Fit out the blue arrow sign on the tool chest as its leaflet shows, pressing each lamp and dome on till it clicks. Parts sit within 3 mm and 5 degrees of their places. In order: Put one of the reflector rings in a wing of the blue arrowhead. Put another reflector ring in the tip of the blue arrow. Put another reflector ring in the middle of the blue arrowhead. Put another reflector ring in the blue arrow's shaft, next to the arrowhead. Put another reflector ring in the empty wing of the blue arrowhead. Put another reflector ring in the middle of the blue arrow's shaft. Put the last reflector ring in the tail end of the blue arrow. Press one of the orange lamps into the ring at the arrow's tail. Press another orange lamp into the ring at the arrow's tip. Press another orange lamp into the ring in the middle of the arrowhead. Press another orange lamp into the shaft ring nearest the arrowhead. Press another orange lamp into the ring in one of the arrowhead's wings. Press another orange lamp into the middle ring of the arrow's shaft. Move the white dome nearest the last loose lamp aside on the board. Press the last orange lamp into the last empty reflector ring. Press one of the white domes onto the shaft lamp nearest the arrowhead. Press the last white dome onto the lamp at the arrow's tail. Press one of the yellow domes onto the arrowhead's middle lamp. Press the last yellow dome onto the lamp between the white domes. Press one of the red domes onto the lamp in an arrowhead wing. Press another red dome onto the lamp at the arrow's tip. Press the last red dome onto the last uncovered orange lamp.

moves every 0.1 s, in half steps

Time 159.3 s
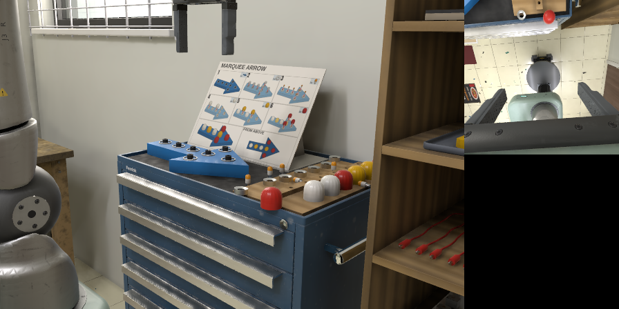C514 R487506468500600500571500430110e422460406

hold
B505500500
B517500500
B528500500
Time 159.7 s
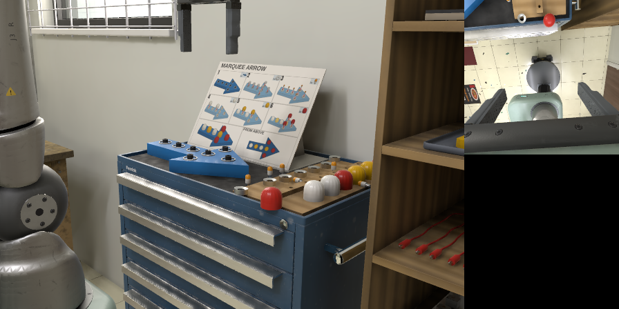C514 R490506471500600500571500430110e424460408

B530500501
B519500501
hold
hold
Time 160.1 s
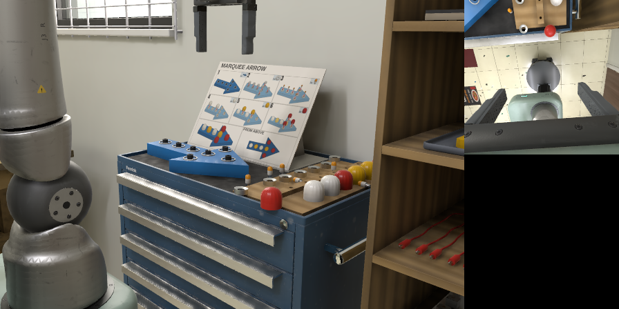C514 R495506476500600500571500430110e431460415

hold
hold
hold
R500502502
R502514508
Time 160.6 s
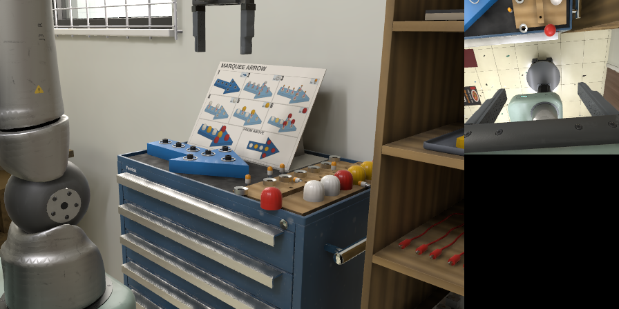C514 R495506476500600500571500430110e430460414

R505530518500498500460
R510554529502498500460
R512574537502498498460
R512582539502496498472
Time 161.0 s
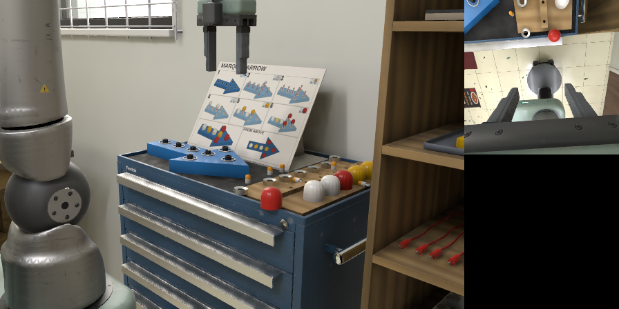C514 R497518482501600501572500431062e433460418

R512586541504496498500
R514586539504496498500
R514586539
R512586539504496498500
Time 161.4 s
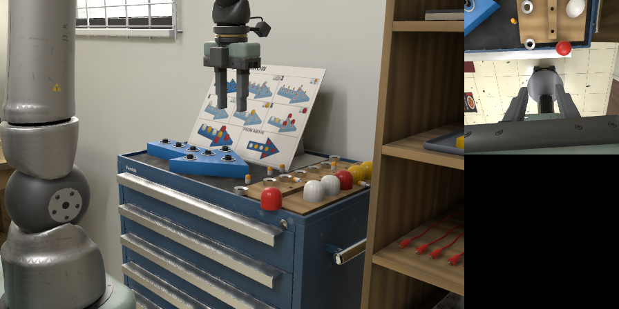C514 R500537491501600502574501433042e440460424

R512586539504494498500
R512586537
R512588539504496498500
R512588537
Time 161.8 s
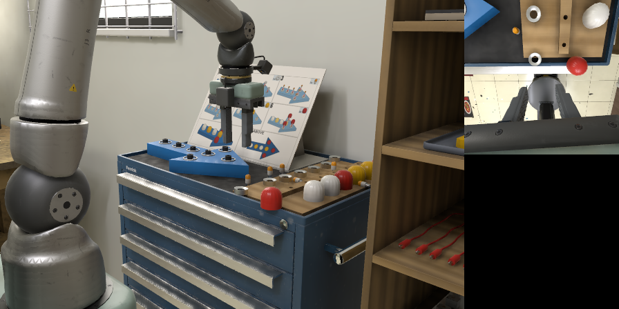C514 R503557500502600505577501436042e448462434

R512586535504496498500
R510578531
R507566526502498500500
R505550518502498500500
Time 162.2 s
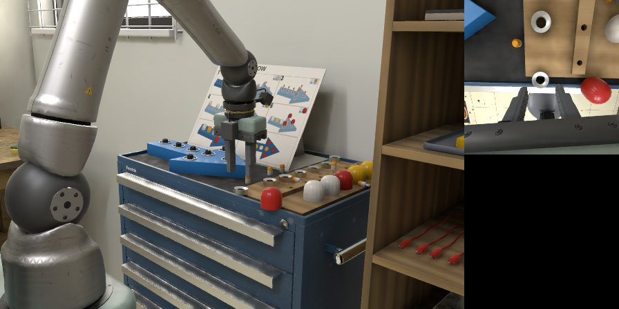C514 R505574507503600506578502437042e457466444

R503532510
R500514502
R500504500
hold
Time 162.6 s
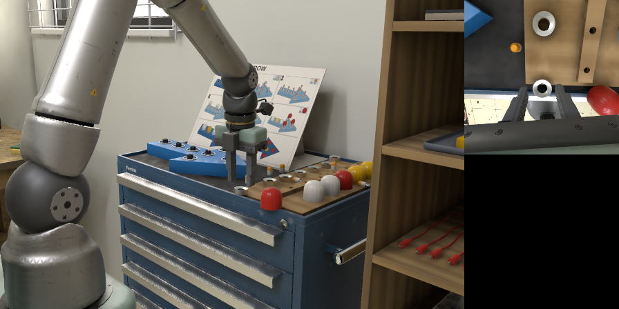C514 R505579508503600507578502438042e459468446

hold
R500504500500500498500
R502508500500500496500
R502512500
R500512500
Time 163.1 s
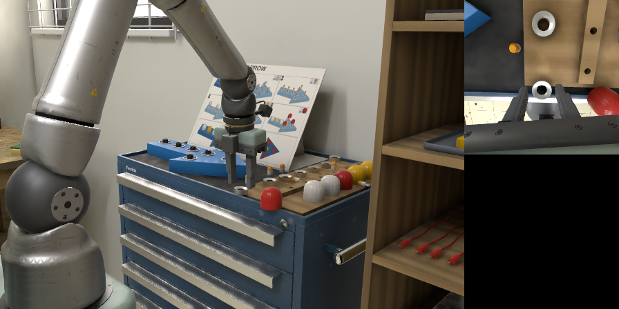C514 R506581508505600507578500438042e459468447

R500512500
R500512500
hold
R500502500
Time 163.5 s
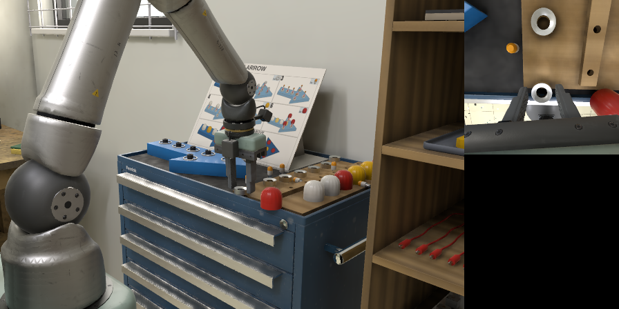C514 R506583508505600507578500438042e460468448

R500500500500500500477
hold
hold
hold
R498496502
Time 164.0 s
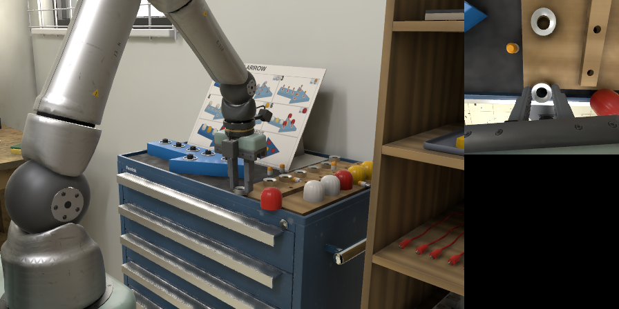C514 R506583508505600507578500438030e460468448

R493482510500496500500
R483466525502492500500
R467460550502488498500
R454464569502484498500
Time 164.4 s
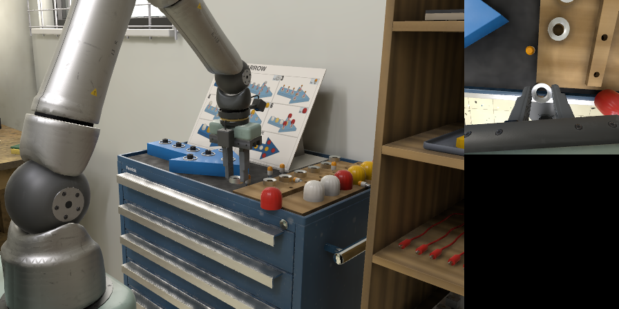C514 R501577514505600508582501442030e457468447

R448470579504482498500
R447476581504482498500
R445480581504480498500
R445484583504478498500
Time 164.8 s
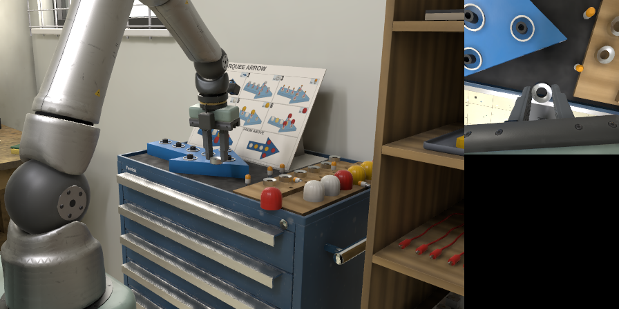C514 R489571532505599511589500455030e455469453

R445486581504480498500
R445492581504482498500
R448496575504484500500
R458502565502486500500
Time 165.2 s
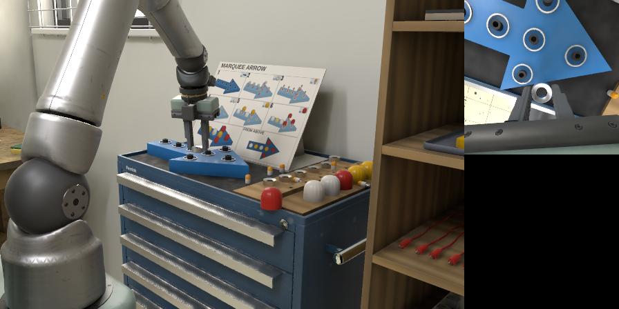C514 R477569550505599514595500468030e454473462

R471508546502490498500
R482514527
R493512510502498500500
R500510502
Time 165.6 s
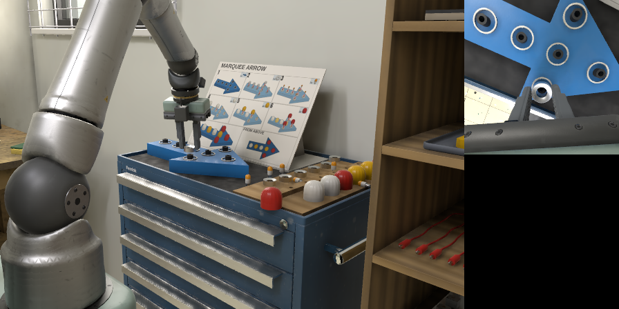C514 R472571557505599515596499473030e453476467

hold
hold
hold
R500502500
R500506500
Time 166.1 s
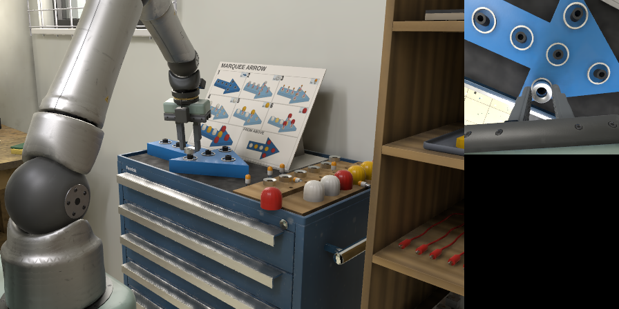C514 R473572557505599515596500473030e454476467

R500508500
R500510498
R500512500
R500512500
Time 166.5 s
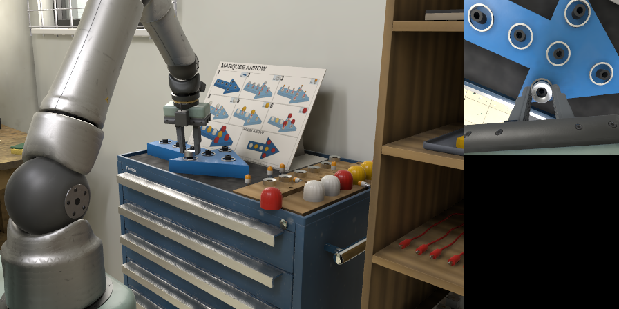C514 R472574557505599515596500473030e454477468

R500512500
R500510500
hold
hold
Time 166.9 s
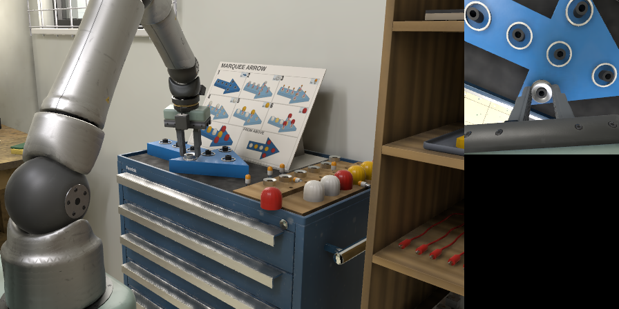C514 R473576557505599515596500473030e454477469

R500500500500500500510
R500500500500500500509
hold
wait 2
R500496500
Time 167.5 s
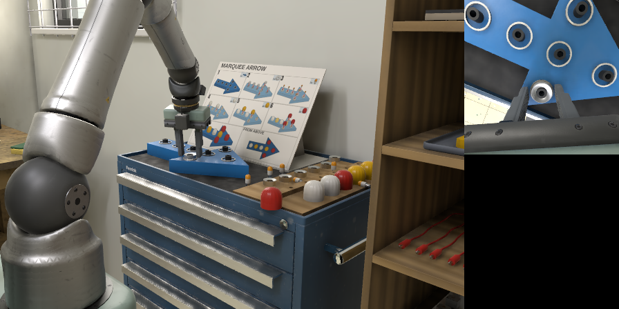C514 R473576557505599515596500473039e454477469

R506480496500502500500
R515464489500506500503
R541458476500510500500
R562464462500514500500
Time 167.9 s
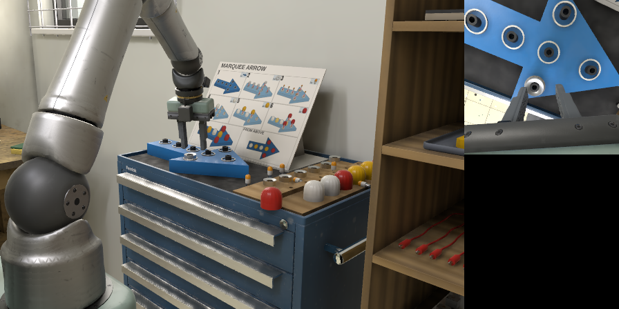C514 R475570555505599515595499470042e454475465

R573478454500516502500
R577488451500516500500
R579498451498518500500
R579504451500520500500
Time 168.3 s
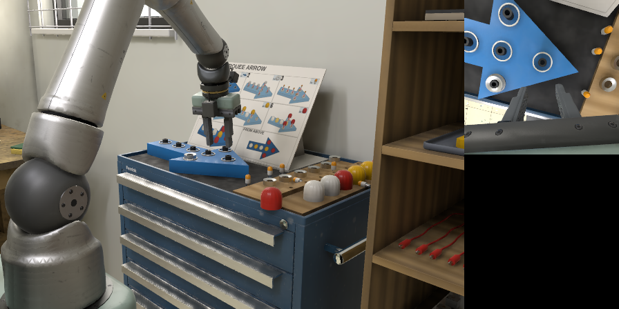C514 R494566543507599514590500456042e458473459

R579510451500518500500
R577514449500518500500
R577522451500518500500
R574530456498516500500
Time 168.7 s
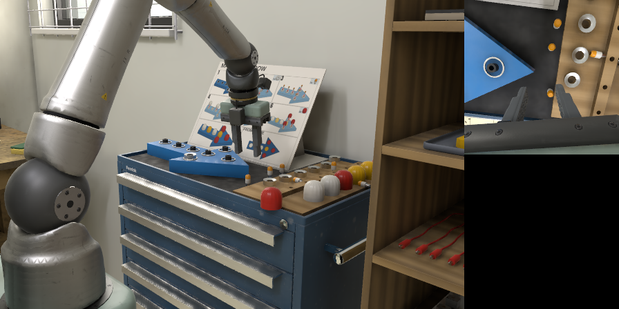C514 R510569534509599514584500445042e463473456

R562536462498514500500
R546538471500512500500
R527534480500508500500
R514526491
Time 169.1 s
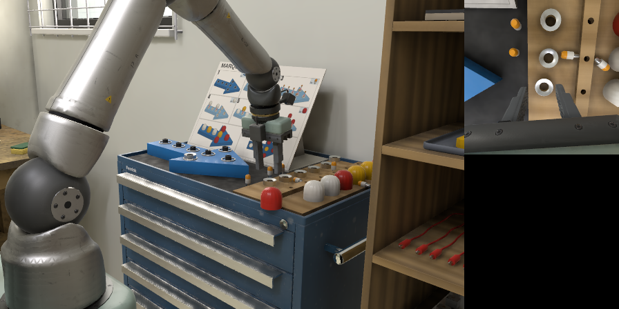C514 R522577526509599512578500437042e468475457

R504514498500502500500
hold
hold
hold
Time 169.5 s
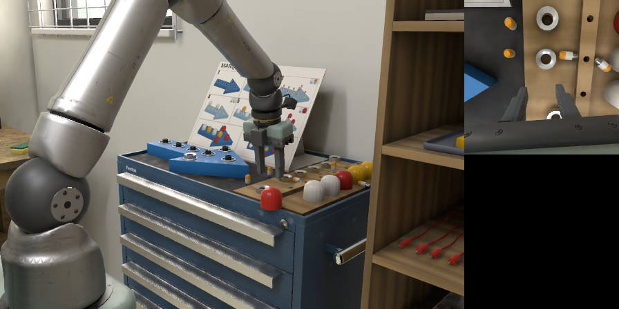C514 R523579526509599512577500436042e469476457

hold
R495492490500486498500
R493484482500472498500
R491484477500468500500
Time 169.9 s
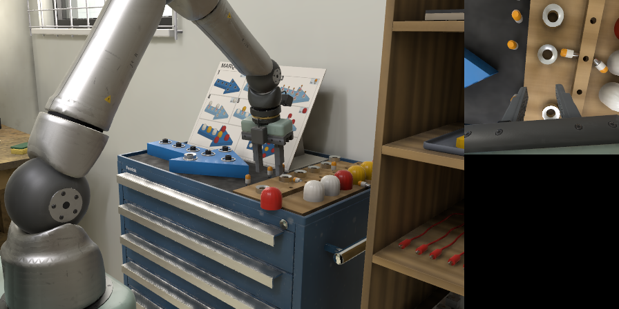C514 R522577524509599513583499445042e468474455

R491490477500466500500
R491494478500466500500
R491494477500466500500
R491498477500466500500
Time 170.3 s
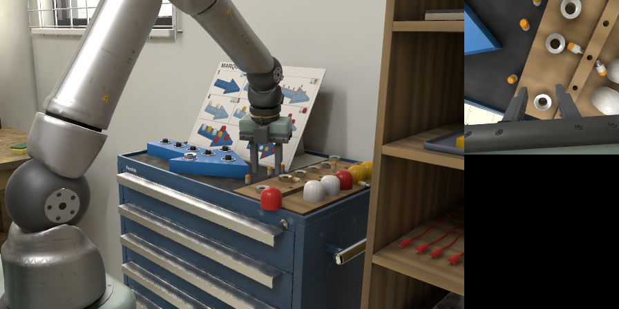C514 R520575518505599515596499472042e468472449

R491502477500468500500
R493504476500468500500
R491508477500466502500
R493514482500470502500
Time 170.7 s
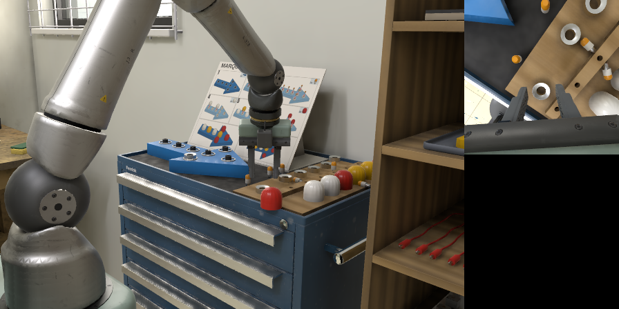C514 R518577513501599516600500497042e469471444

R495518488500476500500
R498512496
R500504500500496500500
hold
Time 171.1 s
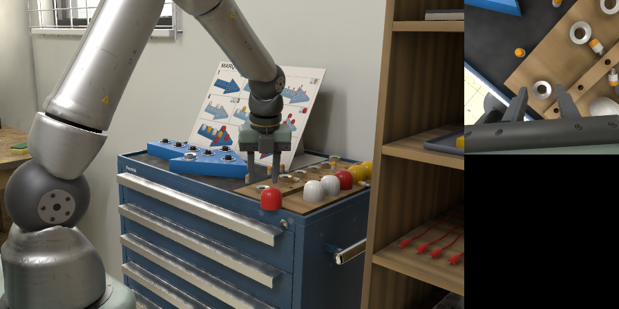C514 R517579512500599516600500506042e470471444

hold
R500510500
R500520500
R500520500
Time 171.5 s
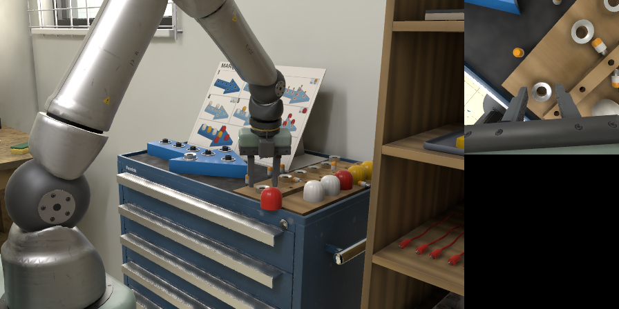C514 R518582512499599516600500506042e471472444

R500514498
hold
R500502500
R500500500500500500477
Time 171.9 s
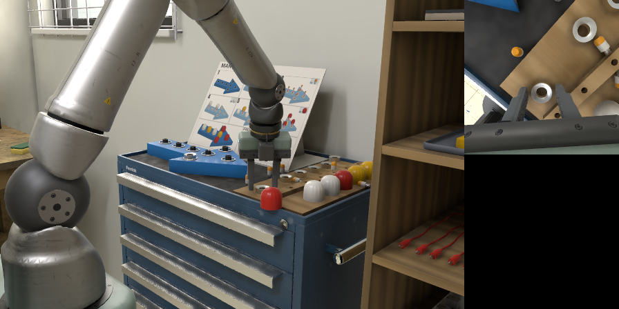C514 R518583512499599516600500506042e472472445

hold
hold
hold
R498498502500502500500
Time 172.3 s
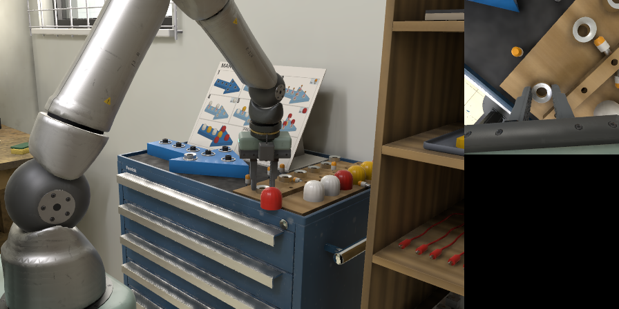C514 R518583512499599516600500506030e472472445

R495480512500506500500
R488460527500510500500
R475456554500518500500
R466460576500526500500
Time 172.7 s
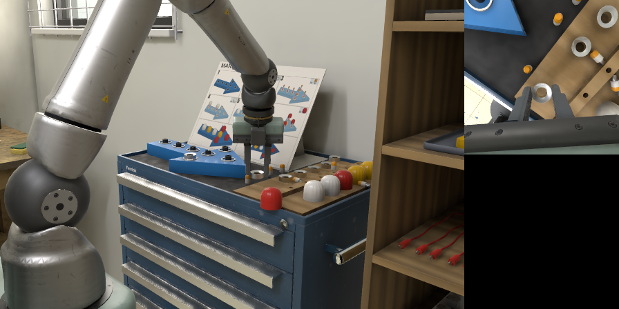C514 R513575520501599516600500494030e468471446

R461468586500532500500
R461472586500532500500
R459478589500532500500
R459486589500532500500
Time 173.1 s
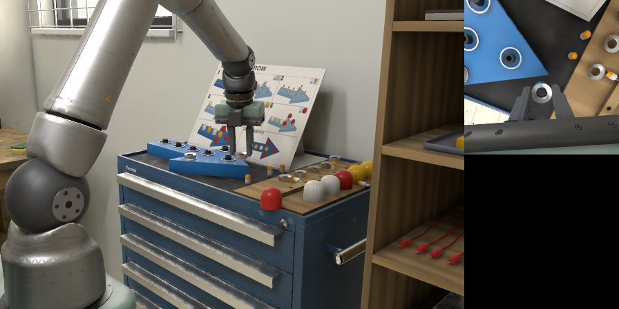C514 R504569540505599515595500469030e464474456

R463492582500528500500
R470500570500522500500
R477508549502514500500
R486512527502508500500
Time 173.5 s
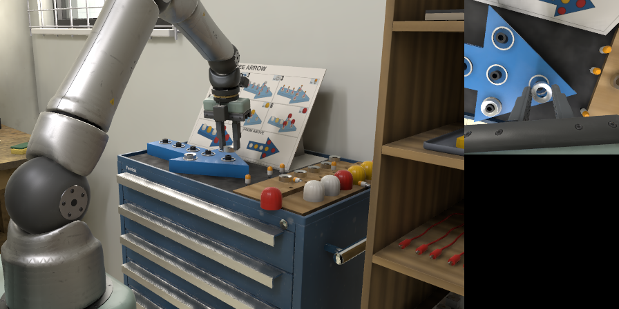C514 R498570554507599514590500456030e462479467

R495512510
R500510504
R500506502500500500500
R500500500
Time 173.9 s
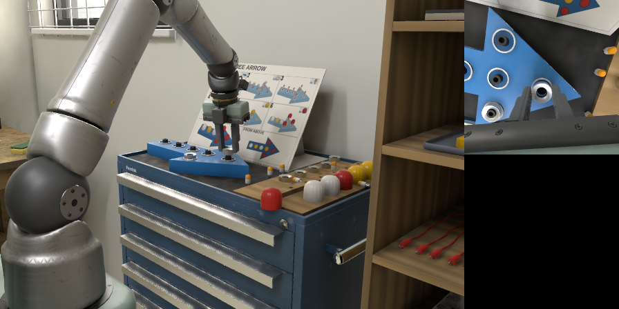C514 R498572554507599514589500455030e462480468

hold
hold
R500504500
R500506500
R500508500
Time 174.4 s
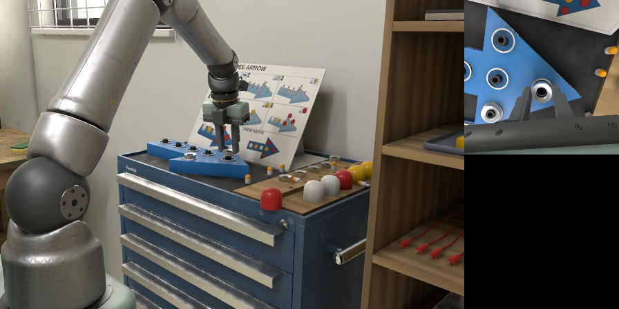C514 R498572554507599514589500455030e462480469

R500508498
R500512498
R500512500
R500512502
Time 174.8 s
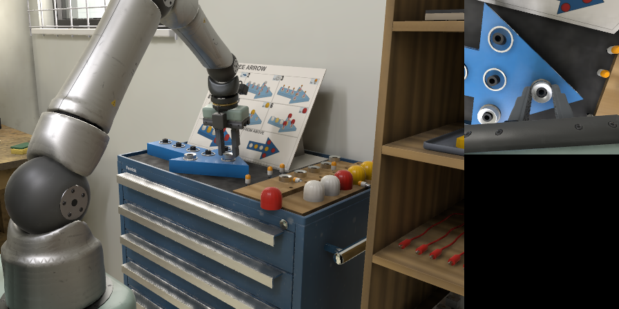C514 R498575554507599514589500455030e462480469

R500510500
hold
hold
hold
R500500500500500500510
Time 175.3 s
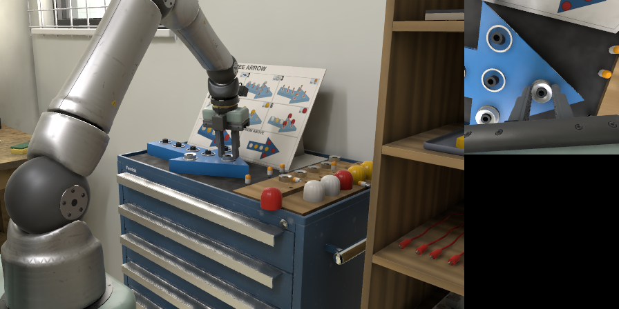C514 R498576554507599514589500455030e463481469

R500500500500500500509
hold
hold
R500498500
R500494500
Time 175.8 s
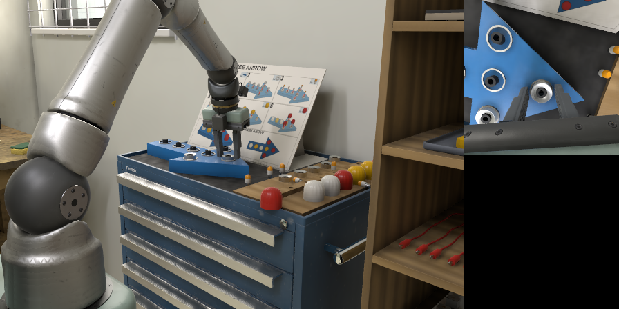C514 R498576554507599514589500455039e463481469

R506478496500492500500
R518462491500482500503
R537464478500474500500
R552476469500468500500
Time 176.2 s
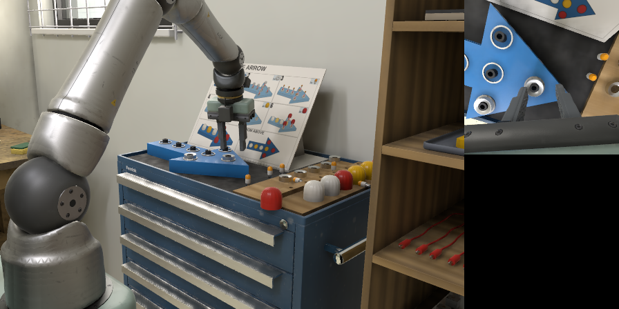C514 R502569552506599515594500466042e465479466

R558490465500466500500
R556502467500464500500
R554510467500464500500
R554514469500466500500
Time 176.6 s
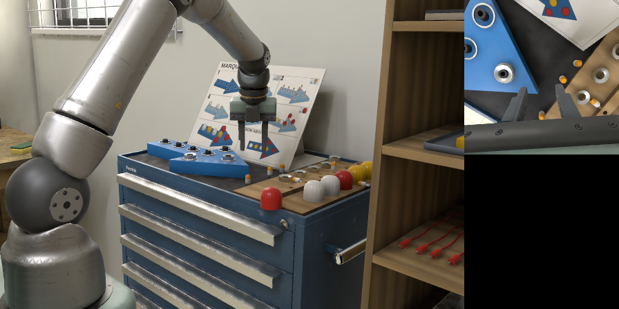C514 R513569545502599516600500490042e473480461

R554518467498466500500
R552522467498464500500
R554528469500466500500
R552530469500468500500
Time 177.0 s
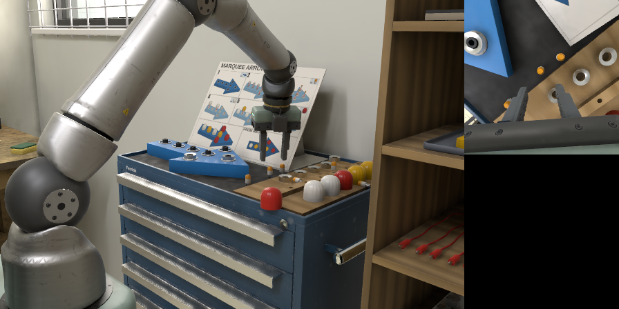C514 R525573538498599515598500517042e482483458

R537530478500476500500
R519526487500486500500
R508514496500494500500
R504504498500498500500
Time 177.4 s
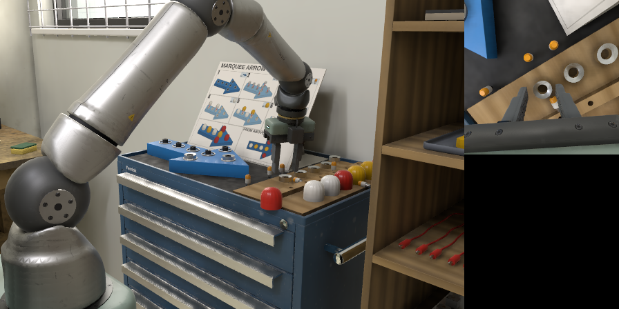C514 R532579534495599514594500533042e487487457

R500500500
hold
hold
hold
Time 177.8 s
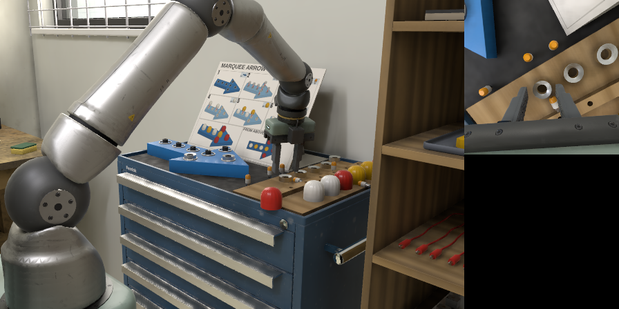C514 R532579534495599514594500533042e487487457

R500510500
R500520500
R502520500
R500512500
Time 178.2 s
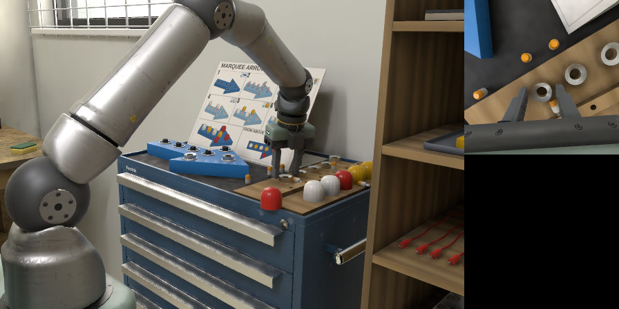C514 R533583534495599514594500533042e488488458

R500506500
hold
R500500500500500500477
R500500500
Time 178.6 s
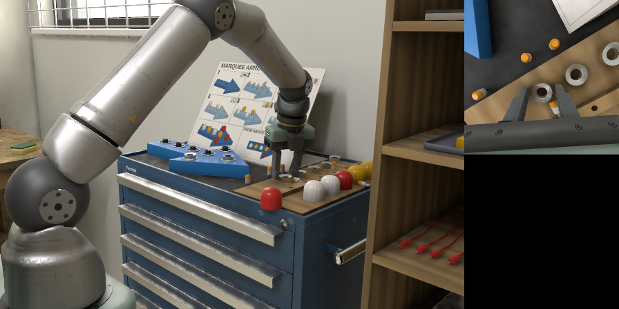C514 R532583534495599514594500533031e488488458

hold
hold
R498496500
R490476507500506500500
R479454515500512500500
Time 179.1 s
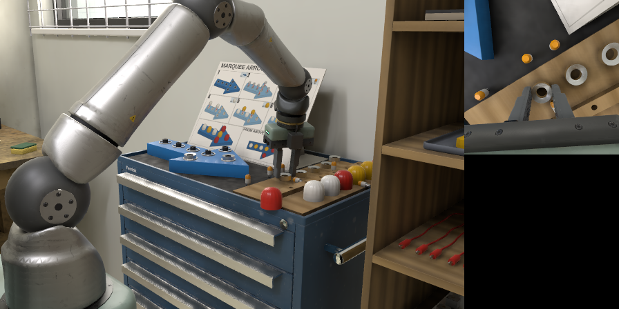C514 R532581534495599515595500531031e487487458

R456448533500518500500
R435454548500526500500
R421464557500530500500
R417474559500532500500
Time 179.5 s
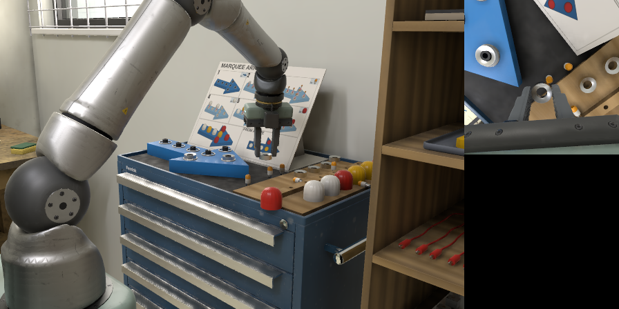C514 R518571544498599516599500513031e477482461

R419482559500534500500
R417486559500532500500
R417492559500532500500
R417498561500532500500
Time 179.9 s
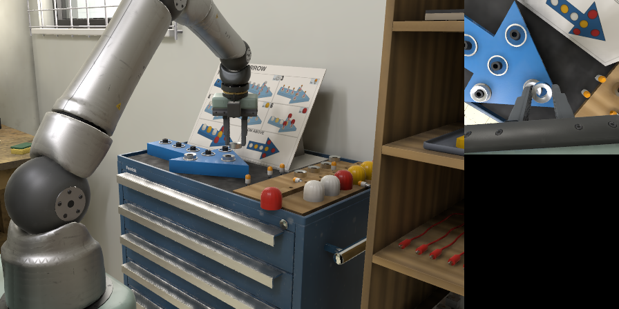C514 R500568557502599515599500487031e467481468

R423504555500528500500
R435508548500522500500
R454514533502514500500
R473516520502508500500
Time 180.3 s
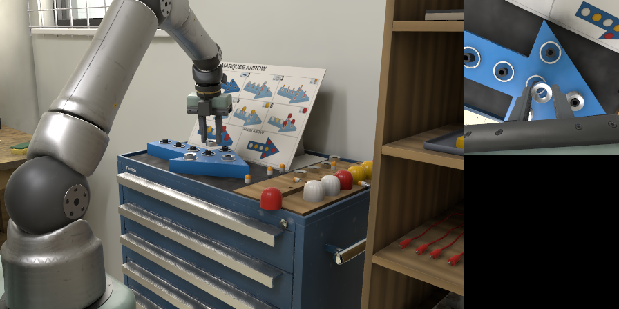C514 R485570567505599515596500470031e459484475

R488512507
R496510502
R500506500
hold
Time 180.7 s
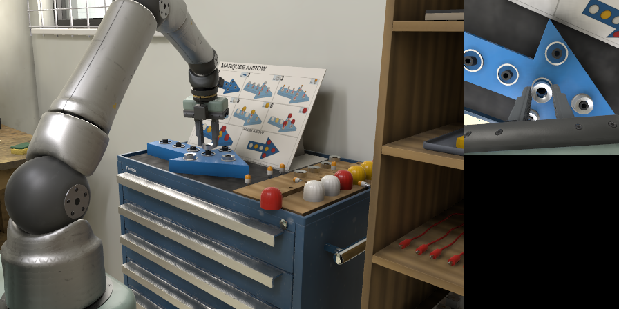C514 R484572568505599515595500469031e459485476

hold
R500502500
R500506500
R500508500
R500510500
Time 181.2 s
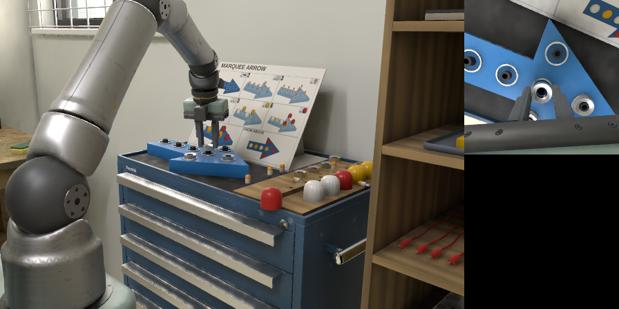C514 R484572568505599515595500469031e459485477

R500512500
R500512500
R500512500
R500510500
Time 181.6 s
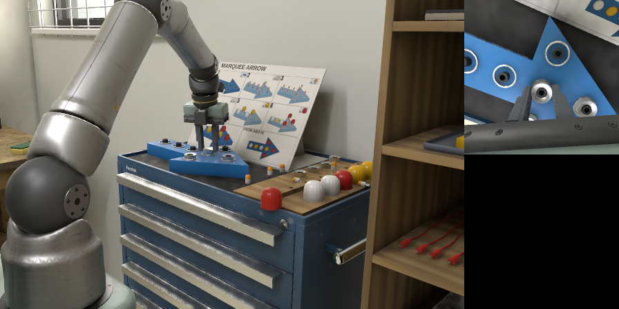C514 R484575568505599515595500469031e459486477

hold
hold
R500500498498502500510
R500500498498502500508
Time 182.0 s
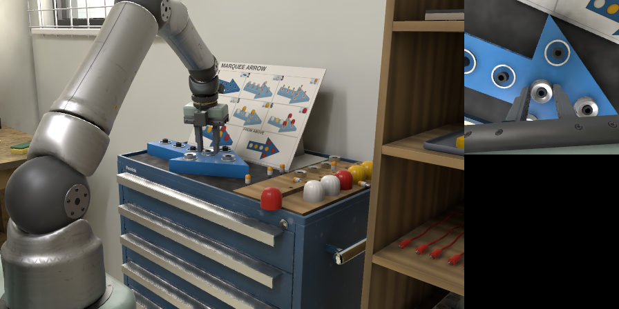C514 R484576568505599514595500468041e459486478

R500500500500500500500
R500498502
hold
R500496500
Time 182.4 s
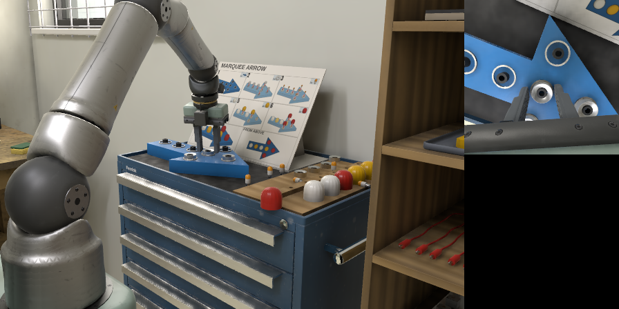C514 R484576568505599515595500469039e459486478

R508478496500502500500
R522462491500506500503
R549460479500510500500
R574468470500512500500
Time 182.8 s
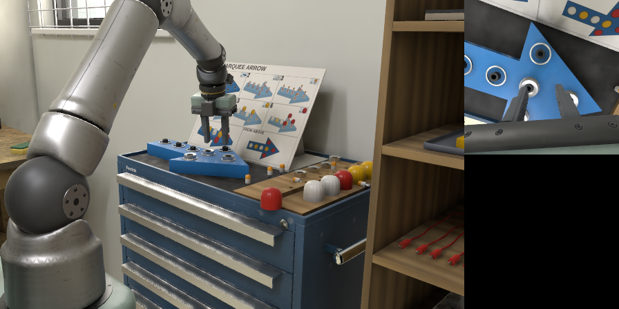C514 R492568565506599514593500463042e460484475

R588478463500516500500
R592488463500518500500
R592498463500516500500
R592504463500516500500
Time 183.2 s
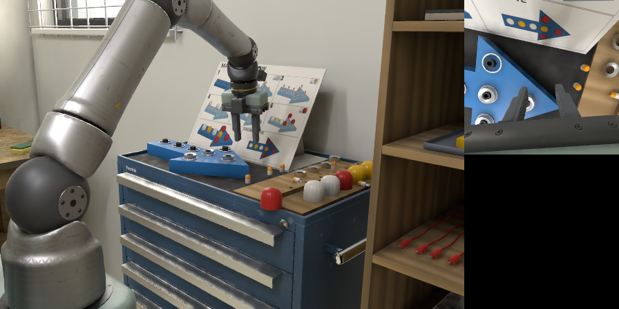C514 R512566557507599514588500452042e467484471

R590510461500518500500
R590516463500518500500
R590522463500518500500
R586526465500516500500
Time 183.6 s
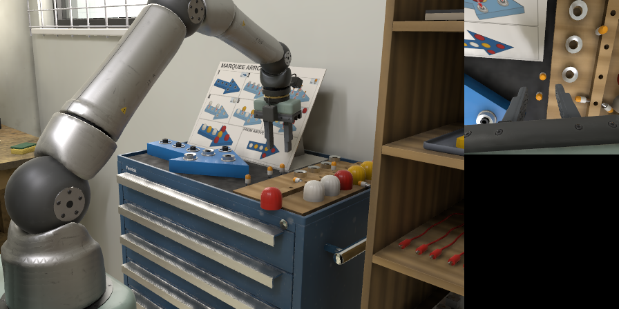C514 R532570548509599512580500440042e475487470

R572534470500514500500
R559538477500512498500
R537536484500508498500
R518528491500504500500
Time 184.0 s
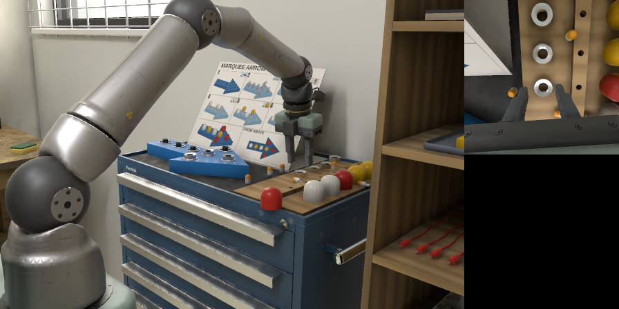C514 R543577544510599511576500434042e482492471

R506516498
hold
hold
hold
R500510500
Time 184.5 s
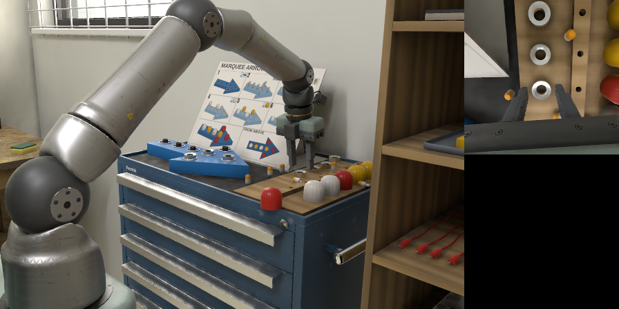C514 R544579544510599512575500434042e482493471

R500520500
R500520500
R500512500
R500506500
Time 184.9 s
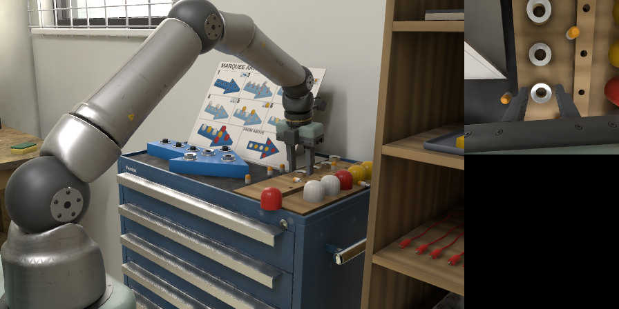C514 R544583544510599511575500434042e483494472

hold
hold
R500498500500500500477
hold
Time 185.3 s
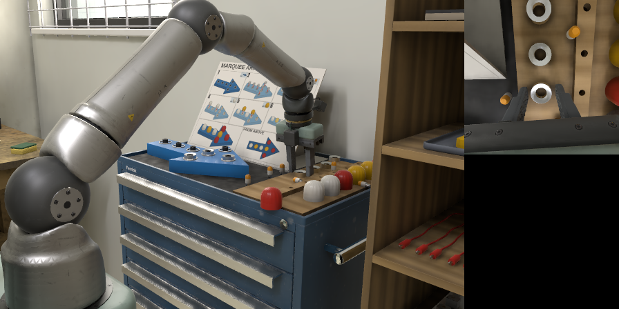C514 R544583544510599511575500434033e483494472

hold
hold
R494488504
R484468509500496500500
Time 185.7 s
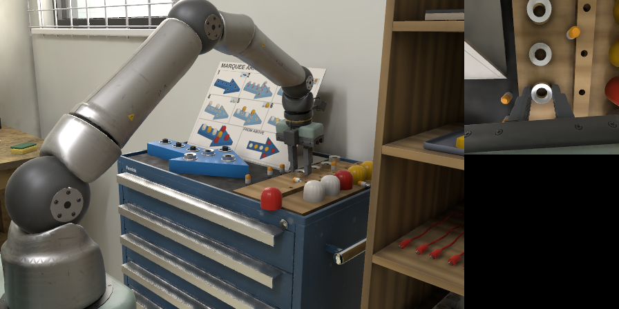C514 R543582544510599511575500434031e483494472

R463454518500490500500
R440456530500486500500
R422464539500484500500
R414472545500484500500
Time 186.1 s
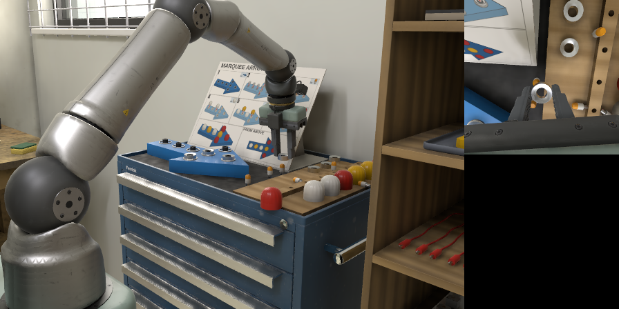C514 R531573550509599513581500442031e476489471

R412478545498482500500
R412484543498480500500
R412488545500480500500
R412490545500480500500
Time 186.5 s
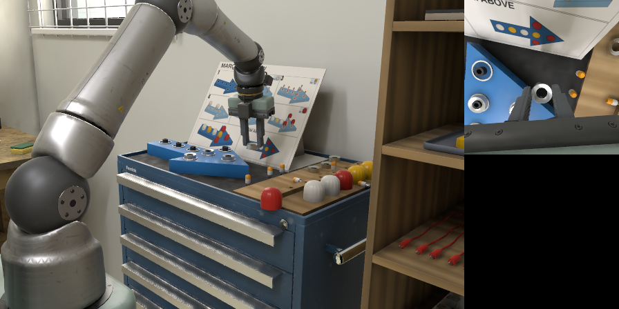C514 R511569560507599513589499454031e468487474

R412492545500480500500
R412494545500480502500
R410498545500480502500
R410502545500482500500
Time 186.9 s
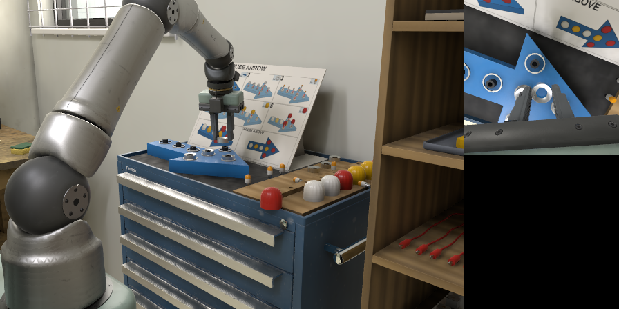C514 R491568570505599514595500469031e462487478

R416504543502484500500
R426506538502486500500
R444510529500490500500
R463514520500494500500
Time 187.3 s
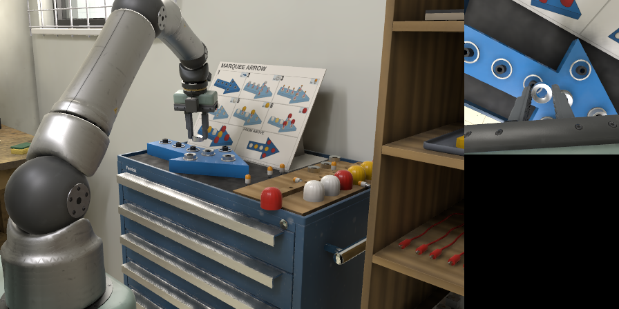C514 R476569578504599515598500478031e456490483

R481514511
R494512502
hold
hold
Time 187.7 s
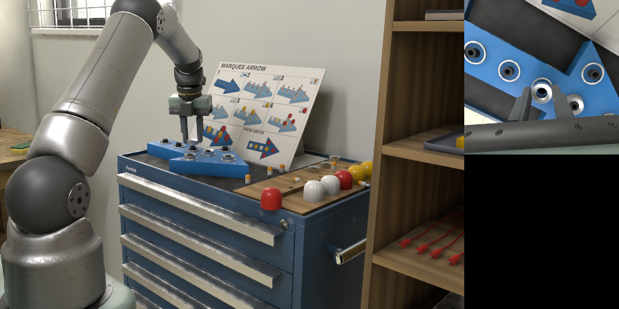C514 R472572580503599515598500480031e455491484

R500500500
hold
hold
R500504500
R500508500
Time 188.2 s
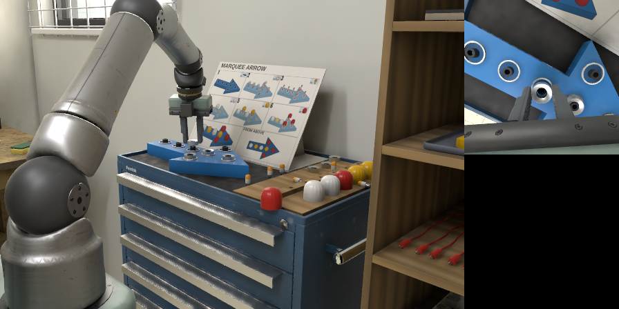C514 R472572580503599515598500480031e455491484

R500508500
R500508500
R500512500
R500514500
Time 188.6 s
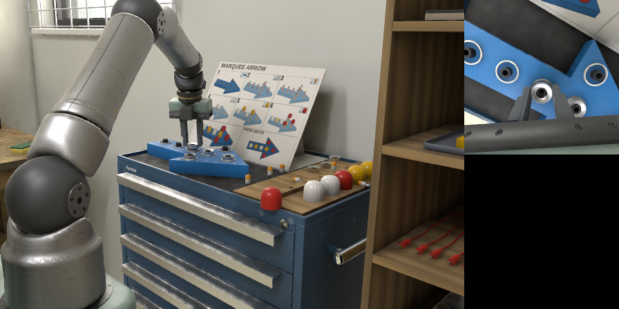C514 R472575580503599515598500480031e456491485

R500512500
R500508500
R500504500
hold
hold
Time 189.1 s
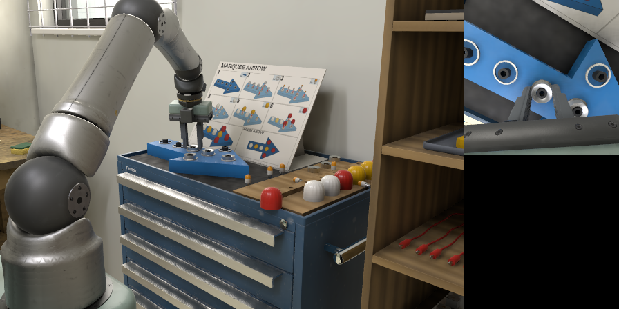C514 R472576580503599515598500480031e456492485

R500500500500500500510
R500500500500500500508
hold
R500498500
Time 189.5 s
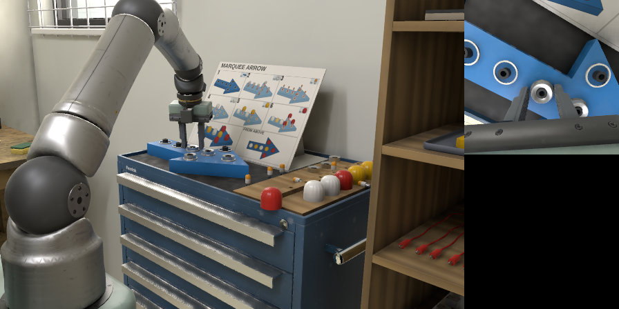C514 R472576580503599515598500480039e456492485

hold
R500494500
R502476498
R508454496
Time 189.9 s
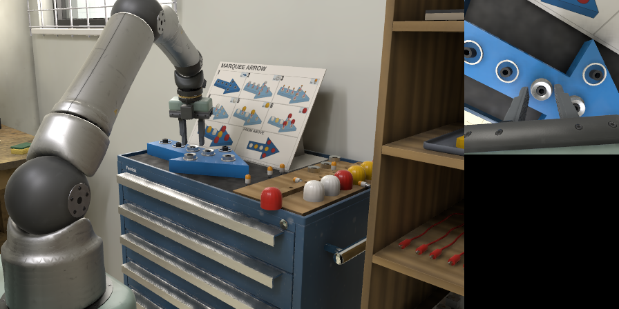C514 R472574579503599515598500480039e456491485

R531446484500504500500
R558450471500506500503
R582464461500508500500
R590478457500510500500
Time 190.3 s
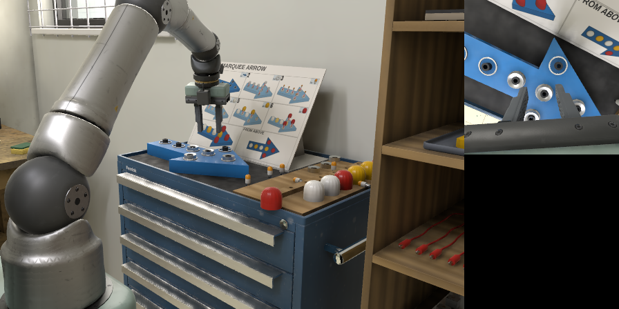C514 R487562572504599515597500475042e459487479

R592490457500510500500
R594496455500510500500
R596502456500510500500
R596506460500510500500
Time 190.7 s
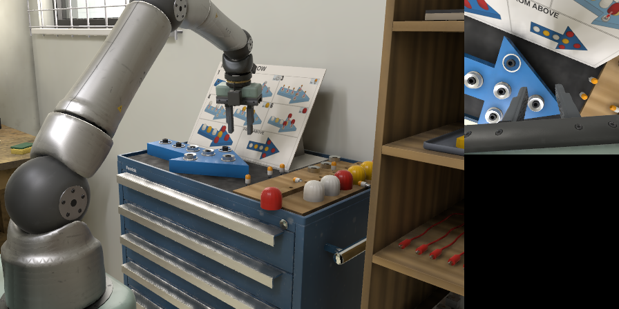C514 R508562563505599515595500467042e467486474

R596512462500510500500
R596516462500512500500
R596520464500512500500
R596522468500510500500
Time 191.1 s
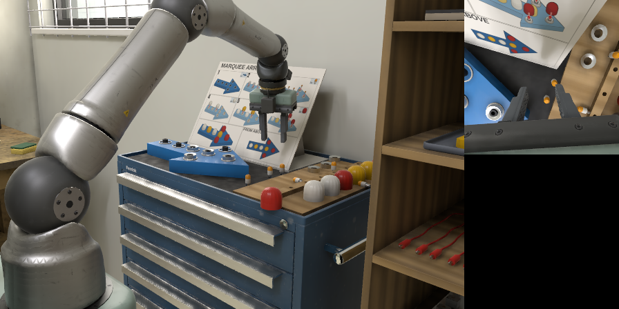C514 R530566555506599514591500459042e476490472

R595530475500510500500
R593536481500510498500
R582544493500508498500
R568546504500506500500
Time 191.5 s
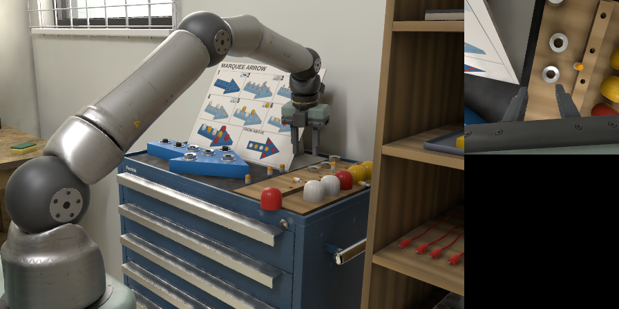C514 R549574552507599514588500453042e487500474

R545538511500504500500
R523526513
R507512510
hold
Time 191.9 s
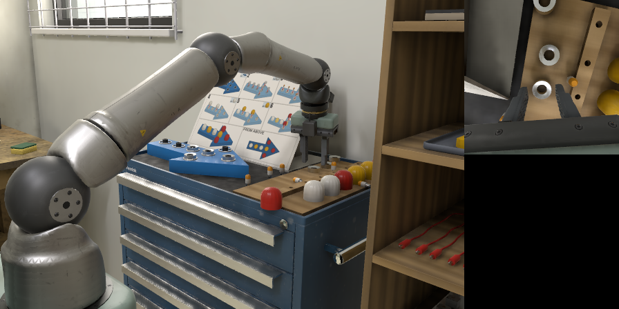C514 R554579554507599513588500452042e491509478

R500500500
hold
R500502500
R500510500
R500518500
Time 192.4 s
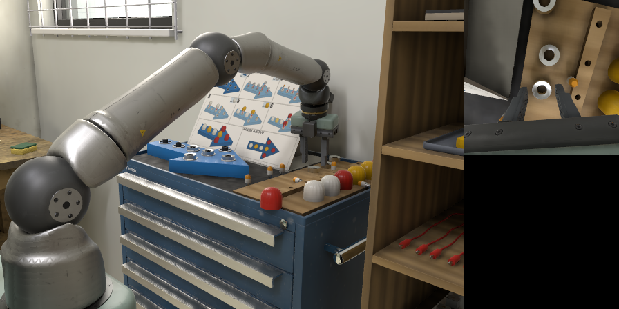C514 R554580554508599514588500452042e491509478

R500518500
R500514500
hold
hold
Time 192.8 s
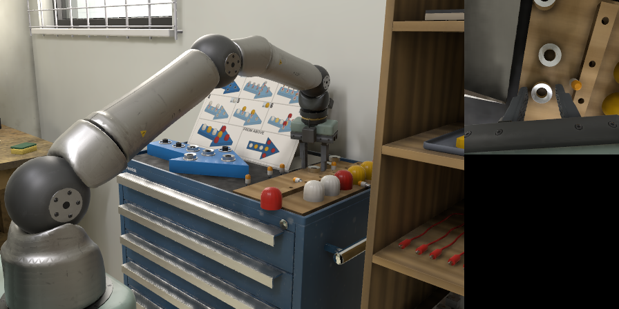C514 R554583554508599513588500452042e491510478

R500500500500502500477
hold
R500500500500500500500
hold
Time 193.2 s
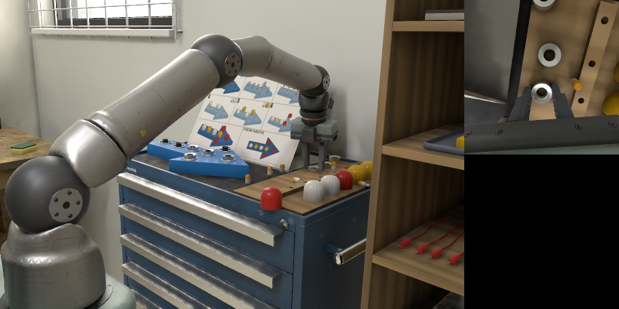C514 R554583554508599513588500452030e491510478

R500496500
R500476500
R494452502
R472438506500498500500
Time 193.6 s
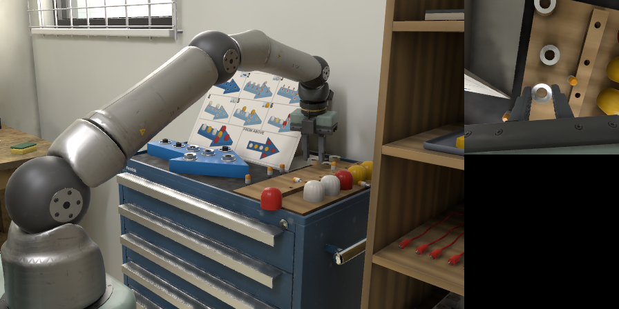C514 R553576554508599514588500452030e491508478

R449436511500496500500
R431444514500496500500
R419458519500494500500
R413468521
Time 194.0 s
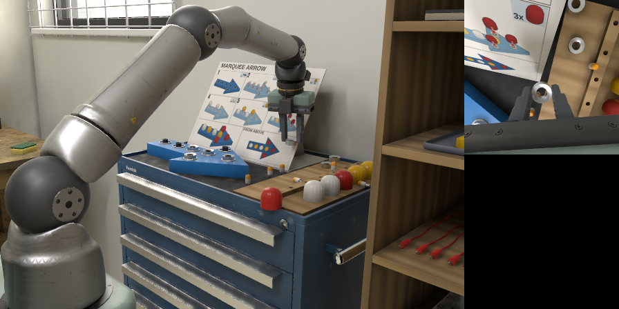C514 R536565558508599514589500455030e482497476

R409474523498496500500
R409482525498494502500
R410488529500494502500
R412494531500494500500
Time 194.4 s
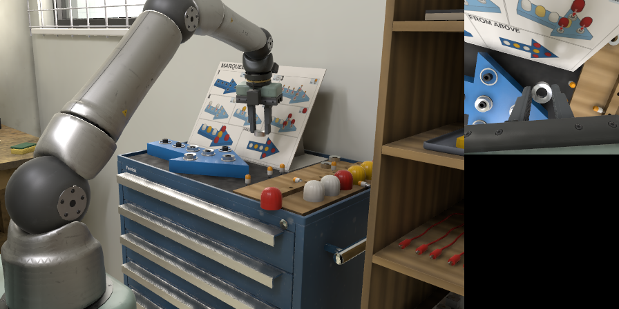C514 R516561564507599514591500459030e472490476

R412500533500494500500
R416510539500496500500
R424520544500496500500
R443532547500496500500
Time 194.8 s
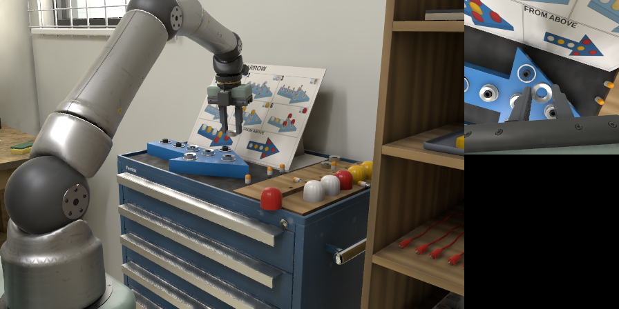C514 R498564573506599514593499462030e464490480

R465538546500496500500
R484532535
R497524522
R503514510
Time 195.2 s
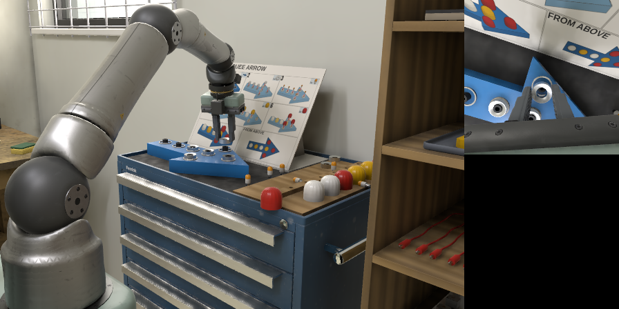C514 R495571579506599514593499463030e463496487

R502510504
R500504500
hold
hold
R502504500
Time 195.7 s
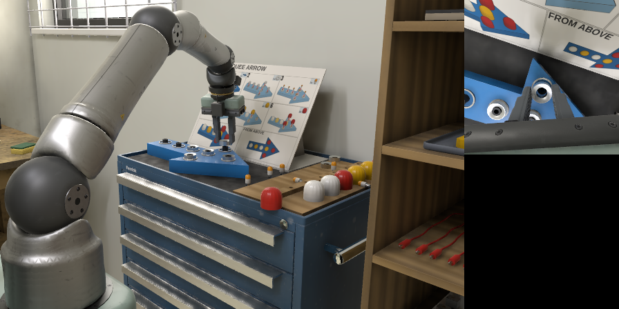C514 R495572580506599514593499464030e463497487

R502506498
R500508498
R500508500
R500512502
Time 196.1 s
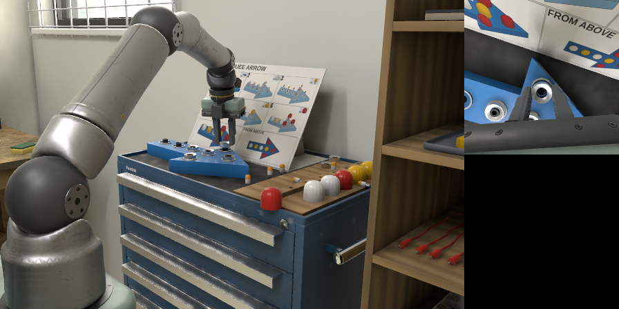C514 R495573579506599514593499464030e463497487

R500514500
R500512500
R500508500
hold
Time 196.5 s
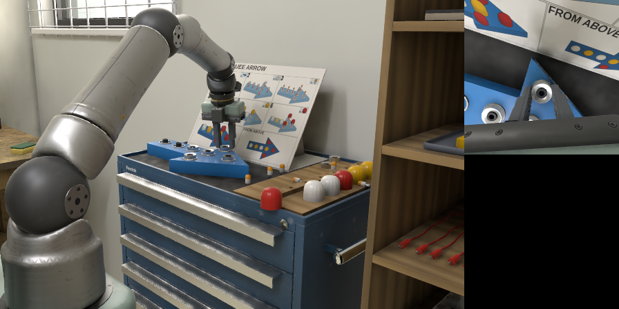C514 R495576580506599514593499464030e464498488

R500502500
hold
hold
R500500500500500500510
R500500500500500500509
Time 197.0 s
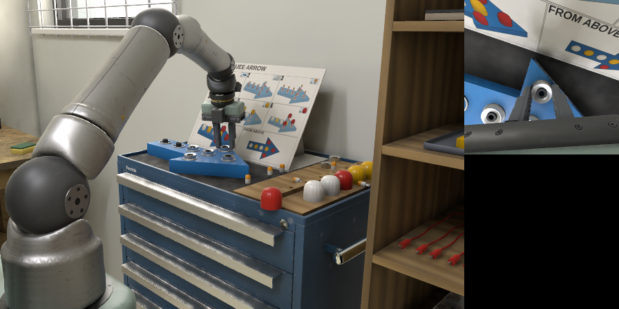C514 R495576580506599514593500464040e464498488

hold
R500498500
hold
R500494500
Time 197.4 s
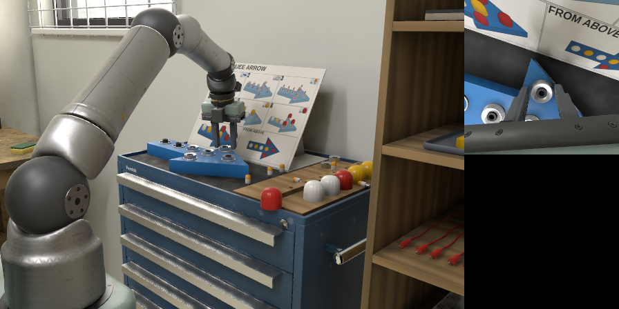C514 R495576580506599514593500464039e464498488

R500476498
R504456496502498500500
R525446481504496500500
R550450463506494500503
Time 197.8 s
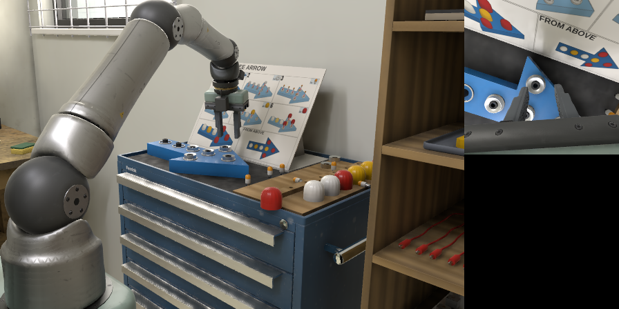C514 R499566577506598516594500466040e464494484

R567462450508494500500
R575476446508494498500
R581488445508492498500
R585496447510490497500
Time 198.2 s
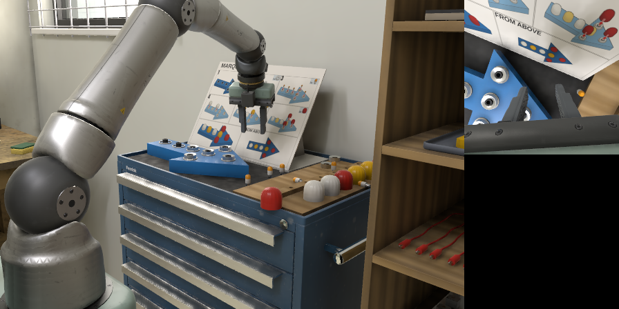C514 R517561565506597523596501471042e471487474

R587500451510490497500
R587506453510492497500e550502461
R590512459510492499500e552510465
R592518463510490497500e553518473
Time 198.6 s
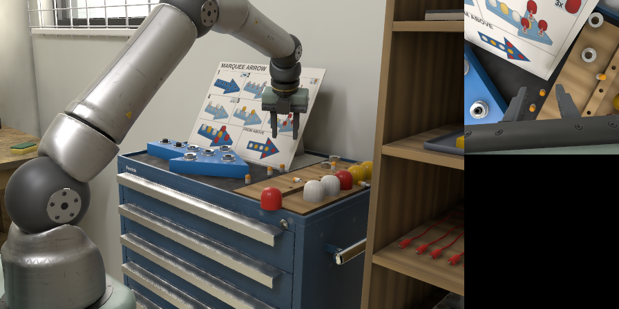C514 R534563556506595530597501477042e481487465

R591524473510492497500
R591528485510492497500
R589538507508492498500
R578544528508492498500
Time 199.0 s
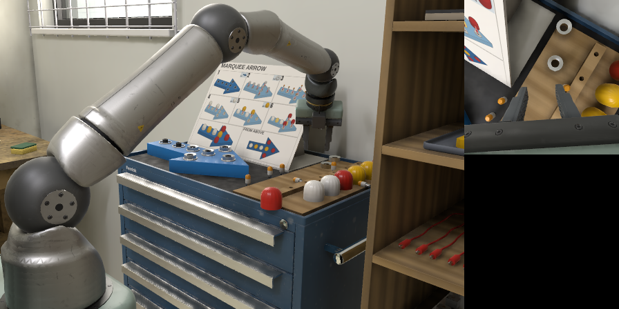C514 R556571554505592538599501485042e494497463

R557544545508494498500
R537538552508496498500
R519528547506496498500
R508518532
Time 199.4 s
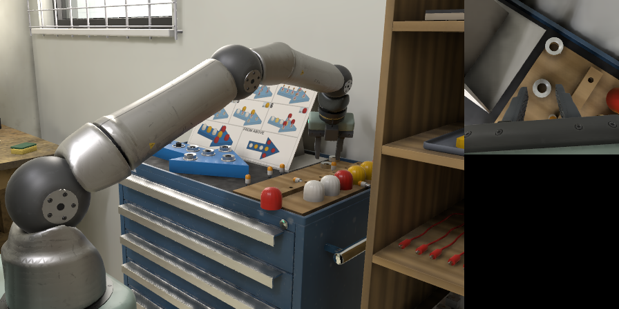C514 R564578564504591542599500489042e501514471

R501506516
R500502506
hold
hold
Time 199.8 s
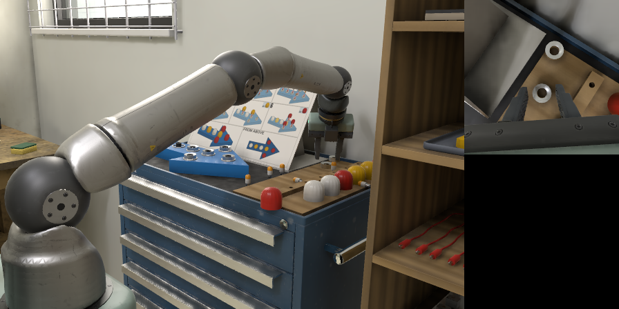C514 R564579565505591542599500488042e501517473

R500510500
R500518500
R500518500
R500512500
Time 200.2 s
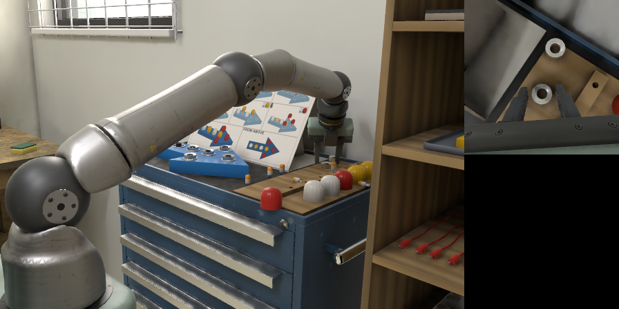C514 R564582565505591542599500488042e501518473

R500508500
hold
hold
R500500500500500500477
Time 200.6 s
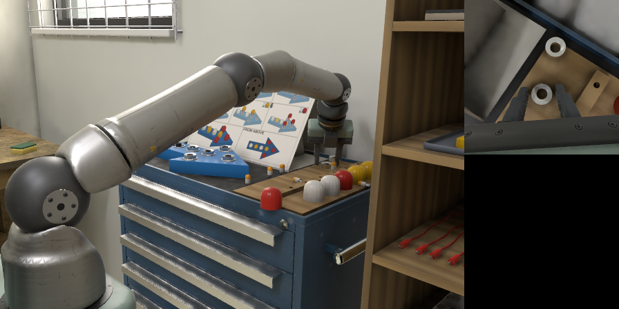C514 R564583565505591542599500488041e501518473

hold
hold
hold
R500496500
R500482498
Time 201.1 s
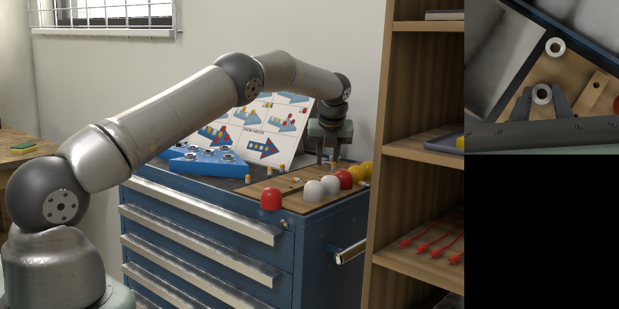C514 R564582565505591542599500488030e501518473

R498466492
R488460471
R475462449
R449458449
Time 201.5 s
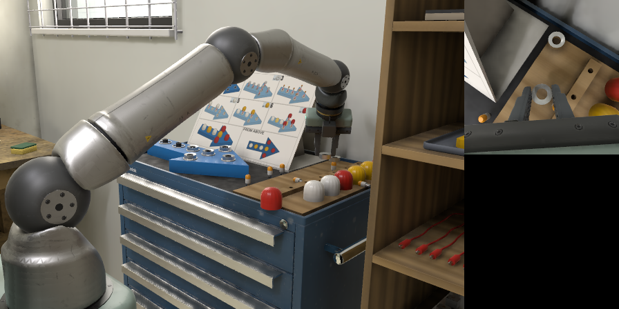C514 R560573557505590543599500488030e499507467

R426458462
R411462483
R408468499
R405476514
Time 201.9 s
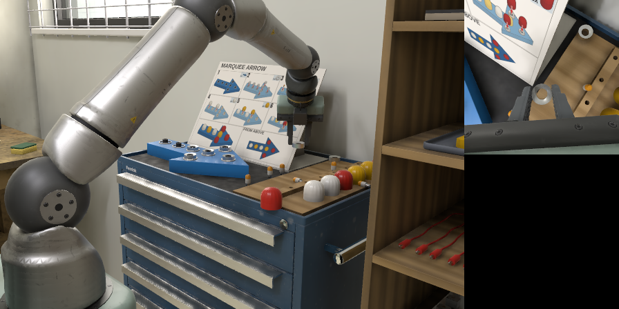C514 R543566554505590542599500488030e488489459

R403478524
R406482529
R406486533
R406488537
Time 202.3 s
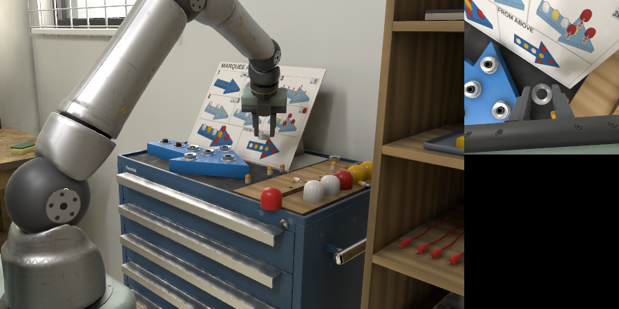C514 R518562561505590542599500488030e476481460

R408490539
R408494541
R408496543
R410498545
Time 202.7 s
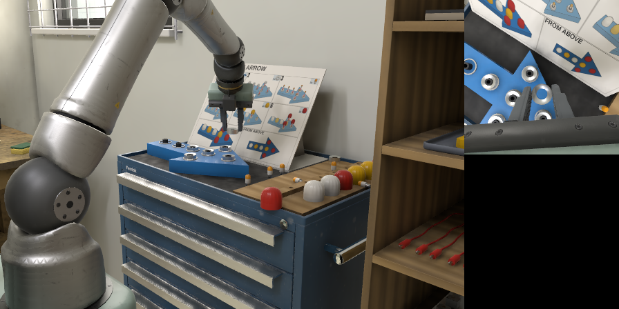C514 R498560570505591542599500488030e467479464

R411500547
R411504549
R413506549
R415512551
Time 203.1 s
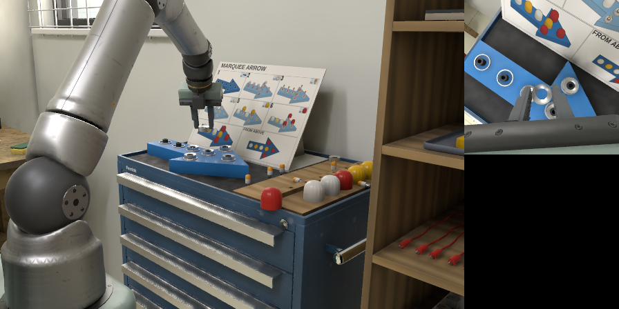C514 R478561581505591542599500488030e459480471

R415516551
R424526544
R438530538
R463530524
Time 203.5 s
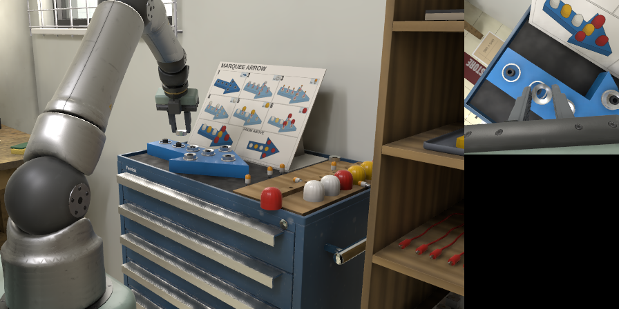C514 R462567591505591542599500488030e452485480

R483528511
R494518504
R498512500
hold
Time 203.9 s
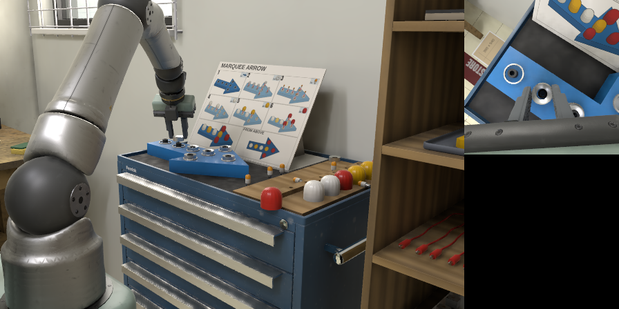C514 R461571591505591542599500488030e451487482

hold
hold
R500504500
R500506500
R500508500
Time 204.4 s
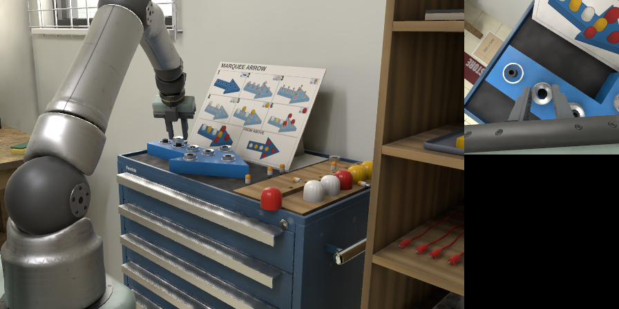C514 R461572591505591542599500488030e451487482

R500508500
R500512500
R500514500
R500512500
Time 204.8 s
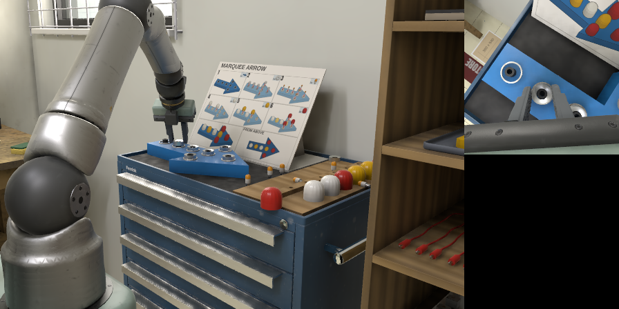C514 R461574591505591542599500488030e451488483

R500508500
hold
hold
R500500500500500500510
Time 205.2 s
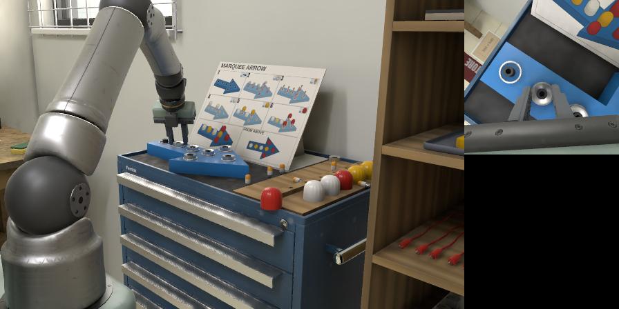C514 R461575591505591542599500488030e451488483

R500500500500500500509
hold
hold
R500498500
R502494500
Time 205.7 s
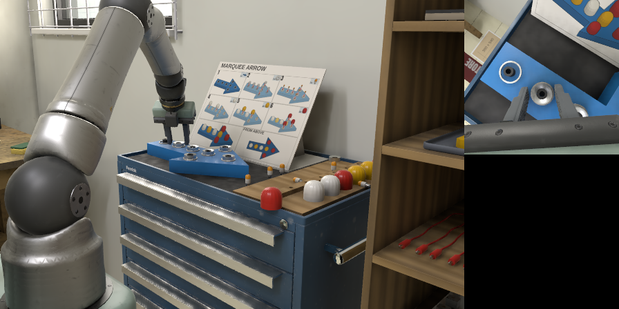C514 R461575591505591542599500488039e451488483

R510478495502500500500
R523460487
R547454473504502500500
R568460462504502500503
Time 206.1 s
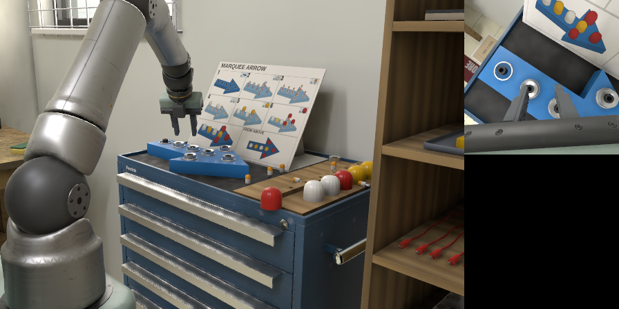C514 R467568588505590544599500488039e453484478

R584468455504502500500
R586478455506502500500
R588484457506502500500
R590488457506502498500
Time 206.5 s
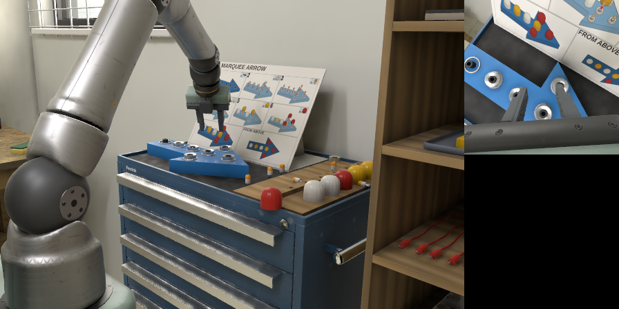C514 R486562578506588548599500486042e461479468

R592492459508502498500
R590496461508502500500
R592498463508502500500
R592502463508502498500
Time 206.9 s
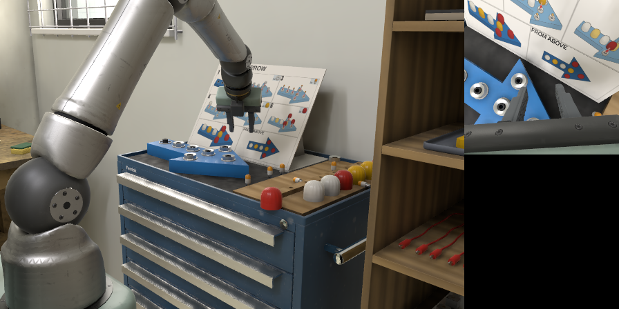C514 R509561569508584553599500485042e470478460

R594504465508502498500
R594506469508504500500
R594508471508504500500
R595508475508502498500
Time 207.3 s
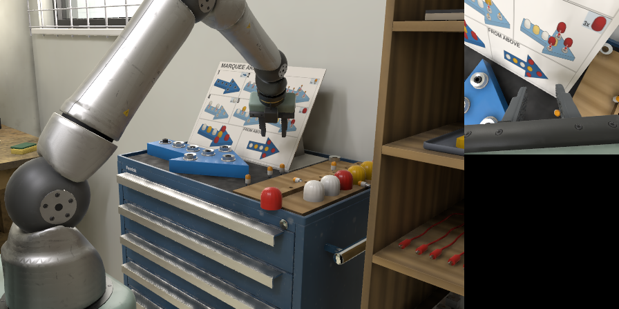C514 R530562562511581558598500482042e481481455

R597510478508502498500
R597514484508502500500
R598518490508504500500
R596520500508504498500
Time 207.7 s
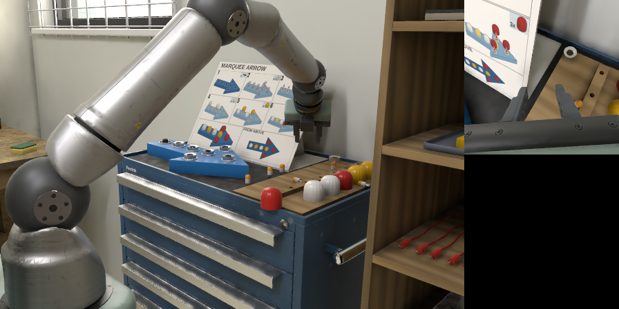C514 R549565559512577562598500481042e493490452

R593524515508502498500
R588530531508502498500
R571534552508502498500
R554534569508502500500
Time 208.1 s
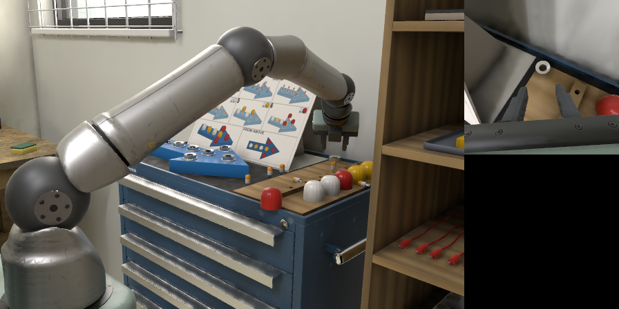C514 R570572568514573567598500479042e504507459

R534530574506504500500
R516526571506504498500
R501516556
R500510536
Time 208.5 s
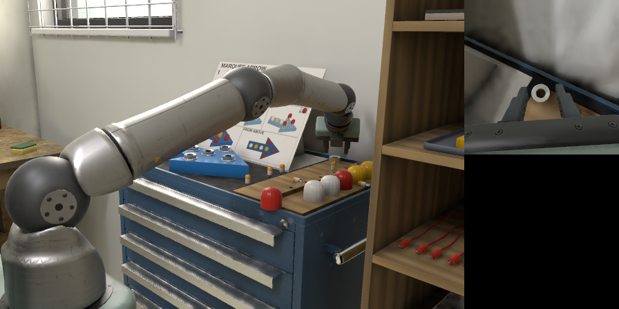C514 R573578581515571569598500478042e505524472

R499502518
R498500508
R498500502502500500500
hold
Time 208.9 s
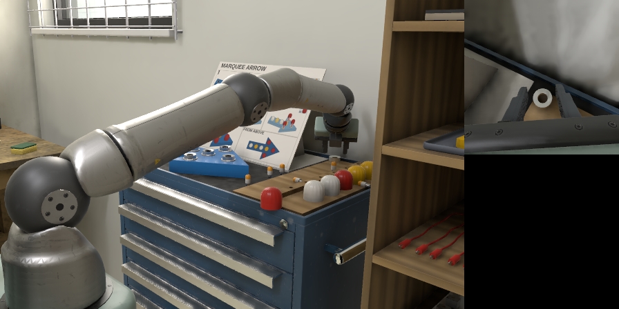C514 R573578583516571569597500478042e505527474

R500498500
hold
hold
R500510500
R500520500
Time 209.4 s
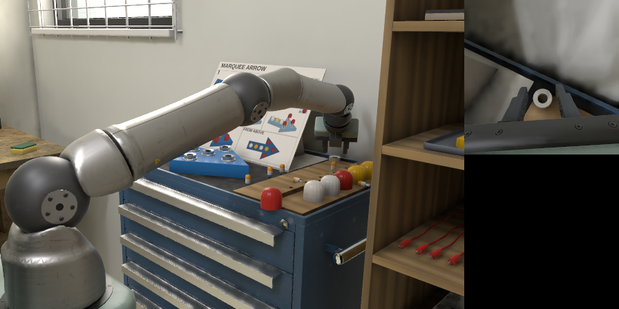C514 R573578583516570569597500478042e505527474

R500520500
R500512498
R500506498
hold
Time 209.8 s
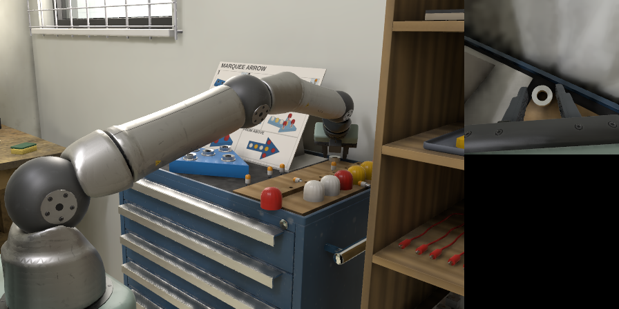C514 R573582582516571569597500478042e505528474

hold
R500500500500500500477
hold
hold
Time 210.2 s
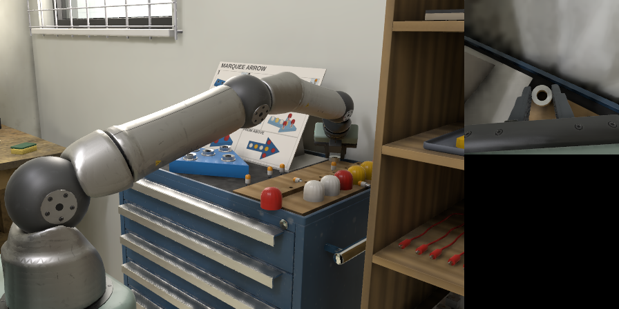C514 R573582582516570569597500478030e505528474

hold
R497494490
R492484472
R483474449
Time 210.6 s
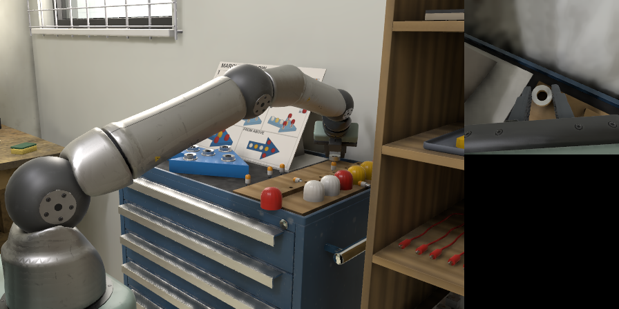C514 R572579578516570569597500477030e506523471

R468468432
R454464425
R442464427
R431468442
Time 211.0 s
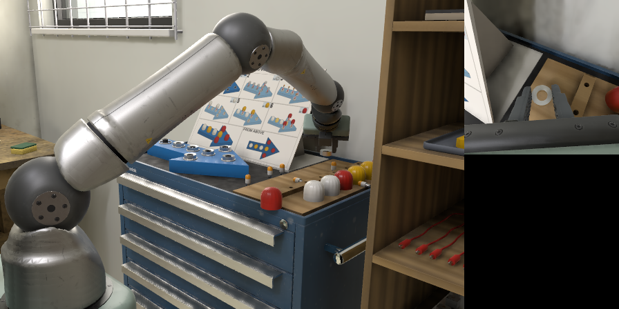C514 R561572562516570569597500477030e503501454

R417470459
R409474477498498500500
R405478493
R404484510500496502500
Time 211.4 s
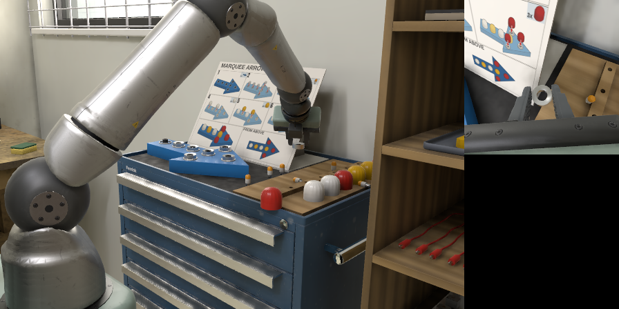C514 R541566558516570569598500478030e493487446

R403486520
R406490529500498500500
R406492535498498500500
R410496539498496500500
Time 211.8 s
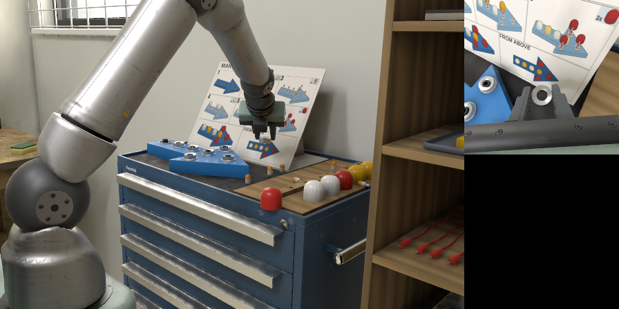C514 R520564565514571569598500480030e482480450

R410496543
R413498547500498500500
R413500551500496500500
R415502551
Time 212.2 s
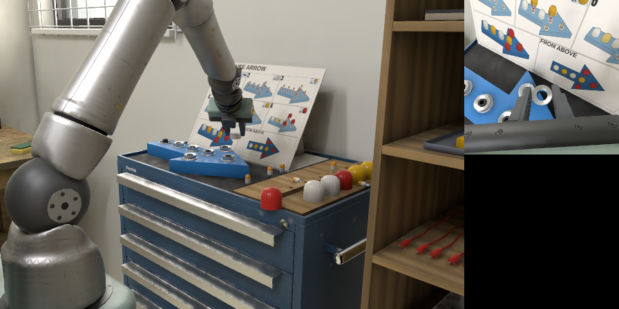C514 R502564574512571570598500483030e471477458

R417502553500496500500
R417502553
R419506553500496500500
R415506555
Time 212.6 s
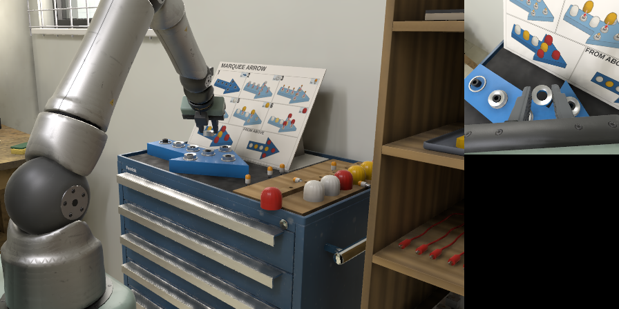C514 R481565587510571570599500486030e459478468

R417508555500496500500
R417508553
R419510551502496498500
R418512545502496498500
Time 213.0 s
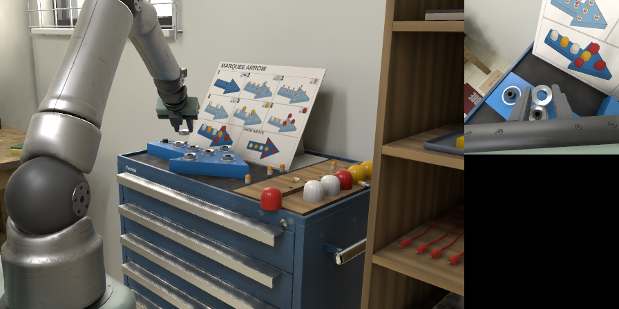C514 R462567599508570570599499489030e447482478

R426512536500496500500
R439510524
R459508512
R474508503
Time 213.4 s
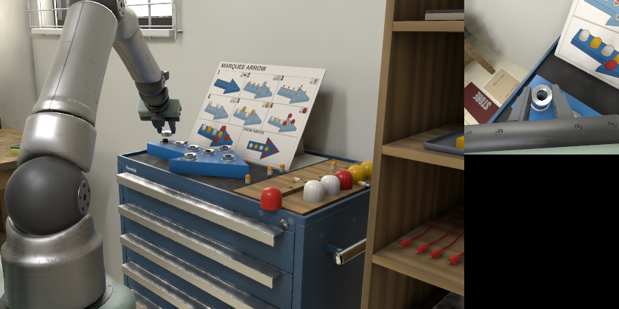C514 R450569603507571570600500490030e437485482

R490508501
R500506500
hold
hold
hold
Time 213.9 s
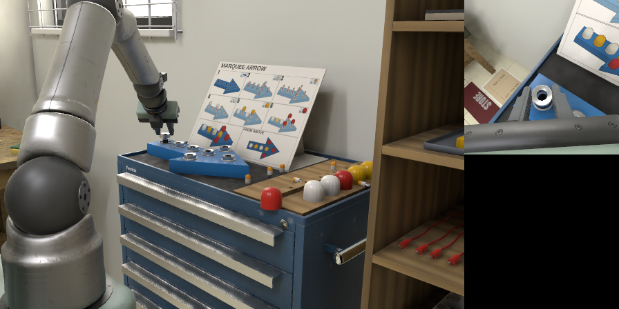C514 R450570603507571570600500490030e437486483

R500502498502500500500
R500506498504500500500
R500506498
R500506500
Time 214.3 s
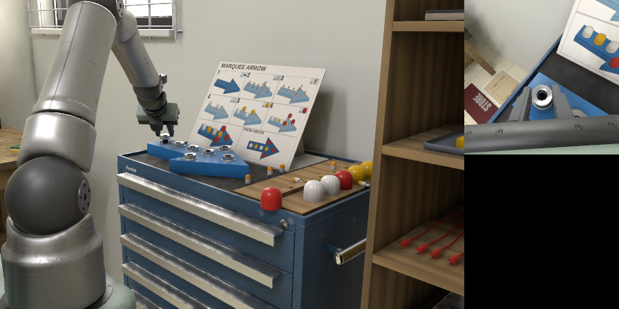C514 R450571603507569572600500490030e437486483

R500506500
hold
R500502500
hold
hold
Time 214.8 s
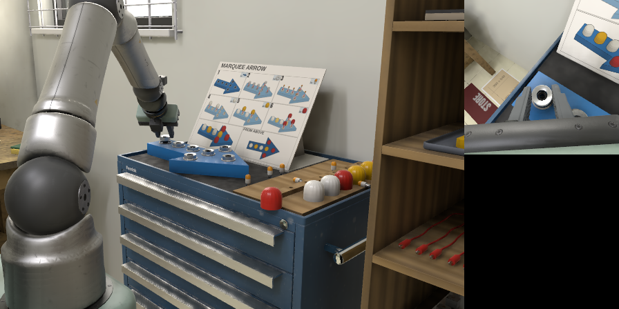C514 R450572603507569572600500490030e437486483

hold
R500506500
R500510500
R500512500
R500510500
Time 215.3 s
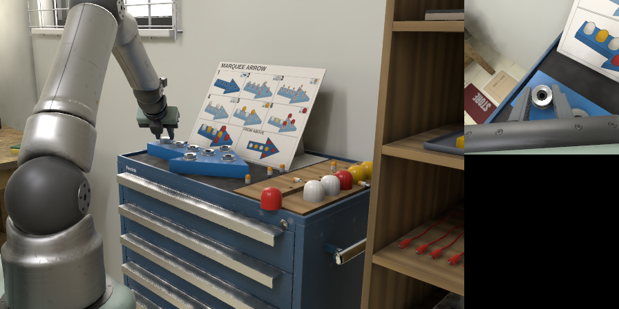C514 R450574603507569572600500490030e437487484

hold
hold
R500500500500500498510
R500500500502500498509
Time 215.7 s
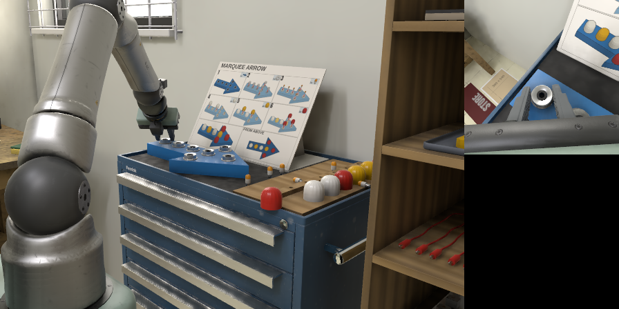C514 R450574603508569572600499490040e437487484

hold
hold
R500498500
R502494498498498500500
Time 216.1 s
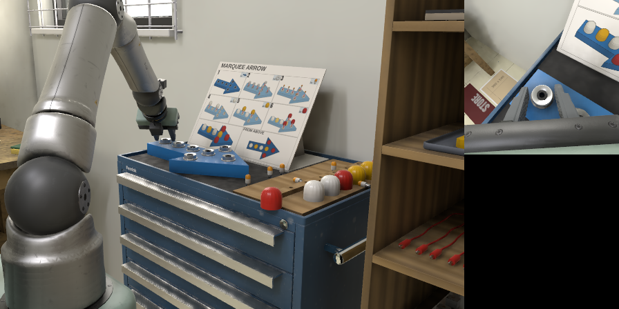C514 R450574603508569572600499490039e436487484

R508476494492496498500
R519456485488494497500
R540454466480492493500
R563464448471490492486
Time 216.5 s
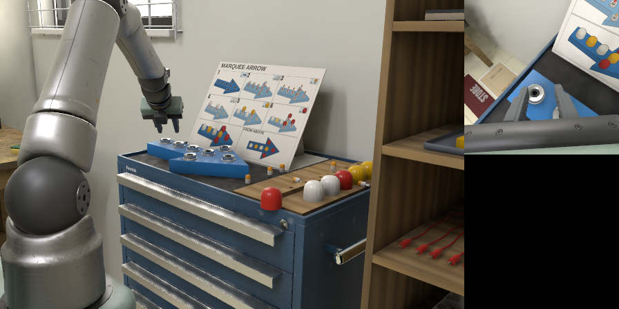C514 R455567599507575565600495495039e440483480

R571476442467488490500
R569486442467486490500
R565494444467486490500e522498495
R565498446467488490500e516504501
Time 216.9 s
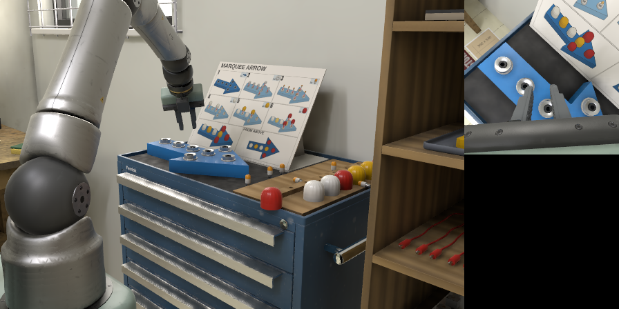C514 R468563588508587549599488506025e447481476

R563502446467488490500e518508505
R565504446465488490500e519512509
R561504450465486490500
R557506453467486490500
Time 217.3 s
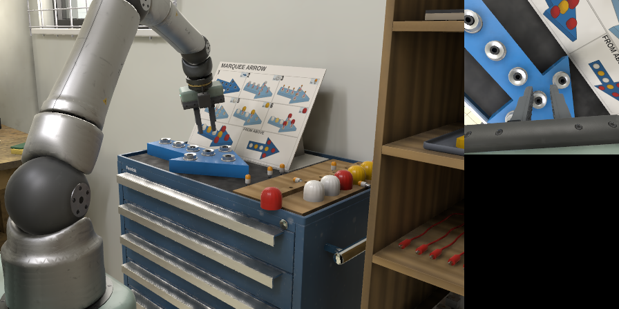C514 R483563576511596526597483519025e451483477

R559508451467488490500
R559508451467488490500
R559508451467488490500
R557508451467488488500
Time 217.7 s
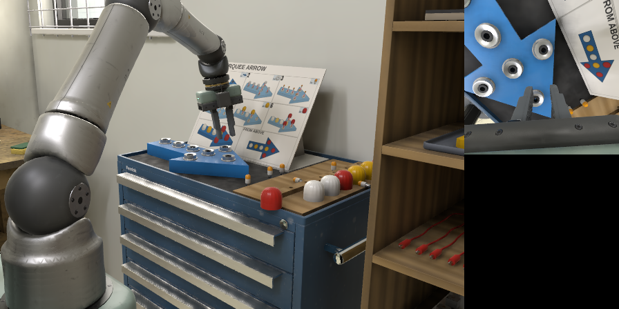C514 R496565565517598503593483533025e455487481

R557510451467486488500
R559512451467486490500
R561514450467488490500
R561512450469488490500
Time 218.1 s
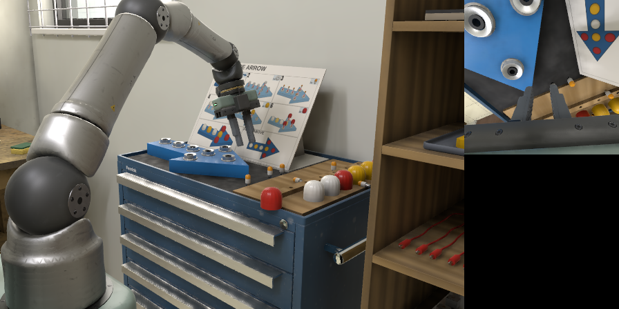C514 R511567552528594478586486548025e458492485

R561514448469488490500
R563516446467488488500
R567520444467486488500
R569520442469486490500
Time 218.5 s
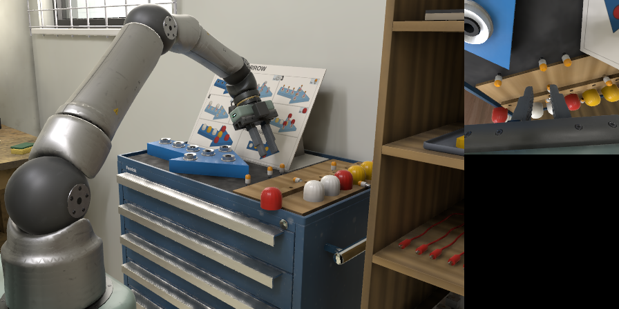C514 R525571540538583460580492559025e461497488

R567522444471488490500
R559524451473490492500
R542522464482494493500
R527518478490496495500
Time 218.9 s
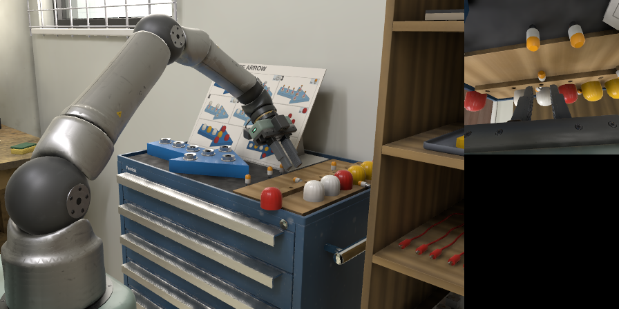C514 R537576530546573449575499566025e464501490

R510510491
R502504498
R500500500500500500500
R500500500
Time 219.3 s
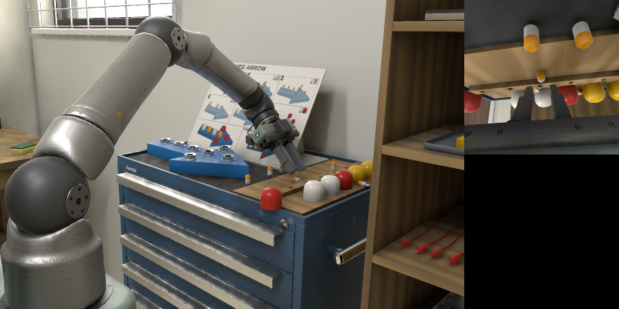C514 R540578528548570447574500567025e465502490

R500500500
R500504500
R500510502498502500500
R500514502
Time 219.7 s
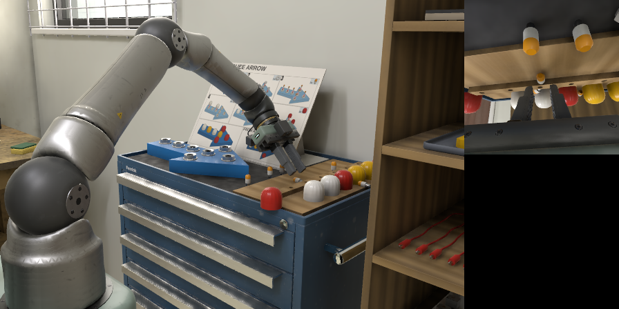C514 R540578528547570446575500566025e465503491

R500518500
R500516498
R500512500
R500508500
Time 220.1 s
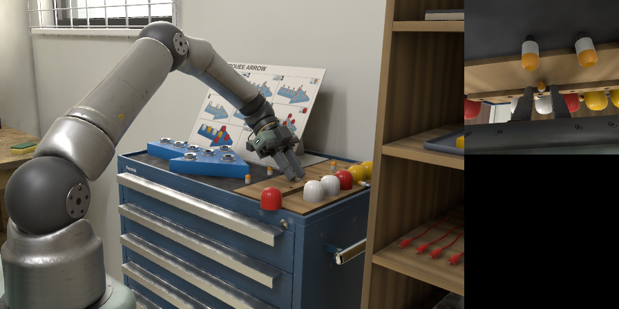C514 R540582528547570446575501566025e465504492

hold
hold
R500498500500500500475
hold
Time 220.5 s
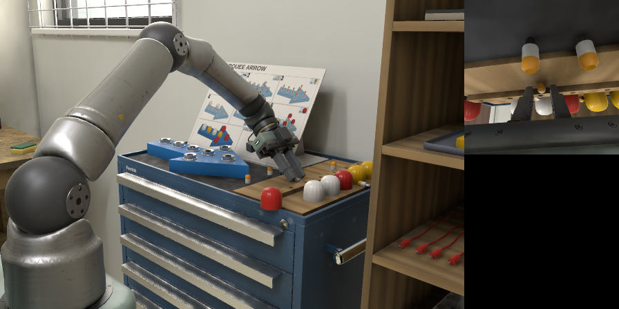C514 R540582528547570446575501566013e465505492

hold
hold
R498498502502500502500
R488480509506500506500
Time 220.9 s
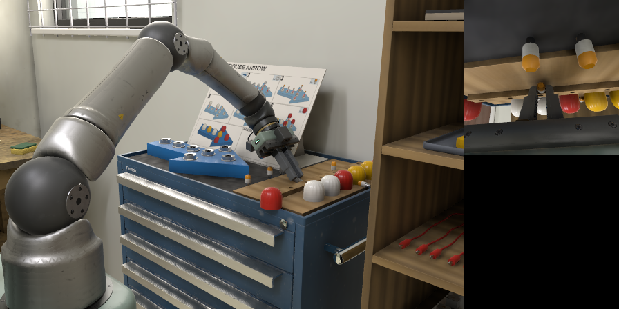C514 R539582529546571447575501566012e465504491

R475460519511500509500
R454458537517500515500
R435464554521502519500
R427472560525502521500
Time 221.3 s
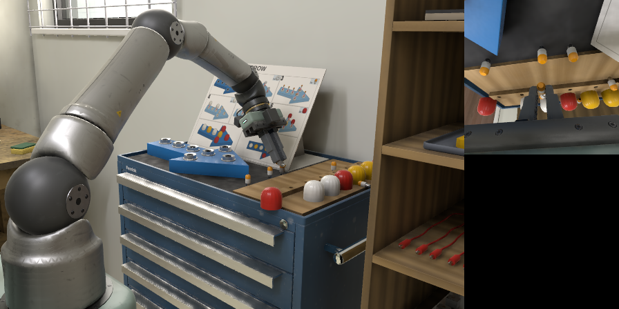C514 R528573538537583457575500566012e464499488

R427478560527500522500
R431482558527500524500
R431486556525500525500
R433490554525500525500
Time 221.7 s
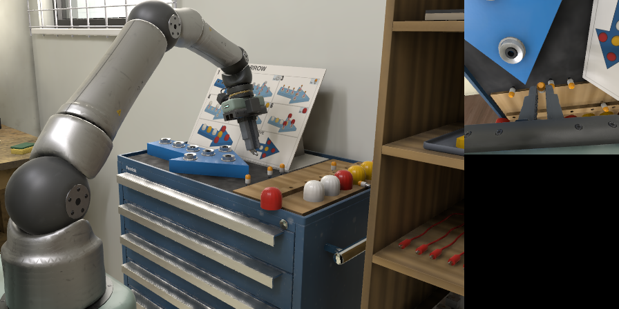C514 R512569551521595475575501566012e463495485

R435490554527500524500
R437492552527500522500
R437494552527500522500
R437494552527500524500
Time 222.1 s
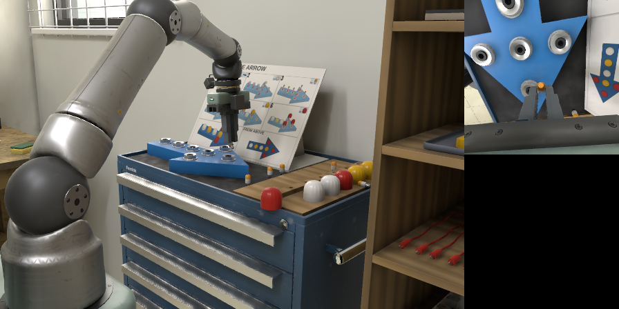C514 R497567563503600496575500566012e463492482

R437492552527500524500e500490492
R437494552527500524500
R437496554527500524500
R439498554527500522500
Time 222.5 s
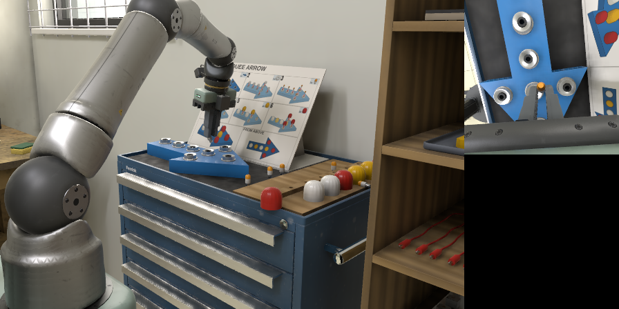C514 R485566573487598514575501566012e464490481

R433498554527500522500
R431498556527502524500
R433500556527502524500
R429504560527500522500
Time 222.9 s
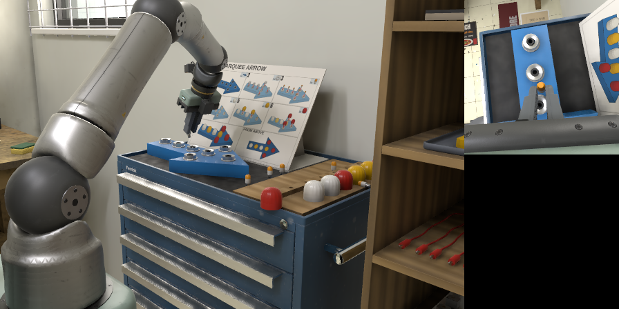C514 R469565585470589534575501566012e466491480

R425504560525500523500
R429506558523500521500
R439510550521500517500
R456512537515500511500
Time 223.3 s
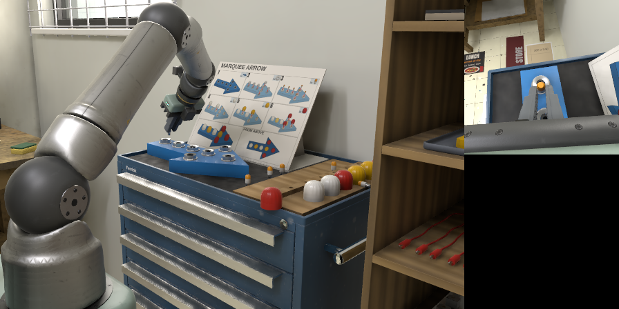C514 R452567599456575549575501566012e468496484

R473512522508500508500
R487508511
hold
hold
hold
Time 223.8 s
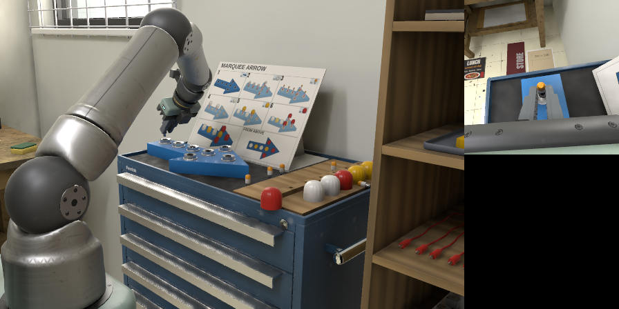C514 R450568601455573551575501566012e469498485

R502504498504500498500
R502508496
R500510498502500498500
R500512500
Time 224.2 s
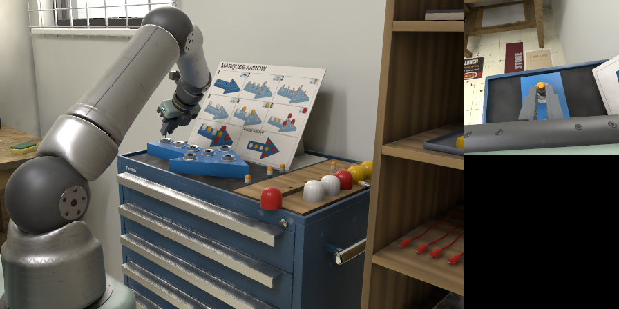C514 R450570600456573552575498566012e469497485

R500516500
R500520500
R500522500
R500524498500500500500
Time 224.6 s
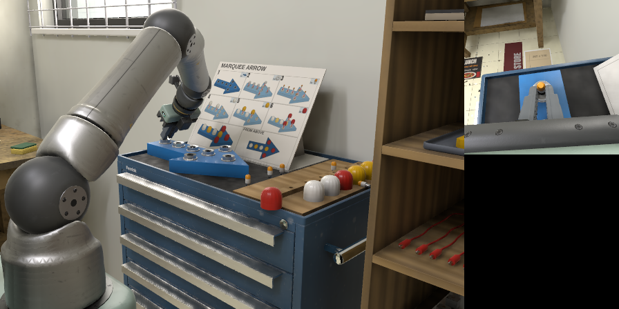C514 R450573601456572553575498566012e470499485

R500526498
R498522500
R498508500
R498494500
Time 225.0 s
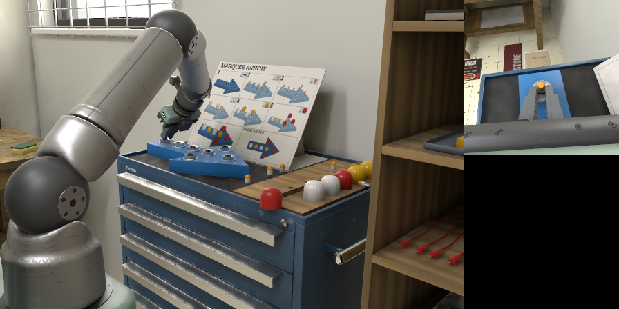C514 R450573601455572554575498566012e471499485

R498490498
hold
hold
hold
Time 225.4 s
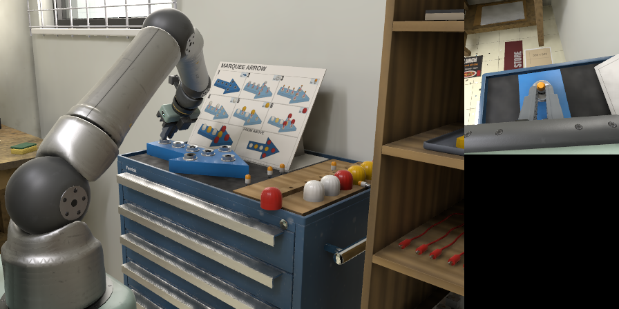C514 R450573600456573552575498566012e469498485

R500492502502500502510
R500494502
R500496500
hold
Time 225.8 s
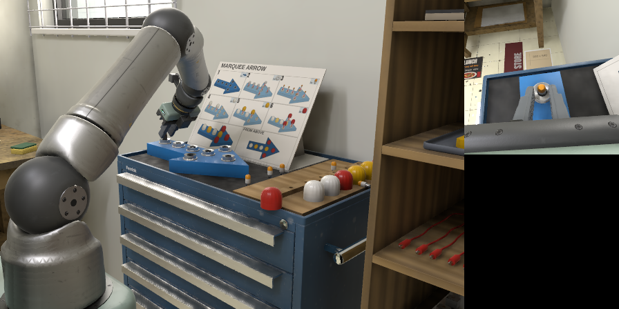C514 R450571601456573553575498566022e470498485

hold
R500496498
R502474496498504500500
R507452490496510500500
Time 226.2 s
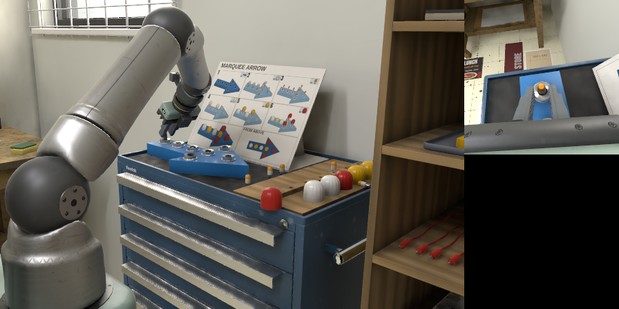C514 R451569600456573553576499565022e469497484

R526448466490518499500
R547456445486526499503
R554470433486530499500
R556488431484532501500
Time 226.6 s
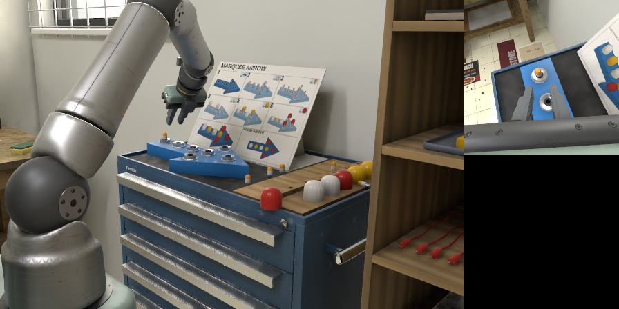C514 R458560591465577553585502552025e465485474

R554498433482532501500e472458460
R552502437482532499500
R549506439484532499500
R551510439484532499500
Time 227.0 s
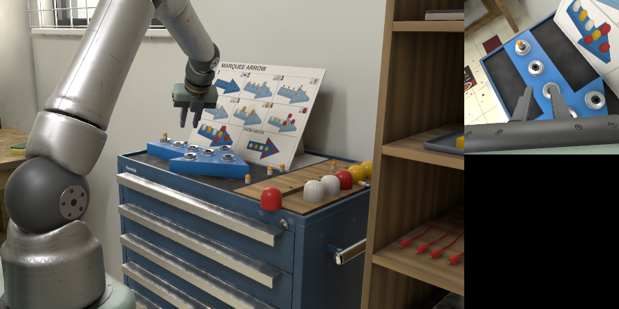C514 R471560575479584550596508526025e459477465

R551510439482532499500
R547510441482532499500
R547514441484532499500
R547516441484532499500
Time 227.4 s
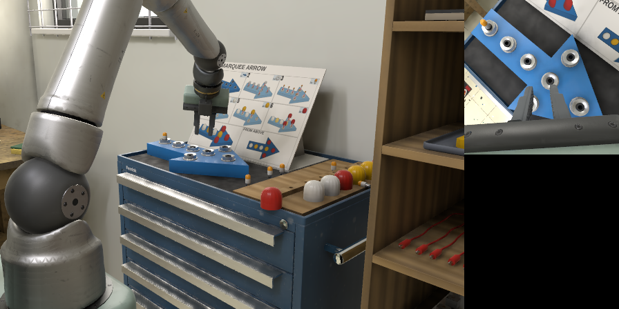C514 R482562561492590543600509499025e455473460

R547516441484530499500
R549516441484530501500
R551518439482532501500
R550520437482532499500
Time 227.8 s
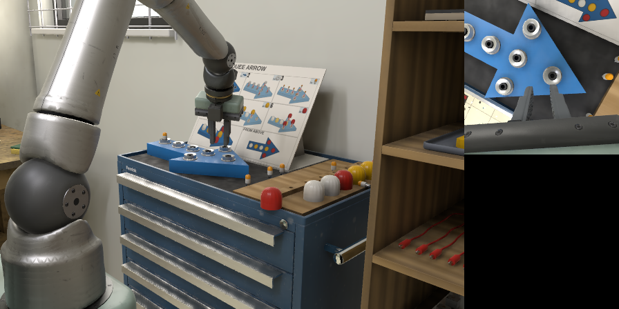C514 R493566548501595532596508474025e454471458

R550524435484532499500
R552526433484532499500
R550530437484528499500
R547530443486524499500
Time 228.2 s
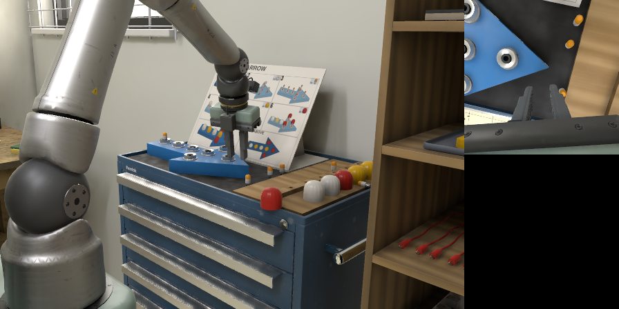C514 R505572533507598519587503451025e454471458

R536526458490518501500
R521522475494512500500
R507512490
R502504498
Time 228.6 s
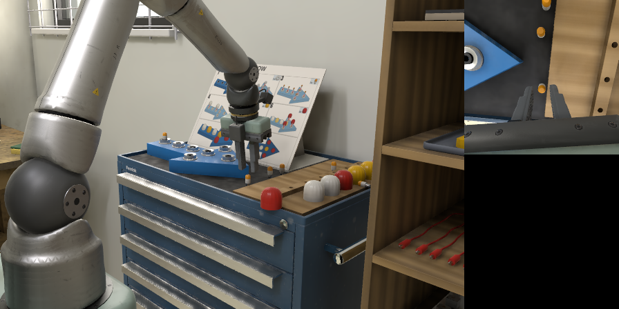C514 R510577527509599513582500443025e456472459

hold
hold
R500520500
R498538500
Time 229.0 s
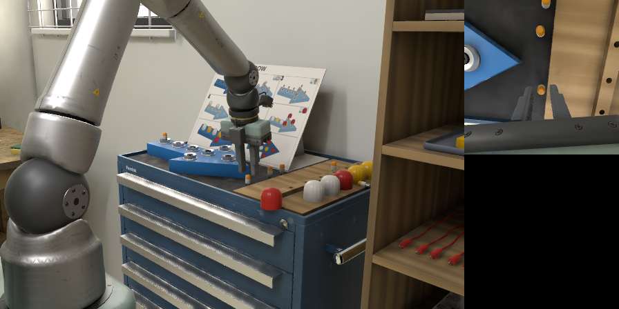C514 R510580527509599513582500443025e456473460

R498532500
R500516500
hold
hold
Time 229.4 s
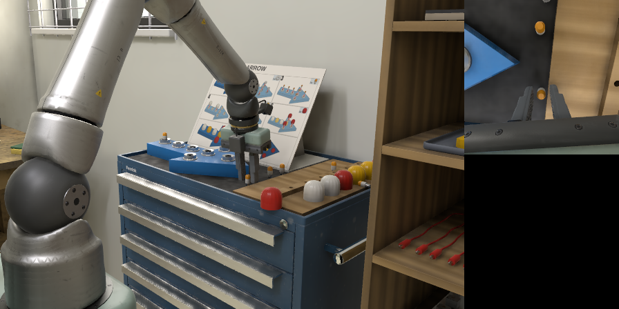C514 R510583527509599513582500443025e457474462

R500500500500500500475
hold
hold
hold
R498498502
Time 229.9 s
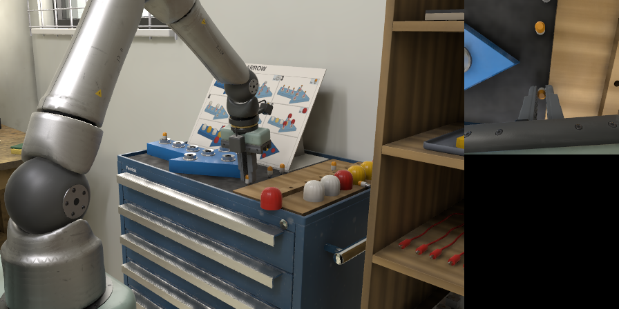C514 R510583527509599513582500443012e457474462

R496480508500498500500
R491460519500496500500
R482450539500494500500
R474450562500492500500
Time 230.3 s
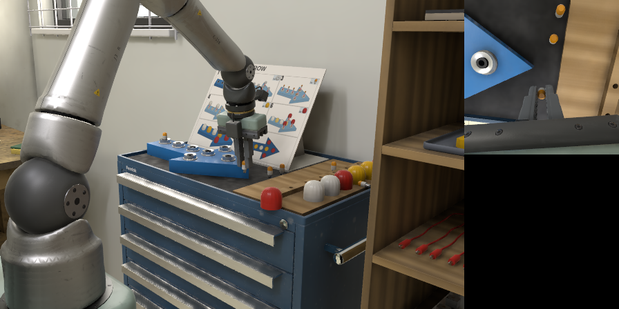C514 R508576532509599514584500445012e455473461

R466458574500490500500
R466468576500490500500
R468480572500490500500
R474492562500492500500
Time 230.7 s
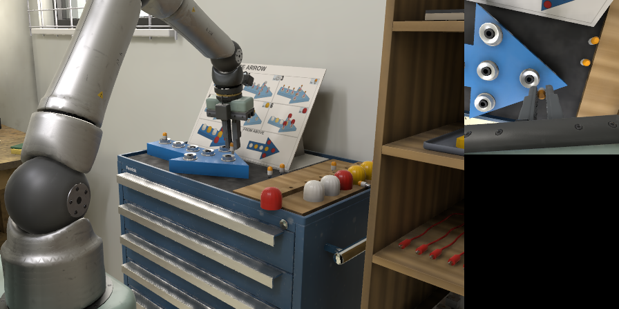C514 R500568548508599514588500452012e454476467

R482504541
R491512523500498500500
R497508510
hold
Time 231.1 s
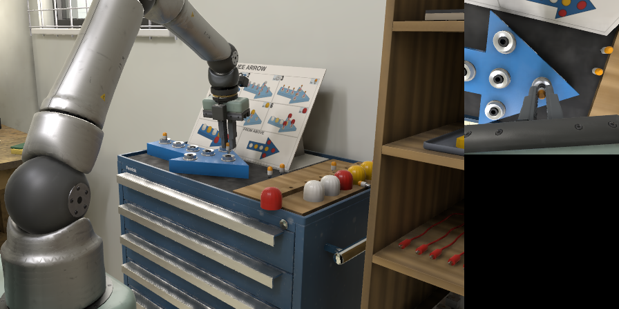C514 R498570555507599514589500454012e454479472

hold
hold
R500504500
R500508500
R500510500
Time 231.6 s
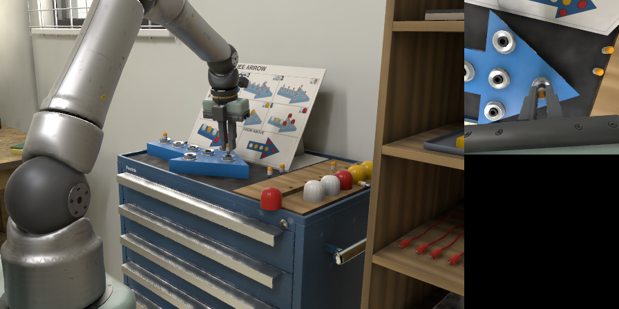C514 R498570555507599514589500454012e454479472

R500510500
R500514500
R500520500
R500520500
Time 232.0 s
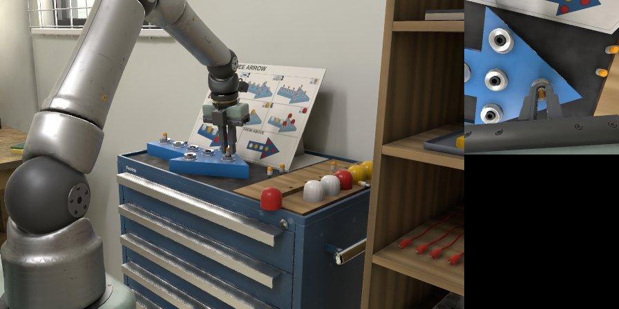C514 R498573555507599514589500454012e454480473

R500522500
R500522500500500500500
hold
R500510500
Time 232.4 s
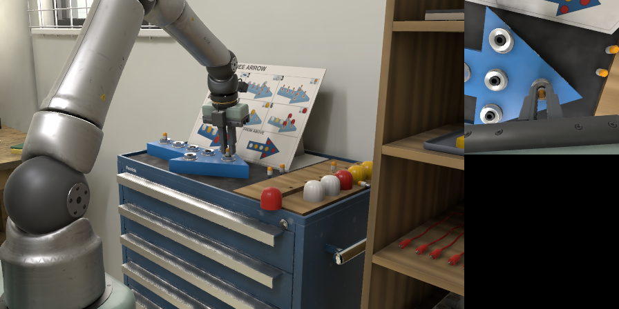C514 R498573554508599515589500454012e454480472

R500498500
R500494500
hold
hold
R500496500500500500510
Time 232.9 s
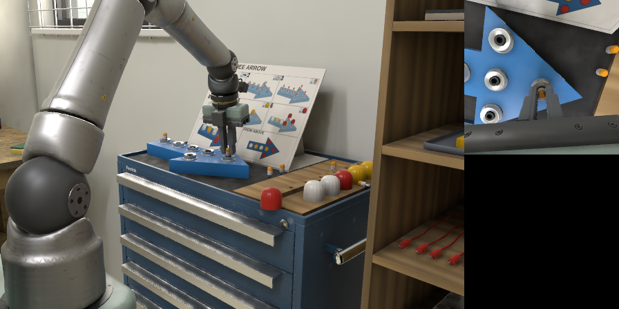C514 R498573554507599514589500454012e454480472

hold
R500498500
hold
hold
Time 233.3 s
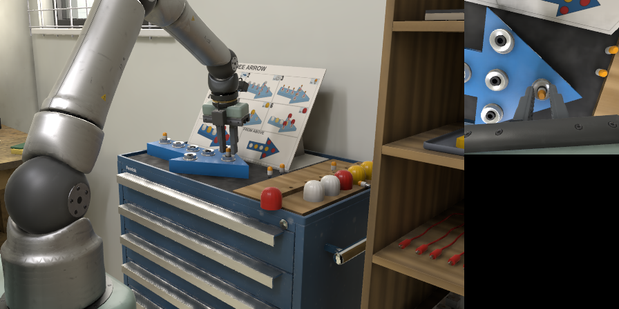C514 R498573555507599515589500454022e454480472

R500496498
R500478498
R502458500
R512454497
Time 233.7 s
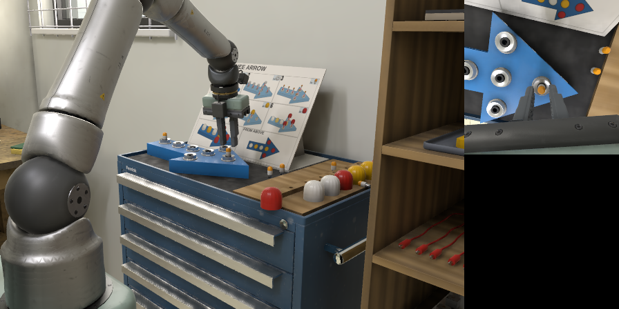C514 R498566554507599515589500454022e454479471

R524464493500504500503
R547488483500508500500e510504499
R571510476500510500500e522510505
R578528471500510500500e533516508
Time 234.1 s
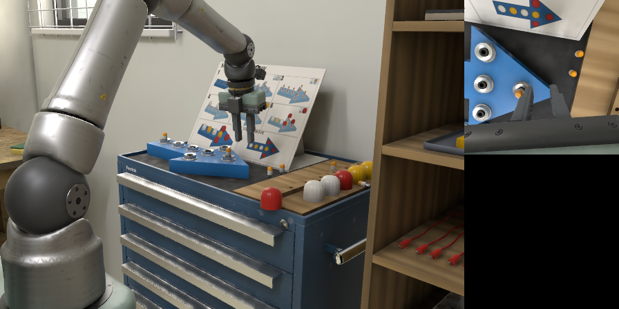C514 R508564551508599514586500449025e457479470

R577538474500510500500
R563542478500510500500
R551540481500508500500
R531532488500506500500
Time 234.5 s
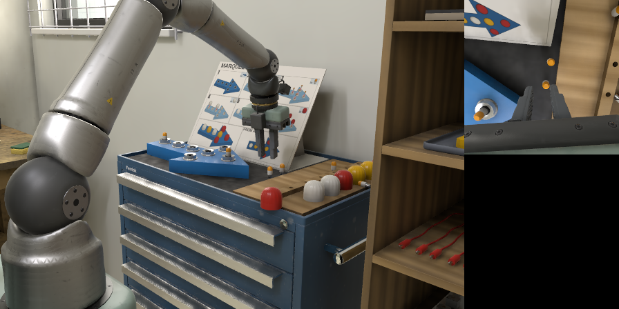C514 R523573546509599513582500443025e464483472

R516524495
R506514498
hold
hold
hold
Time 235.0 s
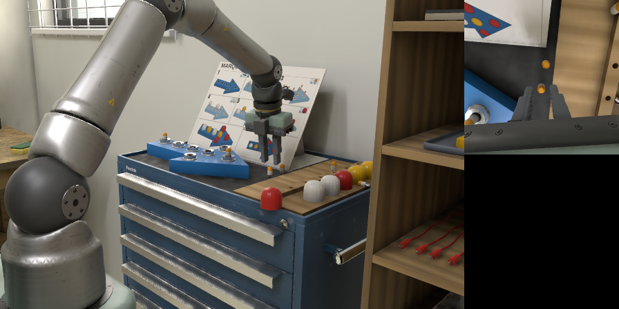C514 R525577545509599513582500442025e465485473

R500520500
R500536502
R500532502
R498516500
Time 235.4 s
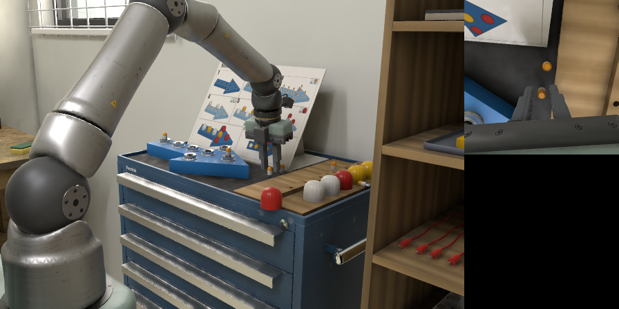C514 R525582545509599513582500442025e466486475

R498508498
hold
hold
R500498500500500500475
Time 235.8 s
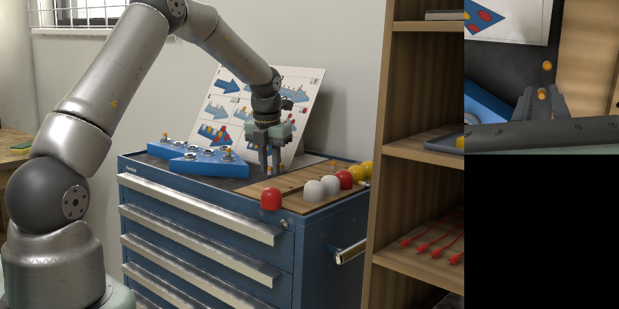C514 R524583545509599513582500442025e466487475

hold
hold
hold
R500498500
R498478502
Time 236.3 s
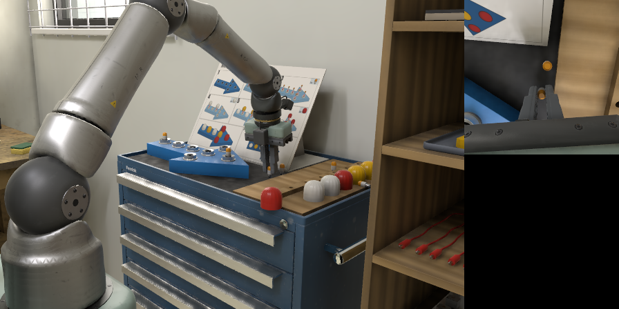C514 R524582545509599513582500442012e466487475

R492456504500496500500
R473440516500492500500
R453438527500490500500
R438448536500488498500
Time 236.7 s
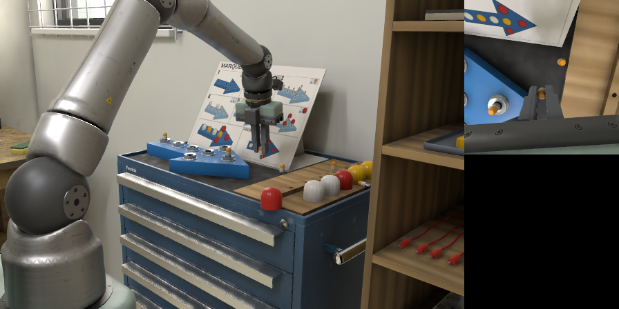C514 R517569550509599514585500448012e462483472

R430464540500486500500
R424476544498486500500
R422486545498486500500
R420498545500486500500
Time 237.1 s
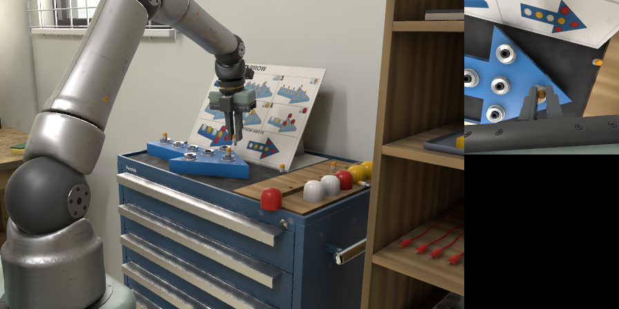C514 R502565558507599514590499456012e456482474

R422506545500488500500
R430512540500490500500
R444516533502492500500
R463518520502494500500
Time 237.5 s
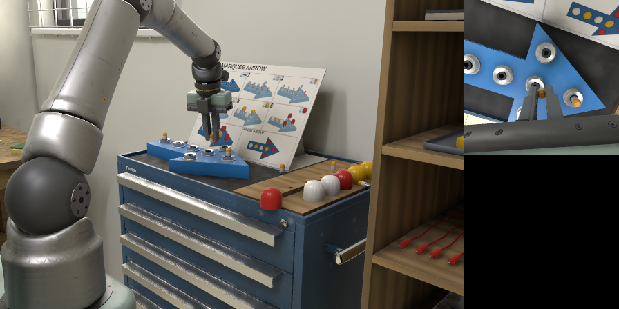C514 R486568567507599515593499464012e451483477

R479518511500496502500
R490510505
R498502502500500500500
R500500500
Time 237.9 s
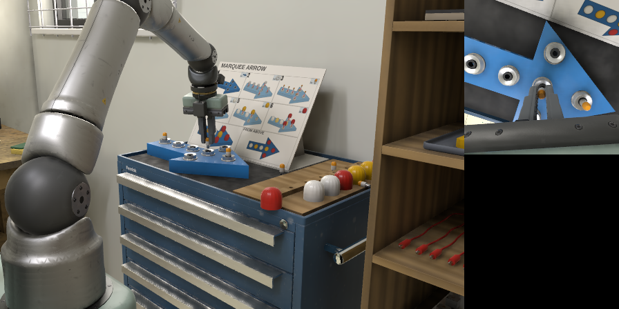C514 R484570568506599515594500465012e450484479

hold
hold
R500502498
R500506498
R500510500
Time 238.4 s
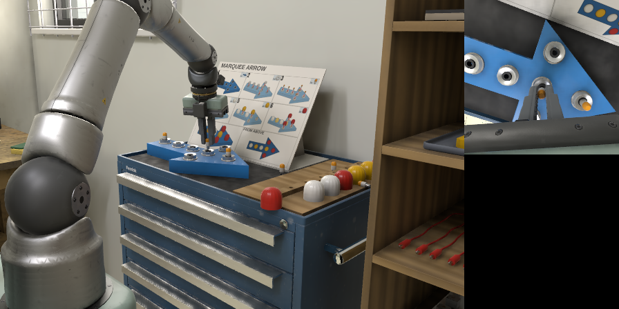C514 R484570568506599515594500465012e450484479

R500512500
R500516500
R500518500
R500520500
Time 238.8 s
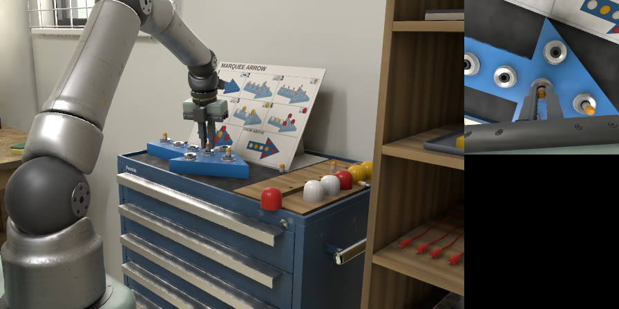C514 R484573568506599515594500465012e450485479

R500524500
R500526500
R500522500
R500510500
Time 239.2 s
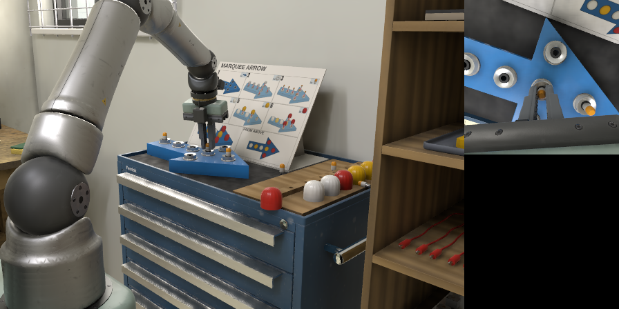C514 R484573568506599516594500465012e450485480

R500498500
R500494500
hold
hold
R500496500500500500510
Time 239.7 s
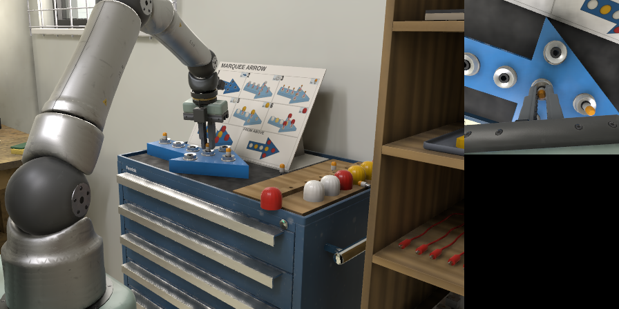C514 R484573568506599515594500465012e450485479

hold
R500500498
hold
hold
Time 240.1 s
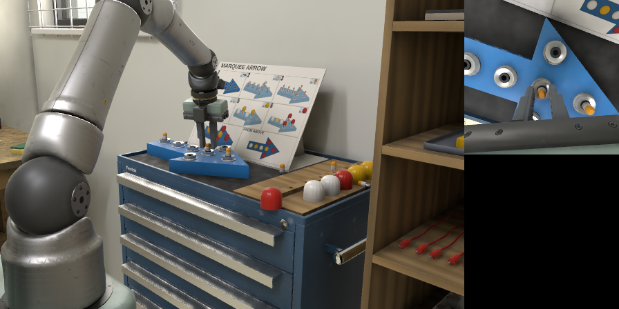C514 R484573568506599515594500465022e450485479

R500494500
R500472500
R504448498
R526442493500504500500
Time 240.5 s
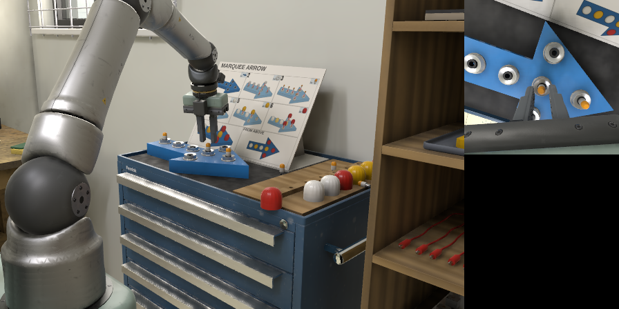C514 R484567568506599515594500465022e450483478

R551454483500508500503
R577478476500512500500
R590500469500514500500
R596518468500516500500
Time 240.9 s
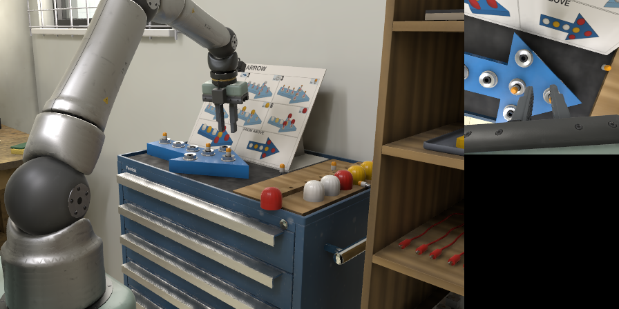C514 R500561563507599514590500457025e456483476

R598528468500516500500
R596534468500516500500e537522510
R592538469500516500500
R582540471500514500500
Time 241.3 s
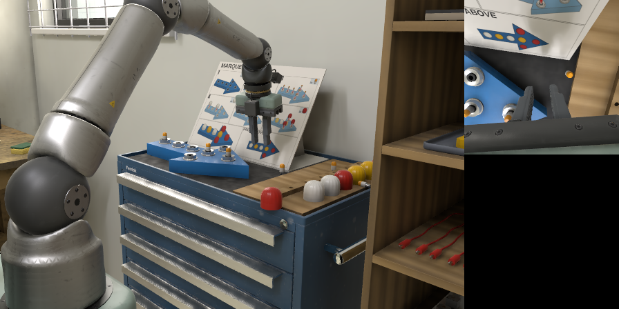C514 R521568556508599513584500446025e464488477

R573540476500512500500
R549534485500508500500
R526528493500504498500
R510514495500502498500
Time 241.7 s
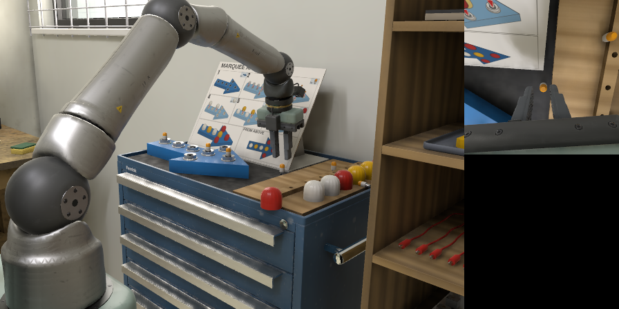C514 R533576552509599513581500441025e471492479

R502504498
hold
hold
R500518500
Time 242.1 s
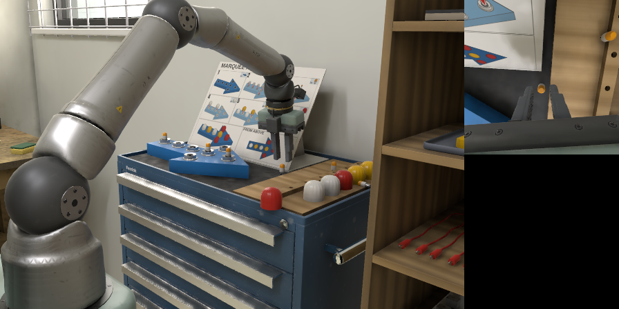C514 R533577552510599513580500441025e471493479

R500536500
R498534502
R498518502
R500506500
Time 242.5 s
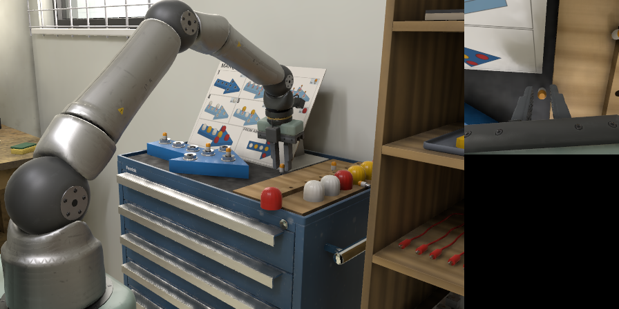C514 R533583552510599512580500441025e472494480

hold
R500500500500500500475
hold
hold
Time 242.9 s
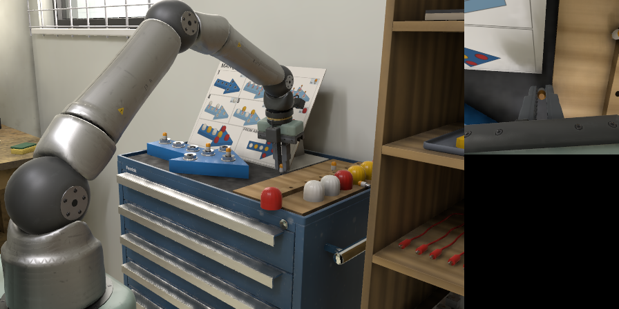C514 R533583552510599512580500441012e472494480

hold
R498496500
R488480505500498500500
R473464512500494500500
R449458523500490500500
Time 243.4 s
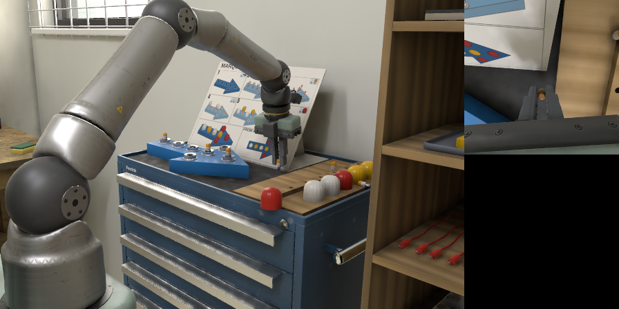C514 R530579553509599513582500442012e470492479

R430458534500488500500
R416462539500486500500
R414468539500484500500
R414472539500482502500
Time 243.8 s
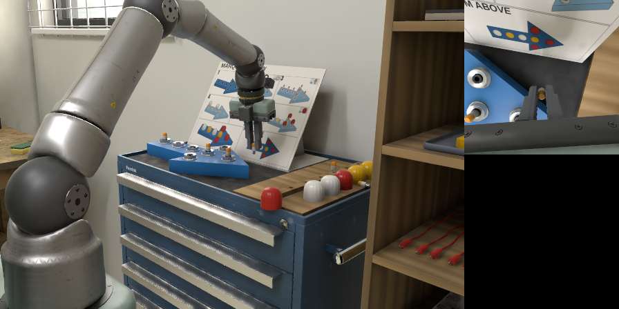C514 R512570561508599514587500451012e461488479

R412474541500482502500
R412478541500482500500
R412484541500482500500
R412490541500484500500
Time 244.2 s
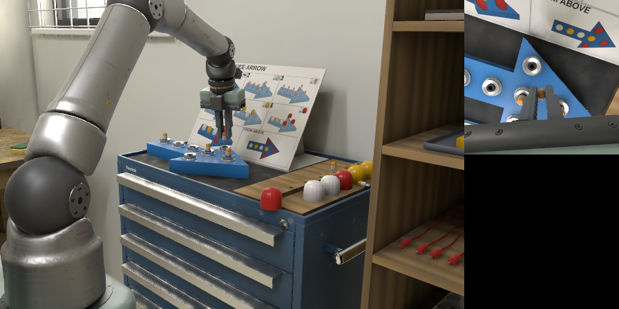C514 R493565570506599515593500464012e454487481

R412496541500486500500
R420506537500486500500
R434514530500488500500
R457522519
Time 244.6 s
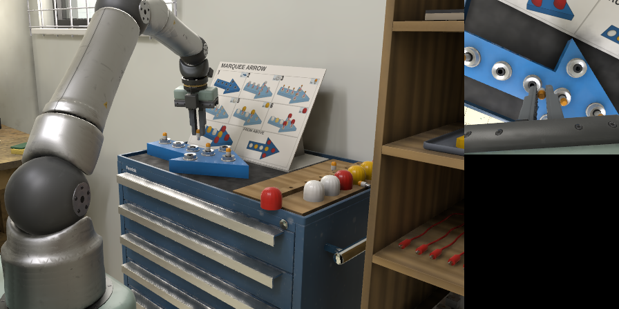C514 R475566578504599515597500474012e448489484

R478524509500496502500
hold
R500504500
R500500500
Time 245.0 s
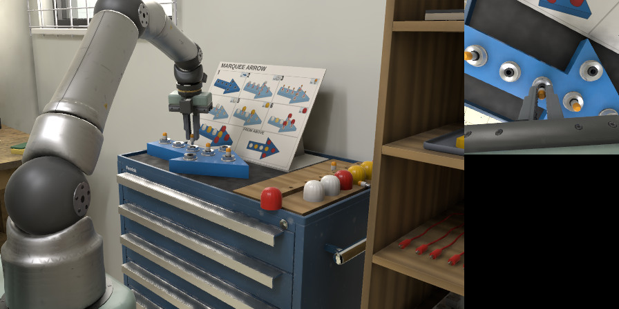C514 R472570580503599515597501476012e448490486

hold
hold
R502504500
R502506500
R500510500
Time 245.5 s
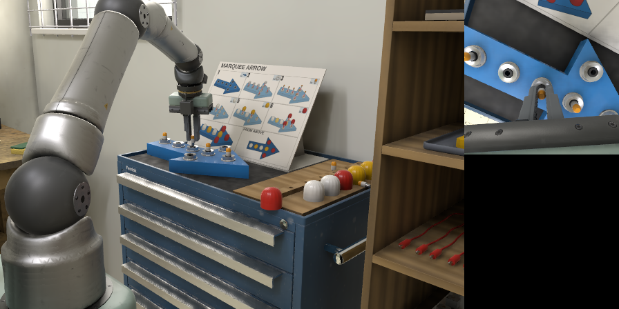C514 R472571580503599515597501476012e448490486

R500512500
R500516500
R500518500
R500520500
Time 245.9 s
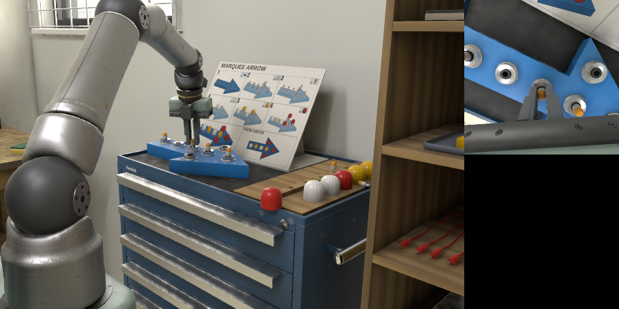C514 R472573579503599516597501476012e448491486

R500526500
hold
R500522500498500500500
R500510500
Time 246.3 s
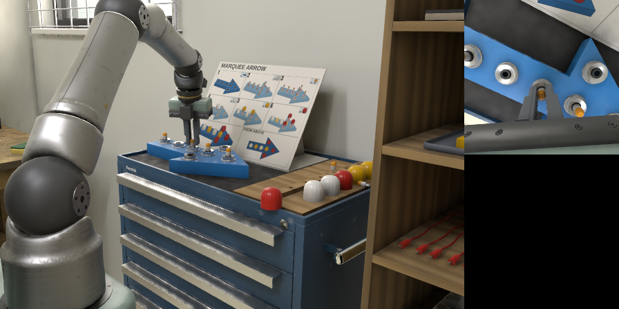C514 R472573580504599516597500476012e448491486

R500498500
R500494500
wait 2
R500496500500500500510
hold
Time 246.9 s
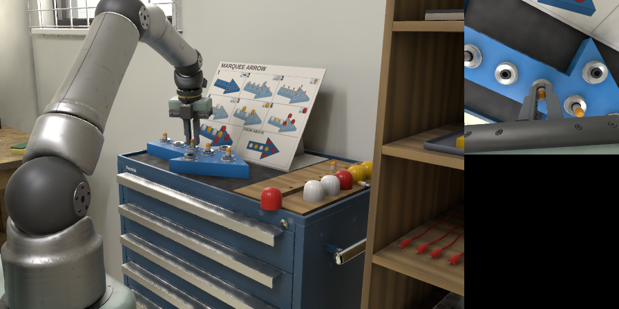C514 R472573580504599515597500476022e448491486

R500498498
hold
hold
R500496500
R500474500
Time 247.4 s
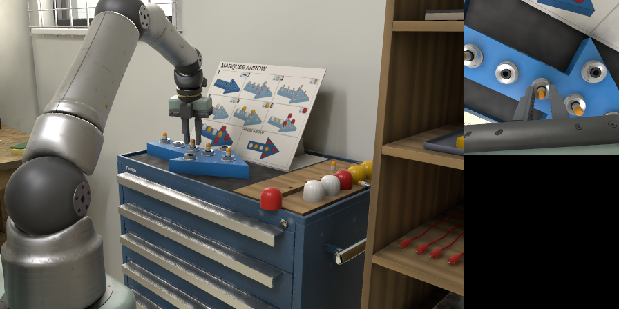C514 R472572579504599515597500476022e448491486

R504450500
R524444493500504500500
R549452485500508500503
R575466476500512500500
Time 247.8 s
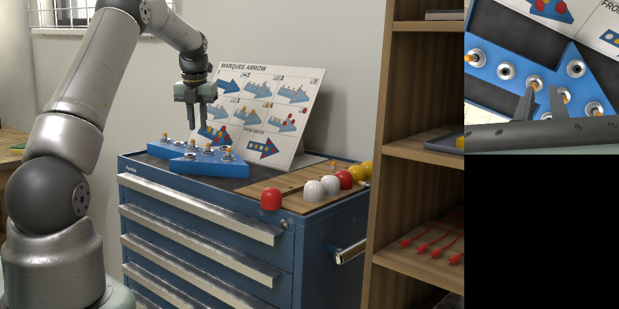C514 R476563578504599515596500474022e449488484

R590478471502514500500
R598488470502514500500
R600496470500516498500e532506496
R600502470500516498500e532510500
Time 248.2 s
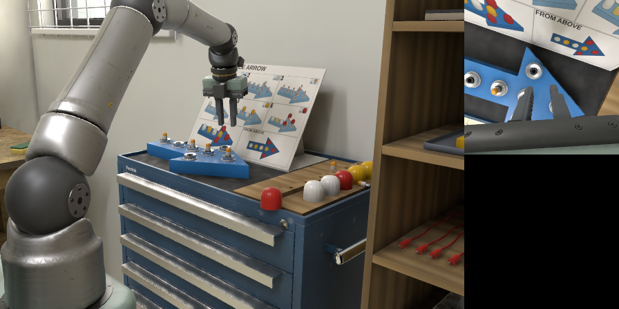C514 R497558572506599516593500464025e457488481

R600504470502516500500
R602508468502518500500
R600510468500518498500
R598512468500518498500
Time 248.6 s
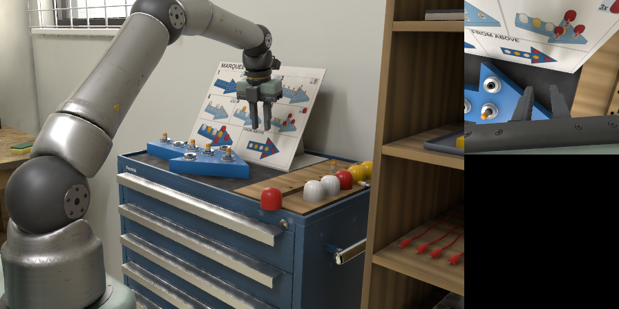C514 R522560564509598515587500450025e466492481

R598514470502518498500
R598518470502518500500
R598520470502516500500
R598524470502516498500
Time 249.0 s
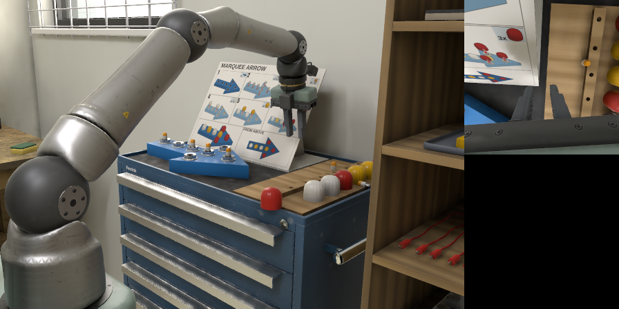C514 R544563558511598515579500439025e478500481

R594528471500516498500
R585534473500514500500
R571538478502510500500
R547534485502506498500
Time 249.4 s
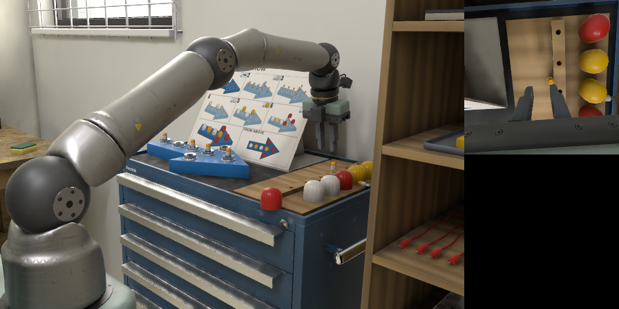C514 R563571552513598514572500431025e490512481

R524528493500504498500
R508516498
hold
hold
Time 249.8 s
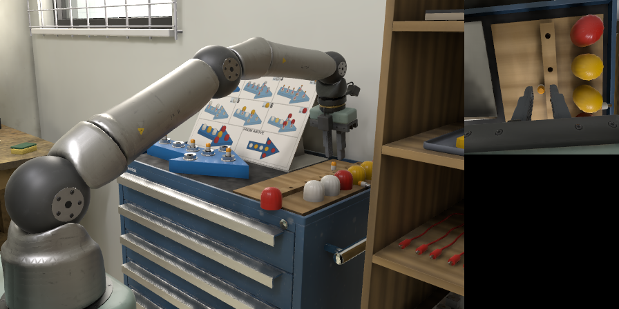C514 R566575551514598514571500430025e492515481

hold
R500520502
R498538502
R498534502
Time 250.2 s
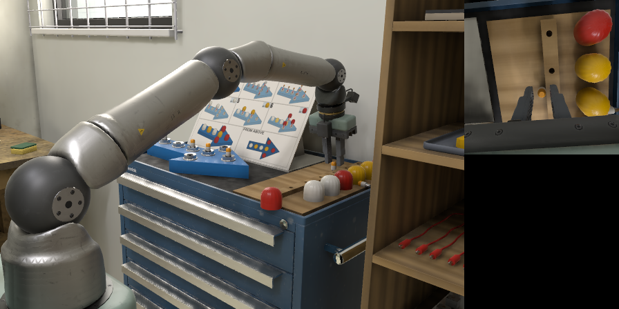C514 R566580551514598513571500430025e492516482

R500516500
R502506500
hold
hold
R500500500500500500475
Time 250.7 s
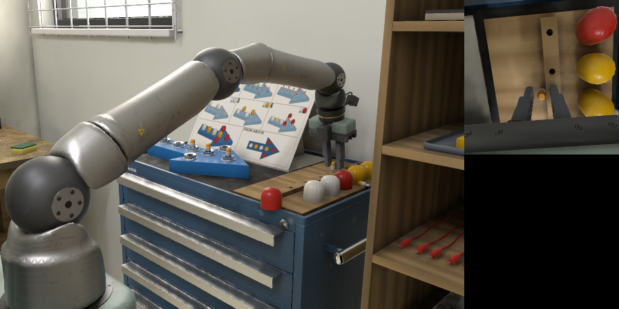C514 R566581551514598514571500430025e492516482

hold
hold
hold
R498484500
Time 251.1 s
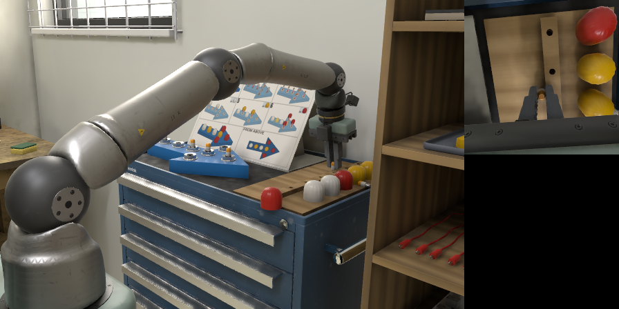C514 R566581551514598514571500430012e492516482

R498458500
R482436507500496500500
R457428517500492500500
R431434528500488500500
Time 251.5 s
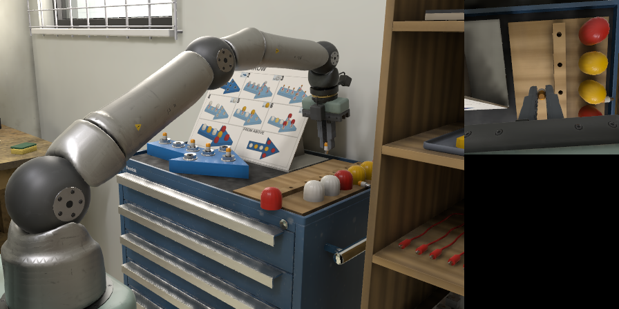C514 R562569553514598514573500432012e489511481

R418452533500486500500
R410468537500486500500
R404476540500486500500
R402486540500486502500
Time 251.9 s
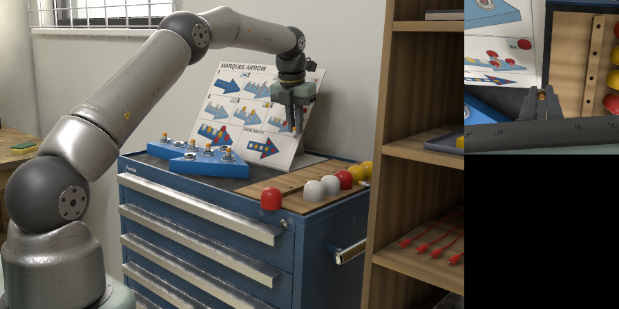C514 R539560562512598516581500441012e477500482

R402492540500484502500
R402498540498484500500
R402502540500484500500
R404510540500484502500
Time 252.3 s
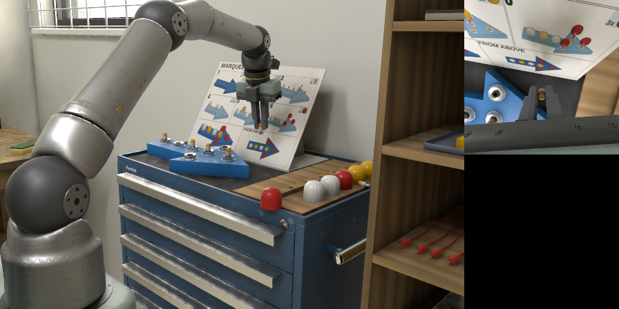C514 R517560571509598517588500452012e466494483

R404514538500486502500e453492515
R410522537500488500500e455496517
R420532533500490500500
R443536523500492500500
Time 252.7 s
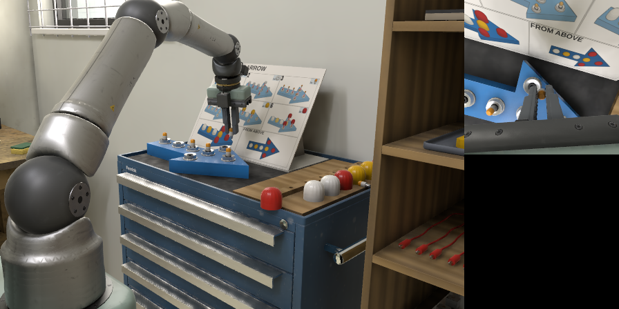C514 R500565578508598518591500459012e457493486

R467532514500494500500
R486522507
R496510502
hold
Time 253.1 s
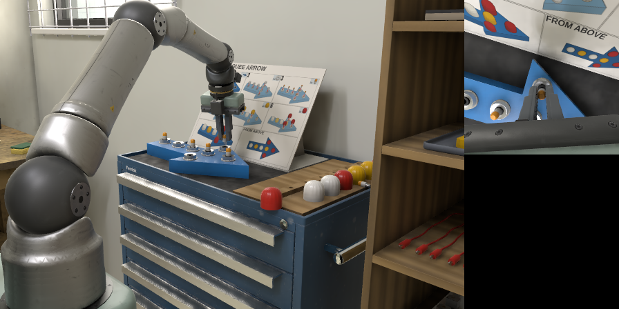C514 R495570580507598518592500462012e455494488

hold
hold
R502502500
R502506500
R502508500
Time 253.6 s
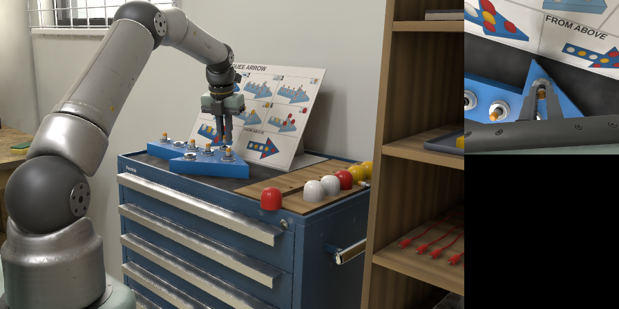C514 R495570580507598518592500462012e456495488

R500510500
R500516500
R500520500
R500522500
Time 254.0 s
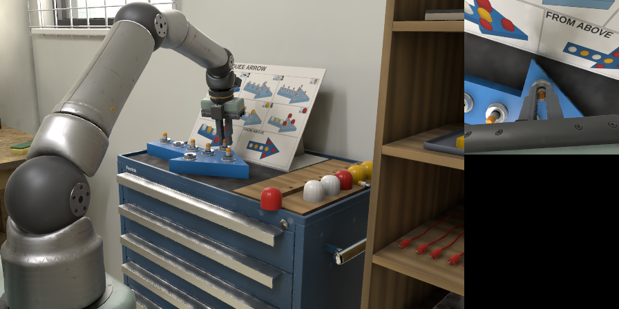C514 R495573580507598518592500462012e456495488

R500526498
hold
R500522500
R500510500
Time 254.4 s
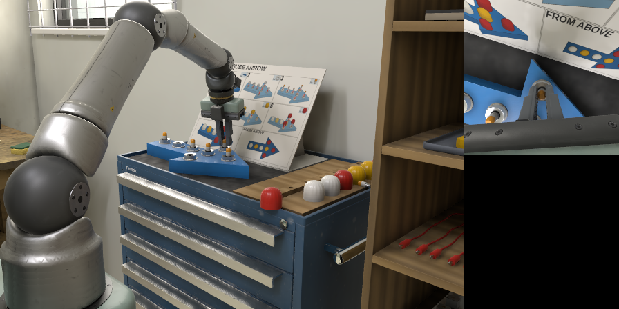C514 R495573580508598519592500462012e456495488

R500496500
R500494500
hold
R500492500
hold
R500492500500500500510
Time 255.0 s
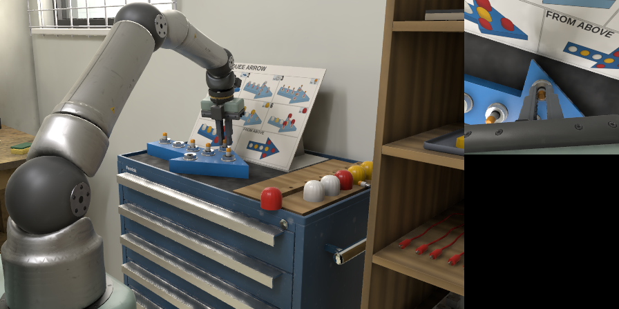C514 R495573580507598518592500462012e456495488

R500494500
R500502498
hold
hold
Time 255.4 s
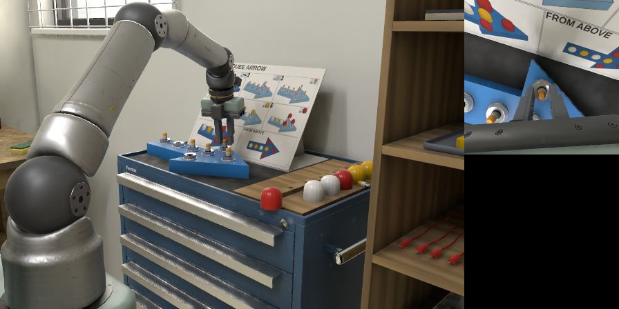C514 R495573580507598518592500462022e456495488

hold
R500496500
R500474500
R504450498500498500500
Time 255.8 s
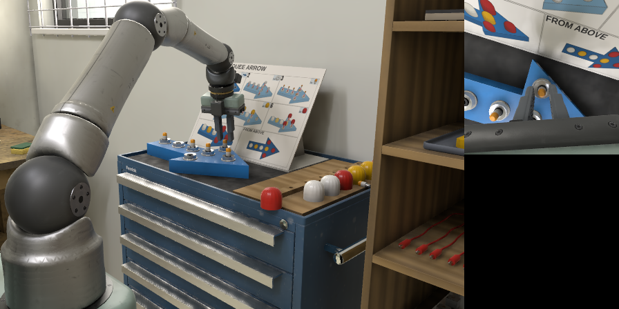C514 R495570580507598518592500462022e456495488

R519442485498492500500
R538448472496484498503
R562464456494478498500
R575478446492474498500
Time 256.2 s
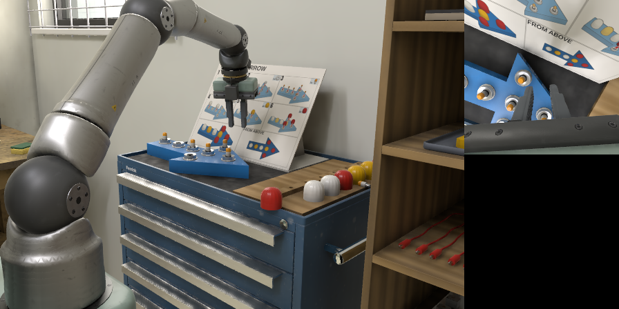C514 R506559572506599515597498475025e460492484

R583486441492470498500
R585492441492468498500
R585498439490468499500
R583502439490468499500
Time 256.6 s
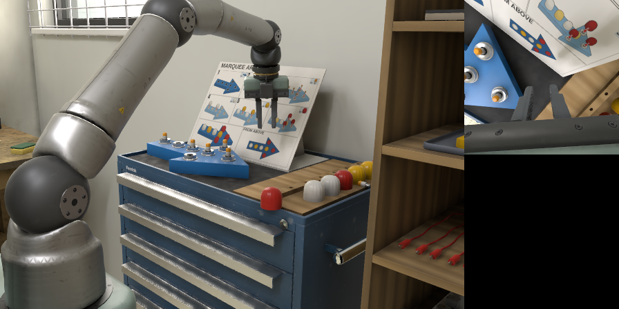C514 R525557559504599510600496500025e470492479

R581504441490466499500
R581506443490466497500
R581510443490466497500
R581512443490466499500
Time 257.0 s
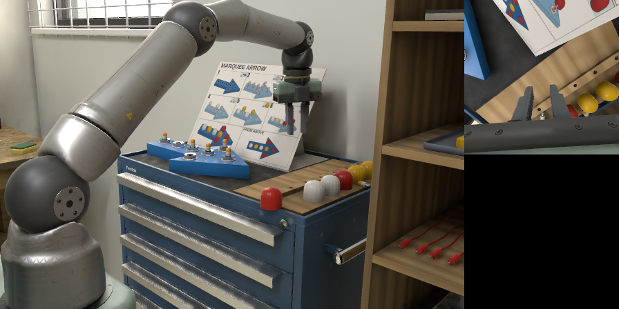C514 R543559546504600503596495527025e480496476

R581516443490466499500
R581518443490466499500
R581520441492466496500
R581528441492468496500
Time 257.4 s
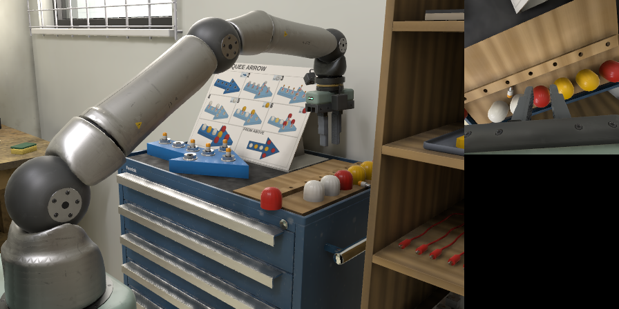C514 R561563533506600497586496551025e491503473

R579534443492470498500
R577540447492470498500
R565546454492474496500
R550552465494480496500
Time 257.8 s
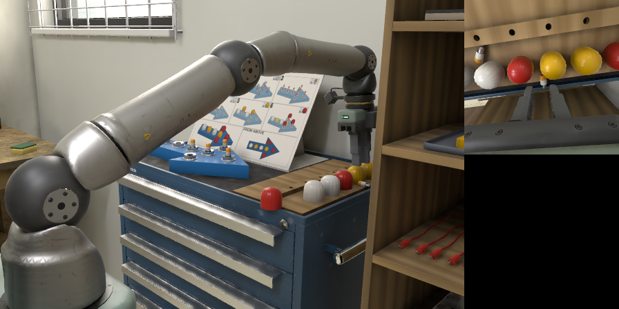C514 R576571523508599493574499567025e500512470

R529546480496486498500
R511534489498492500500
R504516496
hold
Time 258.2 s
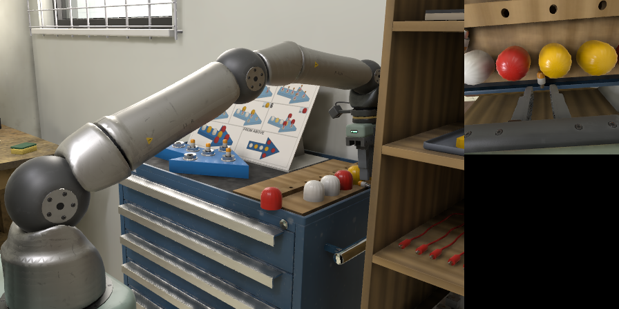C514 R580579520509599492569500572025e503516470

R500500502500500498500
hold
hold
R500504500500500504500
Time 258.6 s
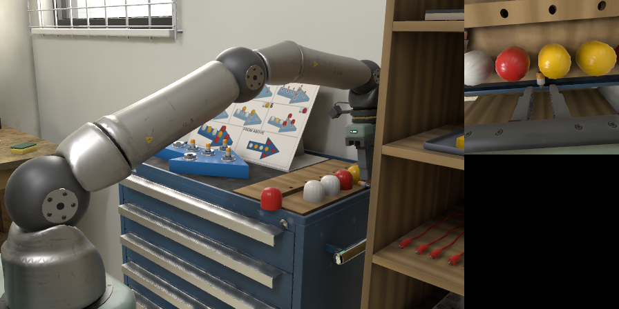C514 R580579520509599492569499572025e503515470

R498510500502502506500
R500516500
R498518500
R498516502
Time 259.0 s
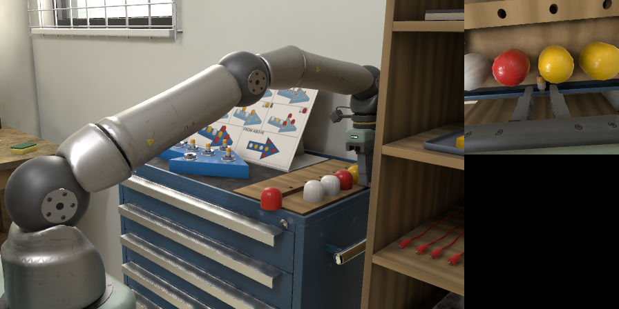C514 R580582520507599493570501572025e504517470

R500512502
R500506500
hold
hold
R500500500500500500475
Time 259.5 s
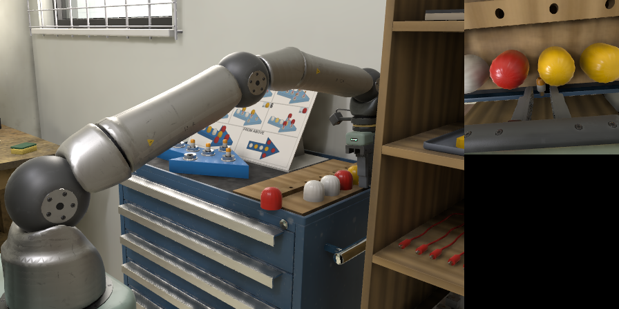C514 R580584520507599493570501572025e504518470

hold
hold
hold
R500496500
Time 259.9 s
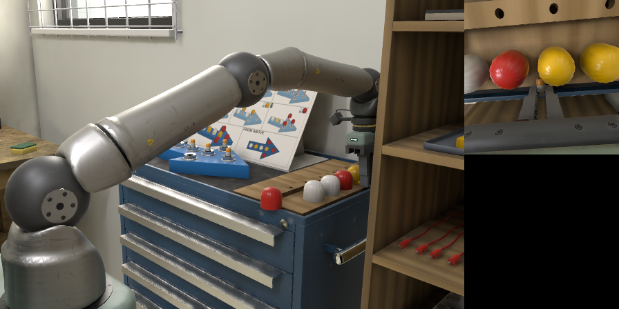C514 R580584520507599493570501572012e504518470

R498472500
R492448502500502500500
R466438508500504498500
R437446514498508498500
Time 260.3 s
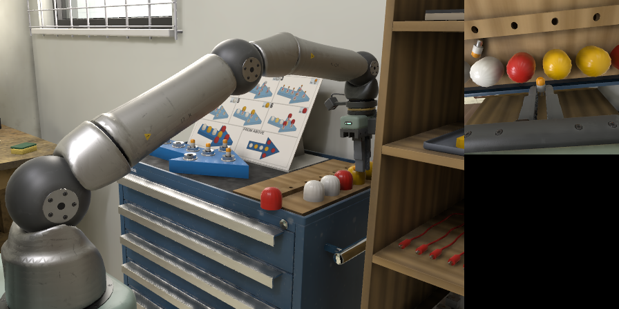C514 R574573521508599492571500570012e501512469

R413464519498512498500
R401488524498512500500e430428506
R397506524498512500500
R401520522498512498500
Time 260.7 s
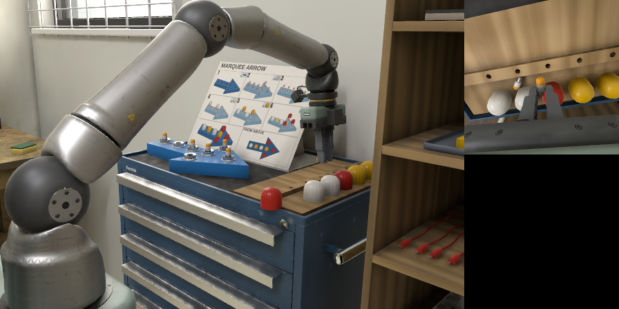C514 R552571526508599490578500563012e486495470

R417536517498510498500
R433546516498508500500
R459544510498506502500
R482534505
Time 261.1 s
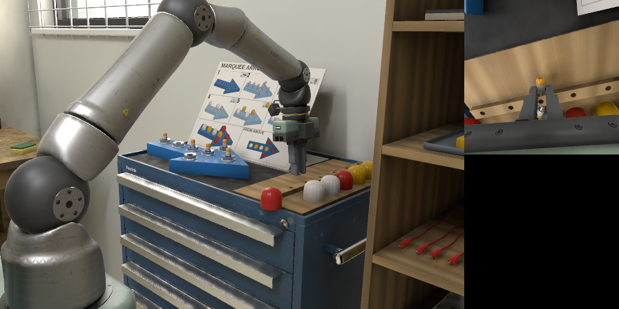C514 R540580529508599488581501558012e479491472

R496524500500502500500
R498514500
R500508500
R500506500
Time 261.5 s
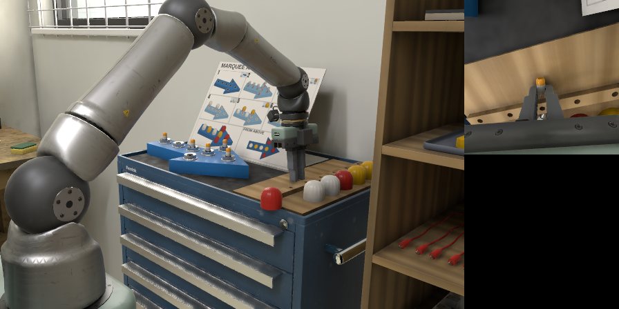C514 R540584529508599488582500558012e479492473

hold
hold
R500500500500500500510
R500498500
hold
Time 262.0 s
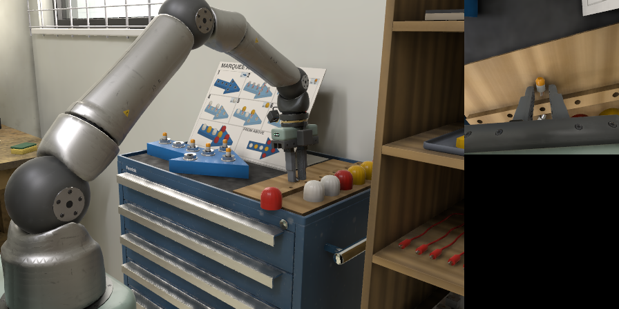C514 R539584529508599489582500558022e479492473

hold
hold
R500498500
R500488500498500498500
R500478500496500496503
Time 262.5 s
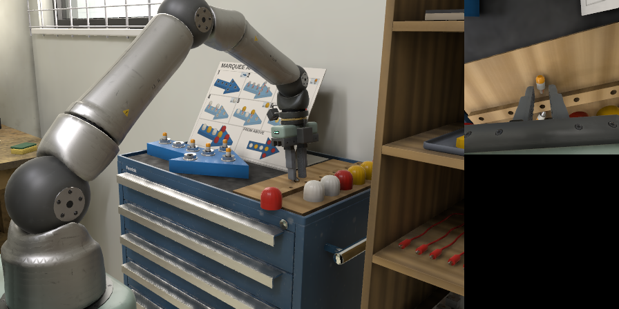C514 R540582529509599487582500558023e479492473

R500480502487500491500
R500484502477500485500
R496488504473500484500
R498486502475500481500
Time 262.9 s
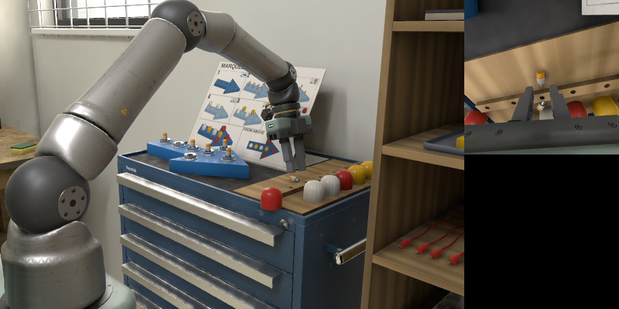C514 R539578529519594471582501558025e475494478

R498488502475500481500
R496488504473500482500
R496490506473500482500
R496492506473500482500
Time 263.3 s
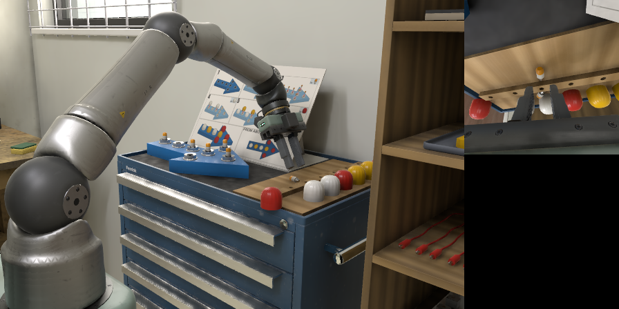C514 R539575530531584456582501558025e470500486

R496498506473500480500
R496504506473498480500
R498510504475498481500
R498514502479500485500
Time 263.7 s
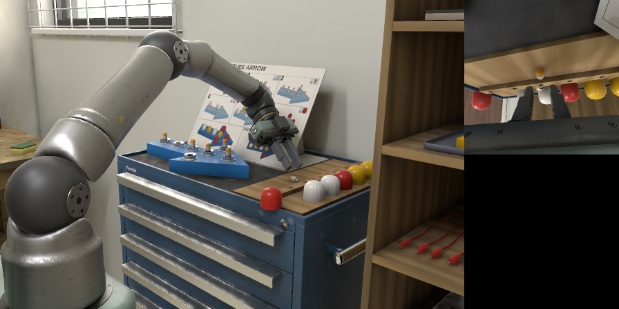C514 R538576532543567439581500558025e465509494

R500508500487500491500
R500502500
R500500498498500500500
hold
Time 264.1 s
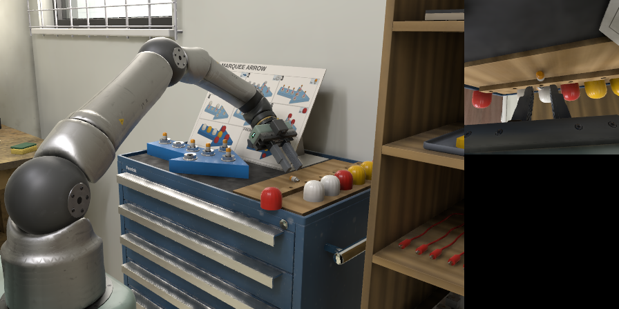C514 R538577531545563437581501558025e464512497

hold
R500504500504502502500
R500510500506502502500
R500516498
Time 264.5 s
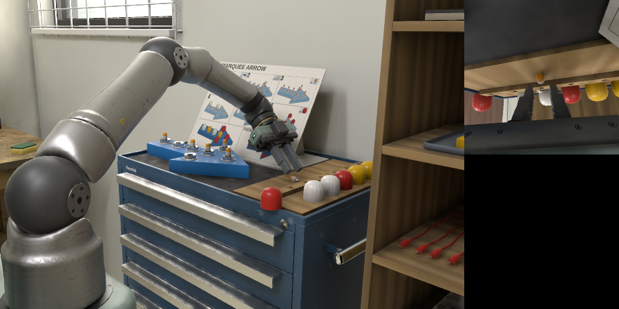C514 R538578531544565438582500557025e465512496

R500518500
R500516500
R500512500
hold
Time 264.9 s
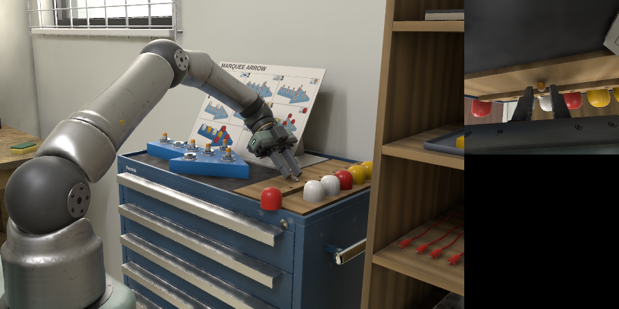C514 R538582531544565438582500557025e465513497

R500504500
R500502500500500500475
R500500500
hold
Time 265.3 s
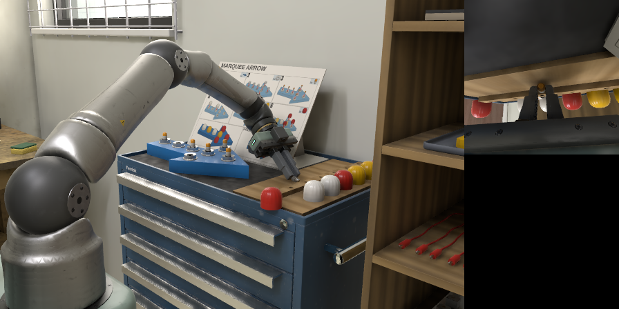C514 R538582531544565438582500557012e465513497

hold
R498496502502500502500
R490478507506500504500
R481458515512500507500
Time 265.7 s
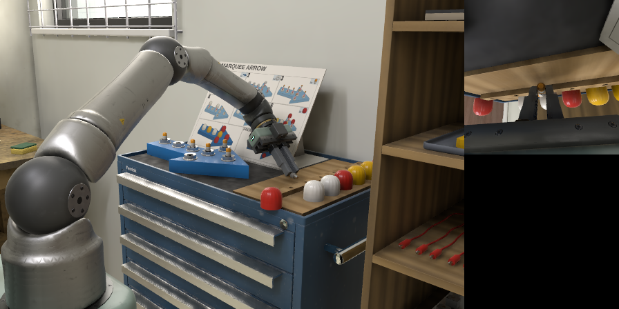C514 R536579532543568440582499557012e465511496

R460450530519500515500
R444452543525500519500
R439458548527500520500
R439466546527500520500
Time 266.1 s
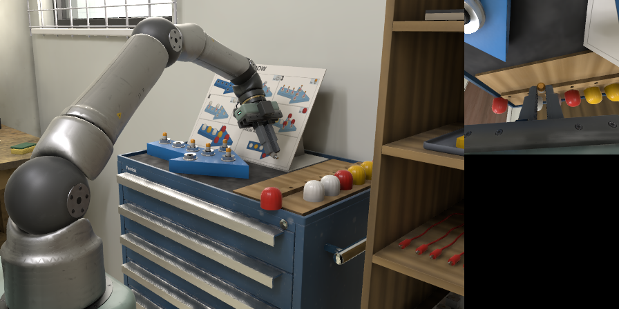C514 R526569541534581453582500558012e463502491

R441474545529500520500
R441478545529500520500
R442480543529500520500
R443482545529500520500
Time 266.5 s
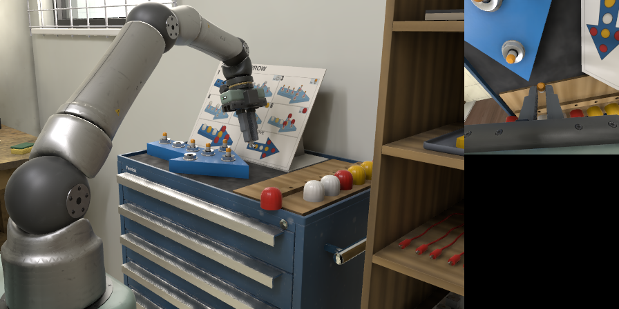C514 R511564552518595475582500558012e462495486

R444482543529500520500
R444484543527500520500
R444488543527500520500
R442488543529500520500
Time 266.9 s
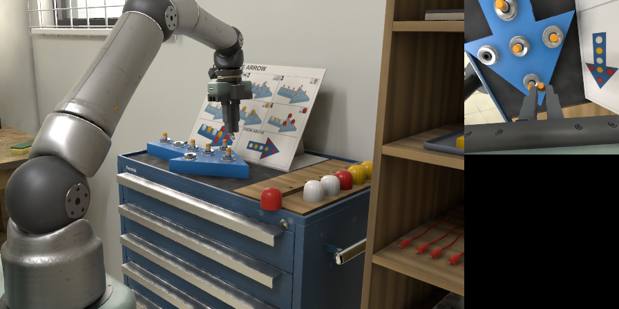C514 R500561560505600493582500558012e462491482

R444490541529500520500
R444490543529500520500
R443494545529500520500
R441496545529500520500
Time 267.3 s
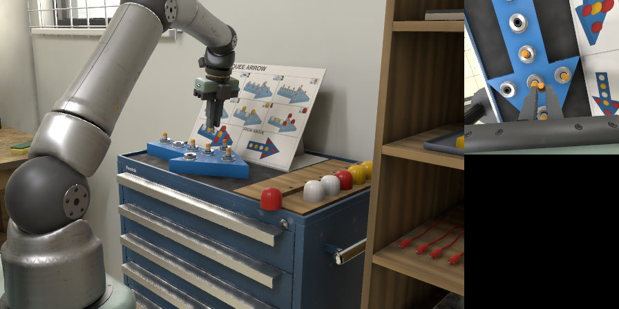C514 R485559571487598518582500558012e462487477

R441498545529500520500e497490488
R437502548529500520500
R435508550529500520500
R437514550527500518500
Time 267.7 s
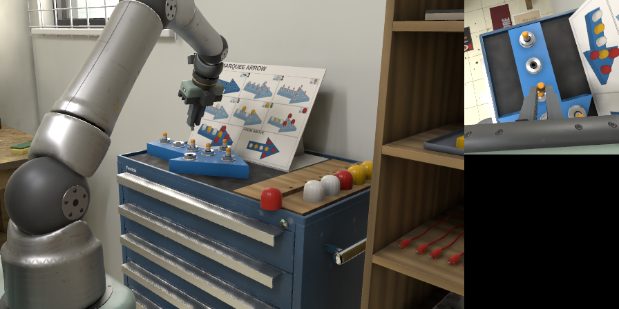C514 R471560582473588539582500558012e462485475

R443528545525500517500
R450538539523500517500
R469538524517500513500
R488532509510500507500
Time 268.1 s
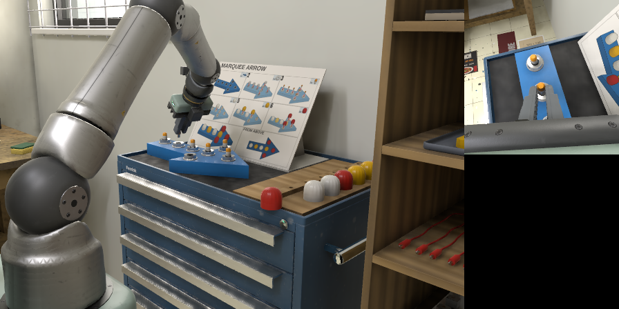C514 R462566589465579550582500558012e466488477

R498518502
R500506500
hold
hold
R500504498
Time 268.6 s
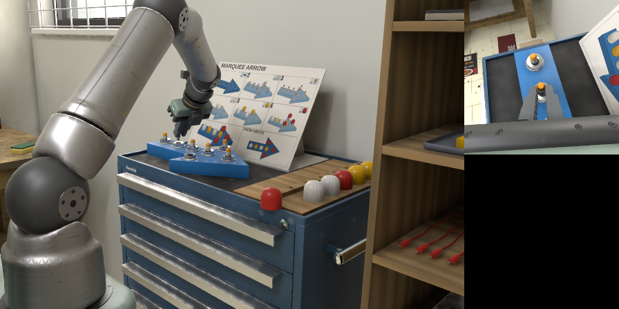C514 R461569589464577552582500558012e467489477

R500510498
R502512500
R502512500
R500516500
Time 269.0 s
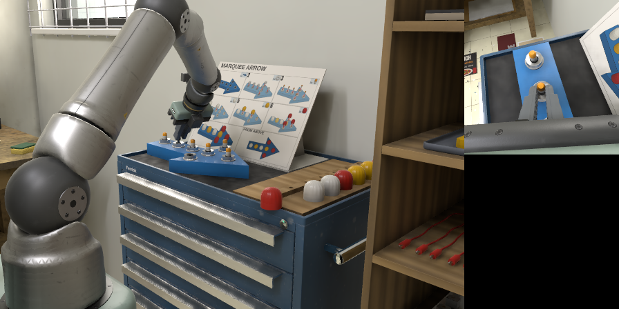C514 R462571589464577552582500558012e468489477

R500520498
R500522500
R500526500
R500528500
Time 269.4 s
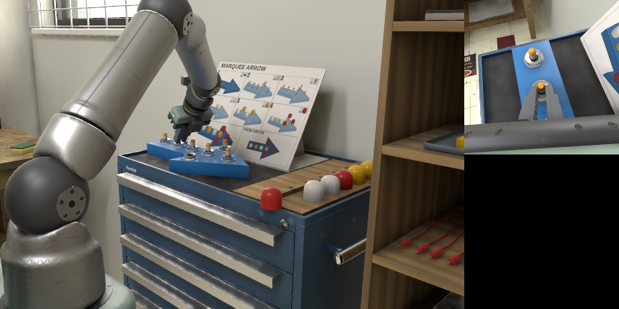C514 R462573589463576553582499558012e470490477

R500524500
R500510500
R500498500
R500494500
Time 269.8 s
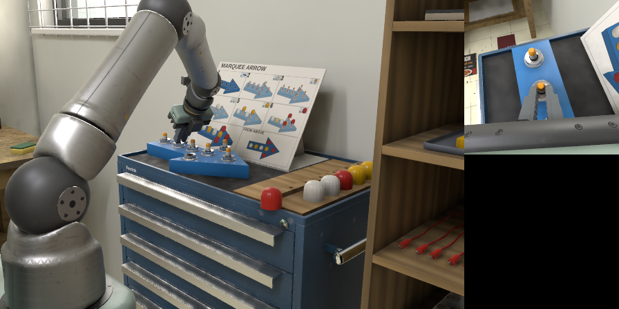C514 R462573589463577552582500558012e469490477

hold
hold
R500496500502500500510
hold
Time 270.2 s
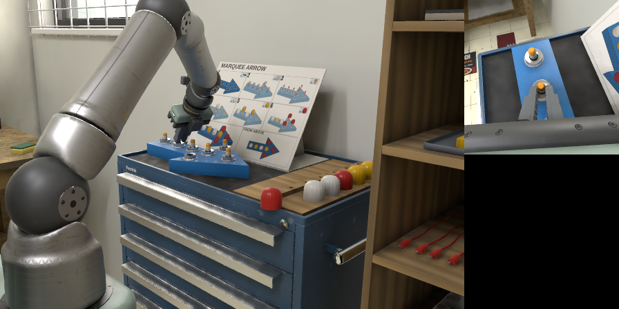C514 R462572589464578552582500558022e468490477

hold
hold
hold
R500496498
R504474496498504500500
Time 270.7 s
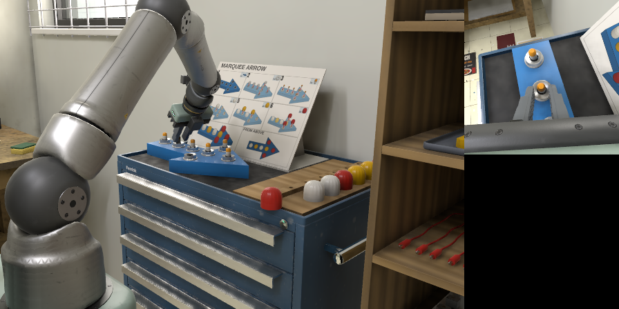C514 R462572589464577552582500558022e469490477

R512452491496510500500
R532448472494518502500
R555456453490528505532
R569468444488532503500
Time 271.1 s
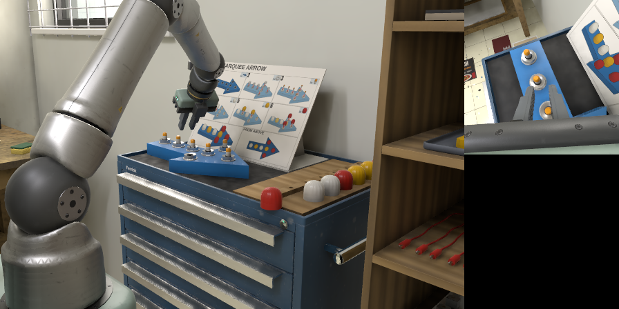C514 R467562585469579553588502548022e465482470

R569482442488532503500
R567490444488534505500
R567494446488534505500
R563498448488534503500
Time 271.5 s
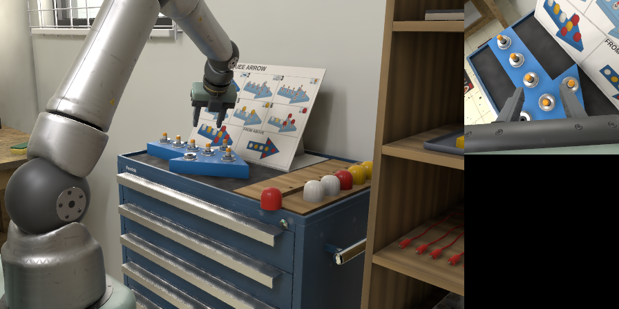C514 R484558570481583552598509520054e463476462

R561500448488534503500
R559502449488534503500
R559504451488532503500
R557506453488532503500
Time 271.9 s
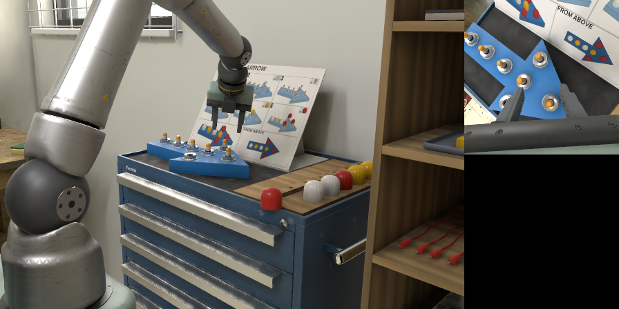C514 R498559559493587548599512493054e461473458

R557504453488534503500
R557504453490534503500e490494499
R557508453488534503500
R557508453488534503500
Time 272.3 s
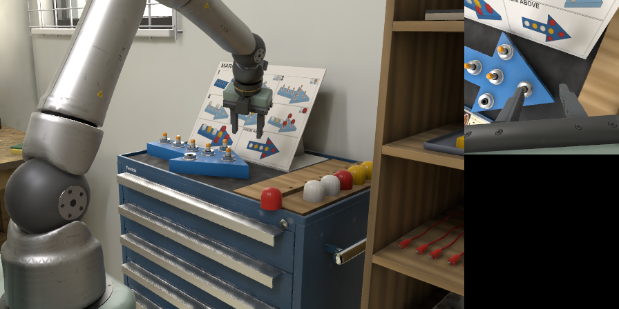C514 R511560548502591541593513466054e459472457

R557508453488534503500
R557510451488532503500
R559512451488532503500
R561512450488534505500
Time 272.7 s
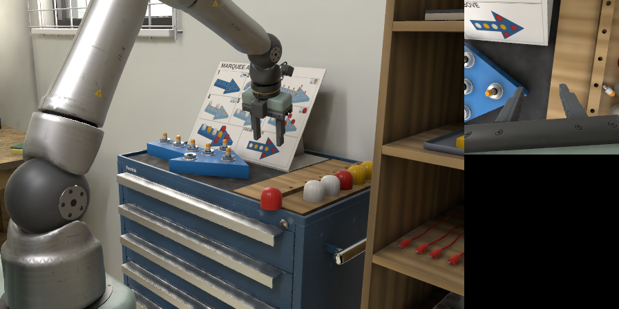C514 R524562537509595531581511442054e461473458

R561510450488534503500
R561512448488534503500
R563514446490534503500
R569518444490534503500
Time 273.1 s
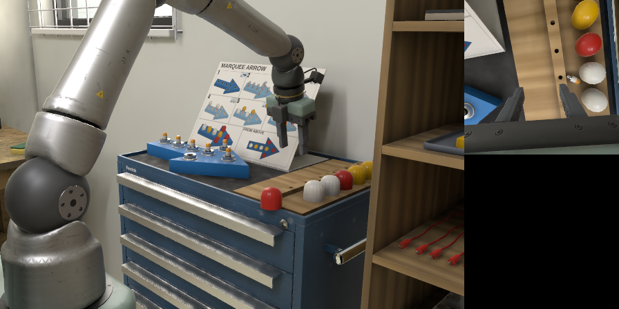C514 R536564527513597521565508424054e464476461

R569520444488532503500
R567522446490530503500
R559522451492526502500
R542520464494518502500
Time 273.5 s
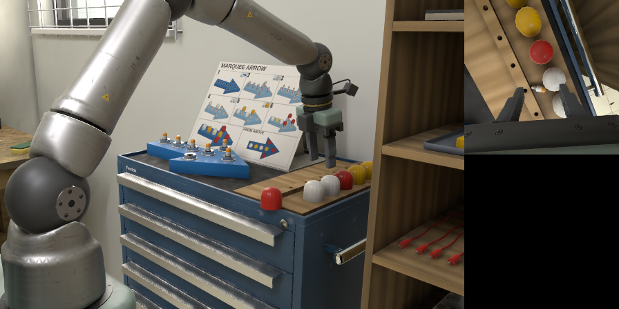C514 R553569514515598509543502410054e472481464

R525518479496510500500
R511510489498506500500
R504504496498502500500
hold
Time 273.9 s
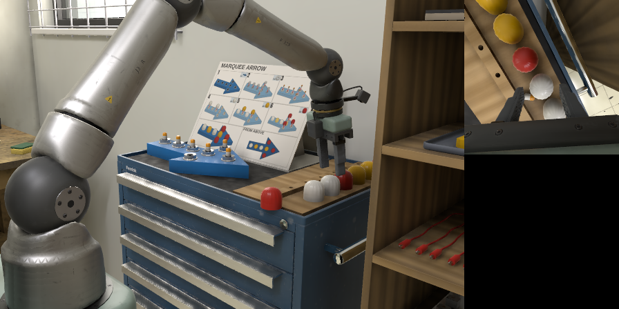C514 R556572511514599507538501407054e474483465

hold
hold
R498520502
R498540502
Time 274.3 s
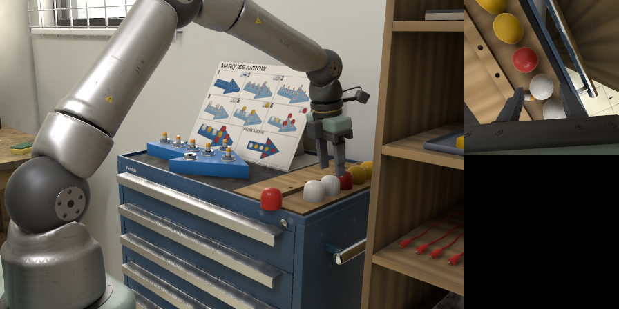C514 R556574511515599506538500407054e474483466

R500544500
R500536500
R500526500
R500516500
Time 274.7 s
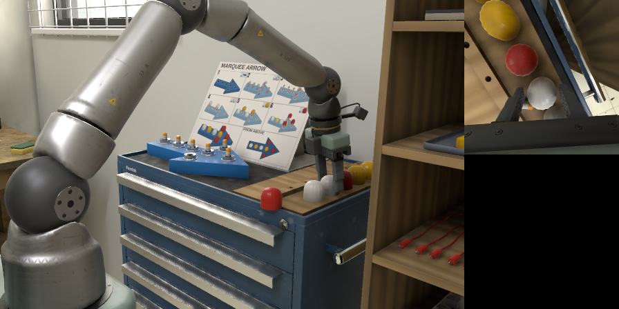C514 R556582511515599506538500407054e476486467

R500508500
hold
hold
R500498500500500500478
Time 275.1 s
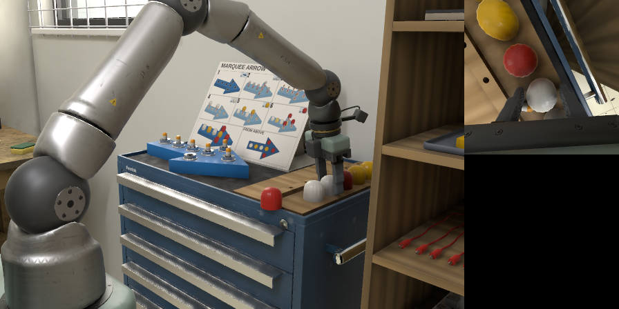C514 R556583511515599506538500407054e476486468

hold
R500500500
hold
R498496500
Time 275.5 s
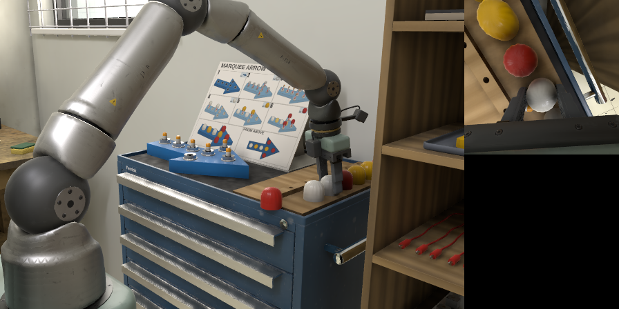C514 R556583511515599506538500407044e476486468

R494476504
R487456513
R464456534
R443470553
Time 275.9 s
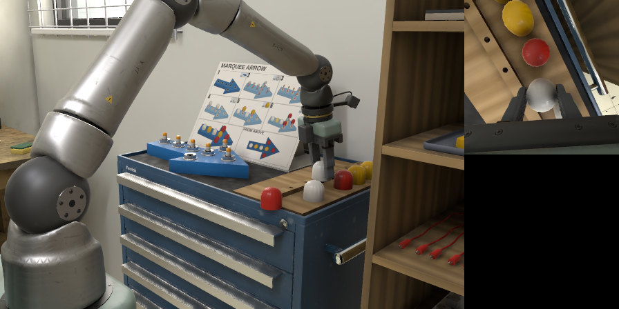C514 R550575516515599506538500408044e472483467

R432488564e455494523
R432506564
R437522560
R449530547
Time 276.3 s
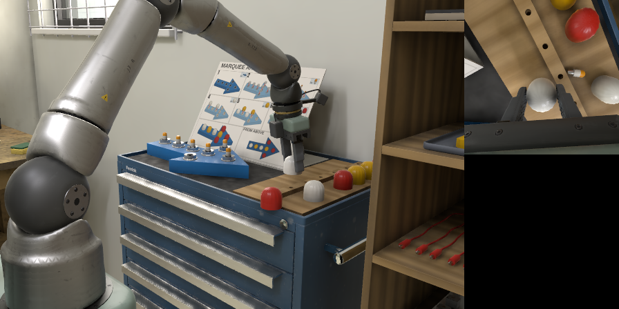C514 R537576529515599506538500407044e464483472

R466528532
R481524517
R492520506
R498514502
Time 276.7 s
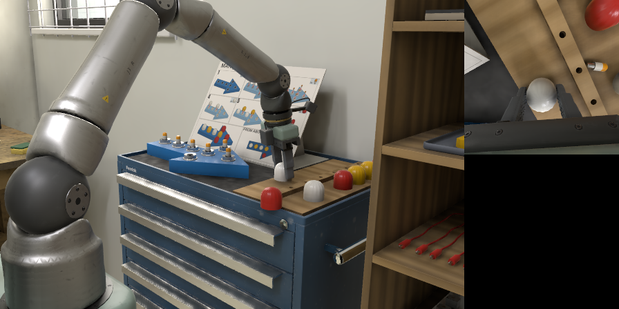C514 R532582533515599506538500407044e462485475

R500508500
R500506500
hold
hold
R500500500500500500510
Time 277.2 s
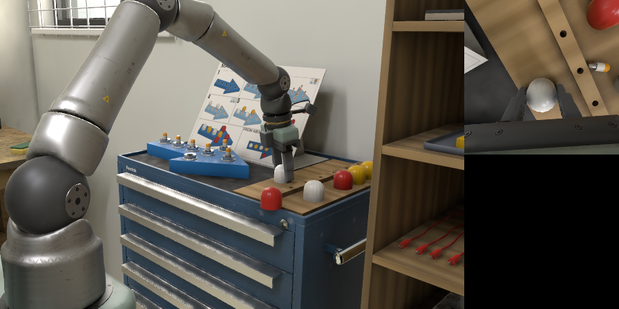C514 R532583533515599506538500407044e462485476

R500500500500500500508
R500498500
hold
hold
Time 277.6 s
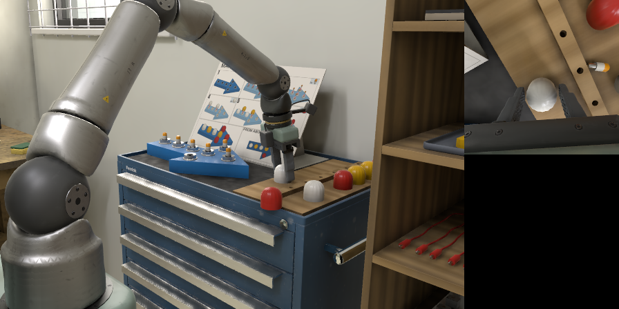C514 R532583533515599506538500407052e462485476

R500496500
R500480500500498500500
R500464500502492498500
R504460496506482496500
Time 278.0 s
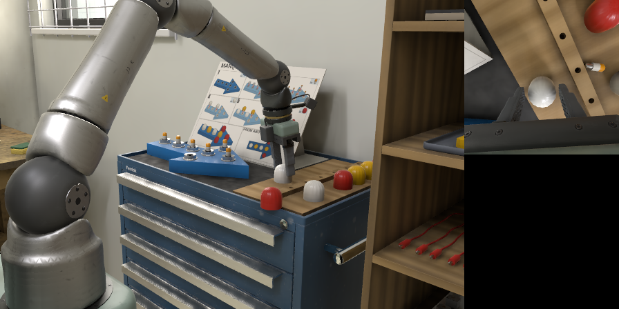C514 R532579533515599507539500408052e462484474

R506462492508472496473
R511468487508466496500
R513472485510464495500
R515478483510466495500
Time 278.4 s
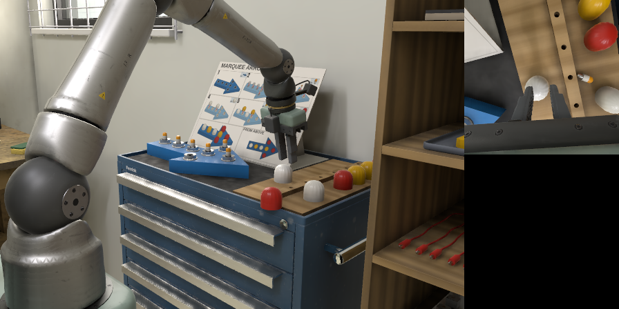C514 R534571531516597517562504421025e463478465

R515482481510466495500
R517488479510466495500
R519490477510466495500
R519494477508464494500
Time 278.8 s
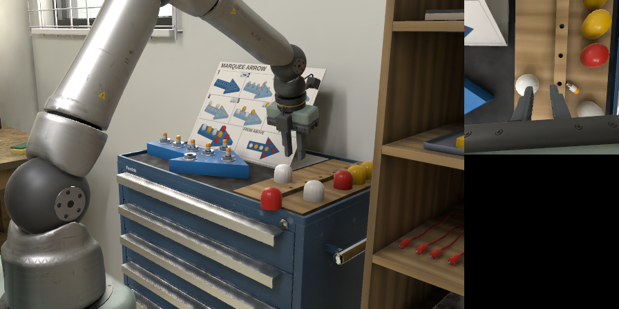C514 R538568526513595528580507441025e467475457

R519498479510464493500
R519500479510466495500
R519504477510466495500
R517508479510466495500
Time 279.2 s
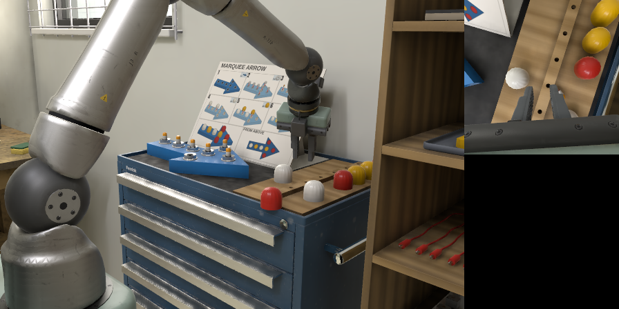C514 R542568521508592538594506465025e473474449

R517510479510466495500
R517514479510466495500
R515518479510466495500
R515524483508464496500
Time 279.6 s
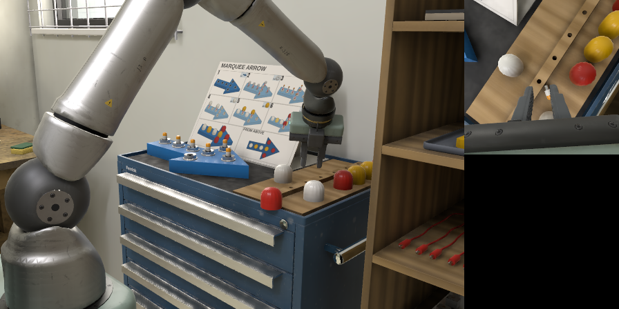C514 R546571517500589546600504492025e480476444

R513530487508466494500
R507530490508470496500e532518492
R504526494508476498500
R502516500504486498500
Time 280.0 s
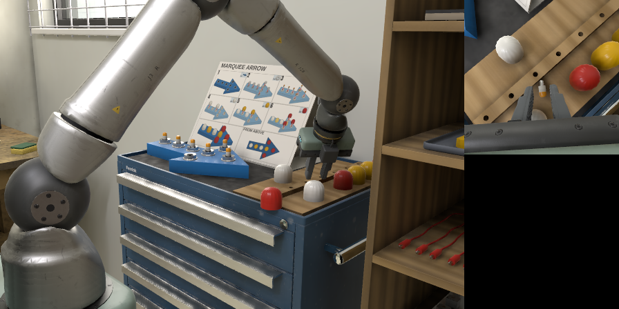C514 R548577514492586550599501515025e488480442

hold
R498500500
hold
R500504498
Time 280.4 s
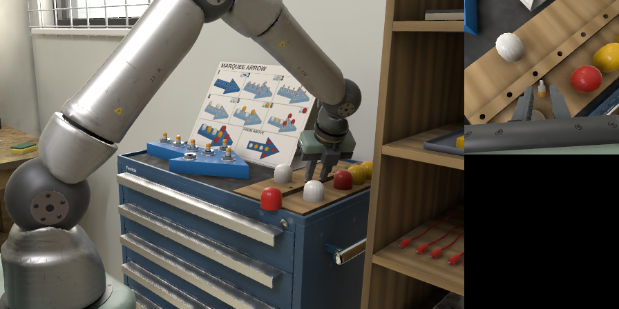C514 R548578514491586550599500517025e488481442

R500514500
R500526500
R500524500
R500514500
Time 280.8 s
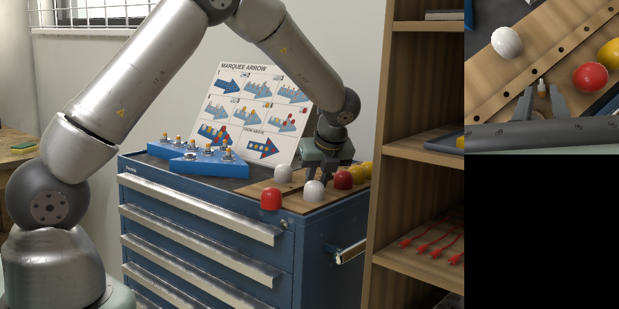C514 R548582514491586550599500517025e490482442

R500506500
hold
R500500500500500500475
hold
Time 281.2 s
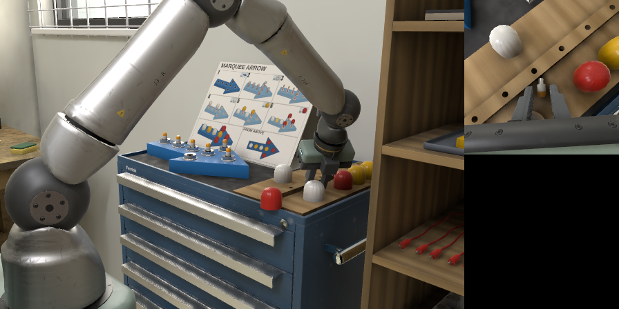C514 R548583514491586550599500517025e491483442

hold
hold
R498496500
R494476502494496494500
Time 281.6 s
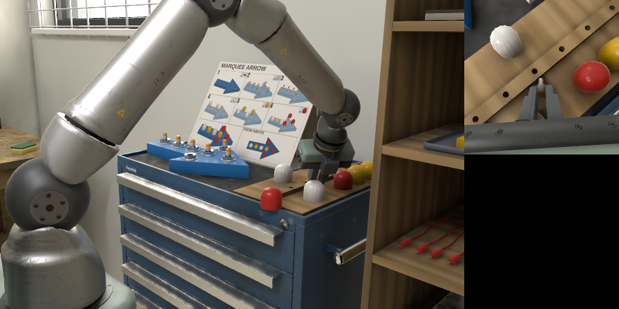C514 R547582514491586550598500517012e490482442

R486456507485492489500
R469448518479490485500
R455454527477488483500
R448464529475486481500
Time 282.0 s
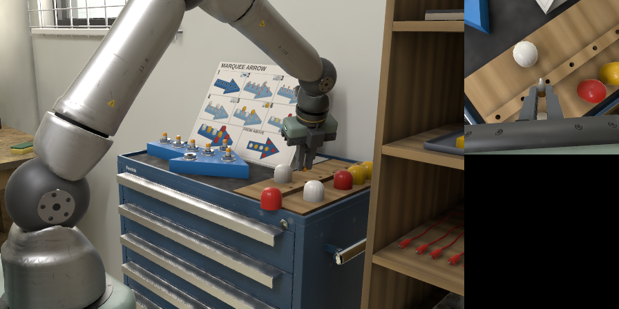C514 R540571519499594535596491527012e479477446

R446472529473486482500
R448478531473486482500
R450484531473486482500
R450488529473486482500
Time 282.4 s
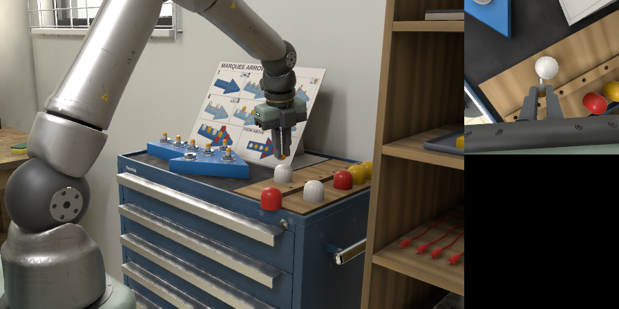C514 R528567525510598516591485539012e468474453

R448488529473486482500
R449490527473486482500
R452492529475486481500
R452494529475486481500
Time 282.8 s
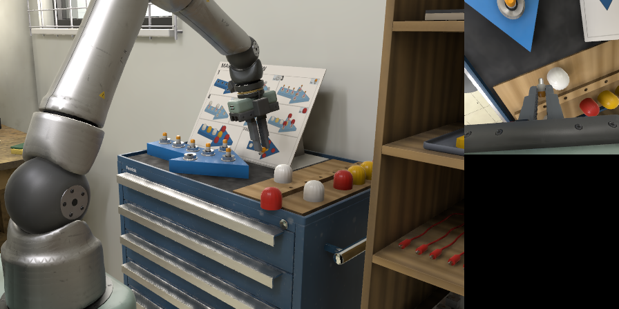C514 R518565531522598500584481551012e459474461

R449496527473486482500
R449496527473486482500
R449498527473486482500
R450498529473486482500
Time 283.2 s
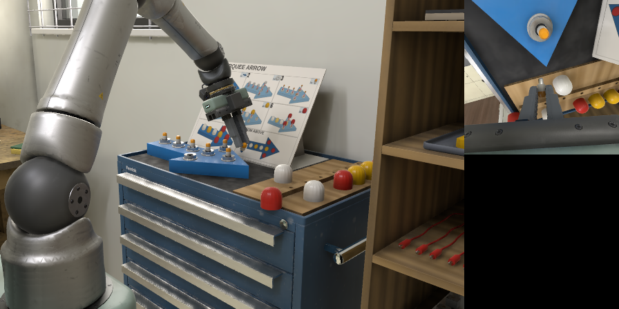C514 R505564538538590482574482565012e452477469

R450500529475486481500
R450500529475484481500
R450500529473484482500
R448502531473486482500
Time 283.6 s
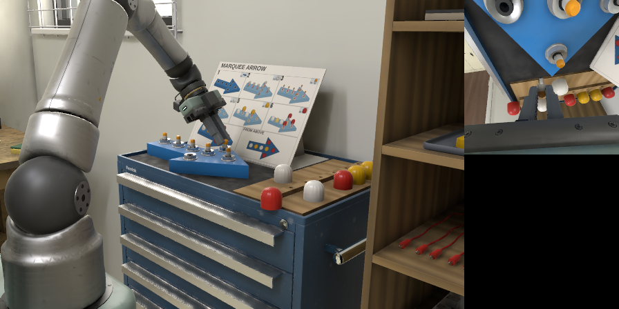C514 R495564543552581471564486575012e444483479

R446504531475486481500
R442504531475486481500
R440506532475486481500
R440510534475486481500
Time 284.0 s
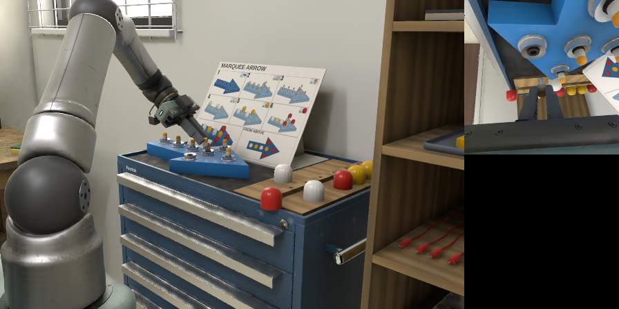C514 R481565551568563463552494585012e435492489

R444512531477488481500
R457516524483492487500
R475516515488494493500
R488510507
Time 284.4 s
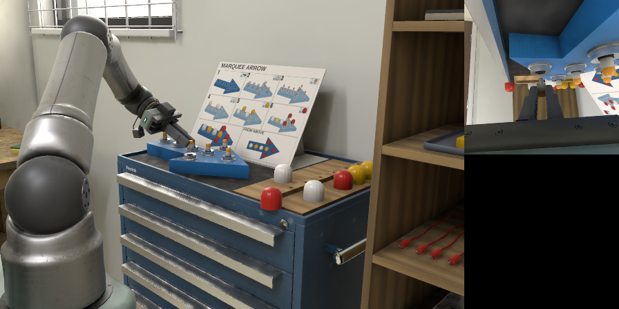C514 R473568556575553460547500588012e427501496

hold
hold
hold
R500504500
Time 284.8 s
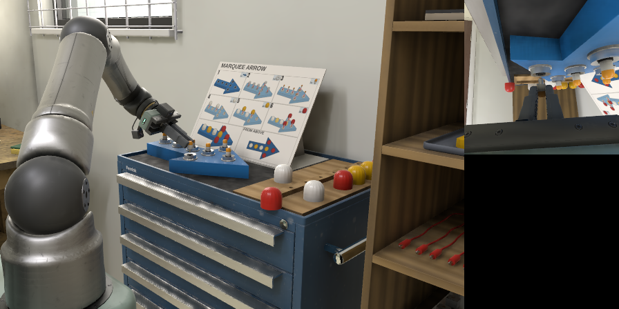C514 R472568556575552460547500588012e427502496

R502506500
R502510500
R500512500
R500516500
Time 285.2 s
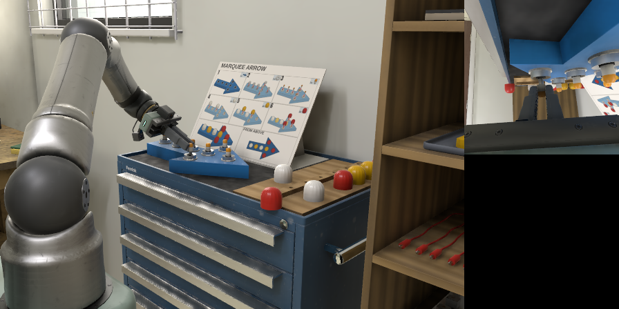C514 R472570556576552460547500588012e427503497

R500524500
R500532500
R500538500
R502538498
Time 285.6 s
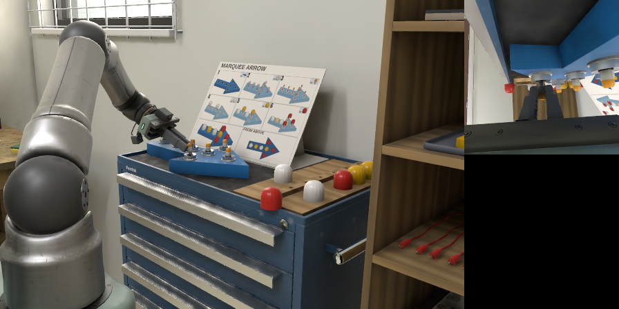C514 R471571557577550460547499588012e426504498

R506530496500500506500
R508514496
R510502495
R510500495
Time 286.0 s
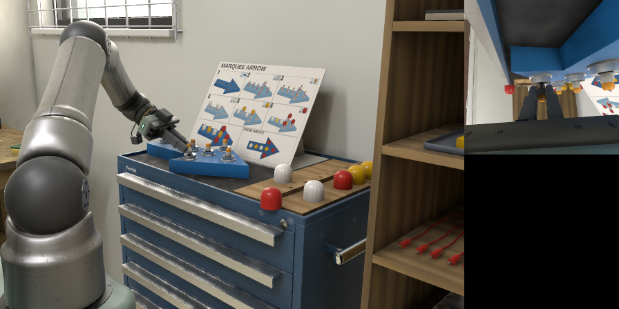C514 R471571557576552460547500589012e426504498

R508500496
hold
hold
R504490498
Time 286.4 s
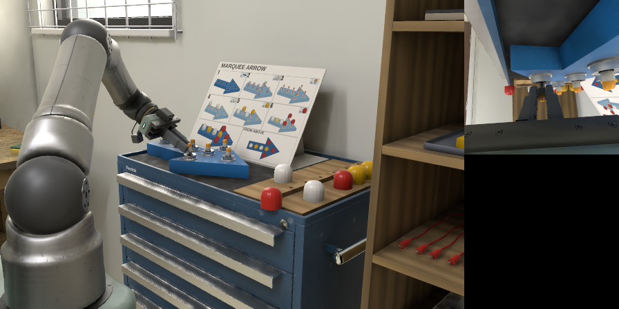C514 R472571556575552460547500588012e427503497

R504480498
R502484498
R500494500
hold
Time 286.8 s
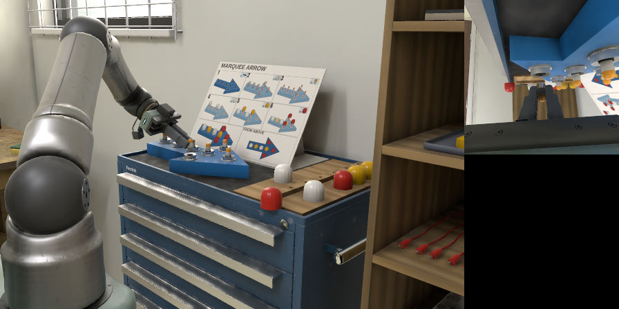C514 R472568556575552460547500588012e427502496

hold
R500490500502500506500
R498482500505500512500
R498492500507500516500
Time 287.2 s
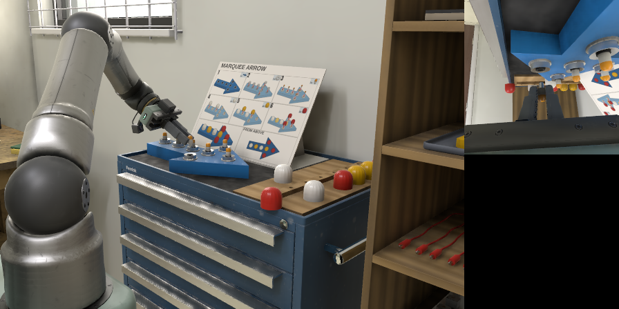C514 R472566556572557462547500588012e428500495

R498510502507500514500
R498518500507500514500
R500518500507500514500
R500512500
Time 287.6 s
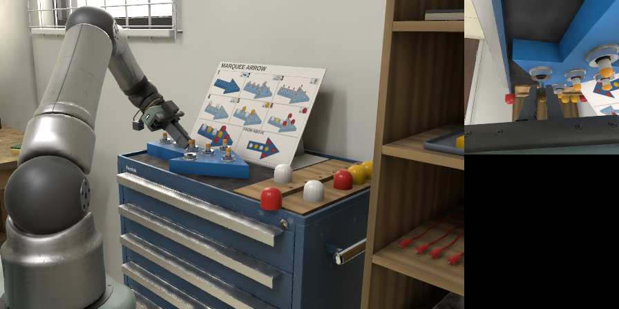C514 R472569556567566464547501588012e431497493

hold
hold
hold
R502502500
R502506500
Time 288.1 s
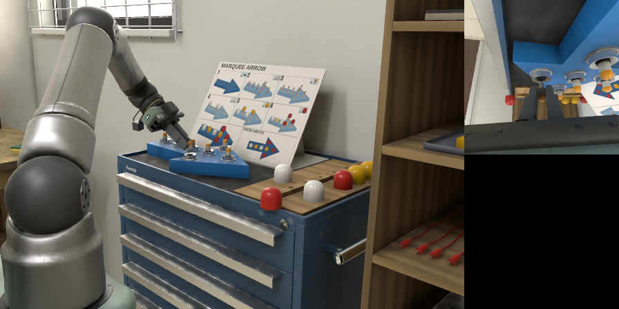C514 R472570556566566465547501588012e431497493

R502508500
R500506500
R500506500
hold
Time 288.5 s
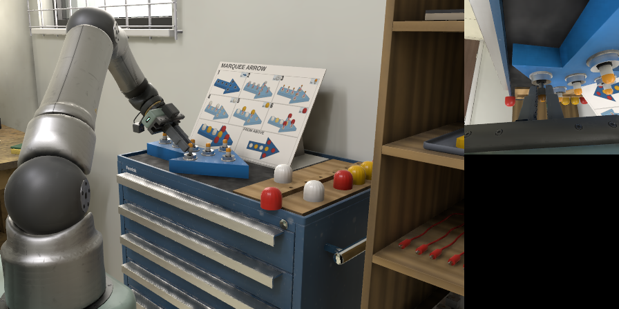C514 R472571556566566465547501588012e432498494

R500504500
hold
hold
hold
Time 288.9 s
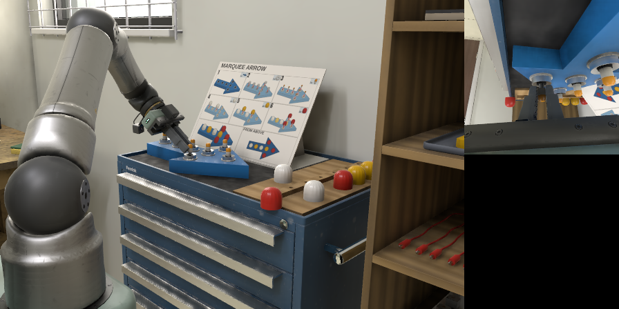C514 R472572556566566465547501588012e431498494

R500504500
R500506500
R500510498
R500514498
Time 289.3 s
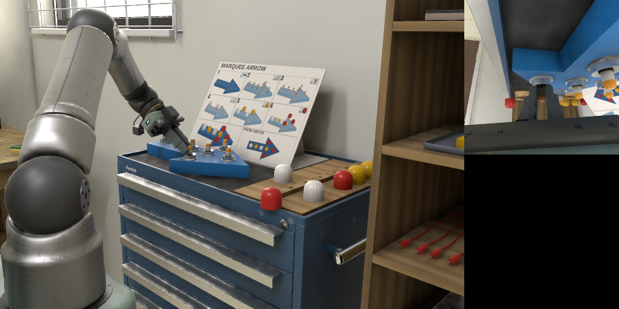C514 R472573556566566465547501589012e431498494

R502520500
R502528500
R502530498
R502528498
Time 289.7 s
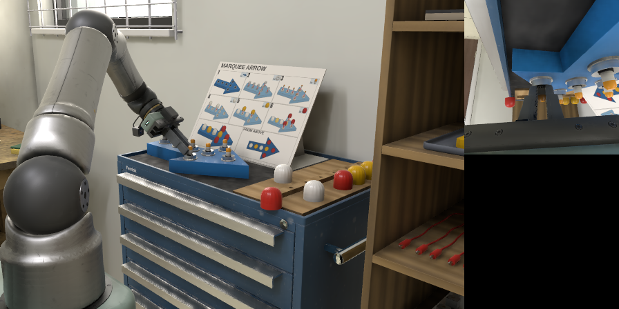C514 R472573556568565465547500588012e431499495

R502516498
R502504498
R502502498
hold
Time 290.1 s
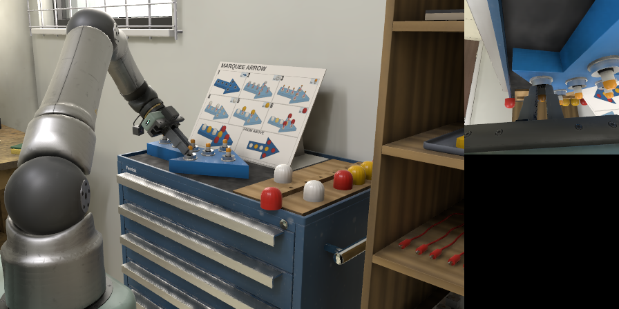C514 R472573556566566465546500589012e431498494

hold
R502490500
R502480498
R500482498
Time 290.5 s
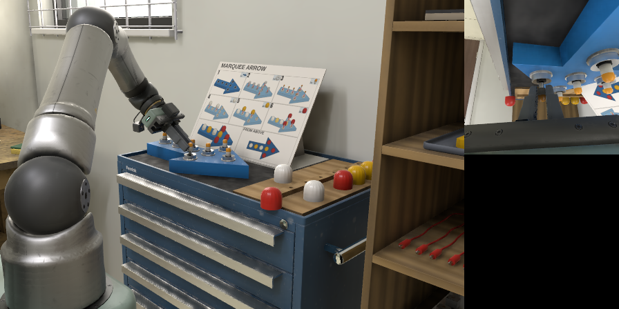C514 R472570556566566465547501588012e432497493

hold
hold
hold
R500502500498500498500
R500504502
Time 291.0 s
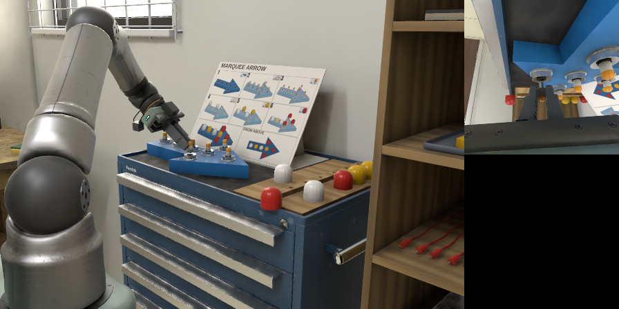C514 R472570556566566464547501588012e431497494

R500506502
R500506500
R500508500
R500506500
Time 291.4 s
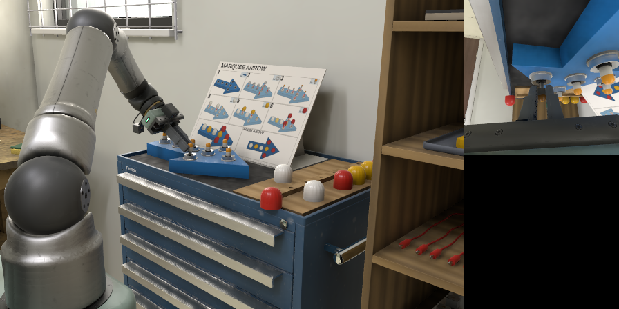C514 R472571556567565464547501588012e431498494

hold
hold
R500504500
R500508500
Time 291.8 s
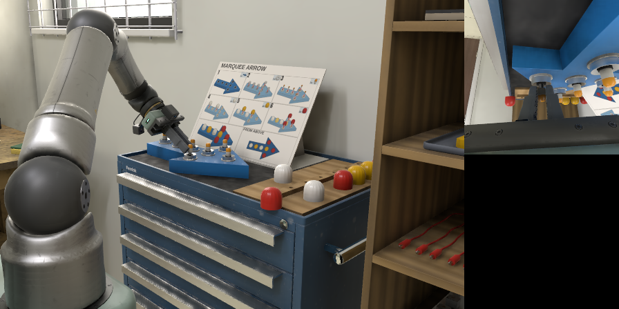C514 R472572556567565464547501588012e431498494

R500512500
R500514500
R500522500
R500532500
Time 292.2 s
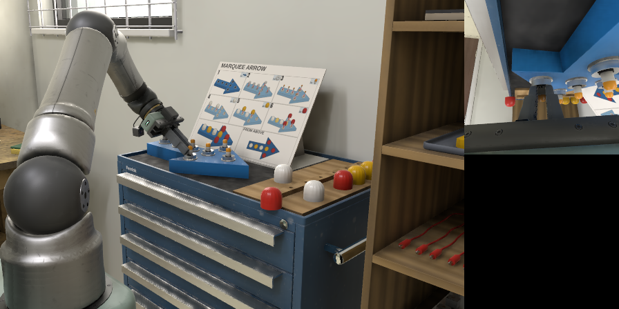C514 R472573556567564464547500588012e431499495

R500534500
R502530500
R502518500
R502504500
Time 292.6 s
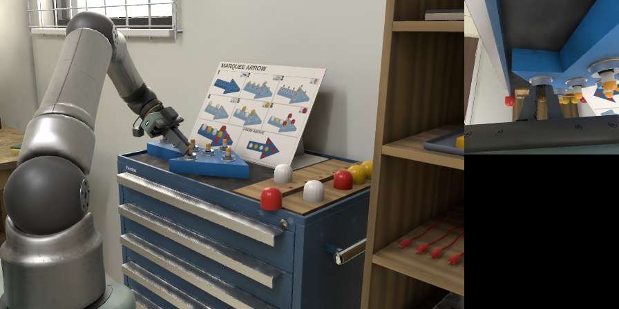C514 R472573556568564464547501588012e431500495

R500502500
hold
R500502500
hold
R500500500
R500490500
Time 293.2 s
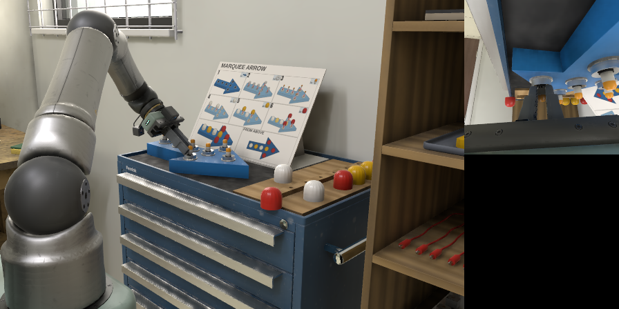C514 R472573556567565464547501588012e431499495

R500480500
R500484498
hold
R500500500
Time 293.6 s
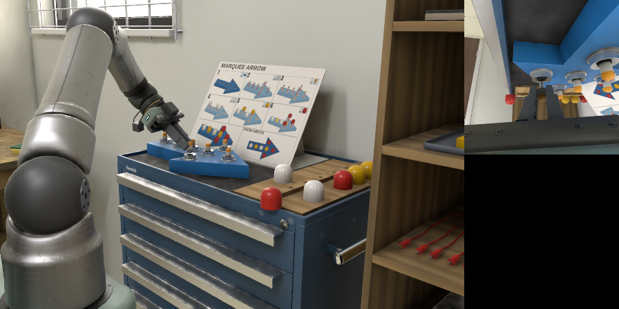C514 R472570556567565464547501588012e431498494

hold
hold
R500502500500500498500
R500504500
R500506500
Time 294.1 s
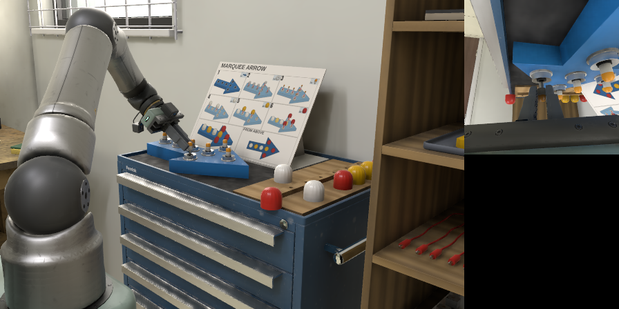C514 R472570556567565464547501588012e431498494

R502506500
R500506500
R500506500
hold
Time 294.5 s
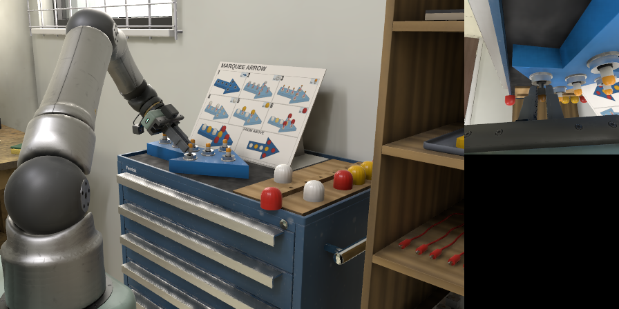C514 R472572556567565464547501588012e431498494

hold
hold
hold
R500504500
R500506500
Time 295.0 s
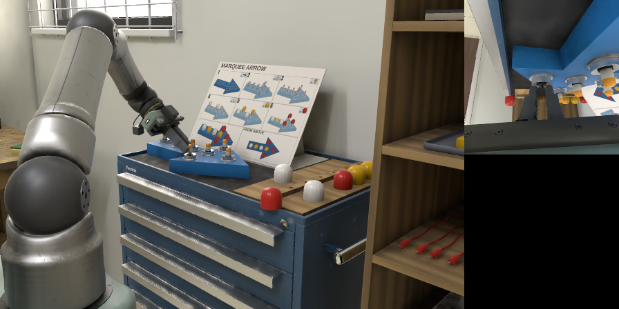C514 R472572556567565464547501588012e431499494

R500510500
R500514500
R502524500
R502534500
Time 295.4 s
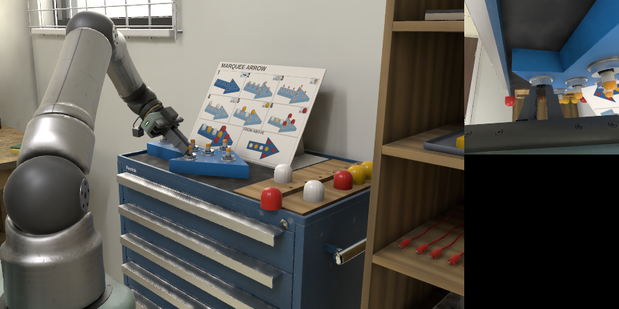C514 R472573556568564464547500588012e431499495

R502538500
R502534500
R502520500
R502504500
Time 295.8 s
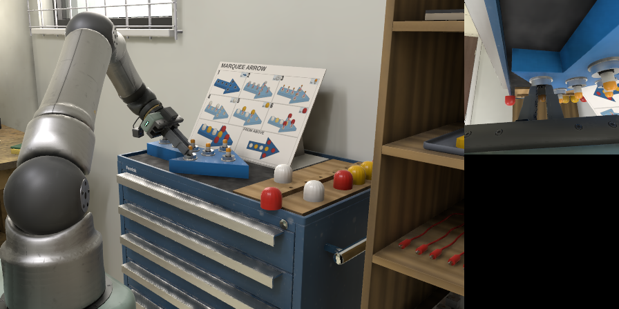C514 R472573556568564464547500588012e431500495

R502502500
hold
hold
R500500500500500500510
hold
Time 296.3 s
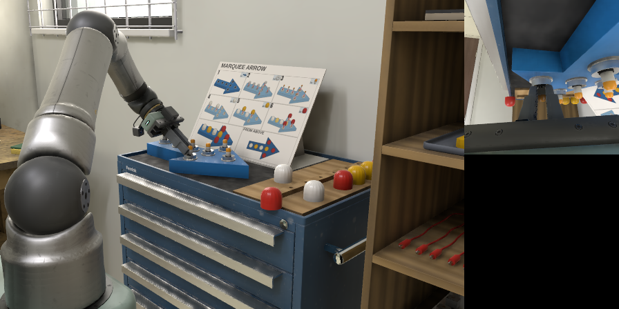C514 R472573556567564464547501588012e431499495

hold
hold
R500500500
R500496500
R500488500502502500500
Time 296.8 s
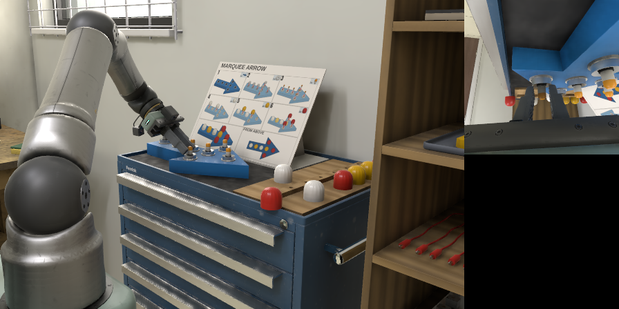C514 R472572556567565464547501588022e431499495

R498480502504506502500
R492482504510514505500
R488488507519522509503
R488490507523526509500
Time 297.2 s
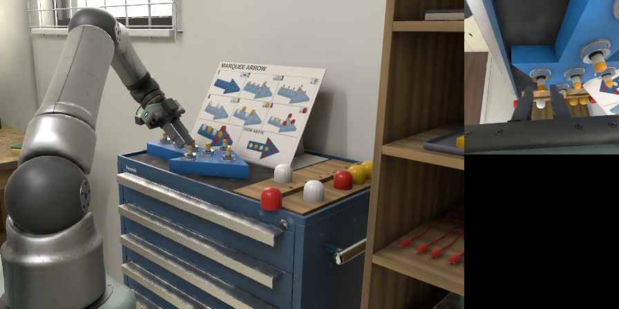C514 R470568558559571463558494581025e432498494

R488492505521526509500
R488492507521526509500
R490490507523526509500
R492490504523526509500
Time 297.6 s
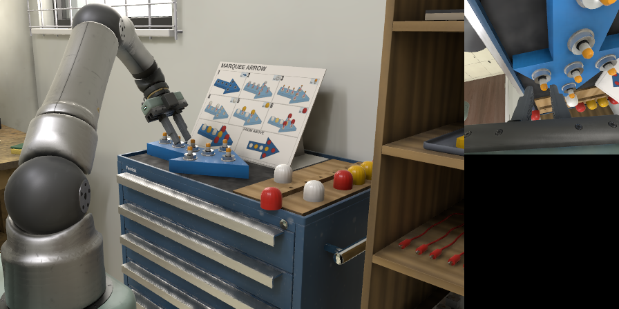C514 R468566559547581465574486566025e435496492

R494490504521526509500
R494490504521526511500
R494488502523526511500
R498488500523526509500
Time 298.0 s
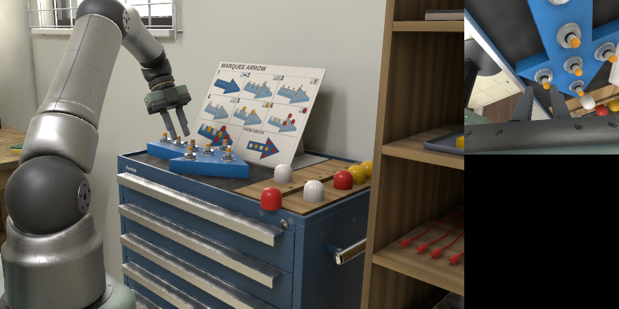C514 R466564559534590471586482547025e438492489

R500488502523526509500
R504488500523526509500
R508490496521526509500e506476474
R510494495521526511500
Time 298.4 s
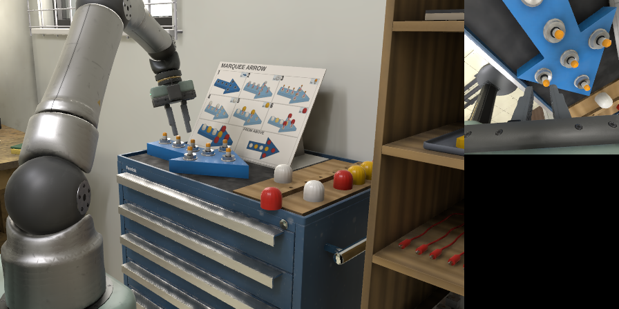C514 R467562559523595481595482525025e440487484

R510498495523526511500
R514500493523526509500
R514502495521526509500
R512506495521526509500
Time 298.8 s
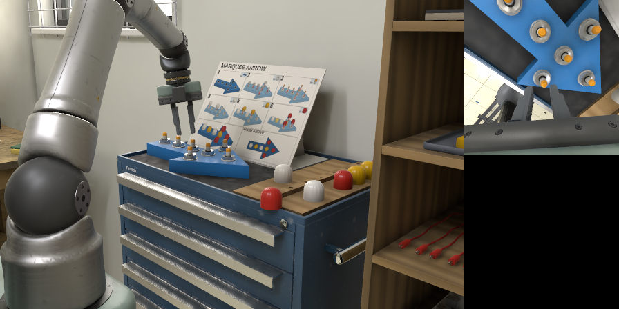C514 R470562558513599494599487503025e443481477

R512508495523526509500
R508512496523526509500
R508514496523526509500
R506514498521524509500
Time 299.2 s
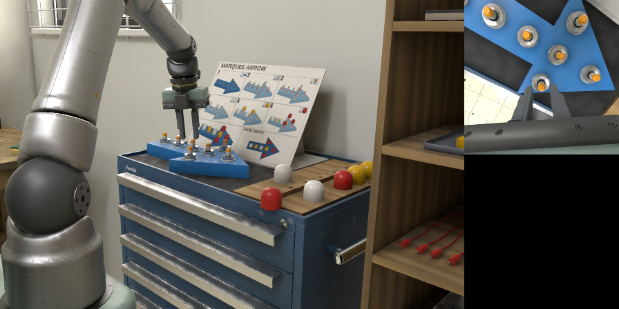C514 R472564557507599507598494483025e444477471

R502514498519522509500
R500510500
R500504500504504502500
R500500500
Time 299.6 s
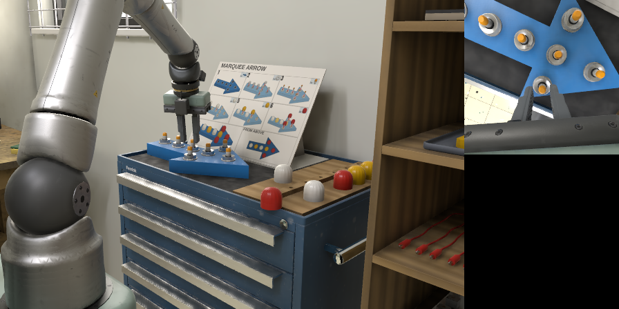C514 R472566557504599515596500473025e445475468

hold
hold
hold
R500520500
R500538500
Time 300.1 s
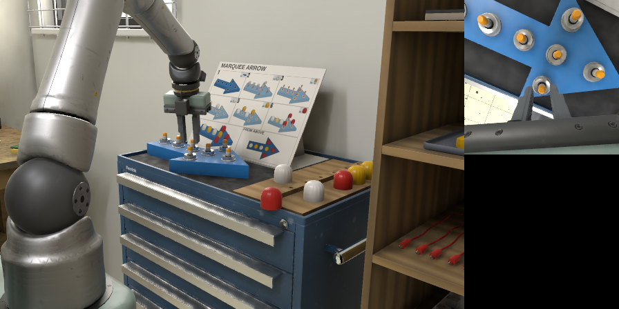C514 R473567557504599516596500473025e445475468

R500534500
R500518498
hold
R500502500
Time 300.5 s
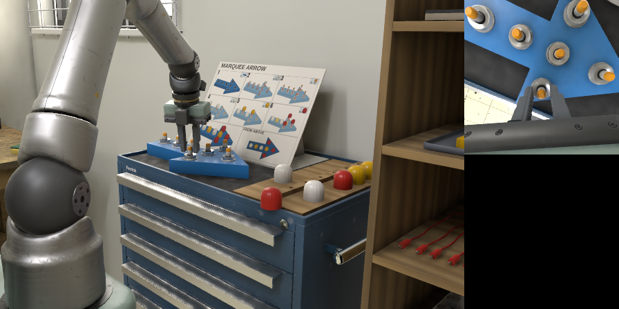C514 R473573557504599515596500473025e446476470

R500500502500500500475
hold
hold
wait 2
R500504500
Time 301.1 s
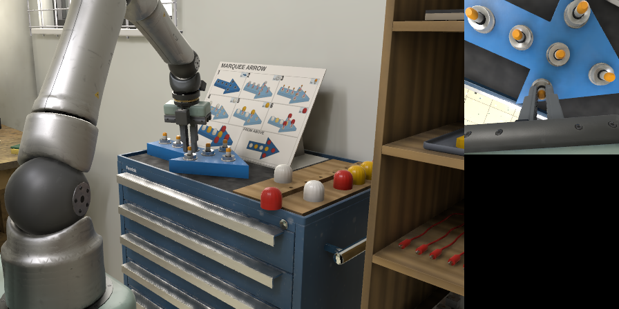C514 R473573557504599516596500473012e446476470

R500510500
R500518498
R500524498
R500524500
R500520500
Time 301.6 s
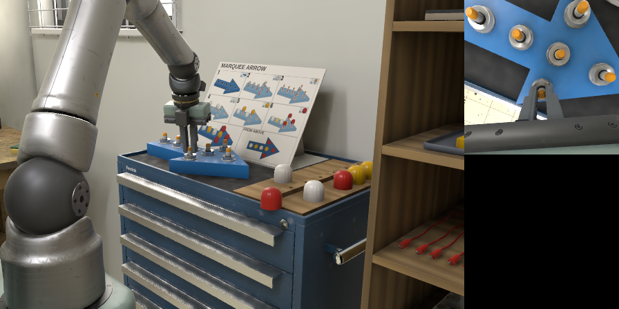C514 R472573557504599516596500473012e446476470

R500510500
R500498500
R500496500
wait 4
R500492500
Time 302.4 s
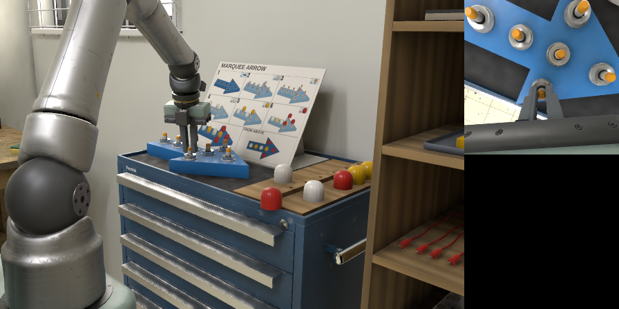C514 R472573557504599516596500473012e446476470

hold
hold
hold
R500494498500500500510
R500496498
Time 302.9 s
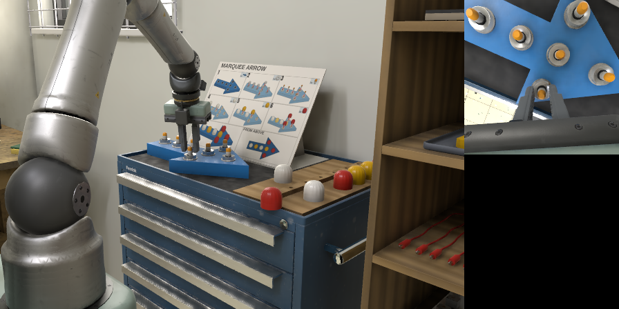C514 R473572557504599516596500473022e446476470

hold
hold
hold
R500496500
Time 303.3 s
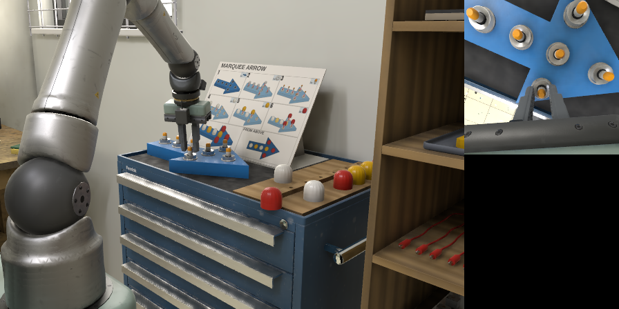C514 R473572557504599515596500473022e446476469

R500476500
R502454498
R513448487500504500500
R533452476500508500532
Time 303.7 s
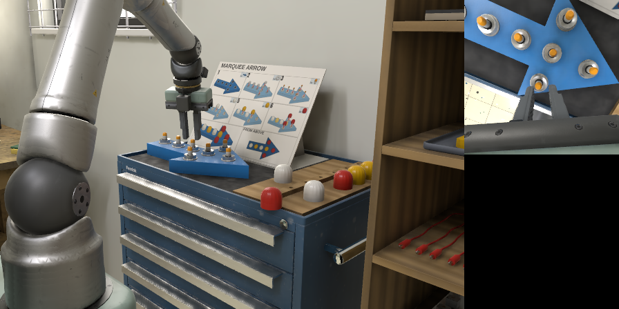C514 R474564556504599515596500472022e445474466

R554466459500512500500
R569480446500516500500
R577492441498518500500
R579498441498520500500
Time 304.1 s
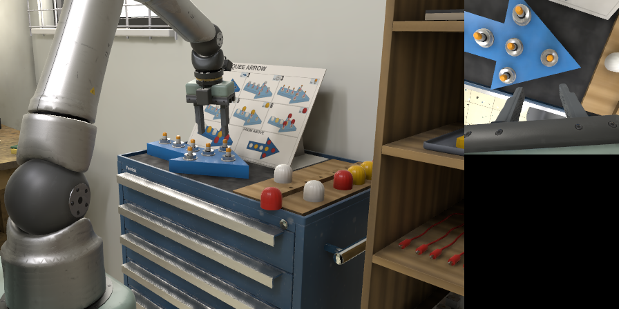C514 R488559545506599515592500461054e448471459

R577504439500522500500
R577506439500522500500
R577508441500520498500
R579510441500522498500
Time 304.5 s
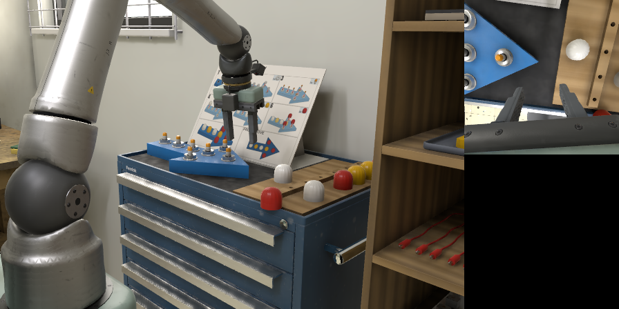C514 R508560530509599513583500444054e452469455

R577512439500522500500
R577514439498522500500
R577516441498522500500
R577516441500520500500e522508505
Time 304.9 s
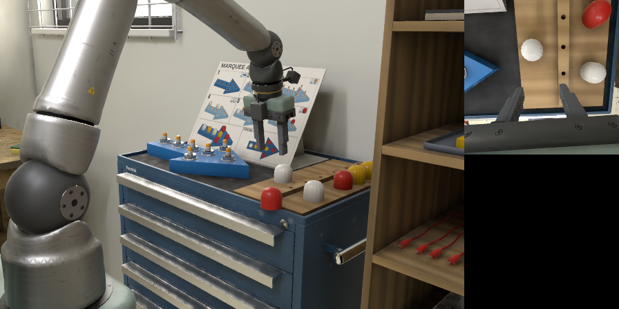C514 R525564517511599511572500431054e457470453

R577518441500518500500
R573520444500518500500
R567524448500516498500
R557524455500514498500
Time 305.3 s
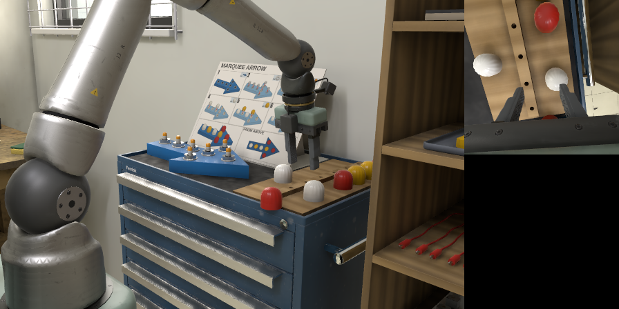C514 R541568504512599510563500422054e463472454

R540522470500510500500
R523518483
R508510494
R502502498
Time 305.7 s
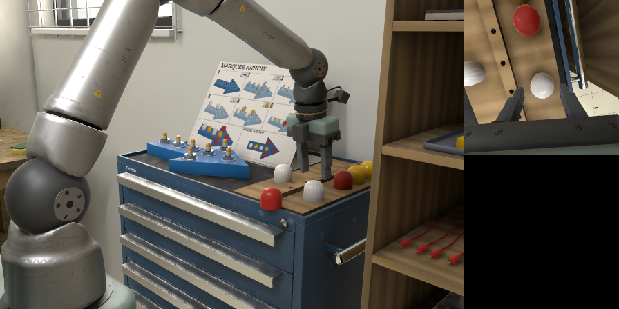C514 R545571501512599509561500420054e467474455

hold
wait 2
R500500500500502500500
R500512500
R500530500
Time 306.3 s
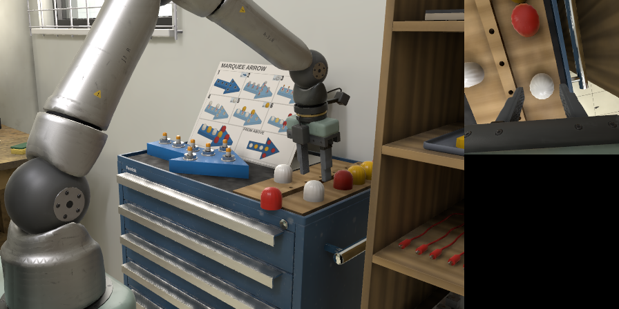C514 R545573501513599509560500420054e468474455

R500542500
R500542500
R500534500
R500520500
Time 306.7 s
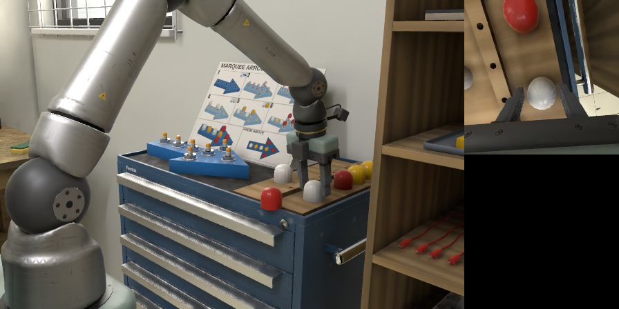C514 R546582501513599509560500420054e470477458

R498510500
hold
R500502500
R500500500500500500478
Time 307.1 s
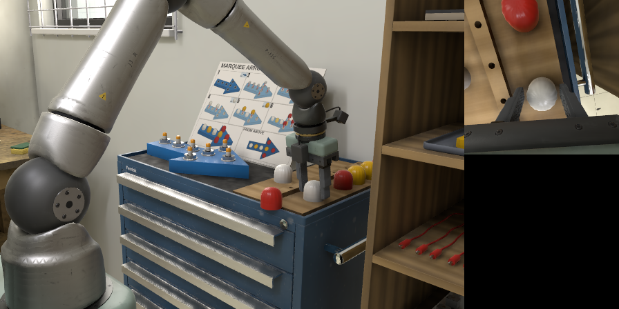C514 R545582501513599509560500420053e471477458

R500500500
hold
hold
R498496502
R491478511500496500500
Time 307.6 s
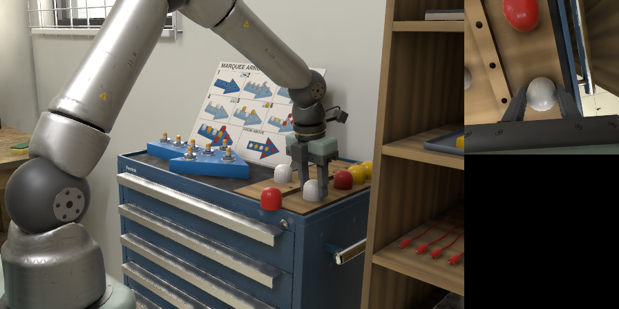C514 R545582501513599509560500420043e470477458

R479460523500492500500
R458454542500490500500
R443458561500486500500
R434466572500484500500
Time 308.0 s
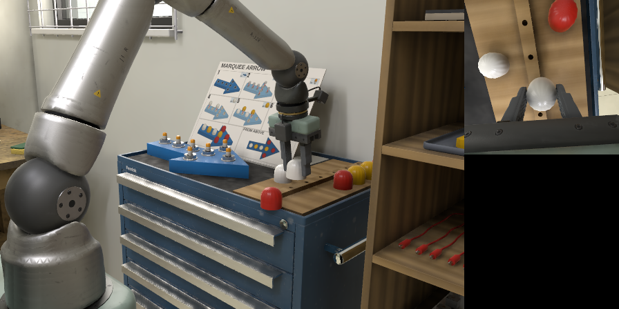C514 R535572512512599511567500426043e464474457

R432474574500484500500
R432480574500482500500
R432480576500480500500
R430482576500480500500
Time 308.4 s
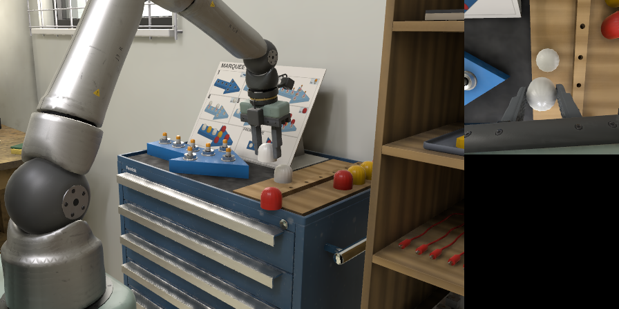C514 R519567529511599512577499436043e458473460

R430486576500480500500
R430488574500480502500
R432488576500480502500
R432490576500482500500
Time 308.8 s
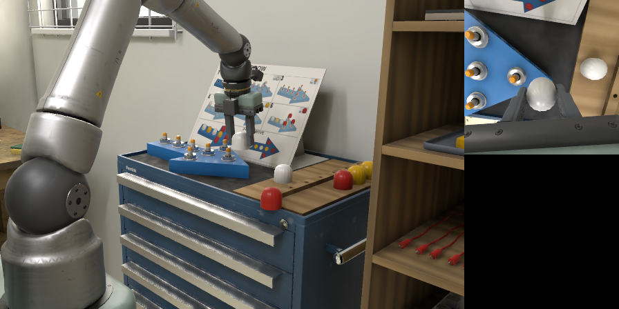C514 R504564546508599513586500449043e455475465

R430492576500482500500
R428494576502480500500
R430494574502482500500
R430496574500482500500
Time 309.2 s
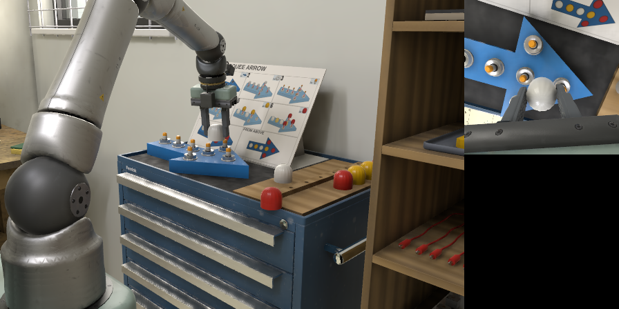C514 R488563563506599514592500462043e451480473

R432500576500484500500e479532547
R436502570502486500500
R443504559502488500500
R462508542500492500500
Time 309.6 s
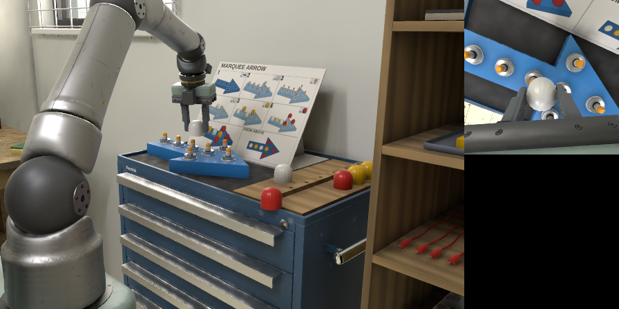C514 R475563576505599515596499471043e447487482

R478514527500496500500
R489512513
R496508502
hold
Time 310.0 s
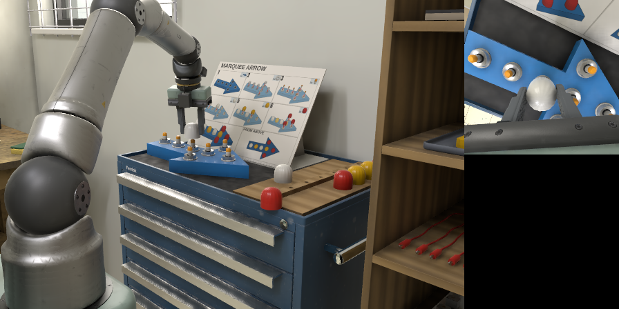C514 R472566580505599515596499473043e446489485

R502502500
hold
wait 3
R500502500
hold
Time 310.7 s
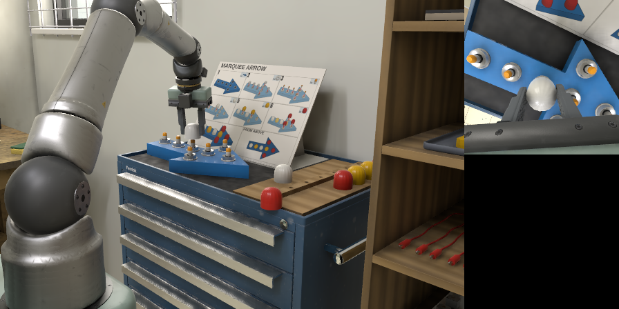C514 R472566580505599515596499473043e446489485

R500502498
hold
R500500500
hold
R500510500
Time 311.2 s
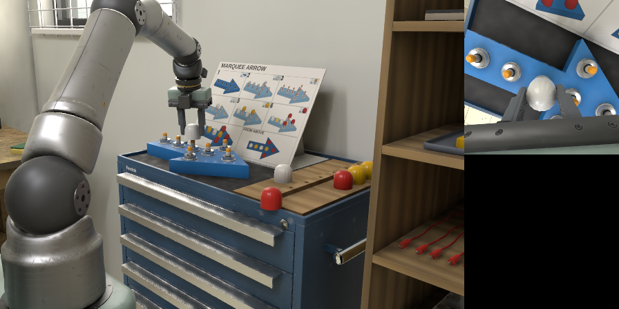C514 R472566579505599515596499473043e446489485

R500526500
R500534502
R500530502
R500522500
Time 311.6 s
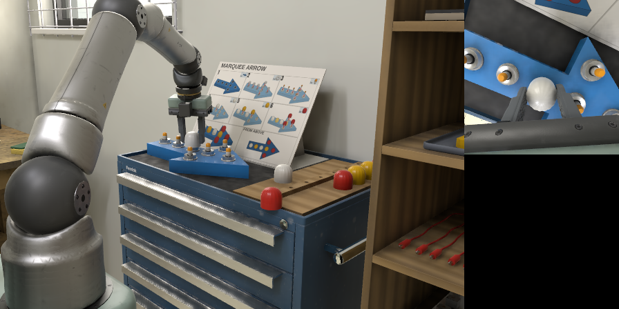C514 R472572580505599515596499473043e446491487

R500516500
R500514500
R500516500
R500520500
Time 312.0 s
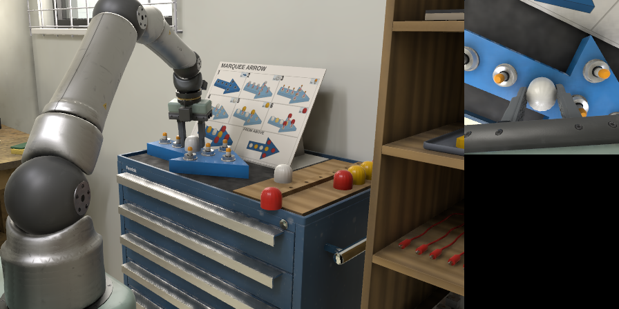C514 R472575580505599515596500473043e447491487

R500526500
R500530500
R500528502498498500500
R500520502
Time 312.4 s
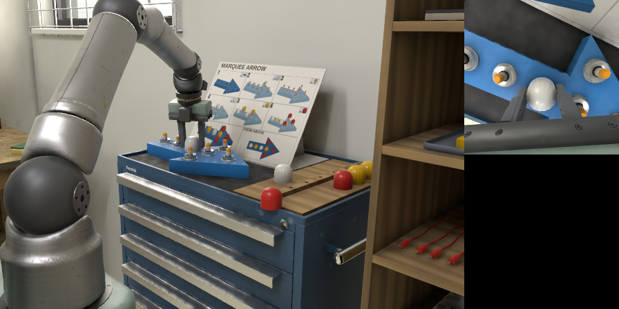C514 R472575579505599516596500473043e447491487

R500504500
R500496500
hold
hold
R500496502498500500510
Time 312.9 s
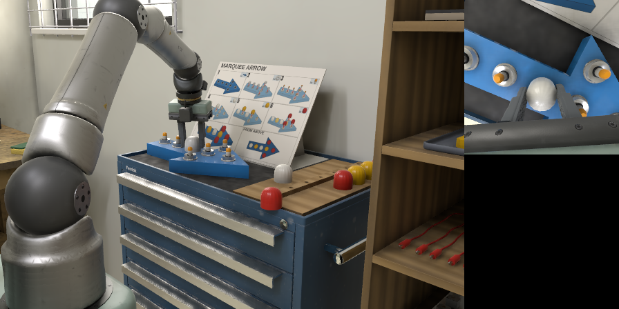C514 R472575579504599515596500473043e447491487

R500498502498500500509
hold
hold
hold
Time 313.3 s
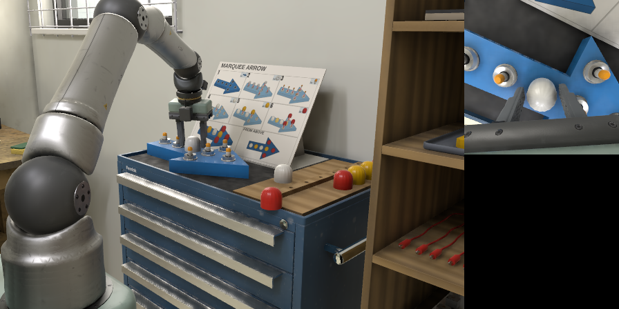C514 R472575580504599515596500473052e447491487

R500496498
R500472498
R502446498
R515438489500504500500
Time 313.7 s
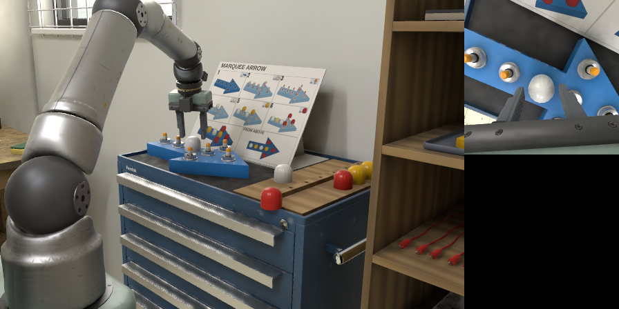C514 R473569579504599515596500473052e447490486

R533444476500508500500
R556462457500510500500
R575480442500514500500
R582494435500516500500
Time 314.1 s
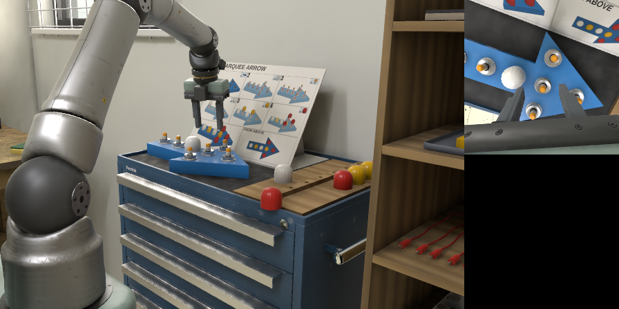C514 R484560570506599514594500465052e450484479

R582502435500518500500
R582508435500518500500
R584512435500518500500
R582516435500518500500
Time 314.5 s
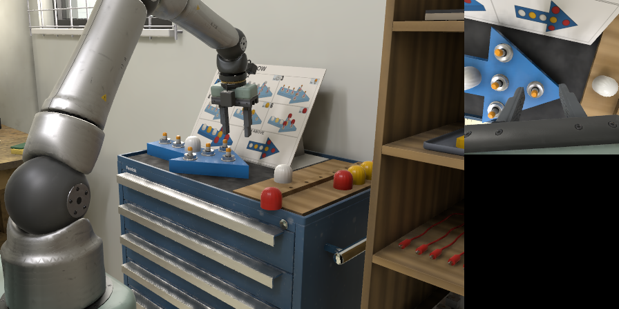C514 R503561556508599514588500453052e456480472

R580516435500518500500
R580520435500518500500
R579524437500516500500e523502491
R573528444498514500500
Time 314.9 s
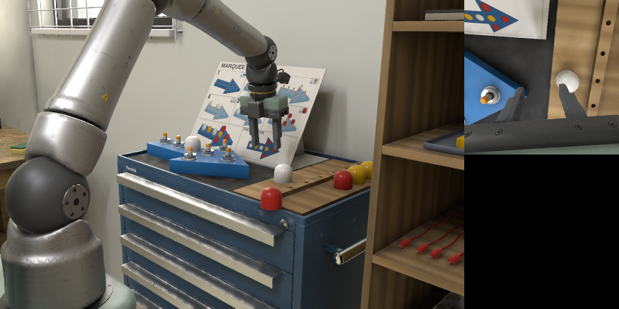C514 R523567540509599513580500440052e461479468

R563528452498512500500
R546526465500508500500
R525520479500506500500
R510512491
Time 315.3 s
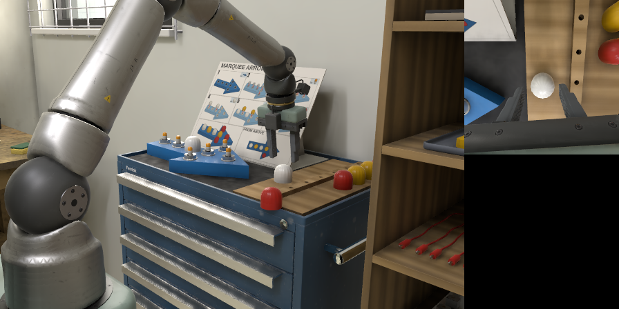C514 R532572533510599512576500435052e466481467

hold
hold
hold
R498520500
R498540500
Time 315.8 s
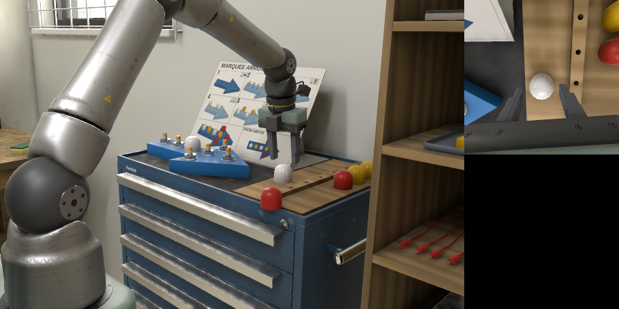C514 R532574533510599511576500435052e466481468

R500544502
R500536500
R500526498
R500516500
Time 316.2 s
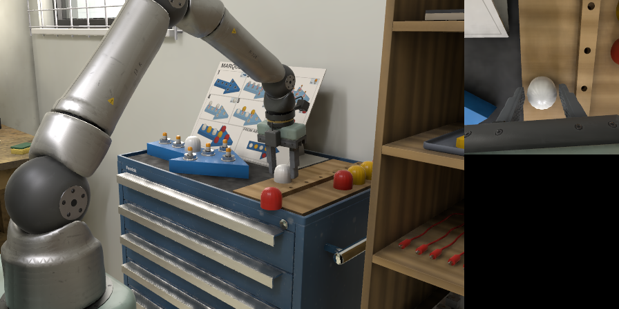C514 R532581533510599511576500435052e468483470

hold
R500502500
R500500500500500500480
hold
hold
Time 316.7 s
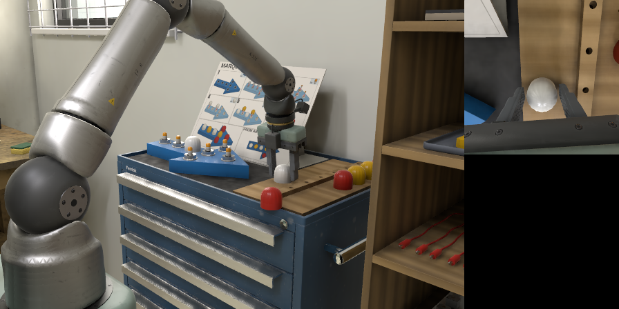C514 R532583533510599511576500435052e468484470

hold
hold
hold
R500496500
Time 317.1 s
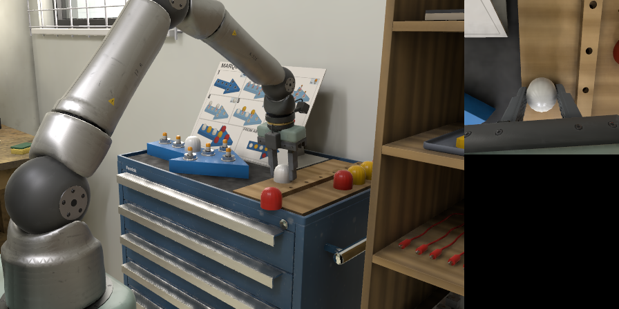C514 R532583533510599511576500435044e468484470

R494476504500498500500
R487454513500496500500
R466444528500492500500
R447446545500490500500
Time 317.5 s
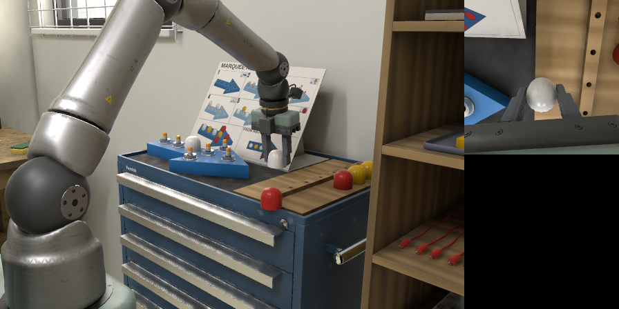C514 R526573538509599512579500439044e465481469

R435452556500488500500
R431464558500488500500
R429470560500488500500
R427474560500486500500
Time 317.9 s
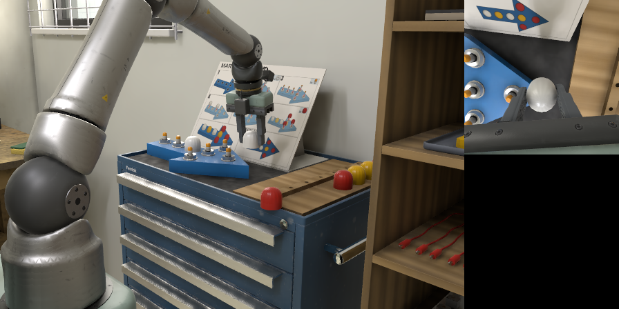C514 R513565549508599513584500446044e459480471

R427478560500486500500
R427482562500486500500
R426486564500486500500
R425488562500486502500
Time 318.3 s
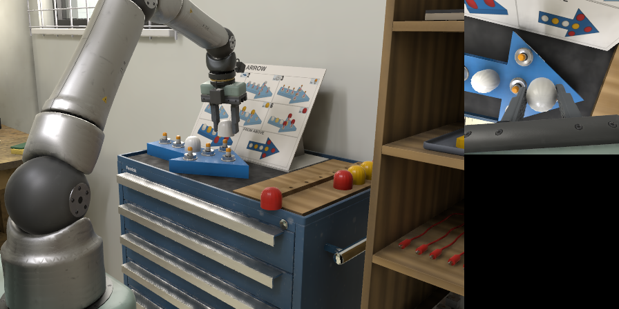C514 R494561565507599513590500456044e453483476

R425488562502484502500
R425490562502484500500
R425494562500486500500
R426496564500486500500
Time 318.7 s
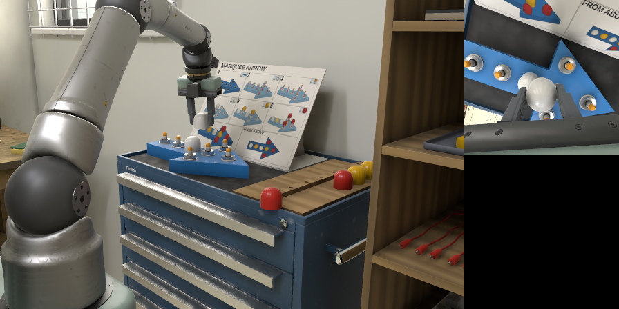C514 R477559579505599514594500467044e449488483

R426500564500486500500
R426502564500488500500
R425506562502488500500
R427510560502488500500
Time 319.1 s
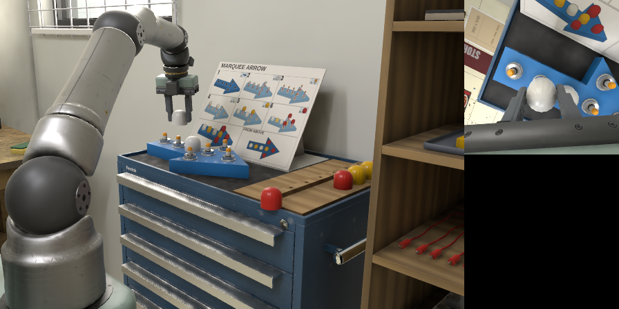C514 R460559593504599515597500477044e444499494

R435516554500490500500
R445524547500492500500
R466526532500494500500
R483522515
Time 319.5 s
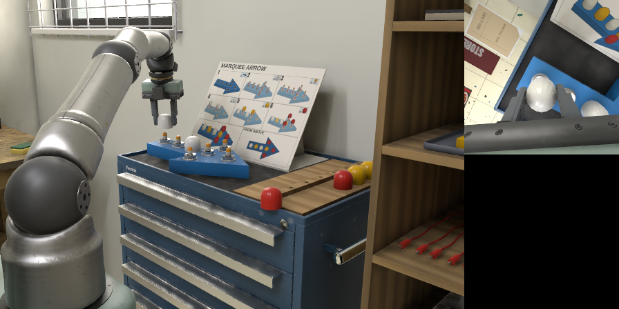C514 R450564602503599515598500482044e440513503

R494516506
R498510502
R500506500
hold
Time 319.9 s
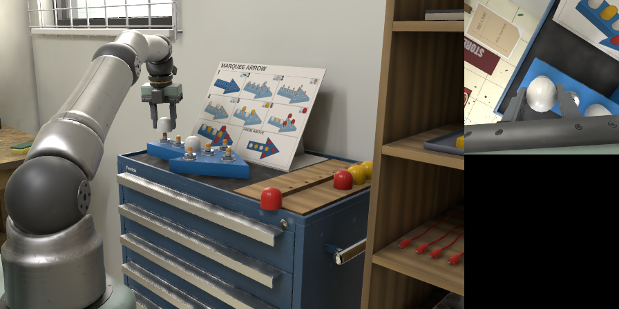C514 R449566602503599515598500482044e440515504

hold
hold
R500518500
R500534500
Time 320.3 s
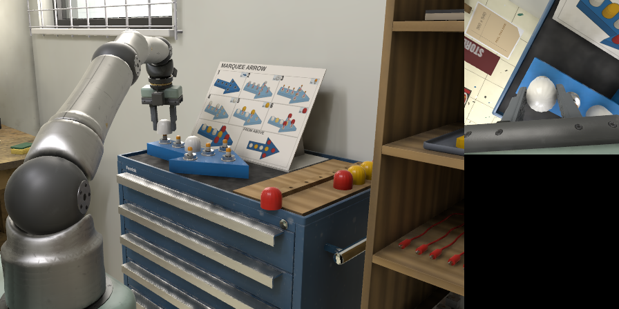C514 R450569602503599515598500482044e440514503

R500536500
R500528500
R500518500
R500514500
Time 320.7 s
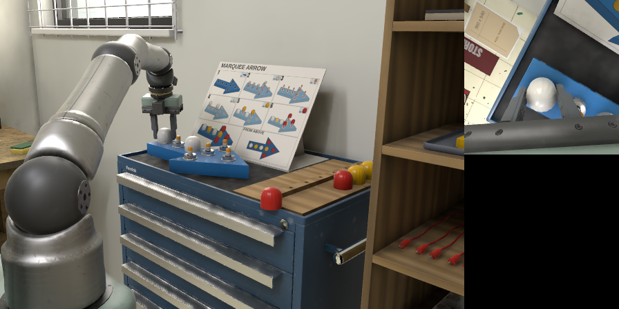C514 R450575602503599515598500482044e439514503

R500514500
R500518500
R500524500
R500530500
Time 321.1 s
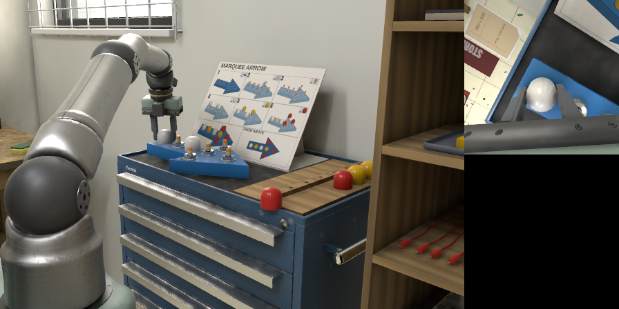C514 R450576602503599516598500482044e439514503

R500532500
R500528500
R500512500
R500498500
R500494500
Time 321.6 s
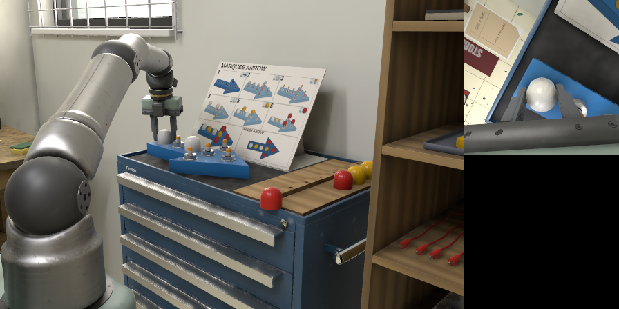C514 R450576602503599515598500482044e439514503

R500494500500500500500
hold
hold
R500496500500500500510
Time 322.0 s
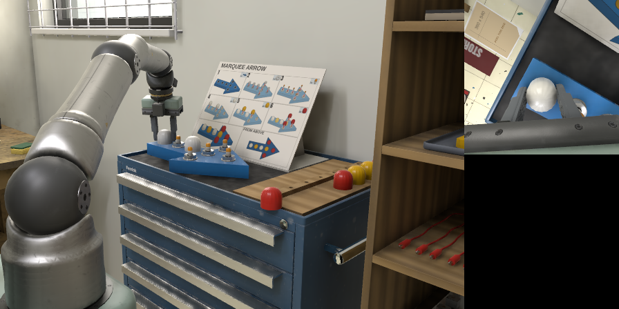C514 R450576602503599515598500482044e440514503

R500496500500500500508
hold
hold
hold
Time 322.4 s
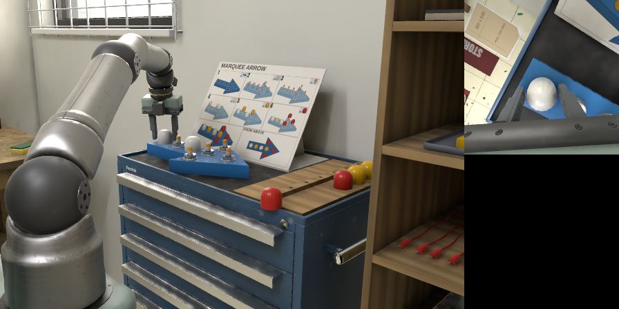C514 R450575602503599515598500482052e440514503

R500496500
R500472500
R502446498
R518436491500504500500
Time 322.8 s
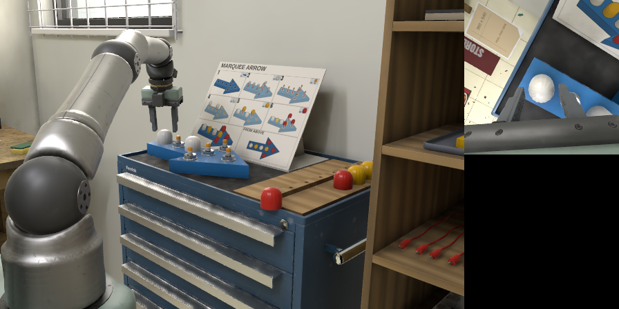C514 R450567602503599515598500482052e440513503

R537438480500506500500
R562452466500508500500
R580468455500512500503
R587482451500514500500e526446460
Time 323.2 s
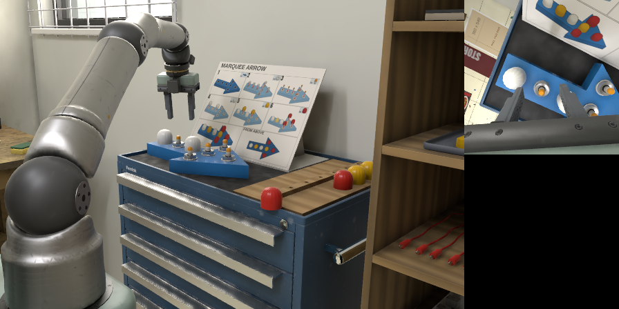C514 R465558594504599515597500474055e445504497

R589488449500514500500e526452462
R589494449500514500500e530462466
R593498449500514500500e532470468
R591500449500514500500e530476472
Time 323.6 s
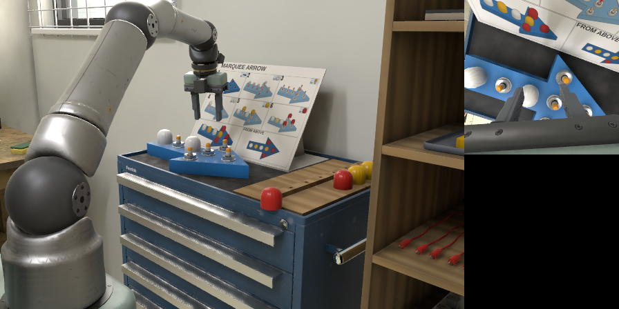C514 R485557582506599515593500464055e451495489

R589502449500516500500e531480474
R589504449500516500500e533484476
R591506449500516500500e533488478
R591508449500516500500
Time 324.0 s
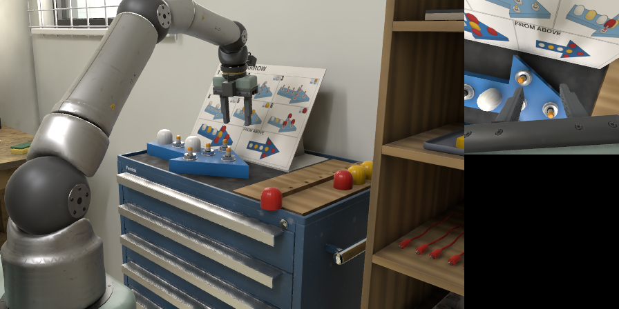C514 R506557571507599514588501453055e459491483

R591510449500516500500
R591510449500516500500
R589510451500516500500
R589514451498516500500
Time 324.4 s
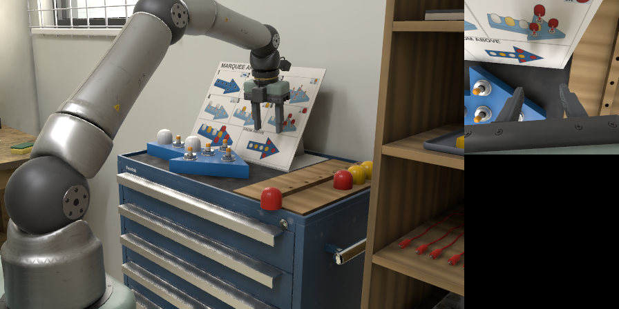C514 R526560560508599513581501442055e467491480

R589514451498516498500
R591514449500516498500
R591514449502516500500
R591518449500516500500
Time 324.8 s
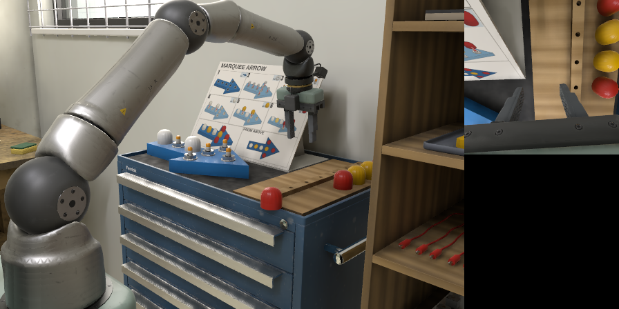C514 R547563548510599512573500432055e476495477

R587518451500514500500
R587518451500512500500
R587520451500512500500
R582522455500512500500
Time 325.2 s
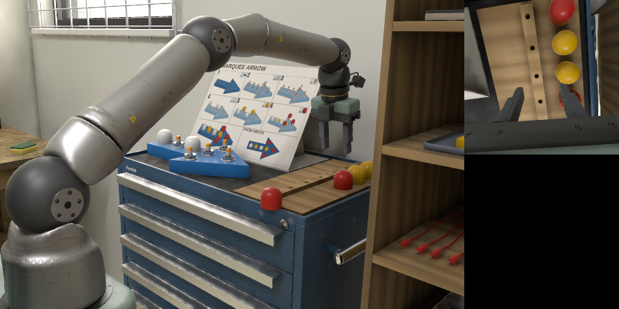C514 R566568537511599510566501425055e488502475

R570522462500510498500
R549522473500506498500
R529518484502504500500
R514510491
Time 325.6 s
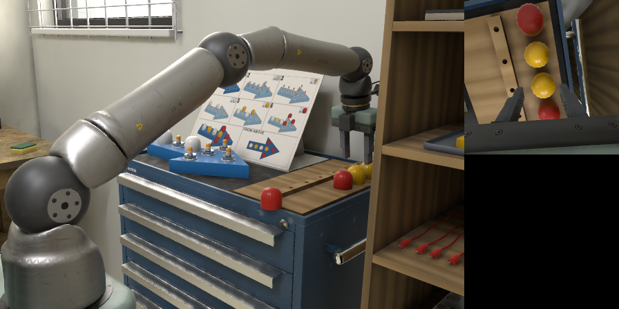C514 R576572532512599511563501422055e495509473

R504502498
hold
hold
R500520500
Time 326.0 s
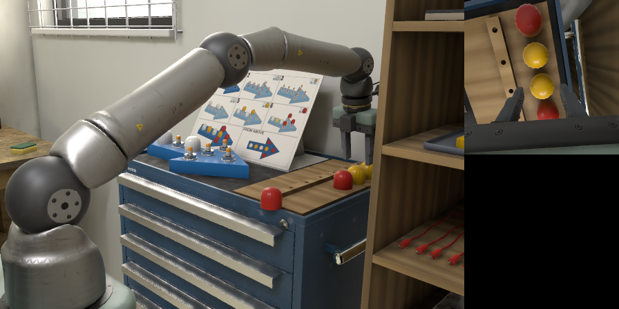C514 R576572532512599511563501422055e496509473

R500540500
R500544500
R500538500
R500528500
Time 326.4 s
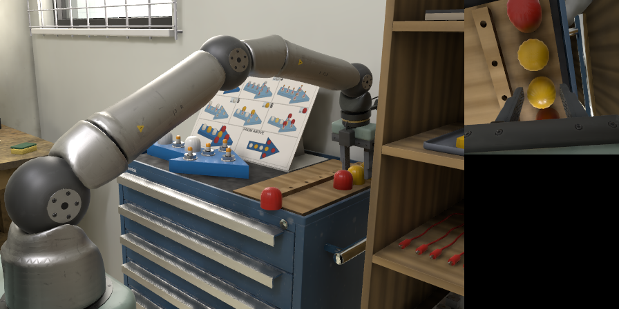C514 R576581532512599511563501422055e496510474

R500516500
R500506500
R500502500
hold
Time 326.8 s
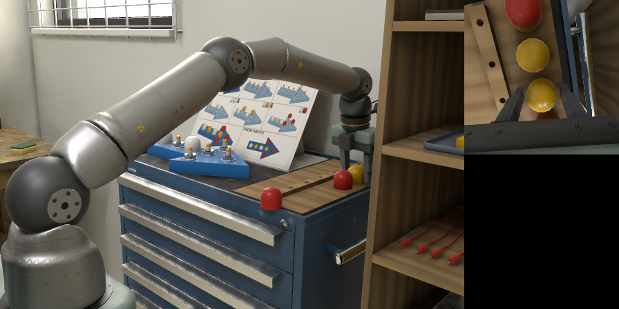C514 R576583532512599511563501422055e496511474

R500500498498500500477
hold
R498500500500500500500
hold
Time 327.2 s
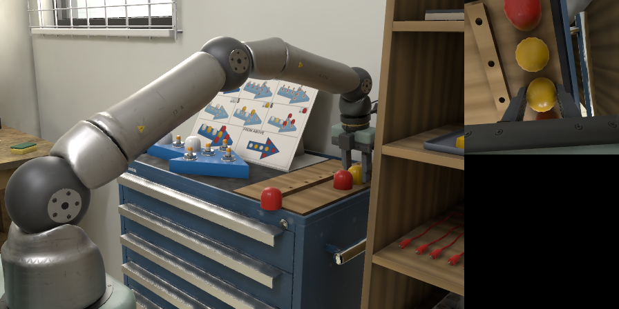C514 R576583532512599510563500422044e496511474

R498498502
R488486507500498500500
R475472511500494500500
R449464519500490500500
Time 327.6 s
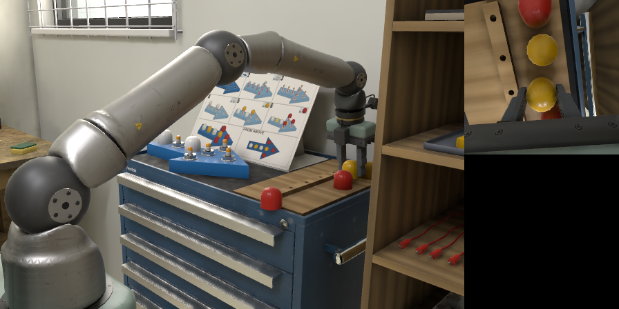C514 R573580533512599511565500424044e494508474

R426466528500488500500
R414470535500484500500
R414476535500482500500
R414478533498482500500
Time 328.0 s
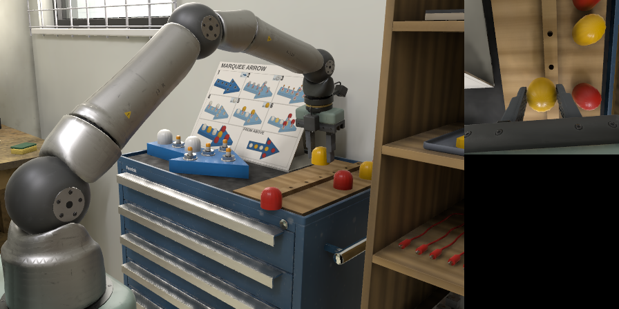C514 R555573540511599512573500432044e483496474

R412480535498482500500
R412482535500480500500e450468505
R414484535500480500500
R412484535500480502500
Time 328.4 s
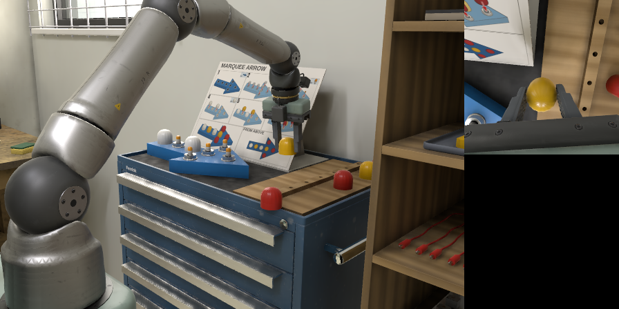C514 R535569548509599513583500444044e471489475

R412484535500480502500
R412486535500480500500
R410488535498480500500
R410488537500482500500
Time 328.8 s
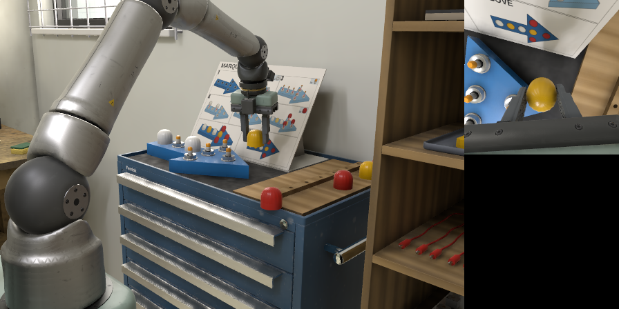C514 R515566556507599514590500457044e463485475

R412490535500482500500
R412490535500482500500
R412494535500484500500
R420498533500486500500
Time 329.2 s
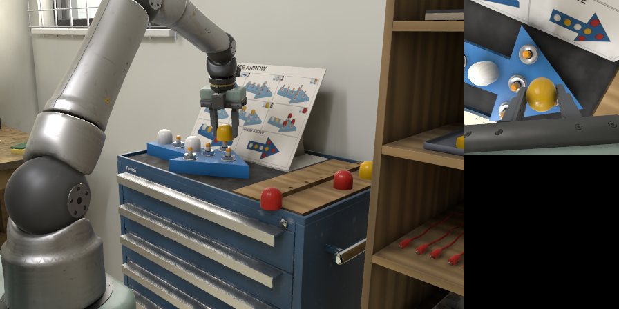C514 R495564563505599515595500470044e455483475

R431502528500488500500
R453506519500492502500
R473510512500496502500
R488510505500498500500
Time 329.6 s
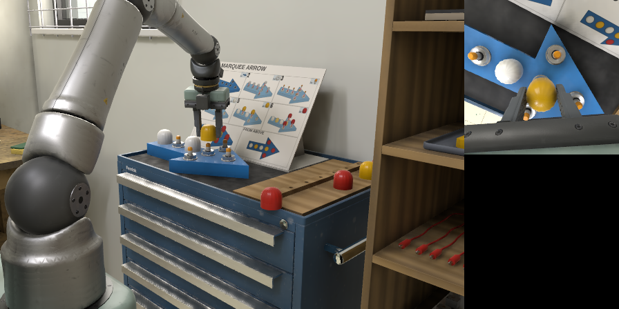C514 R484565568504599515597500476044e452483477

R496510502
hold
hold
hold
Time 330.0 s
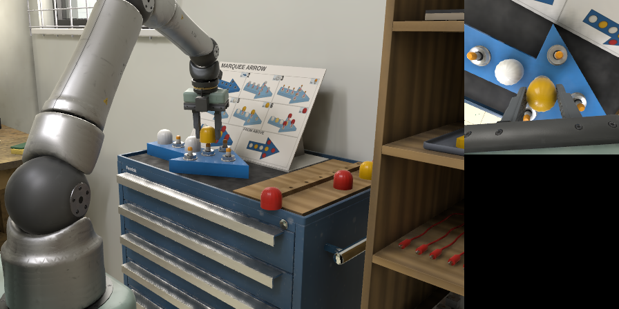C514 R484566568504599515597500476044e452483478

R500518500
R500536500
R500536500
R500526498
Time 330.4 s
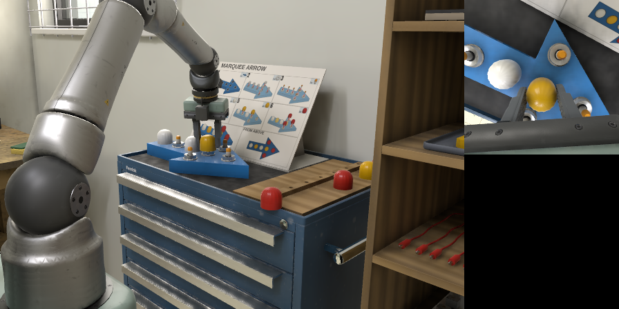C514 R484572568504599515597500476044e452485479

R500518500
R500514500
R500516500
R500518500
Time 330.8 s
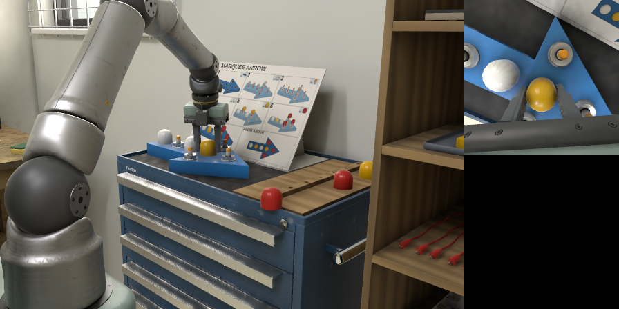C514 R484575568504599516597500476044e452485480

R500522500
R500526500
hold
R500522500
R500510500
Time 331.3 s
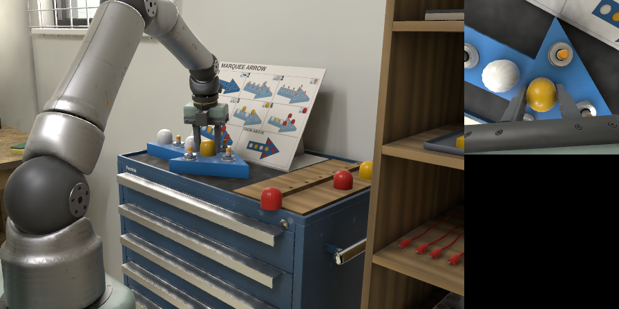C514 R484576568504599516597500476044e453485480

R500496500
R500494500
hold
hold
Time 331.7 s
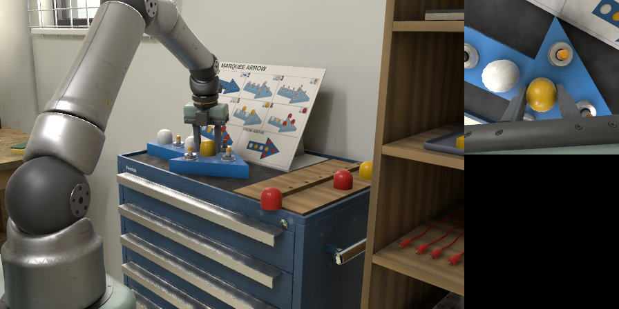C514 R484576568504599515597500476044e452485480

R500494500500500500510
R500496500500500500509
hold
hold
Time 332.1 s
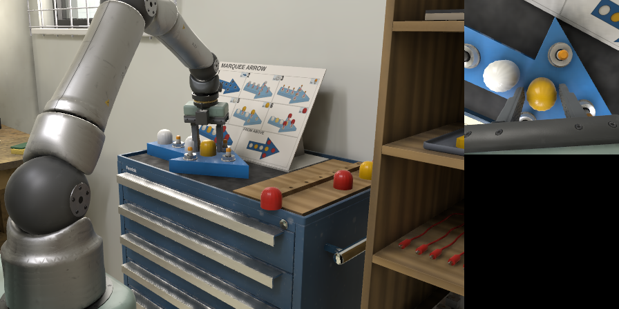C514 R484575568504599516597500476053e452485480

hold
R500496500
R500474500
R502450500
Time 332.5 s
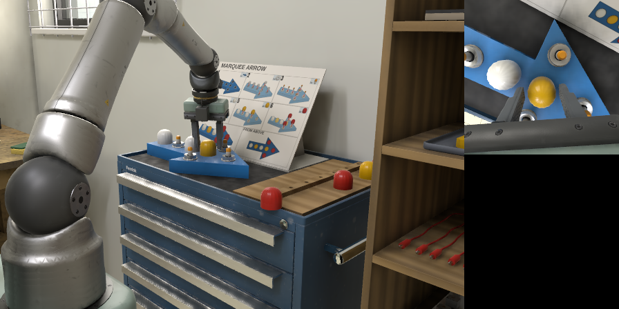C514 R484571568504599515597500476053e452485479

R514442495500502500500
R532448492500506500500
R561462484502510498500
R587478477504514498500
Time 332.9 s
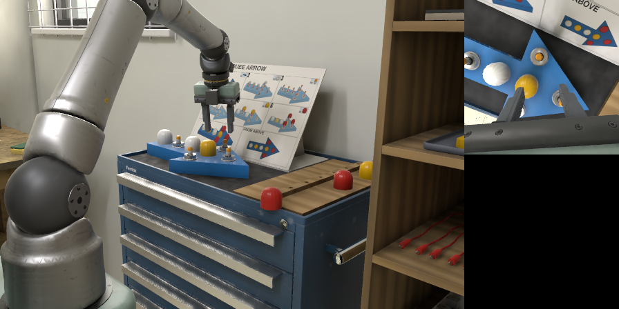C514 R494561566506598516596499471053e454483476

R599488474504516498500
R599494474504516498500
R597500476504518498500
R601502474504518496500
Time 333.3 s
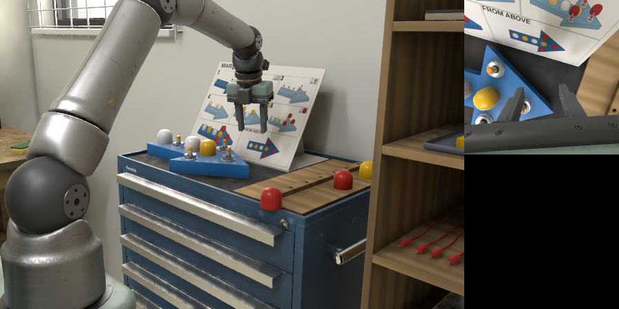C514 R516560560510598518591499458053e462484475

R599504474504518496500
R597506474506520498500
R599508476506520498500
R599510474504520496500
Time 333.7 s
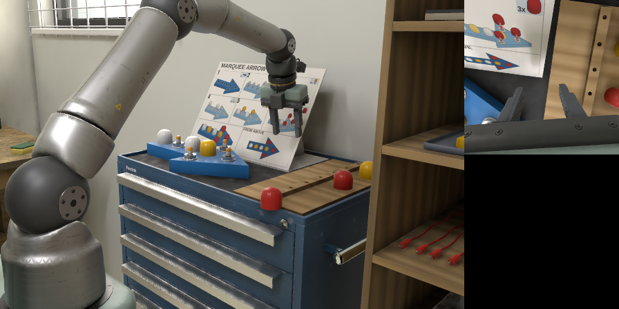C514 R538561554515597520583499445053e471489475

R597512474504520496500
R597512476506520496500
R599514476506518498500
R599516474504518498500
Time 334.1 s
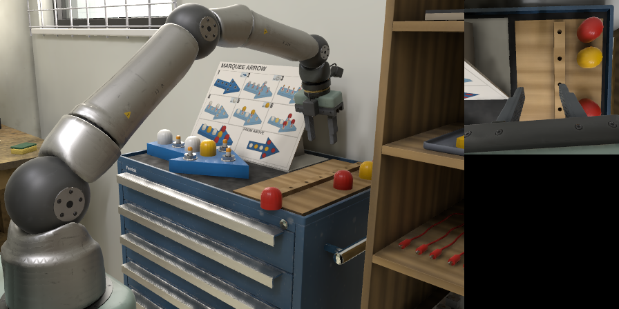C514 R558564550519596521575499434053e482497475

R599518474504518496500
R595518477506516496500
R585520479504514498500
R575522482502512498500
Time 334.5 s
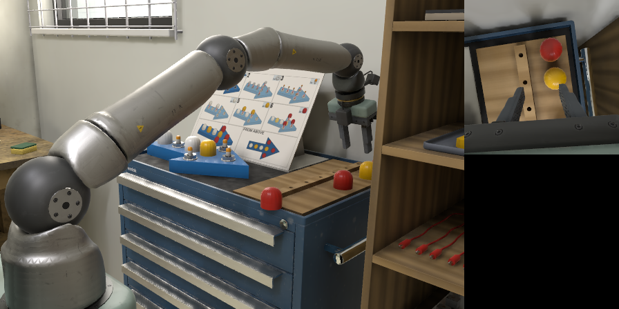C514 R581568544524595520566500424053e494510476

R553522487502508498500
R531518490502504498500
R512508497
hold
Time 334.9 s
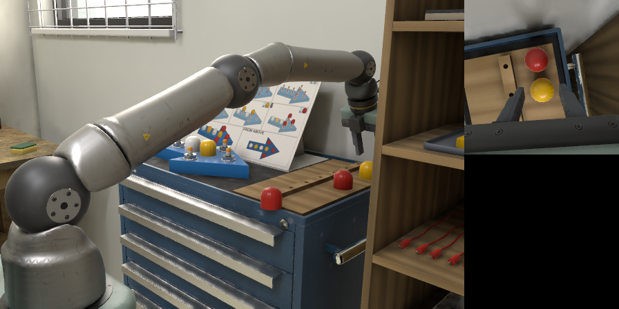C514 R587571542525595520563500423053e500519475

R500500500
hold
R500504500
R500520500
R500538500
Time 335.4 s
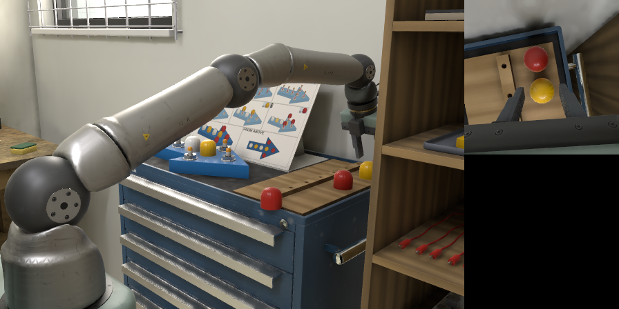C514 R587574542525595520563500423053e500519475

R500544500
R500540500
R500526500
R500516502
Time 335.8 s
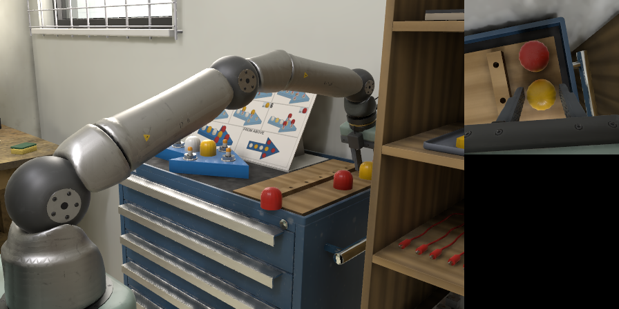C514 R587582542525595520563500423053e500520476

hold
hold
R500498498500500500479
hold
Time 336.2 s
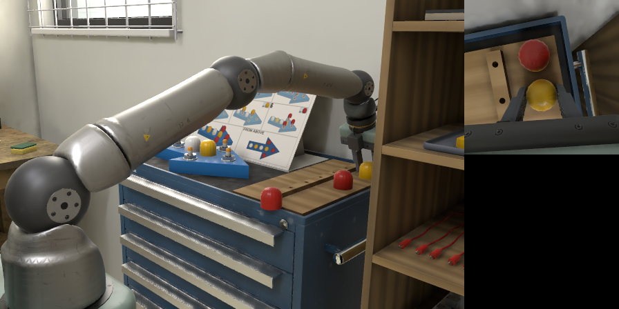C514 R587582542525595520563500423044e500520476

R500500500
hold
R498496500
R490474505500498500500
R478452509500494500500
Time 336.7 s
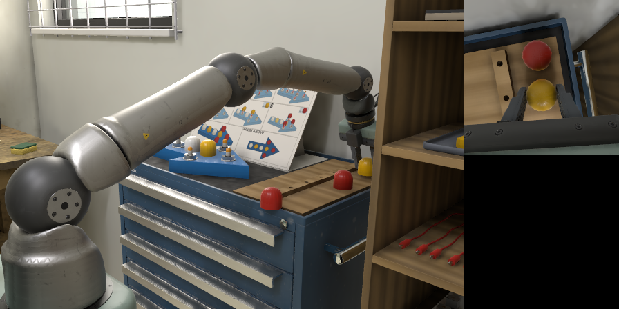C514 R585579543525595521564500424044e499518476

R453444519500490500500
R430444528500488500500e448434507
R416452533500486500500e440434507
R412460533500486502500
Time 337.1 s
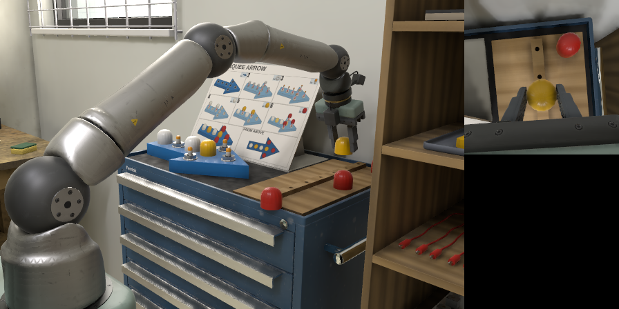C514 R569567549523594524572500430044e489505477

R410466535500484502500
R408470537498484500500
R408474537498484500500
R408478535500484500500
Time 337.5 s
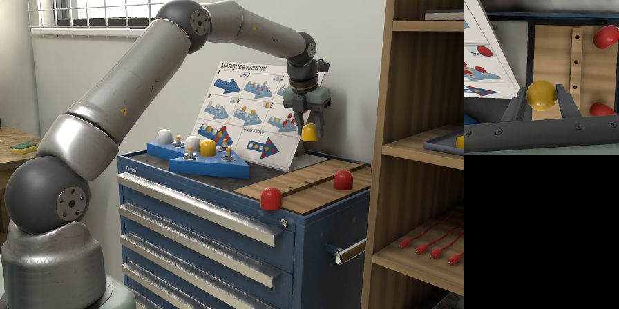C514 R549561557520595526580500440044e477494477

R406480535500482500500
R404482538500482502500
R406484537500482502500
R406484537500482500500
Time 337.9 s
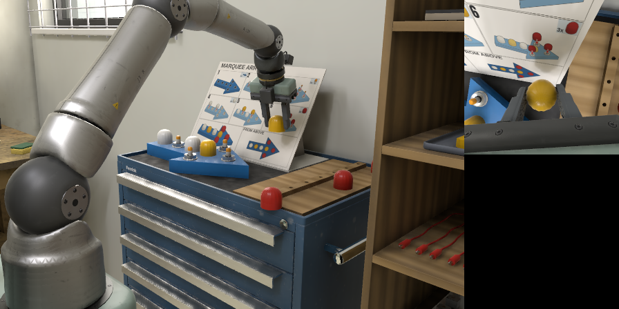C514 R527557565516595528587500451044e467488476

R404486538500482500500
R404490538500482500500
R406492537500482500500
R404494538500482502500
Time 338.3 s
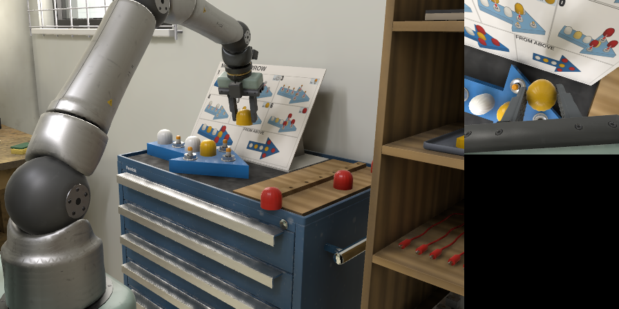C514 R506555574512594531593500464044e459484476

R404496538500482502500
R406498537500482500500
R404502538500484500500
R404506538500484500500
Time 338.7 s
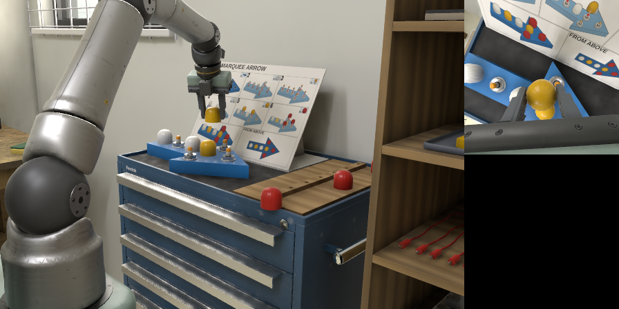C514 R484555582507595532597500477044e452484478

R406512537500484500500
R408518537500486500500
R418528533500488500500
R435536526500490500500
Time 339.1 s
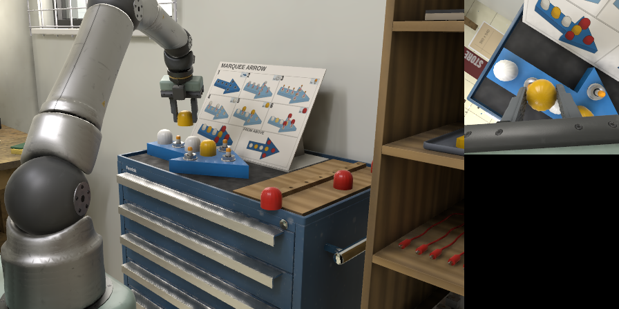C514 R466559589505595532599500486044e446487483

R461536516500492500500
R482530507
R494518502502498502500
R498512500
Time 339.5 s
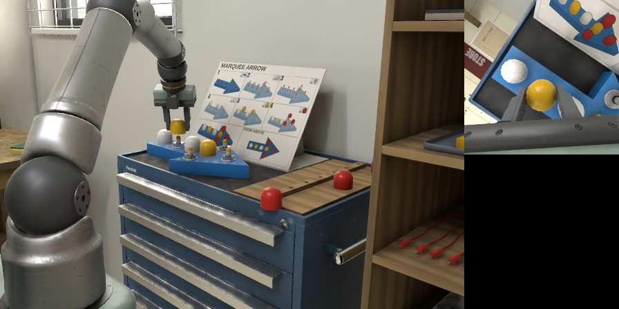C514 R461565591503594533599500490044e444489485

R500506500500500500500
hold
hold
hold
R500518500
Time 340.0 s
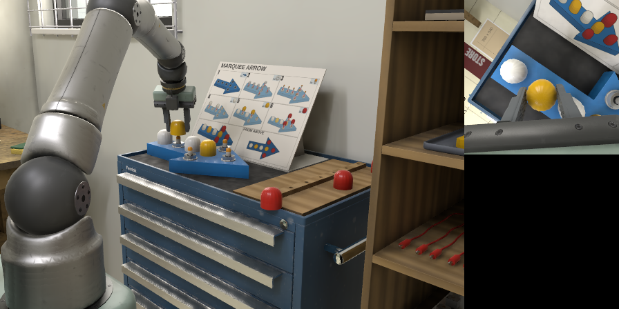C514 R461566591503594533599500490044e444489485

R500536498
R502536500
R502526500
R500518500
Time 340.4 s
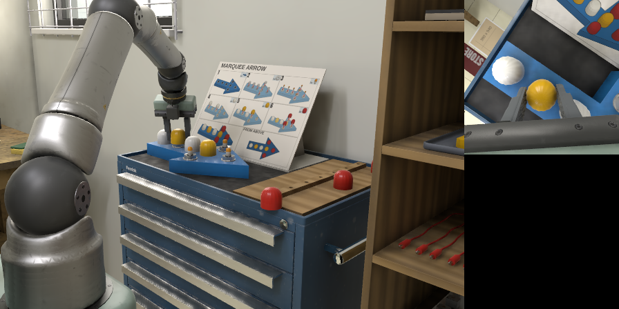C514 R461573591503594533599500490044e445491487

R500514500
R500514500
R500518500
R500522498
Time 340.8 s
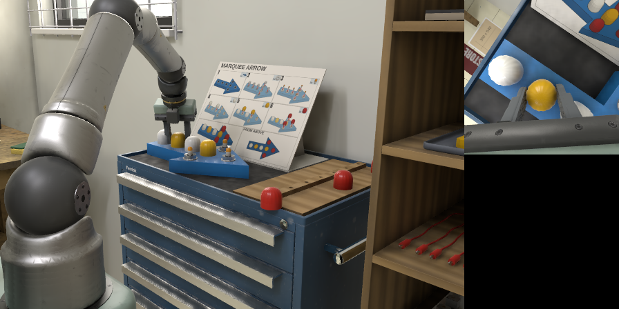C514 R461575591503594533599500490044e445491487

R500528498
R500528498
R500524500
R500510498
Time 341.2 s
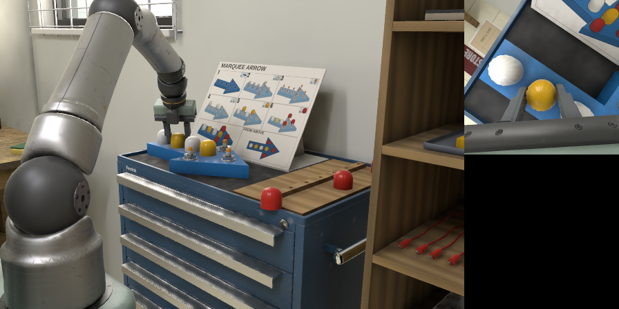C514 R461575591503594534599500490044e445491487

R500496498e492500502
R500494498
hold
R500492498
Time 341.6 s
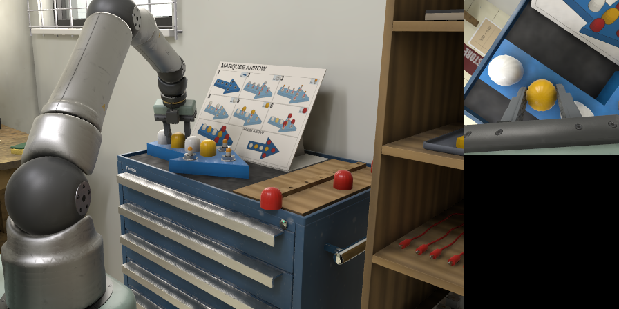C514 R461575591503594533599500490044e444491487

hold
R500492498498500500510
R500494498498500500508
R500496498
hold
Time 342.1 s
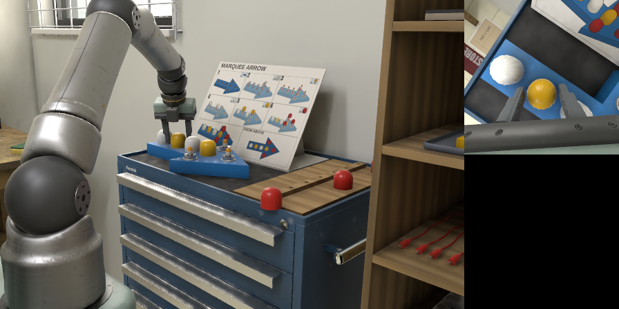C514 R461574591503594533599500490052e444491487

hold
hold
R500496500
R500472500
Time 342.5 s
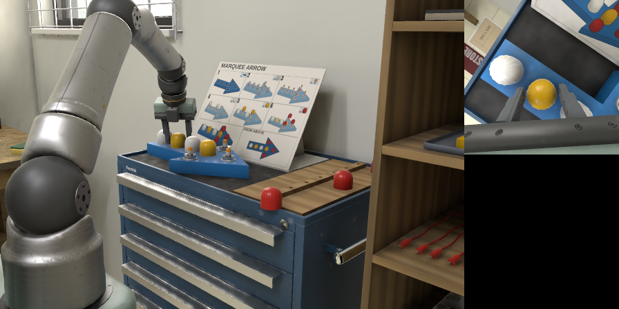C514 R461573591503595532599500490052e444491487

R502446498
R509434483500504500500
R520434465498510502500
R535450440496514502500
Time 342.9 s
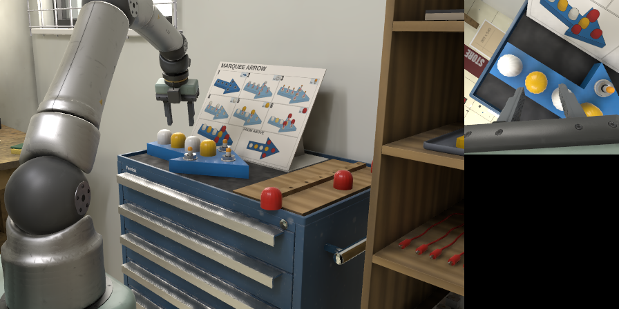C514 R463561587504595532599500486052e444486482

R546470421496516502503
R549482413496516502500
R551490411496518500500
R551498411496520500500
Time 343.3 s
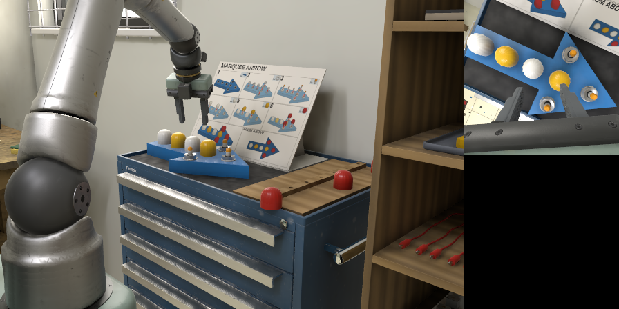C514 R475556566507596528596501471055e445475468

R551502411496520502500
R551504409494520504500
R551506409494520502500
R551508411494520502500
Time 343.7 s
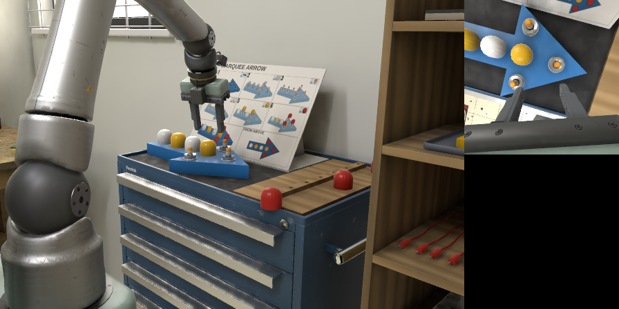C514 R487557546510597524590502457055e446469456

R553510411494522502500
R551512413494522502500
R551514411494522502500
R551516411496522502500
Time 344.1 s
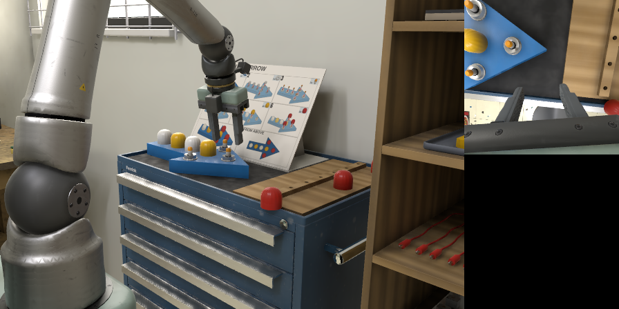C514 R499560526511598519581502442055e446465447

R551516413496520502500
R549516413494520502500
R551518413494520502500
R551522411496518500500
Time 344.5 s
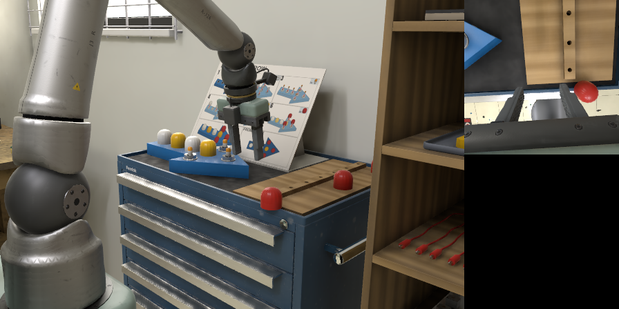C514 R510564506512598514571501430055e448464441

R549524413496516500500
R544524421496516502500
R538524434496512502500
R529522452498508500500
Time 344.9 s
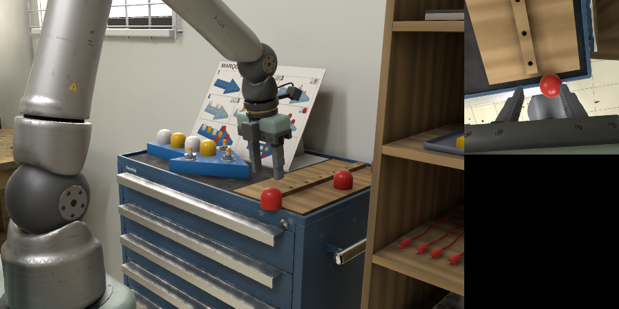C514 R520569490512599510564500423055e450464438

R516518471498506500500
R507510488
hold
R500500500
hold
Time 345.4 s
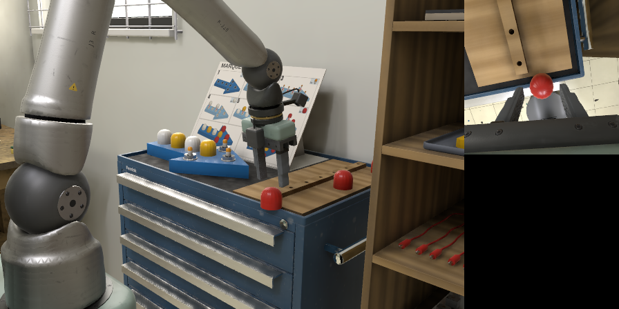C514 R521571487512599509562500422055e451464439

R500504500
R500520500
R500538500
R500544500
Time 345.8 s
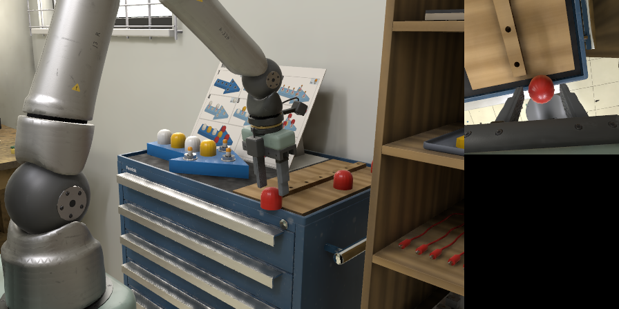C514 R521577487512599509562500422055e453465441

R498538500
R498526500
R500516500
R500508500
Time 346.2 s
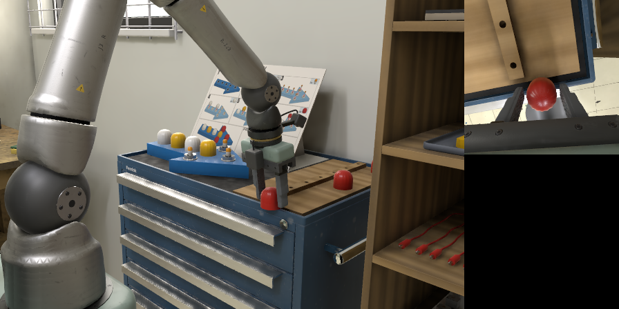C514 R521582487512599509562500422055e456466444

hold
hold
R500500500500500500477
hold
hold
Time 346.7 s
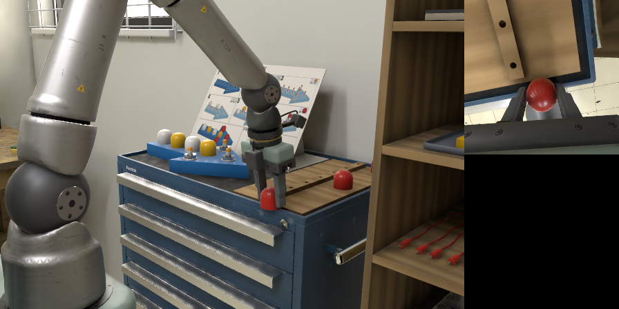C514 R521582487512599509562500422044e456466444

hold
R496490506
R487472519500496500500
R472462538500492500500
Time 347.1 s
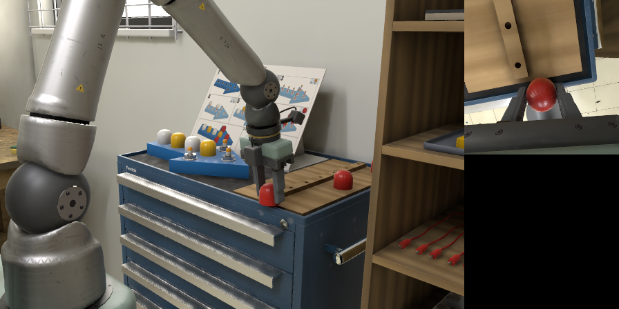C514 R520580489512599510563500423044e454466443

R458462563500488500500
R448468579500484500500
R443472583500482500500
R443476583500480500500e479502521
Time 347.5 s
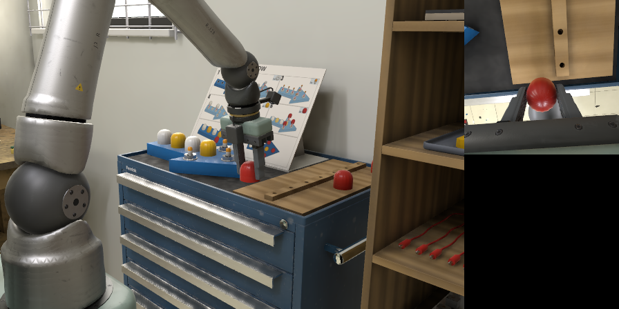C514 R509572505511599511572499430044e449465444

R443478583500480500500
R441480586500480502500
R443480583502480502500
R441484584502480500500
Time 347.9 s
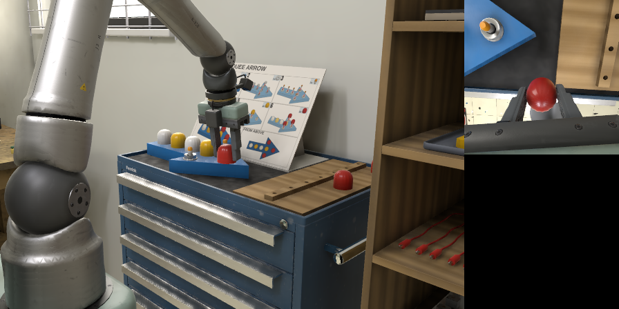C514 R496567524509599512582500442044e446466450

R441486586500480500500
R443488585500482500500
R441488586502482500500
R444492579502484500500
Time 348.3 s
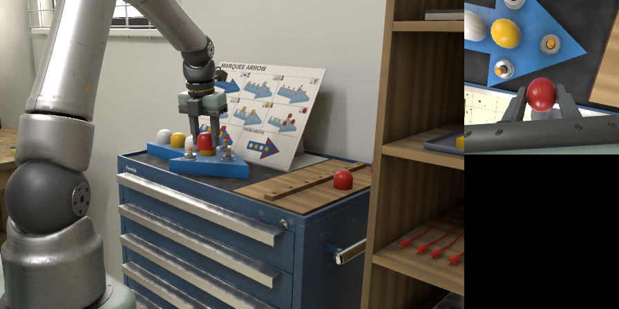C514 R482564543507599514589500455044e445470459

R450498573500486500500
R459504560500488500500
R472508540502492500500
R487510519
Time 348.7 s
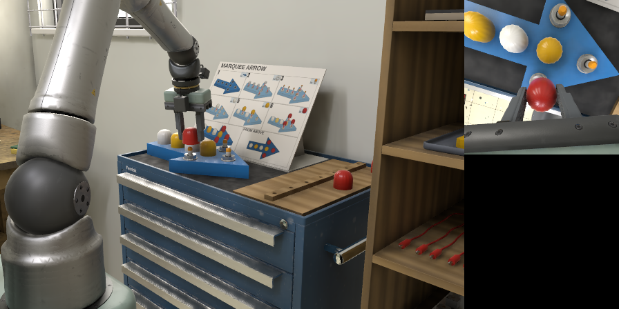C514 R473565556506599514593500463044e444474467

R494510506
R498506502
hold
hold
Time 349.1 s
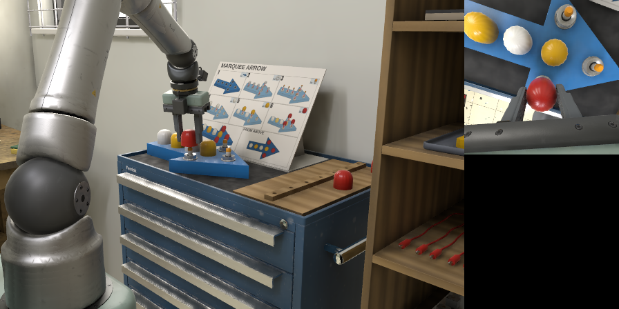C514 R472566557506599515593500463044e444475468

R502518500
R500536498
R500538500
R500528500
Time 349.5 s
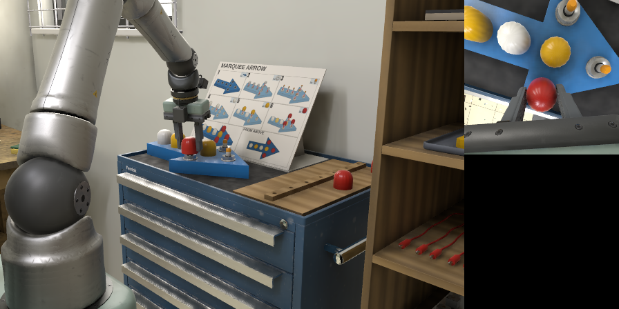C514 R472572557506599515593500463044e444476470

R500518500
R500514500
R500514500
R500516500
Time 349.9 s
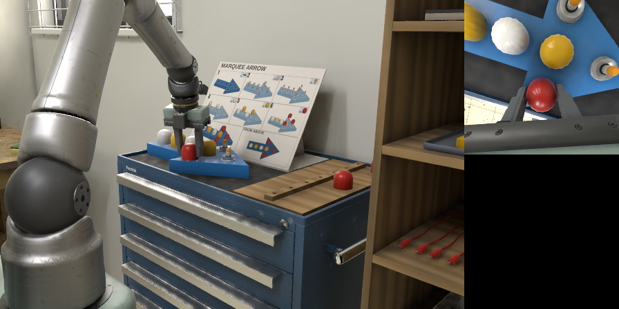C514 R473575557506599515593500463044e444477471

R500520500
R500524500
hold
R500520500
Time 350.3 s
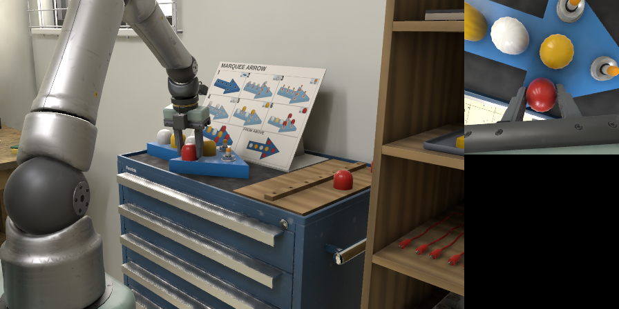C514 R473576557506599516593500463044e444477471

R500508500
R500498500
R500494500
hold
hold
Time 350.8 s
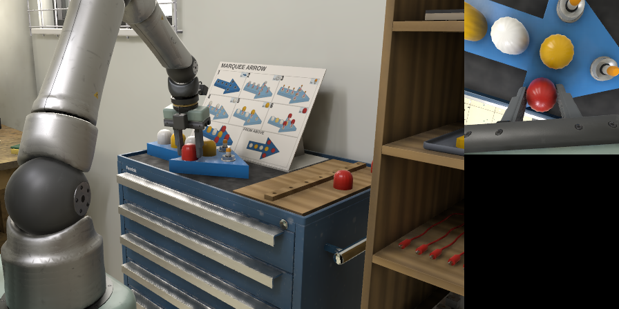C514 R473576557506599515593500463044e444477471

R500496500498500500510
R500496500498500500508
hold
hold
hold
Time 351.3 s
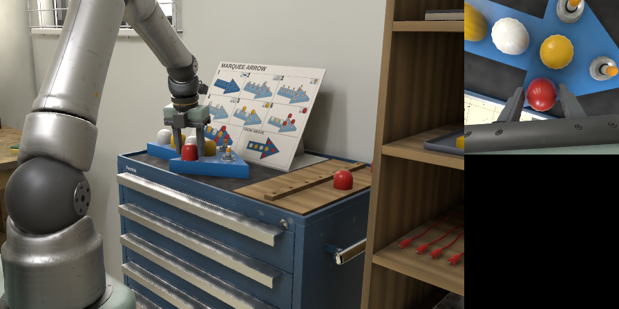C514 R473575557506599514593500463052e444477471

R500496500
R500476500
R502454498
R510444495500502500500
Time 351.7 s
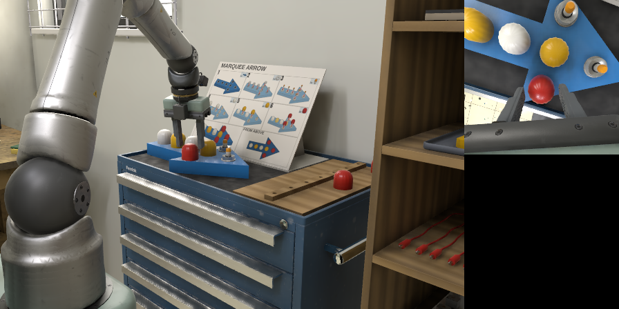C514 R473568557506599515593500463052e444476469

R525448491500504500500
R553460481500508500500
R578474469500512502503
R590488465500512502500
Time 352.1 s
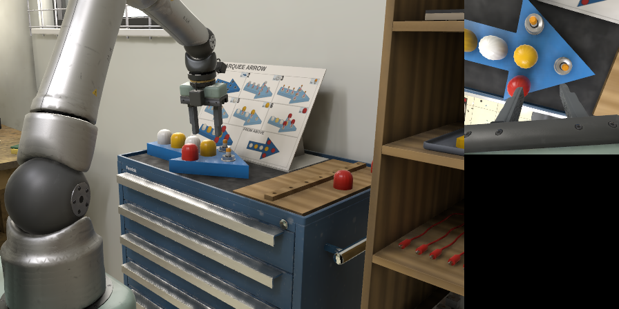C514 R486560551507599514590500456055e447474465

R590494467500514500500
R588498467500516500500
R590502465500514500500
R592506465500516500500e526510504
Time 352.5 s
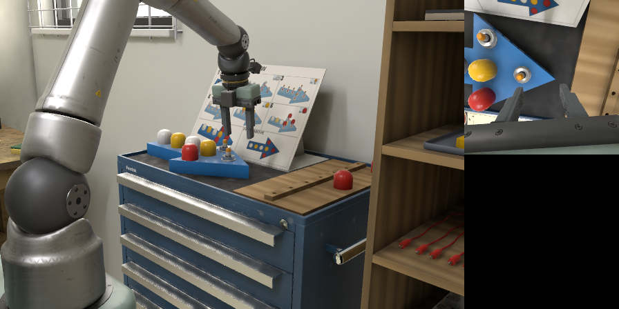C514 R507560544508599513584500447055e454474464

R590508465500516500500
R590508467500516498500
R592510465500516498500
R590512465500516500500
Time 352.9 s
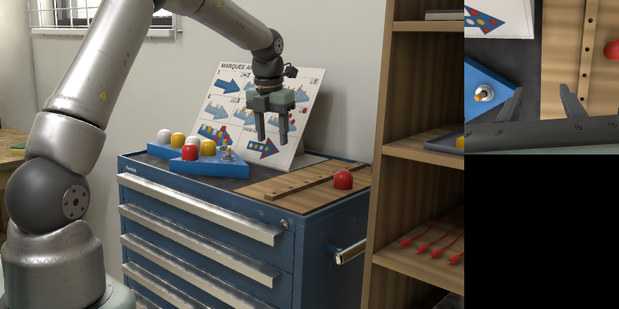C514 R525562537510599512578500438055e461477465

R588512467500516500500
R588514467500516500500
R590516465500516500500
R590518465500514500500
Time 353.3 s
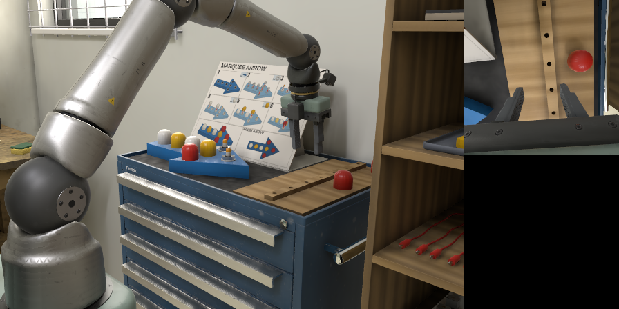C514 R547565528511599511569500427055e472483467

R586520467500512498500
R578522471500512498500
R567522474500510500500
R547520481500506500500
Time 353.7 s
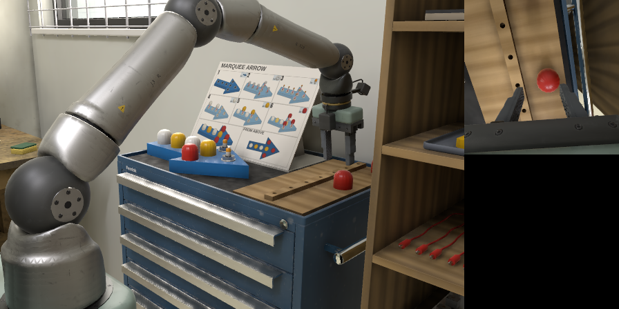C514 R562570523512599509563500422055e482491468

R525516491
R510508497
hold
R500500500500502500500
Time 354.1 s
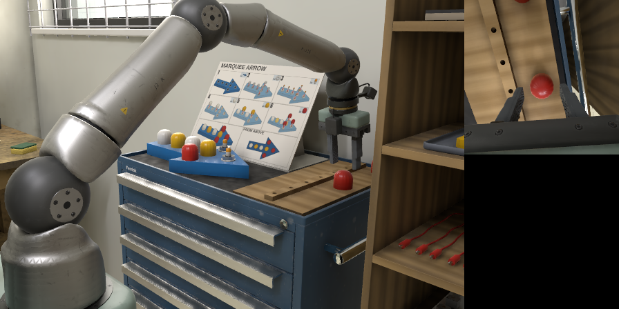C514 R566572522512599509562500422055e485493468

hold
hold
R500522500
R500542500
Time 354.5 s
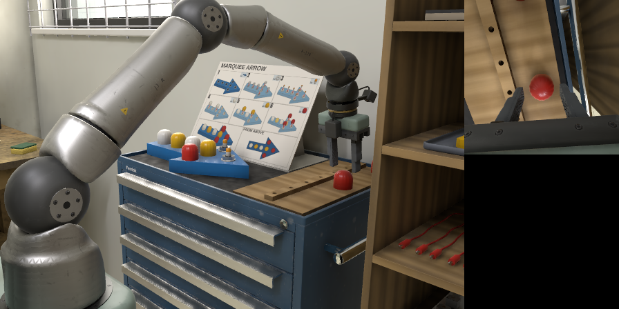C514 R566575521512599509562500421055e485494469

R500546500
R500536500
R500526500
R500516500
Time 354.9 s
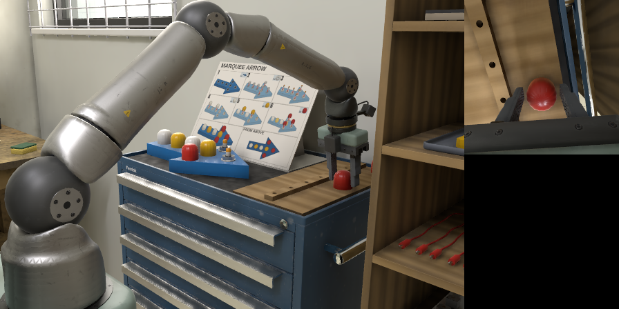C514 R566582522512599509562500421055e486496470

hold
R500502500
R500500500500500500477
hold
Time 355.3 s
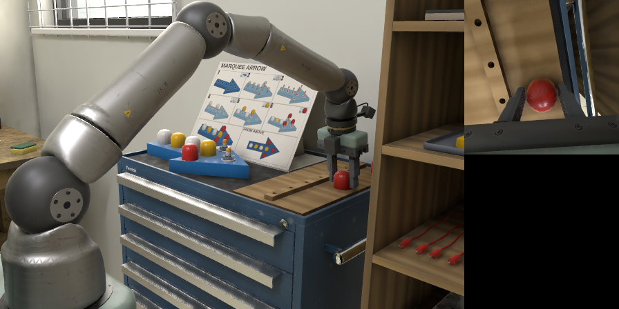C514 R566583522512599509562500421044e487496470

hold
hold
R498498502
R490484505500498500500
R477468511500494500500
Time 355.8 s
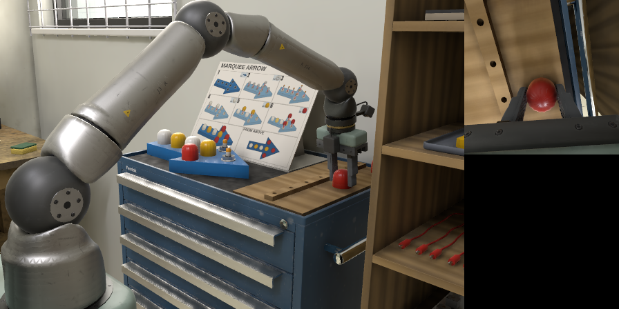C514 R565581522512599509562500422043e486495470

R451460523500492500500
R430462534500490500500
R420468539500488500500
R418472541500486500500
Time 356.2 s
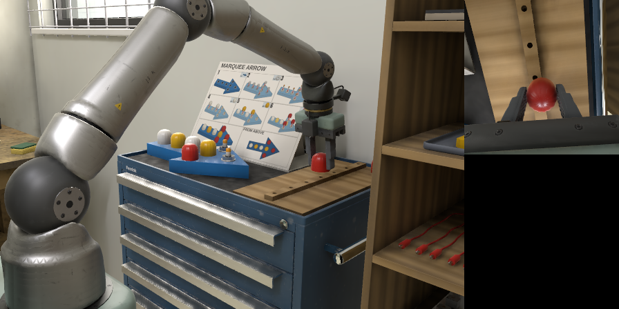C514 R551573529511599511568500427043e477488469

R418474541500486500500
R416478541498486500500e452478505
R416480541498484500500e454482505
R416482541500484502500e458482500
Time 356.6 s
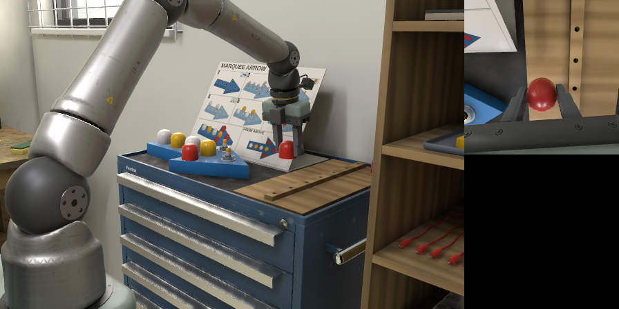C514 R532568538511599511576499435043e466482469

R418484541500484502500
R416484541500484500500
R414488541500486500500
R416488541500488500500
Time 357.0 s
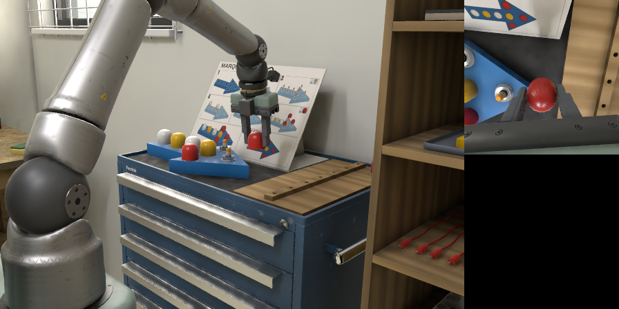C514 R513565547509599513583500445043e458479470

R424494538500490502500
R436500532500492502500
R457506521500494500500
R475510511500496500500
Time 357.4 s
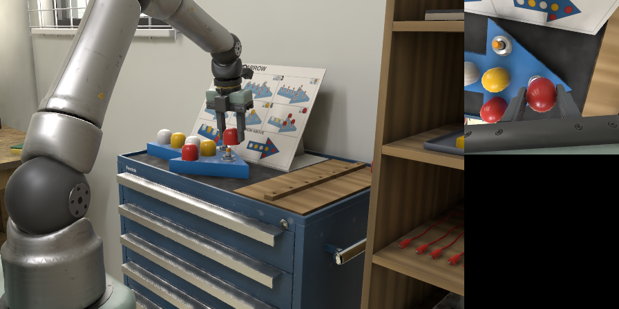C514 R499564554508599513587500450043e453479471

R488510507
R496508502
R500506500
hold
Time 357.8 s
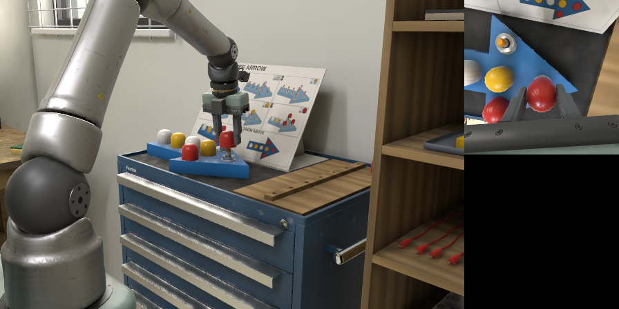C514 R498566554507599513587500451043e452479472

hold
hold
R500518500
R500534500
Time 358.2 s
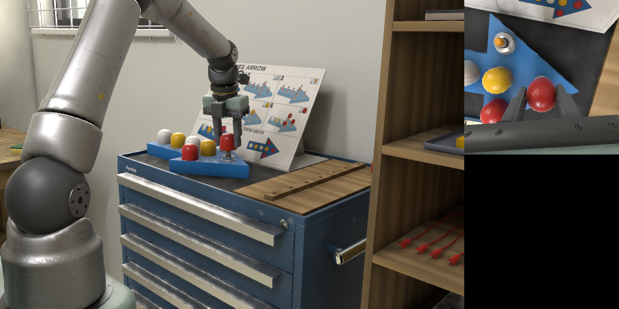C514 R498568554507599513587500451043e453479472

R500536500
R500526500
R500518500
R500514500
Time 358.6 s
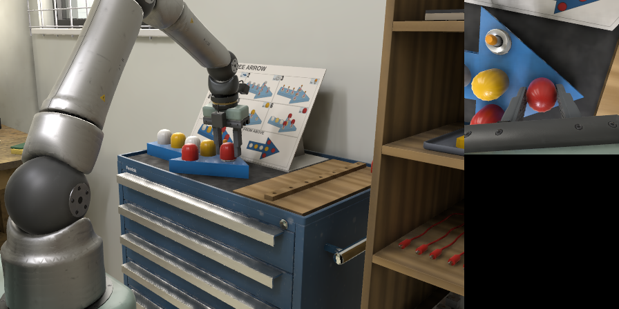C514 R498575554507599513587500451043e453481474

R500516500
R500518500
R500520500
R500524500
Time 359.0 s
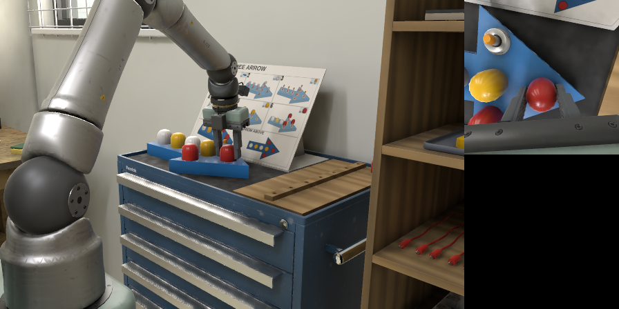C514 R498576554508599514587500451043e454481474

R500524500
R500522500
R500508500
R500496500
R500494500
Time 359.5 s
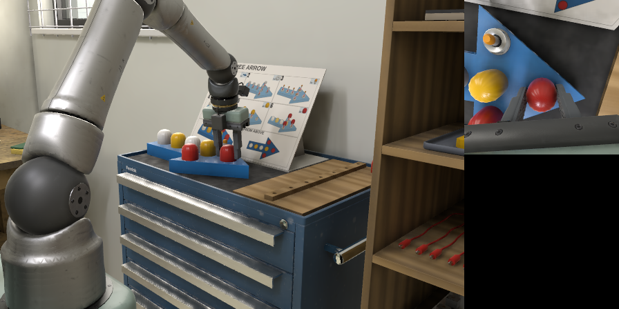C514 R498576554507599514587500451043e453481474

hold
hold
R500494500500498500510
R500496500500498500509
hold
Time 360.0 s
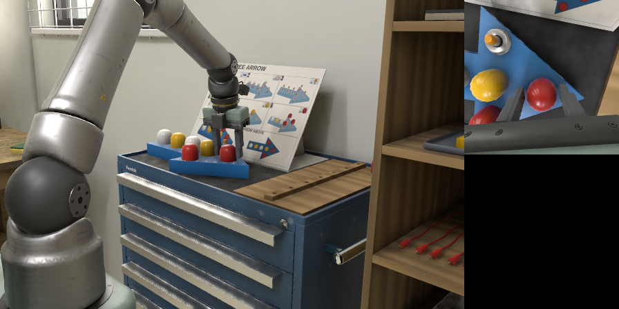C514 R498575555507599514587500451052e453481474

R500502498498500500500
R500502500
R500496500
R500472500
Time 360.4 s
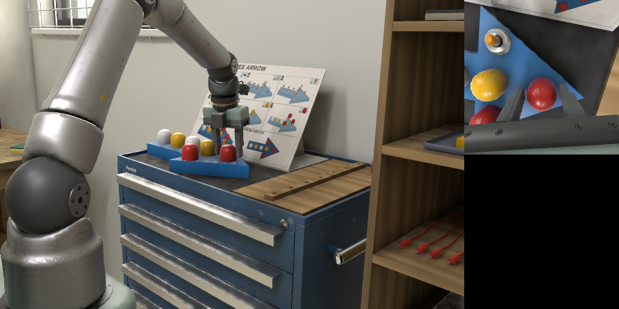C514 R498574555507599513587500451052e453481474

R502448500
R518440499502502498500
R540446498504504496500
R570462498508508496500
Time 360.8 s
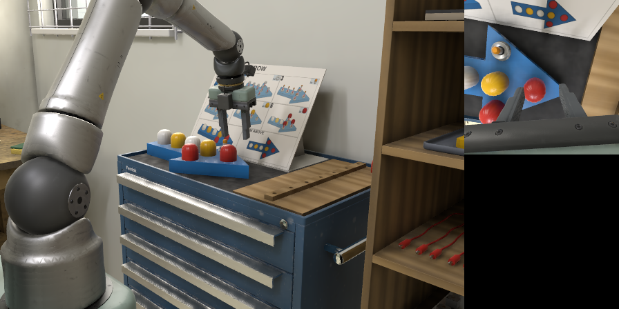C514 R504562554510598515586499449052e454479471

R594478499510510493500
R604490498510510491500
R606496498509510489500
R606500498511510489500
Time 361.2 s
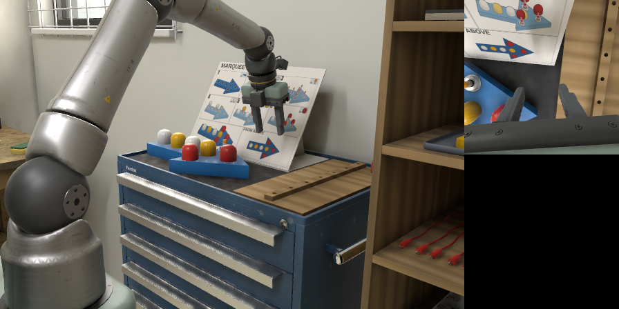C514 R527559554518596521582498442052e462482472

R606504498514512491500
R606506498513512489500
R606508498511512489500
R604510498511512489500
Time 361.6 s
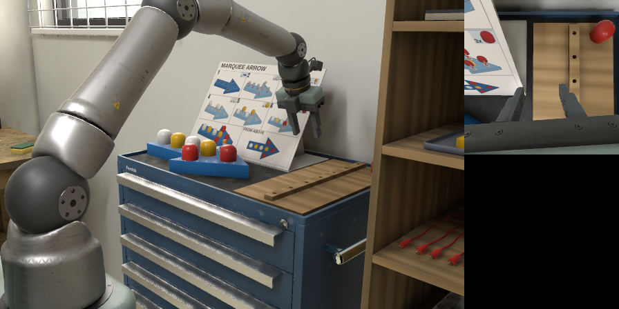C514 R548561554526593527577498436052e472488474

R604512498513512489500
R604514498513512489500
R604514498511512489500
R604516498511510489500
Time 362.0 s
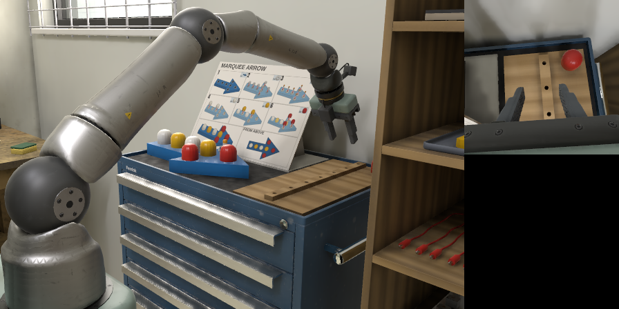C514 R572564553535588533570498429052e483498476

R602520498511510489500
R596522498510510491500
R582522499508508494500
R558522499506504496500
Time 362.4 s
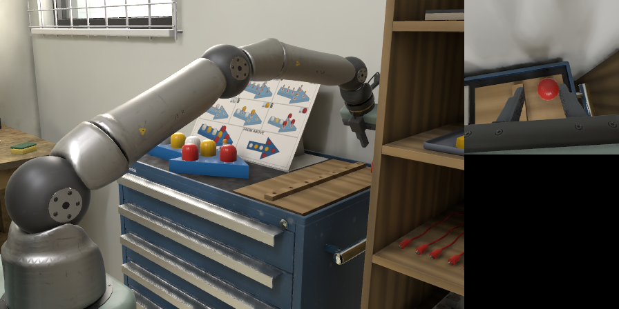C514 R594569553543583536565500424052e496514477

R534518500504502496500
R514510501
hold
hold
hold
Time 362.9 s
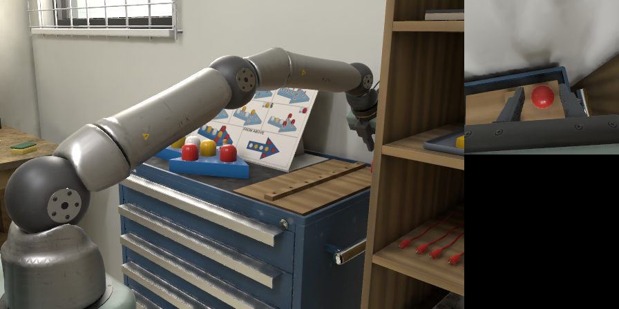C514 R597571553544582537564499423052e499519477

hold
R500520500
R500540500
R500546502
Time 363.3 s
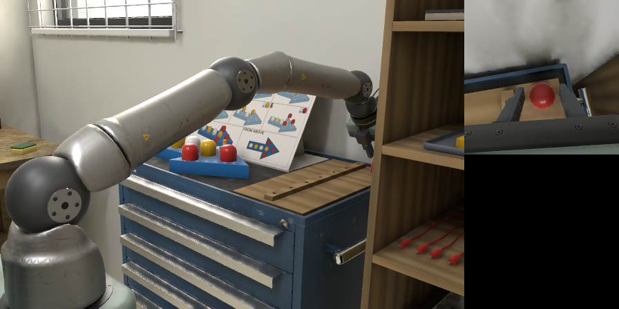C514 R597577553544582537564499423052e499520477

R500538502
R500526500
R500518498
hold
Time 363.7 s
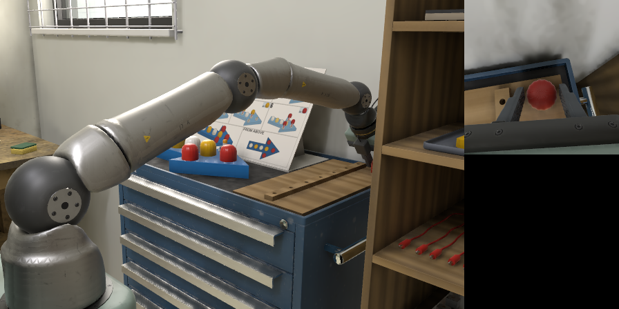C514 R597582553544582537564499423052e499522478

R500502500
R500500500500500500480
hold
hold
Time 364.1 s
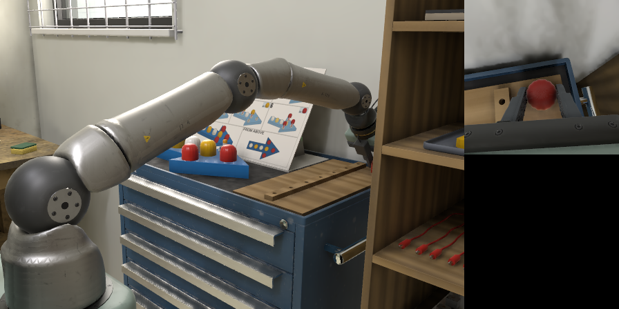C514 R597582553544582537564499423044e499522478

hold
R500496500
R498480500
R494464498
R471454492500496500500
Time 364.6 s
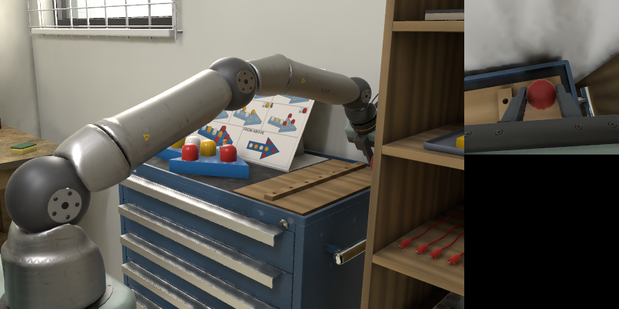C514 R597578553544582537564499423044e499519477

R445450487500492500500
R421450491500490500500
R408458497500490502500e435410484
R402464506500488502500
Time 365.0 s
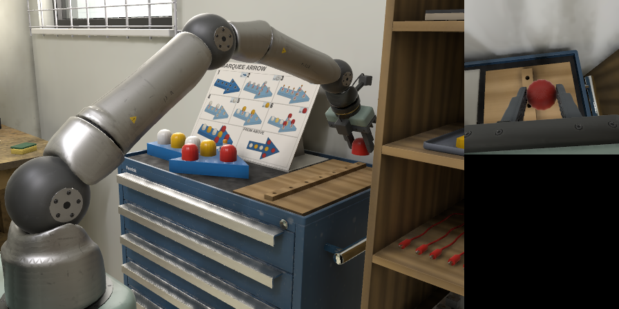C514 R581567551542581540569500428044e487499473

R403468512498486500500
R403472514498486500500
R399476518500486502500
R399478520500484502500
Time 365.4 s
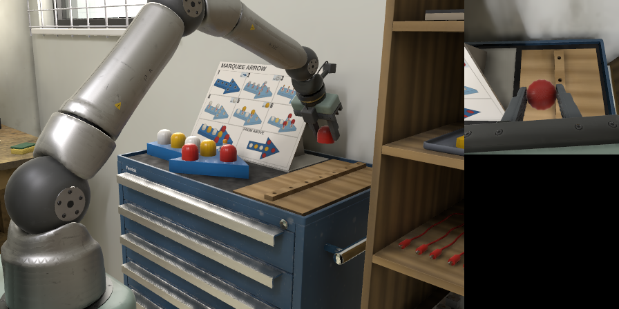C514 R558561554537581544577500436044e474485468

R401482522500484500500
R399484524500484500500
R399486526498484502500
R401490528498486502500
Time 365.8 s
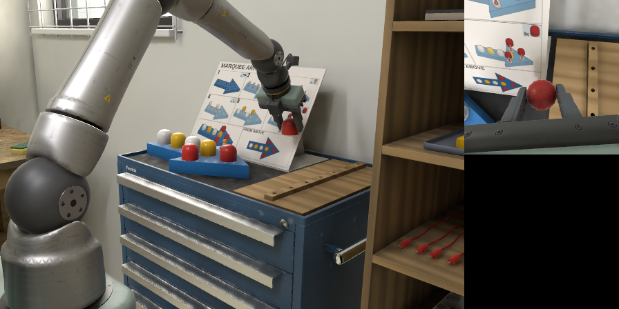C514 R536557559531582548584500446044e464478465

R402492532500486500500
R400496534500486500500
R402500536500486502500
R406506541500486500500
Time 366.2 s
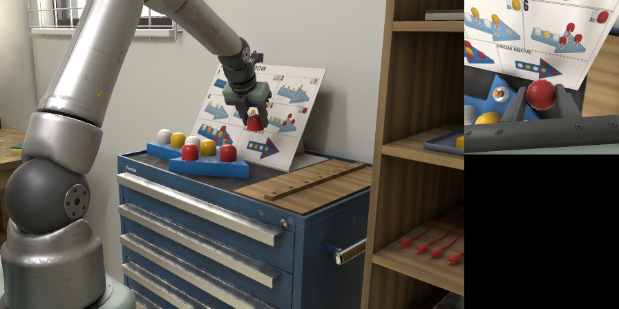C514 R513556566525582551590500456044e455475464

R410512545500486500500
R425524550500488500500
R445532549500490500500
R470530540
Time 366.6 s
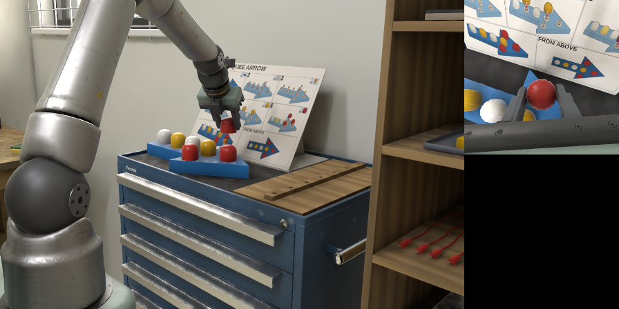C514 R497561577521582553593500464044e451477470

R490524527502496502500
R501516512
R502510502500500500500
R498506500
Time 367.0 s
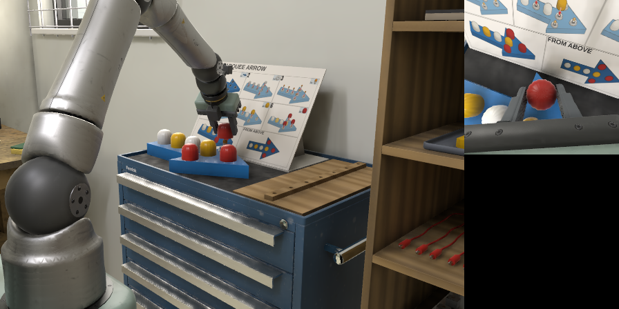C514 R495565580520582554594501465044e452480473

hold
hold
hold
R500516500500500498500
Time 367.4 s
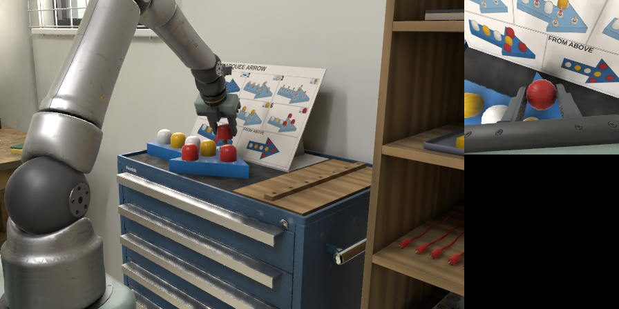C514 R495566580520582554594500465044e452480473

R500534500
R500534500502500498500
R502526498
R500520498500500500500
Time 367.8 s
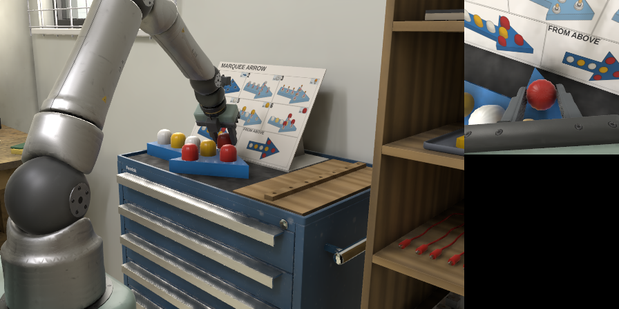C514 R495573580521581555594499465044e452481475

R500516502
R500514500
R500516500
R500522500
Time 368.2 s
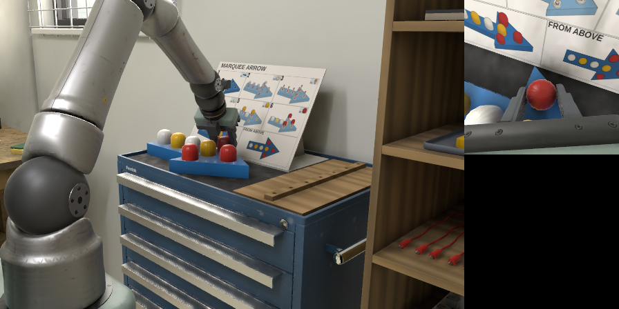C514 R495574580521581555594499465044e453482476

R500528500
hold
R500524500
R500510500
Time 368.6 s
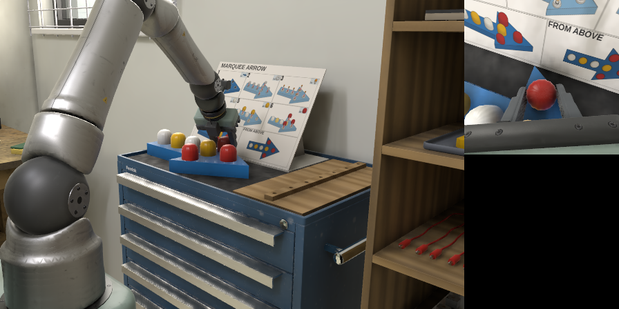C514 R495575580521580556594500465044e453482476

R500496500
R500492500
hold
hold
R500494500500500500510
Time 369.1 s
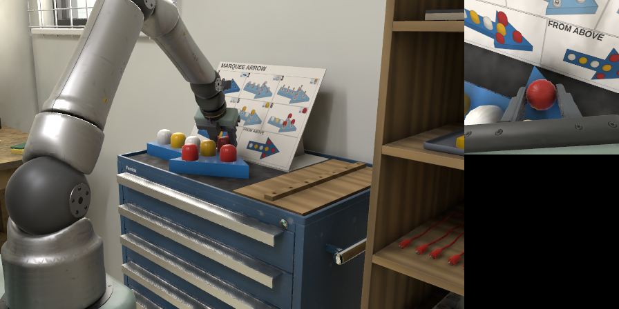C514 R495575580521581555594500465044e453482476

R500494500500500500508
R500500498
hold
hold
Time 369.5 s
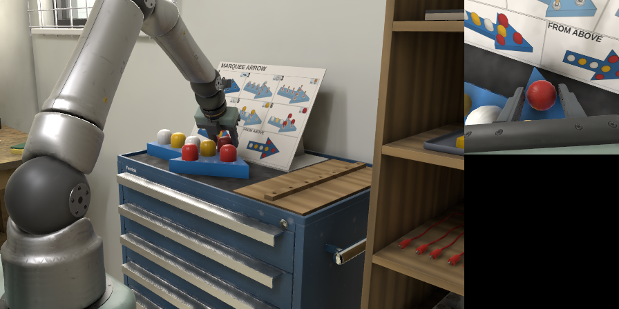C514 R495574581521581555594500465052e453482476

R500496500
R498474500
R498448496
R493430478
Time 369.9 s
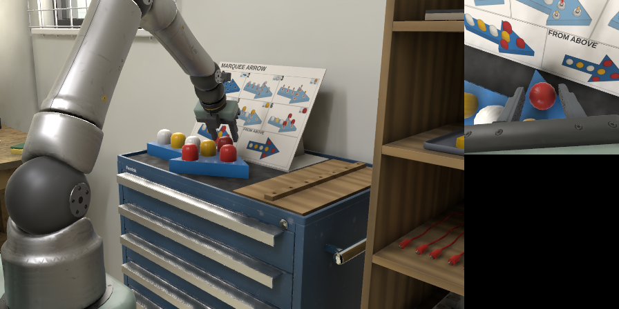C514 R495568580521581555594500465052e452480473

R486422461
R479422445
R476430439498500500518
R476444439
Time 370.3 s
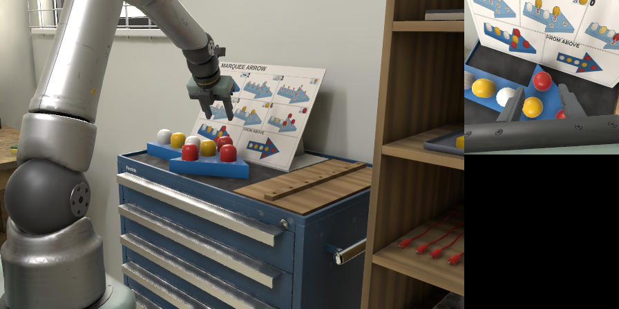C514 R491551569521581555594499465060e446470459

R479460445
R486482461500500500500
R491500475
hold
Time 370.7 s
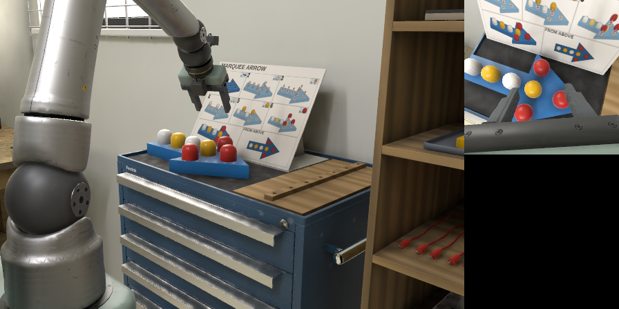C514 R487546560521581555594499465070e443466449

R500502498
R500502500
hold
hold
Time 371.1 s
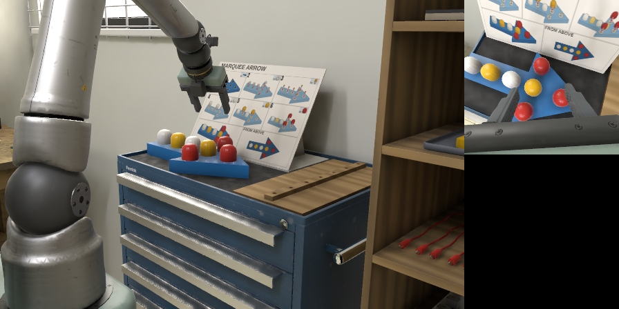C514 R487546559521581554594499465070e443466449

hold
hold
hold
hold
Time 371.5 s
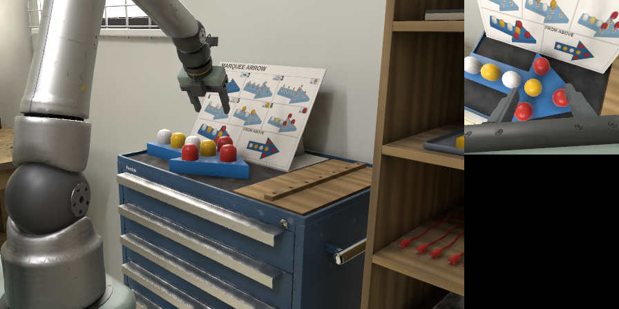C514 R487546559521581554594499465070e443466449

hold
hold
hold
hold
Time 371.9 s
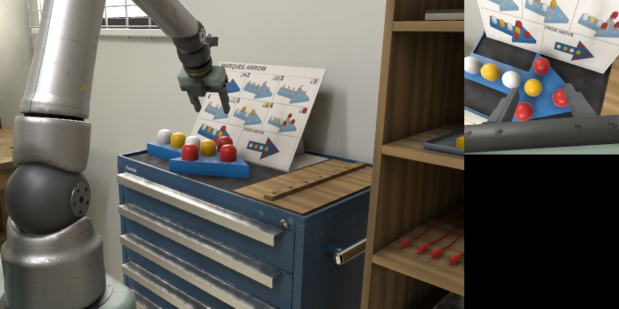C514 R487546559521581554594499465070e443466449

done
